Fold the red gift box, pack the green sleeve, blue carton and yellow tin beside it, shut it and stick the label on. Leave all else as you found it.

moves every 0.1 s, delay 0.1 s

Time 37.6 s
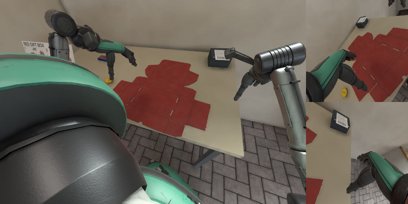C552 R581591329500600500571500571096t515488623i521606624m504606625r487607622l472604602e568579234 L460566345500600500429500430096t515512623i521394624m504394625r487393622l472396602e409582288 E545546

hold
B497501505
B490504516
B479507533
B469510549
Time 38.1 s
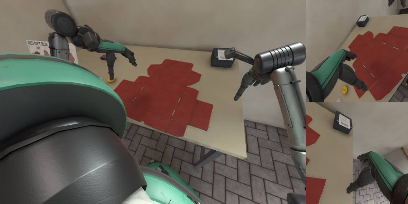C552 R580592329499600500571501571096t515488623i521606624m504606625r487607622l472604602e568579233 L460566345500600500429500430096t515512623i521394624m504394625r487393622l472396602e409582289 E545546

B460512562
B455514570
B452514574
B454514573
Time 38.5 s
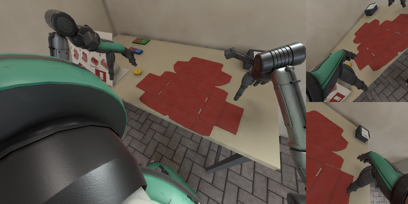C552 R581591329500600500571500571096t515488623i521606624m504606625r487607622l472604602e571579233 L460566345500600500429500430096t515512623i521394624m504394625r487393622l472396602e413582291 E545546

L501499499 B457513568
B463512559
B471509547
B481506531
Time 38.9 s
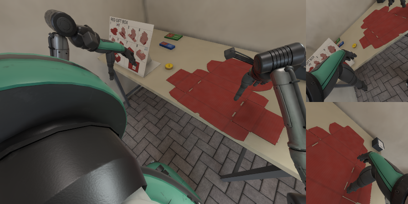C552 R581591330500600500571500571096t515488623i521606624m504606625r487607622l472604602e571579234 L461566345501600500429500430096t515512623i521394624m504394625r487393622l472396602e412583290 E545546

R503501500 B491503514
hold
hold
hold
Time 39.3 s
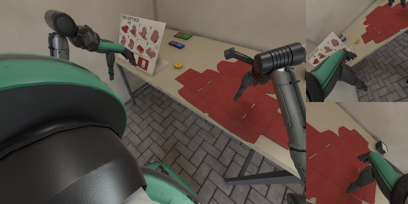C552 R581591329500600500571500571096t515488623i521606624m504606625r487607622l472604602e568579234 L460566345501600500429500430096t515512623i521394624m504394625r487393622l472396602e409583288 E545546

hold
hold
E492498
E469492
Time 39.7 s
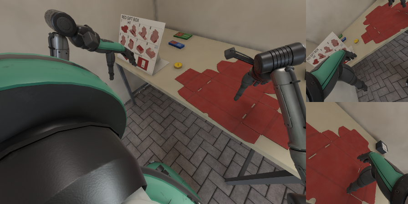C552 R581591329500600500571500571096t515488623i521606624m504606625r487607622l472604602e569579234 L460566345500600500429500430096t515512623i521394624m504394625r487393622l472396602e409582288 E545546

E436483
E402474
E378468
E370466
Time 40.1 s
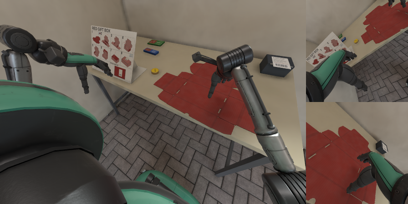C549 R552592346500600500550500586096t515488623i521606624m504606625r487607622l472604602e565580251 L432567330500600500449500414096t515512623i521394624m504394625r487393622l472396602e397583262 E530542

E380469
E408476
E444485
hold
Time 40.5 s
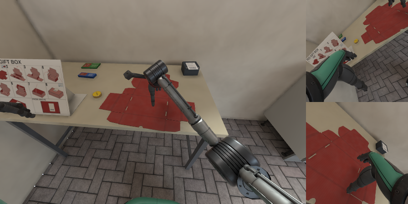C544 R493594357500600500506500600096t515488623i521606624m504606625r487607622l472604602e547582277 L393569288500600500494500400096t515512623i521394624m504394625r487393622l472396602e392585212 E503535

hold
hold
hold
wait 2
R510500504499501500500t500504501i500497501m500496500r500496500l500497502e510497504 L504505523t500497501i500503501m500504500r500504500l500503502e486484498
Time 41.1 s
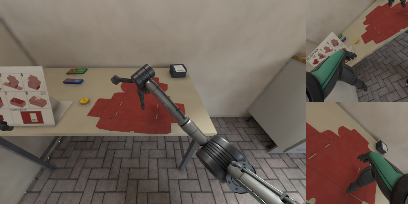C543 R486594356500600500500500600096t515488623i521606624m504606625r487607622l472604602e544582280 L390570282500600500499500400096t515512623i521394624m504394625r487393622l472396602e393586205 E500534

R520500508i500495501m500495500r500495500e519494507 L508511546499501500500t500496501i500505501m500505500r500505500e474474505
R527504511498502500500m500495500r500495500l500497502e525493508 L511519558t500495501m500505500r500505500l500503502e472472515
R526507511497502501500t500506500i500494500m500495500r500495500l500496502e525493506 L512524558499501500500t500495501i500506500m500505500r500505500l500504502e478480524
R526509511497502501500m500495500r500495500e525493505 L513528556499501500500t500495500m500505500r500505500e482484529
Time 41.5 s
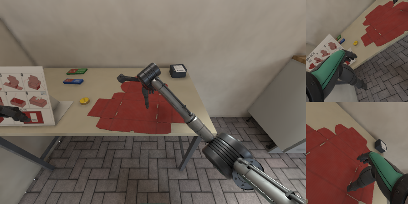C543 R492595359500600499502501600094t515492624i521601625m504602625r488602622l472601604e551580282 L392574296501600499498499400094t515508624i521399625m504398625r488398622l472399604e385578208 E500534

R525509510498501501500t500506501i500498500m500499500l500497501e524493504 L514528555499501500500t500490502i500504501m500502500l500503501
R526510509498502500500t500515501i500492501m500495500e520496502 L516528555499501500500t500499500i500501500m500502500l500499500
R526510509497502500500t499500500i500499500m500499500 L518527555499502500500t500494501i500505501m500502500l500501500
R523508508t500497499i500501500m500499500l501498501 L518524549t500486501i500509501m500505500e487468538
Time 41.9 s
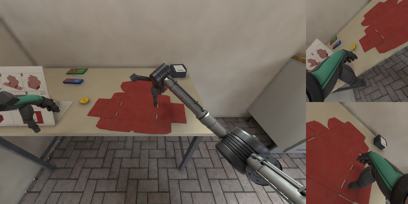C543 R503599363499600495504505600081t515501625i521596626m504598625r488597622l472597606e560578284 L398585318501600495497495400082t515500626i521404626m504402625r488403622l472402606e377568221 E500534

R520506507498501501500 L514520542500501500500t500501500i500499500m500501500l500501501e496483536
R520506506498501500500 L514518539500501500500t500506498m500499500e510511539
R523507507498502500500l500500501 L518519546499501500500t500510498i500494499e524530549
R525506509498502500500l500501500e506502497 L523521554498502500500
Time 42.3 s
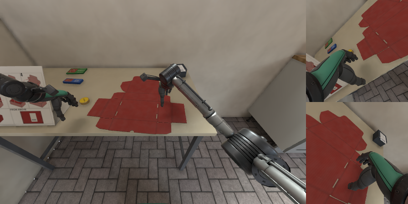C543 R511602366499600492506509599083t515498624i521596626m504596625r488597622l473595607e564578283 L404594336500600493495493400078t515498626i521406626m504405625r488403622l472402606e375561237 E500534

R527507510498501500500l500502499 L525519558498502501500
R527508509498501500500 L525517558498502501500
R527506509498501500500 L524515559499502501500
R526507508 L523516558499502501500
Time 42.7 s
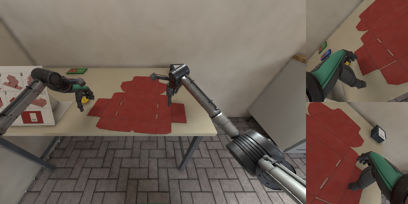C543 R522605369499599489508511599084t515498624i521597626m504596625r488597622l473596607e567578282 L412601358500599489493489401084t515502624i521404626m504404625r488403622l472403606e390571260 E500534

R524510508499501499500l499502499 L521518556499502501500
R520512506 L519518549499502501500
R512508504499501500500 L512512530
L505504511
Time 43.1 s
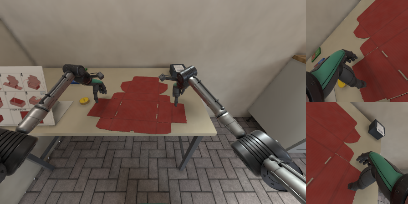C543 R531609372499599487509513599084t515498624i521597626m504596625r488597622l473595607e570578281 L420609380500599486491486401084t515503624i521404626m504404625r488403622l472403606e408568280 E500534

hold
hold
hold
hold
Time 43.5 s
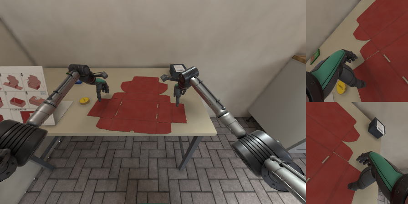C543 R533610373499599486509514599084t515498624i521597626m504596625r488597622l473594607e571578281 L421610383499599486491486401084t515503624i521404626m504404625r488403622l472403606e411566283 E500534

L501499501
R500499500 L501499501
R500499500
hold
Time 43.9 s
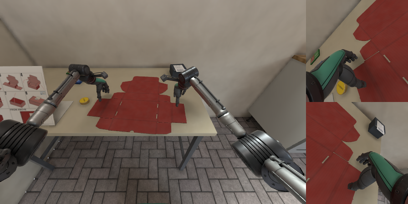C543 R533610373499599486509514599084t515498624i521597626m504596625r488597622l473594607e571578281 L421610383499599487491487401084t515503624i521404626m504404625r488403622l472403606e411566283 E500534

hold
R500511500 L500511499
R500521500 L500521499
R500522500 L500522498
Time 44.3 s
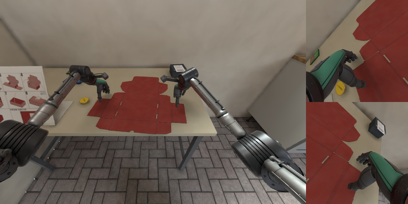C543 R533613373499599486509514599084t515498624i521597626m504596625r488597622l473594607e570578281 L421612383499599487491487401084t515503624i521404626m504404625r488403622l472403606e412567283 E500534

R500514500 L500513500
R501510500 L500510500
R500508499 L501509500
R500505500
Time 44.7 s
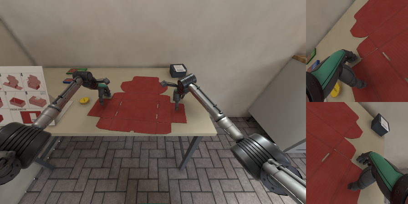C543 R533618373499599486509514599084t515498624i521597626m504596625r488597622l473594607e570580280 L421618384499599487491487401084t515503624i521404626m504404625r488403622l472403606e413569282 E500534

hold
L500504499
hold
R500503499 L501504499
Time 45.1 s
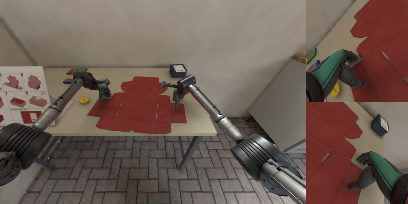C543 R533619374499599487509513599084t515498624i521597626m504596625r488597622l473594607e570580280 L421619384499599488491488401084t515503624i521403626m504404625r488403622l472403606e413569282 E500534

R500503495 L503503496
R499502492 L506502492
R499502489m500499501 L507501489m501499501
R500502489499499500500 L507501487m501500501
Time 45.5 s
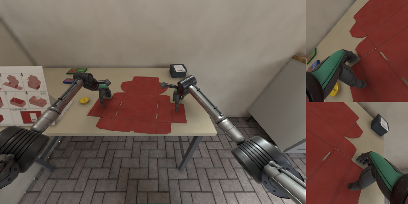C543 R532619371499599487509513599085t515498624i521597626m504599625r488597622l473594607e571581279 L423618382499599488491488401085t515503624i521403626m504403625r488403622l472403606e412570281 E500534

R502502488499498500500m500497501 L506501481498498500500
R504502487498497500500m500496501 L505501474498496500500
R506502487498496500500 L505501470499495500500m500502501
R507502488498495500500m500496501 L506501470499496500500m500503501
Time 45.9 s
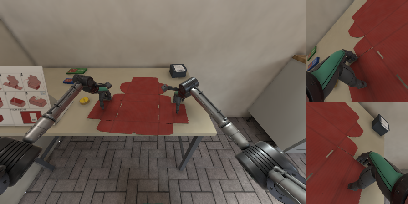C543 R533618367499599487507513599084t515498624i521597626m504598625r488597622l473594607e574583276 L425618374499599487494487401085t515503624i521403625m504402625r488403622l472403606e407575275 E500534

R508502487499495500500 L507501471499496500500
R508502485499496500500 L507501473498496500500i500501500e486504482
R506502489m500498500 L505501482m500502500
hold
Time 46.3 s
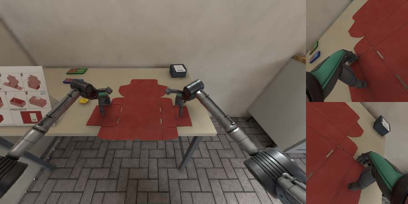C543 R536619362500599488500512599084t515498624i521597626m504596626r488597622l473594607e578585272 L428618363499599487500487401084t515503624i521403625m504403626r488403622l472403606e401579266 E500534

R501502499 L501502498
hold
R499499497t500504500i500498500m500497500r500497500l500499501 L503500499500502499500m500501500
R491485489503499500500t500505500i500496500m500496500r500495500 L515490500500512499500m500500499
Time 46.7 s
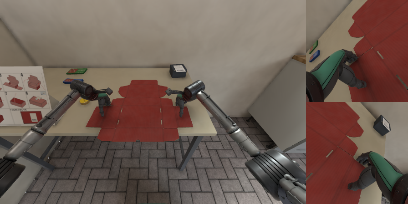C543 R537619362500599487500513599083t515498624i521597626m504595625r488597622l473594607e579585271 L428618362500599487500487401084t515503624i521404625m504404626r488403622l472403606e400578265 E500534

R481469479508497501500t500506500i500496500m500495500r500495500l500496501 L530479500501523498500
R472465468513495502500t500505500i500496500m500495500r500495500l500497501 L540477500502530498500i501500500
R466474461516494502500t500506500i500496500m500495500r500495500l500496501e511511478 L542485499502532498500t500499500m500501500r500502500l501501500
R462483457517494502500i500496500m500495500r500495500e509513475 L543492500502533498500t500494501i500502501m500502501
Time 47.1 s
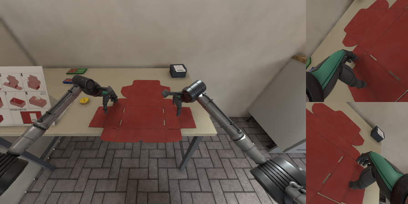C543 R528608353499600501496499600071t515505624i521591626m504589625r488590622l473591608e582587267 L440612362498599489468489406083t515503624i521404625m504405625r488403622l472403606e401577268 E500534

R460488456517494502500t500505500i500496500m500495500r500495500l500496501e506514475 L542496501502533498500t500499500i500501500m500501500
R459493456517494502500i500496500r500496500e502514474 L542499500502533498500l500501501
R459496456517494502500t500504500i500496500m500496500r500496500l500496500e499514474 L542500500502533498500m500499500l500502501
R460499455516494502500i500496500r500497500e496514474 L543501499502533498500l500501501
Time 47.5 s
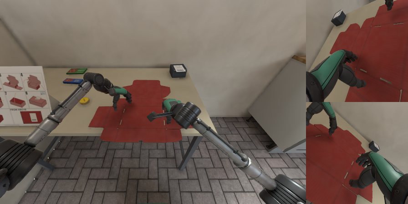C543 R512604336496597525488474596060t515510624i521586626m504584626r488585622l473586609e585593257 L457611362496600493429492430081t515501624i521405626m504406625r488405622l472404606e407576274 E500534

R461503455515495502500t500504500i500496500m500497500r500496500l500497500e494515475 L543504499502533498500t500499500i500501500
R462509457514496502500i500496500m500498500e492514475 L542509499502533497500t500499500l500499500
R464516460511496502500t500503500i500499500 L539513500503531497500m500501500
R469529468507497501500t500510499i500496499m500496499 L529519500502523498500
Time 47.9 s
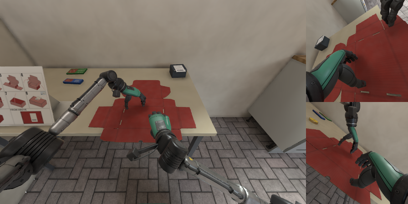C543 R496605319491589545483454587052t515514624i521582626m504580626r488581622l473583609e582599246 L474613362498600498405497470080t515501624i521406626m504405625r488405622l472404607e419574282 E500534

R476540481t500500501i500499500m500499500r500498500l500498500 L516521500501513499500
R484539506501499500500t500504500i500496500m500498500 L506520500501505500500
R490530527t500496500i500499500m499500500r500499500e491501511 L501515500
R496517526t500498500e495499513 L499513499
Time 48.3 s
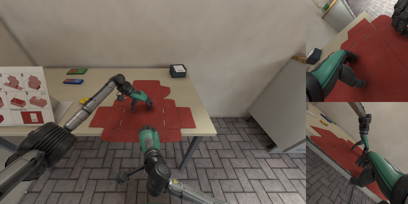C543 R487619316490587549481450585046t515518624i521579625m504578625r488579622l473581609e577603240 L481619363499600501401499486078t515500624i521406626m504408625r488405622l473405607e428573286 E500534

Re498500507 Li500499500m499497501
hold
Rm501500500 Lm499496501
Lm499495501
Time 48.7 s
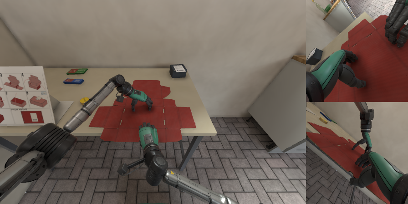C543 R487622321490587549481450585048t515515624i521578625m504578625r488579622l473581609e576602243 L481619363501600501401501486078t515501624i521407625m504408625r488405622l473405607e428574285 E500534

Li500498500
R501500503 Lm499494501
hold
R501500503 Lm499493501
hold
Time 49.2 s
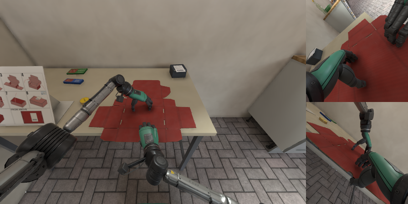C543 R487622321490587549481450585049t515514625i521578625m504578625r488579622l473581609e576602244 L481619363501600502401501486078t515500624i521406626m504408625r488405622l473405607e428574285 E500534

Li500498499m499492501
Rt499502500
R504496501500501500500r500496500l500496500 L499511500
R510487500t500510499i500496500m500498500r500494500l500494500 Li500499500m499491502
R511479501500501500500t501519497i500491499m500495499 L499510500i500501501m499490502
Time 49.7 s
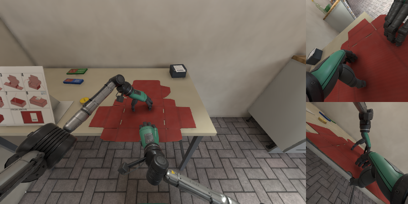C543 R488621321490587549482450585048t516515625i521578625m504578625r488577622l473579609e576602243 L481619363501600502401501486079t515501624i521405625m504408624r488405622l473405607e428574285 E500534

R507473505499501500500t502531492i500485497m500492498
R503470512497501500500t501526493i500488498e496496516 Lt499501500
R501471520496501499500t501521493i500492498m500496499 Lm500491501
R500476527496501499500t500510497i500497500m500497500
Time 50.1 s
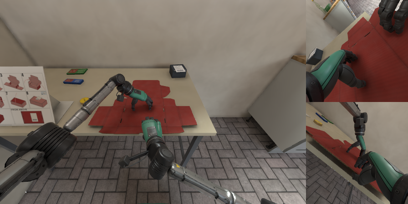C543 R490611323491588547483452586016t518535621i521564623m504570623r488573622l473575609e577601246 L481619364500600502401501486082t515500624i520405625m503402626r488405622l473405607e428574286 E500534

R500482532496502499500t499510497i500495500m500494500r500494500l500494500 Lt500499500m501494499
R501488534499504500500t499506499i500498501r500491500l500491500 Lt500493501i501503501m501499500
R502493535503505500500i500498500 Lt501488501i500506501m501501500
R502500534509506501500t498489503i500508502m500502502r499500500l500500499 Lt501484501i500509501m500506500
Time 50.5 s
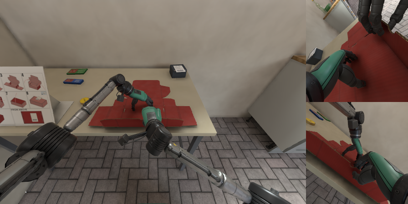C543 R491604334493589545486455588011t517536622i521560623m504565623r488566622l473568610e572600254 L481619364500600502401501486083t515500625i521405626m504399626r488405622l473405607e428573286 E500534

R502508533516507502500t497488503r500503500l500503500e496501502 Lt501481500i500511501m500507500
R501512524516505502500t497488503i500506502l500503500 Lt501485500
R500510513509502501500t497492502r500501500 Lt501491500i500507500
R501502501497502500500t498492501i500503500m500503500r500502500l500502500 Lt500499500i501504500
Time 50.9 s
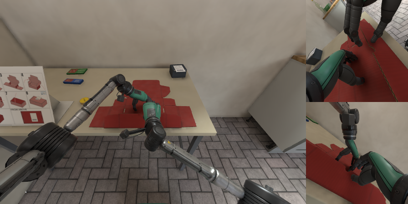C543 R491605345495579561493439579027t515525625i521567625m504567625r488568622l472570609e570600256 L482619363500600501401500486070t515490625i520408626m504403625r488405622l473405607e428574286 E500534

R503495491483503499500 Lt500502500i501502500
R504493483474504499500t499494499i500504500m500504500r500504500l500504500 Lt500504500i501501500
R506498478473504498500 L496511499t500505500i501500500
R506505477478504498500 Lt500506500i501499500m500502500
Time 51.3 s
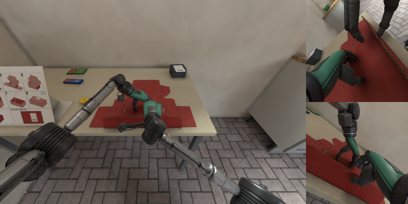C543 R493604339498591540497460591039t514517625i521571625m504571625r488571622l472573609e566600257 L482619363500600501401500486070t515491625i520409626m504403625r488405622l473405607e428573286 E500534

R506509480485503499500t500501499 Lt500507499
R504512483491502500500t500500499i500503500m500503500r500503500l500503500e502502494 L495504498i500498500
R504513485495501500500t501502500 L494492498499499501500t500506500
R502511489497501500500t501502500 L492472497499495500500r500501500
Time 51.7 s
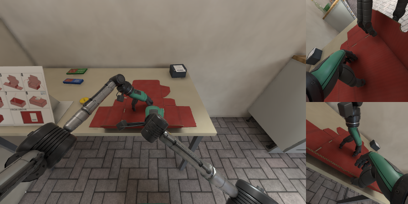C543 R495608330500597523500477597041t514516624i521573625m504573625r487574622l472575609e563601256 L481619363500600501401500486077t515497624i520407625m504403625r488405622l473405607e428574285 E500534

R501505494 L487451494501490498500t500501500i500501500m500502500r500502500l499500500
L478443488503483496500t500497500i500505500m500506501r500505500l500505502
Rt500501500 L470445483503476494500m500505500r500505500
L465453479504471493500t500497500i501505500m500505500r500505500l500505501
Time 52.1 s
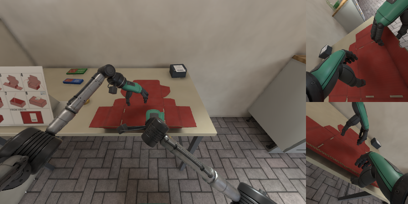C543 R496610328500598521501479598041t515518624i521574625m504574625r487575622l472577609e564601254 L475601359503600503405504470073t515497625i520410625m504408625r488408622l472409608e418574282 E500534

L462463475505468492500t500497500i501505500m500505500r500505500l500505500
L463474471505467492500t500492500i500505500m500505500r500505500l500504500
L464482468505466492500t500497500i500505500m500505500r500505500l500504500
L467491465506466492500t500497500i500505500m500505500r500505500l500504500
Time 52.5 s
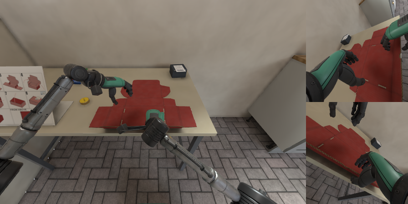C543 R496610328500598521501479598040t515519624i521574625m504574625r487575622l472577609e565601254 L461587349510599513428517432061t515491625i521416625m504414625r488414621l473415609e399577265 E500534

L470499462507467493500t500497500i500504500m500505500r500505500
L478503468505474495500m500504500
L489502482t500497500
L497501496500496500500t500500499i500501500
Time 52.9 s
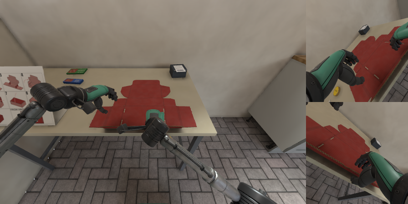C543 R496610328500598521501479598040t515519624i521574625m504574625r487575622l472577609e565601254 L450586336511596526462528412053t515488625i521420625m504420625r488420622l473418609e387578243 E500534

Lt500494500i500504500m500502500
Lt500498500i500501500m500501500
Li500499500
Li500498500m500499500
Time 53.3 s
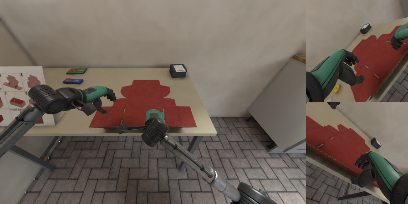C543 R496610328500598521501479598040t515519624i521574625m504574625r487575622l472577609e565601253 L450586336511596526463528411048t515485625i521422625m504421625r488420622l473418609e386578241 E500534

hold
R500500498 L499500499
hold
hold
hold
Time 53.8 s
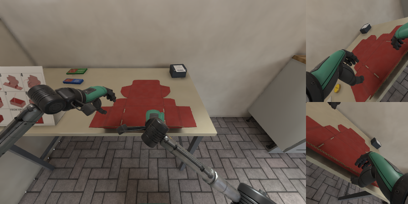C543 R496610327500598521501479598040t515519624i521574625m504574625r487575622l472577609e565601253 L450586336511596526463528411050t515485625i521421625m504421625r488420622l473418609e386578241 E500534

hold
R503501495504499499500t500504500i500496500m500495500r500495500l500496500 L498504494500502498500
R504502491506498500500i500495500 L495507487499504496500
R503501492505499500500t500504500m500495500r500495500l500495500 L494510483499505496500
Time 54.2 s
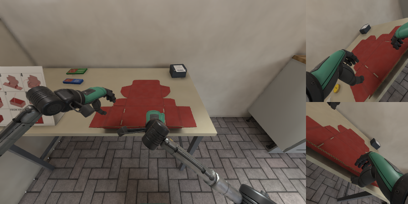C543 R496610326500597524500476597036t515521624i521572625m504572625r487573622l472575609e565601252 L449587334513596525462528412050t515485625i521421625m504421625r488420622l473418609e385578239 E500534

Rt500503500i500495500m500495500r500494500l500495500 L494510484499504496500
R500500500t500503500i500495500m500495500r500494500l500495500 L494513486499504496500
Rt500503500i500495500m500495500r500494500l500495500 L493514488500504497500
Rt500504500i500495500m500495500r500494500l500495500 L494516489501503498500
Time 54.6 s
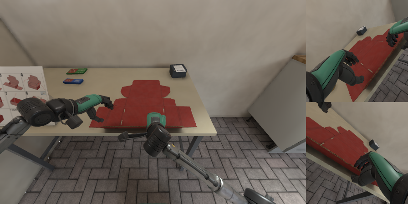C543 R497610325500596527500473596026t515525624i521566625m504566625r487565622l472569609e568602250 L447591328520595523458529414050t515485625i521421625m504421625r488420622l473418609e382576230 E500534

Ri500495500m500495500r500494500l500495500 L495517491501502498500
Rt500504500i500495500m500495500r500494500l500494500 L496518493501501499500
Rt500504500i500495500m500495500r500494500l500494500 L495519496502500500500
Rt500504500i500495500m500495500r500494500l500494500 L497519499503498501500
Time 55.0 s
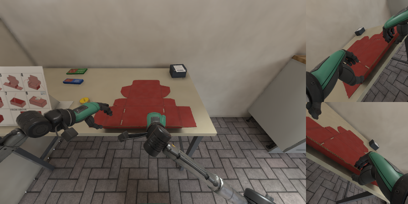C543 R497610325500596527500473596016t515529624i521560625m504560625r487558622l472562609e568602250 L445598325522594524457532416050t515485625i521421625m504421625r488420622l473418609e382576222 E500534

Rt500504500i500495500m500495500r500494500l501494500 L498519501503498501500
Rt500504500i500495500m500495500l501494500 L499519503504497502500
Rt500504500i500495500m500495500r500497499 L498519505504497503500
R500502500t500505500i500495500 L499516508504498503500
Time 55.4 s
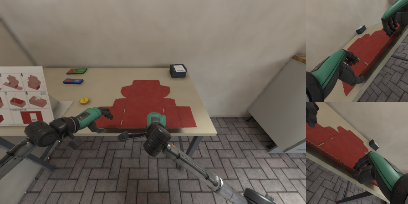C543 R497610325500596527500473596005t515534624i521554626m504554626r487552622l473554610e568602250 L444606326520593530459536416050t515485625i521421625m504421625r488420622l473418609e384579217 E500534

R500504500t500505500 L500511512504501502500
R500508501t500507498i500496498m500498498r500496500l500496500 L503501521502509501500
R501511501t502521492i499489495m500494497 L506491528501518501500e483479543
R501511502t504533484i498483491m500491495r501496498 L511485531500525501500e489481551
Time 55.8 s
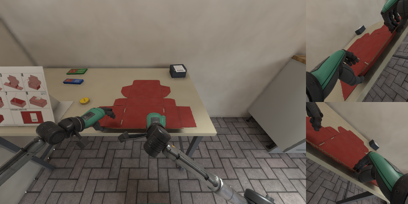C543 R497611326500596527500473596001t515535625i521552626m504551625r487550622l472551610e568602251 L445609332519593532452538421050t515486625i521421625m504421625r488420622l473418609e385581222 E500534

R501509501t504535481i498480490m501490495r501495498 L519485527500529500500e503495550
Rt504534482m501490495 L528485520500531499500e516507548
Rt503533483r501496498 L534488512500532499500
Rr501495498 L537491504500532500500
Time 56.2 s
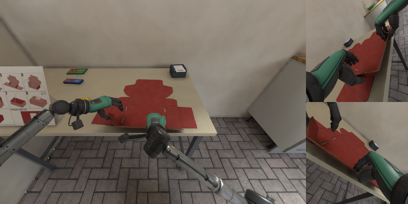C543 R497612326500596529500471596000t516538623i522551625m505552625r487549621l473549609e569602250 L453604341530593522425537446052t515487625i521421625m504421625r488420622l473418609e385577241 E500534

L537494496500530500500t500497499
L535497488500527500500
L532500482500523500500
L527504477500519500500
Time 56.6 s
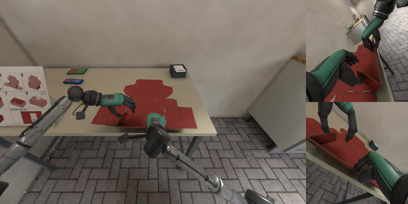C543 R496612326500596529500471596000t516538623i521551625m504551625r487549621l473549609e569602250 L468602338536593509409537480051t514486624i521421625m504421625r488420622l473418609e395581256 E500534

L522506476499515500500t501498500
R502509499497500500500 L513506483499509500500
Lt501498501
L501501499t501499501
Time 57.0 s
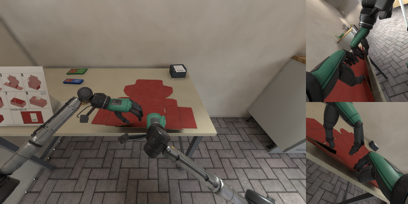C543 R496612326500596529499471596000t516538623i521552625m504551625r487549621l473549609e569602250 L475604330537593502407537497049t514485624i521421625m504421625r488420622l473418609e398583259 E500534

hold
L500500501t502500500
hold
L499497504500499500500
L496484519500494499500t501501500
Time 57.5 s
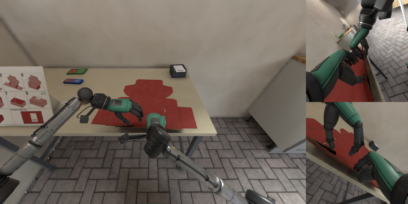C543 R497612326500596529499471596000t516538623i521552625m504551625r487549621l473549609e569602250 L475604329537593502407537497049t515484624i521421625m504421625r488420622l473418609e398583258 E500534

L491470536500489498500
Rt502532483i498479489r502494497 L482467546501484497500t500501500
L474474548502481496500t500499500i500501500r500501500l500501500
L466483549503479495500t499500500m500501500
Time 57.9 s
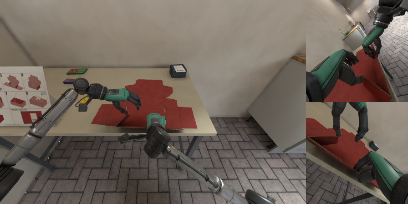C543 R496612326500596529499471596000t516538623i521551625m504551625r487549621l473549609e569602250 L471594341539592507409540485049t516485624i521421625m504421625r488420622l473418609e400580263 E500534

L463491549504480494500
Rr501495498 L462499549505481494500
R502507499 L462506548506482494500
R502502498 L464513548506482495500
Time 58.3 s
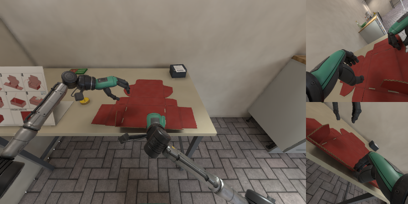C543 R497612326500596529499471596000t516538623i520551625m504551625r488549621l473549609e569602250 L457589362542588523421548463048t515485624i521422625m504421625r488421622l473419609e400578266 E500534

R502496498 L465519547507483495500
R501487498 L470527544507484497500
R500478499m501492497r500495497 L474537539508484498500
R500472499 L483547530508485500500
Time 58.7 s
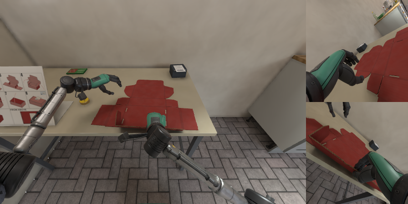C543 R497610325500596527499473596000t516538623i520551625m504550624r488548621l473549609e568602250 L443596381542582539435557450048t515485624i521422625m504421625r488421622l473419609e406579270 E500534

R500472499 L491553519507486502500e520513501
R500473500 L497538509505491503500e512510498
R500474500 L501517503
R500483500 L510503501501500500500
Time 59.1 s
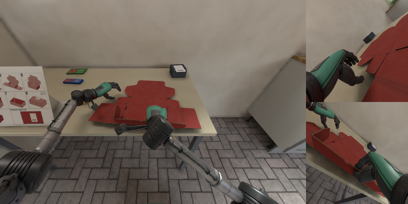C543 R497599325500596527499473596000t516539623i520551625m505550625r487548621l473549609e565601254 L437613391533578553444562444048t515485624i521422625m504421625r488421622l473419609e413583271 E500534

L518502501
L523501502500502499500
R501503500e504499501 L523502502
R500515500 L515501501
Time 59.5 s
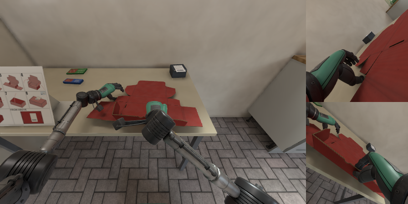C543 R497594325500596527499473596000t516539623i520551625m505550625r487548621l473549609e563600257 L443614392534577554444562445048t515485624i521422625m504421625r488421622l473419609e416584272 E500534

R500530500 L506499500499501500500
R500539499 L505489497499505499500t501500500
R500538499 L509478495499509498500
R500530500t502530485 L518473494497511500500
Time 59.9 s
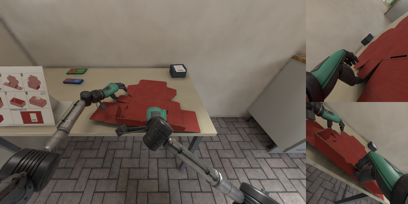C543 R497604325500596527499473596000t516539623i520551625m505550625r487548620l473549609e567601253 L448613392536578552443562447049t514485624i521422625m504421625r488421622l473419609e417583273 E500534

R500521501 L526474494494510503500t502499500
R501515501 L534482494493507507500
R501515502t504532483i499480490m500492495r501499500 L538493495494504510500
L540506497496503510500
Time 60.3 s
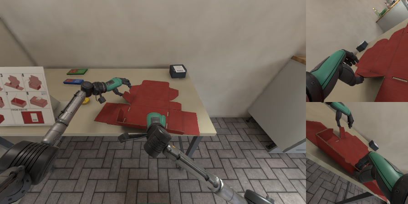C543 R496611326499596528499472596000t516539623i520551625m505549624r488546619l473549609e568602251 L457604389539582542434557451049t515485624i521422625m504421625r488421622l473419609e416580278 E500534

L538515497498502509500
L534524497500501507500e510503502
L527528499501500506500e510505501
L516520500t502499500e508504500
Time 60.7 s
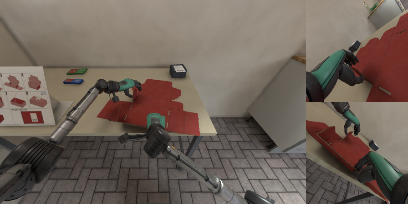C543 R496612326499596529500471596000t517538623i520552625m506550624r488546620l473549609e568602250 L472609387529588538426546451049t515485624i521422625m504421625r488421622l473419609e420580278 E500534

L507511501t505497500
L502508502499499500500t508497501i500501500r500502500l500502500
Lt507493500i500503499m500502499r500506500l500505500
Lt507488500i500505499m500504499l500505500
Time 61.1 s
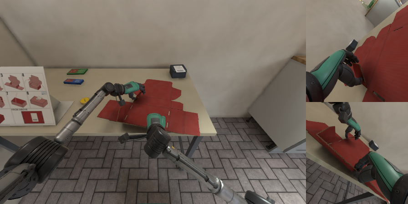C543 R497612326500596529500471596000t517538623i520552625m506550624r488546620l473549609e568603250 L476612387525589539424543451052t508488624i521422625m504420626r488421622l473420609e421580279 E500534

Lt507486499i500506499
L501505502500500498500i500503500
L500496506502502497500t507489499r500501500l500501500
L499487511503504496500t507492500l500502500
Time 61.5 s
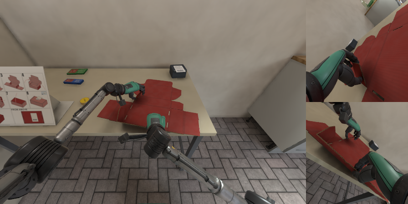C543 R497612326500596529500471596000t517538623i520552625m506550624r488546620l473549609e568603250 L476613387524589539424542451047t508485623i521428624m505420625r488426622l472424609e421580279 E500534

L498479513504505496500t506495501m500504500l500503500
R502509501 L500479512504505496500t503500501i500496501m499500500r500495500l500494500
L511492505502504499500t501505501i500495501
L525508498501503501500t501507500i500495500m500498500r500495500
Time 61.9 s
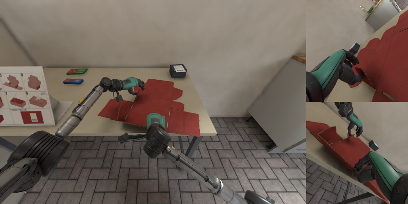C543 R496612326499596529500471596000t518538623i521552625m506550624r489546620l473549609e568602250 L476606391531586541423548458039t514479624i521427625m504424625r488426622l472425609e424577282 E500534

L526518495500501503500t501506500
L515513498t502504500i500499500
L504505501500500501500t502503500
hold
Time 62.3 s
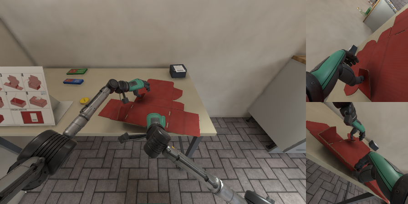C543 R496612326499596529500471596000t518538623i521552625m506550624r489546620l473549609e568602250 L484609389530586541421546461049t514486624i521422625m504422625r488421622l472419609e428578283 E500534

Lt501501500
R500500501500500500500 Lt501500500
hold
Lt501499500
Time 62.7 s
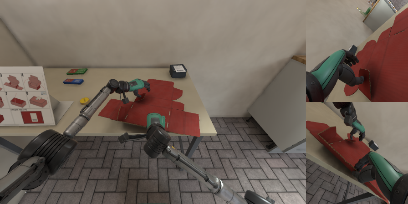C543 R496611326500596530500470596000t518539623i521552625m506550624r489546620l473549609e568602250 L484609390530586541420546461050t515487624i521422625m504422625r488421622l472419609e428578283 E500534

hold
Lt501498500
hold
Lt500498500
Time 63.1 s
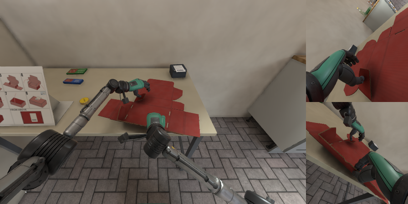C543 R496611326499595530500470595000t517539623i521552625m506550624r488546620l473549609e568602249 L484609389529586541420546461050t515487624i521422625m504422625r488421622l472419609e428578282 E500534

L501500501t500498500
L503499503501501499500t500497501
L506500503501502499500
L511510501501501501500
L514518498501500504500
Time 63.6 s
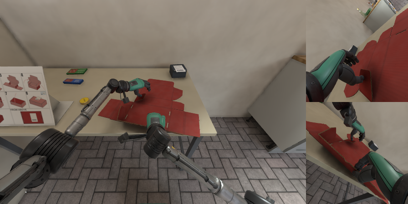C543 R496611326499595530500470595000t517539623i521552625m506550624r488546620l473549609e568602249 L485609390531586542420547462048t515484625i521422625m504422625r488421622l472419609e429577283 E500534

L511516498501499504500
L505506499t500500499
hold
Lt502501499
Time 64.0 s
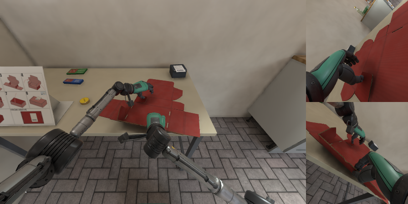C543 R496611326499595530500470595000t517539623i521552625m506550624r488546620l473549609e568602249 L489614390527586543418544462046t514483625i521422625m504422625r488421622l472419609e432578283 E500534

R500502500 L499497500499500499500t503504500i500498500m500498500r500498500l500498500
L496476499494501498500
L489456497489501496500t503504500
L476449493488502496500t501502500
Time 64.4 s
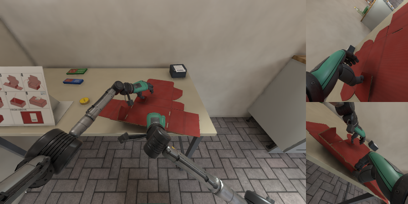C543 R496611326499595530500470595000t517539623i521552625m506550624r488546620l473549609e568602249 L488611389528587540419543461050t515485624i521421625m504421625r488420622l472418609e430577283 E500534

L464459488489503496500t499500500
L454470485492504495500
L448482483495504495500t499500500i500499500m500499500r500499500l500499500
L444492481497503495500
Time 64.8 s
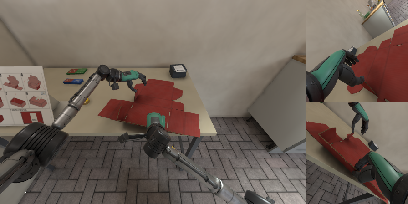C543 R496611326499595530500470595000t517539623i521552625m506550624r488546620l473549609e568602249 L476594384534590526420542458052t516487624i521420625m504420625r488419622l472418609e421572284 E500534

L443499480499503496500i500499500r500499500l500499500e467503481
L442504480500502495500
R500501500 L443508480500501495500
R501497500497500499500 L444513480501501494500
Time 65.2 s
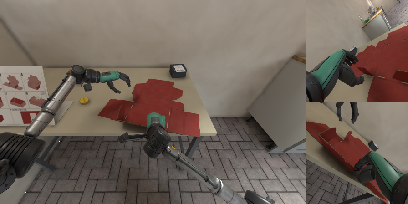C543 R496611326499595530500470595000t517539623i521552625m506550624r488546620l473549609e568602249 L453592376541588523421547461053t515487624i521419625m504419625r488419622l472417609e408573277 E500534

R501492499496499499500 L446518480502501494500
R501486499 L449525480503499494500t500501500
R501483500498500500500 L454532480505498493500
R500482500499500500500 L465542483507496492500
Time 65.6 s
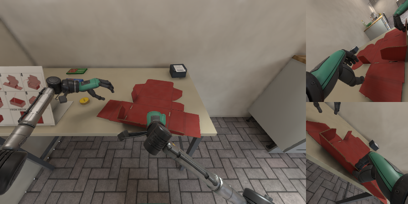C543 R497608325500596527499473596000t517539623i521552626m506550624r488546620l473549609e567602250 L432598368548584526425554462053t515487624i521419625m504419625r488418622l472417609e401576268 E500534

R500484500 L480546487507496493500
R500490500 L507532493504501495500
L530513498501507497500
Rt503530484r500498499 L542501501499510499500
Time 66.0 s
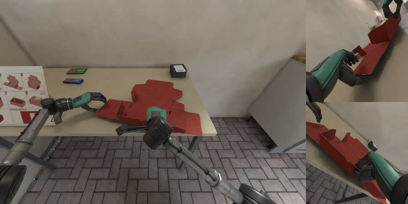C543 R497602326500597526499474597000t517540623i521552626m506550624r488546620l473549609e565601253 L424614363555576534432565465054t515488624i521419625m504419625r488418622l472417609e402582263 E500534

R500504500 L541500500498510500500
R499519500 L532500498499508500500t503498501
R499533500 L520500498499506500500e503498504
R498532500 L514500498499504501500t503497501e501498503
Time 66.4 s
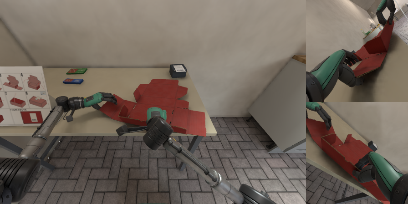C543 R497605326501597526499474597000t517539623i520552626m506549624r488545619l473549609e566602252 L438614363560576526429565474056t513490624i521419625m504419625r488418622l472417609e407583267 E500534

R498522501 L514497498499505502500
R498519501 L518486496497509505500
L521474496495513509500
L525465494495514513500t505495500
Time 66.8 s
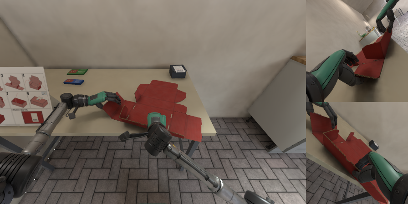C542 R497611327499596528499472596000t517539623i520552625m506548623r488545619l473549609e568603250 L443611362559578519424562480057t512491625i521419625m504419625r488418622l472417609e408581271 E500534

Rt502533483 L530464492495513515500t507493500
L534466489496511515500t507492500
L536471487498510513500t508493500
L538480486499511510500
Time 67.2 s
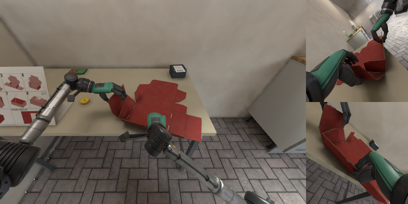C543 R497611326499596527499473596000t518538623i520551625m506548623r488544619l473549609e568603250 L454597357544589505411545492054t514488624i521419625m504419625r488418622l472417609e407575276 E500534

L540489486499511507500
L541502487499511504500e513500508
L536506490t500498500e510503504
L518486497500495501500
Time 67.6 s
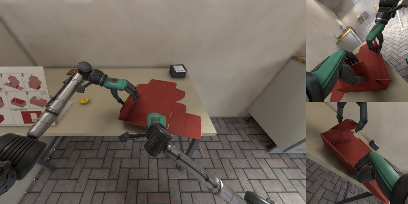C543 R497611326499596528499472596000t518537623i520551625m506549623r488544619l473549609e568603250 L469592350534594498406534506052t518486624i521419625m504419625r488418622l472417609e410574279 E500534

Rt501524490i499486494m499495498 L500463502500482502500t499500500
R500512503t500507498i500496499m500498500 L490458503499472503500t499500500
R500509502t500499500i501501500m500501500r500501500l500501500 L490470500498468503500t498500500
R501504502t501499500i501502500m501502500r500502500l500502500 L493483498498466504500t498501500
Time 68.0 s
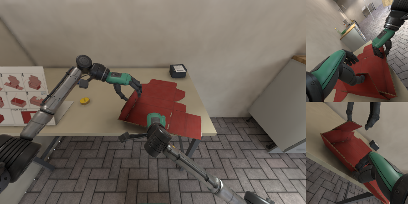C543 R497612326499596528499472596000t517537624i518551625m505549623r488544619l473549609e568603250 L473581349530595504406530487051t517485624i521419625m504419625r488418622l472417609e406573276 E500534

R501496500t500499500i501502500m501503500r500503500l500503500e500498505 L495490496499468504500
R500483497t500499499i500502500m501503500r500503500l500503500 L497495495499476503500t499502500
R500470495t499495500i501509500m500509501r500509501l500506500 L499499494500483501500
R508461498499499500500t498488500i500511500m500510501r499515502l500519500 L502506492500485500500
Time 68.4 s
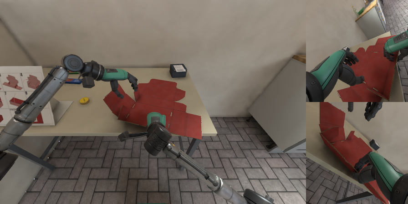C543 R497610325500597526499474597003t518534624i520554625m506551623r488547619l473552609e567602250 L470576347521597513418525449052t516486624i521419625m504419625r488418622l472417609e397572268 E500534

R520459504498497499500t497481500i500515500m499517501r499520502l500522500 L504514488500483500500
R534464509497495499500t498481500i500519500m499519501r500521502l500518500 L506520483500479500500
R545472513497493499500t499490500m498516501r500514501l500513500e528489507 L507524480501475500500
R552479514496493499500t500498501i501509500m499510501r500512500l500508500e535488502 L508525478501473499500
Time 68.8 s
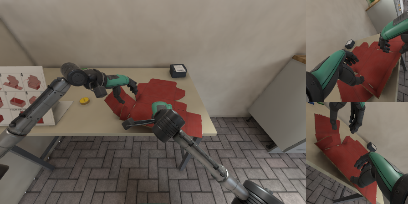C543 R504594326500597524495476597038t516516624i520570625m506569625r488568621l473574610e569600255 L471581343517597518433525430053t515487624i521419625m504419625r488418622l472417609e394575262 E500534

R549484513496493499500 L509525478501473499500
R530491508 L508525479501473499500
L507523481501475500500
R500500501 L504514488501484500500
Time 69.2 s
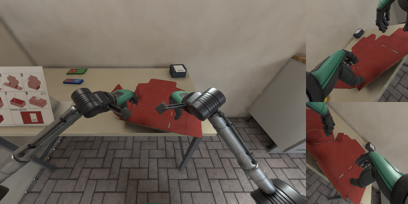C543 R522588331498598519486481597050t516514625i521579625m504579625r488580621l472581610e580596255 L474591334510596525464527411053t515487624i521419625m504419625r488418622l472417609e396583254 E500534

hold
hold
R500501500
hold
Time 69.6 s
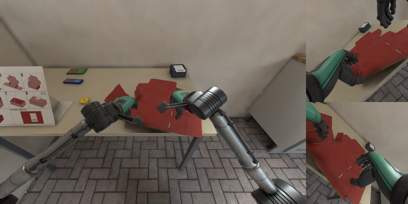C543 R522588331499598519486481597049t516514625i521579625m504579625r488580621l472581610e580596255 L475595331507596527477528407053t515487624i521419625m504419625r488418622l472417609e399587252 E500534

hold
hold
R500501500
hold
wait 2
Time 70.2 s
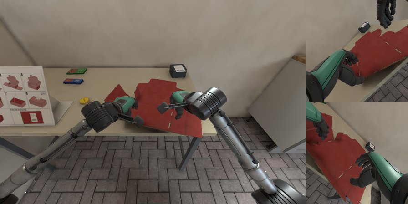C543 R522588331499598519487481597049t516514625i521579625m504579625r488580621l472581610e580596255 L475595331507596527477527407053t515487624i521419625m504419625r488418622l472417609e399587253 E500534

hold
R500500500500499500500 B500501499
R501500500 L501500499 B500502498
R502500500 L501500499500499500500 B500504497
R502499500500499500500 L502500498 B500506496
R502499500 L502499498500499500500 B501508494
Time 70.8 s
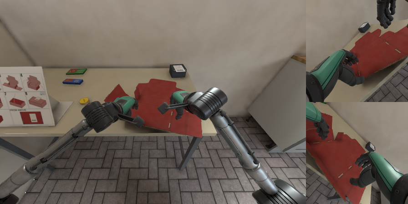C543 R522588331498598519486481597049t516514625i521579625m504579625r488580621l472581610e581596255 L475595331506596527477527407053t515487624i521419625m504419625r488418622l472417609e399587253 E500534

R502500500500499500500 L503499498500498500500 B501509492
R503500501500498500500 L503500499 B501510491
R504500501 L504500498500498500500 B501512491
R505500501500498500500 L505499497500498500500 B501513490
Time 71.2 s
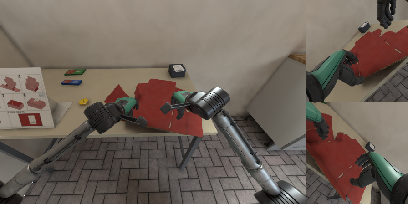C543 R524588331498598519484481597049t516514625i521579625m504579625r488580621l472581610e582595254 L477595330506596526479527406053t515487624i521419625m504419625r488418622l472417609e401588253 E500534

R504500501500498500500 L505499497500498500500 B501514489
R505500501500497500500 L505500498500498500500 B501515488
R506500501500497500500 L506500498500497500500 B501516487
R506500502500497500500 L506500497500497500500 B501516486
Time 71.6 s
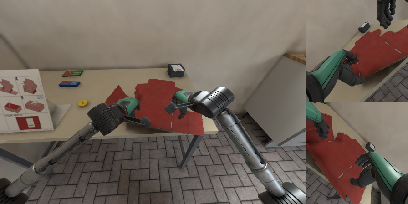C543 R525588332497598519481481596049t516514625i521579625m504579625r488580621l472581610e584595253 L479595329505596527482527406053t515487624i521419625m504419625r488418622l472417609e403589254 E500534

R506499502500498500500 L506500497500497500500 B501517486
R506499502500497500500 L507500497500497500500 B501518486
R506500502500497500500 L507500497500497500500 B501518486
R505500502500497500500 L506500497500497500500 B502517486
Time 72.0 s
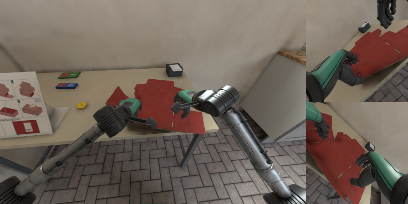C543 R528588333497598518477481595049t516514625i521579625m504579625r488580621l472581610e586594252 L481595328504596527486527405053t515487624i521419625m504419625r488418622l472417609e407591255 E500534

R506500501500498500500 L507500497500497500500 B502517486
R506500502500497500500 L507500498 B501517486
R506500502 L507500497500498500500 B501517486
R505499501500497500500 L505499497500497500500 B501517487
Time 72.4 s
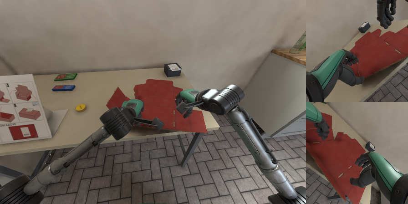C543 R530588333496598518473481594049t516514625i521579625m504579625r488580621l472581610e588594251 L484595327503596527489527404053t515487624i521419625m504419625r488418622l472417609e410593256 E500534

R505499501 L505499497500497500500e506500505 B501516487
R505500502500498500500 L506500499500498500500 B501514488
R505500502500498500500 L506499498500498500500 B501513489
R505500502500498500500 L506500498500498500500 B501512490
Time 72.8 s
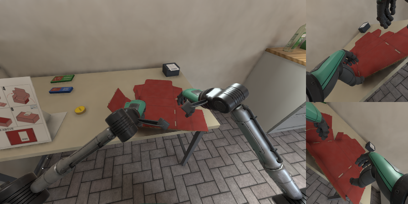C543 R533588334496598518470481594049t516514625i521579625m504579625r488580621l472581610e590593251 L486595326502596527493527404053t515487624i521419625m504419625r488418622l472417609e413593258 E500534

R504499502500498500500 L504500498500498500500 B501511491
R502499501 L503500498 B501510492
R503500501500499500500 L503499499500499500500 B501508494
R502500501500499500500 L503499500500499500500 B500507495
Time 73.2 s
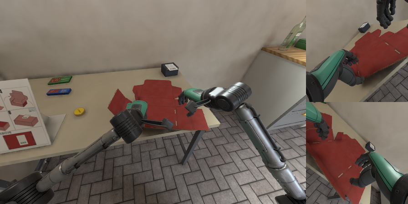C543 R534588335495598518468481593049t516514625i521579625m504579625r488580621l472581610e591592250 L488595326501596527495527404053t515487624i521419625m504419625r488418622l472417609e416594259 E500534

R502500500 B500505496
R502500500500499500500 L502500499
hold
hold
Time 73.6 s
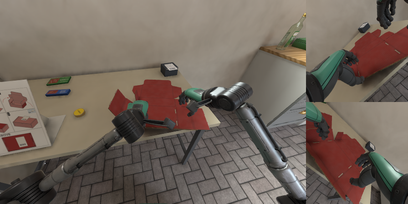C543 R535588335495598518466482592049t516514625i521579625m504579625r488580621l472581610e592592250 L489595326501596527496527404053t515487624i521419625m504419625r488418622l472417609e417594259 E500534

hold
hold
hold
R502502494500499501500 L501515500502501500500t500498500i500501500r500502500l500502500
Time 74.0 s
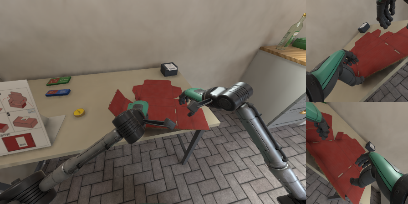C543 R535588335495598518466482592049t516514625i521579625m504579625r488580621l472581610e591592250 L489595325501596527496527404053t515487624i521419625m504419625r488418622l472417609e417594259 E500534

R504504489500497503500 L502531500503501500500t500492499i500504500m500502500r500504500l500504500
R505506486500497504500 L503540499504501500500t500499500i500501500m500501500l500503500
R505507487500497504500 L503536499505501500500t500490499i500506500m500504500r500505500l500505500
R505508487500497504500 L502524499t499500500i500502500m500502500r500502500l500503500
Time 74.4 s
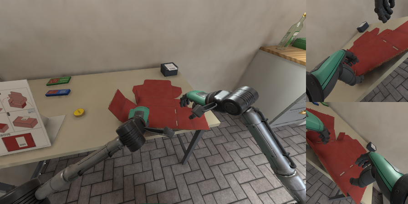C543 R536590332491598518464480591049t516514625i521579625m504579625r488580621l472581610e594593245 L489605326501595530495530405047t516483624i521421625m504420625r488422622l472420609e414596254 E500534

R506508488501497504500 L500511500t500497500i500505500m500505500r500505500l500506500
R505508488501497503500 Lt500498500i500505500m500505500r500505500l500506500
R505510489501498503500 Li500505500r500505500
R505511490502498503500 Lt500497500i500505500m500505500r500505500l500505500
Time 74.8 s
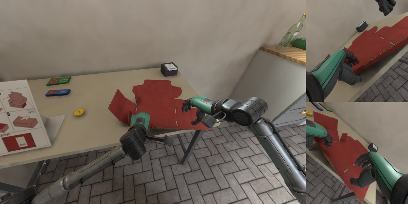C543 R538593327485597518462477589049t516514625i521579625m504579625r488580621l472581610e597593235 L490611326502594533495533406039t515480624i521426625m504425625r488427622l472426609e413597251 E500534

R505512491502498503500 L500499500t500497500i500505500m500504500r500505500l500505500
R505512493502499502500 Li500505500m500504500r500505500l500505500
R505513494502500501500 Lt500497500i500506500m500504500r500505500l500505500
R504514496503500501500 Lt500497500i500506500m500504500r500505500l501505500
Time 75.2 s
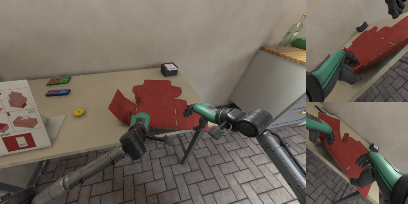C543 R540598323481596520460474588049t516514625i521579625m504579625r488580621l472581610e598593226 L490611326502594533495533406030t515476624i521433626m504430625r488433622l472432609e413597251 E500534

R504515498504501501500 Lt500497500i500506500m500504500r500505500l501505500
R503515500504501500500 Lt500496500i500506500m500504500r500505500l500505500
R503515501504502499500 Lt499496500i500506500m500504500r500505500l500505500
R502514503504502499500 Lt499496500i500506499m500504500r500505500l500505500
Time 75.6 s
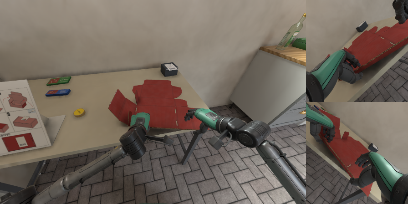C543 R542604322481595525461469587049t516514625i521579625m504579625r488580621l472581610e597593218 L490611326502594533495533406020t516473624i521440626m504435625r488439622l473438609e413597251 E500534

R502514505504503499500 Lt500496500i500506499m500505500r500505500l500505500
R502513506504503498500 Lt500496500i500505500m500505500r500505500l500505500
R502512507504502498500 L500500500t500496500i500504500m500505500r500505500l500504500
R502505514503497498500 L500503500t500496500m500505500
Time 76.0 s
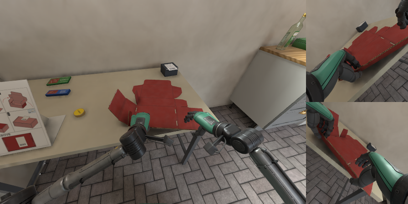C543 R543610324483594531464465586049t516514625i521579625m504579625r488580621l472581610e594595215 L490611326502594533495533406009t515468624i521447625m504441625r488445622l472445609e413597251 E500534

R501496523502491499500 L500506501t500496500m500505500
R495487529501481499500e524484545 L500509502t500495500m500505500
R487483529500472500500e524479555 L500509502t501493498i500504499m500501499r500503500l500503500
R478481525500467501500t499501499e513481557 L500507501t502480492i499512495m500503497
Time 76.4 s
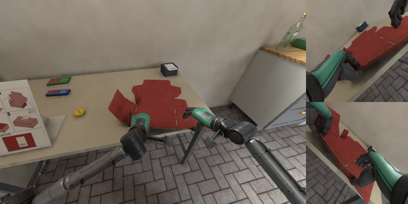C543 R542609333481593532453463580050t516514625i521579625m505579625r488580621l472581610e599592224 L490613326502594533495533406002t515464625i521448625m504447625r488449622l472447609e413597251 E500534

R471483518500466501500e498489554 Lt504468484i498520490m500507495r500503500
R464486508500466501500 Lt504466482i497522488m500508496r501506497
R461491500500467501500t501503500 Li497523489l500501500
R462496491500470501500 Lr501507497
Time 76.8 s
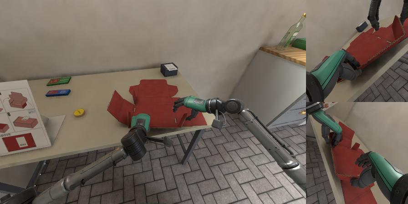C543 R530603340469593520422463550051t513513624i521579625m505579625r488580621l473581610e600587247 L490614327502594534495534406000t516461623i521448625m504448623r487450622l472450609e413597250 E500534

R464501484500473500500t502503500 Lr501506497
R468506477500478500500 Li497523488
R473509475500483500500t503503500
R484507482500491501500
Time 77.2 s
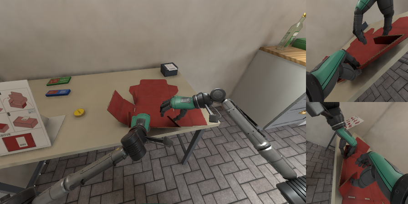C543 R516603333464593507409463516050t514514624i521579625m505579625r488580621l472581610e592588257 L490613327502594534495534406000t516462623i521448626m503449624r487451622l472451609e413597250 E500534

R494503492 L500505499498500500500
hold
R500501500499500500500t504501501 Lt503467483m501506498
hold
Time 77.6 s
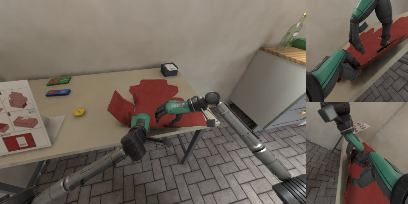C543 R511604329463593504408462508049t513515624i521579625m505579625r488580621l473581610e591589257 L490614327502594535495535406000t516462624i521449626m503449624r487451622l472451609e413597250 E500534

hold
R505486519500505501500t505500500
R511471538500510502500
R520466550501515503500t502499500 L500505499
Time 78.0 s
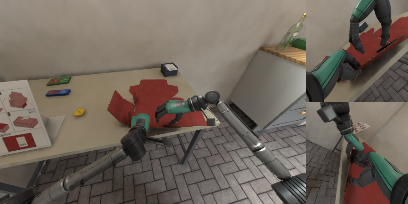C543 R512603331463593504408462510048t516516625i521579625m505579625r488580621l473581610e591588259 L490613327502594535495535406000t516462624i521449626m504449624r487451622l472451609e413597250 E500534

R527473550502518504500t498500500i500499500r500499500
R535481549503520505500
R539488549503520506500
R541497549503519507500t499500500
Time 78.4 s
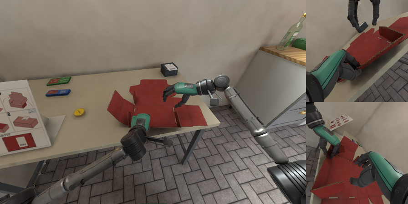C543 R522591351460590515415457529048t516515625i521578625m505579625r488580621l473581610e590584265 L490613327502594535495535406000t516462624i521449626m504449624r487451622l472451609e413597250 E500534

R541504549504517507500 L500504499
R541511548505515506500 L500499498
R540517547506515506500 L500492497e499498505
R536526545507514505500 L500484497
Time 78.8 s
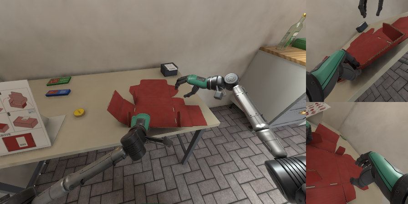C543 R538592371456585528428448546048t515515625i521578625m505579625r488579621l473581610e588583268 L490613327502594534495534406000t516462624i521449626m504449624r487451622l472451609e413597250 E500534

R531536540507514504500 L499477499t502467483i497523488m501504498
R521547531508514501500 L500473499
R513553520507513499500 L500472500
R505538510505509498500 L500471500
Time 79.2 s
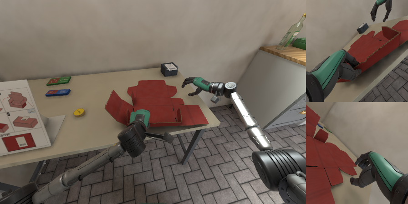C543 R550605387457579544441439553048t515515625i521578625m505579625r488579621l473581610e581583272 L490605326502594533495533406000t515461623i521449626m505449624r487451622l472451609e413596253 E500534

R500517503 L500474500
R491503502 L500482499
R483501502500500500500 Lt502469484i497524487r502507497
R477501503
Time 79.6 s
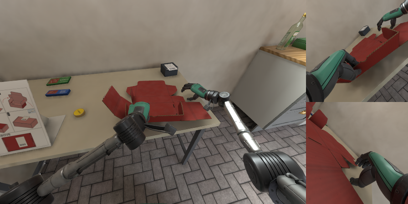C543 R550615390462578550445437555048t515515625i521578625m505579625r488579621l473581610e577585272 L490595326502594533494533406000t516461623i521449626m505449624r487451622l472451609e416595257 E500534

R477501503500499500500 L500503500
R485501502 L500516500e494500495
R494498500 L500530500
R496490497500496501500 L500539500
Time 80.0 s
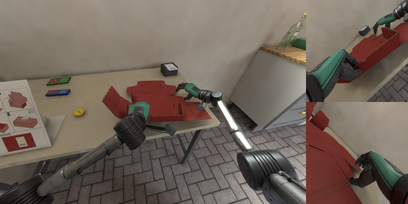C543 R542615392461578550444437554048t515515625i521578625m505579625r488579621l473581610e573586273 L490597326502594533495533406000t516461623i521449626m505449624r488451622l472451609e415595257 E500534

R491479496500493501500 L500538500
R481473495498492499500 L500531500
R472475494495494495500e507493504 L500521502
R464482494494496491500 L500511501
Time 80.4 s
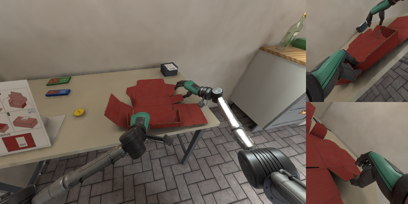C543 R538609390458578546440438551049t514515625i521578625m505579625r488579621l473581610e574584274 L490612326502594533495533406000t516461623i521449626m505449624r488452622l472451609e413596251 E500534

R460494495494498489500
R459506497496499490500 L499509502t504467482i498521489m500506496r500503499
R461515498498499491500t501501499
R466523498500499492500
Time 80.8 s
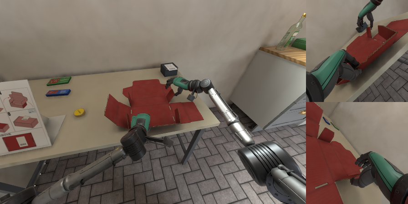C543 R524605388468586539431450552049t514515625i521578625m505579625r488579621l473581610e574582277 L490613327502594534495534406000t516461623i521448626m505450624r488454621l472451609e413597251 E500534

R472527499501500494500
R484520500t502501500 L499506501
R494510501500500499500
R499505501t506503501m499499499
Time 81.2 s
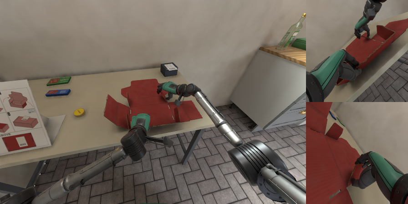C543 R513613387475589539426456552050t511514623i521578625m505580626r488579621l473581610e568583278 L490613327502594534495534406000t517461623i520447626m504450623r488454621l472451609e413597251 E500534

Rt507503501m499498499
Rt508503501
Rt509503501m499498500
R499503502t510504501
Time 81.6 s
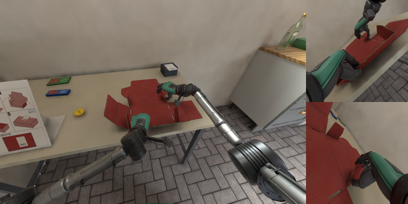C543 R513613388476589539426457552050t511514624i521578625m504579625r487579621l473581610e568583278 L490613327502594534495534406000t517461623i520447626m504450623r488454621l472451609e413597251 E500534

R498496505501498502500t511504501
R497488509502495504500m500498500 Lt502468483i498523489
R497481511503494505500t510505500
R496480510504494505500
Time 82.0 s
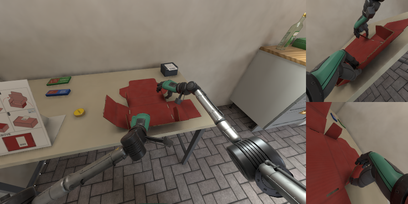C543 R512611389472588540425455547048t518515625i521578625m504577625r488579621l473581610e567581279 L490613327502594534495534406000t517461623i521447626m504450623r488455621l472451609e413597250 E500534

R490492505503496501500t503504500 Li497524488m500505497
R481507501502498497500t500502500m500501500
R477519498501501495500t498501500
R479524497502502495500t497501499
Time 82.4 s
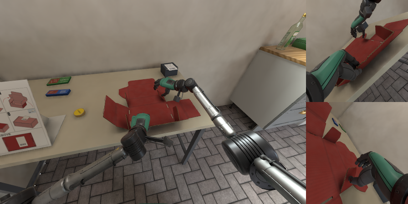C543 R507609391471586542422453542046t521517625i521578625m504578625r488579621l473581610e564579283 L490613327502594534495534406000t517461623i521447626m504450623r488455621l472451609e413597251 E500534

R487518498502502497500t497500499
Rt497500499 Lt500468483m501505498
Rt497499500
Rt497498500
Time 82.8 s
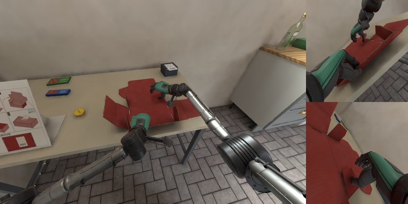C543 R503614390475586544421455543045t517518624i521578625m504578625r488579621l473581610e561581282 L490613327502594534495534406000t517461623i521447626m504450623r488455621l472451609e413597251 E500534

hold
hold
R500501501t499498501
Rt499497501
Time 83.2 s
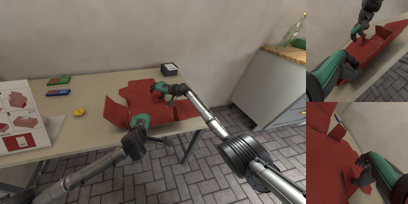C543 R503614390475586544421455543046t515517624i521578625m504578625r488579621l473581610e561581282 L490613327502594534495535406000t517461623i521447626m505450623r488455621l472451609e413597251 E500534

hold
hold
R500478501495499502500t500496500i500502500m500502500r500501500l500501500
R502456500491497503500 Lt499468483i497525488m500505498
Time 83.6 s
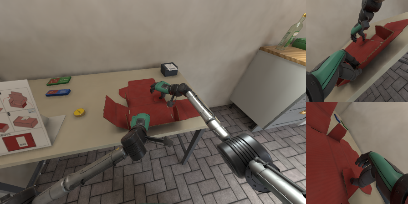C543 R503614390474586543421455543048t514515625i521578625m504578625r488579621l473581610e560581282 L490613327502594534495535406000t517461623i521447626m505450623r488455621l472451609e413597251 E500534

R514446496490496504500t501498500
R529457489490495504500t501500500r500501500
R543469484492495504500t501501500e532493497
R550481481494495504500t501500500i500501500m500501500r500502500l500502500
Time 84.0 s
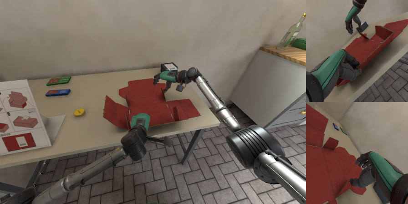C543 R510595387468590530421457544053t515512625i521580625m504580625r487580621l472582610e566575285 L490613327502594534495535406000t517461623i521447626m504450624r488455621l472451609e413597251 E500534

R554492479496496505500
R555499479498496505500
R556504479500497505500
R555508479500498505500 L500505499
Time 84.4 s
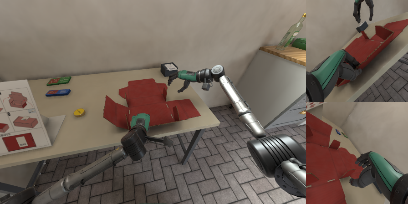C543 R531591379460589525422454542053t515512625i521581625m504581625r487582621l472584610e579576279 L490613327502594534495535406000t517461623i521447626m504450624r488455621l472451609e413597251 E500534

R555513479501498505500 L500500498t498468483i497525487
R554517479502498506500 L500494498
R551524479503499507500 L500486498
R547531480503500509500 L500479498e500496509
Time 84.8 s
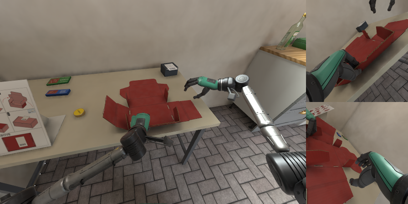C543 R553597370453584526425446539053t515512625i521581625m504581625r487582621l472584610e589580270 L490612326502594533495533406000t516461623i521448626m504450624r488454621l472451609e413597250 E500534

R537541482504500510500 L500475499
R523546486505499511500 L500476500
R496534493504497507500 L500484501r501505498
R473514499501494503500
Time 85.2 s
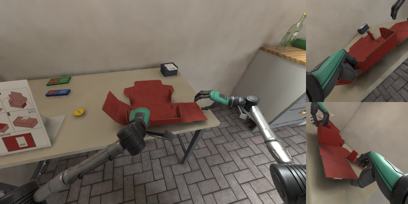C543 R565613363441575530434434534053t515512625i521581625m504581625r487582621l472584610e590584264 L490603326502594533495533406000t515461623i521448626m504450624r488452622l472451609e414596254 E500534

R459502501500492500500
R458501501500493499500 L499503499
R468501500500494499500t500501500 L500518499
R479500499499495499500 L502532500
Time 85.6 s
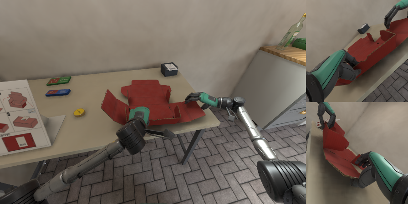C543 R550614363438574525431433527055t514511625i521581625m504581625r487582621l472584610e585586267 L489603326501594533495533406000t515461623i521448626m504450624r488453622l472451609e414595254 E500534

R486499498499495499500t501502500e499497505 L502532501
R486498498499495498500t502502500 L502523502
R483486496498493494500 L502512502
R478473494497491489500 Lt505468482i498522489m501506496
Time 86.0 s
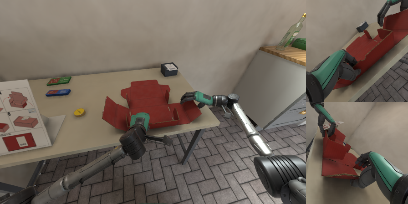C543 R545613363438576519427435522055t513510624i521581625m504581625r487582621l472584610e583585270 L489612327502594534495534406000t515460623i521448626m504450624r488453622l472451609e413597251 E500534

R473465492496489485500t505505500 L501511502
R470464491496489484500t507508500
R466466489497489485500t507508500
R465470487498490487500t506507500
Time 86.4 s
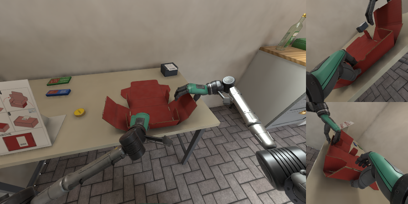C543 R535599359454588507413453513055t514511624i521581625m504581625r487582621l472584610e585580273 L489612327502594534495534406000t516460623i520448626m505450623r488453622l472451609e412597251 E500534

R462478486498489490500
R460487486499489493500t502504500 L501511502
R459501487499489497500
R463511490499491499500t499502500i500498500m500498500r500497500l500499500
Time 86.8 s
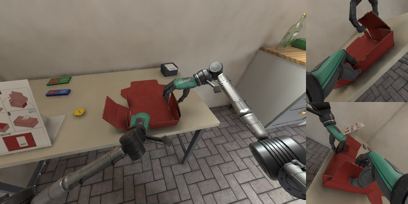C543 R520591352466594500406466499051t518514624i521581625m504581625r487582621l472584610e581577279 L490612327502594534495534406000t516460623i520447626m505450623r488453622l472451609e413597251 E500534

R478504495t498505500i500497500m500499500r500493500l500493500
R495490501500499499500t499508500i500496500m500498500r500495500l500494500 Lt503476489i499517493m500504498r501503498
R505479506502501499500t500510499i500496500m500498500 L501509502t501491497i500506498m500501499r500501500
R509475511503502497500t500510499i500495500m500496500r500497500l500497499 L501506501t499500500i499500500m500499500r500499500l500499500
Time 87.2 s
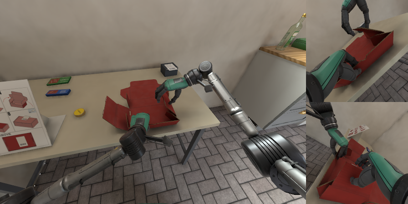C543 R513590350467594498406467493045t515518624i521578625m504579625r487577621l472578610e576577281 L490612327502594534495534406000t517460623i523447626m505450623r488454621l472451609e413597251 E500534

R509473522507502494500t500505500r500495500l500496500 L500500500t498501499i497499499m500498500r500498500l500498500
R509475534512501491500t500504500i500496500m500496500r500494500l500495500 L500493498i499498499m500498500r500497500l500497500e499497504
R506482546518501489500t500503500i500497500m500496500r500495500l500495500 L501479495t499501499i499498499m500497500r500497500l500497500
R504490554521501488500t500504499i500496499m500496499r500496500l500496500 L502468496499500500500t499504500i499493500m500494501r500492500l500493500
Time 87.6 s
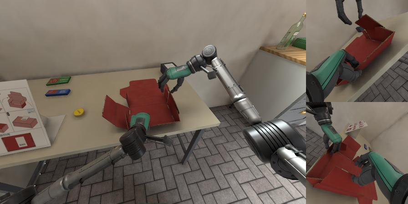C543 R516580360476597510403477492033t516525624i521572625m504575625r488571621l472574609e576569285 L490611326502594533495533406002t516463623i521445626m505448623r488451622l472448609e413596251 E500534

R502501558523502488500t500504499i500496499m500496499r500499500l500499500 L507464511495499500500t499512501i500486500m500487502r500480502l500485500
R501511558523502488500t500505499i500496500m500497500r500499500l500499500 L513466531490499500500t499507501i501494500m499494501r500490500l500492500
R501527551519502490500t500505499i500497500r500499500l500499500 L519475547485499501500t500508501i501493500m499491501r500492499l500492500
R501537540513501492500t499497501i500499501m500497501 L522485555482499501500t500503501i501499500m499496501r500496499l500494500e545476551
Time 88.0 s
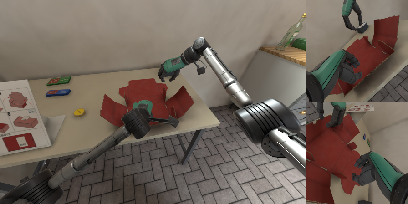C543 R518581384492592539401496490024t516530623i521568625m504570625r488569621l472571609e568557293 L493597333502597524496524403021t515472624i521435626m505438625r488437622l472437609e420595260 E500534

R501530523508501495500t500505499i500497499m500498499 L523493557482499501500t500508501i500493500m500491501r500490500l500490500e537462553
Rt501516495i499491497m500495498 L520496554483499500500t500512500i500489500m500488500r500486500l500487500e528453549
R500502501t500496501i500501500m500499500 L512497535490499500500t500516500i500484500m500484500r500485500l500483500e516466531
L504498514496499500500t500518500i500483500m500483500r500483500l500482499e506485512
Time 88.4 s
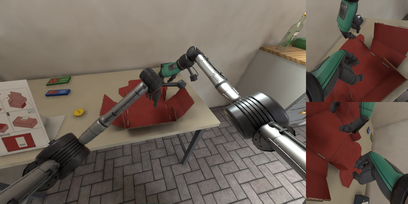C543 R518591392498588547401503490009t516539621i521562623m504566624r488568621l472570609e561554295 L502594353500600499497499400042t515482624i521425626m504426625r488425622l472424610e436581281 E500534

Lt500515500i500485500m500485500r500485500l501485498
Ri500502501 Lt500508500m500490500l501492498
Lr500495500
L500501500
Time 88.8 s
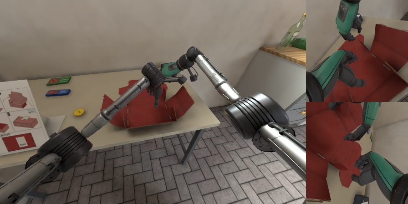C543 R518591392498588547400503490026t515527624i521568625m504567625r488568621l472570609e561555295 L502594355500600498497498400075t515499625i521408626m504409626r488408622l473407608e438577284 E500534

L500501500
L500501500
hold
hold
hold
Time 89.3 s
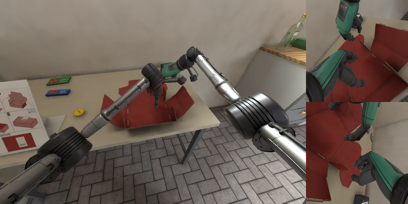C543 R518591392498588547400503490026t515526624i521568625m504567625r488568621l472570609e561555295 L502595355500600498497498400076t515499625i521408626m504408626r488407622l473406607e438577284 E500534

hold
R501500499 L501500499 B501498502
R502499497500501500500 L501500498500501500500 B502496505
R504500496500502500500 L502500497 B503494508
R506501495500502500500 L503500496500502500500 B503492510
R505500494500502500500 L503500495500503500500 B504490512
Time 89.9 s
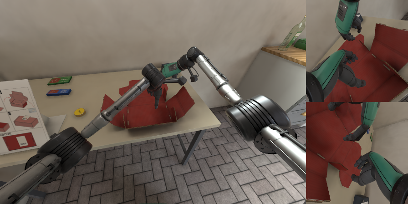C543 R519591392499588547400503492026t515526624i521568625m504567625r488568621l472570609e563557294 L503595354500600498496498400076t515499625i521408626m504408626r488407622l473406607e438578284 E500534

R506499492500503500500 L503500494500503500500 B505489514
R507499491499503500500e516508494 L503499494500503500500 B506488516
R508501491499503500500 L503500494500503500500 B506487518
R508500491500504500500 L503500494500504500500 B506486519
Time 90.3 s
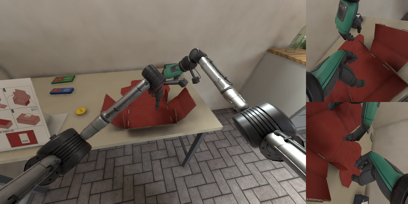C543 R521591389501588547400503496026t515526624i521568625m504567625r488568621l472570609e568560292 L504595352500600498492498400076t515499625i521408626m504408626r488407622l473406607e437578283 E500534

R508500490500504500500 L504500492500504500500 B507485519
R508499489500504500500 L504499491500504500500 B507484520
R508500489500504500500 L504500492500504500500 B507484520
R508500490500504500500 L503500493500504500500 B507485520
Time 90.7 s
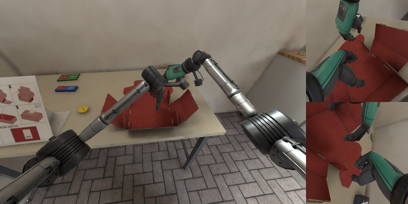C543 R525590385503588547400503501026t515526624i521568625m504567625r488568621l472570609e574564288 L505594349500600498487498401076t515499625i521408626m504408626r488407622l473406607e436579283 E500534

R507500490500503500500 L503499492500504500500 B507486519
R506500490500503500500 L502500493500503500500 B506486518
R505501490499503500500 L502500494500503500500 B506487517
R506499491500503500500 L502499494500503500500 B505488515
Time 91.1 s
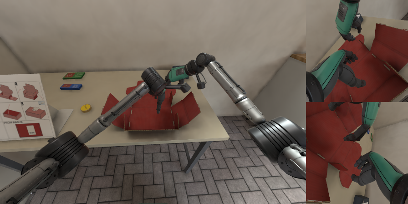C543 R528591381506588547400503506026t515526624i521568625m504567625r488568621l472570609e579567285 L507595346500600498482498402076t515499625i521408626m504408626r488407622l473406607e436580282 E500534

R505499492500503500500 L502499494500503500500 B505490514
R504500494 L501500495 B504491511
R502499495500501500500 L501500496500502500500 B503493509
R501500497499501500500 B502495506
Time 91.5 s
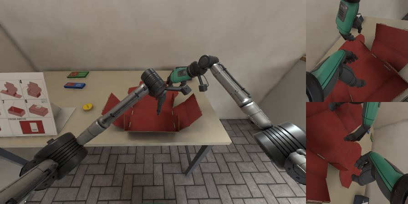C543 R530590378508588547401503510026t515526624i521568625m504567625r488568621l472570609e583569282 L507594344499600499478499402076t515499625i521408626m504408626r488407622l473406607e435581281 E500534

R501499497 L500500498 B501497504
hold
hold
hold
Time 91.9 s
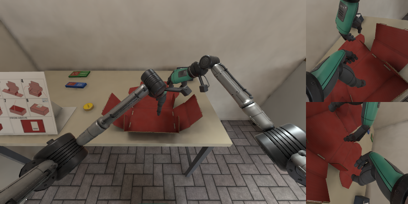C543 R530591377508588546401503511026t515526624i521568625m504567625r488568621l472570609e583569281 L507595343499600499477499403076t515499625i521408626m504408626r488407622l473406607e435581281 E500534

hold
R500510500496499501500 L499519500500501500500
R500521501491497502500t500502500i500497500m500498500r500498500l500497500 L497538501500502500500
R500528502488497502500t500503500i500498500m500499500r500497500 L495550501500503500500
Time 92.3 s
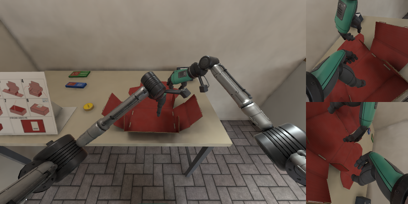C543 R530593377507590543401503510026t515526624i521568625m504567625r488568621l472570609e583569282 L507599343499600499476498403076t515499625i521408626m504408626r488407622l473406607e434582280 E500534

R499528502489496502500t500509498i500495499m500498499r500496500l500495500 L495546502500503500500
R499528502489497502500t500503500i500497500m500496500r500497500 L497539500
R500525501490497502500t500503499i500498499m500499500r500495500l500496500 L498529500
R500516500493498501500t500497501i500500501m500500501r500499500 L499521500
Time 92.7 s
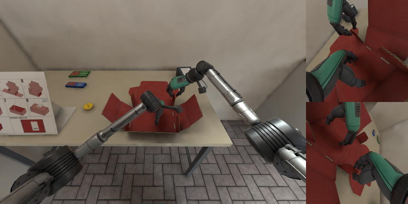C543 R530605377502596528400501505016t515532623i521563625m504564625r488564621l472565609e577568285 L506617344499600498473498404076t515499625i521408626m504408626r488407622l473406607e431587274 E500534

R500506500t500501501i500496501m500496501r500496500l500494500 L500516500
Ri500497500m500496500r500496500l500494500 L500511498
Rt500504501i500493500m500494500l501494500
Rt500505500i500493500m500494500r500495500l501494500
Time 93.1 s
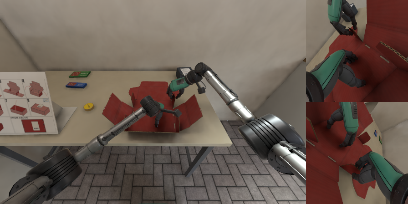C543 R530608377501597524400501503013t515532625i521560625m504561625r488559621l472558609e573567288 L506620345500600500473500404075t515498625i521407626m504408625r488407622l473406607e431589273 E500534

Rt500506500m500495500r500495500l500495500 Lm500499501
Rt500506499i500493499m500494499r500495500
R500500500501500500500t500505500m500494500r500496500 Li500500499m501498501
R500498495508500500500t500504499m500499500r500494500l500497500 Lt501501500
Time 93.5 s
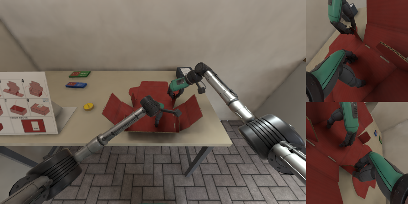C543 R530608377501597524400501503001t515538625i521553626m504554625r488553622l472553609e573567288 L506620345500600500473500404075t515498625i521408626m504409625r488407622l473406607e431589273 E500534

R500496488515500500500t501512496i499493498m500499499
R500495481520500500500t502519492i499490496m501498497r500497500 Lm501497501
R499495477520500500500t503521491i499489495m501496497r501496498 Li500500501
R498498474515499500500t503521491i499488495m500495498r501495498l500499500 Lm500496502
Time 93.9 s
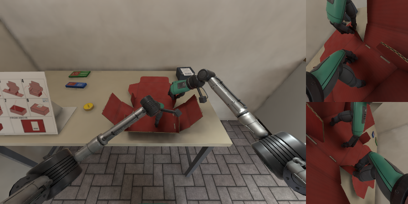C543 R530606372502589545400500504000t514539624i521552626m504553624r487551623l472550610e582575279 L506620344500600500473500404076t515500624i521408625m504410624r488407622l473406607e431589273 E500534

R498500472508499500500t503521492 Lt501499500m500495502
R498505472501500500500m500496499r501496498 Li500499500m499494502
R498509473496500500500t505522491m501497499r501495498 Lt502498500
R498513475493500500500 Li500498500m499493502
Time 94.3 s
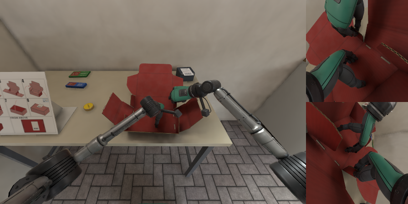C543 R529605363502584555400500504000t512538624i521551625m504551624r487550622l472549610e592581268 L506620344500600501473501404076t514500624i521409626m505410625r488407622l473406607e431589273 E500534

R499517477491500500500 L498510500497500501500t502498500m499492501
R500521479491500500500t509522492m500498499 Lt502497500
R501523482491500500500 Li500501499m499492501
R501518489 L499510501i500501500
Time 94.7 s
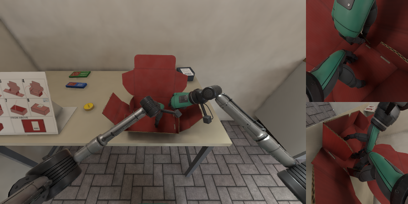C543 R529610354502588548400500503000t512538624i521551626m505552624r487551622l472550610e595582264 L506620344500600501472501404077t515499624i521407626m505409625r488407622l473406607e431589273 E500534

Rt509522491l501498499 Li500501500m498492502
Lt502498501
hold
L498506501m498491502
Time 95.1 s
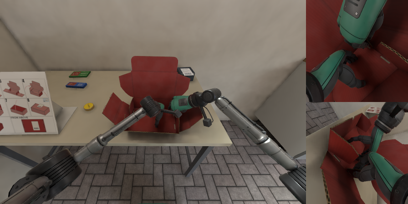C543 R529612351502589546400501502000t513538624i521551626m504552624r487551622l472550610e595583262 L506620344500600501472501404076t515499624i521408625m504409625r488407622l473406607e431589273 E500534

Rt510522491 L495488500498498501500
L491466498499497500500t501502500i500497500m498488501r500497500l500498499e494491508
L485450494500495499500t499504500m500495499l500497499e489489509
Rm500499500r501495498l498500500 L477449488501494499500t499507500i500495500m501500499r500495500l500495498e485490505
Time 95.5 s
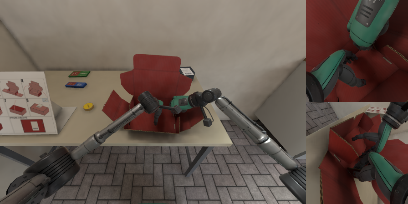C543 R528612351501589545400500502000t514539624i521552626m504552624r487550622l473549609e595582261 L504611343500600500475500403081t516498625i521406626m502399627r488406622l473405607e429588273 E500534

R502505501 L469455484503492500500i500496500m501503499r500496500
L463460482504490499500t499505500i500495500m501501499r500495500l500497498
L458467479504488499500t500505500i500496500m501498500r500495500l500496498
L455473477504487499500i500497500
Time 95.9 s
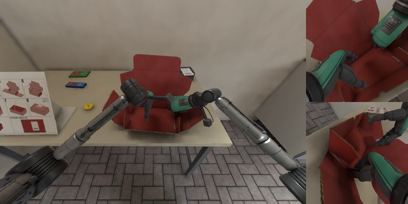C543 R528612351501589545400500503000t514539624i521552626m504552625r487550622l471549609e595582262 L491594337502600505487506401091t515506625i521400625m504400625r488400622l473402605e421585273 E500534

L452477476505487499500t500505499i500495499m500494500r500494500l499494497
L454482477505487499500t500504499
L470489484
L488496494
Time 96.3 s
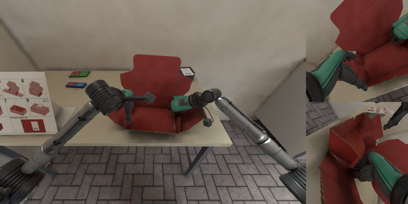C543 R529612351501589545400500503000t514539624i521552626m504552625r487550622l471549609e595582262 L473585327502599513504513401096t515511623i521395625m504394625r487393622l472396602e409586266 E500534

hold
L501500501500499501500
hold
Rt509522491r501494497l501499500 L500500500500500500500
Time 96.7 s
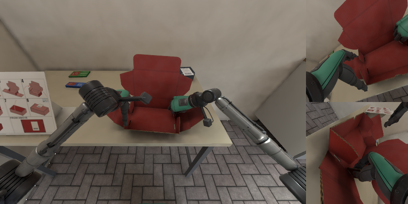C543 R528612351501589545400500503000t514539624i521552626m504552625r487550622l471549609e595582261 L471585327501599513506513401096t515512623i521395625m504394625r487393622l472396602e407585264 E500534

hold
hold
hold
hold
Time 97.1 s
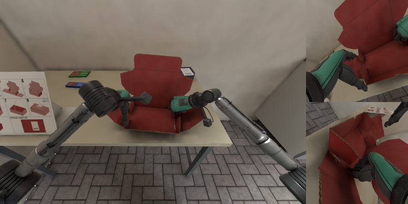C543 R528612351501589545400500503000t515539624i521552626m504552625r487549621l472549609e595583261 L471585327501599513505513401096t515512623i521395625m504394625r487393622l472396602e407585264 E500534

Lt500503499i500495498m500498499
Lt499511495i500486493m500491495r500495497l500498499
Lt498518489i500482489m500483489r500487492l499493495
Lt502520486i500480485m500482487r500484489l498485488
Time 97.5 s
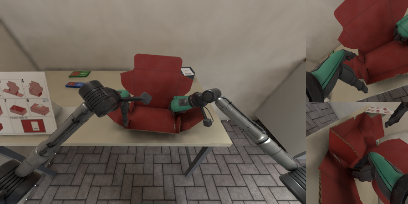C543 R528612351501589545400500503000t515539624i521552626m504552625r487549621l472548609e595583261 L471585327501599513505513401096t515519620i521388622m504388622r487391620l472395602e407585264 E500534

Rt509522491i499488495l499500500 Lt502514488i500486487m500489491r500485489l498483485
Lm500491493l499488488
Lt498503497r500492493
Lt499501499m500496497l499496495
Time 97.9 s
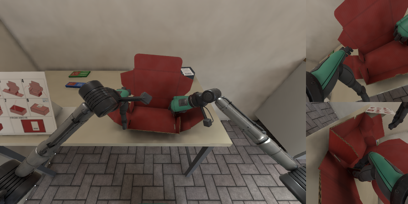C543 R528612351501589545400500503000t515539624i521552626m504552625r487549621l472549609e595583261 L471585327501599513505513401096t516536607i521371607m504372610r487373608l470379588e407585264 E500534

Lt499497502i500503502m500504503r500504503l501503503
Lt500492507i500508507m500510508r500510509l501505505
Lt500488509i500511509m500512509r500511509
Li500509508m500505504r500505504l500502502
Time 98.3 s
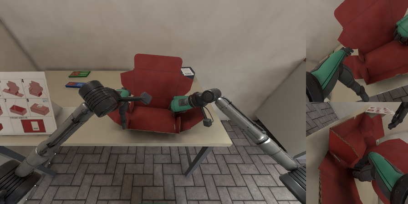C543 R528612351501589545400500503000t515539624i521552626m504552625r487549621l471549609e595583262 L471585327501599513505513401096t515532611i521375611m504377614r487377612l472384593e407585264 E500534

Lt500499501i500505504m500503503r500503502
Lt500502499
Lt500501499m500502501
Lt500498501
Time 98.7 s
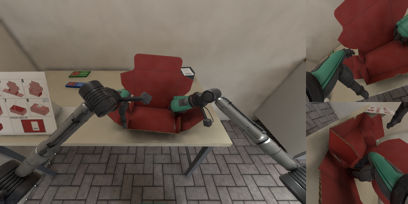C543 R528612351501589545400500503000t515539624i521552626m504552625r487549621l471549609e595583261 L471585327501599513505513401096t515527614i521382617m504381618r487382615l472385594e407585264 E500534

Lt500499500i500502501m500501500
Lt500495502i500504502m500502501
Lt500499500i500501500m500499500
R502505501m499500500r502494497l501500500 Lt500499501i500499499m500499500
L501502501
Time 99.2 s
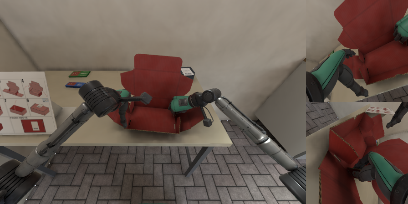C543 R528612351501589545400500503000t515539624i521552626m504552625r487549621l471549609e595583261 L471585327501599513505513401096t515523616i521385618m504383619r487382615l472385594e407585264 E500534

L502508506500502500500
R502504502 L503517510500504500500
Rr501495498 L502528509502504500500e491502488
L501536506504502500500
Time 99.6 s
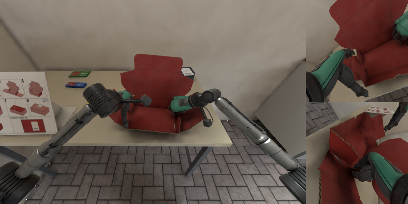C543 R528613351501589545400500503000t516539624i521552626m503552625r487549621l472549609e595583261 L472589329502599513502513401096t515523616i521383617m504382619r487382615l472385594e407586263 E500534

L500541504507500500500
L501539505509500500500
L502525508
L502510513501500500500
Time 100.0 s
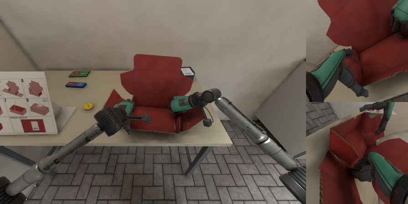C543 R528613351501589545400500503000t516539624i521552626m503552625r487549621l472549609e595583261 L472604331502597522501522403096t515523616i521383617m504382619r487382615l472385594e402588255 E500534

L502501517498500500500
L502500517498500500500
L502499517498500500500
L502499516498500500500
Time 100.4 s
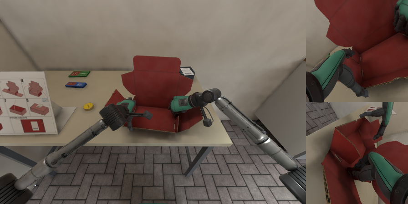C543 R529613351502589545400500503000t516539624i521553626m503552625r487548621l472549609e595583261 L473605337502598521501521402096t515524616i521383617m504382619r487382615l472385594e405589256 E500534

Rt506521491i498486494 L502499517498500500500
Rt505520492i498485494m501496498 L502501516497500500500
L501505512491500500500
L501509506486500500500
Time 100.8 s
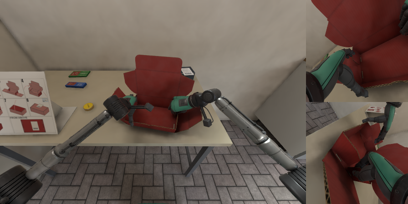C543 R529613351502589545400500503000t516540624i519553626m504551624r488547621l472549609e595583261 L474606344502599516501516401096t515524616i521383617m504382619r487382615l472385594e408588261 E500534

L501507502489500500500
L501505500
Lm501502501
hold
Lm501503502
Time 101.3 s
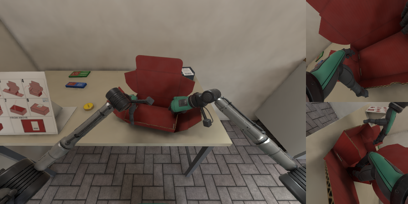C543 R529613351502590544400501503000t517540624i519553626m504551624r488547620l472549609e595583262 L474607345502600506501506400096t515524616i521383617m504380617r487382615l472385594e411587265 E500534

R501503501t504520492m500498499r501498499
R501504501
R501506501 L499503500501500499500m501503502
R501507502t503520492i501484493r500499499 L499501500504500499500e493499494
L499498501507500499500e491499493
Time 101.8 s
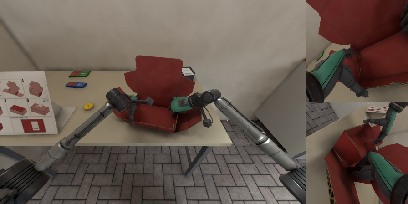C543 R529614351502589545400500503000t517540624i519554626m504551624r488547620l472549609e595583262 L474607345502600507501507400096t515524616i521383617m504382618r487382615l472385594e411588265 E500534

L501494503509500498500m499500500
L502496506m499499499
R500505500 L502499510503500499500
L503500512501500500500m500499499
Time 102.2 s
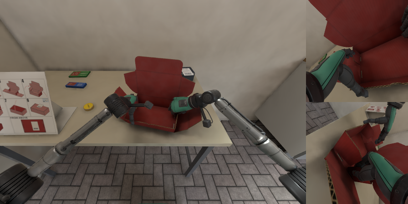C543 R529614351502589545400500503000t517540624i521554626m504551624r488547620l472549609e595583261 L474606346504598517501517401096t515524616i521383617m504383619r487382615l472385594e409588263 E500534

L503502511499500501500
L503505509492500501500
L502509507486500502500
Rt501519492r500499500 L501507505489500502500
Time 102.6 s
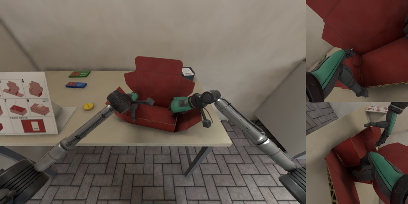C543 R529614351502589545400500503000t517540624i522554626m504551624r488547620l472549609e595583261 L475606350503599514501514401096t515524616i521383617m504382618r487382615l472385594e412587266 E500534

L500507501494500501500
Lt500497501m501498500r500503502l500504503
Lt500493503i500502501m501500501
Rt501515494i499487495 Lt500489505i500504502m501501502
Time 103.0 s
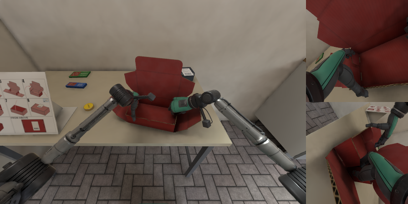C543 R529614352502589545400500503000t517540624i522554626m504551624r488547621l472549609e595583262 L475606351502600507501507400096t515523616i521383617m503381616r487382615l472386595e414586269 E500534

R500503500t500505499i500496499m500499500r500499500 Lt501488505i500505502m501502502
R500501500t500499500i500501500m500501500r500501500l500501500
R500495501t500499500i499501500m500502500r500502500l500502500 L500507502r500501500
R500487501499500500500t500501500i500499500m500500499r500500499l500501500 Lt500498501
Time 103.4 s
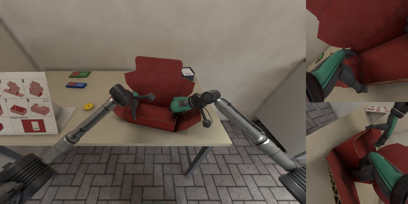C543 R529614351502589545400500503000t517539625i522555627m504552625r488548621l473549609e595583262 L475606351502600507501507400096t515514621i521388619m503381616r488385617l472389597e414586269 E500534

R502472501500504501500t500501500i500499500m500500499r500501500 L500506501t501500500i500499500r500501501
R504460499501509502500t500497499i500504499m500503500r500504500l500503500 Lt500502499i500498500l500501501
R508451494500516504500t499490499i499512499m500509500r500511501l500513500 Lt500503499r500501501
R513446489498522508500t499484499i499515499m500514500r500519500l499521501 L500506499t500503499r500502501
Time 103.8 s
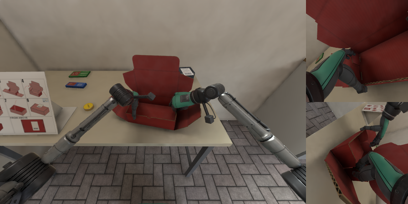C543 R530604351503589544400499509002t517537625i522555627m504554624r487552622l473550609e597581262 L475606351502600507501507400096t515514621i521387619m504379615r488386618l472389597e414586269 E500534

R520448482495524513500t499482500i500516499m501519500r501520499l499519500 Lt501503499i500499500l500501501
R526455477492524517500t499483500i500515499m501521499r501521497l499515500 Lm498504503
R532466473490523520500t499490500m500516500r501515499l500513499 Lt500505498i500497498r500494496l500495496
R538476472490523520500i500506500m500506500r500506500l501510499 Lt497505497
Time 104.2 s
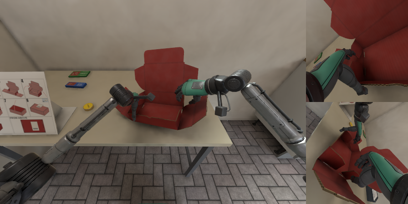C543 R537584344501592538410485540041t515519624i521575625m504575624r488576621l472573610e604577256 L475608350502600504500504400096t515518619i521385619m504382618r488388619l472390598e414586269 E500534

R544490473492523518500m500499501r499499501 Lt497504498
R548503476495521515500m500498501e518499439 Lt501502499
R548519482499516512500l500501500e503512440
R546532490503510509500r500499500e489522446
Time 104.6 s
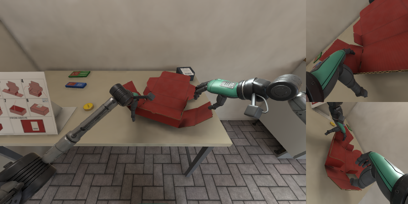C543 R554578333488594531433469567052t515514624i521580625m504581625r487582621l473582609e614574236 L475608350502600504501504400096t513523617i521383617m504382618r488381615l472385594e414586269 E500534

R532546499505503506500
R515553506506498504500
R503540506504497502500
R501518503502499501500
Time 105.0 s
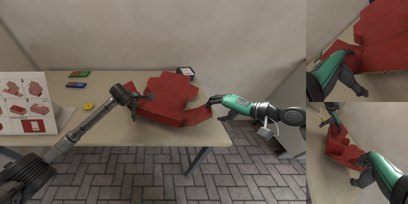C543 R566594332480591537441459569052t515513624i521580625m504581625r487581621l473583609e608583220 L475607350502600504501504400096t515523617i521383617m504382618r488381615l472385594e414586269 E500534

hold
hold
hold
hold
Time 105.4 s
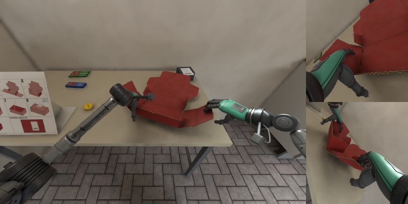C543 R567599332479590539441457568052t515513624i521580625m504581625r487581621l473583609e607585219 L475608350502600504501504400096t515524617i521383617m504382618r488381615l472385594e414586269 E500534

R500499500
hold
L500499499
hold
hold
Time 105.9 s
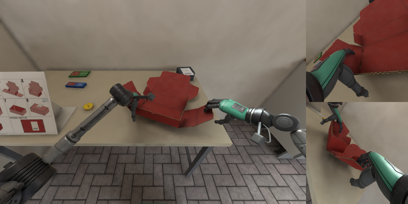C543 R567599332479590538441457568052t515514624i521580625m504581625r487581621l473583609e607585219 L475607350502600504501504400096t515524617i521383617m504382618r488381615l472385594e414586269 E500534

hold
R499489499 L500487500
R499479499 L500474500
R500473500 L500466501
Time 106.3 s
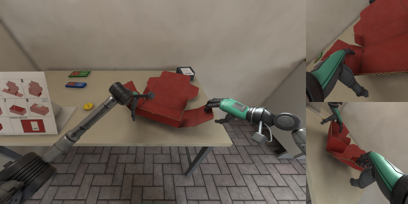C543 R566596332479590539441457568052t515513624i521580625m504581625r487581621l473583609e607584219 L475604350502600504501504400096t515524617i521383617m504382618r488381615l472385594e414586269 E500534

R500476500 L500467500
R500484500 L500468500
R500493500 L500470500
L500480500
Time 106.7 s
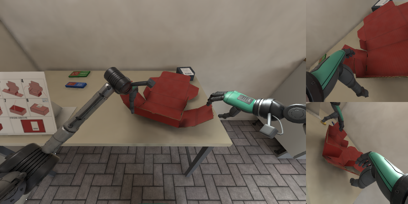C543 R567588332479590539441457568052t515514624i521580625m504581625r487581621l473583609e610582221 L475591350502600504501504400096t515524617i521383617m504382618r488381615l472385594e416582274 E500534

L500492500
hold
hold
L509500501500503500500t500499501i500502502m500503502r500503502l500503502
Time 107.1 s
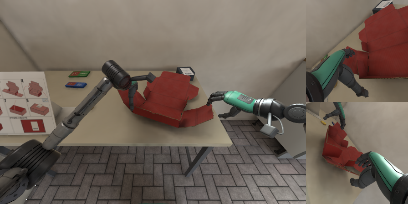C543 R567588332479590538441457568052t515514624i521580625m504581625r487581621l473583609e610582221 L475588350502600504501504400096t515524617i521383617m504382618r488381615l472385594e416580276 E500534

L518499502499507500500t500497501i499500500m500501500r500506504l500505504e507495507
L523499503499509501500t500492503i500503501m500502500r500505503
L522500504499509501500t500496502i500505503m500504503l500503502
L523501503499509500500i500504503m500504503r500503502l500503502
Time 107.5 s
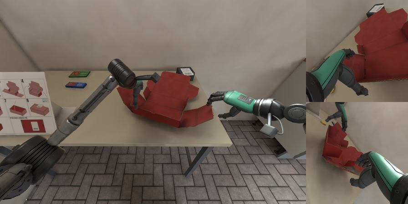C543 R567588332479590538441457568052t515514624i521580625m504581625r487581621l473583609e609582221 L482588351501600503491503400096t515519619i521385618m504384619r488387618l472389598e419579278 E500534

L522500503500509500500t500499501i500503502m500504503r500505503l500505504
L522501503500509500500i500505503m500505503
L523503503500509500500t500496502i500505503m500505503r500506502l500504503
L522503503499509500500t500497502i500505503m500505503l500503502
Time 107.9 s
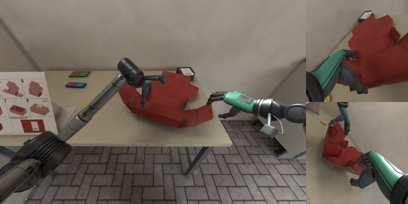C543 R567588332479590538441457568052t515514624i521580625m504581625r487581621l473583609e610582221 L491589353501600501478502402096t515517620i521390622m504390623r488391621l472394601e424578281 E500534

L522503503499509500500t500495503i500506502m500505501r500504501l501504502
L522504503500509501500t500497502i500505502m500506501r500503500
L523505503500509501500t500495502i500504501m500505500r500505500
L523506503500509500500t500495502i500504501m500505500l500499500
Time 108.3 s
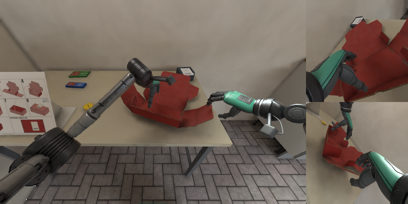C543 R567588332479590538441457568052t515514624i521580625m504581625r487581621l473583609e610582221 L500590354500600501466500406096t515513623i521396625m504397625r488397622l472399604e430577283 E500534

L522508503499509500500i500506500m500504500r500505500l500501501
L522510502499509500500t500497501i500505500m500504500l500504502
L522512503500509500500t500494500i500504500m500505500r500505500l500506503
L522516503500509500500t500495500i500503500m500505500l500502501
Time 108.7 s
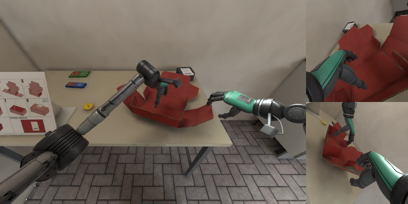C543 R567588332479590538441457568052t515514624i521580625m504581625r487581621l473583609e609582221 L509594355500600499454499411090t515508624i521403625m504402625r488402621l472401605e435576285 E500534

L522522503499509500500t500496500i500504500m500505500r500504500
L519534502499508500500t500496500l500501501
L516543501500506500500m500501500l500504502
L509537500t500490501i500504501m500502500l500504502
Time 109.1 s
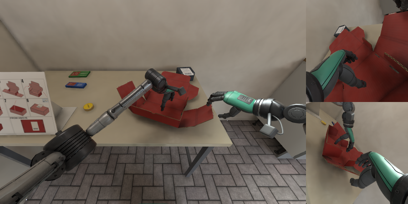C543 R567588332479590538441457568052t515514624i521580625m504581625r487581621l473583609e609582221 L518605356499600498444498417079t515501625i521407625m504407625r488406621l472403606e441576285 E500534

L503523500501501500500t499500500i500501500m500501500
L500514500t500495500i500504500m500502500
L500514500t500503499i500498499m500499500
L499514500m500499500
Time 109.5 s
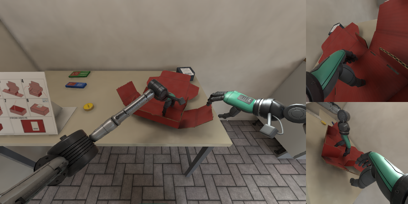C543 R567588332479590538441457568052t515514624i521580625m504581625r487581621l473583609e610582221 L519614357499600499443498418072t515496625i521411626m504409625r488407621l472406607e443579283 E500534

L499514500
L500513500t500501500
L500512499
L500509499
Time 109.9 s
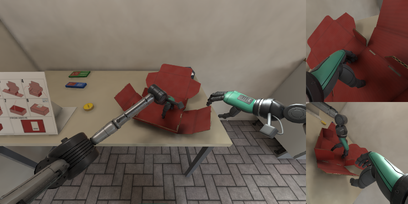C543 R567588332479590538441457568052t515514624i521580625m504581625r487581621l473583609e610582221 L520620357499600499443499418076t515499624i521408625m504409625r488407621l472406608e443581282 E500534

hold
hold
Li501500501
R498498503500499499500t500502500i500497500m500498500r500498500l500497500 Lm500498502
R491490512501496493500t501505500m500499500
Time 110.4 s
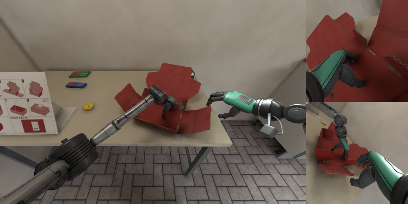C543 R567588332479590539441457568052t515514624i521580625m504581625r487581621l473583609e610582222 L520620357500600500443500418076t515499624i521408625m504409624r488407621l472406608e443582281 E500534

R484482523502493487500t500502500i500498500m500498500l500497500 Li501500500
R480483530504491482500t500502500i500499500r500496500l500497500 Lm501497501
R479489531504490481500t500507500i500496500m500497500r500494500l500495500
R478495531504490481500t500504500i500495500m500495500r500496500 Lt501499500
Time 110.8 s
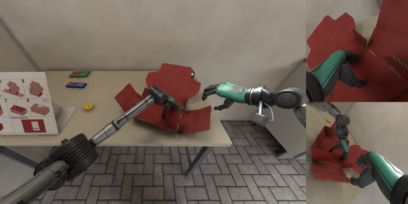C543 R561583340490591540429465562047t515517624i521578625m504579625r487579621l473579609e614575235 L520620357500600501443501418076t515499624i521408626m504409625r488407621l472406608e443582281 E500534

R478499532504490482500t500504500i500495500m500495500r500495500l500495500
R477504532504489482500t500502500i500496500m500495500 Lm501496501
R477508531504489482500i500499500m499500500r500495500l500496500
R479519529504490483500t500508499i500496499m500498499 Li499501500
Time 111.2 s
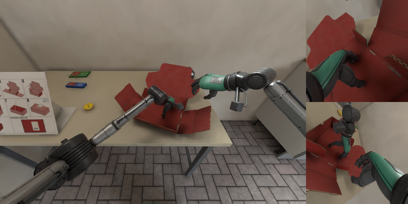C543 R553582352508590544414483549036t515522624i521572625m504573625r487572621l473574609e609573254 L520620357500600501443501418076t515499624i522407626m504409625r488407621l472406608e443582281 E500534

R482528525504492485500t500502500i500497500m500496500 Lm501495501
R489522516503495491500t500503500m500498500
R496509507t501509498i500494499m500496499
Rt500499500i500501500m500499500 Lm501495502
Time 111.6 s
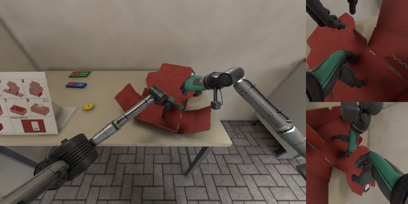C543 R546590362520585549408500538029t515526624i521569625m504570625r487569621l473571609e601575264 L520620357500600501443501418076t515499624i521408625m504409625r488407621l472406608e443582281 E500534

R501501500500500500500t500505499i500497500m500498500
Rt499495502i500502501m500500501
R499501501 L499508499m501494501 B500501499
R499501502500499500500 L498508499 B501502496
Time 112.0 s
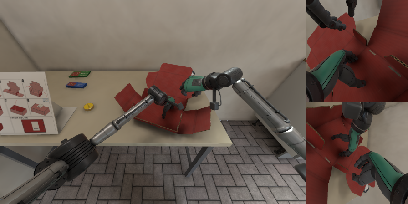C543 R546590362521584550407500538023t515530623i521566625m504568625r487569621l473571609e601575264 L520620357500600501443501418076t515499624i521408625m504409625r488407621l472406608e443582281 E500534

R498501502 L497508499497499501500 B501504493
R497500503499498500500 L497508499497498501500 B502506491
R496501503499498500500 L497508499497498501500 B502508489
R495500503500497500500 L495508499497498501500t499500500i500499500m501493501 B503510486
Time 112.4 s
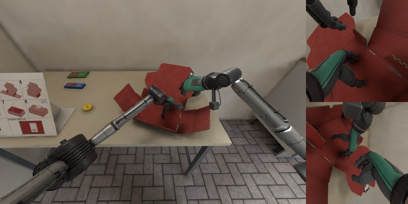C543 R545590363520584550407500537027t515526625i521568625m504569625r487569621l473571609e600575265 L519620357500600501444501417075t515499624i521408625m504409625r488407621l472406608e442582281 E500534

R495501504500497501500 L494508499497497501500e496500501 B503511483
R495500504500496501500 L494508499498497501500 B503512482
R494501504500496500500 L494508499498496501500 B503513480
R493501504500496500500 L494507498497496501500m500492502 B504515479
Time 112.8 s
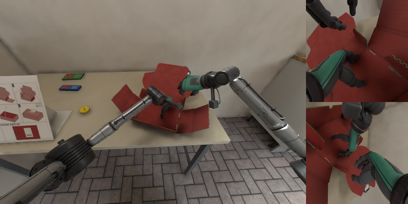C543 R543590364517585551405500532028t515526625i521568625m504569625r487569621l473571609e599575266 L517620357500600501448501415076t515499624i521408626m504408625r488407621l472406608e441582281 E500534

R492501504500496500500 L493507498497496501500 B504516477
R491501504500495500500 L492508498497496501500 B504516476
R492500504500495500500 L492508498497495501500t501500500m501495501 B504516475
R493500504500495500500 L492508497497495501500 B505516475
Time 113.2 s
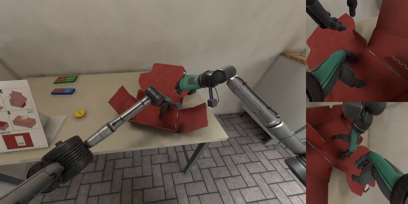C543 R539590365514584552404500526028t515526625i521568625m504569625r487569621l473571609e598575268 L514619356500600501453501412077t514499624i521407626m504406626r488407621l472406608e439583280 E500534

R492501504500495500500 L493508498497495501500m501496501 B505517475
R492501504500495500500 L493508498497496501500 B505517475
R492501504500495500500 L493508497497496501500m502495501 B504516476
R492501503499496500500 L493508497497496501500m502495501 B504515477
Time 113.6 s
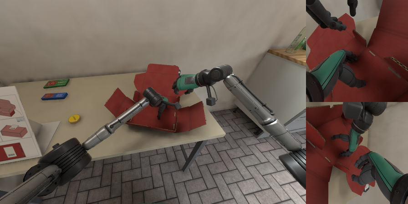C543 R536590366511584553402500519028t515526625i521568625m504569625r487569621l473571609e595575270 L511619356500600501460501409077t515499624i521407626m503408626r488407621l472406608e437584279 E500534

R493501502499496500500 L495508497497496501500 B504515478
R494501502500496500500 L495508497497496501500 B504514479
R494501503500496500500 L495508497497497500500 B503513480
R494501503500497501500 L495508497497497500500t500499500m502497501 B503512482
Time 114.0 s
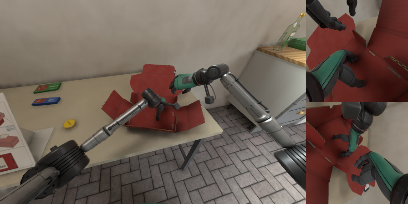C543 R533590366508584553401501513028t515526625i521568625m504569625r487569621l473571609e593574272 L508620355500600501465501406078t515499624i521407626m504406625r488407621l472406608e436585278 E500534

R496500502500497501500 L496507497497497501500 B503511485
R496500501500497500500 L497507497497498501500m502499501 B502509487
R497501502 L497507498497498501500t501499501m501500501 B502507490
R498501501500499500500 Lm501501501 B501505492
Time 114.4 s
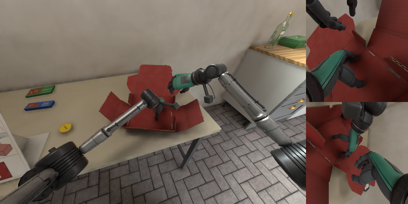C543 R530590367505584554400500509028t515526625i521568625m504569625r487569621l473571609e592574273 L507620354500600501469501405078t514499624i521407626m505404625r488407621l472406608e435586277 E500534

R499500501 L499507498 B501503495
Lt501495500i500501500m499500500
Lt501488500i500505500m500502500
Lt501480500i500509501m500505500
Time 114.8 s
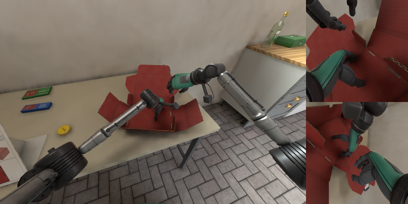C543 R529590367504584554400500508028t515526625i521568625m504569625r487569621l473571609e591574274 L506620354500600500470500404078t514499625i521408626m504405625r488407621l472406608e434586277 E500534

Li500509501
R500501501 Lt501490500i500506500m500506500
Lt501499500i500503500
Lt501504500i501500500m500501500
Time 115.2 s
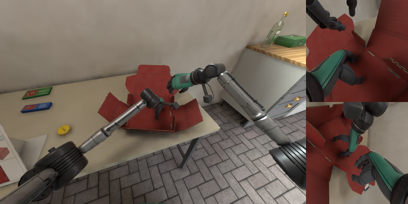C543 R529590367504584554400500508028t515526625i521568625m504569625r487569621l473571609e591574274 L506619354500600499470499405061t515487625i520412626m504410625r488407621l472406608e435586277 E500534

Lt501506500m500499500
L499508498t501507500i501498500
Lt500508500i500497500
Lm500499500
R499505501t500502500i500498500m500498500r500498500l500498500 L499501499500500500500t500507500
R497518502 L497502495
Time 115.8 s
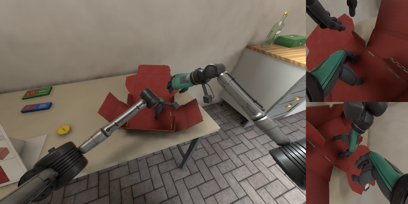C543 R529590367504584554400500508028t515526625i521568625m504569625r487569621l473571609e591574274 L506619354500600499470500405066t515492625i520412626m504409625r488407621l472406608e435586277 E500534

R496530502499499500500t500505500i500496500m500496500r500496500l500496500 L496503492i501498500
R497535500t500504499i500498500m500499500r500495500l500495500 L495505488t500504499i500498499m500499500
R498530499t501509498i500496499m500498499r500494500l500493500 L494506487499500501500t500506499
R499518499t500504500i500496500m500496500r500497500l500498500 L494507486t500507499i500499500
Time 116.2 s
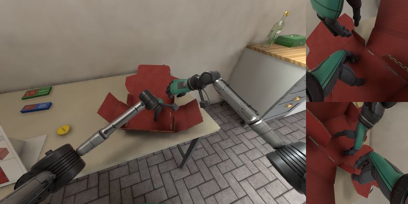C543 R528600367504585553400500507020t515530625i521564625m504565625r487565621l473567609e590577272 L505619351500600500470500405070t515494625i521409626m504409625r488407621l472406608e432587275 E500534

Ri500495500m500495500r500495500l500496500 L494508487499501501500t500506500
R501500501t500501500r500495500l500496500 L493509487m500504501
Rt500504500i500495500m500495500r500495500 L494510488t500504500m500504501
Ri500495500m500495500r500495500l500496500 L495510491m500505501
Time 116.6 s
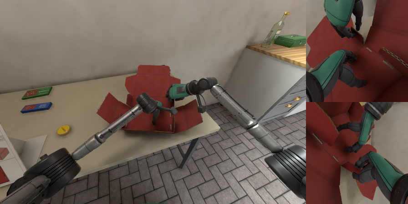C543 R528604367504585553400500507011t515534624i521560625m504561625r487559622l473562609e589579271 L503620347500600500469500405079t515500624i521406625m504405625r488407621l472406608e429589273 E500534

Rt500503500i500495500m500495500r500495500l500496500 Li500502500
Rt500504500i500494500m500495500r500495500l500496500 Lt501500499m500506501
Rt500504500i500495500m500495500l500496500 L499510498497500501500t501498500m500506502
Rt500502499i500498499m500500499r500497500l500495500
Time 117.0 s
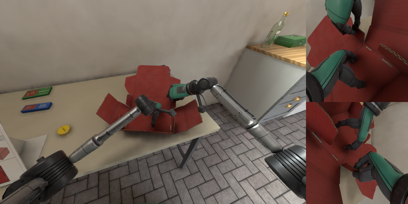C543 R528604367504585553400500507002t515538624i521555626m504555625r487553622l473557609e590579271 L502620345500600501469501405081t515502624i521407625m504406625r488407621l472406608e428589272 E500534

Rt501510496i499495497m500499498r500497500l500495500 Lt500497501i500502501m500506502
Rt502517493i499492496m500497498 Lt500497501
Rt502519492i499489495m500495498 Lt500496500i501500500m500507501
Rt502517493 Li500500499
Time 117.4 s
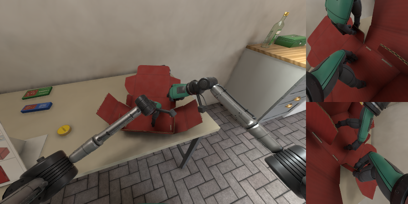C543 R528604367504585553400500507000t515540624i521554625m504555625r487549622l473551609e590579271 L502620346500600501469501405080t515502624i521408626m504406625r488407621l472406608e428589272 E500534

Lt500495500
hold
R500501502 Lt500495501m501508502
hold
Lt500495501
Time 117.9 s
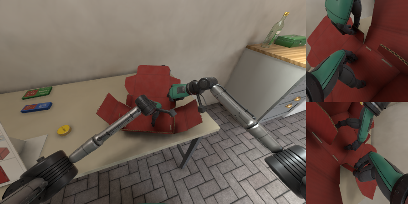C543 R528604368504585553400500507000t515540623i521554625m504554625r487549622l473551609e589579271 L502620346500600501469501405078t515500624i521408625m504406625r488407621l472406608e428589272 E500534

hold
R500500500 Lm501509501
R499502492501500500500
R497504482 Lt500496500
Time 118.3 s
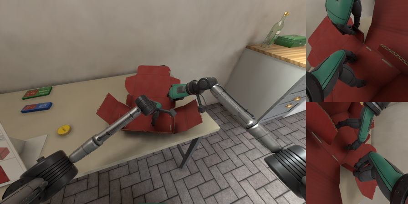C543 R528604367504585553400500507000t515540623i521554625m504554625r487549622l473551609e589579271 L502620346500600501469501405077t515499624i521408625m504406626r488407621l472406608e428589272 E500534

R496507475499501500500
R496511474497500500500
R498515475494500500500 Lm500510500
R498520475491500500500
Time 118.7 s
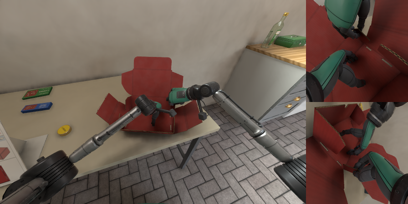C543 R526605359503584555400499507000t515540623i521553625m504554624r487546620l473551609e593581266 L502620346500600501469501405076t515498624i521408625m504406626r488407621l472406608e428589272 E500534

R498525477490500500500i499489496r499506503
R499529480490500500500t501517493i499490496r499506504
R501524488492500500500 Lt500499501
R501521494493500499500 Lm501508501
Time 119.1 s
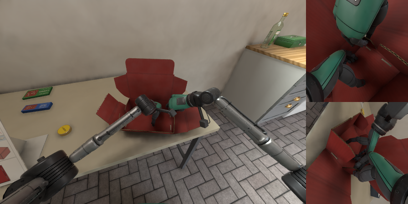C543 R526609351503587548400499508000t515541623i521553625m503556625r490538615l473551609e596582262 L502620346500600500469500405073t515497624i521408625m504409625r488407621l472406608e428589273 E500534

hold
Lt501500500m501506501
R500517498
R500511499 Lt501501500m500505501
R500503500
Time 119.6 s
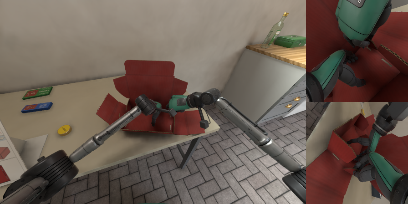C543 R526609350503588548400499508000t515541623i521553625m503556625r490538615l473551609e596582262 L502620346500600500469500405073t515497625i521408625m504410625r488407621l472406608e428589273 E500534

R497498502 Lm500504501
R494495504
R492498501 Lt501501499m500502501
R493503497
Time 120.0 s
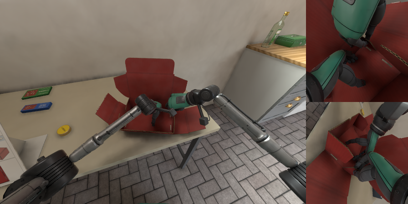C543 R525608350503589545400500508000t515542623i521555626m503556626r489539617l473551609e595581263 L502619345500600500469500405074t515498625i521408625m504411625r488407621l472406608e428589272 E500534

R495509494i499487495r498509504 Lm500500502
R496512494 Lt501500500
R498512496 Lm500499502
Rr498512507
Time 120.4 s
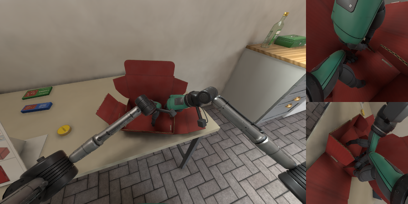C543 R523609350503589546400500508000t515542623i522555626m503555625r490537614l473551609e595582263 L502620346500600501469501405074t515498624i521408625m504410625r488407621l472406608e428589272 E500534

Lm500499502
Lm500498502
L498509499t501501501
L495493498497499500500m500497502
L491471496498497500500r500501500
L485452494500495500500t500503500i500496501m500496500r500497500l500497499
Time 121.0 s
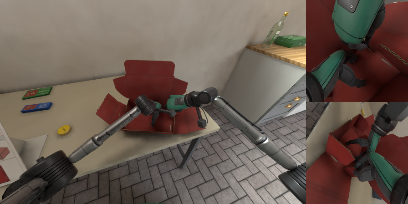C543 R523609350503589546400499508000t515542623i522555626m503555625r490537614l473551609e595582263 L501619345500600500469500405076t516499625i521408625m504408627r488407621l472406608e427589272 E500534

L477447490502494500500m500497499
Rt501515494i498486494r497513508 L468454486503492499500t499505499i500494500m500495498r500494500l500495498e477492499
L461460483503490499500i500497500
L456467481504488499500t500507499i500495500m500494499r500494500l500495497
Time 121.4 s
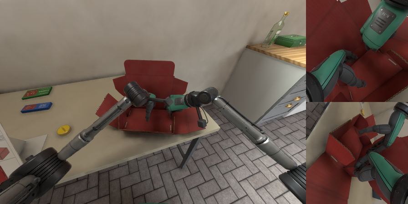C543 R523609349503589546400499508000t515542623i521555626m503555625r490537614l473551609e595582262 L493600341501600503477503403083t515502625i521404626m504404626r488403622l472403606e421586273 E500534

L453472479504487498500t500502500i500499500m500499500r500499500l500499499
L451477478505487498500t500505499i500495499m500494500r500495500l500496498
L450481477505487499500t500505499i500495498m500494500r500494500l500495498
L464488484503490500500
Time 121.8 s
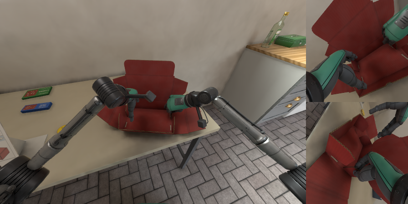C543 R523609349503589546400499508000t515542623i520555626m503555625r490537614l473551609e595582262 L475588332502599510494510401093t515507624i521399626m504399625r488399622l472399604e409586266 E500534

L484495493
L497499500
hold
hold
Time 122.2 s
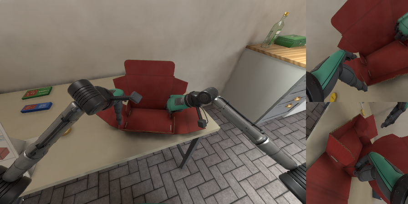C543 R523609349503589546400499508000t515542623i520555626m503555625r490537614l473551609e595582262 L466585328502599513503513401096t515512623i521399626m504394625r488393622l472397603e403585261 E500534

Rt501515494r497514508
hold
L500501502
hold
hold
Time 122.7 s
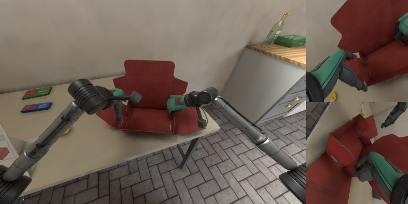C543 R523609349503589546400499508000t515542623i520555626m503555625r490537614l473551609e595582262 L466585328501599513503513401096t515512623i521399626m504394625r488393622l472397603e403585261 E500534

hold
Rm501494497r497515509 Lt500504498i500491496m500495498r500496498l499494496
Lt500510495i500486493m500490494r500492495l499489492
Lt500514492i500482491m500489493r500488492l499485488
Lt499516490i500479486m500484489r500487490l498484485
Lt499515488i500481485m500485488r500486489
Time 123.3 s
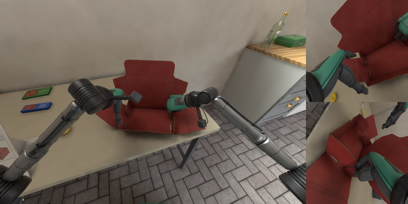C543 R523609349503589546400499508000t515542623i520555626m504555625r490537615l473551609e595582262 L466585328501599513503513401096t515521619i521389622m504385620r488385617l472388597e403585261 E500534

Lt500510491m500489491r500489492
Lr500492494
Ll499496496
hold
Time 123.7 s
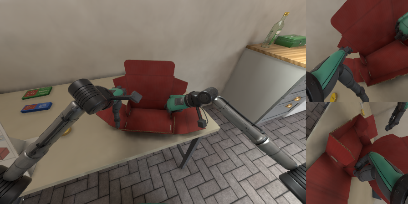C543 R523609349503589546400499508000t515542623i520555626m504555625r490537615l473551609e595582262 L466585328501599513503513401096t515536607i521371608m504370609r488370606l471380589e403585261 E500534

Lt500496504i500505504m500504504r500506505l501505505
Lt500490509i500511509m500510509r500512510l501504504
Lt500492508i500502502m500501500r500506505
Lt500495503i500503501m500501500r500505503l501501502
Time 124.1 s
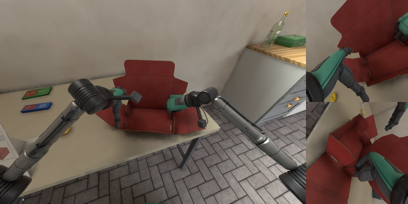C543 R523609349503589546400499508000t515542623i520555626m504555625r490537615l473551609e595582262 L466585328501599513503513401096t515532611i521375611m504374613r488374609l471381591e403585261 E500534

Lt500501499i500504503m500504503r500503502l501502502
Rt500515494i500485494r497516509 Lt500500499i500505504m500504504r500504503l501503503
Lt500499501m500505504l500503502
Lt500497502i500503502m500504503
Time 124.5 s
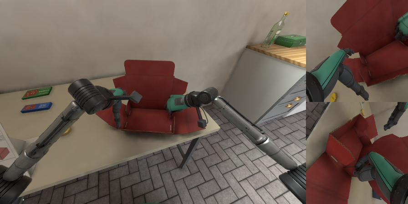C543 R523609349503589546400499508000t515542623i521555626m504555625r490537615l473551609e595582262 L466585328501599513503513401096t515528614i521380615m504378616r488380614l472385594e403585261 E500534

Lt500497502
Lm500501500
Lt500493503i500505503m500503501
Lt500499500i501500500m500501500
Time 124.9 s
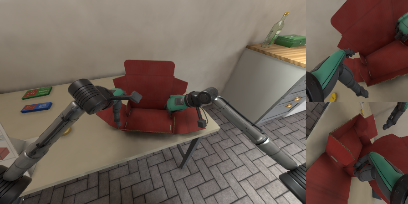C543 R523609349503589546400499508000t515542623i523554626m504555625r490537615l473551609e595582262 L466585328501599513503513401096t515524616i521383617m504382618r488382614l473388597e403585261 E500534

R499509498 Lm500500501
Li500498499m500499500
L500508501
L500526501501500500500
L500543502503499500500
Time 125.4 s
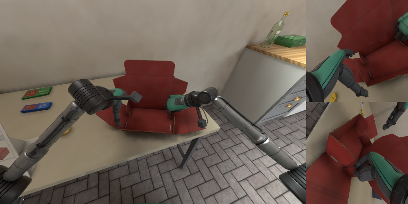C543 R523609349503589546400499508000t515542623i523554626m504555625r490537615l473551609e595582262 L466586328501599513503513401096t515523616i521383617m504382619r488382614l473388597e403585260 E500534

L500551503506499500500e488507470
Rr496517509 L500543506507500500500
L501525510
L502508513
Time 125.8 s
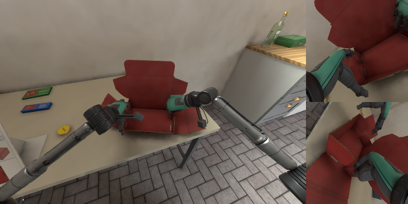C543 R524609349503589546400499508000t515542623i523554626m504555625r490537615l473551609e595582262 L466603330501598519503519402096t515523616i521383617m504382619r488382614l473388597e399588250 E500534

L502500516499500500500
L501500516498500500500
L500500516498500500500t501500501
L501501515
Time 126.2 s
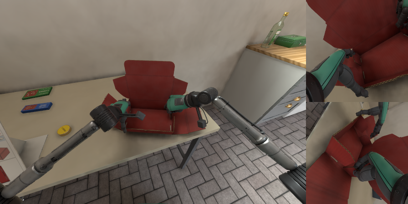C543 R523609349503589546400499508000t515542623i523554626m504555625r490537615l473551609e595582262 L466605336501598519503519402096t515524616i521383617m504382619r488382615l472388596e401589253 E500534

L501501515
L501502513t499500500
Rt501515493i497484493r496518510 Lt498499500
hold
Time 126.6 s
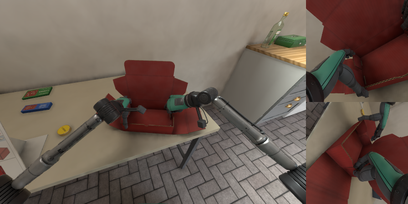C543 R523609349503589546400499508000t515542623i523554626m504555625r490537615l473551609e595582262 L467605341501598518503518402096t515524617i521383617m504382619r488382615l472388596e404589256 E500534

hold
L499506503492500500500t500500499
L498510505485500500500t501500500
L498508504487501500500t501500500
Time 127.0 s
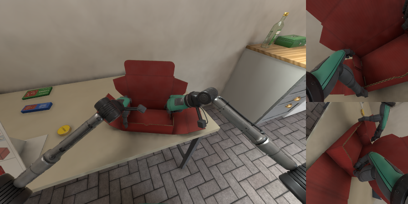C543 R523609349503589546400499508000t515542623i522555626m504555625r490537615l473551609e595582262 L467606342501599515503515401096t514523616i521383617m504382619r488382615l472388596e405589258 E500534

hold
L499509501496500500500
L499509502
Rt501511496i498488495m500495498r497513507 Lm500503503
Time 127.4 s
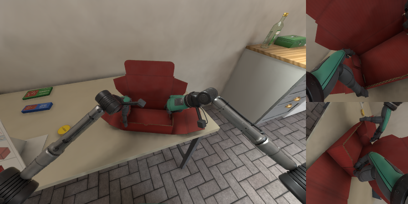C543 R523609350503589546400499508000t515542623i522555626m504555625r490537615l473551609e595582263 L466606342501600507502507400096t515524616i521383617m504380616r488382615l472387596e406588261 E500534

R498507499t500504499i499496499m500498500r499504503
R498506499t500499500i500501500m500501500r500501500l500501500 Lm501503504
R499504500t500499500i501501500m500501500r500502500l500502500 Lt500501500
R499501500t500499499i501502499m500502499r499504501l500503500 Lm501503504
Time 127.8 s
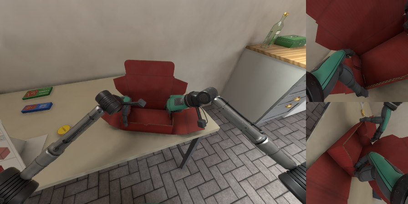C543 R523609349503589545400500508001t515540623i521556626m504556626r490536614l473551609e595582263 L466606342501600508503508400096t515524616i521383617m504381617r488382615l472387596e406588261 E500534

R499494500t500498500i500502500m500503500l500503500
R499485501m500502500r499505502 Lt501500500
R500476502500501501500t500492501i500508500m500507500r499515504l500506500
R503471501500502503500t500486501i500512499m500511500r498524505l500516500 Lt501499500m501504503
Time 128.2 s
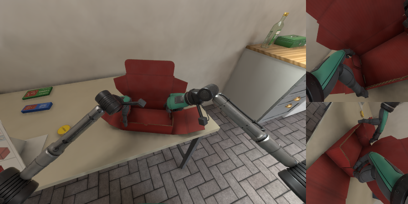C543 R523605349503590544400500508005t515538623i521559626m504559626r489541616l473554609e595581264 L466606343501600508503508400096t515525616i521383617m504380618r488382615l472387596e406588261 E500534

R513466497499507510500t500481501i500516499m500514500r498526505l499521500 Lm501505503
R524464494496512517500t500480501i499517500m500517500r500524503l500521500
R531470491493514523500t500480500i499517500m500516500r500522501l499520500 Lm500506503
R534479490492515526500t500481500i500517500m500518500r500523500l501516499
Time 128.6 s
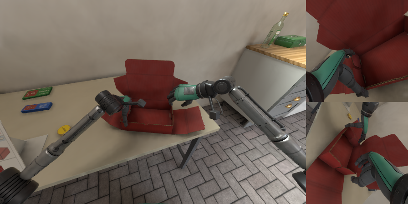C543 R529591347493591542403484520045t515517625i521578626m504577626r487572622l472578609e600579261 L466606343501600509503509400096t515524616i521383617m504380618r488382615l472387596e406588261 E500534

R537489488492515527500r500515500
R540495487493515527500r500510500e516506449 Lm501506503
R544505485495515526500i500502500l500503499e508512442
R548515483498515525500e496520438 Lm501506503
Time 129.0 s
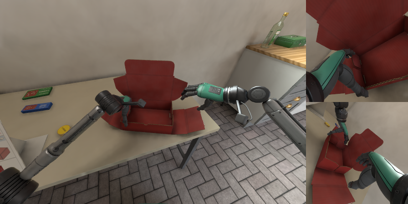C543 R544586341467587538422453541075t514501625i521592625m504592626r487592622l473591608e608580244 L466606343501600508503508400096t515524616i521383617m504381618r488382615l472387596e406588261 E500534

R546530484502514521500
R541542487505512517500l499501500
R530553490506509513500
R519555493506505510500 Lm501506504
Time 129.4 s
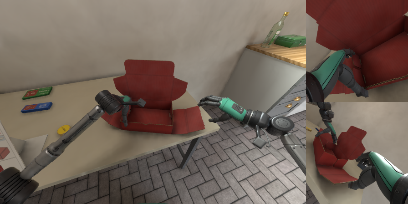C543 R561597334452573548447432550076t514501625i521592626m504592626r487593622l472594607e602589221 L466605343501600508503508400096t515524616i521383617m504382618r488382615l472387596e406588261 E500534

R508539497504502505500 L499510500
R502517500502501502500
hold
Lm500507503
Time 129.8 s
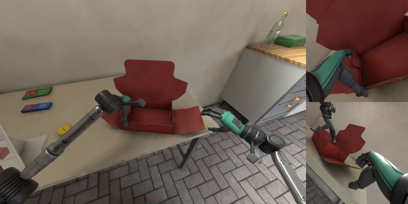C543 R564609332448566554454425548076t514501625i521592626m504592626r487593622l472594608e591597215 L466605342501600509503508400096t515524616i521383617m504382619r488382615l472387596e406588260 E500534

hold
hold
R499502502
hold
R499502502
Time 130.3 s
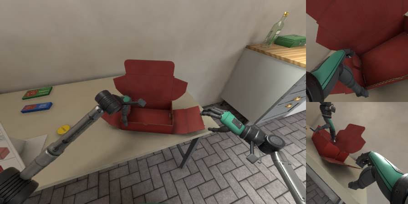C543 R564610332448567554454425548076t514501625i521592626m504592626r487593622l472594608e591597215 L466605342501600509503508400096t515524616i521383617m504382618r488382615l472387596e406588260 E500534

hold
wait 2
R487503509498496498500r500498500l500499500
R474506516497493497500t501505500i500498500m500498499r500495500l501496501
R467507518497493496500t501501500m500498500r500499500l500499500 Lm501508503
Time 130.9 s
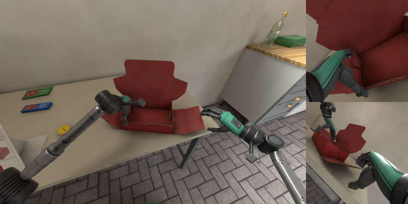C543 R562610333448567552452426548076t514501625i521592626m504592626r487593622l472593608e591597217 L466605343501600508503508400096t515524616i521383617m504381618r488382615l472386595e406588261 E500534

R467505514497493497500t500504500i500496500m500495500r500495500l500496501
R466501510496492496500t500504500i500496500m500495500e507496522
R465496508495490494500i500496500
R467485506494489491500t500501500i500499500m501500500r500497500l500497500
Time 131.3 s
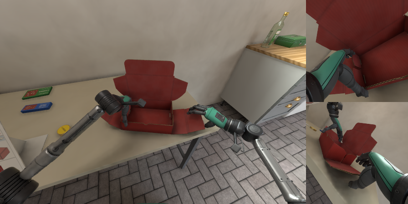C543 R549612338446572543443431545068t515505625i521588626m504587625r487587622l472589609e592597227 L466605342501600508503508400096t515524616i521383617m504382618r488382615l472386595e406588260 E500534

R470476504493489489500t500505500i500498500m501500500r500497500l500497500
R472471503492490488500t501511500i500495500m500498500r500497500 Lm501508504
R472471501492490487500t502520499i500492500m500495500
R472472501493491488500t502514500i500495500m500497500
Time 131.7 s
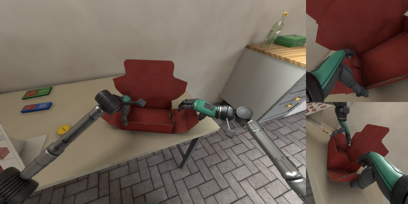C543 R537604339452583528428445541062t514508624i521585626m504586625r487584622l472585609e599590239 L466605343501600508503508400096t515524616i521383617m504381618r488382615l472386595e406588261 E500534

R472473501494491489500t501510499i500493500m500492500r500497500l500497500 Lm501509504
R469477501496491491500t500491500i500501500m500499500r500499500l500499500
R466482501497491493500t500490500
R463491501498491495500t501491500
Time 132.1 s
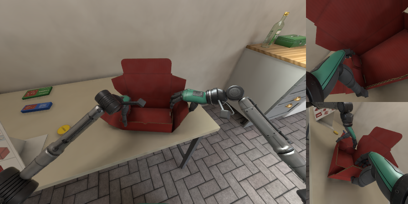C543 R526593339464592515415461535046t514517624i521578626m504579625r488581622l472583609e599584254 L466605343501600508503508400096t515524616i521383617m502381618r488382615l472386595e406588260 E500534

R465496501499491497500t501498500
R482480501499499498500t501501500 Lt500501500m502505502
R506456500500509498500r500498500l500498500 Lm500495498
R531451495501518497500t501508500i500497500m500498500r500494500l500494500 Lm499493497r500505503
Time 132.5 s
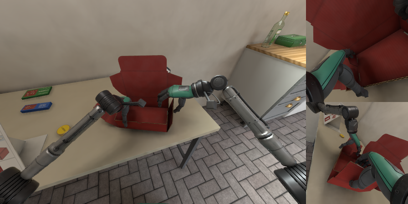C543 R514588338468594510410467528059t515507624i521581626m504582625r487582622l472584609e594582264 L466607342501600506503506400096t515524616i521383617m505389622r487378612l472386595e407588260 E500534

R546463491501522496500t501515499i500493499m500496499 Lr501506503
R555481488502523496500t501522498i500490499m500495499 Lr501507504
R559496488502521497500t500499500i500502500m500501500r500504500l500504500 Lt501499500
R560511491502516499500m500502501l500504500 Lr500507504
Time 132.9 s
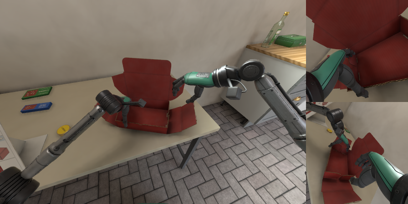C543 R531572335477595520420470551040t516521623i521574625m504578624r488576622l472578609e606575257 L466607342501600506503506400096t515525616i521383617m504383619r488378613l472386595e407588260 E500534

R558522495503512501500e521495445 Lr500508504
R554533500504507503500l500501500e507508450 Lt500499500
R547542504505503504500i500501500 Lr499509504
R530553509506499505500 Lr499509504
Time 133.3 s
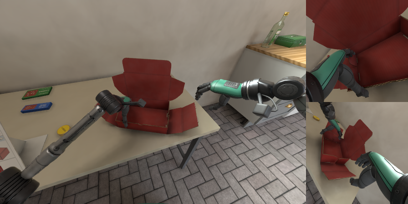C543 R554579333480594528431466564051t515514624i521580625m504580625r487581622l472582609e615573235 L466607342501600506503506400096t516524616i521383617m504383619r488379614l472386595e406588260 E500534

R513556511506496504500 Lr499510504
R501539508504496503500 Lt499500501
R499516503 Lr500510504
Lr500510504
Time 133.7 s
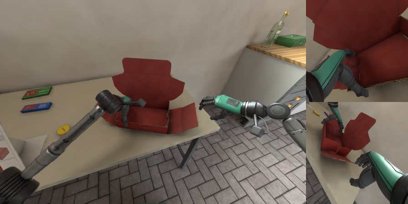C543 R562599336473590534431457558052t515513624i521580625m504580625r487581622l472583609e609582228 L466607342501600506502506400096t515524616i521383617m504383619r487380614l472386595e406588260 E500534

R500500500 Lr500511504
Lt499499500
hold
hold
Lr500509504
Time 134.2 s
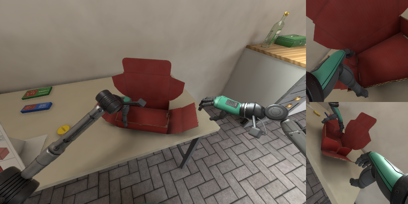C543 R562599337473590534431457558052t515513624i521580625m504580625r487581622l472583609e609583228 L466607342501600506503506400096t514524617i521383617m504383619r487382614l472386595e407588260 E500534

hold
Lt500499500
hold
Lr500508504
hold
Lt500501500
hold
R504507498503501503500 L500506500497499499500t501501500
R511518493508503508500 L501507500498497499500
R512528490512504512500 L502508500499496499500
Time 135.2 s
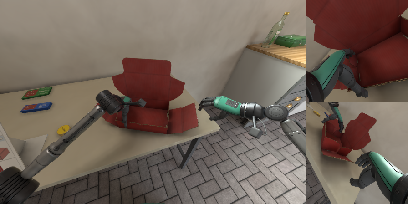C543 R562600336472589536432455558052t515513624i521580625m504580625r487581622l472583609e608584226 L466607342501600506503506400096t515524616i521383617m504383619r488382615l472386595e407588260 E500534

R508533493513503513500 L503508500499496499500r499507504
R502527498510501510500 L503509501498496499500
R499515500 L502509501498496499500
L501509501498496499500r499508503
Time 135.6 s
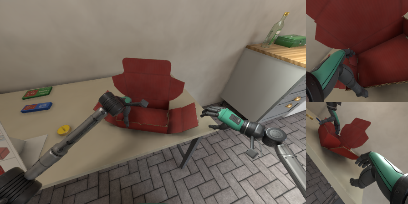C543 R565611334460576550443436551052t515513624i521580625m504580625r487581622l472583609e595595217 L467607343500600509508509401096t514524616i521383617m504383619r487381615l472386595e408589261 E500534

Lt502500499r499508503
hold
Lr499508503
Lt504500500
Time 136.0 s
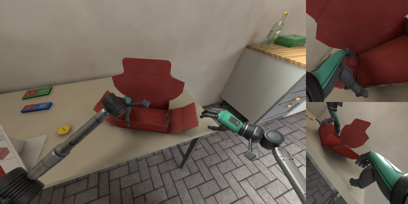C543 R565612334459576551443435551052t515513624i521580625m504580625r487581622l472583609e594595216 L468607343500599511511510401096t515524616i521383617m504383619r488382615l472386595e409590261 E500534

R500500502 Lt502500501
R497499502
R487495505498499498500 Lt503500500
R476489508496497496500 Lt502500500
R473480509494495493500
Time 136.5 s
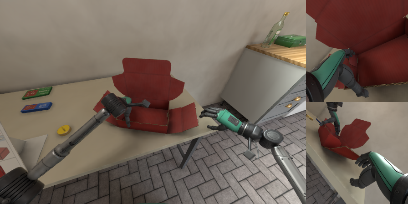C543 R563611334459576550443436551052t515513624i521580625m504580625r487581622l472583609e595595217 L468608343500599510511510401096t516524616i521383617m504383619r488381614l472386595e409590261 E500534

R473473507492495490500
R473471507492495489500
R472474508494494490500 Lt501500500
R470480510498490493500 Lt500499500
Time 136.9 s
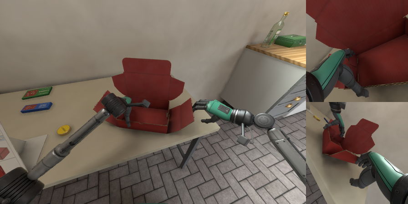C543 R552602337467585540432449552052t515513624i521580625m504580625r487581622l472583609e604588227 L468608343500599510511510401096t516524616i521383617m504383619r488382614l472386595e409590261 E500534

R468486512501486495500
R466491514503483497500 Lr498508504
R466494514504482497500 Lt500501500
R463499513504481497500i500502500m500502500 L501507500r501509504
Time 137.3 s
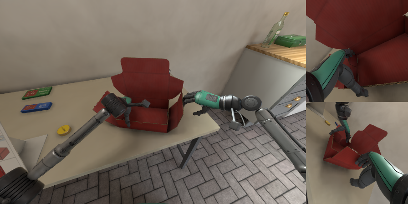C543 R540595341468588534420455539051t515513624i521579625m504579625r487581622l472583609e603586242 L467608343500599510511510401096t515523616i521383617m504383619r485381614l472386595e409590261 E500534

R463504514504481496500i500501500 Lr502503501
R466509513504483496500m500502500 Lr502495497
R469515510504486496500t500501500m500501500r500498500l500498500 L500499499r501493497
R475521506503491494500t500506500i500497500m500498500
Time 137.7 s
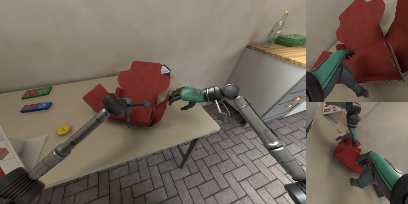C543 R525596346464588530410458515052t515513624i521580625m504580625r487581622l472583609e595586256 L468609343501600508512507401096t516524616i521383617m504382619r487387617l472386595e410590260 E500534

R480523503501496491500t500514499i500493500m500496500r500494500l500494500
R486523502498501485500t501525495i500487498m500492498
R490521502496504481500t502525494i500486498m500491498r500494500l500494500
R494520502495505478500t503527491i499483496m500488498r500495500l500496500
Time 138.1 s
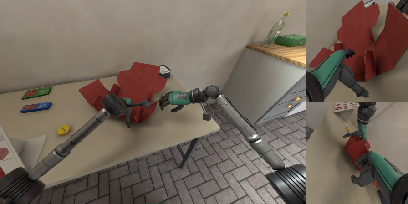C543 R517605348474592528405471507033t516527623i521573625m504576625r487576622l472577609e589586263 L468609343501600507512507401096t516524616i521383617m504382619r487382615l472386595e409590260 E500534

R497522502494506478500t501514496i499489498m500491499r500492500l500493500
R500522502494506478500t501512496i500489498m500491499r500492500l500492500
R501520501495505480500t501510496i500490498m500492499r500492500l500491500
R502512500497503487500t500505499i500493498r500493500l500493500
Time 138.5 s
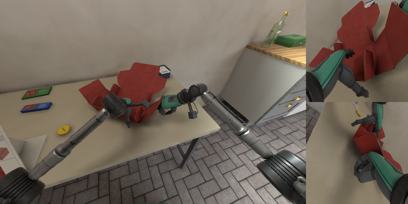C543 R517614349505598521401502515000t517549617i520559623m504564623r488568622l472570609e585583270 L468609343501600507512507401096t516524616i521383617m504382619r487382615l472386595e409590260 E500534

Rt499498502i500496499m500498501r500494500l500494500
R502500499t499491505i500499501m500501502r500495500l500495500
R503500499501499502500t498485506i500503502m500503503r500496500l500496500
R503499499502499505500t499488504i500502501m500501501r500497500l500497500
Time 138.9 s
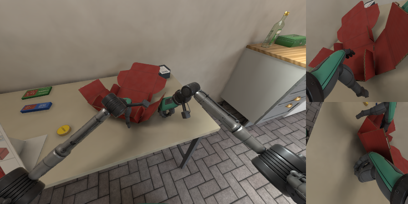C543 R518617348517597518403514518000t517547619i521558624m504559623r488560622l472561609e583582272 L468609343501600507512507401096t516524616i521383617m504382619r487382615l472386595e409590260 E500534

R503498499503498507500t501508497i500493498m500496499r500497500l500497500
R503498498503498508500t503526488i499485494m500491497
R503499498504498508500t504530485i499483493m501491496
R503500499503498508500t499492504i500501502m500499502r500495500l500495500
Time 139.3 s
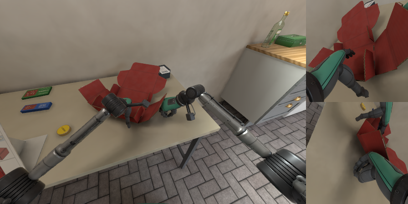C543 R519617348508597522401505516000t516546620i521555623m504556623r488556622l472558609e586583269 L468609343501600507512507401096t516524616i521383617m504382619r487382615l472386595e409590260 E500534

R502499499503498506500i501501502m500500503
R502499500502499505500t499491504i501499501
R502499499502499505500t500498502i501496501m500496501l501499500
R502500499502499505500m500496500
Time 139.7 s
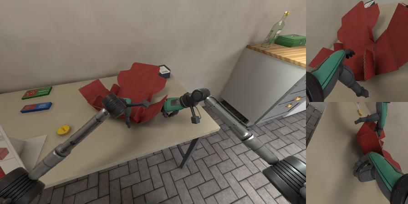C543 R519617348499597526401495514000t515540623i521557625m504554625r487551622l472553609e588584265 L468609343501600507512507401096t516524616i521383617m504382619r487382615l472386595e409590260 E500534

R502500500503499505500t500502501i500495500
R501500500t501506498i499493497m500497498
Rt502521491i498486494m500494497
Rt504531484i498482491m501491495
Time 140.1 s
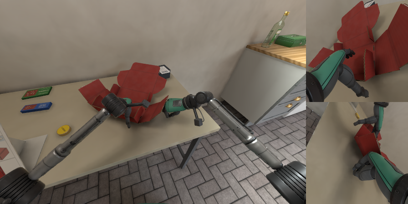C543 R520617348492595529401488512000t515541624i522552626m504550625r488551622l473553609e590586263 L468609343501600507512507401096t516524616i521383617m504382619r487382615l472386595e409590260 E500534

Rt503523489i499486494m501494497
Rt503513494i500491496m500497498
Rt501503499i499496499m499499500
R500499499t500497500i497500500m499500500
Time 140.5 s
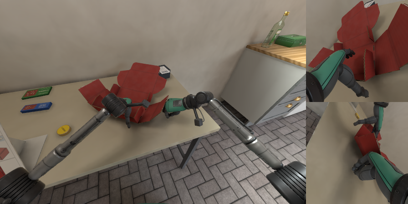C543 R520617348492595529401488512000t515547622i525549625m504550625r488551622l473553609e590586263 L468609343501600507512507401096t516524616i521383617m504382619r487382615l472386595e409590260 E500534

R500498498500499500500
hold
hold
hold
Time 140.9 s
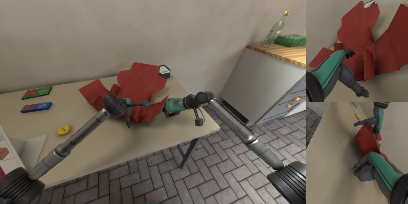C543 R520616348492595529401488511000t514543623i522551626m503550625r488551622l473553609e590585263 L468609343501600507512507401096t516524616i521383617m504382619r487382615l472386595e409590260 E500534

R510491498t500499500i500501500m500501500r500502500l499501500 L500488500
R519481496t500490501i501510501m500509501r500509500l499508501 L500476500e499493510
R522473495t500479502i501521502m499518501r500519500l499516501 L501467500
R517470495t500477501i500522500m501519500r500521500l500517500 L500468499
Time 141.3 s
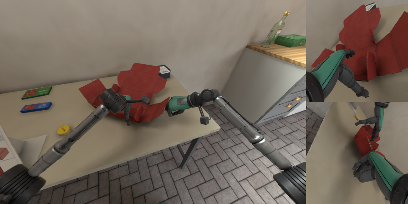C543 R525611347492595529401488511003t514538623i523556626m503555625r487556622l472558610e593584262 L468603343501600508512507401096t516524616i521383617m504383619r487382615l472386595e410588262 E500534

R513467496t501484500i499515499 L500469500
R510466497t501493500m501509500l501509499 L499469500
R508466496499500500500l501506499 L500469500
R507465497i499500500 L500471500
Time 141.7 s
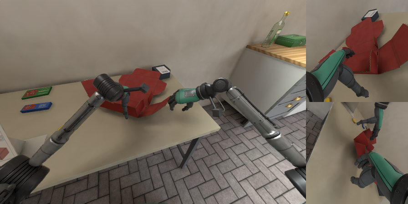C543 R530598345492595529401488511040t515518624i522575626m504572625r487574622l472574609e597580262 L468591342501600508511507401096t516524616i521383617m504383619r487382615l472386595e411585267 E500534

R505465497t500501500l500502500 L500481500
R503467497
R501478498
L500500500
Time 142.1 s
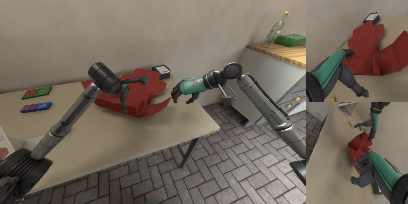C543 R532584344492595529401488511041t515519624i521575626m504574625r487575622l473577609e599575265 L468584342501600508511507401096t516524616i521383617m504382619r487382615l472386595e412583271 E500534

hold
hold
L500500500500500499500
hold
Lt499499501i500501501
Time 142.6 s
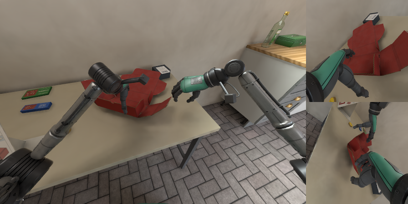C543 R532584344492596529401488511040t515519624i521575626m504574625r487575622l473577609e599575265 L468584343501600507511507401096t516524616i521383617m504382619r487382615l472386595e412583271 E500534

Lt499495503i500505504m500503502r500502501
Lt500491505i500508505m500507504r500505503l500502502
Lt501489506i500509505m500508506r500507504l500506505
Lt502491505i500507504m500508505r500506504l500507505
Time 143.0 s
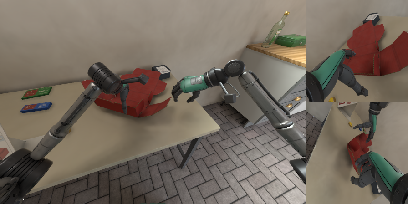C543 R532584344492596529401488511040t515519624i521575626m504574625r487575622l473577609e599575265 L468584343502600507511507401096t515520619i521387621m504385621r487384616l472387596e412583270 E500534

Lt500495502r500507504l500507505
Lt499499501
hold
L498499500499501500500t500494501i500503501m500503500r500504500l500503502
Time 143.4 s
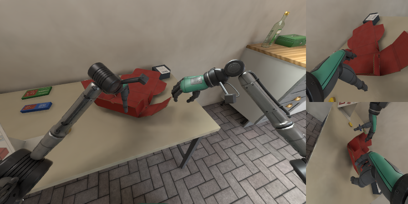C543 R532584344492596529401488511040t515519624i521575626m504574625r487575622l473577609e599575265 L468584343502600507511507401096t515512623i521395625m504393625r487392621l472395602e412583270 E500534

L488496504498505501500t500488502i500508501m500509500r500509500l500506503
L476493508497511501500t500488501i500511501m500512500r500512500l500509505
L469492509496514501500t500488500m500512500r500512500l500508504
L467492509495514501500t500490500i501504499m500512500r500512500l501506503
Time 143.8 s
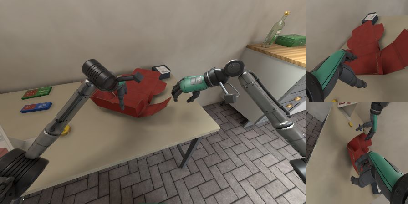C543 R532584344492595529401488511040t515519624i521575626m504574625r487575622l473577609e599575265 L463583344501600505504505400084t515501625i520404627m504401625r487402622l472401605e409582270 E500534

L467493509495514501500t500489500i501506499m500512500r500512500l501508503
L468495510496515501500t500488500i500508499m500512500r500512500l501511502
L468498510496515501500i500509500m500511500r500506500l500511501
L469502509496514501500t500497500i500510500m500505500r500505500l500509500
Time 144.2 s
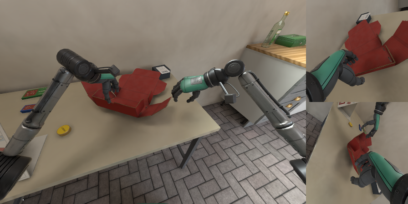C543 R532584344492595529401488511040t515519624i521575626m504574625r487575622l473577609e599575265 L450581348500600498483498401058t515488625i521413626m504417626r487417622l473412609e402577268 E500534

L474510507496511501500t500498500i500505500m500504500r500504500l500503500
L481519505497508501500t500498500i500504500m500504500r500505500l500504500
L490523503t500497500i500505500r500504500
L497523501500502501500t500496499i500504499m500501499r500506500l500506500
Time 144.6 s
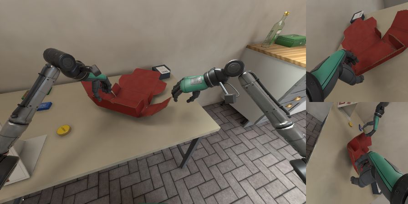C543 R532584344492595529401488511040t515519624i521575626m504574625r487575622l473577609e599575265 L439584351498600493468493406046t515483625i521421626m504424626r487423622l473420610e398575266 E500534

L500522499t501484497i500510498m500505499
L501521499500500500500t500497500i500505500m500504500
L500513499t500494499i500504500m500502500
L500505500t501483495i499510498m500506498
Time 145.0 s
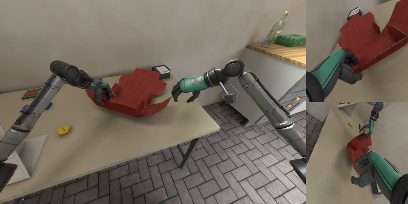C543 R532584344492596529401488511040t515519624i521575626m504574625r487575622l473577609e599575265 L439593351497600493466492406028t516473623i521430625m504429625r487429622l473426610e397578263 E500534

Lt499502500i500499500m500500501
Lt499505502i500499501m500501501r500503500l500502500
Lt499505503i500500501m500503501r500505500l500504500
Lt500500501m500505500r500505500l500504500
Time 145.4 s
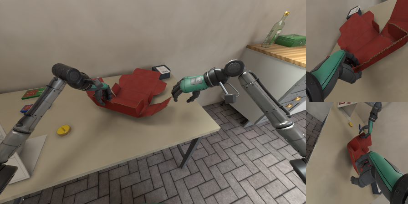C543 R532584344492595529401488511040t515519624i521575626m504574625r487575622l473577609e599575265 L439595351497600493466492406025t515471623i521432625m504431625r487430622l473427610e397578263 E500534

Lt500496500i500504500m500505500r500505500l500505500
Lt500496500i500504500m500505500r500505500l500505500
Lm500505500r500505500l500505500
Lt500497500i500504500m500505500r500505500l500506500
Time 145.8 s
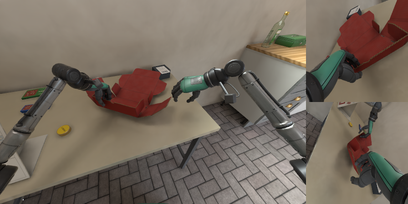C543 R532584344492596529401488511040t515519624i521575626m504574625r487575622l473577609e599575265 L439595351497600493466492406018t515470624i521436625m504437625r487436622l473433610e397578263 E500534

Lt500496500i500504500m500505500r500505500l500506500
Li500504500m500505500r500505500l500506500
Lt500496500i500504500m500505500r500505500l500506500
Lt500496500i500504500m500505500r500505500l500506500
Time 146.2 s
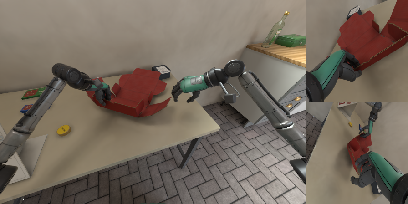C543 R532584344492596529401488511040t515519624i521575626m504574625r487575622l473577609e599575265 L439595351497600493466492406008t515465624i521441625m504443626r487442622l472440610e397578263 E500534

Lt500496500i500504500m500505500r500505500l500505500
Lt500496500i500505500m500502499
Lt500501500i500505500m500500499
Lt501492497i500503499m500504498l500504500
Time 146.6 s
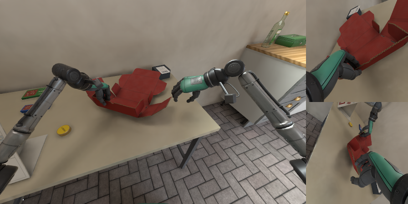C543 R532584344492596529401488511040t515519624i521575626m504574625r487575622l473577609e599575265 L439595351497600493466492406002t515463625i521446625m504447626r487448622l472446610e397578263 E500534

Lt502477491i500508496m500507497r501503498
Lt504465482i499514492m501510495r501505498
Lt505463480i499516491m501511494r501505498
Lt505465481i498517492
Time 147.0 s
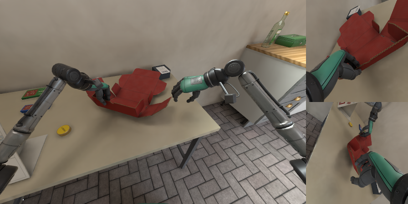C543 R532584344492595529401488511040t515519624i521575626m504574625r487575622l473577609e599575265 L439595351497600493466492406000t515461624i521448625m504448625r488448622l472450610e397578263 E500534

Lm501512494
Li500518491
Lt503466482
hold
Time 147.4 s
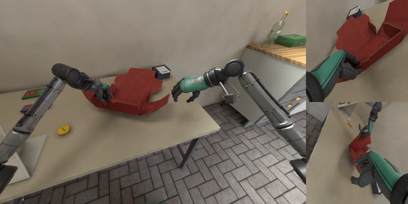C543 R532584344492596529401488511040t515519624i521575626m504574625r487575622l473577609e599575265 L439595351497600493466492406000t518460624i524447625m507449625r488450621l472450610e397578262 E500534

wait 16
Lt501466481m498512493r500504498
L500500499
L499504497503500499500
L497509494506500498500m496513492
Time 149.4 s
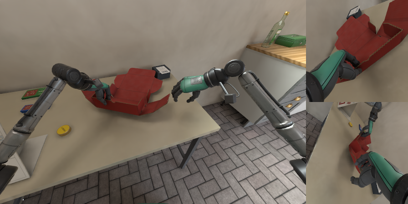C543 R532584344492596529401488511040t515519624i521575626m504574625r487575622l473577609e599575265 L439595351497600493466492406000t518460624i523448625m509449625r488451621l472450610e397578262 E500534

L496514491509500497500e487506472
L496516489510500496500
L496518489511500496500
L496519490511500496500
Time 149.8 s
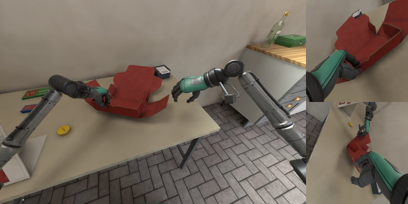C543 R532584344492595529401488511040t515519624i521575626m504574625r487575622l473577609e599575265 L438600348501600504466504406000t517460624i523448625m508449625r487451621l472450610e393581253 E500534

L496519491511500496500
L496518492511500496500
L497517493509500496500
L498515495507500497500
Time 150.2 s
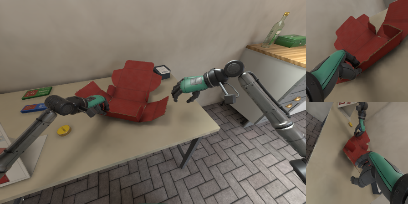C543 R532584344492596528401488511040t515519624i521575626m504574625r487575622l473577609e599575265 L436607345507598520466521408000t517460624i523448625m508449625r487451621l472450610e390584239 E500534

L499510497
hold
hold
hold
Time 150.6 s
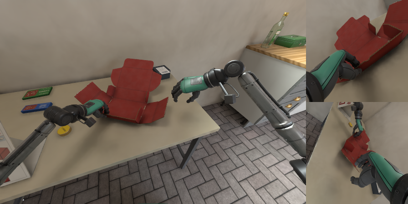C543 R532584344492595529401488511040t515519624i521575626m504574625r487575622l473577609e599575266 L436610344509596527467529410000t517460624i523448625m507449624r487451621l472450610e390585234 E500534

R494490501498510501500t500498501i500502500m500503500r500503500l500502500 L511501496499498500500
R488482502495519501500l500503500 L522498491499496500500
R484483502493524502500t500495500i500505500m500505500r500505500l500505500 L531497487499495499500
R484492502493525502500t500499500i500502500m500501500r500502500l500502500 L531497486500495500500
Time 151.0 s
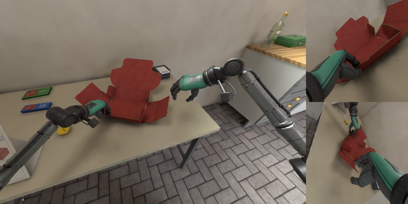C543 R530581344495596527404488524044t515517625i521576626m504576626r487577622l473579609e599574267 L440610342509596527469528409000t517460624i523448625m507449624r488452620l472450610e392587233 E500534

R484498502493526502500t500495500i500505500m500505500r500505500l500505500 L532498485500495500500
R484500502493526502500t500498500i500501500m500502500r500502500l500501500 L532499485500496500500
R484501502493526502500t500493500i500506500m500506500r500506500l500506500 L532500485499496500500
R484502502494526502500t500498500i500502500m500501500r500501500l500501500 L531500486499496500500
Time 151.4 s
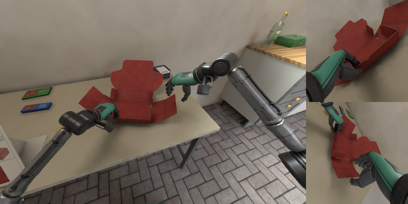C543 R523579345500599517419490558052t515513625i521580626m504581626r487581622l472584609e594574271 L452609336507596528476528407000t518460624i523447625m507449624r488452620l472450610e399593232 E500534

R484503502494526502500t501494500i500507500m500506500r500506500l500506499 L532499486500495500500
R485504502493525502500t501498500i500502500m500503500r500503500l500502500 L532499486500495500500
R485505502493525502500t500493500i500507500m500508500r500508500l500505499 L532500485500496499500
R485505502493525501500t500497500i500503500m500503500r500503500l501499500 L531500486500496499500m498514492r501503499
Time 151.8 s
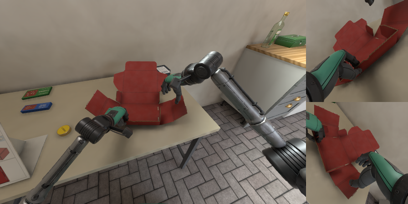C543 R517580345502600507445495583063t515508625i521586626m504586626r487586622l472589609e587576275 L465609331505596528482528406000t518460624i523447625m507449624r488452620l472450610e409600232 E500534

R487504502495521501500t500494500i500506500m500505500r500505500l500504499 L531501486499496500500
R491503501496515501500l500503499 L531500486500496500500i497519490m499513493
R496502500498508501500 L531504486500496500500m501509495r501502500
R499500500499503500500l500501500 L528507487500496500500m501507496r500501500
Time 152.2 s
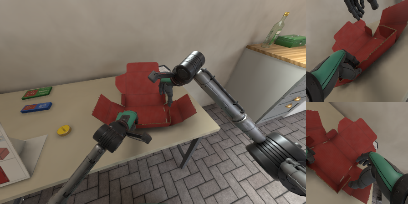C543 R512582345501600499472501596074t515503625i521592626m504591626r487592622l472593608e579576279 L478609325503596528488528405000t517460624i522447625m503450624r488453620l472450610e419604232 E500534

L517506492
L507504497t502467482i500521490m501510495
Lt502467482m502509496
hold
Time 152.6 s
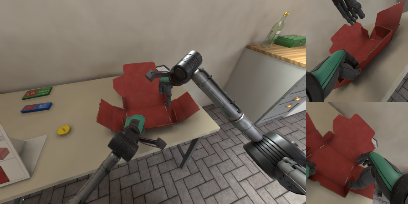C543 R511582346500600498475502597076t515501625i521592626m504592626r487592622l472593608e578576280 L485611322502596529492529405000t516459623i519446625m503450624r488454620l472450610e425606231 E500534

Lt500467482m500511494
hold
Lt502467482i498520491m500510495r500502499
R501500500
hold
Lt501467482i500520490m499512494
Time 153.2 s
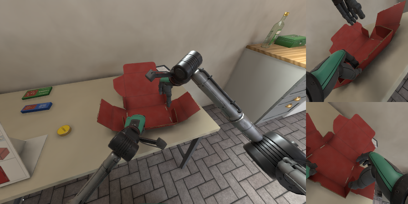C543 R512582346501600498474502597076t515501625i521592626m504592626r487592622l472594608e578576280 L485611322502596529492529405000t518460624i519446625m506449625r488454620l472450610e425606231 E500534

hold
hold
R500520501 L499500499499505500500t500467482m500509495r501502499
R500541501 L498498497499510500500
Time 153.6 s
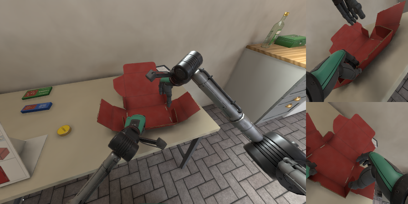C543 R512582346500600498474502597076t515501625i521592626m504592626r487592622l472594608e578576280 L485611322502596529492529405000t517460624i522446625m504450625r488454620l472450610e425606230 E500534

R500554500500499500500 L497501497499513500500
R500552499 L498505497499513500500m501507496
R500551498 L499506498m502506497r499500500
R500550499 L499505499499504500500
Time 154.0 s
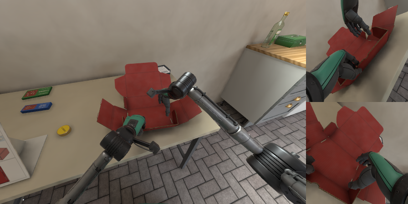C543 R512601346501600498473502596076t515501625i521593626m504592626r487592622l472594608e580583273 L485611321506596528477528407000t518459624i522445626m503452624r489456619l472450610e419604230 E500534

R500543500
R500533501 Lt498475488i498517492m500505497
R500522500 L500504500t499491497i499506498m500502499
R500516500 L500503500t500501500i500499500m499500500l500499500
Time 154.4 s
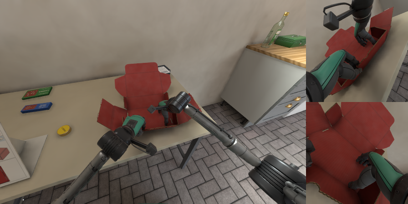C543 R512618346501600498473502596076t515501625i521593626m504592626r487592622l472594608e581588267 L485611320507596528475529408000t519459624i522445626m505451624r488456619l472450610e417604230 E500534

R500512499 L500502501t500501500i500499500m500499500r500499500l500498500
Rm500502501 L500498501t499501500i500498500m500498500r500497500l500497500
Rt500502500m500500501 L499484499t499502500i500498500m500497500r500497500l500497500e499500508
Rt500507501i500498500m500499501e502499501 L499469496t498505500i500495500m500492501r500492501l500493500e501500514
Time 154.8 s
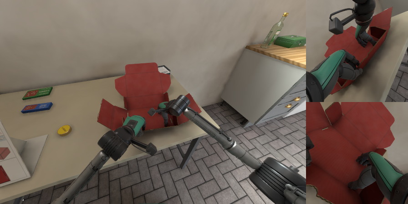C543 R511620347500600501474499596076t515501625i521592626m504591625r487592622l472594608e581589267 L485611321507596527474528408001t520462624i522443626m504450624r488455619l472449610e417604231 E500534

R501511498t501511500i500496500 L497454502500503501500t497512500i500490500m500487501r499484502l500485500
L493448512501508502500t496505500i500499500m500495501r500490501l500492500
Rt501510500 L486451525502516505500t497505500i500496500m500493501r500490501l500493500
Rt500508501 L480459535503522508500m500496500r500494501l501496500
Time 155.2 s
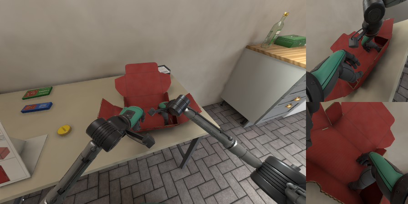C543 R511619347500600501474499596075t515501624i521592626m503591625r487592622l472594608e582588267 L483595321507596528469528409019t517471624i522436626m504439625r487441621l472436610e418602241 E500534

Rt500506501i500498500m501499501 L476469543504526511500t499507500i499492500m500490500r500489501l501491500
Rt500505501m501500501 L476478545505529512500t500508500i499491500m500490500r500489500l501490500
Rt500504500i500499500 L479486545506529512500t500507500m500492500r500491500l500492499
Rt500503500 L482491544507529512500t501500500i500500499m500499500r500499500l500499499
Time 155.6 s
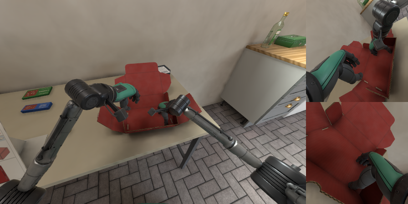C543 R512619346500600501474499596075t515501625i521591625m503591625r487592622l472594608e582588267 L475581336503595531436526427031t515476624i521430626m504430625r487431622l473428610e410592257 E500534

Rt500502500i500500501 L485495542508528513500t500499500i500502500r500501500l500501500
L487499541509528514500t500498500
L491505540509527515500
Rt500501500i500501499 L493511538510526515500t500497500i500503500m500503500r500503500l500502500e509485522
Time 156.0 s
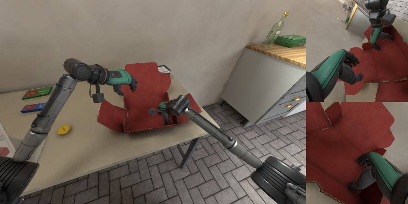C543 R511619347500600501474499596075t515501624i521591626m504591625r487592622l472594608e582588267 L468578353500591541410517461033t515477624i521429626m504429625r487429621l473427609e406582268 E500534

Rt500503500i500500499 L496526532510524514500t500495499i500504499m500501499
L498538526508519511500t500499500i500502500m500502500r500502500l500501500
L499529515505511507500t500495499i500503499l500501500
Rt500503500 L499512506t501490498i500506499m500503500
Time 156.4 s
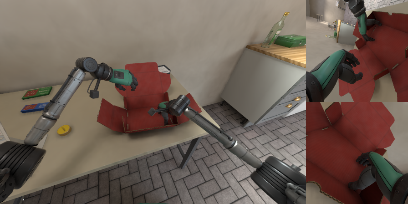C543 R512619346500600501474499596075t515501624i521591625m504591624r487592622l472594608e582588267 L466586366499585552400502494027t515474624i521432625m504431625r487431621l473428609e409578275 E500534

L500502501t500501500i500499500m500501500
Rt500502500m500501501
hold
Lm500499500
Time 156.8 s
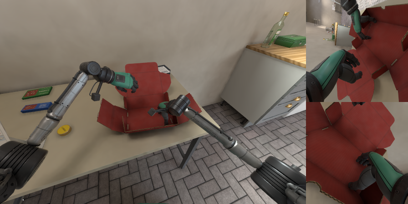C543 R512619346500600501474499596075t515501624i521592625m504591624r487592622l472594608e582588267 L466589368498584554400500497024t516472624i521433625m504433625r487431621l473429609e410578275 E500534

L501501502
L501501503
hold
hold
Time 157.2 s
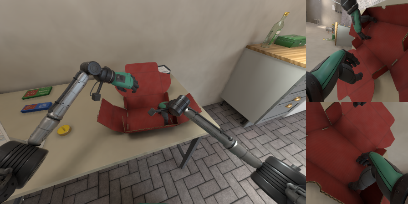C543 R511619346500600501474499596075t515501624i521591625m503591624r487592622l472594608e582588267 L466589368498584554400500497028t515475624i521432625m504432625r487431621l473429609e410578275 E500534

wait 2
L501501501500501500500 B500498503
R502511498497501499500 L502501502 B501496506
R503511497497502500500 L503501502500502500500 B501493509
R503511496497503500500 L505501503500503500500 B502491511
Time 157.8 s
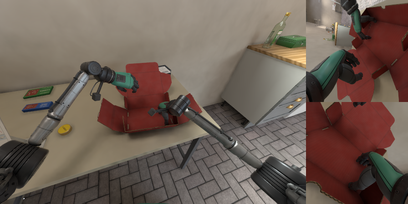C543 R512620346500600501474499597075t514501624i521591625m503591624r487592622l472594608e582588267 L467589368499584554400500498028t515475624i521432625m504432625r487431621l473429609e410578275 E500534

R503511495497503499500 L505501503499503500500 B502489514
R504511495497503499500 L506500503499503500500 B502487516
R504511495497503499500 L506501503500504500500 B502486518
R504511494497504499500 L506501503500504500500 B503485520
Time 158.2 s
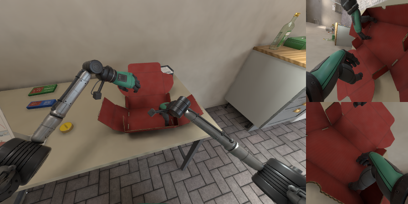C543 R513619345500600501478499598075t515501624i521591625m503591624r487592622l472594608e582588265 L469589369501584554400500503028t515475624i521432625m504432625r487431621l473429609e412577277 E500534

R505511493497504499500 L507501503500504500500 B503484521
R504511493497504500500 L507501503500504500500 B503484521
R504511493497504500500 L507501502500504500500 B503484521
R504511493497505499500 L506500502500504500500 B503484521
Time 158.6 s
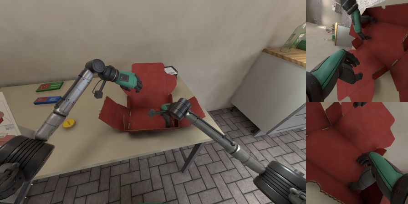C543 R514620343499600501484499599075t515501624i521592625m503591624r487592622l472594608e582589264 L471589369505584554400500509028t515475624i521432625m504432625r487431621l473429609e413577278 E500534

R504511494497504499500 L506501503499504500500 B503484521
R504511494497504500500 L507501503500504500500 B503485520
R503511494497504500500 L507501502500504500500 B503486518
R502511495497503499500 L505502502500503500500 B502488516
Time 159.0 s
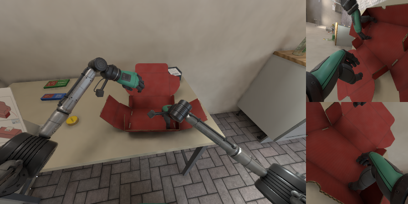C543 R515620341499600501490499600076t515501624i521591625m503591624r487592622l472594608e583590262 L474589369508584554401500514028t515475624i521432625m504432625r487431621l473429609e415576280 E500534

R502511495497502499500 L503501502499503500500 B502490513
R502511496497502499500 L503501502 B501492511
R501511497 L502501502500501500500 B501494508
R501511497497501500500 L502501501500501500500 B501496505
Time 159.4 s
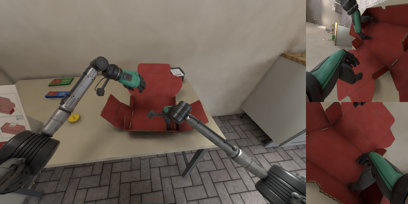C543 R516620340500600501493499600075t515500624i521591625m503591624r487592622l472594608e583591262 L476589370509584553402500518028t515475624i521432625m504432625r487431621l473429609e417575281 E500534

hold
L500501502
hold
hold
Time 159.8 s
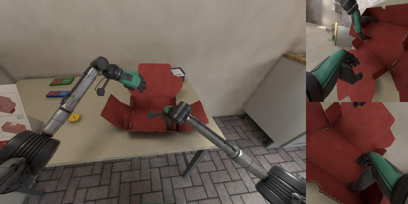C543 R516620339499600501494499600076t515500624i521591625m503591624r487592622l472594608e583591262 L476589370510584553402500519028t515475624i521432625m504432625r487431621l473429609e417575281 E500534

hold
R500503501500500500500 L486505496500493500500
R500505501 L474510492500487500500t500499500i500502500m500502500r500502500l500502500
R500508501 L474518492500488500500t500498500m500501500
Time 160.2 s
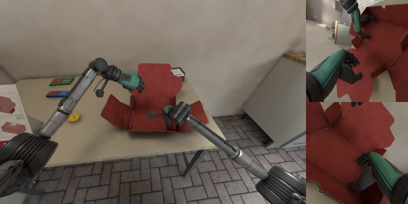C543 R516619339499600502494498600076t515500624i521591625m504590625r487592622l472594608e583591261 L472590368507584554401500513028t515475624i521432625m504432625r487431621l473429609e415576279 E500534

R500510500t500503501 L486524495500493500500t500492498i500504499m500502499r500505500l500506500
L495531499t500497500i500504500m500504500l500504500
L499532501t500498501l500503500
L500521501m500503501
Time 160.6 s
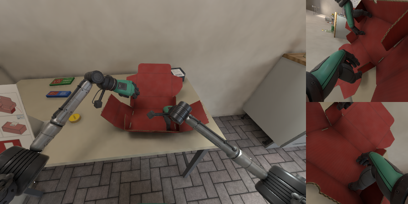C543 R516620340499600501494499600076t515499624i521591625m503590624r487592622l472594608e583591262 L467600367502584554400500504019t515470623i521436625m504435625r487436621l473434609e410581272 E500534

L500509501m500501500
Lt501491498i500505499m500503499
Lt500497500i500501500m500501500r500503500l500503500
Lt500492498i500504499m500502499r500506500l500506500
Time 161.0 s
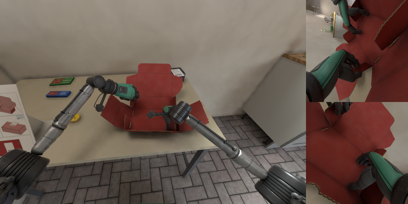C543 R516620340499600501494499600076t515499624i521591625m503589624r487592622l472594608e583591262 L467604366502584554400500504013t516466624i521439625m504438625r487437621l473435609e411582271 E500534

Lt499499501i500503501m500503501r500504500
Lt499498501m500504501r500505500l500506500
Lt500499501i500503500m500504500r500505500l500506500
Lt500496500i500506500m500506500r500505500l500506500
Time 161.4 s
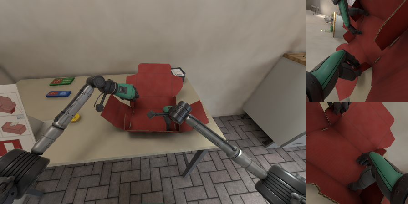C543 R516619340499600501494499600076t515499624i521591625m503589624r487592622l472594608e583591262 L467604366502584554400500504007t515464624i521442626m504442626r487443622l472442610e411582271 E500534

Lt500495500i500506500m500506500r500505500
Lt500495500i500505500m500505500r500504500
Lt500495498i500503498m500501499r500505500l500503500
Lt501487495i500506497m500501498r500502499
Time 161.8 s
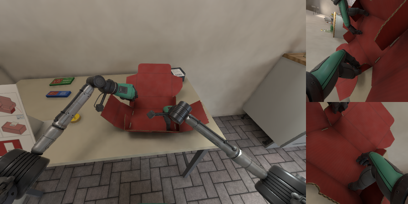C543 R516620340499600501494499600076t515499624i521591625m503589624r487592622l472594608e583591262 L467604366502584554400500504000t515462625i521447626m504447626r487448622l472447610e411582271 E500534

Lt502480491i499509496m500503497r501503499
Lt503479491m500504498r501504498
Lt502480492i499510496m500505498r501504498l500501500
Lt502481492i500511496
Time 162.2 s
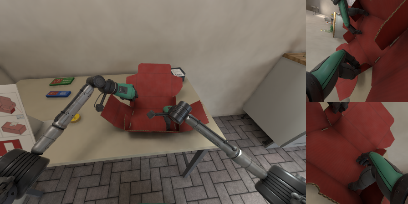C543 R516619340499600501494499600077t515499624i521591625m503589624r487592622l472594608e583591262 L467604366502584554400500504000t515460624i521447625m504447625r487448622l472450610e411582271 E500534

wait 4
L500501500
L501503495
L502505490499499500500
L503509484498499500500
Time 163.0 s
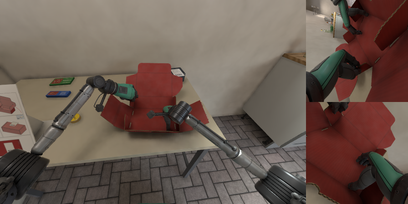C543 R516619340499600501494499600077t515499624i521591625m503589624r487592622l472594608e583591262 L467604366502584554400500504000t515460624i522447626m504447625r487448622l472450610e410583270 E500534

L503512480496500500500
L502515479494500500500m501503499r501503499
L500518480492500500500
L499520482492500500500
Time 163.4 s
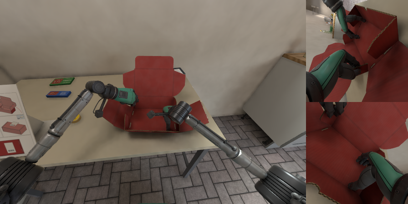C543 R516620340499600501494499600076t515499624i521591625m503590624r487592622l472594608e583591262 L468606358502586552400500504000t513460624i522448626m504447624r487448622l472450610e408585266 E500534

L499521484492500500500t505480492
L499515490
hold
Lt506481492i498511495m500503499l501502499
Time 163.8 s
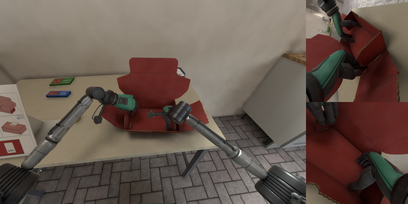C543 R516619340499600501494499600076t515499624i521591625m503590624r487592622l472594608e583591262 L468612352502589545400500504000t513460624i522447626m504447625r488448622l472449610e406586263 E500534

hold
R501507499
R501490498 L499505501
R502470497500501500500 L499506501
R503453496502503500500t500501500i500501500m500502500r500501500l500501500 L499507500
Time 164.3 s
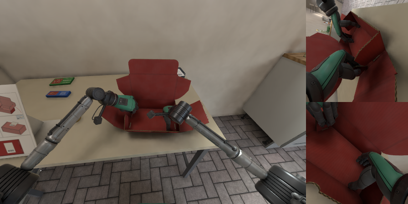C543 R516619339500600500494500600075t515501625i521591625m504591625r487592622l472594608e583591262 L468612351502589545400500504000t514460624i520447626m504447625r488448622l472449610e406586262 E500534

R505449493503504500500t500498500i500503500m500502500r500502500l500502499 L498508500
R507451487503506500500t500493500i500507500m500507500r500507500l500505498
R510454483504508500500t500497500i500503500m500502500r500503499l500502499e505492507 Lt507481493
R514459476506510500500t500493500i500506500m500506500r500506499l499506497
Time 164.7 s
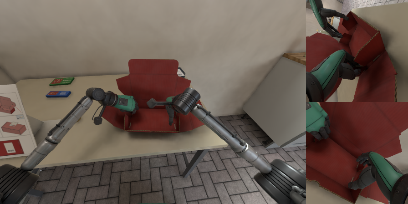C543 R518599336499600504500496600080t515499625i521595625m504595625r487595622l473594607e584588265 L468613351502589545400500504000t514460624i520447625m504447625r488448622l472449610e406586262 E500534

R516465474507512500500t500491498i500509499m500510500r500509500l500507496
R511479482504509500500l500507497
R504492493501504500500l499506497
Rl499505497
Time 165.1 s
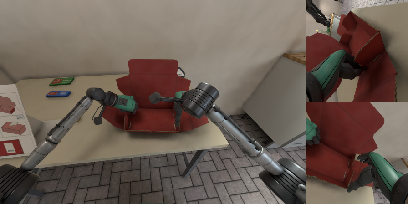C543 R523585327500599513514487598096t515490623i521605624m504605625r487606622l473600605e586586266 L468613351502589545400500504000t514460624i520447625m504447625r488448622l472449610e406586262 E500534

Lt508481492
hold
hold
Rl500499501
R498501502
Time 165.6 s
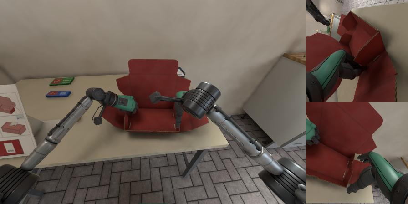C543 R524585327500599513514487598096t515488623i521606624m504607625r487607622l472604602e586586266 L468613351502589545400500504000t514459624i520447626m504447625r488448622l472449609e406586262 E500534

Rl500500501
hold
hold
hold
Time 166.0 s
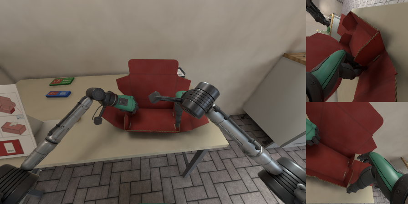C543 R523585327500599513514487598096t515488623i521606624m504607625r487607622l472603603e586586266 L468613351502589545400500504000t514460624i520447626m504447625r488448622l472449609e406586262 E500534

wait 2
Rt500499500i500501500
Rt500493497i500508496m500504497r500502499l500502499 Lt509481492m500502499l500502499
Rt500485493i500515492m500512493r500509495l499506496
Rt502481488i500521486m500518488r500515490l498513490
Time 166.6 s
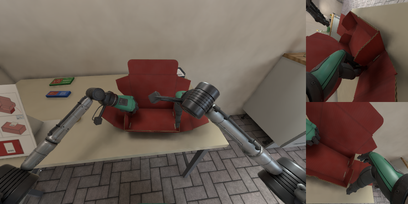C543 R523585327500599513514487598096t515483621i521608623m504609624r487608621l472604603e586586266 L468613351502589545400500504000t515459624i520447626m504447625r488448622l472450609e406586262 E500534

Rt500483488i500519485m501518487r501516489l498515487
Rt500489490m501512490r500515488l498516485 L499507500
Rt503495494m500507494r500510492
Rt502498497i500502498r500506495
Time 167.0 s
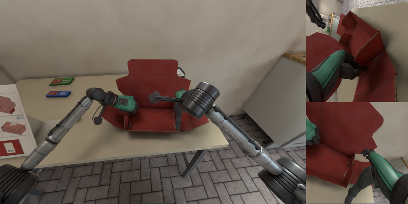C543 R523585327500599513514487598096t515464608i521628608m504628610r487627608l471619590e586586266 L468613351502589545400500504000t515460624i520447625m504447625r488448622l472450609e406586262 E500534

Rt499500499l499504496
Rt497505505i500494505m500494505r500493506l501495505
Rt498511509i500488510m500488510r500488510l501495505 L499508500
Rt499511509i500491508m500491508r500492507l501498503
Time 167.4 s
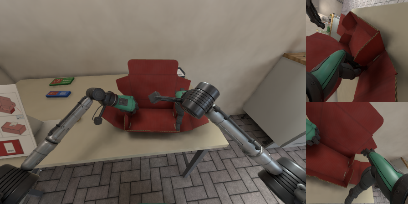C543 R523585327500599513514487598096t515466609i521626610m504627611r487627608l471620589e586586266 L468613351502589545400500504000t515460624i520447625m504447625r488448622l472450609e406586262 E500534

Rt500503502i500499500m500500499r500496503l501498502 L499509500
R500511502501499500500t500496497i500497501m500498501r500498501l501499501
R500530503t500499499i500497502m500497503l501497503
R500545504503500500500t500502501m500496504r500498501l500499501
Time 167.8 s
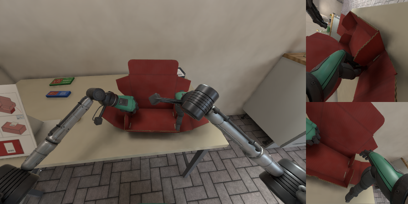C543 R523588327500599514514487598096t515471613i521620615m504622615r488620614l472616593e586587265 L468613351502589545400500504000t515460624i520447625m504447625r488448621l471450609e406587262 E500534

R500550505507500500500
R500540507507500500500t500503502m500499500e512504479
R500521510t500502501i500498501m500498500
R500505514500500500500t500508504i500495502m500496501 Lm500501500l502501500
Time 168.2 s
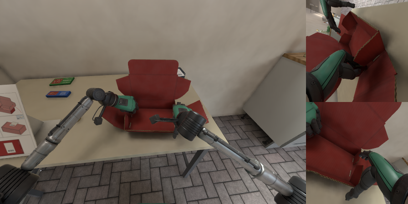C543 R524605330500598521514479597096t515475615i521617617m504618618r488618615l472615594e591590255 L468613351502589545400500504000t515460624i520447625m504447625r488448621l471450609e406587262 E500534

R500500516498500500500t500501500i500499500m500499500
R500500516498500500500t500499500i500502499m500501500
R500501516t501498499
R500501516499500500500
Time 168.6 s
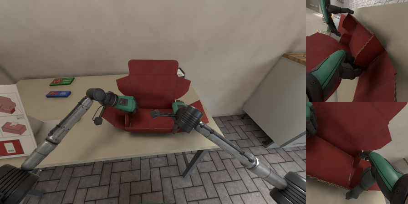C543 R524606335500598519514482597096t515476616i521616618m504617619r488618615l472615594e590589258 L468613351502589545400500504000t515459624i520447625m504446625r488448622l472449610e406587262 E500534

R500501516
R500501513
Rt501500501
R500501503
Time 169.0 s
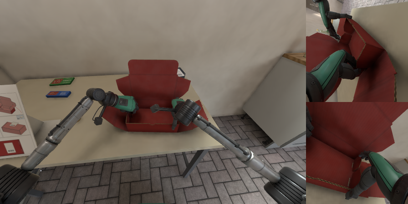C543 R524606341500598518514482598096t515476616i521617617m504617619r488618615l472615594e588589260 L468613351502589545400500504000t515459624i520447625m504446625r488448621l472449610e406587262 E500534

R500501501t501501501
hold
R500501502t500501500
R500502504499500500500t500501500 Lm500502499r500503499l500502499
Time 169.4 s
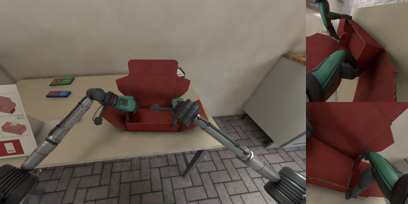C543 R524606341500598518513482597096t515476617i521617617m504617619r488618615l472615594e588589261 L468613351502589545400500504000t515459624i520447625m504446625r488448621l472449610e406587262 E500534

R500503505t499498499i500503498m500503498r500503498l500502498
R500503505498499500500t497497498
R500505505495499500500m500503498
R500509505489500501500t498498498i500501499
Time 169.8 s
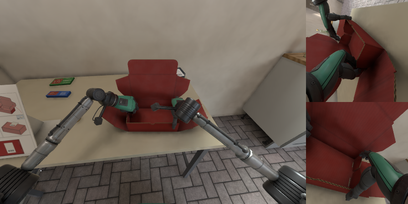C543 R524606342500599515513485598096t514473615i521620616m504620617r488621613l472616593e587589261 L468613351502589545400500504000t515459624i520447625m504447625r488449621l472450609e406587262 E500534

R500510504488500501500t501499499
hold
R501512502m500500501r500498501l499500500 Lt507482493i500512495m500502500
Rt502505502i500497501m500499501r500496503l500498502
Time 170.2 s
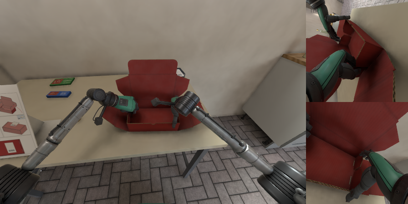C543 R524606343499600508513492599096t514472614i521620615m504624613r488621613l472616593e585588265 L468613352502589545400501504000t515459624i520446626m504447625r488449621l472450609e407587263 E500534

Rt501506503m500498501
R501510502 L498507501t504491497i500506498m500501500r500501499l500501500
R501509502i500499501 L498505501t500499500i499500500m500500499r500500501l499500500
R501508502 L498501501t500501500i500499500m500499500r500499500l500499500
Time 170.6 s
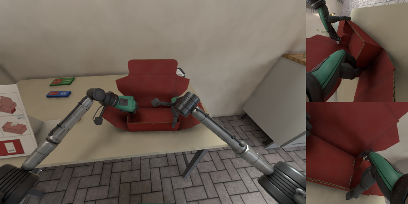C543 R524607343499600508512492599096t514475615i521617616m504624611r488618615l472614595e585588264 L468613352502589545400501504000t515460624i520446626m504446626r487448621l471450609e406587263 E500534

L499494501t500501500i500498500m500498500r500498500l499498500
R501507501m500498503 L499481502500499500500t501499500i500501500m500500499r500500499l501500500
Rt501502501r500499500 L500466502501498499500t501500500i500500499m500499500r500500499l501500500
L496455499500494497500t500506500i500494500m500493500r500493500l500494500
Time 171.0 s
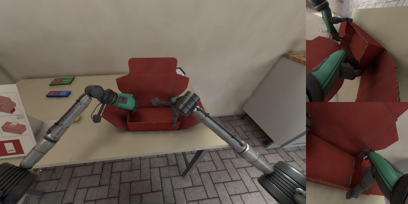C543 R524607343499600507512493599096t514477616i521617617m504628610r488617616l472614595e585588264 L468608351502590544400500503002t515462624i520444626m504445625r487447622l471449609e406586263 E500534

Rt501503502i500499501m500493505l500499501 L491448496498490494500t500514499i500487500m500488500r499484501l500483500
Rt500504502i500498501 L483447491494486490500t500519499i501483500m500484500r500482500l500479500
Rm500492505 L475452487490482486500t500519500i501483500m500483500r501482500l502482500
Rt500503501r500500501 L467462484487479483500t500513500i501486499m500486500l500485500
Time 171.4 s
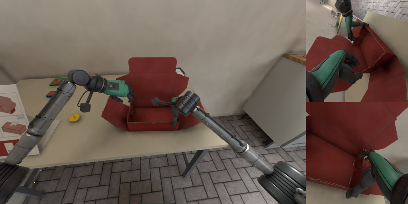C543 R524607343499600507512493599096t515478617i521616617m503629611r488616616l472613596e585588264 L463588348504591541401510488031t515477624i520431625m504431625r487430622l471431610e402582264 E500534

Rt500501500i500501499 L459473482486478482500i500492500r500491500l501490500
Rt500499500m501492505 L451486483488478483500t500503500l500493499e480504466
Ri500502499m501493504 L445499487491478485500
Rt500499500 L445515493495481488500l500499500
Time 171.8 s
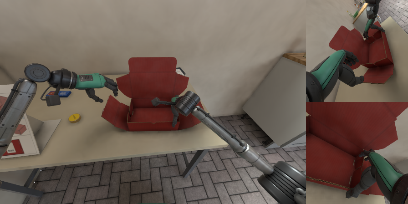C543 R524606343499600507513493599096t515478617i521616617m504629611r488616617l472613596e585588264 L446577340517595528415528456052t515486624i521420625m504420625r487419622l473418609e394581254 E500534

L449529499499487490500
L462543505502494492500
Rt500500499 L482553509504501494500
L497547509504503496500
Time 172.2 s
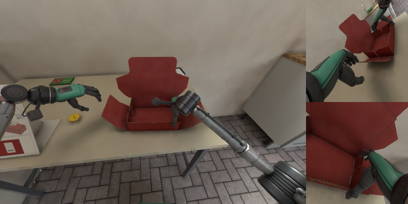C543 R524606343499600507513493599096t515477617i521617616m504629610r488616617l472613596e585588264 L429589340526592531428540444052t515487624i521420625m504420625r487419622l473417609e392586239 E500534

L502527506
Rt500501501
Rt500503502i500499501m500493505
Rm500492505
hold
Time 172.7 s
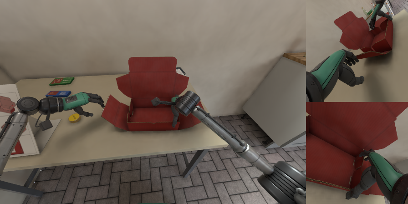C543 R524606343499600507513493599096t515477616i521617617m504629611r488616617l472613596e585588264 L429599342529590533427543447052t515487624i521420625m504420625r487419622l473417609e396590237 E500534

Rt501501501 L500503501500501500500
Ri500501499m500492504r500499500 L498512502502501497500
Rt500499499 L497520502504502494500
Ri500502499m500493504 L505516503504504495500
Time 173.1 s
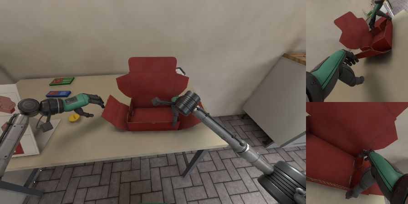C543 R524606343499600507513493599096t515477617i521616617m504629611r488616617l472613596e585588264 L428601342532588534428546448052t515487624i521420625m504420625r487419622l473417609e397591236 E500534

Ri500501500 L516504504502506498500
Rt500502501i500500501m501493505 L525489506501508502500
L528480507500510505500
Rt500501501i500499500 L530478509502513506500
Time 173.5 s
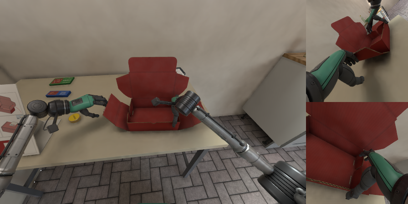C543 R524606343499600507513493599096t515476616i521618617m504629611r488615617l472613596e585588264 L435601343536587534424549457052t515487624i521420625m504420625r487419622l473417609e400593238 E500534

Rl500499501 L532482509503515504500
Rt501500500 L535486509504517503500
Rt501500500i500501500 L536490510504518503500
L537497510504518503500
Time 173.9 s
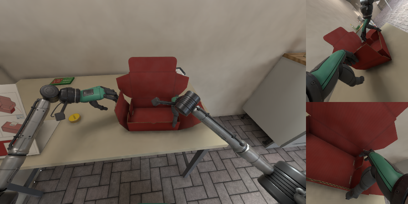C543 R524606343500600508513493599096t515476616i521617617m504629611r488615617l472612596e585588264 L449594346537588530414545477052t515487624i521420625m504420625r487419622l473417609e401590250 E500534

L537504509503518503500
L536511508503516503500
L533516507503514504500t500498500i500502500m500502500r500502500l500502500
L527522505503509506500t500494500i500503500m500501500
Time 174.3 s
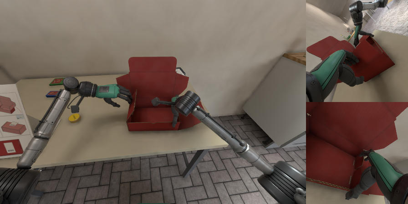C543 R524606343500600508513493599096t515476616i521618617m504629611r488615617l472612597e585588264 L463596349540588525409541500051t515487624i521421625m504420625r487419622l473417609e407587262 E500534

Rt500499500 L521525502502504509500t501486499i500505500m500503500r500506500l500506500
L515525502500499515500t501475496i500510499m500507499
L511522503499496521500t502474493i500513497m500509498r500507500l500507500
L506522504498494523500t501483495i500510498r500505500
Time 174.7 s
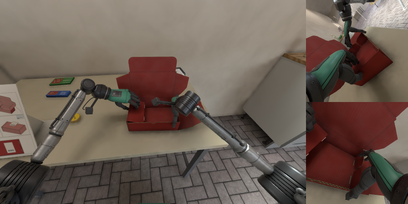C543 R524606343500600507513493599096t515475616i521618617m504630611r488615617l472612597e585588264 L470605350527593525404526505030t515472623i521428625m504425625r487425622l473423609e412587266 E500534

Rt500499499i500502498r500506496l499505495 L505526503496494523500t502486496i500513497m500506499r500505500l500504500
Rm500492505l500504496 L503527502496494522500t503488497i500511498m500505500r500505500l500505500
Rt500499499m500490506 L502525502497495521500t503485496i500509498m500505500r500505500l500505500
Rm500488506l500503497 L499520501498497514500t503483495i500509498m501504500r500504500l500505500
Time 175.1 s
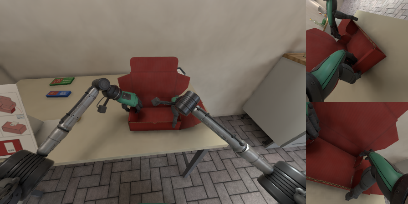C543 R524606343499600507513493599096t515474615i521619615m504631611r488621613l472614595e585588264 L470612351495597522400496497018t515467621i521434623m504433623r487431622l473429609e413584271 E500534

Ri500501500m500486507 L496517501t503480493i500511498r500503500
Rm500485507 L494517501t503478492m500503499
Rm500483508 L493517500498500500500t503477492i500511498m500504499
R499508501m500482508 L492517500499501498500
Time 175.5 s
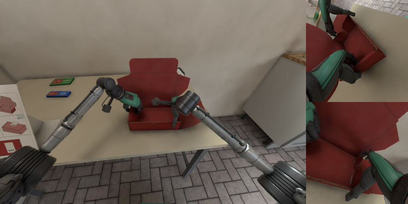C543 R524606343499600507512493599096t515473614i521621615m504628612r488621613l473614595e585588265 L470613351488597522401489495019t515468622i520434623m504434624r487435622l473433609e414583273 E500534

Rm500481508l499503497 L492516500500501495500t504476491i500513497
Rm500480508 L491516500500502493500
Rm500480508 L491516500500502493500t504476490i500515496m500506498r501505498
Rm500479508 L492515501500501494500t504476490i500517496
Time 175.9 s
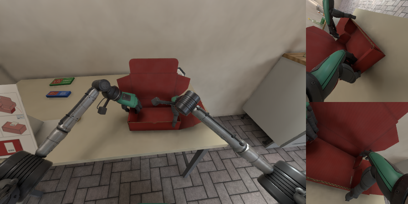C543 R524606343499600508512492599096t515473614i521621615m504625614r488621613l473614595e585588265 L469612351498597524400499498017t514465621i520432624m504432624r487434622l473433609e412584271 E500534

Rm500479507 L493515500501501495500t504476489i500518495m500508497
Rm500478507 L493515500501501496500
Rm500477507 L493514500500501497500
L493514501500501496500
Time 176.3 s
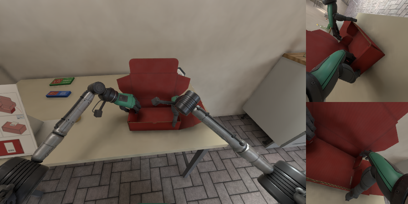C543 R524606343499600508512492599096t515474615i521621615m504625615r488621613l473615595e585588265 L469613351507596527400507500016t514462620i520431624m503432625r488434622l473433609e410586267 E500534

Rm500476507 L493514501500501496500
hold
Rm501477506
Rm501480505
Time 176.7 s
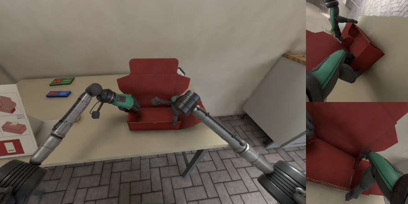C543 R524605343499600509512491599096t515474615i521621615m504618617r488621613l473615594e585588265 L468613351513595529401513502015t514461620i520430625m503431625r488433622l473433609e410587266 E500534

Rm500483505
Rm500487505
Rm500489504
Rm500491504
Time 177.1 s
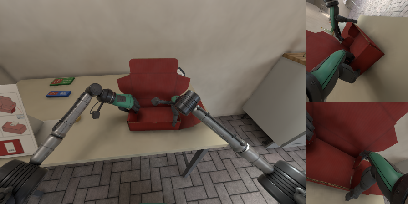C543 R524605343500600509512491599096t515474615i521621615m504613618r488621613l472615594e585588265 L468613351513595529401513502015t514461620i520430625m503431625r488433622l473433609e410587266 E500534

Rm500492504
Rm500494504 L499508501498499504500
Rm500495504 L504501503497498508500
Rm500497503 L505500503497498507500
Rm500498503 Lm501508497r500504499
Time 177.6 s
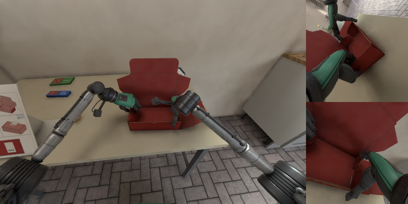C543 R524605343500600509512491599096t515474615i521621615m504614618r488621613l472615594e585588265 L469612351506596527400506500016t515463621i520432625m503433624r488435621l473433609e411586267 E500534

Rm500500503 L501502502t504476489i500517495m501506498
Rm501501502
Rm501502502 L501502502
Rm501503502
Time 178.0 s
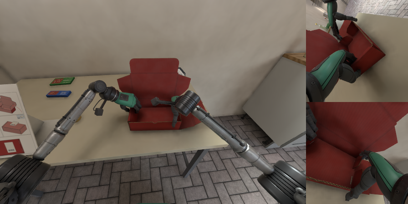C543 R524605343500600509513491599096t515474615i521621615m504615618r488621613l472615594e585588265 L470612351505596526400505500016t515463621i521433625m504433624r488435621l473433609e412585269 E500534

Rm501504501
Rm501504501 Lt503472487i499520494m500509498l500504500
hold
Rm500502501 L499502502500501497500
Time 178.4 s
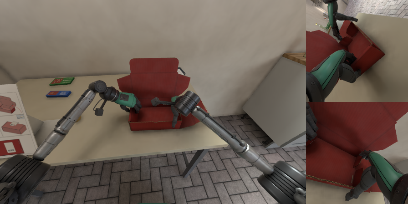C543 R524606343500600509513492599096t515474615i521621615m504621617r488621613l472615594e585588264 L470612351505596526400506500015t516463621i521432625m504433625r488435621l473435609e411585268 E500534

R501511501494500501500 L498503502500502492500
L497503502500502490500
Rm500498502 L498503502500502490500
L499503502499502493500
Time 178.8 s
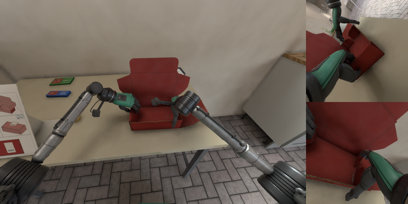C543 R524606343499600508513492599096t515474615i521621615m504624615r488621613l472615594e585588264 L469612351516595526401516502013t516461621i521432625m504434625r488435621l473437609e411586267 E500534

Rm501496503 Lt501479490i500519494m500508497
Lt502476488i500520494m500508497r500504499l500501499
Rm501495504 Lt501476488
Rm501494504
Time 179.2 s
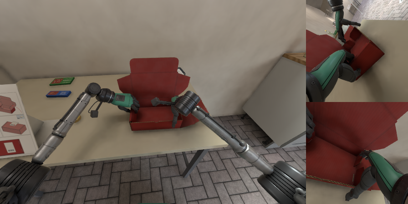C543 R524606343499600508513492599096t515474615i521621615m504624615r488621613l472615594e585588264 L469612351520594526402520504010t516460621i521434625m504435625r488436621l473437609e412587266 E500534

hold
Rm500493504
hold
Rm500492504 L501502501500500501500
L502502502500499505500
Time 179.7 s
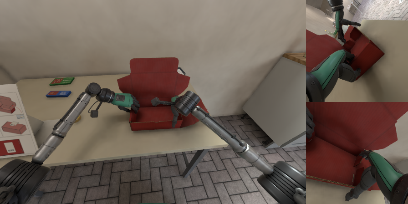C543 R524606343499600508513492599096t515473615i521621615m504624615r488621613l472615594e585588264 L469612351520594526402520503010t515460621i521435625m504435625r487437621l473437609e412587266 E500534

Rm500491504 L503502502500497510500
L503501502500496513500
Rm500490504 L503502502499496514500
L502502502499497510500
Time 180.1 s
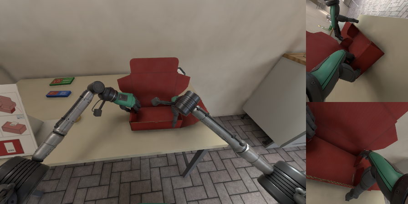C543 R524606343500600508513492599096t515473615i521621615m504623615r488621613l472615594e585588264 L470612351507596526400507500010t515460621i521435625m504436625r487437621l473438609e411586268 E500534

L501502501500499505500t501474486i499518493r501501500
Rm501489505 L500503502500500502500
L500503502
Rm501489505
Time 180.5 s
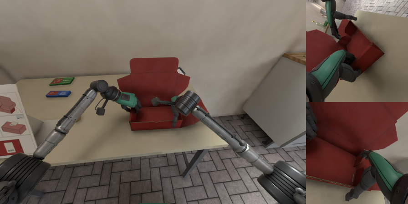C543 R524606343499600508513492599096t515473615i521621615m504623615r488621613l472616594e585588264 L470612351500597526400501498010t515461621i521436625m504436624r488437621l473438609e411585269 E500534

Rm500488505
hold
Rm500487505
Lt500475487i499516495m501505499
L502508502500498501500t498482491i499512496m501502499r500499501
Rm500486506 L504514502500496501500t497489495i499508498m501500500r500498501l500499500
L504515502499496501500t498494498i500505499m500499501
Rm500485506 L503514502t502498500m499500500r499502499
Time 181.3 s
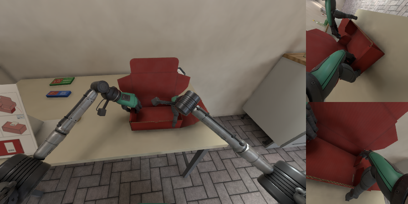C543 R524606343500600508513492599096t515473615i521621615m504623615r488621613l472616594e585588265 L470613351500596527400501495012t514463621i520436624m505436624r488436622l473438609e412585269 E500534

Rm500484506 Lt504499501i500503500l500499501
Rm500484506 Lt504499501i500502500
R501510499 Lt502499500i500501500m500499500
Lt501497500m500501501
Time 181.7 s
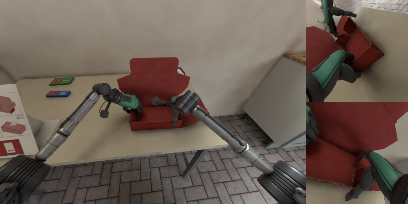C543 R524606343499600508513492599096t515473614i521621615m504622616r488621613l472616593e585588264 L471615351499597526400500494016t514467623i521436625m504436624r487438621l473436609e412586268 E500534

Rm500485506 Lt501494499i500502500l500501500
L499500501500501498500t502484495i500508498m501504499r500501500
Rm500484506 L498498501500501495500t503473488i500514496m501507497r501502500l500502499
L498497501t504469485i499517494m501509496r501503499l500502499
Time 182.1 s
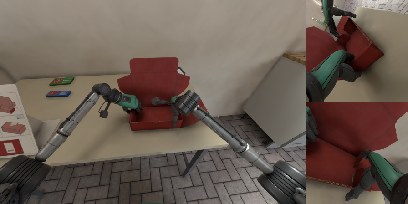C543 R524606343499600508513492599096t515474615i521621615m504621616r488621613l472616593e585588264 L471615351500597526400502495014t515466623i521436625m504436625r487438621l473437609e412586268 E500534

L499498501500500498500t502478491i499513496m500506498
Lt502478490i499515495m500508497r500504499
Lt503474488i500517494m500509497
Lt504471486i500519494
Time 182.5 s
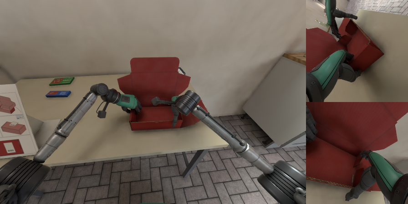C543 R524606343499600508513492599096t515474615i521621615m504621616r488621613l472616593e585588264 L471615351504597526400505495012t515464623i520437625m504437625r488438621l473439609e412586267 E500534

Lt504469484i499519493m500510496r500505498
Lt503471486i499517494m500508497
Rm501485505 Lt502479491i499512496m500505498r500503499
Lt503478490i500511496m500504499r501503500
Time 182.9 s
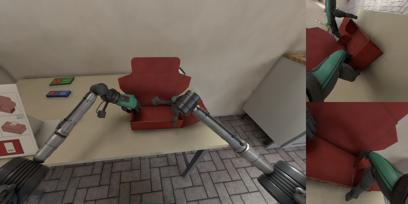C543 R524606343500600508513492599096t515474615i521621615m503621616r488621613l472616593e586588264 L470615351503597526400505495004t514460621i521441624m504441624r487440620l473439609e412586267 E500534

Rm501484505 Lt504473486i499514494m501506498r501503499
L502500501500501496500r501504499
L502500501501503491500t504471485i499517494m500508497r500504499
L502500501501503489500
L502500501501503490500i500516494m500507497
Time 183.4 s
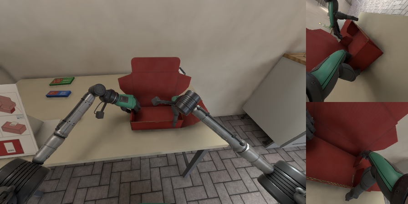C543 R524606343500600508513492599096t515474615i521621615m504621616r488621613l472616593e586588264 L470614351511596527401512497004t514460622i520442625m504441624r488441621l473438609e411587266 E500534

L503500501500502493500r500505498
hold
L504500501
hold
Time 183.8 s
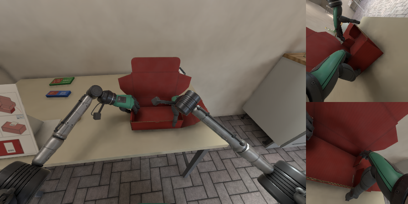C543 R524606343500600508513492599096t515474615i521621615m504621616r488621613l472616593e586588264 L470614351518595526402519499003t514460622i521442625m504441625r487441621l473438609e412588265 E500534

hold
L505501500507498505500
L506502499514495511500
Rm501485505 L506502497518494514500
L505502497520495514500
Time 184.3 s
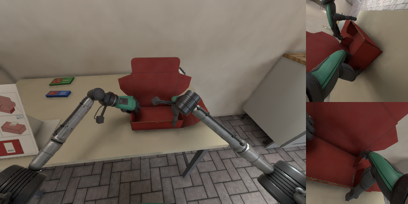C543 R524606343500600508513492599096t515474615i521621615m504620616r488621613l472616593e585588264 L471615351508592538401510497004t514460622i521442625m504441625r487441621l473438609e410589263 E500534

Rm501486505 L504502497522497509500
L503502497524499505500
L502505497525500502500t503469483r501504499
Rm500486505 L502508497524500502500
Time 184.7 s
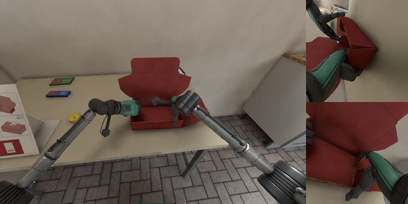C543 R524606343500600508513492599096t515474615i521621615m505620616r488621613l472616593e585588264 L471615351496577564400500494004t515461622i521443625m504442624r487442621l473438609e406591254 E500534

L502506498516500501500e500508478
Lt503470485i499516493m500507497
Rm500487505 Lt503469484
hold
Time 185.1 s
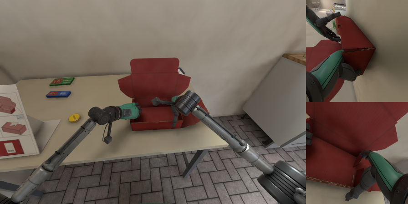C543 R524606343499600508513492599096t515474615i521621615m504620616r488621613l472616593e585588264 L471615351494568573400500492004t517462623i522444624m504443624r488443621l473438609e405594247 E500534

hold
L501512499t502472486i498514494m501505497
Rm500488506 L501516499t501478490i498510496m501503498r500502499
L501520498t500482493i498508497m500502499
Rm500488505 L500523498t500484494i499506497r500501500l500499500
L500523499t500486495i499505498m500501500
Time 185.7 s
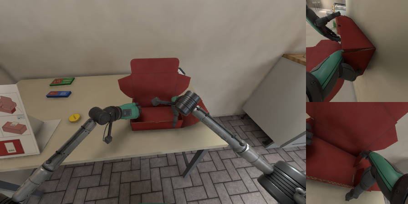C543 R524606343499600508513492599096t515474615i521621615m504621617r488621613l472616593e585588265 L471615352494568573400500492005t517463623i521444624m504443624r488443621l473438609e406594248 E500534

L500523499t500488496
R500502503500500500500 L500502503500500500500i500504499
Ll500499501
Lt502487495i500506498m500502499
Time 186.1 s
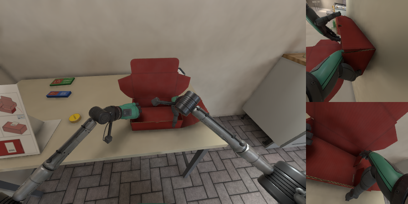C543 R524606343500600510513490599096t515474615i521621615m504619618r488621613l472616593e585588264 L471616351494572570400500492006t515463623i521443624m504442624r488443621l473437609e406594249 E500534

Rm500494502 Lt501487496
Rm500496501 Ll500501500
Rm500497501 Lt501488496
Rm500499500 L500503500t500489496i500505498
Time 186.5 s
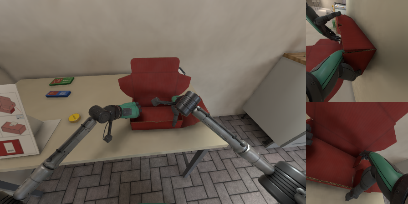C543 R524605343500599510513490599096t515474615i521621615m504614619r488621613l472616593e586588264 L471615351494570571400500491005t516463624i521443624m504442624r488442622l473437610e406594248 E500534

Rm500501500 L500507499503501500500l500501500
Rm500502499 L500512498505501500500t500490497i500504499
Rm500503499 L500516497506502501500m500501500
Rm500503499 L500521497506502501500
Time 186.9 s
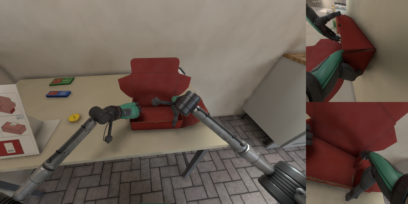C543 R524605343500600510513490599096t515474615i521621615m504615618r488621613l472616593e585588264 L471615351494569573400501491006t516464624i521444624m504443624r488442621l473438609e405594248 E500534

R499503501498500500500m500504499 L499526497507503501500l499501500
Rm500503499 L499530496508503502500
Rm500503499
R499501503500500500500 L499502503500500500500l500501500
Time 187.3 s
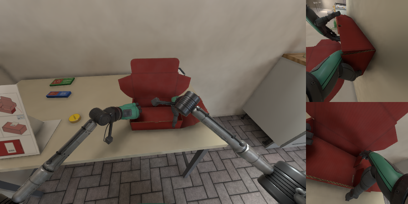C543 R524606343500600509513491599096t515474615i521621615m504619617r488621613l472616593e585588265 L471616352495567574400501492007t515465624i521444625m504443624r488443621l472439609e405594248 E500534

Rm500502500
Li499504499m500502500l500501500
Ll500501500
Lm500502499
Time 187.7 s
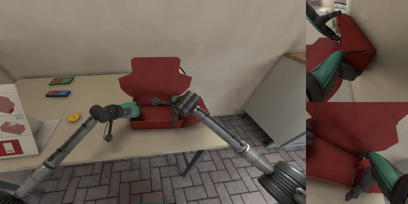C543 R524606343500600509513491599096t515474615i521621615m503622616r488621613l472616593e585588263 L472615351494570571400501491006t514464624i521444625m504442625r488442621l472440609e406594248 E500534

R500501500 Ll500501500
Rm501499501
Rm501498501 L500502499500501500500t502492498i500503499l500501500
L499499497495503500500t501494498i500502499m500501500
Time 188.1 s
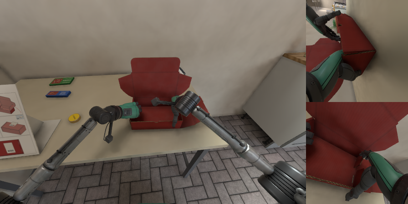C543 R524606343500600509513491599096t515474615i521621615m504623616r488621613l472616593e585588264 L471615352494569572400501491006t514464624i521444625m504443625r488442621l472441609e406594248 E500534

L499497496493504499500t501495499i500501500r500501500
L499497497495502499500t500496499m500499500l500501500
Rm500498500 Lt500497499i500501500m500500499
hold
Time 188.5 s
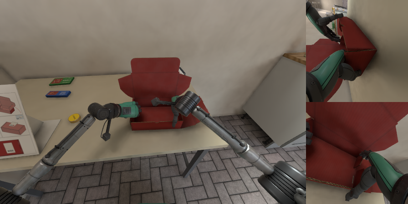C543 R524606343500600509513491599096t515473615i521621615m504622616r488621613l472616593e585588263 L471615350496574567400500494007t514464624i521443625m504442625r488443622l472441609e405592250 E500534

Lt500498499m500501500l500501500
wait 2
Ll500501500
Rm500499501
L500500499
Lm500499500
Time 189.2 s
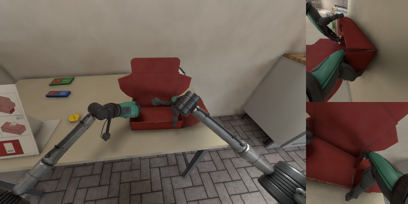C543 R524606343500600509513491599096t515474615i521621615m504621616r488621613l472616593e585588263 L471615350496574567400501494008t514465624i521443626m504442625r488443622l472443609e405592250 E500534

Ll500501500
hold
hold
L498501500506503499500i500502499m500501500
L497503500512505498500t500496499
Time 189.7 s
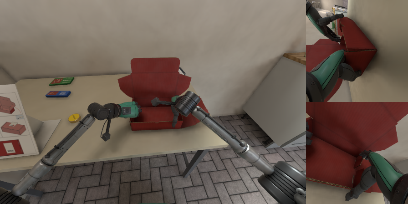C543 R524606343500600509513491599096t515474615i521621615m504621616r488621613l472616593e585588263 L471615350496574567400500494009t514465624i521443626m504441625r488443622l472444610e405592250 E500534

L498506499513504499500l501501500
L499509498510502500500
L500511498507501500500t497495499
Lt499494499
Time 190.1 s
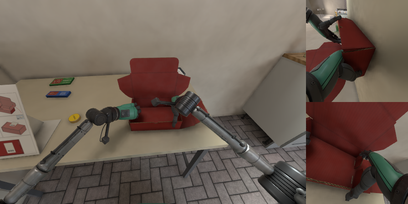C543 R524606343500600510513491599096t515474615i521621615m504620616r488621613l472616593e585588264 L471614351500565576400503498009t516466625i521444625m504442625r488443622l473444610e402593246 E500534

hold
hold
hold
hold
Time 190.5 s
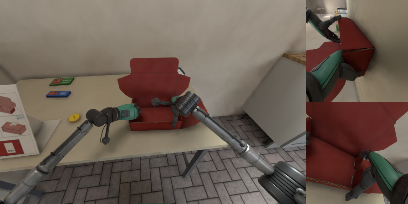C543 R524606343500600510513490599096t515474615i521621615m504620616r488621613l472616593e585588264 L471615351500565576400503497008t516466625i521444625m504442625r488443622l473444610e403593246 E500534

L500521499
L500529499
Rm501500500 L499530498t500494498
L499530499
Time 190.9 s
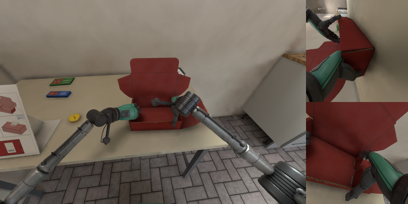C543 R524606343500600510513490599096t515474615i521621615m504620616r488621613l472616593e585588264 L471615352500565576400504497008t515466625i521444625m504442625r488443622l473444610e403593247 E500534

L499502504500500500500l500501499
hold
Rm500500501
Ll499500500
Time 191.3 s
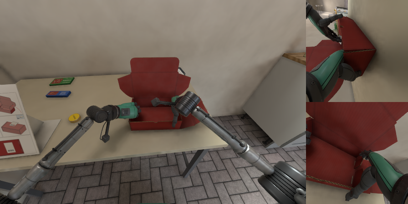C543 R524606343500600510513490599096t515474615i521621615m504621615r488621613l472616593e585588263 L471615351499570572400503496008t514466624i521444625m504442625r488443622l473444609e403592248 E500534

hold
hold
R500501501500500500500
R500499499 L501502499497501500500t500487496i500504498m500502499r500501500l500501500
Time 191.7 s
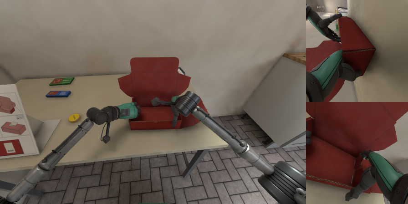C543 R524606343500600510513491599096t515474615i521621615m504622616r488621613l472616593e585588264 L471615351500567574400504496008t516466624i521444625m504442625r488443622l473444609e403593247 E500534

R500494497 L501501499487501502500t502475491i499510496m500505498r500503499
R500489496t500504503i500495503m500495503r500496503l500497502 L501500499483501503500t505464482i499516493m500509496r500505498l500502499
R500486496t500506503i500496502m500497501 L501499499489500502500t506465482i499517493l500503499
R501480493t500501500i500498501m500498501r500498501 Lt506465482i499519492m501509496
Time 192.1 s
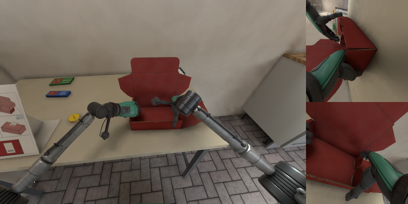C543 R524604342500600510513490599096t515474615i521620616m504620617r488621613l472615594e586588264 L471615351498577564400501497004t515463624i521444625m504444624r488444621l473444609e404591252 E500534

R502469489500499500500t500503502i500495504m500494504r500495503l499497503 Lt505466482i499519491
R504461489501496500500t500508505i500490507m500489507r500490506l499493505
R509460493501491499500t500510506i500488507m500488506r500488506l499490507 Li500520490
R516463500502485499500t500509505i500486505m500487503r500488504l500488507
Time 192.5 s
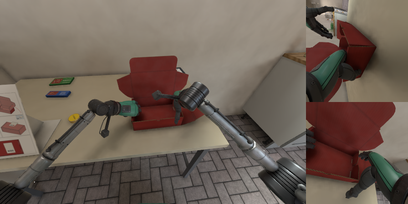C543 R525592338499599510511490599096t515479619i521613621m504613622r488614618l472609599e586586266 L471615350498578562400500496003t515462623i516443625m504444624r487445621l472446609e405591253 E500534

R524469505503479500500t500508503i500487502m500488501r500488501 Lt504473488i503519492m500507497r501502500
R530475509505474500500t500511502i500491501m500488500r500489500l501491504 Lt503474488
R535480510506472500500t500510501i500490500m500488500r500488500l501489503 Lt503471486i498520491m500508497
R537485511506471500500i500488500m500488500r500487500l500489502 Lt502467483i495521490r500503499
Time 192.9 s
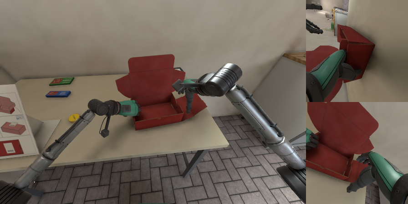C543 R534579340497599514483485598090t515492624i521596625m504597625r488598621l472596607e596580263 L471615351498578562400500496003t518462624i525443625m504445624r488446621l473446609e405591253 E500534

R539490510506471501500t500509500i500489500m500488500r500487500l500493501 Lt501467483m501508496
R540496509506472502500t500512500i500491500m500495500r500495500l500496500 Li499522490
R542502507506475502500t500512500m500495500r500495500l500498500 Lr500504498
R541508505507478502500t500506500
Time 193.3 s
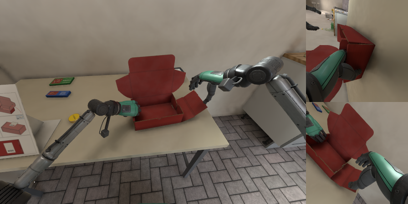C543 R549575344489597520447477582064t515504624i521583626m504583625r488584621l473584609e609574253 L471615350498578562400500496003t517461623i520443625m505444624r488446621l472446609e404591253 E500534

R539514503507482503500t501518499i500489499m500492499
R537519503506485504500t500503500i500499500m500499500
R536523504506489504500
R533526505506491505500
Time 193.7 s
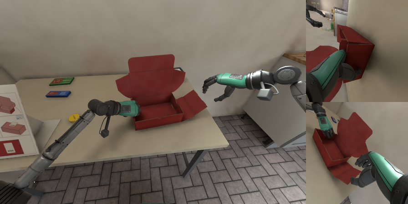C543 R565579346479594525429468562042t515519624i521575625m505577625r488581621l473583609e612574246 L471615350498578562400500496003t516461623i518443625m505444624r487446621l472446609e404591253 E500534

R531529506506493506500i500502500
R527532507507495507500
R523535507507496507500 Lt502468484i501523489r501503499
R518535506507497507500
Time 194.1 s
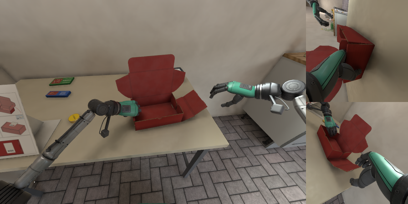C543 R577591348468589531426456551051t515513624i521580626m504580625r488581621l473583609e609579243 L471615350498579562400500496003t516461623i518443625m505444624r487446621l472446609e404591253 E500534

R513532506506498507500
R506529504506498506500 Li497522490
R500524502505499506500
R497521500504499506500
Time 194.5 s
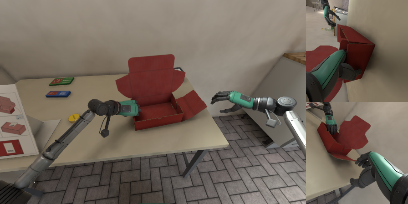C543 R582604350457582538430444544052t515513624i521580626m504580625r488581621l473583609e602585244 L471615351498578562400500496003t517462624i523443625m505444624r488446621l472446609e404591253 E500534

R496521500504500506500
R496517500503500504500
R497510500502500502500
hold
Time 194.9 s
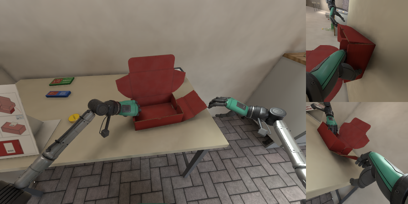C543 R580612351451576542434436540052t515513624i521580626m504580625r488581621l473583609e598590245 L471615351498578562400500496003t518462624i524443626m505444624r488446621l473446609e404591253 E500534

R500500500
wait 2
Lt500468484i495522489
R500499500
R501499499
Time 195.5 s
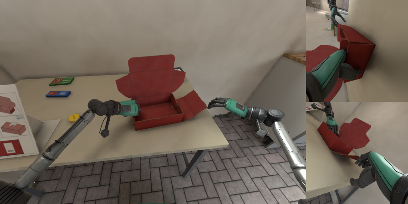C543 R580612351450576542435435539052t515513624i521580626m504580625r488581621l473583609e597590245 L471615351498578562400500496003t517462624i524443626m505444624r488446621l473446609e404591253 E500534

hold
hold
hold
R499500495 L498502499499504500500t499468484i496523488
R499499490500501500500 L496502497499508500500
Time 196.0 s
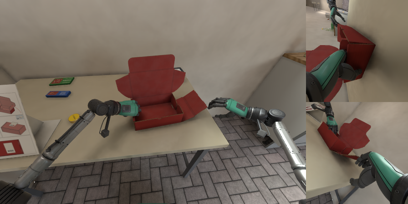C543 R581612350450576542435435539052t515513624i521580626m504580625r488581621l473583609e597590245 L471615351498578562400500496003t517462624i523443625m505444624r488446621l473446609e404591253 E500534

R499499487500502500500 L494502496500511501500
R499499487500503500500 L494502496500511501500
R499499487 L495503497499511501500
R499499488500502500500e503500484 L496503497499510500500
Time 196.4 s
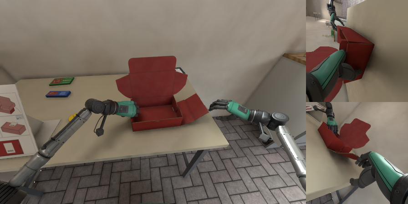C543 R580612346452576544436435541052t515513624i521580626m504580625r488581621l473583609e598591239 L470615349505578562400500508003t517461624i521443625m505444624r488446621l473446609e402589254 E500534

R500499493 L497504498499507500500
R500500497
hold
hold
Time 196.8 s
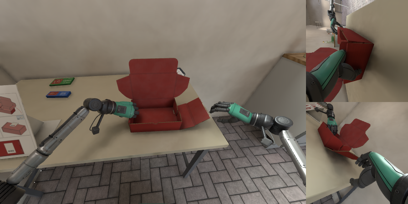C543 R580612343453576545436435542052t515513624i521580626m504580625r488581621l473583609e598592234 L469615349511578561402500518003t517461623i521442625m505444624r488447621l473446609e401588255 E500534

hold
hold
R491502512500496500500
R482503521499492500500 L499505499
R476494520498492497500 L499506500
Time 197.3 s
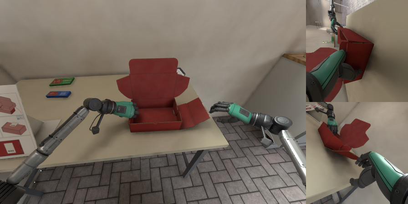C543 R579613344452576544436435541052t515513624i521580626m504580625r488581621l473583609e598592236 L469615349511578561402500518003t517461623i521442625m505444624r488447621l473446609e401588255 E500534

R476483511497495494500 Lt499470485i498525488
R476474504496497491500
R476471502495496490500 L499507500
R473471502495495489500
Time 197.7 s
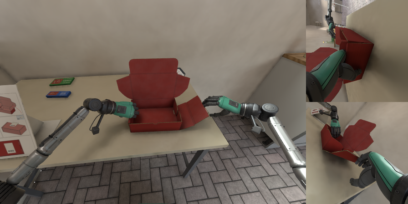C543 R570607349454581536428442537052t515513624i521580625m504580625r488581621l473583609e599589244 L469615349511578561402500518003t516461623i521443625m505445624r488447621l473446609e401588255 E500534

R470474502496493490500
R468480504500489493500
R467486506503485496500
R465491507504482497500
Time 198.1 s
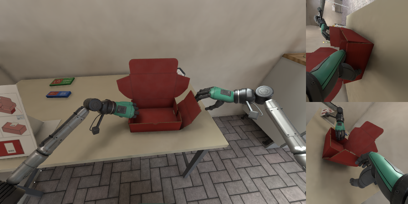C543 R559597350462588528417454532052t515513624i521580625m504580625r488581621l473583609e601584251 L469616349511578561402500518003t516461623i521443625m505445624r488447621l473446609e401588255 E500534

R463494506505482497500
R462499506505482497500m499501500
R463504506505483497500
R465511506504484497500
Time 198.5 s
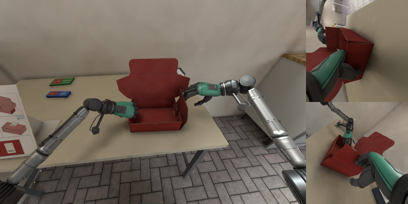C543 R544594352459588524410457507052t515513624i521580625m504580625r488581621l473583609e594582262 L469615349511578561402500518003t516461623i521443625m505445624r488447621l473446609e401588255 E500534

R468517505503487497500t500503500i500498500m500497500r500498500l500497500
R474523502503491495500t500506500i500497500m500499500
R480525499503496491500t501514498i500494499m501496499r500494500l500494500
R486525500501501484500t502525495i500489498m501493499
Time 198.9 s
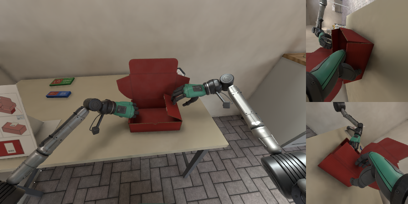C543 R531600353459589521409461487047t515516624i521576625m504579625r488579621l473581609e587582270 L469616349511578561402500518003t516462624i521443625m505445624r488447621l473446609e401588255 E500534

R490523501500505479500t502526493i500487498m500491499r500493500l500494500
R494522503499506477500t501518495m500493499l500495500 Li498525487
R494527502498506477500t502516496i500489498m500494499r500496500
R495529503498505478500t503517495i500490498m500495499r500495500l500495500
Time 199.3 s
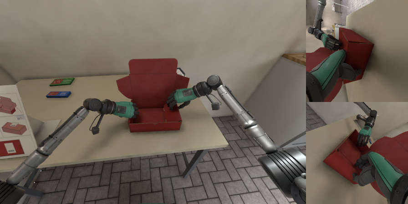C543 R528608354484596523401486491022t514532621i521567624m504571624r488572621l473574609e586581272 L469616350511578561402500518003t516462624i521443625m505445624r488447621l473446609e401588255 E500534

R497526502498504480500t504519494i500491498m500495499r500494500l500495500
R499519501499503487500t503521493i500490498m500496499l500495500
R502518500m500497500
R504518500t503524492i500489498
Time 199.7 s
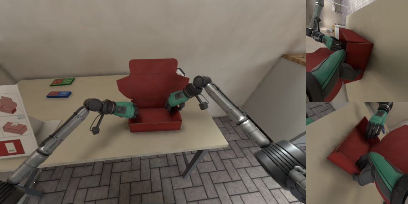C543 R528613355511597523401512497019t515531622i521564623m504565623r488566621l473568609e584579276 L469616350511578561402500518003t516462624i521443625m505445624r488447621l473446609e402588256 E500534

R505518500498500500500t504525491m500497500
R506517500499499503500t504526490i500488497m500497499
R507517500499498506500
R507516500500498507500t505527489i500486496m500496499
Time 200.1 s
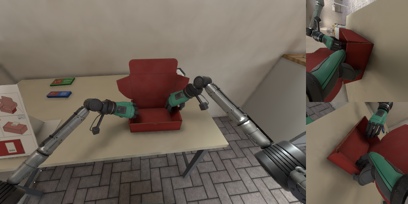C543 R529613355508597523400509497018t514532622i521565624m504566624r488565621l473567609e585579275 L469616350511578561402500517003t516462624i521443625m505445624r488447621l473446609e402588256 E500534

R507516500500498507500
R506515500500498506500
R506515501499498505500t505525489i500483495m501494498r500495499
R506515501499499505500
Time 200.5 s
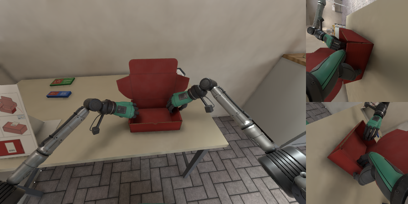C543 R529613355497597526400498494017t514535621i521567624m504567624r488566622l473567609e587581272 L469616349511578561402500517003t516462624i521443625m505445624r488447621l473446609e402588256 E500534

R505514500500499504500
R505514500500499504500e505503494
R505514500500499504500 Lt498470485i498526486
hold
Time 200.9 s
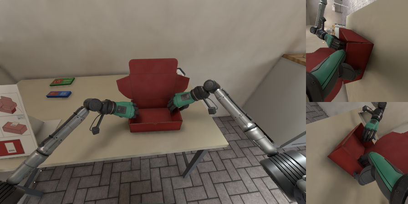C543 R530613355489596527401491492016t514537620i521568624m505568625r488566622l473567609e588582270 L469616349511578561402500518003t516462624i521443625m505445624r488447621l473446609e402588255 E500534

hold
hold
R500506501497500496500
R497500501497500495500
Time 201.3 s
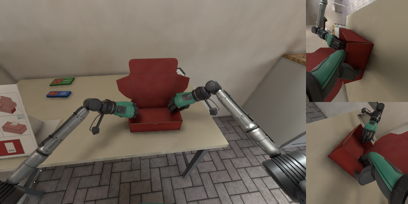C543 R530613354486595528401488491015t514538620i521568624m505568625r488566622l473567609e588582270 L469615349511578561402500517003t516462624i521443625m505445624r488447621l473446609e402588255 E500534

R498499501497499501500
R500500501499498508500
R501501501499498511500m500495498r500498499 L500506501
R501501501499498509500
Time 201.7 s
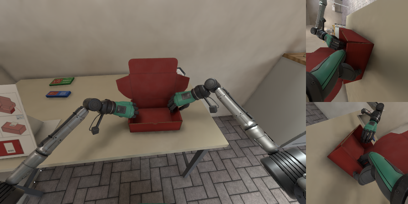C543 R530613354485596525401487490015t515537621i522567625m505567624r488565622l473567609e587581270 L469615349511578561402500517003t516462624i521443625m505445624r488447621l473446609e401588255 E500534

hold
R499501501500500503500t503522490r500496499
Rt502521490
R498500500500500501500r500496499
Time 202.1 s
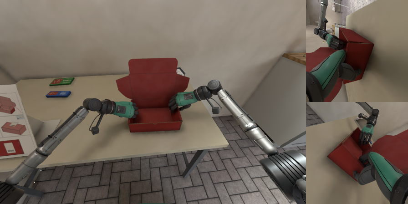C543 R530613354477594524403479489013t515538620i522566625m505566624r488565622l473567609e587582270 L469615349511578561402500517003t516462624i521443625m505445624r488447621l473446609e401588255 E500534

Ri499485495r500497499
R498500501r500498499
Rt503525489i499481494m500492498r501496499l500497500
Rl500496500
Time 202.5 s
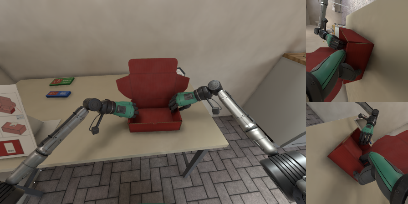C543 R530613354477594524403479488011t515539620i521565624m505566624r487564621l473567609e587582270 L469615349511578561402500517003t516462624i521443625m505445624r488447621l473446609e401588255 E500534

hold
Rt502523489m500494498
R497506500500502492500t501516494i499489497m500498500
R495513500501505481500t499508497i499494498m500501500r500499500
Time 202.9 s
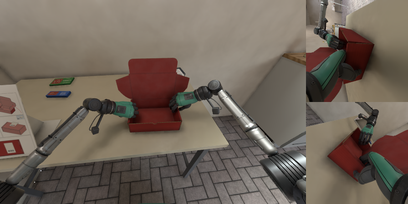C543 R530613354477594524403479488007t515540620i522561624m505562624r488562621l473564609e587582270 L469615349511578561402500517003t516462624i521443625m505445624r488447621l473446609e401588255 E500534

R495515500501505480500t499504499i499497499m500502501
R497514500t499501501i499499500m500503501r500501500
Rt501500501i499500500m500501500
Rt502499500r499500500
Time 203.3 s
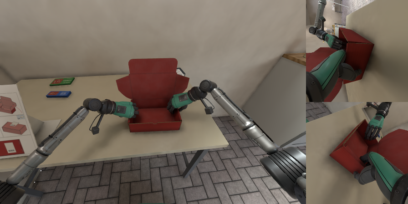C543 R530616354498597526400500493011t513537622i521562624m505564625r488562621l473563609e587581271 L469615349511578561402500517003t516462624i521443625m505445624r488447621l473446609e401588255 E500534

Rt502503500i500498500m500498500r499500500 Lt498470486i498526486r501501500
Rt502515495i500493499m500495499r500499500
R501500501499500502500t504527488i500487496m500492498r500497499l500499500
R501499501499500503500t505531483i500484494m500492497r501496499
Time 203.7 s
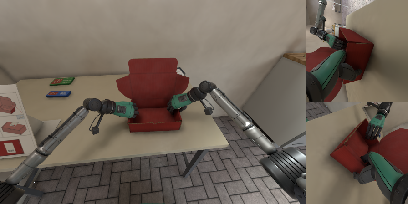C543 R530616354498597526400500493010t514537622i520562625m505563624r487563621l473563609e587581271 L469615349511578561402500517003t516462624i521443625m505445624r488447621l473446609e401588255 E500534

R500499501500500503500t504529484l500498500
R499498501500499504500t504527485i499485494m500493497
R499498501500498506500m500493498r500497499
R500499501499498508500l500498500
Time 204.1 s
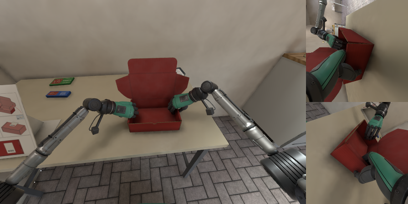C543 R530616354494597525400496493003t514542621i521560624m504560624r488561621l473562609e587581270 L469615349511578561402500517003t516463624i520444625m505445624r489447621l473446609e401588255 E500534

R501499501499497511500
R501500501499497511500
R500500501500498509500
Rl501496499
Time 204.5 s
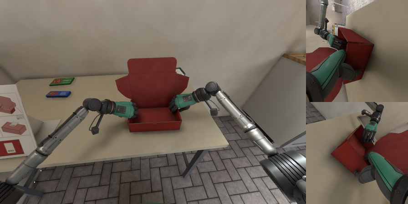C543 R530616354481595524402483489003t514542621i520560624m504560625r488561621l472562610e587582270 L469615349511578561402500517003t516463624i520444625m505445624r489447621l473446609e401588255 E500534

R499499502500500503500 Lm500506497
hold
R498498501
R498498501
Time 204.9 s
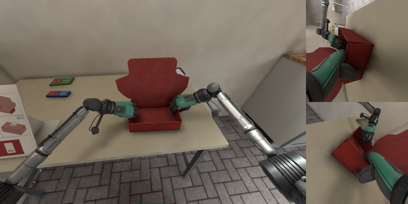C543 R530616354476594523403479488003t514542621i520560624m504560625r488561621l472563610e586583269 L469615349511578561402500517003t516463624i520444625m505445624r489447621l473446609e401588255 E500534

hold
Rt504525487
R496500501501503492500t503518492i501489497m500495498r500498499l501496499
R492501500501506481500t502512495i501493498m500498498r500499500l501497499
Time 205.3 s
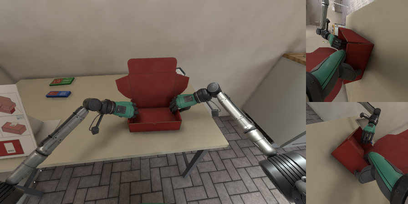C543 R530616354477595523403480488003t514542621i520560625m504560625r488561621l472563610e586583269 L469615349511578561402500517003t516463624i520444625m505445624r489447621l473446609e401588255 E500534

R492500501502506481500t501507497i501496499m500499499
R494500501501503490500t500505498i500498499m500501500r500500501l500499500
Rt500504499i500499500
Rt500502500i499500500l499501500
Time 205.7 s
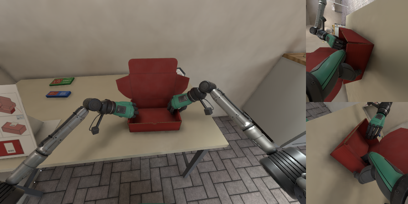C543 R530617354499597526400501494006t514538622i521559625m504561624r488561622l473560609e587581271 L469615349511578561402500517003t516463624i520444625m505445624r489447621l473446609e401588255 E500534

Rt501501500i500501500r500499500
hold
Rt502501500i500498499
R499501501500500501500t502511496i500493498m500498499r500498499
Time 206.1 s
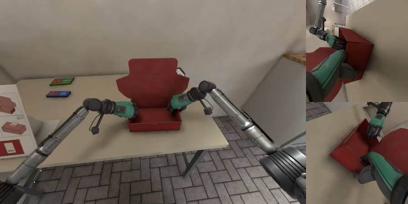C543 R529617354499597526400500494009t514536623i521560625m504561624r488560622l472561609e587581271 L469615349511578561402500517003t516463624i520444625m505445624r489447621l473446609e401588255 E500534

R500500501500500502500t504524490i499487495m500494498r500496499l500499500
R500500501500499503500t505531485i499484494m500492497r500495498
R499499501500499503500 Lt500470486m500506497
R499499501499499504500t504529485i499483493m501494498l500499500
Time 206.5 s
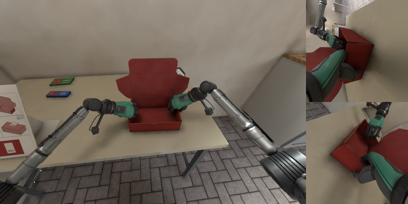C543 R530617354496597526400498493004t515539622i520557624m504558623r487558621l472560609e587581271 L469615349511578561402500517003t516463624i520444625m505445624r489447621l473446609e401588255 E500534

R499499501499499506500
R500499501500498509500t504529485l500499500
R501499501500497511500r501496499
R500500501499497511500m500493497l500498500
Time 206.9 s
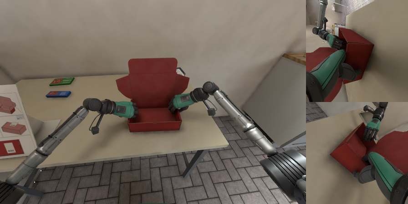C543 R530616354487596525401489491003t514539622i518557624m505558624r487558621l472560609e587582270 L469615349511578561402500517003t516463624i520444625m504445624r489447621l473446609e401588255 E500534

R500500502499498509500
hold
R499499501500500503500
hold
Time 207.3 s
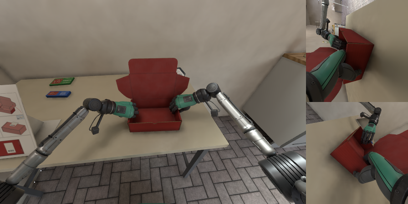C543 R530617354477595523403479488003t514539622i518558624m504558624r488559622l472560610e586583269 L469615349511578561402500517003t516463624i520444625m504445624r489447621l473446609e401588255 E500534

hold
R497498500508503495500t505528486i502482492r500495498l501496499
R496498498515505490500
R495498496520506487500
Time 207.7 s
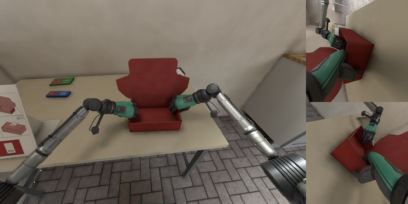C543 R530616354482594530402484489003t515539622i522557625m504558624r487558622l472560609e587583268 L469615349511578561402500517003t516463624i520444625m504445624r489447621l473446609e401588254 E500534

R495498497521506488500t502528486i497484493r501495498
R496499497522504493500
R497501496524502499500
R498504496525500502500
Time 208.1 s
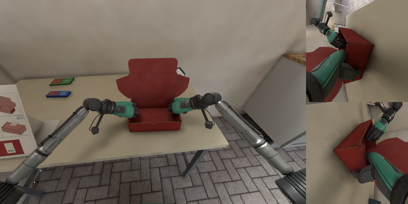C543 R530616353497583556400500494004t516538623i522556624m504557624r488557621l473557609e593586260 L469615349511578561402500518003t516463624i520444625m504445624r489447621l473446609e401588255 E500534

R498506497524500502500t502530485
R498504499517500501500
Rt500531484m500495497r500497499
Rt502532483
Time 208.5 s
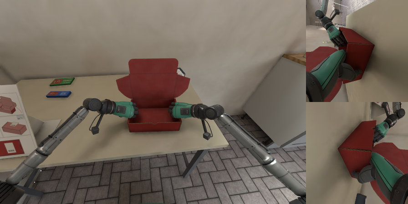C543 R530616354497568573400500495004t518537623i522556624m505556624r488556621l473557609e597589250 L469615349511578561402500518003t515463624i520444625m504445624r489447621l473446609e401588255 E500534

hold
R498508499t501529486i498487494m500496498
R498518499507498502500t499522491i498491496m500498499r500498499
R499529499507497502500t499517493i498493497m500499499
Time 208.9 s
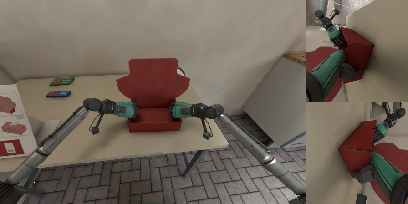C543 R530616354497569572400500495004t519537623i522556624m504557623r488556621l473557609e596589250 L469615349511578561402500518003t515463624i520444625m504445624r489447621l473446609e401588255 E500534

R500530499t499514495i499495498m500501500r500499500l500501500
R501502503500500500500t499512496i500497499 L501502503500500500500
hold
R499502505505499502500
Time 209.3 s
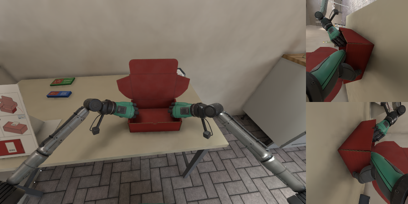C543 R530616354498574568400500496006t516537623i521557624m504558624r487557622l473558609e596588252 L469615349511578561401500517003t516462624i520444625m504445624r489447621l473446609e402588255 E500534

Rt501513496i499494498m500498500
hold
Rt500511497i500495499m500499500l500501500 L500502500
R500500501499498500500t499508498i500498500
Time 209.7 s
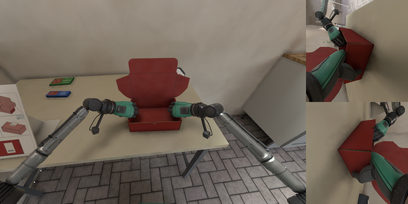C543 R530616354496571570400499496005t516536624i520556624m504557624r487557622l473558609e596588251 L469615349511578562401500517003t516463624i520444625m504445624r489447621l473446609e401588255 E500534

R499497501493497499500t499505498i500499500m500501500
R499496502492498499500t499504499i500499500r500499500l500501500
Rt499503499i500499500m500501501
Rm500501501
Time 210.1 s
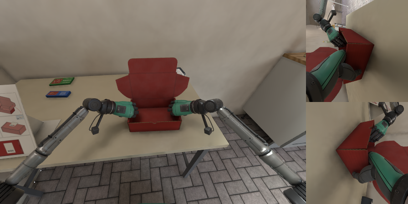C543 R529616354496577564400500494007t516536624i521557625m504558624r487557622l473559609e595587254 L469615349511578561401500517003t516463624i520444625m504445624r489447621l473446609e401588254 E500534

Rt499502500i500500499l500501500
hold
Rm500501500
Rt500502499i500500501l500501500 Lt501473488i499523489m500505498r499501500
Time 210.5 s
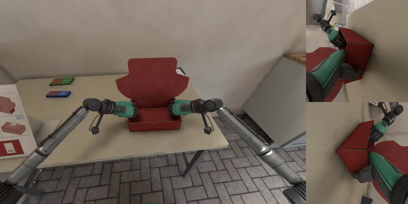C543 R529616354495577564400499493009t515535625i521557624m504560625r487557622l473560609e595587255 L469615349511578561401500517003t516463624i520444625m504445624r489447621l473446609e401588254 E500534

R500501500t500499499i500503501m500503500r500502500l499503501 L501503500t500487496i500511496m500502499
R500502500t500493500i500509501m500508500r500508500l499509501 L501504500t500501500i500499500m500499500r501500500
R500503500t499487500i500515500m500513500r500511500l500511501 L500505500r501499500l500499500
Rt499487500i500514500m500512500r500514500l500510500 Lt500501500i500498500m500498500r500498500l500498500
R500496499498500499500t500491500l500509499 L500496498497498500500t500501500i500498500m500498500r500497500l500497500
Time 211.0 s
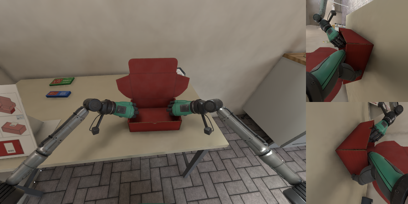C543 R529616354495577564400499493028t515526624i521569625m504570625r487566622l472570610e595587254 L469616349511578561402500517007t516465624i521442625m504444624r489446622l473446609e401588254 E500534

R500486497495500499500i500503500r500507500 L500485496494494501500t500503500i500496500m500496500r500495500l500495500
R502470493490501500500 L500467492489488500500t500510500i500490500m500490501r500489500l499488501
R505454487483503501500 L499451486483482499500t500515500i500486500m500486501r500484500l500486501
R510448483479509502500 L495447482479478497500m500487501r499487500l499489501
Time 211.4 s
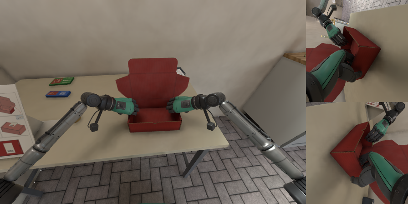C543 R530608351496583556400499495040t515520624i521574625m504575625r487575622l472577609e596585256 L468607346504585553400501506021t516471624i521434625m504436625r489438622l472437609e401586256 E500534

R515451481478515504500 L490453481479476495500t499507500r499490500l501489500
R519463482479521506500 L484464482481473493500
R521472484482525508500 L481472483484472492500
R522480486486528508500 L479479484487471492500
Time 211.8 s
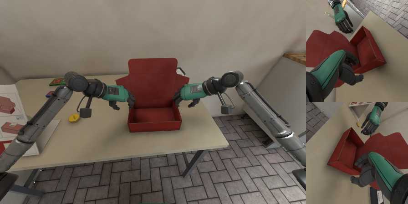C543 R536591343499595531402494518040t515520624i521574625m504575625r487575622l472577609e600578261 L463590337497596527405505471040t515481624i521426625m504426626r488425622l473424610e398581260 E500534

R523483487488529508500t500499500i500501500r500501500 L478483485489470492500
R528478496492521506500t500494500i500506500m500506500r500506500l500506500 L484489489493478494500
R535467507496510503500t500488500i500512500m500512500r500512500l500511500 L492496495496489498500
R543465518499502502500t500484500i500516500m500516500r500515500l500515499
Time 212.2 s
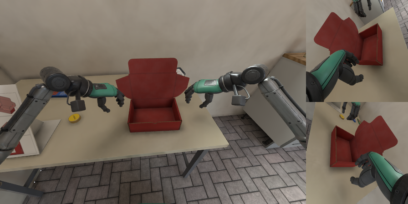C543 R547582340498598517414489550046t515516624i521578625m504578625r487578622l472581609e606575256 L456584332500599514421508439040t515481624i521426625m504426626r488425622l473423609e393580255 E500534

R549470524t500482500i500517500m500517500r500517500l500515497 L501501501500500500500
R551478528500500502500t500483499i500514500m500517500r500517499l500513495
R551482531t500482497i500517497m500517499r500518498l500510495
R550484534t500482494i500517494m500518495r500517496l500511494
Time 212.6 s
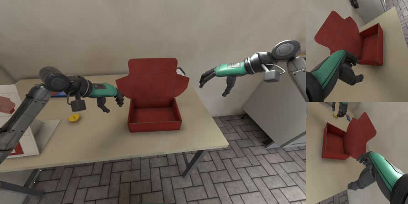C543 R566571349495598517415487551089t515495624i521599625m504599625r487600622l472599605e608568260 L456585332499599514421508439040t515481624i521426625m504426626r488425622l473423609e393580254 E500534

R549483535t500486494i500514494m500513495r500513495l500512492
R549476528
R548468517
R548461506501501498500
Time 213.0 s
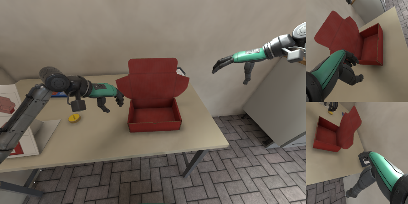C543 R586563361494598516415486550096t515479618i521615619m504615620r487615617l472612597e605559270 L456585332499599514421508439040t515481624i521426625m504426626r488425622l473423609e393580254 E500534

R547458499
R547457496501501497500
R546459495
R543467494500500497500
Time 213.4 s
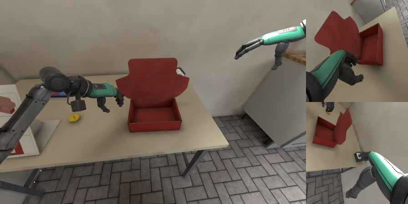C543 R605546361496598517415488551096t515479618i521615619m504615620r487616616l472612596e605544275 L456585332499599514421508439040t515481624i521426625m504426626r488425622l473423609e393580254 E500534

R539477494
R527488495
R512495498500501499500
hold
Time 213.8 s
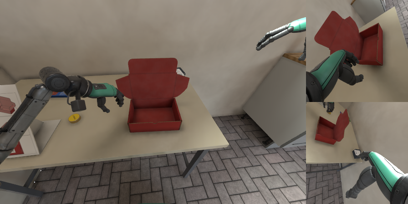C543 R618538359498598517414489550096t515479618i521615619m504615620r487616616l472613596e603528278 L456585332499599514421508439040t515481624i521426625m504426626r488425622l473423609e393580254 E500534

R500500501
hold
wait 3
L499499500
hold
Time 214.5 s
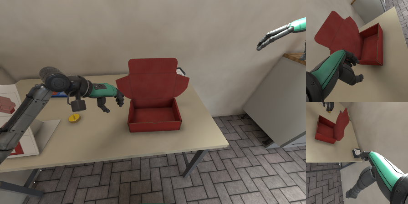C543 R619538359498599517415490551096t515479618i521615619m504615620r487616616l472613596e603527278 L456585332499599514421508439040t515481624i521426625m504426626r488425622l473423609e393580254 E500534

hold
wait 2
B500500505
B500500512
B500500521
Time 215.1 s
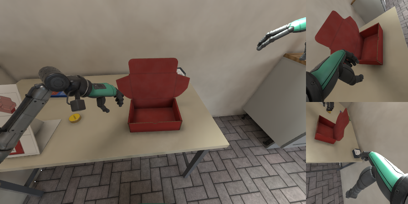C543 R619538359498599517415490551096t515479618i521615619m504615620r487616616l472613596e603527277 L456584332499599514421508439040t515481624i521426625m504426626r488425622l473423609e393580255 E500534

B500500528
B500500536
B500500543
B500500550
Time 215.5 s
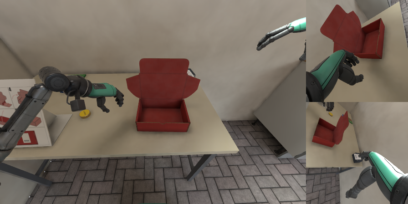C543 R619538359498599517415490551096t515479618i521615619m504615620r487616616l472613596e604527276 L456585332499599514421508439040t515481624i521426625m504426626r488425622l473423609e393580256 E500534

B500500556
B500500562
B500500568
B500500574
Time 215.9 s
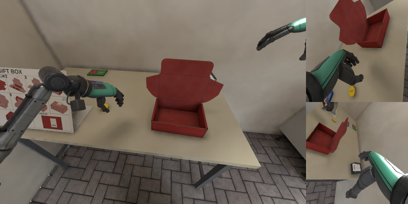C543 R619538359498599517415490551096t515479618i521615619m504615620r487616616l472613596e604527275 L456585332499599514421508439040t515481624i521426625m504426626r488425622l473423609e394580257 E500534

B500500578
B500500581
B500500584
B500500587
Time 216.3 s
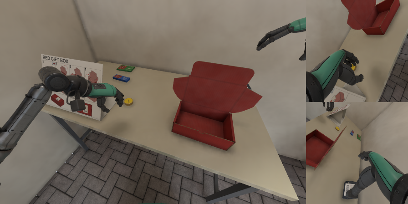C543 R619538359498599517415490551096t515479618i521615619m504615620r487616616l472613596e605527275 L456585332499599514421508439040t515481624i521426625m504426626r488425622l473423609e394580257 E500534

B500500589
B500500590
B500500590
B500500589
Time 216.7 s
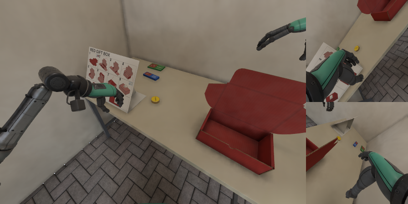C543 R619538359498599517415490551096t515479618i521615619m504615620r487616616l472613596e605527274 L456585332499599514421508439040t515481624i521426625m504426626r488425622l473423609e394580257 E500534

B500500588
B500500586
B500500583
B500500579
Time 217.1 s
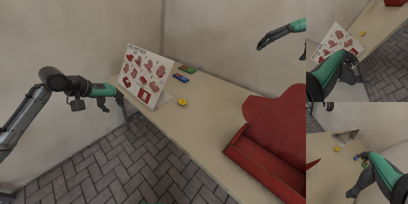C543 R619538359498599517415490551096t515479618i521615619m504615620r487616616l472613596e605527275 L456585332499599514421508439040t515481624i521426625m504426626r488425622l473423609e394580257 E500534

B500500576
B500500571
B500500566
B500500560
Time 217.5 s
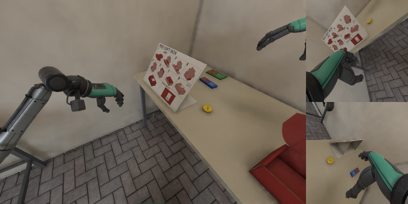C543 R619538359498599517415490551096t515479618i521615619m504615620r487616616l472613596e604527275 L456585332499599514421508439040t515481624i521426625m504426626r488425622l473423609e394580256 E500534

B500500554
B500500547
B500500540
B500500533
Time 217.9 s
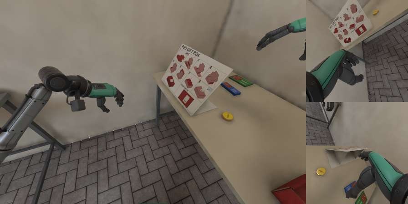C543 R619538359498599517415490551096t515479618i521615619m504615620r487616616l472613596e604527276 L456585332499599514421508439040t515481624i521426625m504426626r488425622l473423609e394580256 E500534

B500500525
B500500517
B500500509
B501500503
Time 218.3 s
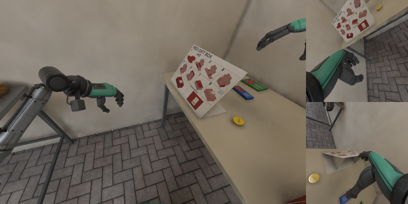C543 R619538359498599517415490551096t515479618i521615619m504615620r487616616l472613596e603527277 L456585332499599514421508439040t515481624i521426625m504426626r488425622l473423609e393580254 E500534

B503500500
B507499499
L500500500 B511499499
B516498499
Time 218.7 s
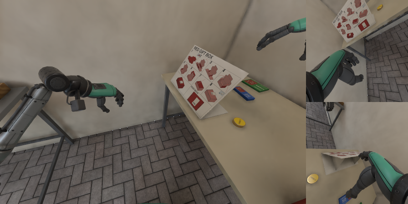C543 R619538359498598517415490551096t515479618i521615619m504615620r487616616l472613596e603527278 L456584332499599514421508439040t515481624i521426625m504426626r488425622l473423609e393580254 E500534

B519498500
B522497500
B525498500
B528497499
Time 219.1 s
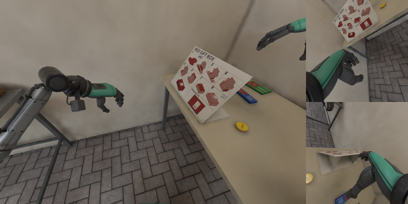C543 R619538359498599517415490551096t515479618i521615619m504615620r487616616l472613596e603527277 L456584332499599514421508439040t515481624i521426625m504426626r488425622l473423609e393580253 E500534

B531497499
B534496499
B537496499
B539496499
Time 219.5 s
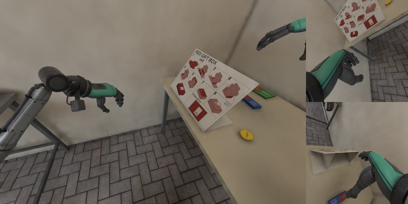C543 R619538359498599517415490551096t515479618i521615619m504615620r487616616l472613596e603527276 L456584332499599514421508439040t515481624i521426625m504426626r488425622l473423609e393580252 E500534

B540496499
B541496500
B542495500
B544495499
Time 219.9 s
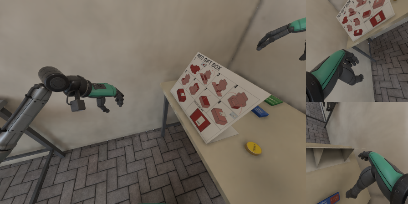C543 R619538359498599517415490551096t515479618i521615619m504615620r487616616l472613596e603527276 L456584332499599514421508439040t515481624i521426625m504426626r488425622l473423609e393580252 E500534

B545495499
B545496499
B544496499
B544495499
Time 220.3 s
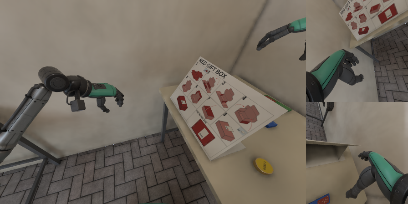C543 R619538359498599517415490551096t515479618i521615619m504615620r487616616l472613596e602527275 L456585332499599514421508439040t515481624i521426625m504426626r488425622l473423609e392580251 E500534

B543495499
B542495499
B540496499
B539496499
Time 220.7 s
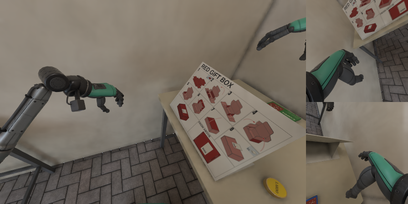C543 R619538359498599517415490551096t515479618i521615619m504615620r487616616l472613596e602527276 L456584332499599514421508439040t515481624i521426625m504426626r488425622l473423609e392580252 E500534

B536497499
B534497499
B531497500
B529496500
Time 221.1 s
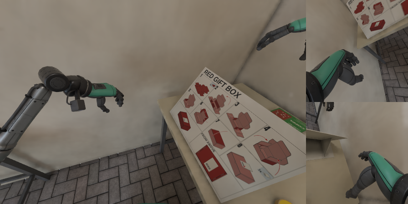C543 R619538359498599517415490551096t515479618i521615619m504615620r487616616l472613596e603527276 L456585332499599514421508439040t515481624i521426625m504426626r488425622l473423609e393580252 E500534

B526497500
B523497499
B519498499
B515498500
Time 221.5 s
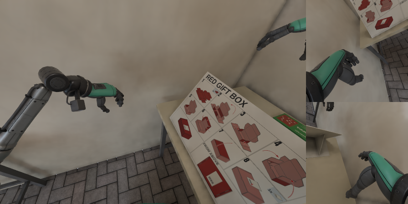C543 R619538359498599517415490551096t515479618i521615619m504615620r487616616l472613596e603527277 L456585332499599514421508439040t515481624i521426625m504426626r488425622l473423609e392580253 E500534

B512499500
B508499500
B504500500
hold
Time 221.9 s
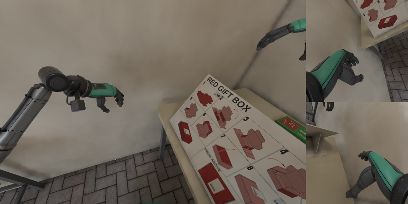C543 R619538359498599517415490551096t515479618i521615619m504615620r487616616l472613596e603527277 L456585332499599514421508439040t515481624i521426625m504426626r488425622l473423609e393580254 E500534

hold
hold
hold
hold
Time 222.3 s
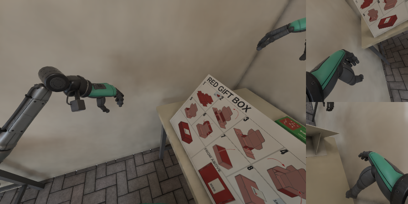C543 R619538359498599517415490551096t515479618i521615619m504615620r487616616l472613596e603527278 L456584332499599514421508439040t515481624i521426625m504426626r488425622l473423609e393580254 E500534

R514482487499510499500
R530466473498520499500
R543463461498528499500
R547474458498532499500
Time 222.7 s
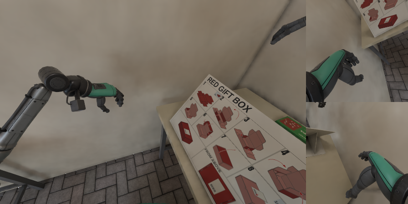C543 R626529352502599515425492566096t515479618i521615619m504615620r487616616l472613596e607527274 L456585332499599514421508439040t515481624i521426625m504426626r488425622l473423609e393580254 E500534

R550484458497535498500
R552491459497537498500
R552502464498538499500
R550514469499539499500
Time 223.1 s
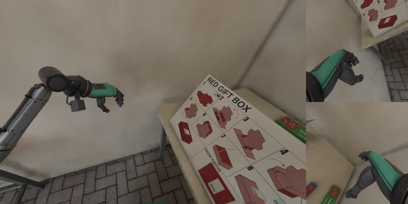C543 R648524335510599508466496594096t515479618i521615619m504615620r487616616l472613596e617531261 L456585332499599514421508439040t515481624i521426625m504426626r488425622l473423609e393580254 E500534

R544532482499538500500
R537548493500535500500e515512456
R527560503500531501500e512504458
R521564507501528501500
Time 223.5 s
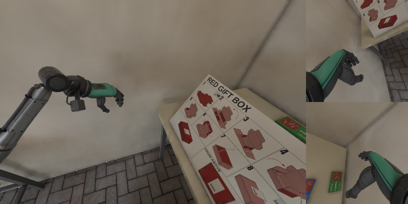C543 R665539329513599501518497598096t515479618i521615619m504615620r487616616l472613596e624537245 L456584332499599514421508439040t515481624i521426625m504426626r488425622l473423609e393580254 E500534

R518567506501528502500
R519567501502530503500
R522566495503533504500
R525564489503535504500
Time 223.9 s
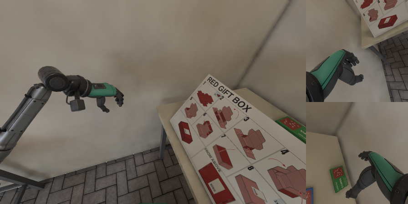C543 R673565330509600498556497583096t515479618i521615619m504615620r487616616l472613596e626535233 L456584332499599514421508439040t515481624i521426625m504426626r488425622l473423609e393580254 E500534

R528562483503536504500
R528561480503535504500
R525561480503531504500
R520559483502526503500
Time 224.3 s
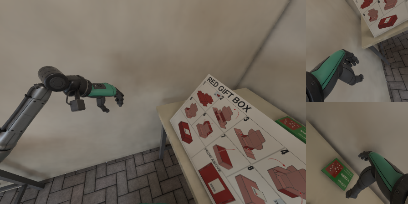C543 R684591323502600499589498546096t515479618i521615619m504615620r487616616l472613596e626537233 L456584332499599514421508439040t515481624i521426625m504426626r488425622l473423609e393580254 E500534

R512538489501516502500
R504515496
hold
hold
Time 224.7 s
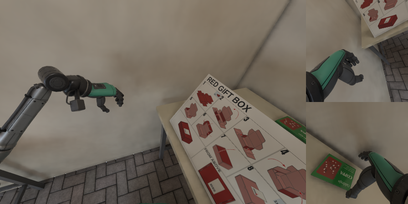C543 R688604319500600500596500529096t515479618i521615619m504615620r487616616l472613596e625544236 L456584332499599514421508439040t515481624i521426625m504426626r488425622l473423609e393580254 E500534

hold
hold
R494510511500499500500
R488521522500498500500
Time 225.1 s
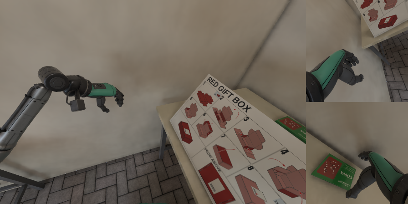C543 R688604319500600500596500529096t515479618i521615619m504615620r487616616l472613596e625544236 L456584332499599514421508439040t515481624i521426625m504426626r488425622l473423609e393580254 E500534

R487531524500498500500
R491533518t500503502i500496502m500497502r500497502l500498502
R495529509500499499500t500505503i500494503m500495503r500495503l500496503
R498520503i500494503m500495503r500495503
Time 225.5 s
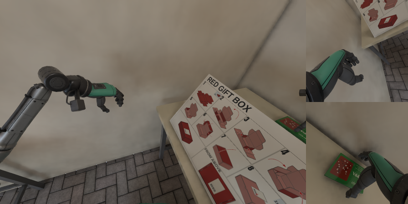C543 R683616328499600499595501531096t515480619i521613620m504614621r487614617l472611597e621554244 L456584332499599514421508439040t515481624i521426625m504426626r488425622l473423609e393580254 E500534

R501510499t500505503i500496503m500495503r500495503l500496503
Rt500504502i500497502m500496502r500496502l500496503
Ri500499500m500499500
Rt500506502i500496502m500497501r500493501l500494504
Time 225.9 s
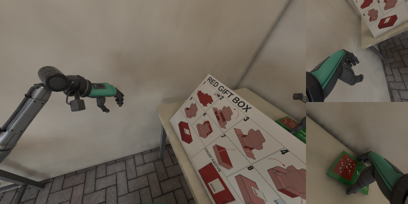C543 R683620328500600499595500532096t515486622i521608623m504608625r487608621l472606601e620557246 L456584332499599514421508439040t515481624i521426625m504426626r488425622l473423609e393580254 E500534

Rt500502501i500498501r500498501l500498502
Rt500506502i500493502m500492501r500494500l500495503
Rt500509501i500490501m500488500r500491500l500492504
Rt500510501i500493501m500489500r500490500l500496502
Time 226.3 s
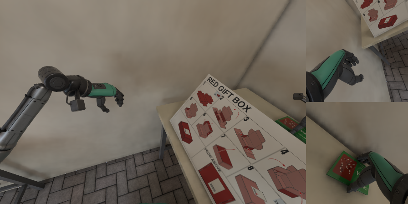C543 R683620328500600500595500532096t515490624i521602625m504602625r487602622l472601604e620557245 L456584332499599514421508439040t515481624i521426625m504426626r488425622l473423609e393580254 E500534

Rt500499500i500499500m500501500r500495500l500497502
Rt500509502i500498501m500501500r500499500
Rt500516503i500495501m500499500
Rt500520503i500492502m500496500r500497501
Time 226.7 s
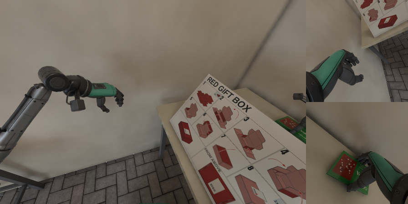C543 R683620328500600500595500532092t515492624i521599625m504599625r487598621l472596607e620557245 L456584332499599514421508439040t515481624i521426625m504426626r488425622l473423609e393580254 E500534

Rt500517503i500491502r500495501
Rt499516502i500489501m500494500l500499500
Ri500489501r501496501
Ri500490501
Rt499517502m500496500
hold
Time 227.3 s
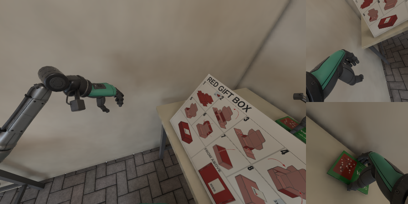C543 R683620328500600499595500532089t515494624i521598625m504598625r488598622l472595607e620556245 L456584332499599514421508439040t515481624i521426625m504426626r488425622l473423609e393580254 E500534

R499497500
R499494500
R500488500
R500481500t500517502r500498500
R500470500
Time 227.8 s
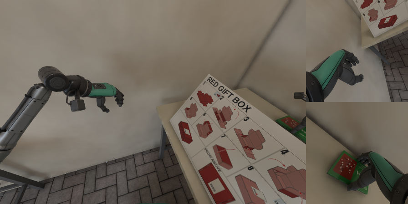C543 R683618328500600499595500532089t515494624i521598625m504598625r488598622l472595607e620556245 L456584332499599514421508439040t515481624i521426625m504426626r488425622l473423609e393580254 E500534

R500463500
R500473500
hold
R499499500
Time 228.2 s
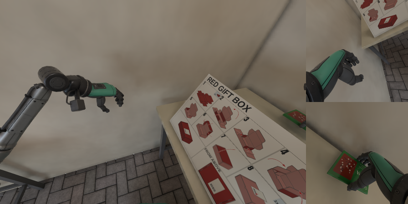C543 R683606328501600500595500532089t515494624i521598625m504598625r487598622l472595607e622551243 L456584332499599514421508439040t515481624i521426625m504426626r488425622l473423609e393580254 E500534

hold
hold
R496474499500498501500
R492449499501497501500
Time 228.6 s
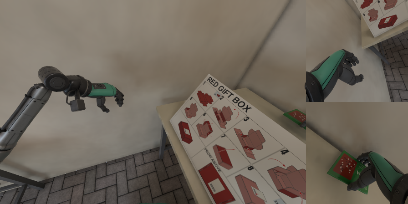C543 R683606328500600500595500532089t515494624i521598625m504598625r487598622l472595607e622551243 L456584332499599514421508439040t515481624i521426625m504426626r488425622l473423609e393580254 E500534

R488434499501495500500
R483437499501493501500
R480438499501491502500
R479439500502490502500
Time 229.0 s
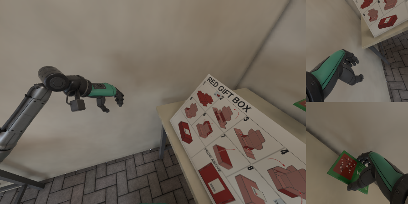C543 R678584328499600501593500538089t515494624i521598625m504598625r487598622l472595607e625543238 L456584332499599514421508439040t515481624i521426625m504426626r488425622l473423609e393580254 E500534

R477440500502489501500
R475440500502489501500
R474440500502488502500t501517503r500497500e500493504
R473441501502487502500e498498512
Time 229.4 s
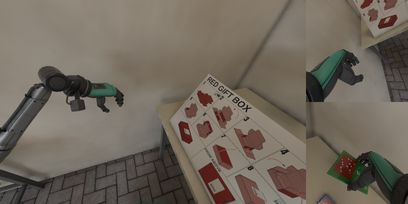C543 R669560328498600503586500551089t515494624i521598625m504598625r487598622l472595607e626537236 L456584332499599514421508439040t515481624i521426625m504426626r488425622l473423609e393580254 E500534

R473442503503486502500e496502522
R473443506503486501500
R474443510503485501500
R474445515503483501500
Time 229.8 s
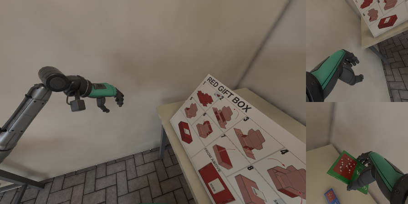C543 R658536330494600506575500567089t516494625i521598625m504598625r487598621l472595607e624537243 L456584332499599514421508439040t515481624i521426625m504426626r488425622l473423609e393580254 E500534

R475451525502482500500
R475456535502482499500
R470463542500483498500t499516502m500496501r500496500
R464467542499485496500
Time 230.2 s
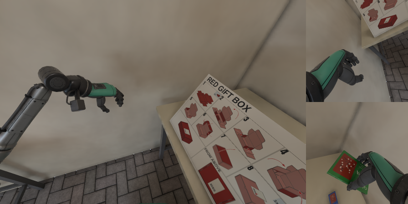C543 R648516339492599508556498583089t516494625i521598625m504598625r487598621l472595607e616530262 L456584332499599514421508439040t515481624i521426625m504426626r488425622l473423609e393580254 E500534

R458469538498488495500
R454470533498489496500
R451477529497489496500
R453486525497490496500
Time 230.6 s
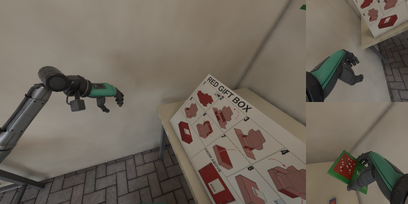C543 R631503354496600503539499592089t516494625i521598625m504598626r487596621l472595607e601514276 L456584332499599514421508439040t515481624i521426625m504426626r488425622l473423609e393580254 E500534

R470494516m500495500r500496501
R489498506
R500499500500500500500
hold
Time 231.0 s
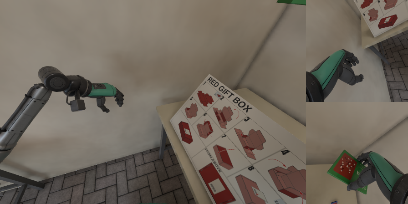C543 R619499361500600500530500595089t516494625i521598625m504598626r487596622l472595607e593508280 L456584332499599514421508439040t515481624i521426625m504426626r488425622l473423609e393580254 E500534

hold
hold
B498501495
B494502487
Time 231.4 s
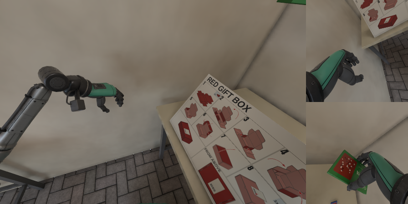C543 R619499361500600500530500595089t516494625i521598625m504598626r487596622l472595607e593508280 L456584332499599514421508439040t515481624i521426625m504426626r488425622l473423609e393580254 E500534

B489503477
B484504468
B480506458
B476508449
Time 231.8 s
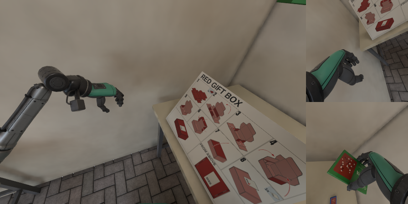C543 R619500361500600499530501595089t516494625i521598625m504598626r487596622l472595607e593508280 L456584331499599513421508439040t515481624i521426625m504426626r488425622l473423609e393580253 E500534

B473509441
B469510434
B467511428
B464513423
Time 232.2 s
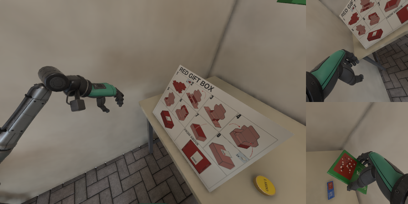C543 R619500361500600499530501595089t516494625i521598625m504598626r487596622l472595607e593508280 L456584331499599513421508439040t515481624i521426625m504426626r488425622l473423609e393580254 E500534

B463514419
B461514416
B460514413
B460514412
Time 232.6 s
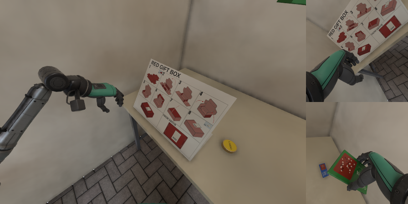C543 R619499361500600500530500595089t516494625i521598625m504598626r487596622l472595607e593508280 L456584332499599514421508439040t515481624i521426625m504426626r488425622l473423609e393580254 E500534

B460514413
B461514415
B462514418
B464513421
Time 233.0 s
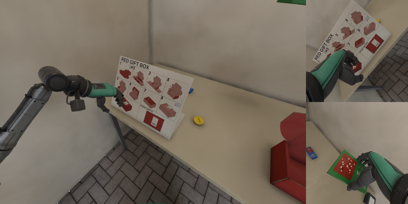C543 R619500361500600500530500595089t516494625i521598625m504598626r487596622l472595607e592508280 L456584332499599514421508439040t515481624i521426625m504426626r488425622l473423609e392580254 E500534

B466512426
B468510432
B471509439
B475508446
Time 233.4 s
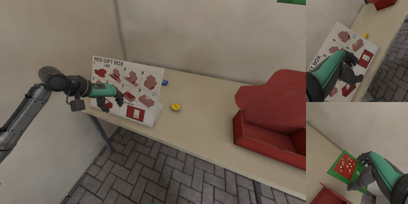C543 R619499361500600500530500595089t515494624i521598625m504598626r487596622l472595607e593508280 L456584332499599514421508439040t515481624i521426625m504426626r488425622l473423609e393580254 E500534

B479507454
B483505463
B487504473
B492502483
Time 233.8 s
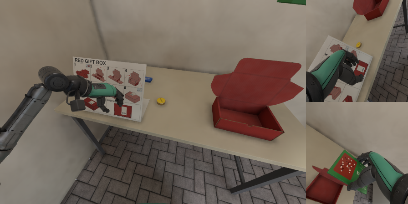C543 R619499361500600500530500595089t515494624i521598625m504598626r487596622l472595607e593508280 L456584332499599514421508439040t515481624i521426625m504426626r488425622l473423609e393580254 E500534

hold
hold
Rt498516502i499490502r501498500
hold
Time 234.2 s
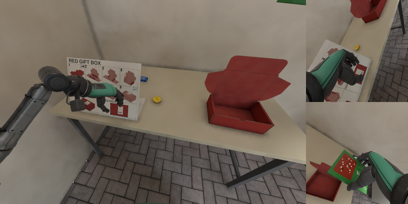C543 R619499361500600500530500595089t516494624i521598625m504598626r487596622l472595607e593508280 L456584332499599514421508439040t515481624i521426625m504426626r488425622l473423609e393580254 E500534

hold
hold
hold
hold
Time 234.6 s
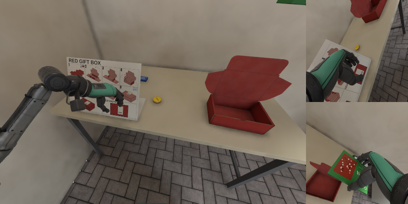C543 R619499361500600500530500595089t514493624i521598626m504598626r488596621l472595607e593508280 L456584332499599514421508439040t515481624i521426625m504426626r488425622l473423609e393580254 E500534

R497523502500499500500t501516502r500497500
R494547501500499499500
R494565497500499499500
R492567492500498499500
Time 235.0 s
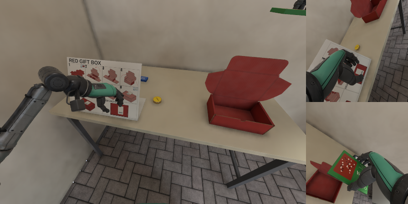C543 R618508362501600500529500596089t515493624i521598626m504598626r487596621l472595607e598519281 L456584332499599514421508439040t515481624i521426625m504426626r488425622l473423609e393580254 E500534

R489566484
R486564477
R485563473499499501500e527542457
R486563474
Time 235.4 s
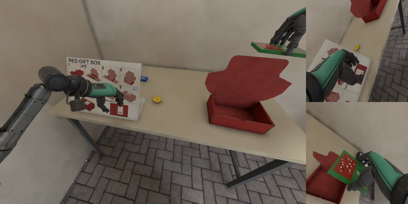C543 R614535357502600501528499596089t515493624i520598626m504598626r487596621l472595607e609544271 L456584332499599514421508439040t515481624i521426625m504426626r488425622l473423609e393580254 E500534

R490565479499499501500
R493567486
R497569494499499501500
R500569500500499502500
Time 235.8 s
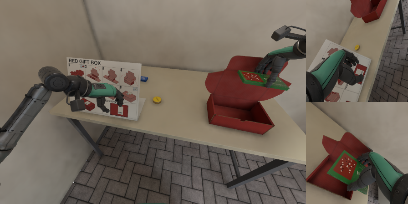C543 R610562349502600500527499596089t515493624i520598626m504598626r487596621l472595607e618555253 L456584332499599514421508439040t515481624i521426625m504426626r488425622l473423609e393580254 E500534

R502568506
R504562509
R502540507
R501516503
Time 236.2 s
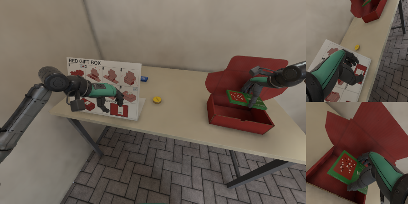C543 R610589350500600500527500596089t515493624i520598626m504598626r487596621l472595607e618563245 L456584332499599514421508439040t515481624i521426625m504426626r488425622l473423609e393580254 E500534

hold
hold
hold
hold
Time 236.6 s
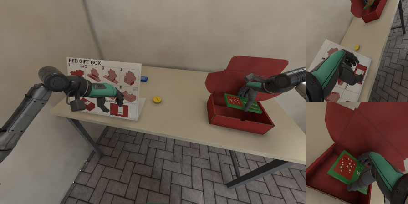C543 R611593351500600500527500596089t515493624i520598626m504598626r487596621l472595607e617564245 L456584332499599514421508439040t515481624i521426625m504426626r488425622l473423609e393580254 E500534

R499516499i500490501r500496501
R499533499
R499544498
R500542499m500496500r500498500
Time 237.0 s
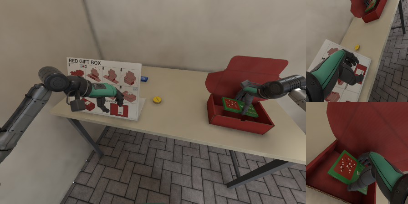C543 R610602351500600500527500596089t515493624i521597626m504598626r487595622l472595607e617566244 L456584332499599514421508439040t515481624i521426625m504426626r488425622l473423609e393580254 E500534

R499536499
R499528500
R500518500
R500513499t500512502i500493501m500497500l500499501
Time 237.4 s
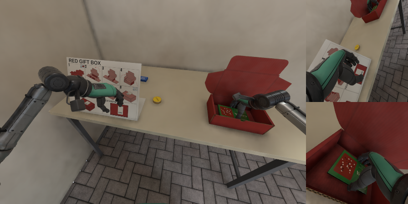C543 R610616351500600500527500596089t515493624i521597626m504598626r487595621l472595607e615571242 L456584332499599514421508439040t515481624i521426625m504426626r488425622l473423609e393580254 E500534

R500506500t500504501i500498501m500499500r500499500l500500501
Rt500499500i500501500m500501500r500501500
Rt500499500i500501500m500501500r500501500l500501499
Rt500499500i500502500m500502500r500502500l500504498
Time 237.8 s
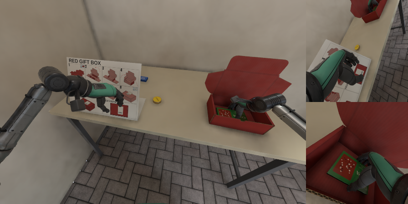C543 R610619351500600500527500596093t515491624i521599626m504599626r487596621l473593608e614572242 L456584332499599514421508439040t515481624i521426625m504426626r488425622l473423609e393580254 E500534

Rt500499500i500502500m500503500r500503500l500505498
Rt500497499i500503499m500504500r500504500l499507497
hold
Rt500499500i500503500m500503500r500506500l500504498
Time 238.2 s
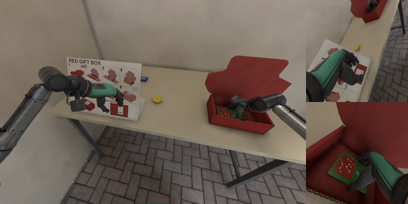C543 R610618351500600500527500596096t515489623i521601625m504602626r487600621l473598605e614572242 L456584332499599514421508439040t515481624i521426625m504426626r488425622l473423609e393580254 E500534

Rl500504498
Ri500502500l500504497
hold
Rl499501499
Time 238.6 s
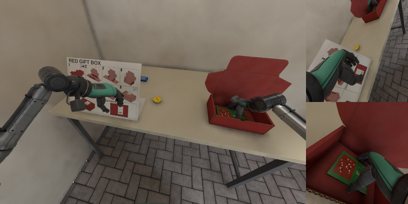C543 R610618351500600500527500596096t515489623i521605624m504604626r487605621l473602603e614572242 L456584332499599514421508439040t515481624i521426625m504426626r488425622l473423609e393580254 E500534

Rl499502499
hold
hold
R500488499
R500475499
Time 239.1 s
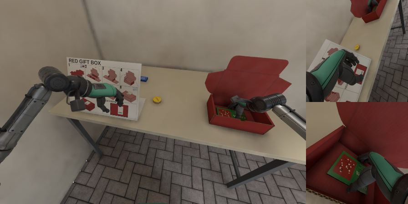C543 R610618351500600500527500596096t515489623i521605625m504605626r487605621l472603603e614572242 L456584332499599514421508439040t515481624i521426625m504426626r488425622l473423609e393580254 E500534

R500459500
R500450500t500501501i500497501m500499500r501497500l500498501
R501442499t500507501i500492501m500493499r501491500l500494503
R500441496501499501500t500511501i500489500m500489499r500494500l500496502
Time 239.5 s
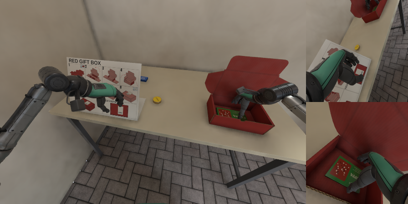C543 R610604351500600500527499596096t515489623i521604625m504604626r487604621l472603603e616567243 L456584332499599514421508439040t515481624i521426625m504426626r488425622l473423609e393580254 E500534

R501441487503497503500t500504501i500499500m500501499e514474490
R502442479505495505500t500508502i500500501m500501501r500497500l500499500e517470479
R504441483505495504500t499500500i500498500m500497500r500496500l500499501e513473485
R504440494503497503500t500499499i500497499m500495500e504483504
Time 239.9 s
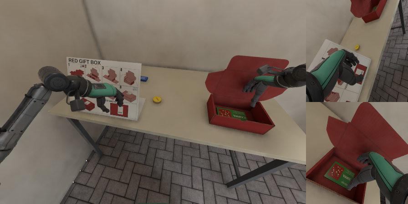C543 R611580346497600505523496597087t515497625i521599626m504600625r487597621l473596607e621557240 L456584332499599514421508439040t515481624i521426625m504426626r488425622l473423609e393580254 E500534

R503439504501499501500t500498498i500499499m500496500e496491525
R501441509499501499500t500502499i500499499m500498500e490493539
R499441510497502498500t500504500i500497500m500498500
R498439510497503497500t500502500i500499500
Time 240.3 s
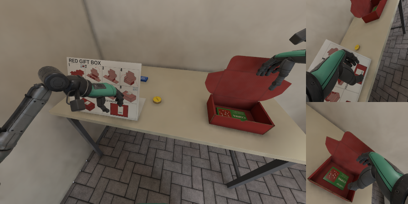C543 R611556346495600507521494598081t515498624i521595625m504595625r487594621l473595607e621553247 L456584332499599514421508439040t515481624i521426625m504426626r488425622l473423609e393580254 E500534

R497440510496504497500
R497446510496504497500
R497465507
R499485503499501498500
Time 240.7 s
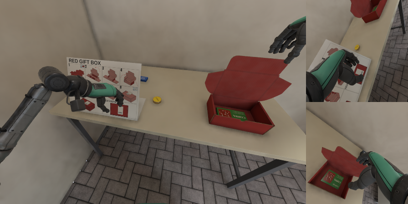C543 R610533350499600501525500597078t515500624i521593625m504593625r487594621l473595607e613544266 L456584332499599514421508439040t515481624i521426625m504426626r488425622l473423609e393580254 E500534

R501497500500501499500
R501499499
hold
hold
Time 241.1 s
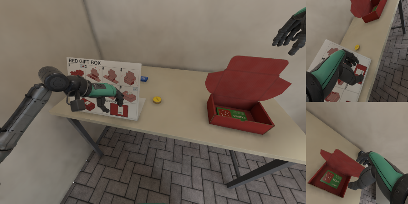C543 R610529351500600500527500596078t515500624i521594625m504593625r487594621l473595607e611541269 L456584332499599514421508439040t515481624i521426625m504426626r488425622l473423609e393580254 E500534

B502500505
B505499514
B509498526
B512498538
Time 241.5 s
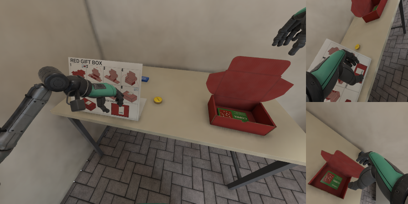C543 R610529351500600500527500596078t515500624i521594625m504593625r487594621l473595607e611541269 L456584332499599514421508439040t515481624i521426625m504426626r488425622l473423609e393580255 E500534

B516498549
B520497558
B523497566
B524497573
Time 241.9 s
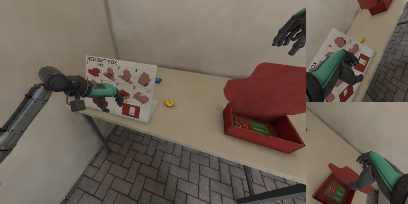C543 R610529351500600500527500596078t515500624i521594625m504593625r487594621l473595607e611541269 L456584332499599514421508439040t515481624i521426625m504426626r488425622l473423609e393580254 E500534

B526497578
B527496582
B528497584
B528497584
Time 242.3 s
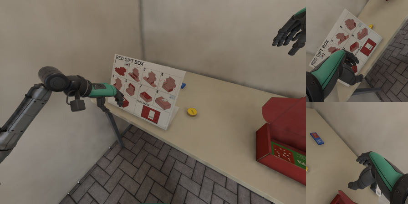C543 R610529351500600500527500596078t515500624i521594625m504593625r487594621l473595607e611541269 L456584332499599514421508439040t515481624i521426625m504426626r488425622l473423609e393580254 E500534

B528497583
B527496580
B525497575
B523497568
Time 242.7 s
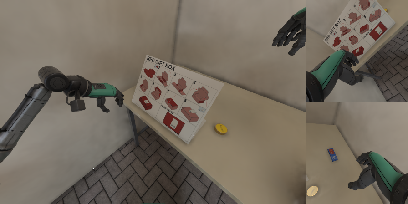C543 R610529351500600500527500596078t515500624i521594625m504593625r487594621l473595607e611541268 L456584332499599514421508439040t515481624i521426625m504426626r488425622l473423609e393580254 E500534

B520497560
B517497551
B514498541
B510499530
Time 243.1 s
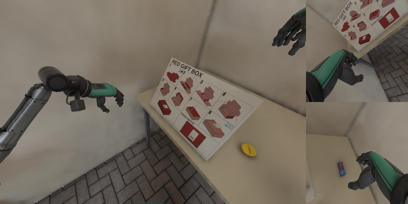C543 R610529351500600500527500596078t515500624i521594625m504593625r487594621l473595607e611541268 L456585332499599514421508439040t515481624i521426625m504426626r488425622l473423609e393580254 E500534

B506499518
hold
hold
hold
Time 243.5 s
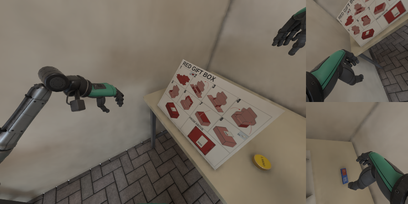C543 R610529351500600500527500596078t515500624i521594625m504593625r487594621l473595607e612541268 L456585332499599514421508439040t515481624i521426625m504426626r488425622l473423609e393580254 E500534

hold
hold
R508521509500506500500
R516542516500512499500
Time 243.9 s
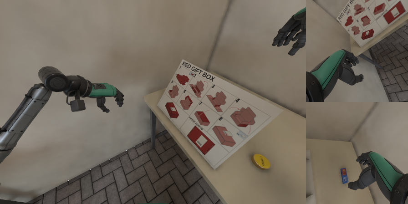C543 R610529351500600500527500596078t515500624i521594625m504593625r487594621l473595607e611541269 L456584332499599514421508439040t515481624i521426625m504426626r488425622l473423609e393580254 E500534

R520558518500515499500
R519561516501516499500
R519563510501518500500
R519563505500522500500
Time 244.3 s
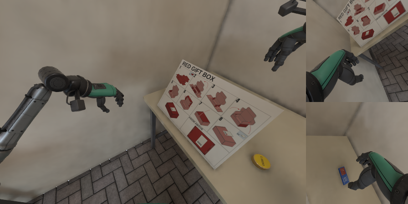C543 R617550357501600500544500590078t515500624i521594625m504593625r487594621l473595607e612549265 L456584332499599514421508439040t515481624i521426625m504426626r488425622l473423609e393580254 E500534

R522562499500526500500
R524562497501528500500
R527561497501528500500e498515495
R527561501500525500500
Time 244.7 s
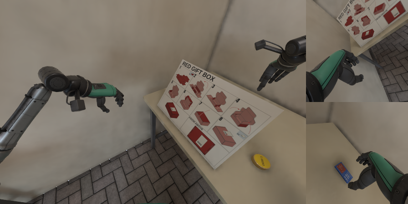C543 R626575358500600500572500569078t515500624i521594625m504593625r487594621l473595607e613557261 L456584332499599514421508439040t515481624i521426625m504426626r488425622l473423609e393580254 E500534

R526561503500522500500
R522558504500518500500
R514537502500510500500
R505514501
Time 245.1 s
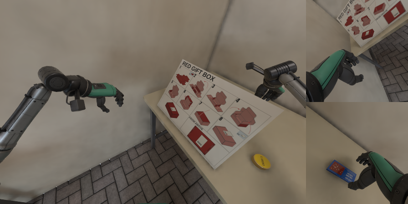C543 R636600359500600500590500543078t515500624i521594625m504593625r487594621l473595607e609563263 L456584332499599514421508439040t515481624i521426625m504426626r488425622l473423609e393580254 E500534

hold
hold
R500499500
hold
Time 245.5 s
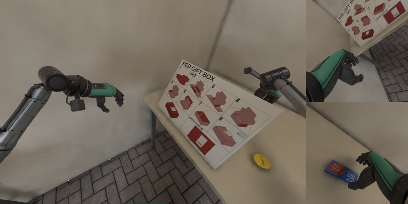C543 R638604359500600500591500540078t515500624i521594625m504593625r487594621l473595607e608565263 L456584332499599514421508439040t515481624i521426625m504426626r488425622l473423609e393580254 E500534

R498506503
R493518508500499500500
R490528510500498500500
R492533508
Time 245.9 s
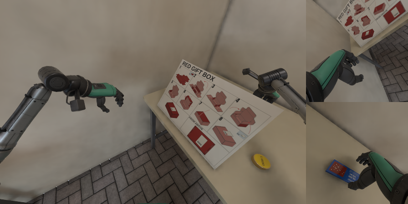C543 R637607361500600500591500541078t515500624i521594625m504593625r487594621l473595607e606565265 L456584332499599514421508439040t515481624i521426625m504426626r488425622l473423609e393580254 E500534

R496529505t500505500i500494500m500495500r500495500l500493502
R499522502
R499513500t500505500i500495500m500495500r500495500
Rt500501500i500499500m500499500r500496500
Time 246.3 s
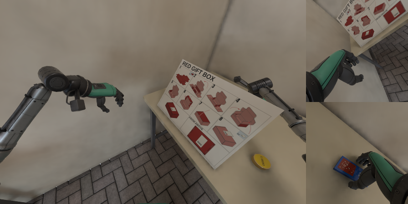C543 R634619363500600499591501542070t515504624i521589625m504590625r488590621l473590609e603569267 L456584332499599514421508439040t515481624i521426625m504426626r488425622l473423609e393580254 E500534

Rt500506500i500497500m500498500
Rt500502500m500498500
Rt500507500i500492500m500492500r500493500l500494500
Rt500510500i500488500m500488500r500488500l500488500
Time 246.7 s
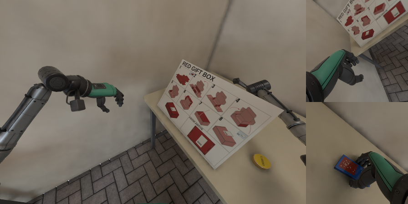C543 R634620363500600500591500542063t515508624i521586625m504587625r488587621l473588609e602569266 L456584332499599514421508439040t515481624i521426625m504426626r488425622l473423609e393580254 E500534

Rt500512500i500488500m500488500r500488500l500488500
Rt500502500i500499500m500499500r500495500l500496500
Rt500508499i500498499r500499500
Rt500515498i500496499m500501499r500499500l500501500
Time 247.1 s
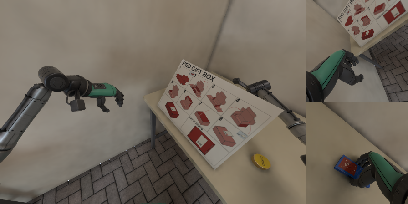C543 R634620363500600500591500542049t515513625i521577626m504577626r487576622l473576609e602569266 L456584332499599514421508439040t515481624i521426625m504426626r488425622l473423609e393580254 E500534

Rt500516498i500493499m500498499
Rt500516498i500490499m500495499l500499500
Ri500489499l500497500
hold
Rr500497499
hold
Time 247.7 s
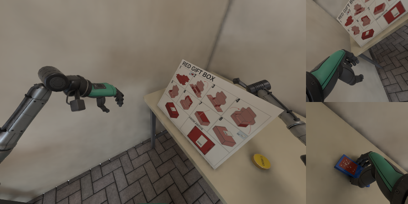C543 R634620363500600500591500542047t516516624i521577625m504578625r487577622l473574609e602569266 L456584332499599514421508439040t515481624i521426625m504426626r488425622l473423609e393580254 E500534

R500498500
R500496500
R500491500
R500485500
R500475500
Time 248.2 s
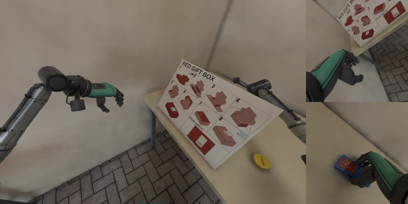C543 R634619363500600499591500542047t516516625i521577625m504578625r487577621l473574609e603569266 L456584332499599514421508439040t515481624i521426625m504426626r488425622l473423609e393580254 E500534

R500465500e507488499
R500467500
R500482499
R500495499
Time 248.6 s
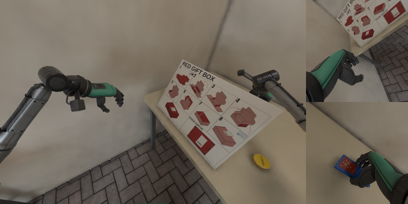C543 R634607363500600500591500542047t516516625i521577625m504578625r487577621l473574609e605565266 L456584332499599514421508439040t515481624i521426625m504426626r488425622l473423609e393580254 E500534

R500500500
hold
R497486497501498501500 L494487494500501500500
R493460491503496504500t499516497r501498500 L485465485499502500500
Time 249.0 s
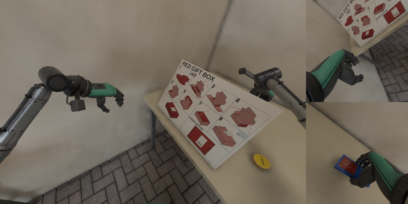C543 R634606363500600500591500542047t516516625i521577625m504578625r487577621l473574609e605565266 L456584332499599514421508439040t515481624i521426625m504426626r488425622l473423609e393580254 E500534

R489440483505494507500 L476451472499502500500
R484435477506491510500 L472452459498502500500
R481437475507489512500e523483473 L470461456499501500500
R480437476508488513500 L469467464501498500500e486493477
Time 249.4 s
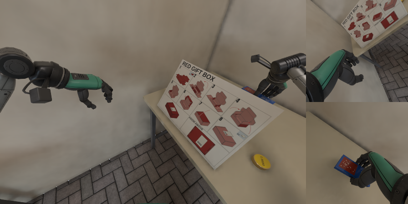C543 R630587357491599505587505549047t515516624i521577625m504578625r488578622l473574609e612561259 L448569322500599513420507441040t515481624i521426625m504426626r487425622l473423609e386573251 E500534

R481436479508489513500 L475478477501497500500
R483435484508489513500 L487489489500498500500
R486435494507490512500
R490435507505492510500
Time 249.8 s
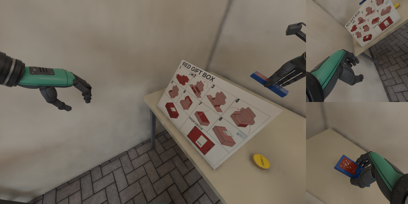C543 R622562350473595514577512563047t515516624i521577625m504578625r488578622l473574609e618555252 L439560311499599514421508439040t515481624i521426625m504426626r487425622l473423609e383572245 E500534

R490438522503495506500
R488444536500499501500
R480455546497505495500t502516498
R470468551494510490500
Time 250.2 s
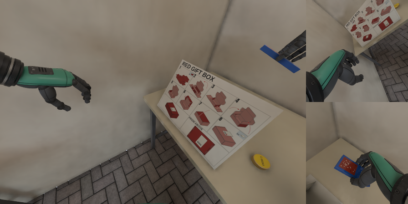C543 R617537357463592516570516569047t515516624i521577625m504578625r488578622l473574609e611545268 L439560311499599514421508439040t515481624i521426625m504426626r487425622l473423609e382572245 E500534

R460483551492513485500
R453496547490514483500
R453506540491514484500
R461515529493512486500
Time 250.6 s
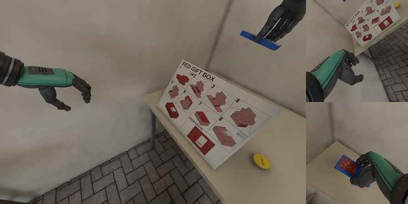C543 R603529376481598508582511556047t516516624i521577625m504578625r488577622l473574609e590527287 L439560311499599514421508439040t515481624i521426625m504426626r487425622l473423609e383572245 E500534

R470521522495509489500
R477522517496507492500
R487513509498505495500
R495505503
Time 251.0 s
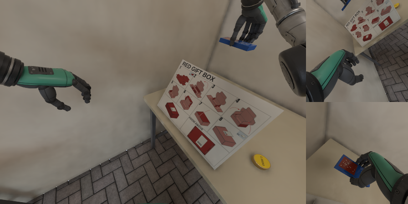C543 R590536386498600501590502544047t516516625i521577625m504578625r488577622l473574609e568518294 L439560311499599514421508439040t515481624i521426625m504426626r487425622l473423609e382572245 E500534

hold
hold
hold
hold
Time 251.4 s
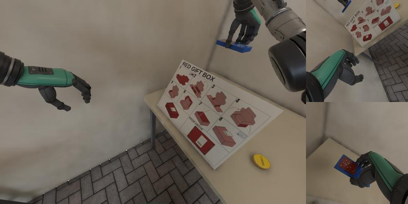C543 R589537386500600500591500542047t516516625i521577625m504578625r488577622l473574609e564517295 L439560311499599514421508439040t515481624i521426625m504426626r487425622l473423609e382572245 E500534

B500500498
B499498491
B498496481
B496494471
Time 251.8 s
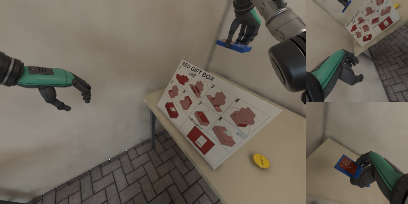C543 R589537387500600500591500542047t516516625i521577625m504578625r488577622l473574609e565517295 L439560311499599514421508439040t515481624i521426625m504426626r487425622l473423609e383572245 E500534

B495493462
B494491453
Rt500516497m500497500 B494490444
B492489437
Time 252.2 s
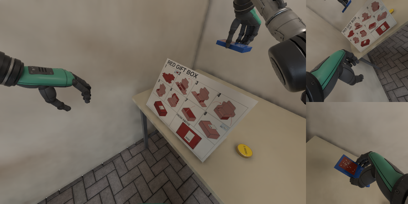C543 R589537387500600500591500542047t516516625i521577625m504578625r488577622l473574609e565517295 L439560311499599514421508439040t515481624i521426625m504426626r487425622l473423609e383572245 E500534

B491487431
B490486425
B490485420
B490485416
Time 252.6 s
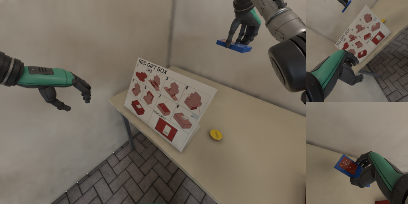C543 R589537387500600500591500542047t516516624i521577625m504578625r488577622l473574609e565517295 L439560311499599514421508439040t515481624i521426625m504426626r487425622l473423609e383572245 E500534

B490485414
B489485413
B489484413
B489484414
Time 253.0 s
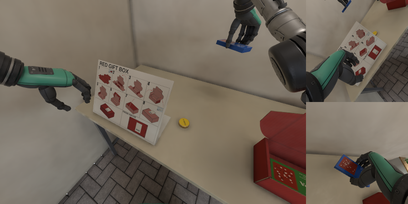C543 R589537386500600500591500542047t516516624i521577625m504578625r488577622l473574609e565517294 L439560311499599513421508439040t515481624i521426625m504426626r487425622l473423609e383572244 E500534

B489484416
B490485419
B491486423
B491487429
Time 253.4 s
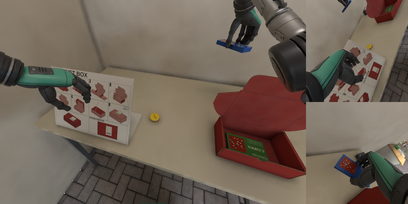C543 R589537387500600500591500542047t516516624i521577625m504578625r488577622l473574609e564517295 L439560311499599514421508439040t515481624i521426625m504426626r487425622l473423609e382572245 E500534

B492488435
B493490443
B494491450
B495492459
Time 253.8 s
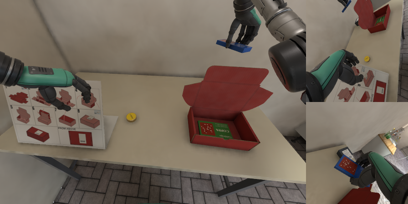C543 R589537387500600500591500542047t516516624i521577625m504578625r488577622l473574609e564517295 L439559311499599514421508439040t515481624i521426625m504426626r487425622l473423609e382572245 E500534

B496494468
B497496478
B499498488
hold
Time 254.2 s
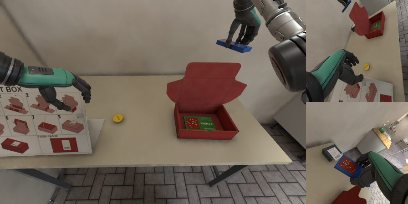C543 R589537387500600500591500542047t516516624i521577625m504578625r488577622l473574609e564517295 L439560311499599514421508439040t515481624i521426625m504426626r487425622l473423609e382572245 E500534

hold
hold
R500499499
hold
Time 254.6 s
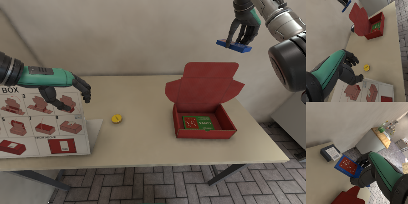C543 R589537387500600500591500542047t516516624i521577625m504578625r488577622l473574609e565517294 L439560311499599514421508439040t515481624i521426625m504426626r487425622l473423609e383572244 E500534

hold
hold
hold
R498496496501495500500
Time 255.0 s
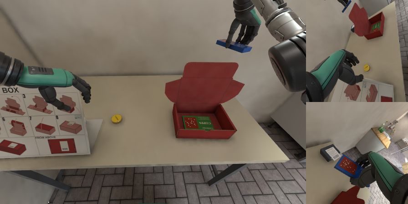C543 R589537387500600500591500542047t516516624i521577625m504578625r488577622l473574609e565517295 L439560311499599514421508439040t515481624i521426625m504426626r487425622l473423609e383572245 E500534

R497493491503490501500
R497494486504487501500
R495497481504483501500
R491500477505479501500
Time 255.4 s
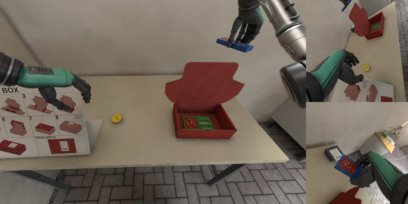C543 R587535383499600505584498554047t516516624i521577625m504578625r488577622l473574609e576527293 L439560311499599514421508439040t515481624i521426625m504426626r487425622l473423609e382572245 E500534

R489503472507475501500
R485506465508471500500t499516497m501496499r499498500
R480508456509467499500
R473507448509466497500e544533456
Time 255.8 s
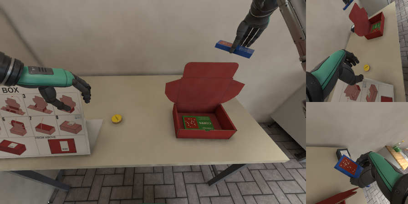C543 R582537372496599514559491580047t515516624i521577625m504578625r487578622l473574609e594543285 L439560311499599514421508439040t515481624i521426625m504426626r487425622l473423609e383572245 E500534

R467508443508468497500
R463511442504474497500
R463519446501480497500
R466532455496486497500
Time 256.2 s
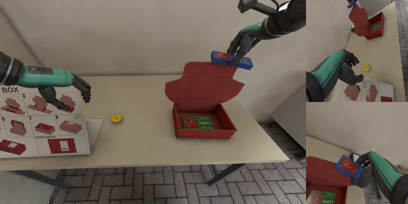C543 R570541350493597522523480595047t515516624i521577625m505578625r487578622l473574609e609554268 L439559311499599514421508439040t515481624i521426625m504426626r487425622l473423609e382572245 E500534

R472546464493489497500
R480556475491492497500
R487562484490494496500
R492565492490495497500t501516498r501497499
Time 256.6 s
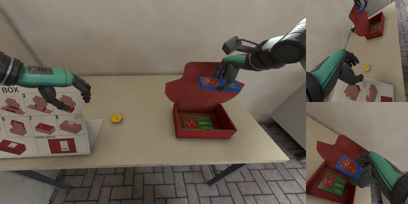C543 R560560337496599514509487599047t515516624i521577625m505578625r487578622l473574609e614559258 L439559311499599514421508439040t515481624i521426625m504426626r487425622l473423609e383572245 E500534

R495566498491495497500
R498566505493496498500
R499558509495498499500
R500534506497499499500
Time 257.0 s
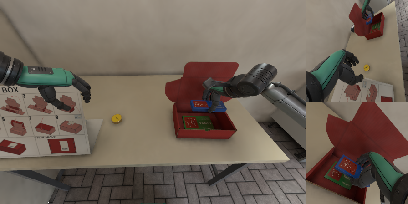C543 R558587337499600502503498600047t515515624i521577625m505578625r488577621l473574609e614566252 L439559311499599514421508439040t515481624i521426625m504426626r487425622l473423609e383572245 E500534

R500511502
hold
hold
hold
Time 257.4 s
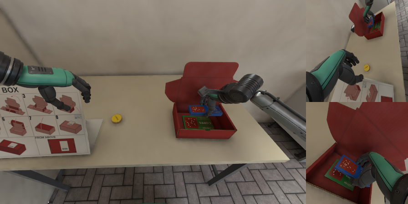C543 R558593338500600500502500600047t515515624i521577625m505578625r488577621l473574609e613568251 L439559311499599514421508439040t515481624i521426625m504426626r487425622l473423609e383572245 E500534

R500515500
R500530500500501500500e501504492
R500540499
R500538500
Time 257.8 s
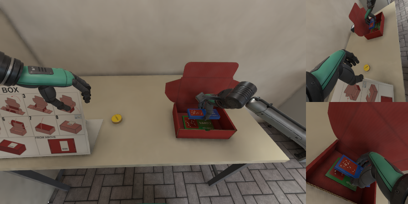C543 R558601338500600500503500600047t515515624i521577625m505578625r488577621l473574609e613569250 L439560311499599514421508439040t515481624i521426625m504426626r487425622l473423609e383572245 E500534

R500532499
R500522500t502517498m499497500r500498500
R500514500
R500511499t501512498i500493499
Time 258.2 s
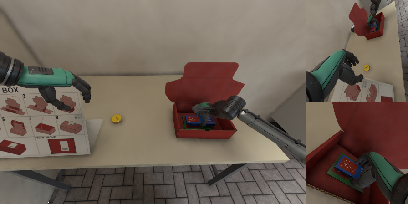C543 R558613338500600500503500600047t516516625i521577625m504578625r488577621l473574609e612572247 L439560311499599514421508439040t515481624i521426625m504426626r487425622l473423609e383572245 E500534

R500506499t500504500i500497500m501499500r500499500
Rt499499500i500501500m501500500r500501500l500501500
Rt499499500m501501500r500502500l500502500
Rt499499500i500502500m500502500r500503500l500503500
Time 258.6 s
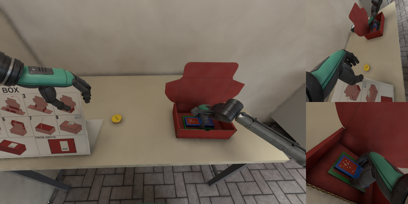C543 R558616338500600500503500600049t516514625i521578626m505578626r488578622l473575609e612573246 L439560311499599514421508439040t515481624i521426625m504426626r487425622l473423609e383572245 E500534

Rt500498500i500502500m500503500r500503500l500503500
Rt500495500i500505500m500506500r500505500l500507500
Rt500494500i500507500m500506500r500507500l500512500
hold
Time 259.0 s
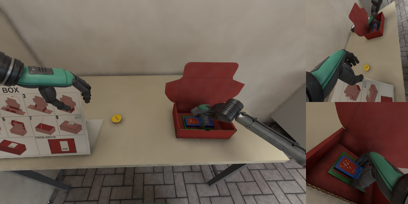C543 R558616338500600500503500600057t515510625i521582626m505583626r488583622l473581609e612573246 L439560311499599514421508439040t515481624i521426625m504426626r487425622l473423609e383572245 E500534

Rm499502500r500503500
hold
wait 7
R500488500 L499479499
R500474500 L498458498
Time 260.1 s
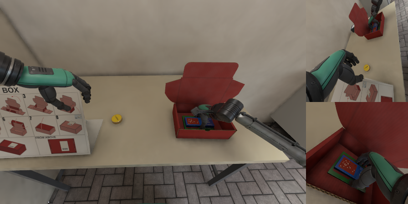C543 R558616338500600500503500600064t515507625i521586626m504586626r488587622l473589609e612573246 L439560311499599514421508439040t515481624i521426625m504426626r487425622l473423609e383572245 E500534

R501458501 L496446497501501499500
R497450500500499500500t500497500i500504500m500504500r500504500l499503499 L495450496e488460512
R483454499500494500500t500491500i500509500m500510500r500509500l499508497 L498465498e489466505
R465466497500488500500i500509500r500509500 L501483500499499501500
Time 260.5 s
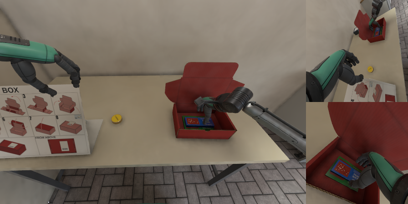C543 R558601338500600500503500600066t515506625i521587626m504587626r488588622l473590609e613570249 L437541310500599514421509440040t515481624i521426625m504426626r487425622l473423609e379559252 E500534

R450484496500482499500r500506500l500505498 L502495501
R441496496500479499500
R437504496500478499500e472511527
R436506496500478500500
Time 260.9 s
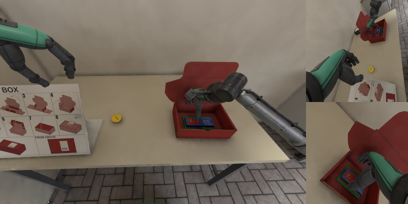C543 R540592336501600500480500598083t515498625i521596626m504596626r487596622l472597606e605573259 L438537310499599513421507439040t515481624i521426625m504426626r487425622l473423609e378553253 E500534

R436507495500478500500
R437509495500479500500 L501500500
R437509496500480500500
R437509498500481500500
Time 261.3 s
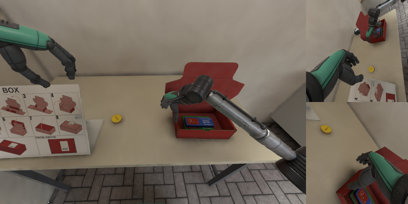C543 R514595335503600501451501587083t515498625i521596626m504596626r487597622l472597606e592577270 L438537310499599513421507439040t515481624i521426625m504426626r487425622l473423609e378553253 E500534

R437508500500482500500
R437507503500483500500
R437505507500484501500
R438504512500484502500
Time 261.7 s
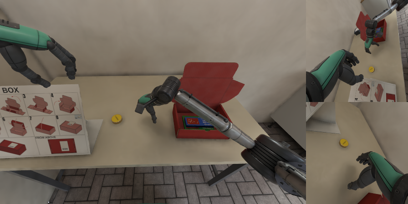C543 R488599335504600501430502572083t515498625i521596626m504596626r487597622l472597606e574579279 L438537310499599513421507439040t515481624i521426625m504426626r487425622l473423609e378553253 E500534

R439504517500483502500
R440505520499483502500 L500500500
R442509520499483503500e448476513
R447513519500484503500e454470512
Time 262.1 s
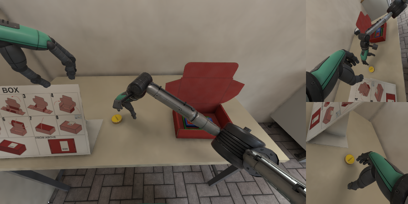C543 R463601340503600500415502553083t515498625i521596626m504596626r487597622l472597606e553574287 L438537310499599513421507439040t515481624i521426625m504426626r487425622l473423609e378553253 E500534

R468509514501490502500e472477508
R489504507
hold
hold
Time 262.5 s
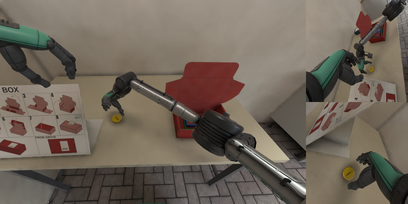C543 R448604345501600500408501539083t515498625i521596626m504596626r487597622l472597606e540565290 L438537310499599513421507439040t515481624i521426625m504426626r487425622l473423609e378553253 E500534

hold
hold
R496513503e497497501
R494526505e493494501
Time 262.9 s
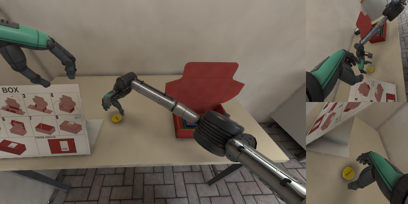C543 R448604345500600500408500539083t515498625i521596626m504596626r487597622l472597606e540565290 L438537310499599513421507439040t515481624i521426625m504426626r487425622l473423609e378553253 E500534

R495533505e493494501
R497530503t500501500i500498500m500498500r500498500l500499501e495495500
R500525501t500503500i500496500m500496500r500495500l500497501e497498500
R500517500m500496500l500496502e498500499
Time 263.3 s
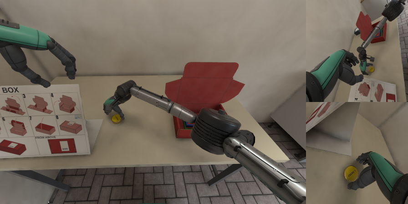C543 R446616347501600500408501539082t515498625i521596626m504595626r487596622l472597606e537563290 L438537310499599513421507439040t515481624i521426625m504426626r487425622l473423609e378553253 E500534

R500509500t500503500i500496500m500496500r500495500l500496502e499501500
R500503500t500503500i500496500m500496500r500496500e500501500
Rm500497500
Rt500505500i500495500m500494500r500496500l500497501
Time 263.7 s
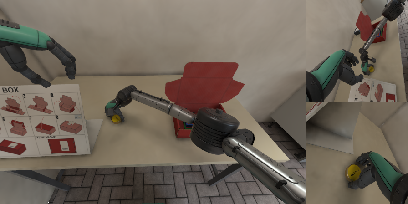C543 R446620348500600501408500539074t515502625i521590626m504591625r488590622l473591609e537563290 L438537310499599513421507439040t515481624i521426625m504426626r487425622l473423609e378553254 E500534

Rt500510500i500491500m500489500r500491500l500492501
Ri500489500m500488500r500488500l500488500
Rt500510500i500490500m500489500r500494500
Rt500510500i500495500m500495500r500495500l500498499
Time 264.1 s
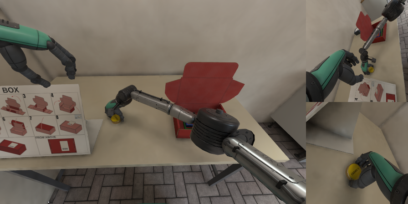C543 R446620348500600501408500539060t515507625i521582626m504582625r488581622l473582610e537563290 L438537310499599513421508439040t515481624i521426625m504426626r487425622l473423609e378553254 E500534

Rt500504500i500499500m501500500r500497500l500498500
Ri500496500m500501500r500496500l500497500
Rt501509499i500493499m500498499r500497500
Rt501514498i500490498m500496499
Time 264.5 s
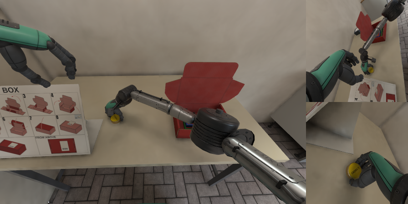C543 R446620347500600500408500539053t515510625i521580626m504578625r488575622l473577609e537563290 L438537310499599513421507439040t515481624i521426625m504426626r487425622l473423609e378553254 E500534

hold
Rt501516498i499488498m500495499r500496500l500496500
Ri499488499m500495500
Rm500495500
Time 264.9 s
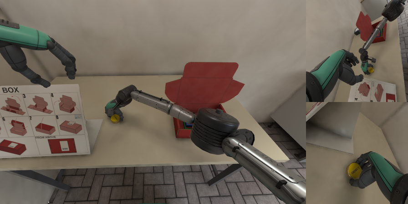C543 R446620347500600500408500539050t515512624i521579625m504576625r488572622l473574609e537563290 L438537310499599513421507439040t515481624i521426625m504426626r487425622l473423609e378553254 E500534

hold
hold
R501500500
R501496500e502494503
R500490500e504488505
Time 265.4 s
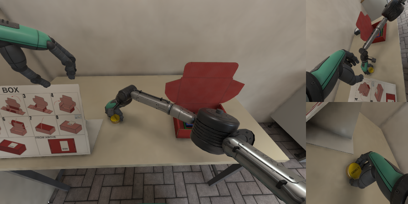C543 R446620347500600500408500539050t515512624i521578625m504575625r488570622l473572609e537563290 L438537310499599513421507439040t515481624i521426625m504426626r487425622l473423609e378553253 E500534

R500481500e505483507
R500470499e507479508
R501464499e507479508
R500474499e504486505
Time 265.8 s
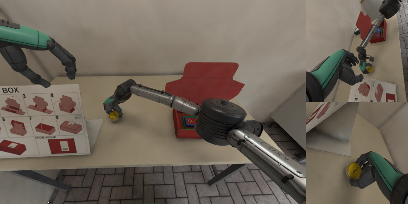C543 R446611347500600501408500539050t515512624i521578626m504575625r488570622l473572609e539557293 L438537310499599513421507439040t515481624i521426625m504426626r487425622l473423609e378553253 E500534

R500489500499500500500
hold
hold
R522490496500504500500
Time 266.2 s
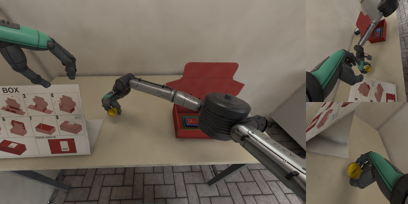C543 R446607347500600500408500539050t515512624i521578626m504575625r488570622l473572609e540553294 L438537310499599513421507439040t515481624i521426625m504426626r487425622l473423609e378553253 E500534

R544481492500508500500
R560481490500512500500
R562487488500513500500e567492496
R563491487500515500500e565492491
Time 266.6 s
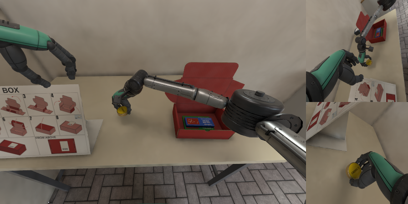C543 R463601345500600501413500550050t515512624i521578626m504575625r488570622l473572609e557552296 L438537310499599513421508439040t515481624i521426625m504426626r487425622l473423609e378553253 E500534

R563490486499516499500
R562490486499519499500
R562487487499521499500
R562487487499523500500
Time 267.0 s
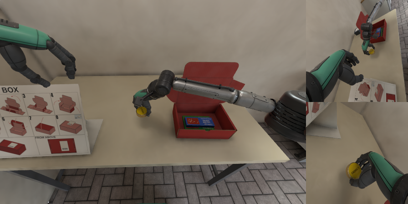C543 R488596339500600501428499570050t515512624i521578626m504575625r488570622l473572609e583549290 L438537310499599513421508439040t515481624i521426625m504426626r487425622l473423609e378553253 E500534

R562487488499525500500e545490472
R563488491500526499500e541489470
R563490494499525499500e537490468
R564493497499523499500e534492466
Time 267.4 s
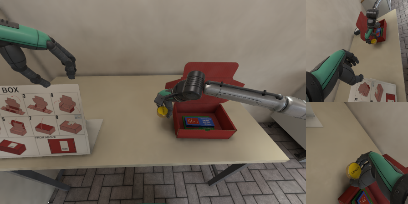C543 R513592335500600501456499590050t515512624i521578626m504575625r488570622l473572609e601546279 L438537310499599513421508439040t515481624i521426625m504426626r487425622l473423609e378553253 E500534

R564496499499522499500e531492465
R564498501499521499500
R563500503499519500500
R562506506500518500500t500516498m500495498
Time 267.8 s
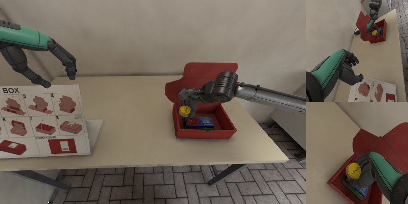C543 R539591336500600500485500599050t515512624i521578626m504575625r488570622l473572609e614543265 L438537311499599513421508439040t515481624i521426625m504426626r487425622l473423609e378553253 E500534

R556510508500516499500
R536508506500510499500
R514503502
hold
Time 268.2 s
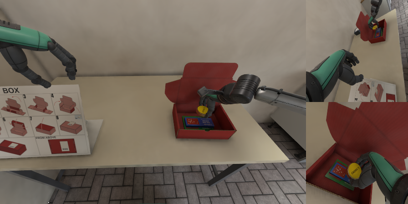C543 R558594338500600500503500600050t515512624i521578626m504575625r488570622l473572609e620542254 L438537311499599513421507439040t515481624i521426625m504426626r487425622l473423609e378553253 E500534

hold
hold
hold
R500518500
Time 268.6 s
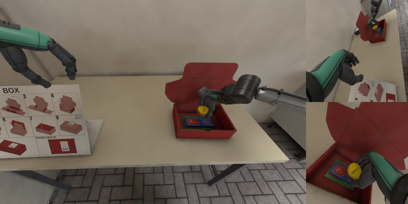C543 R558594338500600500503500600050t515512624i521578626m504575625r488570622l473572609e620542254 L438537311499599513421507439040t515481624i521426625m504426626r487425622l473423609e378553253 E500534

R500535500
R500540499
R500532499
R500522499e499503502
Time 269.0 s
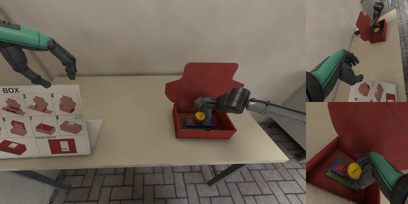C543 R558606338500600500503500600050t515512624i521578626m504575625r488570622l473572609e620545254 L438537311499599513421507439040t515481624i521426625m504426626r487425622l473423609e378553253 E500534

R500514499t501512499i500491499m500496499
R500506500t500504500i500497500m500499500
Rt500499500i500501500m500501500r500501500l500501500
Rt500499500i500501500r500502500l500502500
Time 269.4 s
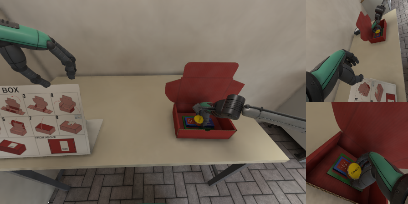C543 R558611338500600500503500600051t515511624i521579626m503575625r488570622l473572609e619546255 L438537310499599513421507439040t515481624i521426625m504426626r487425622l473423609e378553253 E500534

Rt500499500i500502500m500502500r500503500l500503500
Rt500498500i500502500m500503500r500503500l500503500
Rt500495500i500506500m500508500r500507500l500507500
Rt500493500i500509500m500511500r500514500l500516500
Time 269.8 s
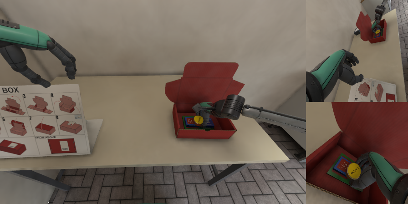C543 R558611338500600500503500600056t515509624i521581626m503578625r488574622l473575609e619546255 L438537310499599513421507439040t515481624i521426625m504426626r487425622l473423609e378553253 E500534

Rt500496500i500507500m500509500r500514500
Rr500511500
Rm501502500l500502499
hold
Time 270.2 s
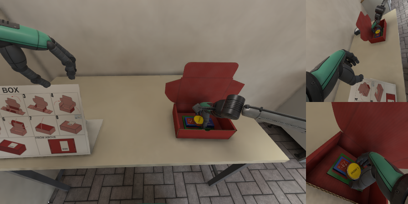C543 R558611338500600500503500600070t514504624i521589626m503588625r488589622l473590609e619546255 L438537310499599513421507439040t515481624i521426625m504426626r487425622l473423609e378553253 E500534

hold
hold
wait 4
R500487500
R500471500t501503500i500499499m500497500r500498500l499500500
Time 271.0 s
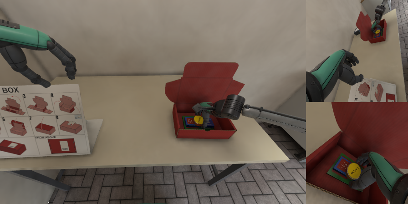C543 R558611338500600500503500600070t514504624i521589626m504589625r488590622l473588609e619546255 L438537310499599513421507439040t515481624i521426625m504426626r487425622l473423609e378553253 E500534

R500453501t501509500i500493499m500492500r500492500l499494500
R498441500t500512500i500489500m500488500r500489500l499491500
R495434499t500512500i500487500m500488500r500489500
R492432498499500500500t500511500i500487500m500488500r500488500l500492499
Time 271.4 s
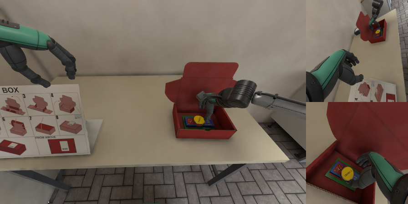C543 R558594338500600501503499600056t515511624i521583625m504581625r488583622l473581610e620542254 L438537310499599513421507439040t515481624i521426625m504426626r487425622l473423609e378553253 E500534

R491432499499500499500t500510500i500488500m500489500r500488500l500491499e495482513
R492432501t500509500i500496500m500496500r500494500l500491500e493481516
R498432501t500503500i500496500m500496500r500495500l500495500e493479513
R504432499t500503500
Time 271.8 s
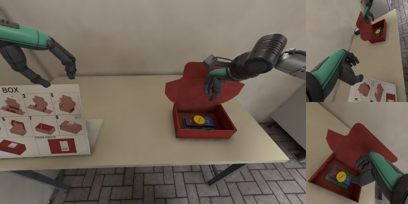C543 R555566337501600500503500600030t515524624i521569625m504568625r488570622l473571609e619535258 L438537310499599513421507439040t515481624i521426625m504426626r487425622l473423609e378553253 E500534

R509434497500500501500t500502499m500499500
R509443495t500508498i500496499m500498499
R506464497t500502500i500499500m499500500
Rt500505499i500498500m500498500
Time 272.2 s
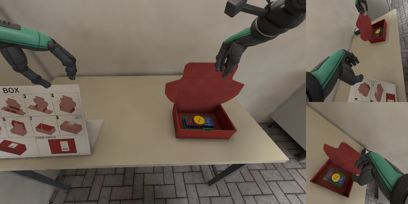C543 R557541336500600500503500600023t515528624i521566625m504567625r488567622l473569609e616528261 L438537311499599513421507439040t515481624i521426625m504426626r487425622l473423609e378553253 E500534

Rt501509498i500496499m500497500
Rt500497501i500501501m500500501
Ri500502501
Ri500503501
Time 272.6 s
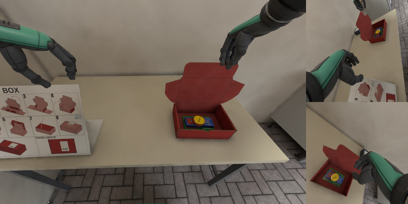C543 R558537336500600500503500600014t516535623i521563625m504564625r488567622l473569609e616527262 L438537310499599513421507439040t515481624i521426625m504426626r487425622l473423609e378553253 E500534

Rm500501500 B500498500
B498491499
B496481499
B493471498
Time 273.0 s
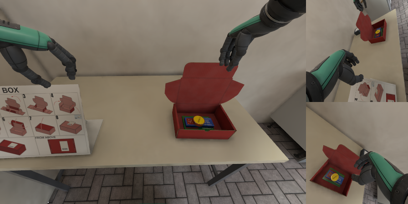C543 R558537336500600500503500600024t515527625i521566626m504566626r488567622l473569609e617527261 L438537310499599513421508439040t515481624i521426625m504426626r487425622l473423609e379553253 E500534

B492462497
B490455496
B489449496
B489447496
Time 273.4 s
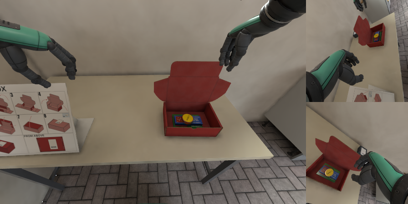C543 R558537336500600500503500600024t515527625i521566626m504566626r488567622l473569609e616527262 L438537311499599513421508439040t515481624i521426625m504426626r487425622l473423609e378553253 E500534

B489446496
B489447497
B489449497
B490455497
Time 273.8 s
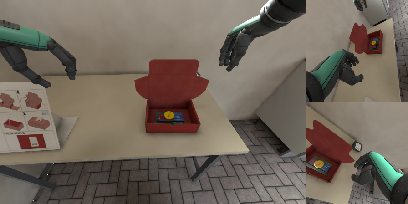C543 R558538336500600500503500600024t515527625i521566626m504566626r488567622l473569609e616527262 L438537310499599513421507439040t515481624i521426625m504426626r487425622l473423609e378553253 E500534

B491462497
B493471497
B496480498
B498490499
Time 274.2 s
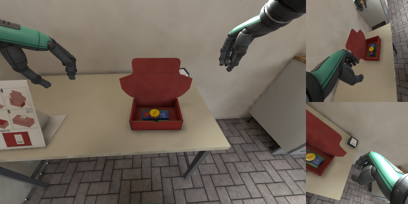C543 R557538336500600500503500600024t515527625i521566626m504566626r488567622l473569609e615527262 L438537311499599513421507439040t515481624i521426625m504426626r487425622l473423609e377553254 E500534

hold
hold
hold
R500499499
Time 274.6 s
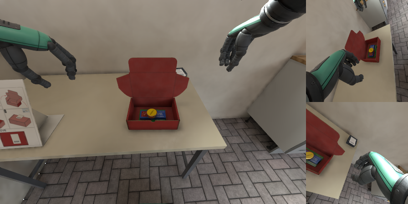C543 R558538336500600500503500600024t515527625i521566626m504566626r488567622l473569609e616527261 L438537310499599513421507439040t515481624i521426625m504426626r487425622l473423609e378553253 E500534

hold
hold
hold
hold
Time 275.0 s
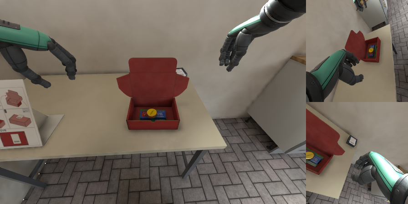C543 R557538336500600500503500600024t515527625i521566626m504566626r488567622l473569609e616527262 L438537311499599513421507439040t515481624i521426625m504426626r487425622l473423609e377553253 E500534

R497499512500501509500 L504504524493489494500t500494500i500504500m500505500r500505500l499503500
R495501525500502519500 L509509549486478487500i500505500l499504500
R495512536501503524500 L511519563483471482500t500494500i500505500m500506500r500505500l500504500
R497523539501503525500 L510527564485470480500t500496500i500505500m500504500r500505500l500505500
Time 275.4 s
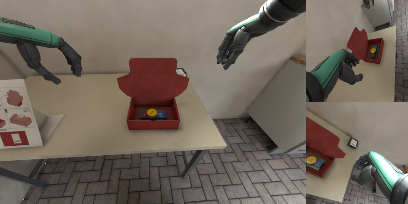C543 R556537340488599500504501600024t515527625i521566626m504566626r488567622l473569609e616529263 L440539319506600505431507428033t515477624i521429625m504430626r488428622l472426609e380553259 E500534

R499528539502503524500 L506530562487470478500t500496499i500502499m500502499
R500528538503504523500 L503529559489471476500t501487497i500507499m500504499
R500529538503505523500 L499528557490471475500t500498500i500501500m500501500
R500531538503505523500 L498528556492470475500t501493498i500504499m500503499
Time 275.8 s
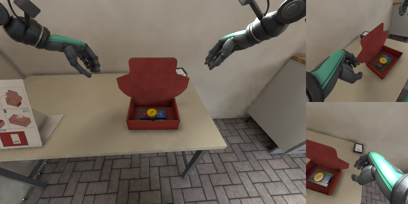C543 R554547356456590502508501600024t515527625i521566626m504566626r488567622l473569609e616536262 L444549344536593493468505405022t515470623i521434625m504434625r488433622l472430609e387559266 E500534

R494534534503504521500 L500530553495471475500t500506502i500498501m500499501
R489533527503503518500e495517505 L504530547498473476500t500505501
R490522515503502511500 L503520529499482485500m500498501
L501507511500492494500m500499500
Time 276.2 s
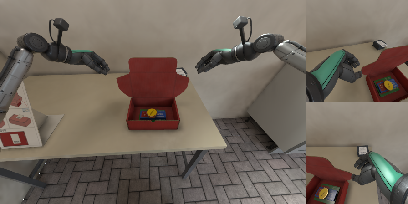C543 R551559370433574508512501599024t515527625i521566626m504566626r488567622l473569609e614543265 L445560365567574505507501400021t515470624i521434625m504435625r488433622l472431609e394568268 E500534

R499500499501501501500 L500499501
hold
hold
hold
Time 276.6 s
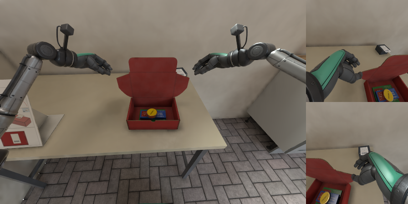C543 R550561371430571510514500599024t515527625i521566626m504566626r488567622l473569609e614544265 L446561369570571510514500401024t515472624i521434626m504434626r488433622l472431609e395570268 E500534

hold
hold
L500499500
hold
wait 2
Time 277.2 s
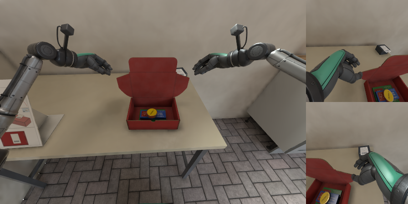C543 R549562371430571510514500599024t515527625i521566626m504566626r488567622l473569609e614544265 L446561369570571510514500401024t515472624i521434626m504434626r488433622l472431609e395570268 E500534

R490509502500497500500t500503499i500498499m500499499r500497500l500497500 L510510502500502500500t500499500i500502500m500501500r500502500l500503500
R481519504500494500500t501510498i500495499m500497499r500495500l500495500 L521519503500504500500t501491498i500506499m500503499r500505500l500505500
R475527504500494500500t500505500i500496500m500495500 L527526503500505500500t500496500i500505500m500505500
R477526503500497500500t501508498i500496499m500498499r500496500l500496500 L525525502t500492498i500505498m500503499r500505500l500506500
R481521500t499497501i500500501m500499500r500497500l500498500 L520521501500502500500t499503501i500501500m500501500r500502500l500503500
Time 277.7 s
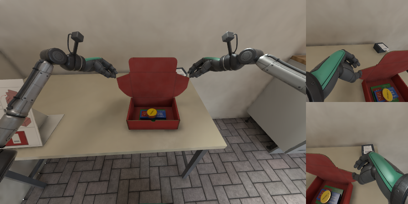C543 R543568372429571506508500600014t516534623i521562625m504564625r488563622l473565609e611547268 L452567370570571507510500401015t516467623i521438625m504436625r488437622l472435609e398572269 E500534

R486513499t499501501i500497501m500496501r500494500l500495500 L514514500t499499501i500504500m500505500r500505500l500506500
R492506499i500497501m500497501r500494499l500495500 L508507499i500502501m500504500r500505500l500506500
R498503499500502500500t500504500i500494499m500495500r500494499l500495500 L503503498500498500500t500497500i500504500m500504500r500505500l500506500
R500501495500512500500t500505500i500493500m500494500r500494500l500495500 L501501495500487500500t500495500i500505500m500505500r500505500l501506500
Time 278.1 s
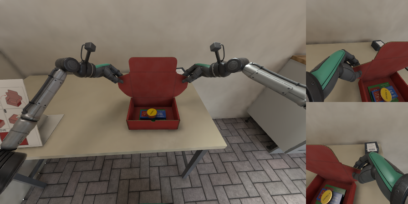C543 R537574373429571505507500600011t515534625i521559626m504560626r488557622l473560609e609550270 L459574370570571506508500400010t515467624i521442625m504441625r487442622l472441610e401575269 E500534

R499500490499523499500t500505500i500494500l500495500 L501500491500476500500r500505500
R496499486500529500500t500499500i500494500m500495500r500501500 L503499487500470500500t500496500i500505500m500505500r500500499
R495500486500531500500t501507498i500495498m500498499r500497499l500495500 L504498486500469500500t500501500i500504500m500505500r500499499
R493500487500531500500t503522491i499490495m500495497r501494498 L507499487500469500500t502485495i500506497m500503498r501504498l500502500
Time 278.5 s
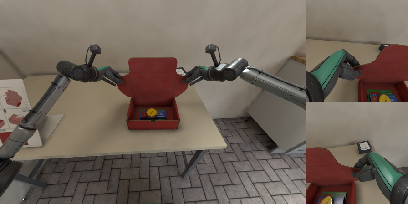C543 R537575370434571523533500595002t514536625i521552626m504554626r487555623l473554609e612548267 L459575368566571524535500406002t514463625i521447625m504446625r487445623l473447610e399578265 E500534

R492500488500531500500t505534484i498485492m501492496r501493497 L509499488501469500500t505472488i499512494m500506496r501506497
R490500488500532500500t506537481i498483491m501491495r502490496e481508520 L511499488501469500500t507463480i499516491m501508494r501508497
R488500488500532500500t506535482i497482491m501490495e474508526 L512499488500469499500t507466482m501510495
R485500489500532500500r501492496e466509532 L515498489500469499500i499518491m501511495l500501500
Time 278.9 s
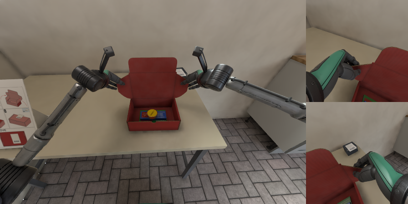C543 R536575366449571549570500572000t515539624i524550625m505553625r487556623l473550609e608552270 L461575364550571550571501429000t513460623i520449624m504446625r487442622l473449610e406584265 E500534

R483500490500530500500t504527487i497486493m500493496r501494497e461510532 L517499489500470500500t505475488i500514493m500508496r501506498
R486501493499519500500t501509497i500494498m500498499r500499500 L515499492500480500500t501491497i500505498m500502499r500501500
R491501495499508500500t500499500i502499499m500501500r500502501 L511499496t499500500i498501500m500499500r500498501
R494502497t500498500i502499499m500501500r500503501l500501500 L508500497t499501500i498500500r500496501l500498500
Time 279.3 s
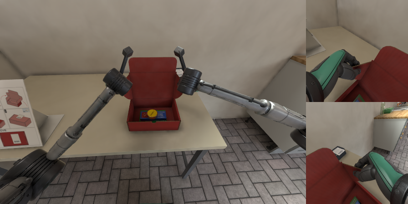C543 R531575363471570565591499541000t515540624i521552625m505553624r487553621l473550609e596555281 L465575360528570565592500461000t514460623i522447625m504447625r487446621l473450610e420586272 E500534

R493502496t499500500i500498499 L507501497t499499500i499503499r500498500l500499500
R491502497499499500500t499500500i500498499r500502500 L508501497499501500500t499500500i500503499m500500499r500498500l500498500
R490502497499498500500t500497500i500500499m500503500r500504500l500504500 L509501497t500502500i500501499m500498500r500497500l500497500
R491501497t500490500i501510500m500510501r500508499l500510500 L509501497499502500500t500509500i500491500m500491500r500492500l500490500
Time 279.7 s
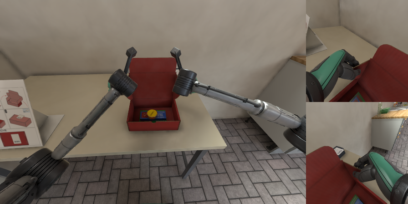C543 R529575362472570566592500539001t515538624i524555626m505554625r487556622l473551609e594556282 L467575359527570566593500462001t513461624i520444626m504445625r487442622l473448610e422587272 E500534

R491501497t500496500i499503499m500503501r500503500l500508500 L509501497t501504500i500499498m500497500r500499500l500493500
R490501497499498500500t500494500i498507499m500506500r500505500l500508500 L510501498499503500500t501507500i500495497m500494500r500496500l500491500
R489501497499497500500t500498500i497502498m500502500r500502500l500507500 L512501498t501503500i501499497m500498500r500499500l500493500
R488501497500496500500t500492500i497508498m500509500r500508499l500508500 L512500498500503500500t501509501i501494498m500492501r500493500l501493500
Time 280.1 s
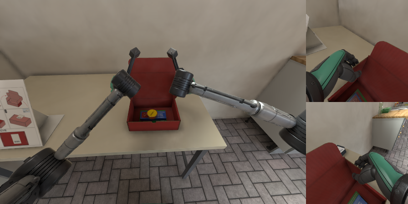C543 R526575360471570565591500541015t514532624i523564626m505560625r487562622l473560609e592556283 L470575358528570565592500460014t514467624i520436625m504439625r487438622l473440610e423587273 E500534

R490501498500496499500t500497500i497503499m499505500r500503500 L510500498500504500500t501505500i501498499m500495500r500496500l500494500
R503501501499496499500t501493500i497506499m499509499r500507500l500509500 L497500501500505500500t500509500i501494499m500489500r500492500l500491500
R516498503499495500500i498502500m499507500r500504500l500506500 L484497503499505500500t500504500i501499500m500494500r500496500l499494500
R520484496t500491500i499507500m500510500r500509500l500510500e522489488 L479482496500504500500t500508500i501494500m500493500r500492500l499491499e482494499
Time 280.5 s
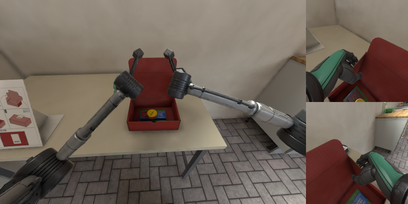C543 R523575360469570564589499545030t515526624i520573624m504569625r487568622l473569609e592557283 L473575357531570564590500456031t515475624i521427624m504431625r487432622l473430610e424587272 E500534

R518467487500496500500t500495500i500503500m500506500r500504500l500504500e522483489 L483466488500504500500t500505500i500497500m500498500r500495500l500495499e484491503
R520458487501492501500t500492500i502505501m501506500r500508500l500507500e527481483 L480459488502508499500t500508500i500495501m500495500r501493499l500492500e481490501
R525462496502486502500t500495500i502502501m500502500e535482472 L473462496502514498500i499498501m500496500
R532475512504478504500i502501501r500504500 L467476511503522496500r500497500
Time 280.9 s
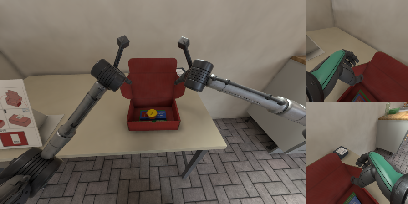C543 R531564357463570561586500551046t515518624i519578624m504579625r487576622l473578610e602551277 L465564355536570562586500450044t515482624i522422624m504424625r487423622l473421609e417584272 E500534

R535489524505472505500 L464490524505527495500
R536502530505470507500 L463503531506529494500
R534508531505471508500 L465509531506529493500
R530511527505474508500 L469513526505526493500
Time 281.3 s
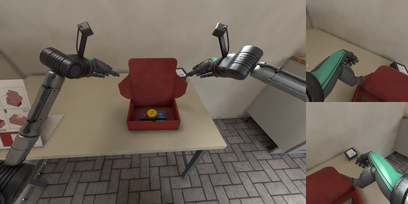C543 R543558364439564547562501578050t515514624i521580625m504580625r487580622l473581609e616547261 L453558361560564549564499423050t515486624i521421625m504421625r487420622l472418609e403583264 E500534

R525512522505478507500 L474515521504522493500
R521512518504482506500 L480515518504518494500
R514509512503489504500 L488509511503511496500
R506504506502496502500 L495504504501504498500
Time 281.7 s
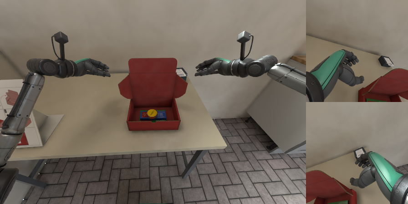C543 R553563372421555528534501594050t515514624i521580625m504580625r487580622l473581609e617547258 L443562370578555529535499406050t515486624i521421625m504421625r487420622l472418609e399581261 E500534

hold
R500499499
L500500500500500500500
hold
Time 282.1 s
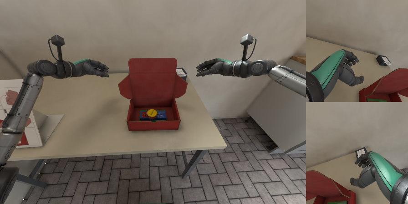C543 R554563374419553526530500595050t515514624i521580625m504580625r487580622l473581609e617548258 L442563371580553527532500405050t515486624i521421625m504421625r487420622l472418609e399581261 E500534

R495510502500498501500 L505510501500502499500
R487527505500493502500 L513527501501504498500
R476536504501491503500 L524536499501506497500
R466530499501492502500e489514512 L535530495500506498500
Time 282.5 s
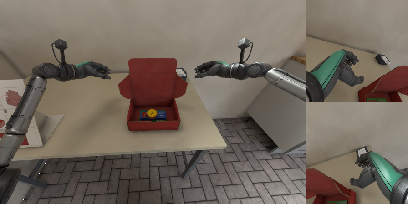C543 R552568374418552522526500596050t515514624i521580625m504580625r487580622l473581609e616550260 L444568371582552525529500404050t515486624i521421625m504421625r487420622l472418609e400583261 E500534

R461517492500494501500e493506508 L539517491500505499500
R464506487500495501500e496502505 L536506487501504500500
R468501486500496500500e497501504 L531501488501503500500
R469500487e497499504 L531499489500502500500
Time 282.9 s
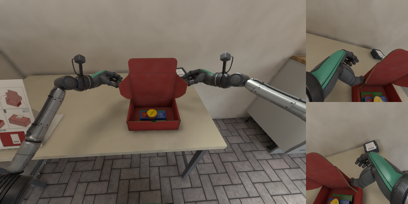C543 R538576372415550514517500599050t515514624i521580625m504580625r487580622l473581609e612554264 L458576368584550519522500402050t514486624i521421625m504421625r487420622l472418609e405588258 E500534

R468499490500499500500t501502500i500499500r500498500l500498500e495500507 L532500493t501498500r500502500l500503500
R467500493t502508500i500496500m500498500e493502509 L533500495t502492500i500503501m500502500
R466500496t503516498i500491499m500496499r500494500l500495500e490505512 L534499498t503483498i500508500m500505499r500505500l500505500
R466500499t504528493i499485497m501492498r500494500l499495500e487506514 L534499501t504472493i500515498m500509498r500505500l500505500
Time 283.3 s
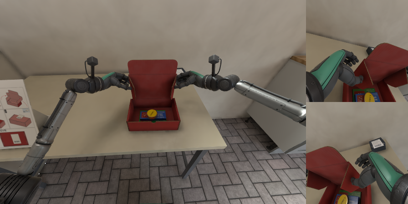C543 R525577368415550513514500599046t513518624i521578625m504579625r487579622l473580609e610555266 L470577365585550517520500402047t513483624i521421625m504421625r487422622l472420609e409590259 E500534

R473500501t504526492i499485497m501491498r500493500l499494500 L526499502t504474492i500516497m500510498r500505499l500506500
R485499502t503514496i500490498m500494499 L514499503t504475490i500518495m500510498r500506499
R496499503t502507499i500489498m500493500r500495500l500495500 L505499503t503487495m500506499r500505499l500501500
R500499503t500500502i500493499r500494500l500494500 L501499503t501495500i500512497m500506500l500501500
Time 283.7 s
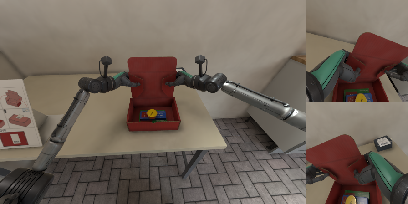C543 R515577368414550513515500599008t516543618i520564623m504570623r487571622l472574609e606556270 L481576365585550517520500402007t516456617i521436623m504432623r487428621l472426609e414591262 E500534

R499499503t500502500i500492498m500495500l500494500 L501499503t500502502i499509498
R498499503t501507498i500492498m500496500 L501499503t500497500i499511497m500505499r500502500
R498499503t502512495i500491497m500497499l501497499 L502499503t501491497i499511497l500501500
R498499503t503516494i500487496m500494499r500497500l501497499 L502499503t502487495i500512496m500505498r500503500
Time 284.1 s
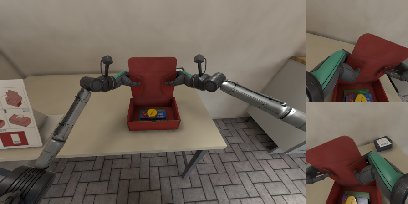C543 R515577369415550513515500599006t514542620i521561623m504564623r487566622l472568610e605557271 L481576367585550518521500402006t515457619i520438623m504436624r487431621l472427609e415591263 E500534

R498499503t503516493i499486495m500493498r500495500 L502499502t503484493i500514495m501506498r500503500l500502500
Rt503517493i499485495r501494498 L502499502t503485493r500503500
R497499501t503520491i499484494m500492497r501493498 Lt503483493i500518494m501509497r500504499l500502500
L502499500m500510497l500502500
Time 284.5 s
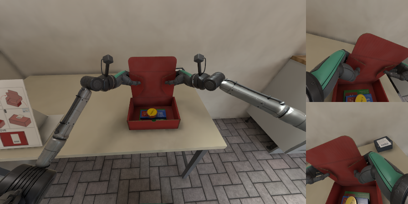C543 R515577370415550513515500599004t514542620i520560623m504562624r487564622l472567609e605557272 L481576368585550518521500402004t514456619i520438624m504436624r487434621l472429609e415590264 E500534

R498499499t504519492i500485495m500493498r500495498 L501499498m500510496l500502500
R499499497500501500500t503517493i500486495 L501499497i499518493m500511496l500502500
R500499496500502500500t502509497i500493498m500497499r500498499l500499500 L501499496500499500500t501491496i500509497m500505498r500502500l500501500
R500499495500502500500t500500499i500500499m500500499r501500500l499500500 L500499495500498500500t500499500i500499500m500499500r500499500l500499500
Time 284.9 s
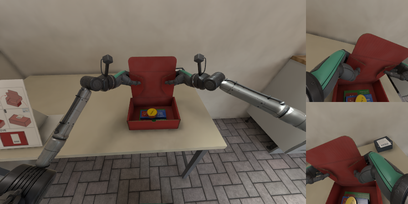C543 R515577370415550513515500599004t514542621i521560624m504562624r487563622l472567609e605557272 L480576368585550518521500402004t514456620i521439624m504437624r487435621l472431609e415590264 E500534

R501499495500502500500t500501500l500500499 L498500495500497500500t500500499l500498500
R502500495500503500500t500500499i500501500m500501500r500501500l500501500 L497500495t500501500i500499500m500499500r500498500l500497500
R503500496t500501500r499500500 L497500496500498500500t500500499i500501500r500500499l500499500
R504499497500502500500t501501499m500501500r500501500l500501500 L497499496500498500500i500500499r500499500l500499500
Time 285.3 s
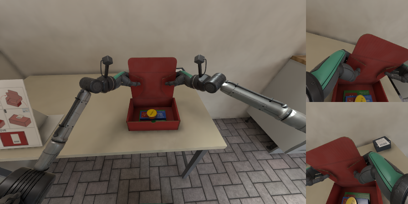C543 R515577369415550516518500598007t513540621i521561624m504563624r488564622l472568608e606557270 L480576366584550520523500403008t514458620i521437625m504435625r487433621l472429610e415591262 E500534

R504499496500502500500t501495500i500505500m500505500r500506500l500505500 L497499496500497500500t500506501i500495500m501495500r500495500l500495500
R504500496500503500500t501485502i500510501m500509501r501506499l501508500 L496499496500497500500t501516503i500489500m500490500r500492500l500492500
R503500496t502487502i500507501m500505501r500506499l500505500 L497499496500498500500t501516503i500491501m500492500l500495500
R502499496500502500500t502481502i500509501m500508501r500507499l501508500 L498500496500498500500t502521502i500492500m500493500r500493500l500494500
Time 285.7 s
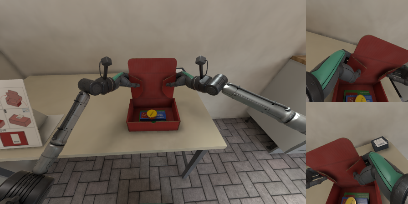C543 R517577368415550519521500598019t513533622i521566624m503568624r488570622l472573609e607558268 L479576365584550523527500404020t513466622i521431625m505430625r487427621l472424610e415592260 E500534

R502500496499502499500t502486501m500505500r500504500l500503500 L498500496500498500500t502516501i500497500m500497500r500497500l500497500
R502500496499502500500t502484501i500508500m501507500r500506500l500505500 L498500496500498500500t502517500i500496500m500496500r500496500l500495499
R502499496500502500500m501503500r500503500l500501500 L497500496500498500500t502512500i500496500m500496500r501496500l500496500
R502499496500502500500t502490500i500506500m500505500r500505500l500504500 L498500496500498500500t501510500i500495500r501495500l500496500
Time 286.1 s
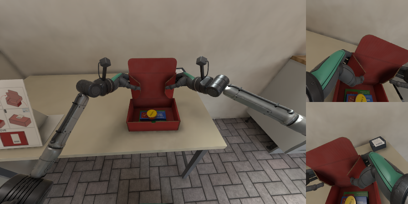C543 R518577366416550521524500597047t515514624i521576625m504576625r488577622l473580609e608559267 L478576363583550525529500404050t515488624i521424625m504423625r487421621l472418609e414593259 E500534

R502500496500502500500t501493499i500505500m500505500r500505500l500504500 L498499496500498500500t500503500i500494500m500495500r500494500l500495500
R502500496500502500500t501495499m500505500r500505500 L498499496500498500500t499496500l500498500
R503500496500503500500t499500500i500505500m500506500r500506500l500505500 L497500496500498500500t499497500i500495500m500495500r500496500
R502499496t498503501r500504500 L498500496500497500500t499497500r500499500l500499500
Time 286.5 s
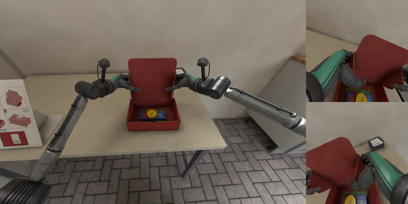C543 R519577365417550523527500596064t517503624i521582625m504582625r488583622l473584609e609559265 L477576362582550528532500405063t516495624i521417625m504417625r487415621l472412609e414594257 E500534

R502500496500502500500t498502501i500505500m500505500r500505500 L498500496t499502500i500495500m500495500r500497500
R502499496500502500500 L498499496500498500500l500498500
R505497496500502499500t500497500i500505500m500505500r500505500l500503499 L495496496500498501500t500504500i500496500m500496500r500496500l500497499
R509492496499502497500 L491491495499498502500t500504500i500497500m500496500r500496500l500496499
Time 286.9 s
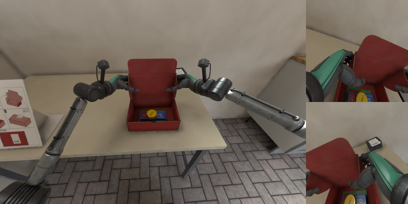C543 R520576363417550526530500595067t515505624i521588625m504588625r488589622l473588609e610560264 L476576360581550530535500406067t515494624i521412625m504412625r487411621l472410609e414595255 E500534

R517484497499501496500t500496500i500505500m500505500r500504500l500504499 L483484495498499504500i500497500r500497500l500496498
R526476497498500494500t500497500i500503500 L473476496498500506500t500503500i500497500m500497500r500497500l500496499
R534474499498500492500l500502499 L465474498497500508500
R539476500497500492500l500502499e514474488 L460476498497500508500r500499500
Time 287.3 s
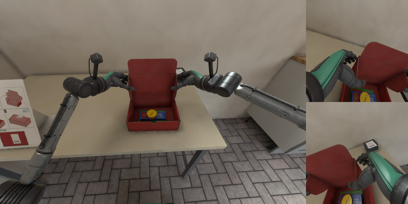C543 R527571362421555527532500595077t515501624i521593625m504593625r488593622l473593608e613555261 L469571359578554531537500407075t515498624i521408625m504408625r487407621l473408608e410592256 E500534

R533478499502496490500t500502500m500499500r500497500l500499500 L465480497500505511500t500499500i500501500m500501500r500502500l499500500
R520476496510488484500t500509500i500496500m500497500 L478481494506514517500l500501501
R505473493515482478500t500502500i500498500m500498500r500498500l500495502 L489481492511520523500t500495500i500502500r500503500l500503501
R497470493517481475500t500504500i500495500m500495500r500496500 L494481491512522526500t500498500i500502500m500502500
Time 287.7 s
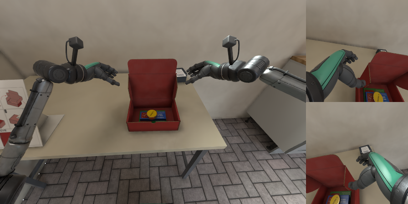C543 R539562361429566524525492596074t515503624i521592625m504592625r488591622l473593608e618547257 L456563357570567526529507404075t515498624i521408625m504408625r487407621l472406607e401584259 E500534

R491469495516482474500t500504500i500495500m500495500r500495500l500493501 L495480491511522527500t500497500i500502500m500501500r500503500l500502501
R485467498515483472500m500495500r500495500 L496478491509522528500t500493500i500505500m500502500
R474466502512486471500t500508500i500492500m500492500r500492500l500491500 L498474493507520529500t500497500i500503500m500502500r500503500l499500500
R463465508508491470500t500505500i500493500m500492500l499498500e470481545 L501471495505517531500t500495500i500503500r500503500
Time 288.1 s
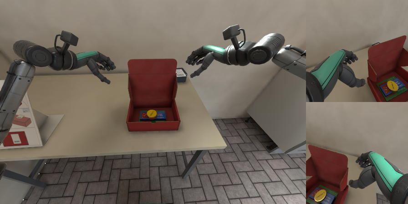C543 R537550359450583525492467594063t515508624i521586625m504587625r488586622l473585609e616543261 L453556353548586519492526404069t515494624i521411625m504409625r487410621l473410609e394574263 E500534

R454469514504498473500t500511500m500497500r500495500l499499500e457475553 L506468501499509530500t500491500i500506500m500504500r500503500l500502500
R450473519500505477500t500501500i500499500m500499500l500498500e445471554 L513465510491496527500t500500501i500502500
R448484522497510483500t500504500i500494500m500494500r500494500l500492500e437471549 L514470511490489519500t500503500
R449495523495514487500t500507500i500489500m500488500r500489500l500488500 L509482506494491510500
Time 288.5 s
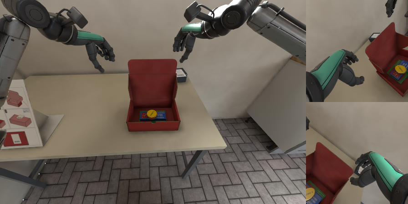C543 R522538364483594528475468591048t515517625i521580625m504581625r488580622l472581609e600534281 L454544354512598513471516406057t515487624i521417625m504413625r487414621l473412609e398557278 E500534

R460502518496513491500t500510500i500488500m500488500r500489500l500496500 Lt500502500
R477501508t500509498i500496499m500499499r500495500l500498500 L499498500
R494500502t500500499i500498500m500499500r500499500l500498500 L500499499
Rt500499500r500499500
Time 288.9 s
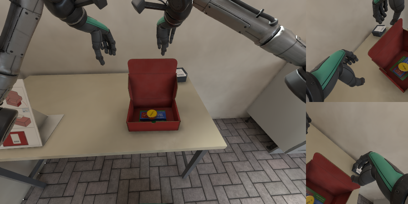C543 R506537370500597524485476596029t515525624i521569625m504570625r488569622l473573609e580526292 L455540355502600508477508403062t515492624i521415625m504414625r487414621l473412609e404550284 E500534

Rt501512498i500492499m500494500
Rt500500501i500498500m500498500
Rt500502500i500497500m500499500
R498501501t499495501i500503500
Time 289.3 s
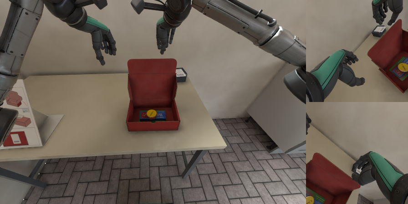C543 R506537371500597525485476596020t516531623i521564625m504567625r488568622l472570609e579526292 L455540355502600508477508403062t515492625i521415625m504414625r487414621l473412609e403550284 E500534

Ri500502500
hold
hold
hold
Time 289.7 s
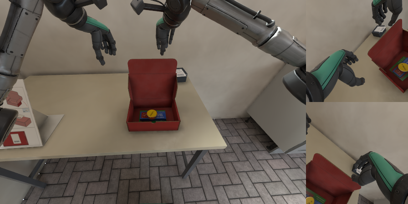C543 R506537371500597525485476596026t515526624i521567625m504568625r488568622l472570609e579526293 L455540355502600508477508403062t515492625i521415625m504414625r487414621l473412609e403550284 E500534

R500512497t500502500i500498500m500497500r500497500l500497500
R500525495t500504500i500496500m500495500r500495500l500495500
R500532495m500495500r500495500l500495500
R499527495t500504500i500496500m500495500r500495500l500495500
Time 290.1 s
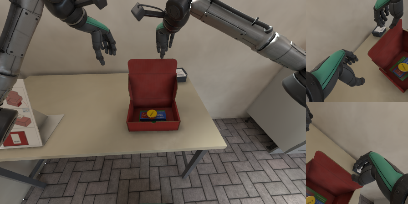C543 R506542370500597525485476596022t515528624i521565625m504565625r488566622l472568609e580529292 L455540355502600508477508403062t515492625i521415625m504414625r487414621l473412609e403550284 E500534

R499516497t500503500i500496500m500495500r500495500l500494500
Rt500503500i500496500m500495500r500495500l500494500
Rt500503500i500496500m500495500r500495500l500494500
Rt500503500i500496500m500495500r500495500l500494500
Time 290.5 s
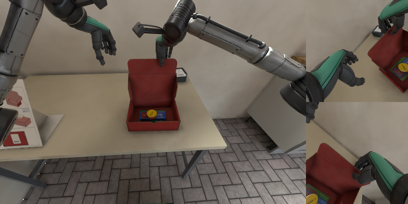C543 R506549369499597525485475596013t515532624i521560625m504559625r488559622l472561609e582532292 L455540355502600508477508403062t515492625i521415625m504414625r487414621l473412609e403550284 E500534

Rt500504500i500496500m500495500r500495500l500494500
R501500499501500500500t500504500i500495500m500495500r500495500
R501502493511500500500t500504500i500495500m500496500
R501503486522500501500t500504500i500495500e523509489
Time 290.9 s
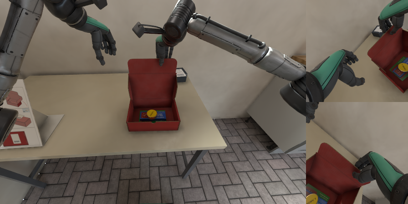C543 R506549369500597525485475596003t515536624i521556625m504553626r488553622l472554610e582532292 L455540355502600508477508403062t515492625i521415625m504414625r487414621l473412609e403550284 E500534

R501504481528500501500t500505499i500497499m500498499r500497500l500497500
R501505481530500501500t502519492i499490495m500494496r500496500l500496499 L504500499
R500507480530500501500t504532484i499483492m501491495l501497499 L520503498497497500500
R500509480530500501500t505535481i499482491m501491495r501494497l502496499e513522490 L538505497493495501500
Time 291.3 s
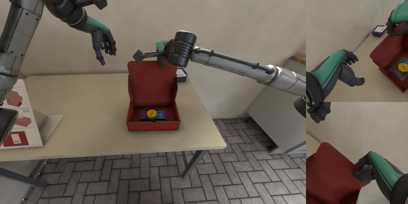C543 R506550364499582557486444581000t515537624i521553625m504551625r487550622l472552610e591538287 L456540355502600508477509403062t515492625i521415625m504414625r487414621l473412609e403551285 E500534

R500510479530500502500r501493496e509523491 L550506497490493502500
R501511479530500502500t503533482m500491495e505525492 L552506496490493502500i500499500e532479519
R501514479530501503500l502495498e500528493 L551506496491492502500e526470515
R500517479530502505500r502494497e495530495 L546505496492493501500e523467511
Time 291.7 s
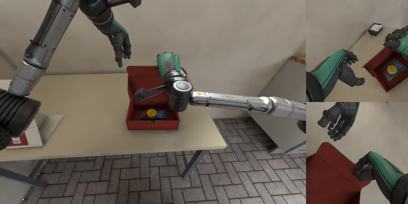C543 R506552357498553585486416552000t516539624i520553625m504551625r487549622l472552610e595547283 L473542353500600496485496401062t515492625i521415625m504414625r487414621l473412609e416546292 E500534

R500521480529502506500e491530497 L529503497495495501500e516478506
R500524482527501506500e488528498 L511501499498498500500
R500528484523501506500e486527499
R500531487520500506500e484525500 L499500501
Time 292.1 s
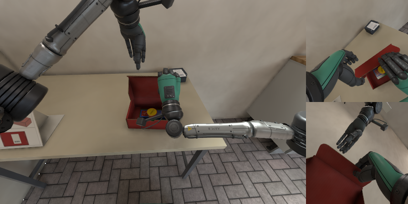C543 R506558349498516599492402516000t515539623i520552625m503551625r487550622l473552610e593558282 L486544352499599488493488401062t515492625i521414625m504414625r487414621l473412609e422537295 E500534

R501534491515500505500e483523500
R501533496511500503500l500498499
R501522500506500502500
R500511501
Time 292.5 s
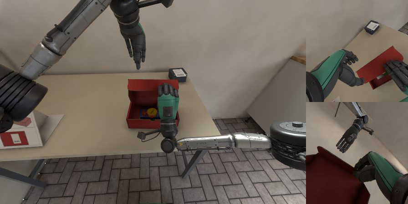C543 R507569345498493600497400493000t515539624i520551624m503551625r488550622l473549609e587566282 L486544352499599488493488401062t515492625i521414625m504414625r487414621l473412609e422537295 E500534

R501505502i500485493r501494497
hold
hold
hold
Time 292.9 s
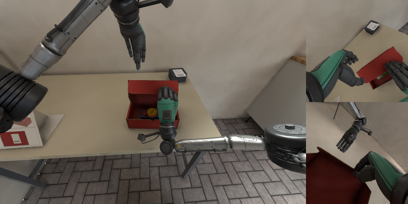C543 R506570345498490599498401489000t514539624i517551624m503552625r487550622l473549608e586568282 L486544352499599489493489401062t515492625i521414625m504414625r487414621l473412609e422537295 E500534

hold
L501501502
hold
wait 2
L501519502498501500500
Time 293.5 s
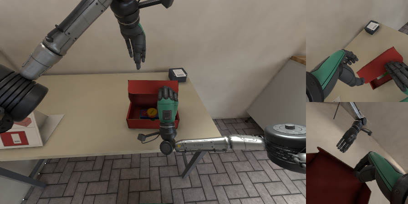C543 R506570345498490599498401489000t514539624i517551624m503552625r487550622l473549608e586568282 L486544352499599489493489401062t515492625i521414625m504414625r487414621l473412609e422537295 E500534

L501538502496503500500t500502500i500498500m500498500r500498500l500498500
L501550503494504501500
L500547503496503501500t500498500i500503500m500503500r500503500l500503500
L500538501501502500500t500493500i500505500m500503500
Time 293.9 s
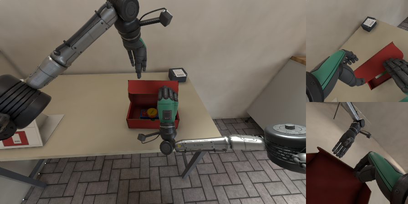C543 R507570345498490599498401490000t514539624i517551624m503552625r487550622l473549608e586568282 L486556352498599484489484402065t515493625i521413625m504413625r487413621l473410609e421543294 E500534

R501504502 L500527498507501499500t500499500i500503500m500502500r500502500l500501500
R501506502498501501500 L500517499507500499500t500494500i500504500m500502500r500501500l499500500
R500509502498502501500 L500512502t500501500i500500501m500501500
R500511503498503501500 L501510504l500501500
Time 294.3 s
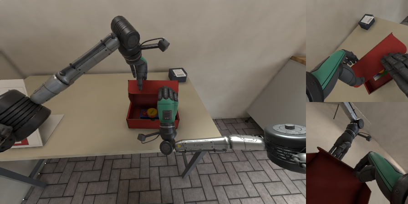C543 R506571345498489599498401489000t514539624i517551624m503552625r487550622l473549608e585568282 L486568352499599489488489401058t515489625i521417625m504416625r488416621l473413609e417551292 E500534

R500512504498503501500 L501510505t500500499i501500500m500502500r500503500l500502500
R500512506 L500508504502500499500t500496499i500502499m500501500l500502500
R501513508 L500506504505500499500t500492499i500504499m500502500r500506500l500506500e493501497
R501515509t505533483i502483492 L500505504506500499500
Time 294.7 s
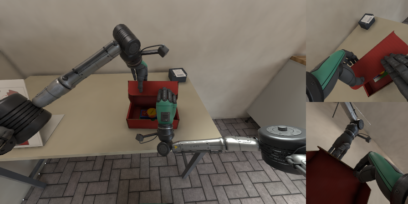C543 R506573345502488599498401488000t514539623i517552624m503554625r487551622l473549608e583570282 L486572353499600491488491401056t515488624i521418625m504418625r488418621l472416609e417553291 E500534

R501515509t503525489i503486494m502490496r501494497 L499506505506500500500t501492500i500505500m500502500r500504500l500504500
Rt501509497i500495498m501496499r500498499 L500507505505500500500l500502500
R499511505t498500500i495500500m499499500r500500499 L500506505504500499500r500502500l500502500
R499511500493500500500t498499499i496500499m499500499r500501500l500502500 L499505505504500499500i500506500m500502500
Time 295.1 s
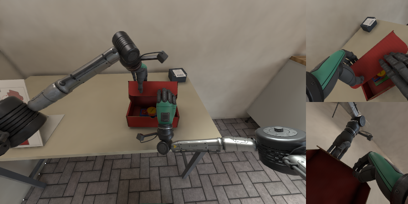C543 R507575347503487599498401487001t516538624i521553625m504555626r487552622l473549608e581571283 L486573355500600499488499401052t515486624i521419625m504419625r488423621l472421609e414554290 E500534

R500511494491500499500t499500499i498500499m500500499r501501500l500503500 L499504504t500492500r500502500l500502500
R505511485487500500500t500501499i499500499m500500498r501501500l500503500 L500502503502500500500m500502500
R512511476484500501500t500501499i499501499m500501498r500502499l500503500e520498490 Lt500492499i500503500m500502500r500502500l500502500
R529505474482502502500t500494500i500509500m500508499r500512499l499513501e533492484 Lt500492499i500504500r500502500l500502500
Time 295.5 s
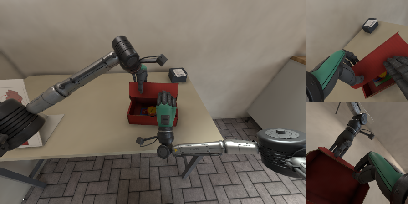C543 R507579343502498600497400498008t514534624i517556625m503558626r487555623l473551608e584572280 L486575355501600503488503401047t515484625i521422625m504421625r488425621l473423609e413555289 E500534

R545497478481504503500t500489500i502513500m501512500r500517500l499519501e544484477
R556493487480505503500t501491501i503511501r500513500e552476470 Lr500501500
R559492495480504502500t501499500i503502500m501501500r500502500l500505500e552468465
R558490507479502501500t501496500i502504500m501503500r500502499l500505500e550461461
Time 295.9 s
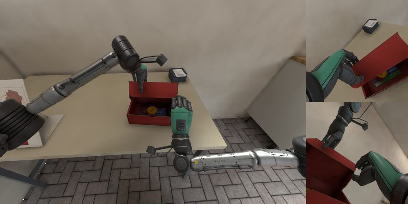C543 R523581335506524597501403524027t514526624i518567625m503568625r487570622l472569609e601566271 L486574356501600503488503401046t515483624i521422626m504422625r488426621l473425609e413554289 E500534

R556488518479500501500t500496500i501504500m500504500r500503500l500505500e544456458
R551486529479498502500r500504500
R546484538480497502500
R540484544482497501500t500497500i501503500m500503500r500503500l500503500 Lt501493499i500506499m500502500l500501500
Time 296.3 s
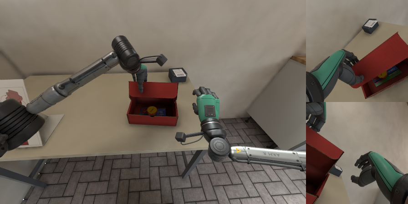C543 R546577341506552585503414552034t515522624i520571625m504572625r487572622l472574609e618549255 L486574356501600503488503401046t515483624i521422626m504422625r488426621l473425609e413555289 E500534

R535484544484497501500
R522488530490498501500
R509494513 Lt501492499i500504499
hold
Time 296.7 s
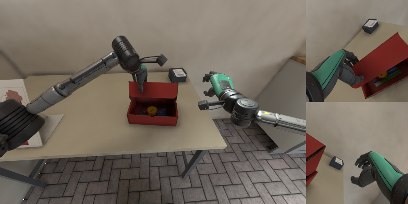C543 R559572356501569572502428569040t515520624i521574625m504575625r487575622l472577609e622541248 L486575356501600503488503401045t515483624i521423625m504423625r488426621l473426609e413555288 E500534

hold
L500506497508502499500t501494500i500503500
L500511494516503498500t500498500i500501500m500501500
L499519487522503497500t500501500i500499500m500499500r500499500l500499500
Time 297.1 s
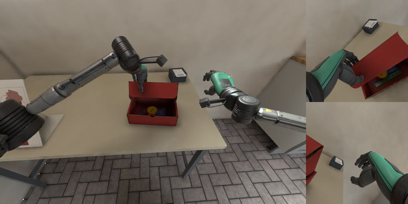C543 R559572356501569572502428569040t515519624i521574625m504575625r487575622l472577609e622541248 L486575355501600507487507401045t515483624i521423625m504423625r488426621l473426609e411555288 E500534

L499524484525502496500t500499500i500499500m499500500l500497500
L499528484527501496500t501494500i500502500m500501500r500503500l500501500
L499527486526500496500t501491499i500504500m500503499r500503500
L499518491517500497500
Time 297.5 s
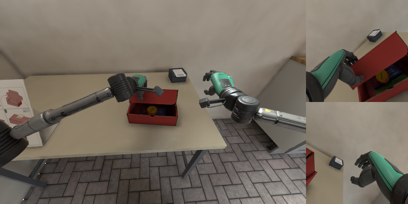C543 R559572357501569572502428569040t515519624i521574625m504575625r487575622l472577609e622541249 L486583351506592539486539409045t515483624i521423625m504423625r488426621l473424609e402565278 E500534

L500508496r500501500
Li499504500m500502500l500501500
hold
L500503500502501500500
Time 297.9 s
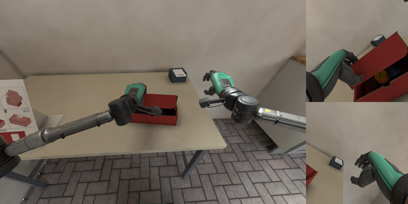C543 R559572357502569572502428569040t515519624i521574625m504575625r487575622l472577609e622541249 L486587349508585552487553416042t514481624i521424625m504424625r488427622l473427609e399569273 E500534

L499513498509502498500
L498522494516504497500e490513479
L498524488515504497500e490513479
L498518486t501495500i500503500m500501500
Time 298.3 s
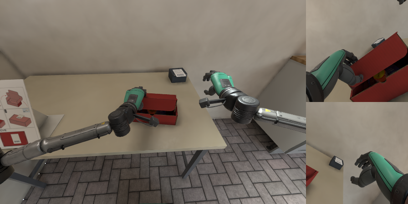C543 R559572357502569572502428569040t515519624i521574625m504575625r487575622l472577609e622541249 L485591348512576563486565425042t515481624i521424626m504425625r487427622l473427609e397572268 E500534

L498510489498500500500t500498500i500501500m500501500
L497503493489499502500t499500500i500500499m500500499r500499500l500499500
L497500495484500503500t499501500i500499500m500499500l500498500
L497500496482500504500t499499500i500501500m500501500l500499500
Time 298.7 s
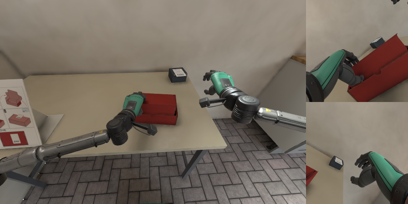C543 R559571356502569572502428569040t515519624i521574625m504575625r487575622l472577609e622541248 L484595344512580559485560421046t515483624i521422625m504423625r487426622l473427609e395573265 E500534

L497502496480500504500t499500500i500501500m500501500r500499500l500499500
L498504496478500504500t500503500i500499500m500498500r500497500l500497500
L498507497476500505500t500506500i500495500m500495500r500491500l500489500e508487517
L500510497475500505500t500503500i500498500m500498500r500495500l500493500e511488518
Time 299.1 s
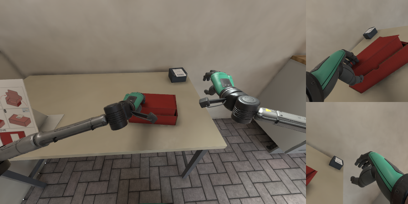C543 R559572356502569572502428569040t515519624i521574625m504575625r487575622l472577609e622541248 L483597341507594534482535408049t514484624i521420626m504420626r487423622l473424609e395568270 E500534

L500512498477500505500t501505500i500497499m500496499r500494500l500493500e513491517
L501509499481500504500i500499500m500497499
L500486499488500502500
L500463500t500501500m500501500
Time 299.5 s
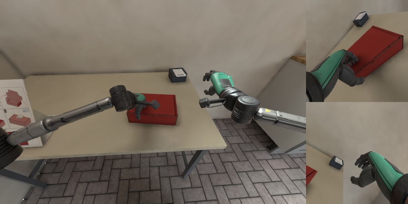C543 R559572356502569572502428569040t515519624i521574625m504575625r487575622l472577609e622541248 L483601339501600505480505402059t515489624i521416625m504415625r487416622l473415610e400565276 E500534

L500467499
L501486499
hold
L500500501
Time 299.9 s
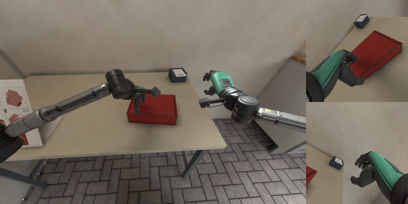C543 R559572356502569572502428569040t515519624i521574625m504575625r487575622l472577609e622541249 L483590339501600503480504402059t515490624i521417626m504416625r487416622l473414610e401561279 E500534

hold
B505497502
B514491505
B523484508
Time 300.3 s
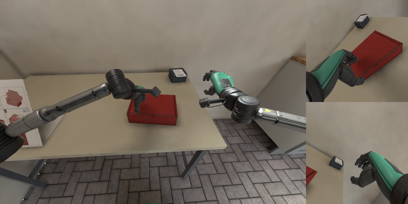C543 R560571357502569572501428569040t515519624i521574625m504575625r487575622l472577609e622541249 L483590339501600504480504402059t515490624i521417626m504416625r487416622l473414610e402561280 E500534

B530479511
B534477512
B535477513
B531479511
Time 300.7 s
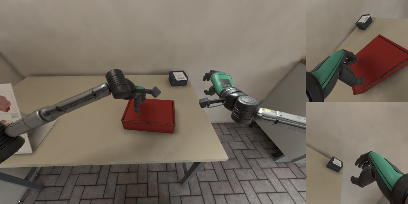C543 R559572356502569572502428569040t515519624i521574625m504575625r487575622l472577609e621541246 L483591339501600503480503402059t515490624i521417626m504416625r487416622l473414610e400561277 E500534

B525484509
B516490506
hold
hold
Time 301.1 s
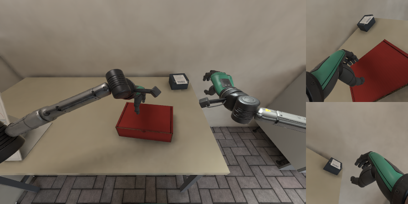C543 R559572356501570572502428570040t515519624i521574625m504575625r487575622l472577609e621541247 L483591339501600503480503402059t515490624i521417626m504416625r487416622l473414610e401561278 E500534

hold
hold
hold
hold
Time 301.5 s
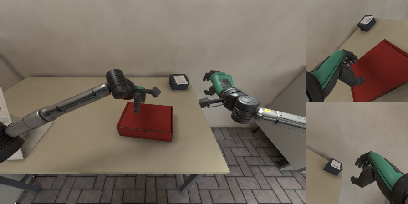C543 R559571357502569572502428569040t515519624i521574625m504575625r487575622l472577609e622541249 L483590339501600504480504402059t515490624i521417626m504416625r487416622l473414610e402561279 E500534

hold
hold
R492500519501497500500t500501500m500499500r500498500l500499500
R487503540503493500500t500505500i500496500m500495500r500494500l500496500
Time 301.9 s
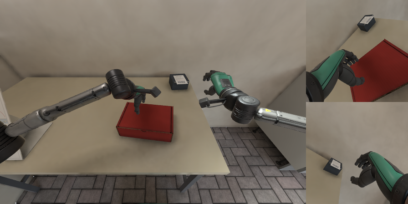C543 R559572357501569572501428569040t515519624i521574625m504575625r487575622l472577609e622541249 L483590339501600504480504402059t515490624i521417626m504416625r487416622l473414610e401561279 E500534

R487512554504492500500
R491522557504494500500t500504500i500496500m500495500r500495500l500495500
R490531554503496500500t500503500i500496500m500496500l500496500e473518538
R488537550502497500500t500504499i500499500m500499500e468521538
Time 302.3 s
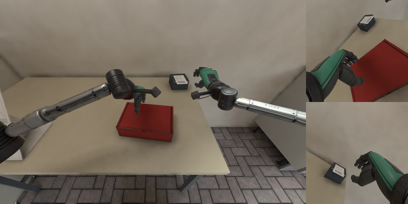C543 R554578378495566575495425566030t515524624i521570625m504569625r487569622l472572609e616546261 L483591339501600503480504402059t515490624i521417626m504416625r487416622l473414610e401561279 E500534

R488543546502499500500t501515497i500493499m500497499e465525534
R490545540t500501500i500501500m501500500e464528529
R494531525501500500500t501507498i500495499m500497499e475519517
Rt499493502i500502501m500501501
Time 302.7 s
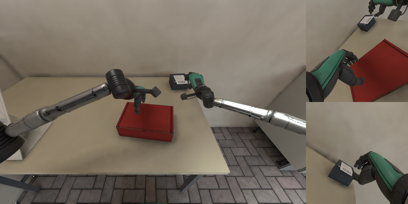C543 R550594396493565576494424565020t515532623i521567625m504567625r487568622l472570609e602555275 L483590339501600503480504402059t515490624i521417626m504416625r487416622l473414610e401561279 E500534

R500500500
Rm500501501
hold
hold
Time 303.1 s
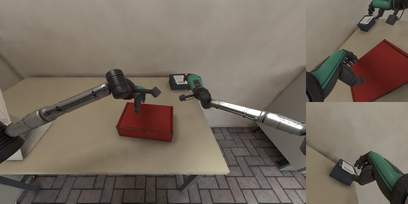C543 R549596397493564576494423564025t515527625i521567625m504567625r487568622l472570609e599557277 L483590339501600504480504402059t515490624i521417626m504416625r487416622l473414610e401561279 E500534

R498506506
R497512511
R497515515
R497513517t501502500i500499500r500498500l500498500
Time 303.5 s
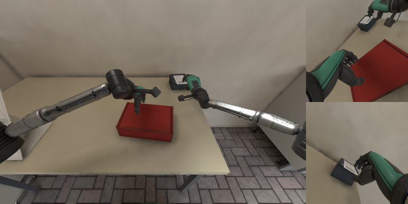C543 R548599400493564576494423564026t514527625i521567626m504567626r487568622l472570609e597559278 L483591339501600503480504402059t515490624i521417626m504416625r487416622l473414610e401561279 E500534

R497509519i500498500m500498500
R498505519
R499501513
hold
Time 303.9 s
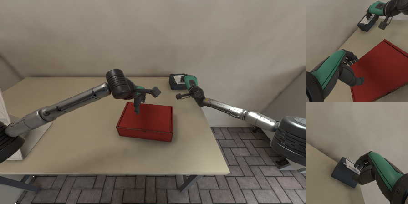C543 R547602407493564576494424564022t515528625i521566626m504566626r487566622l472568609e589562282 L483591339501600503480504402059t515490624i521417626m504416625r487416622l473414610e401561279 E500534

hold
Rt500503500i500497500m500497500r500496500l500497500
Rt500505500i500495500m500495500r500494500l500495500
Rt500505500i500494500m500494500r500494500l500495500
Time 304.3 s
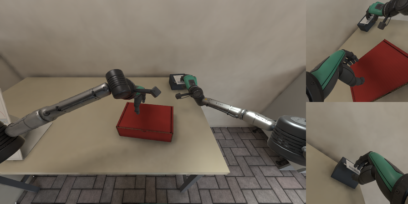C543 R547602408493564576494423564019t515530625i521564626m504564626r487564622l472567609e587563283 L483590339501600504480504402059t515490624i521417626m504416625r487416622l473414610e401561279 E500534

Rt500505500i500494500m500494500r500494500l500494500
Rt500505500i500494500m500494500r500494500l500494500
Rt500505500i500494500m500494500r500494500l500494500
Rt500505500i500494500m500494500r500494500l500494500
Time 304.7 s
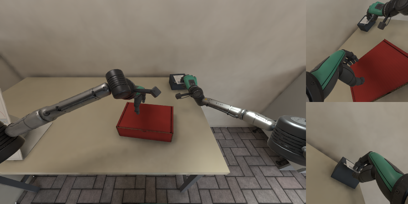C543 R547602408493564576494423564005t515536625i521557626m504556626r487556622l472559609e587563283 L483591339501600503480504402059t515490624i521417626m504416625r487416622l473414610e401561279 E500534

Rt500505500i500495500m500495500l500494500
Rt500504499i500498499m500498499r500495499l500494500
Rt500509496i499497498m500498498
Rt501514494i499495497m500497497
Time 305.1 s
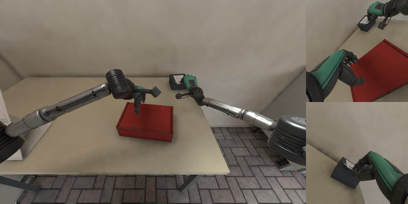C543 R547602408493564576494423564002t515537625i521553626m504554627r487550622l472552610e588563283 L483590339501600504480504402059t515490624i521417626m504416625r487416622l473414610e401561279 E500534

Rt501513495r501498499
Rm501496498l500498500
R500497499t501513496
R500493498
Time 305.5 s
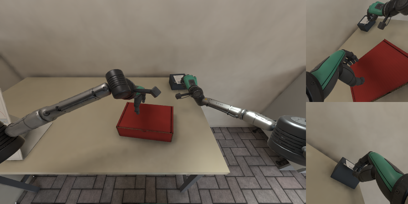C543 R547602408494564576493423564000t516538624i521552625m504554625r487550622l472550610e588563283 L483591339501600504480504402059t515490624i521417626m504416625r487416622l473414610e401561279 E500534

R500485496e509489499
R501478494e513485498
R501471491t501509497i500493498e517483496
R501469489e518484495
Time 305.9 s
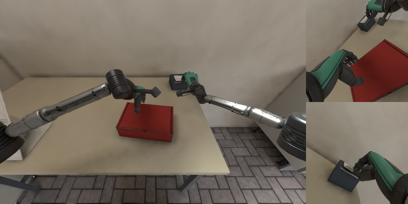C543 R548595406493564576494423564000t516542624i521553625m504553625r488549621l472549610e591559283 L483591339501600503480504402059t515490624i521417626m504416625r487416622l473414610e401561279 E500534

R501467489e518482493
R501467488e517481493
R500468487e516482493
R501471487e514484493
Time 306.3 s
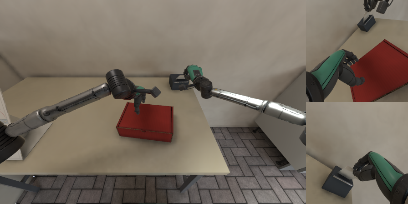C543 R548582401493564576494423564000t516542624i521553626m505553625r488548621l472549610e598552280 L483591339501600503480504402059t515490624i521417626m504416625r487416622l473414610e401561279 E500534

R501480492
hold
hold
hold
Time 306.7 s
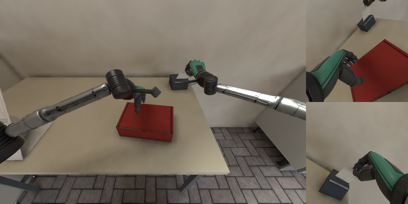C543 R548576399493564576494423564000t516542624i521553626m505553625r488548621l472549610e602547278 L483591339501600503480504402059t515490624i521417626m504416625r487416622l473414610e401561279 E500534

hold
hold
R500499499
R500498499
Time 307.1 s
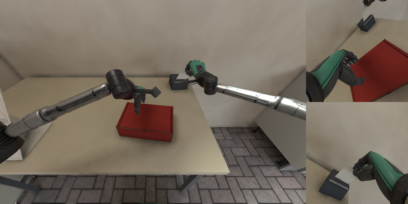C543 R548576399493564576494423564000t516542624i521553626m505553625r488548621l472549610e602547278 L483591339501600503480504402059t515490624i521417626m504416625r487416622l473414610e401561279 E500534

hold
hold
hold
R485501480507500499500 L499474501500502500500t500494500i500504500m500505501r500506500l500504500
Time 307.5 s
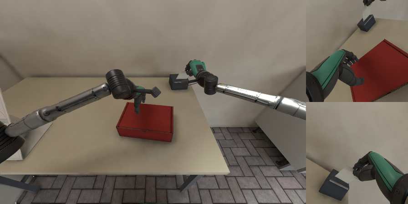C543 R548576398493564576494423564000t516542624i521553626m505553625r488548621l472549610e602547278 L483591339501600503480504402059t515490624i521417626m504416625r487416622l473414610e401561279 E500534

R469503459514501498500e506517490 L497448503499505499500t500489500i500510500m500511501r500511500l500510500
R461508445516502498500e504522490 L493435507497513498500t500488500i500511500m500512500r500512500l500510500
R462511443515503499500e499522493 L488443510495521497500t500499500i500501500m500501500r500505500l500505500
R462512442511505500500e494522496 L483463514495530497500t501490498i500505499m500503499r500504500l500505500
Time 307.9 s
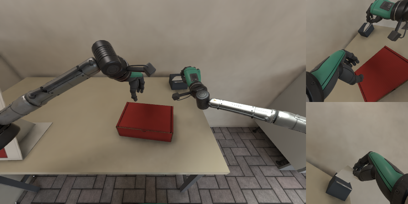C543 R537577383496551586493414551000t516542624i521553626m505553625r488548621l472549610e604552275 L481571341503600501468501405038t515479624i521426626m504427625r487427622l473424610e401555282 E500534

R461508441508506501500e489522500 L480485513495535497500t500499500m500503500l500500499
R459504442505507501500e483522505 L479511506496537499500t500497500i500506500m500505500l500503500
R456499445503508501500e475523511 L481528499498538502500t500495500i500504500m500502500
R452492449500508502500e465523516 L486536499499537507500t501479495i500510498m500505499
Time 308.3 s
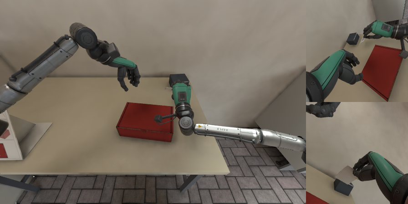C543 R522580360503541591498409542000t516542624i521553626m505553625r488548621l472549610e600561274 L474568344503600492428497431032t515477624i521430625m504429625r487430622l473427609e398552280 E500534

R449490453498509502500e456523519 L490536502500536511500t500498500i500502500m500501500
R447489457496509502500e446523519 L493535507500536513500t499506501i500497500
R449492461495508502500e442525513 L495532509500534513500
R467496475496505501500e461519505 L497521507500522509500
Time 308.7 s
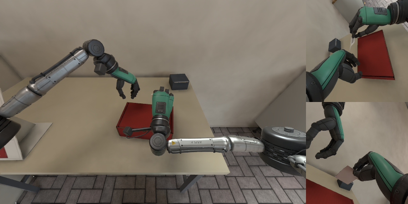C543 R502576341513545589506411544000t516542624i521553626m505553625r488548621l472549610e583570281 L469583346486599494404485475026t515472624i521432625m504431625r487430622l473428610e402554282 E500534

R487499490 L499507502501509504500
hold
hold
R500499500t501507497i499493497
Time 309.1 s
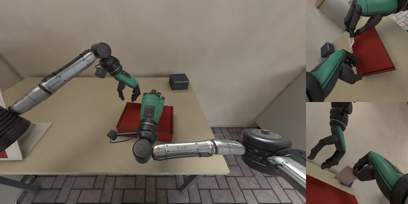C543 R496576337515547587508412547000t516542624i521553626m505553625r488548621l472549610e573575282 L468586347480598498403479488030t514475624i521431625m504431625r487430622l473428610e406554285 E500534

L499500500
L498500500
R499500500
L499500499
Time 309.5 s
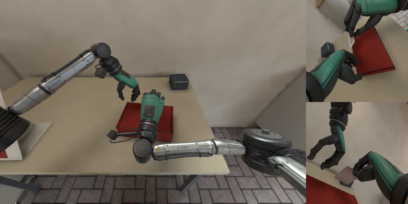C543 R496576337515547587508412546000t516541623i521552625m505553625r488548621l472549610e573575282 L468586347480598498403479488030t514475624i521431625m504431625r487430622l473428610e406554285 E500534

hold
hold
hold
R499508499500501500500e497509494
R497517496e495518488
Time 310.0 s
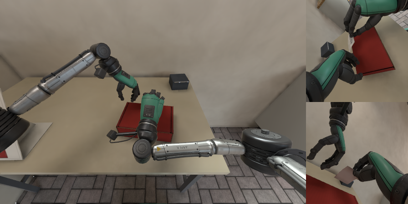C543 R496576337515547587508412546000t516541623i521552625m505553625r488548621l472549610e573575282 L468586347480598498403480488030t514475624i521431625m504431625r487430622l473428610e405554285 E500534

R497520490500501500500e495523484
R497516485e496522483
R498513484e497521482
R498512485e498519481 L503500499
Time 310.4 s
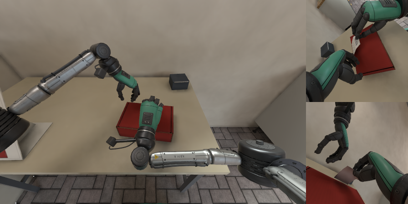C543 R495582334516547587509412546000t516541623i521552625m505553625r488548621l472549610e571583277 L468586347480598498403479488030t514475624i521431625m504431625r487430622l473428610e405554284 E500534

R498513486e498519480 L519504495
R498514488e498517480 L536510490
R499516490 L544517487
R500516491 L542520488500499500500
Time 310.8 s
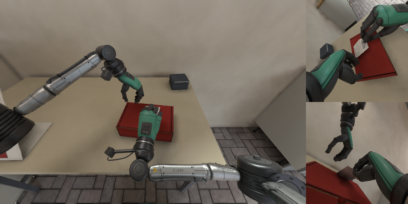C543 R494588328516547587509412546000t516541623i521552625m505553625r488548621l472549610e571591269 L475588345480598497403479487030t514475624i521431625m504431625r487430622l473428610e408555286 E500534

R499517492 L529522491
R499516493 L516520494
R499511496 L506518497
L502515499
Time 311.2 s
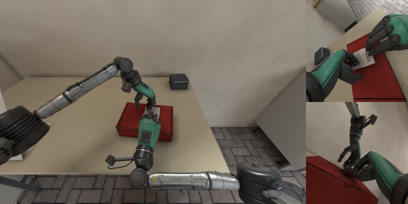C543 R494595325516547587509412546000t516541623i521552625m505553625r488548621l472549610e570593265 L487596342479598497403479487030t514475624i521430625m504431625r487430622l473428610e414560287 E500534

L500509500i500500501
R500499499
Li500497502
Rt500506498i500496498m500498499 Li500496501
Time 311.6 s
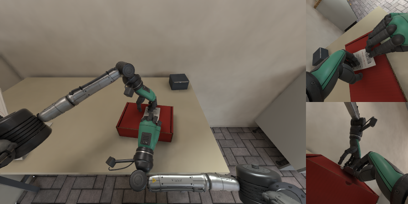C543 R494596325516547587509412546000t516540624i521552625m505553625r488548621l472549610e570594265 L488599341480598497403480487028t514476624i521434625m504431625r487430622l473428610e414561287 E500534

R500498499t500502500i500499500m500499500 Li500495501
R500497500t500499500i500501500m500501500r500501500l500501500 Li500494501
R500496501t500499500i500501500m500502500r500502500l500502500 Li500494502
R500496501t500499499i500502500m500503500r500503500l500503500 Li500493502
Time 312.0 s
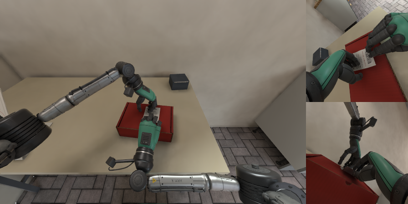C543 R494596325516547587509412546000t516539624i521552625m504553625r488549621l472549610e570594265 L488599341481598497403480487029t514476624i521434625m504431625r487430622l473428610e414561287 E500534

Rt500499499i500503500m500503500r500503500l500503500
R500497500t500496499i500508500m500507500r500507500l500507500 Li501492501
R499497497t499494499i500509500m500508500r500508500l500512500
R499497493t499494499r500509501l500511500e499504494 Li501492501
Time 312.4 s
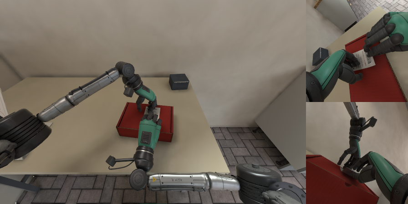C543 R494595325516547587509412546007t516534624i521556625m504557625r488553621l473553609e570594265 L488599341480598497403480487029t514476624i521433625m504431625r487430622l473428610e414561287 E500534

R498498489t499496499r500508501e499507490 L498504500i500492502
R498497487l500504500e499508488 Li500491502
R498497486i500501500e498508488 Li499491502
R498497485t499503500e498508487
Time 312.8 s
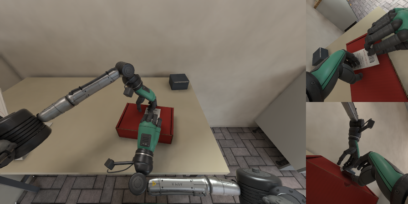C543 R493595322516547587509412546022t515525624i521563625m504563625r488563622l473564609e570596262 L488600341480598497403480487029t514476624i522432625m504431625r487430622l473428610e414561287 E500534

R498499483t500504501e497510484
R497498481e497511481
R498499487e497508486
Li499491501
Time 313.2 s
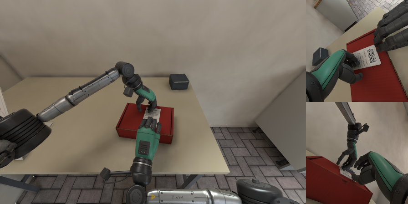C543 R492594315516547587509412546019t515529624i521563625m504563625r488564622l473566610e569599256 L488599341481598497403480487030t514476624i521431626m504431625r487430622l473428610e414561287 E500534

hold
hold
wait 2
R501501501
Li500491501
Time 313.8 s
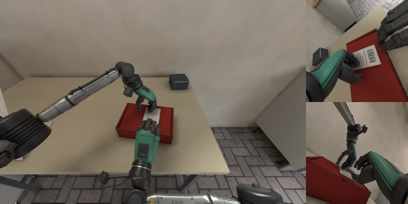C543 R492594314516547587509412546018t515530624i521563625m504563625r488564622l473566610e568600255 L488599341480598497403480487030t514476624i521431625m504431625r487430622l473428610e414561287 E500534

hold
hold
R498480487496500501500t500494500i500506500m500506500r500506500l500506500e495505490 L499494501
R496459474492499502500t500497500i500503500m500503500r500503500l500503500e486511480 L498484499
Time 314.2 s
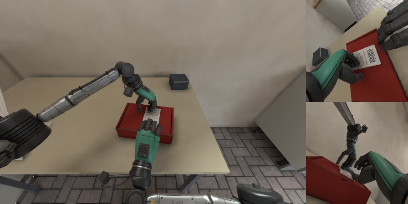C543 R493594313517547587508412547018t515530624i521563625m504563625r488564622l473566610e569600255 L488599341480598497403480487030t514476624i521431625m504431625r487430622l473428610e414561287 E500534

R497451474489499502500t500492500i500508500m500508500r500508500l500508500e478512479 L498478486i500495500
R499469486493500501500t500492500i500507500m500507500r500507500l500507500 L496479474i500505499
L497487478i500508499
L498495491
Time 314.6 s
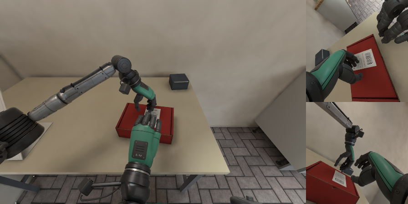C543 R491579305515558580510418557036t515521624i521572625m504572625r488573622l473575610e562604248 L487592335480598498403480487033t514476624i521426626m504431625r487430622l473428610e411559286 E500534

R501501501500500500500t500499500
hold
hold
hold
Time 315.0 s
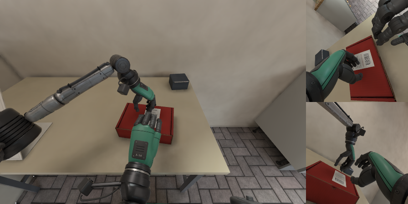C543 R492579305515558580510418557040t515519624i521574625m504574625r488575622l473576610e562604248 L487591334479598497403479487030t514476624i521430625m504431625r487430622l473428610e409559285 E500534

R499500499 L501499500
R499500499
hold
R500499499
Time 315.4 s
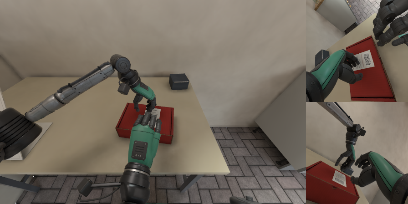C543 R491579304515558580510418557040t515519624i521574625m504574625r488575622l473576610e562604248 L487591334479598497403479487030t514476624i521430625m504431625r487430622l473428610e410559285 E500534

hold
hold
R517500505502505499500e507503486
R534501510505511498500e515502484 L500500497
R544501513506514498500e520500487 L499504484
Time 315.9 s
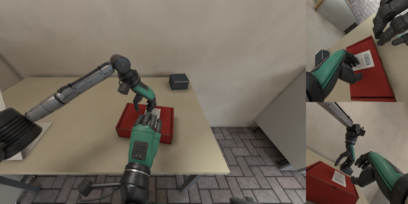C543 R493579305517557580511418556040t515519624i521574625m504574625r488575622l473576610e563604246 L487591334479598497403479487030t514476624i521430625m504431625r487430622l473428610e410559285 E500534

R543500513506514498500e517500486 L498509473
R542500513506514498500e516500486 L498514478
R539501511505513498500e516498493 L499517490
R526501508504509499500 L500517498500500500500
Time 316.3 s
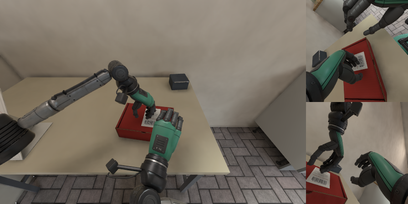C543 R512579310534550580519413546040t515519624i521574625m504574625r488575622l473576610e570605240 L486594326479598497403479487030t514476624i521430625m504431625r487430622l473428610e406561282 E500534

R511500504 L500515500
L500508500
L499502500
L500491500
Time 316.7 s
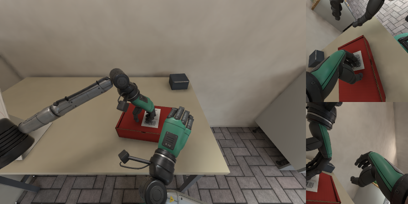C543 R519579312540547579522412541040t515519624i521574625m504574625r488575622l473576610e573604240 L486600326479598497403479487030t514476624i521431625m504431625r487430622l473428610e405563280 E500534

L498479500
L488462502
L474452503
L460451505
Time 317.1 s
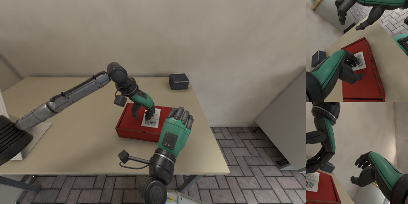C543 R519579312540547579522412541040t515519624i521574625m504574625r488575622l473576610e573604240 L484592326479598497403479487030t514476624i521431625m504431625r487430622l473428610e404561281 E500534

L451457506
L444464507e474480485
L446470506
L464481504
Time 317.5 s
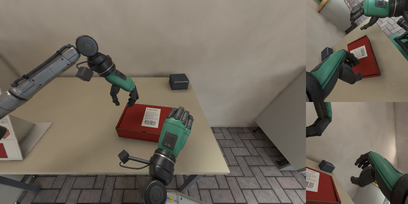C543 R519579312540547579522412541040t515519624i521574625m504574625r488575622l473576610e573604240 L466575328480598498403480487030t514476624i521431625m504431625r487430622l473428610e395553277 E500534

hold
R501500500
hold
hold
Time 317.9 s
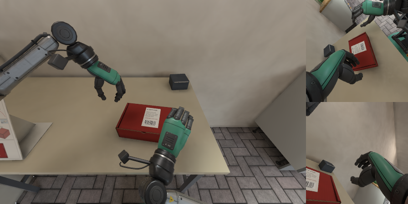C543 R519579312540547579522412541040t515519624i521574625m504574625r488575622l473576610e573604240 L457570329480598498403479487030t514476624i521431625m504431625r487430622l473428610e391550275 E500534

hold
L500499500
hold
hold
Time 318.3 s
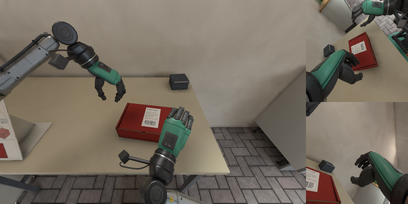C543 R519579312540547579522412541040t515519624i521574625m504574625r488575622l473576610e573604240 L457570329479598498403479487030t514476624i521431625m504431625r487430622l473428610e392550275 E500534

hold
hold
hold
hold
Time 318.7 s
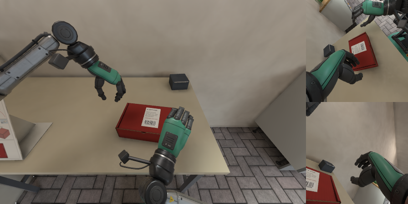C543 R519579312540547579522412541040t515519624i521574625m504574625r488575622l473576610e573604240 L457570330479598498403479487030t514476624i521431625m504431625r487430622l473428610e392550275 E500534

hold
hold
hold
hold
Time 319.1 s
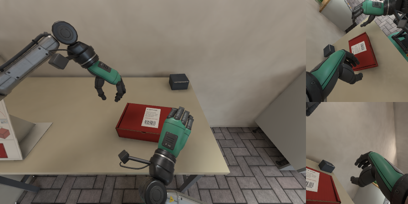C543 R519579312540547579522412541040t515519624i521574625m504574625r488575622l473576610e573604240 L457570330479598498403479487030t514476624i521431625m504431625r487430622l473428610e392550275 E500534

done
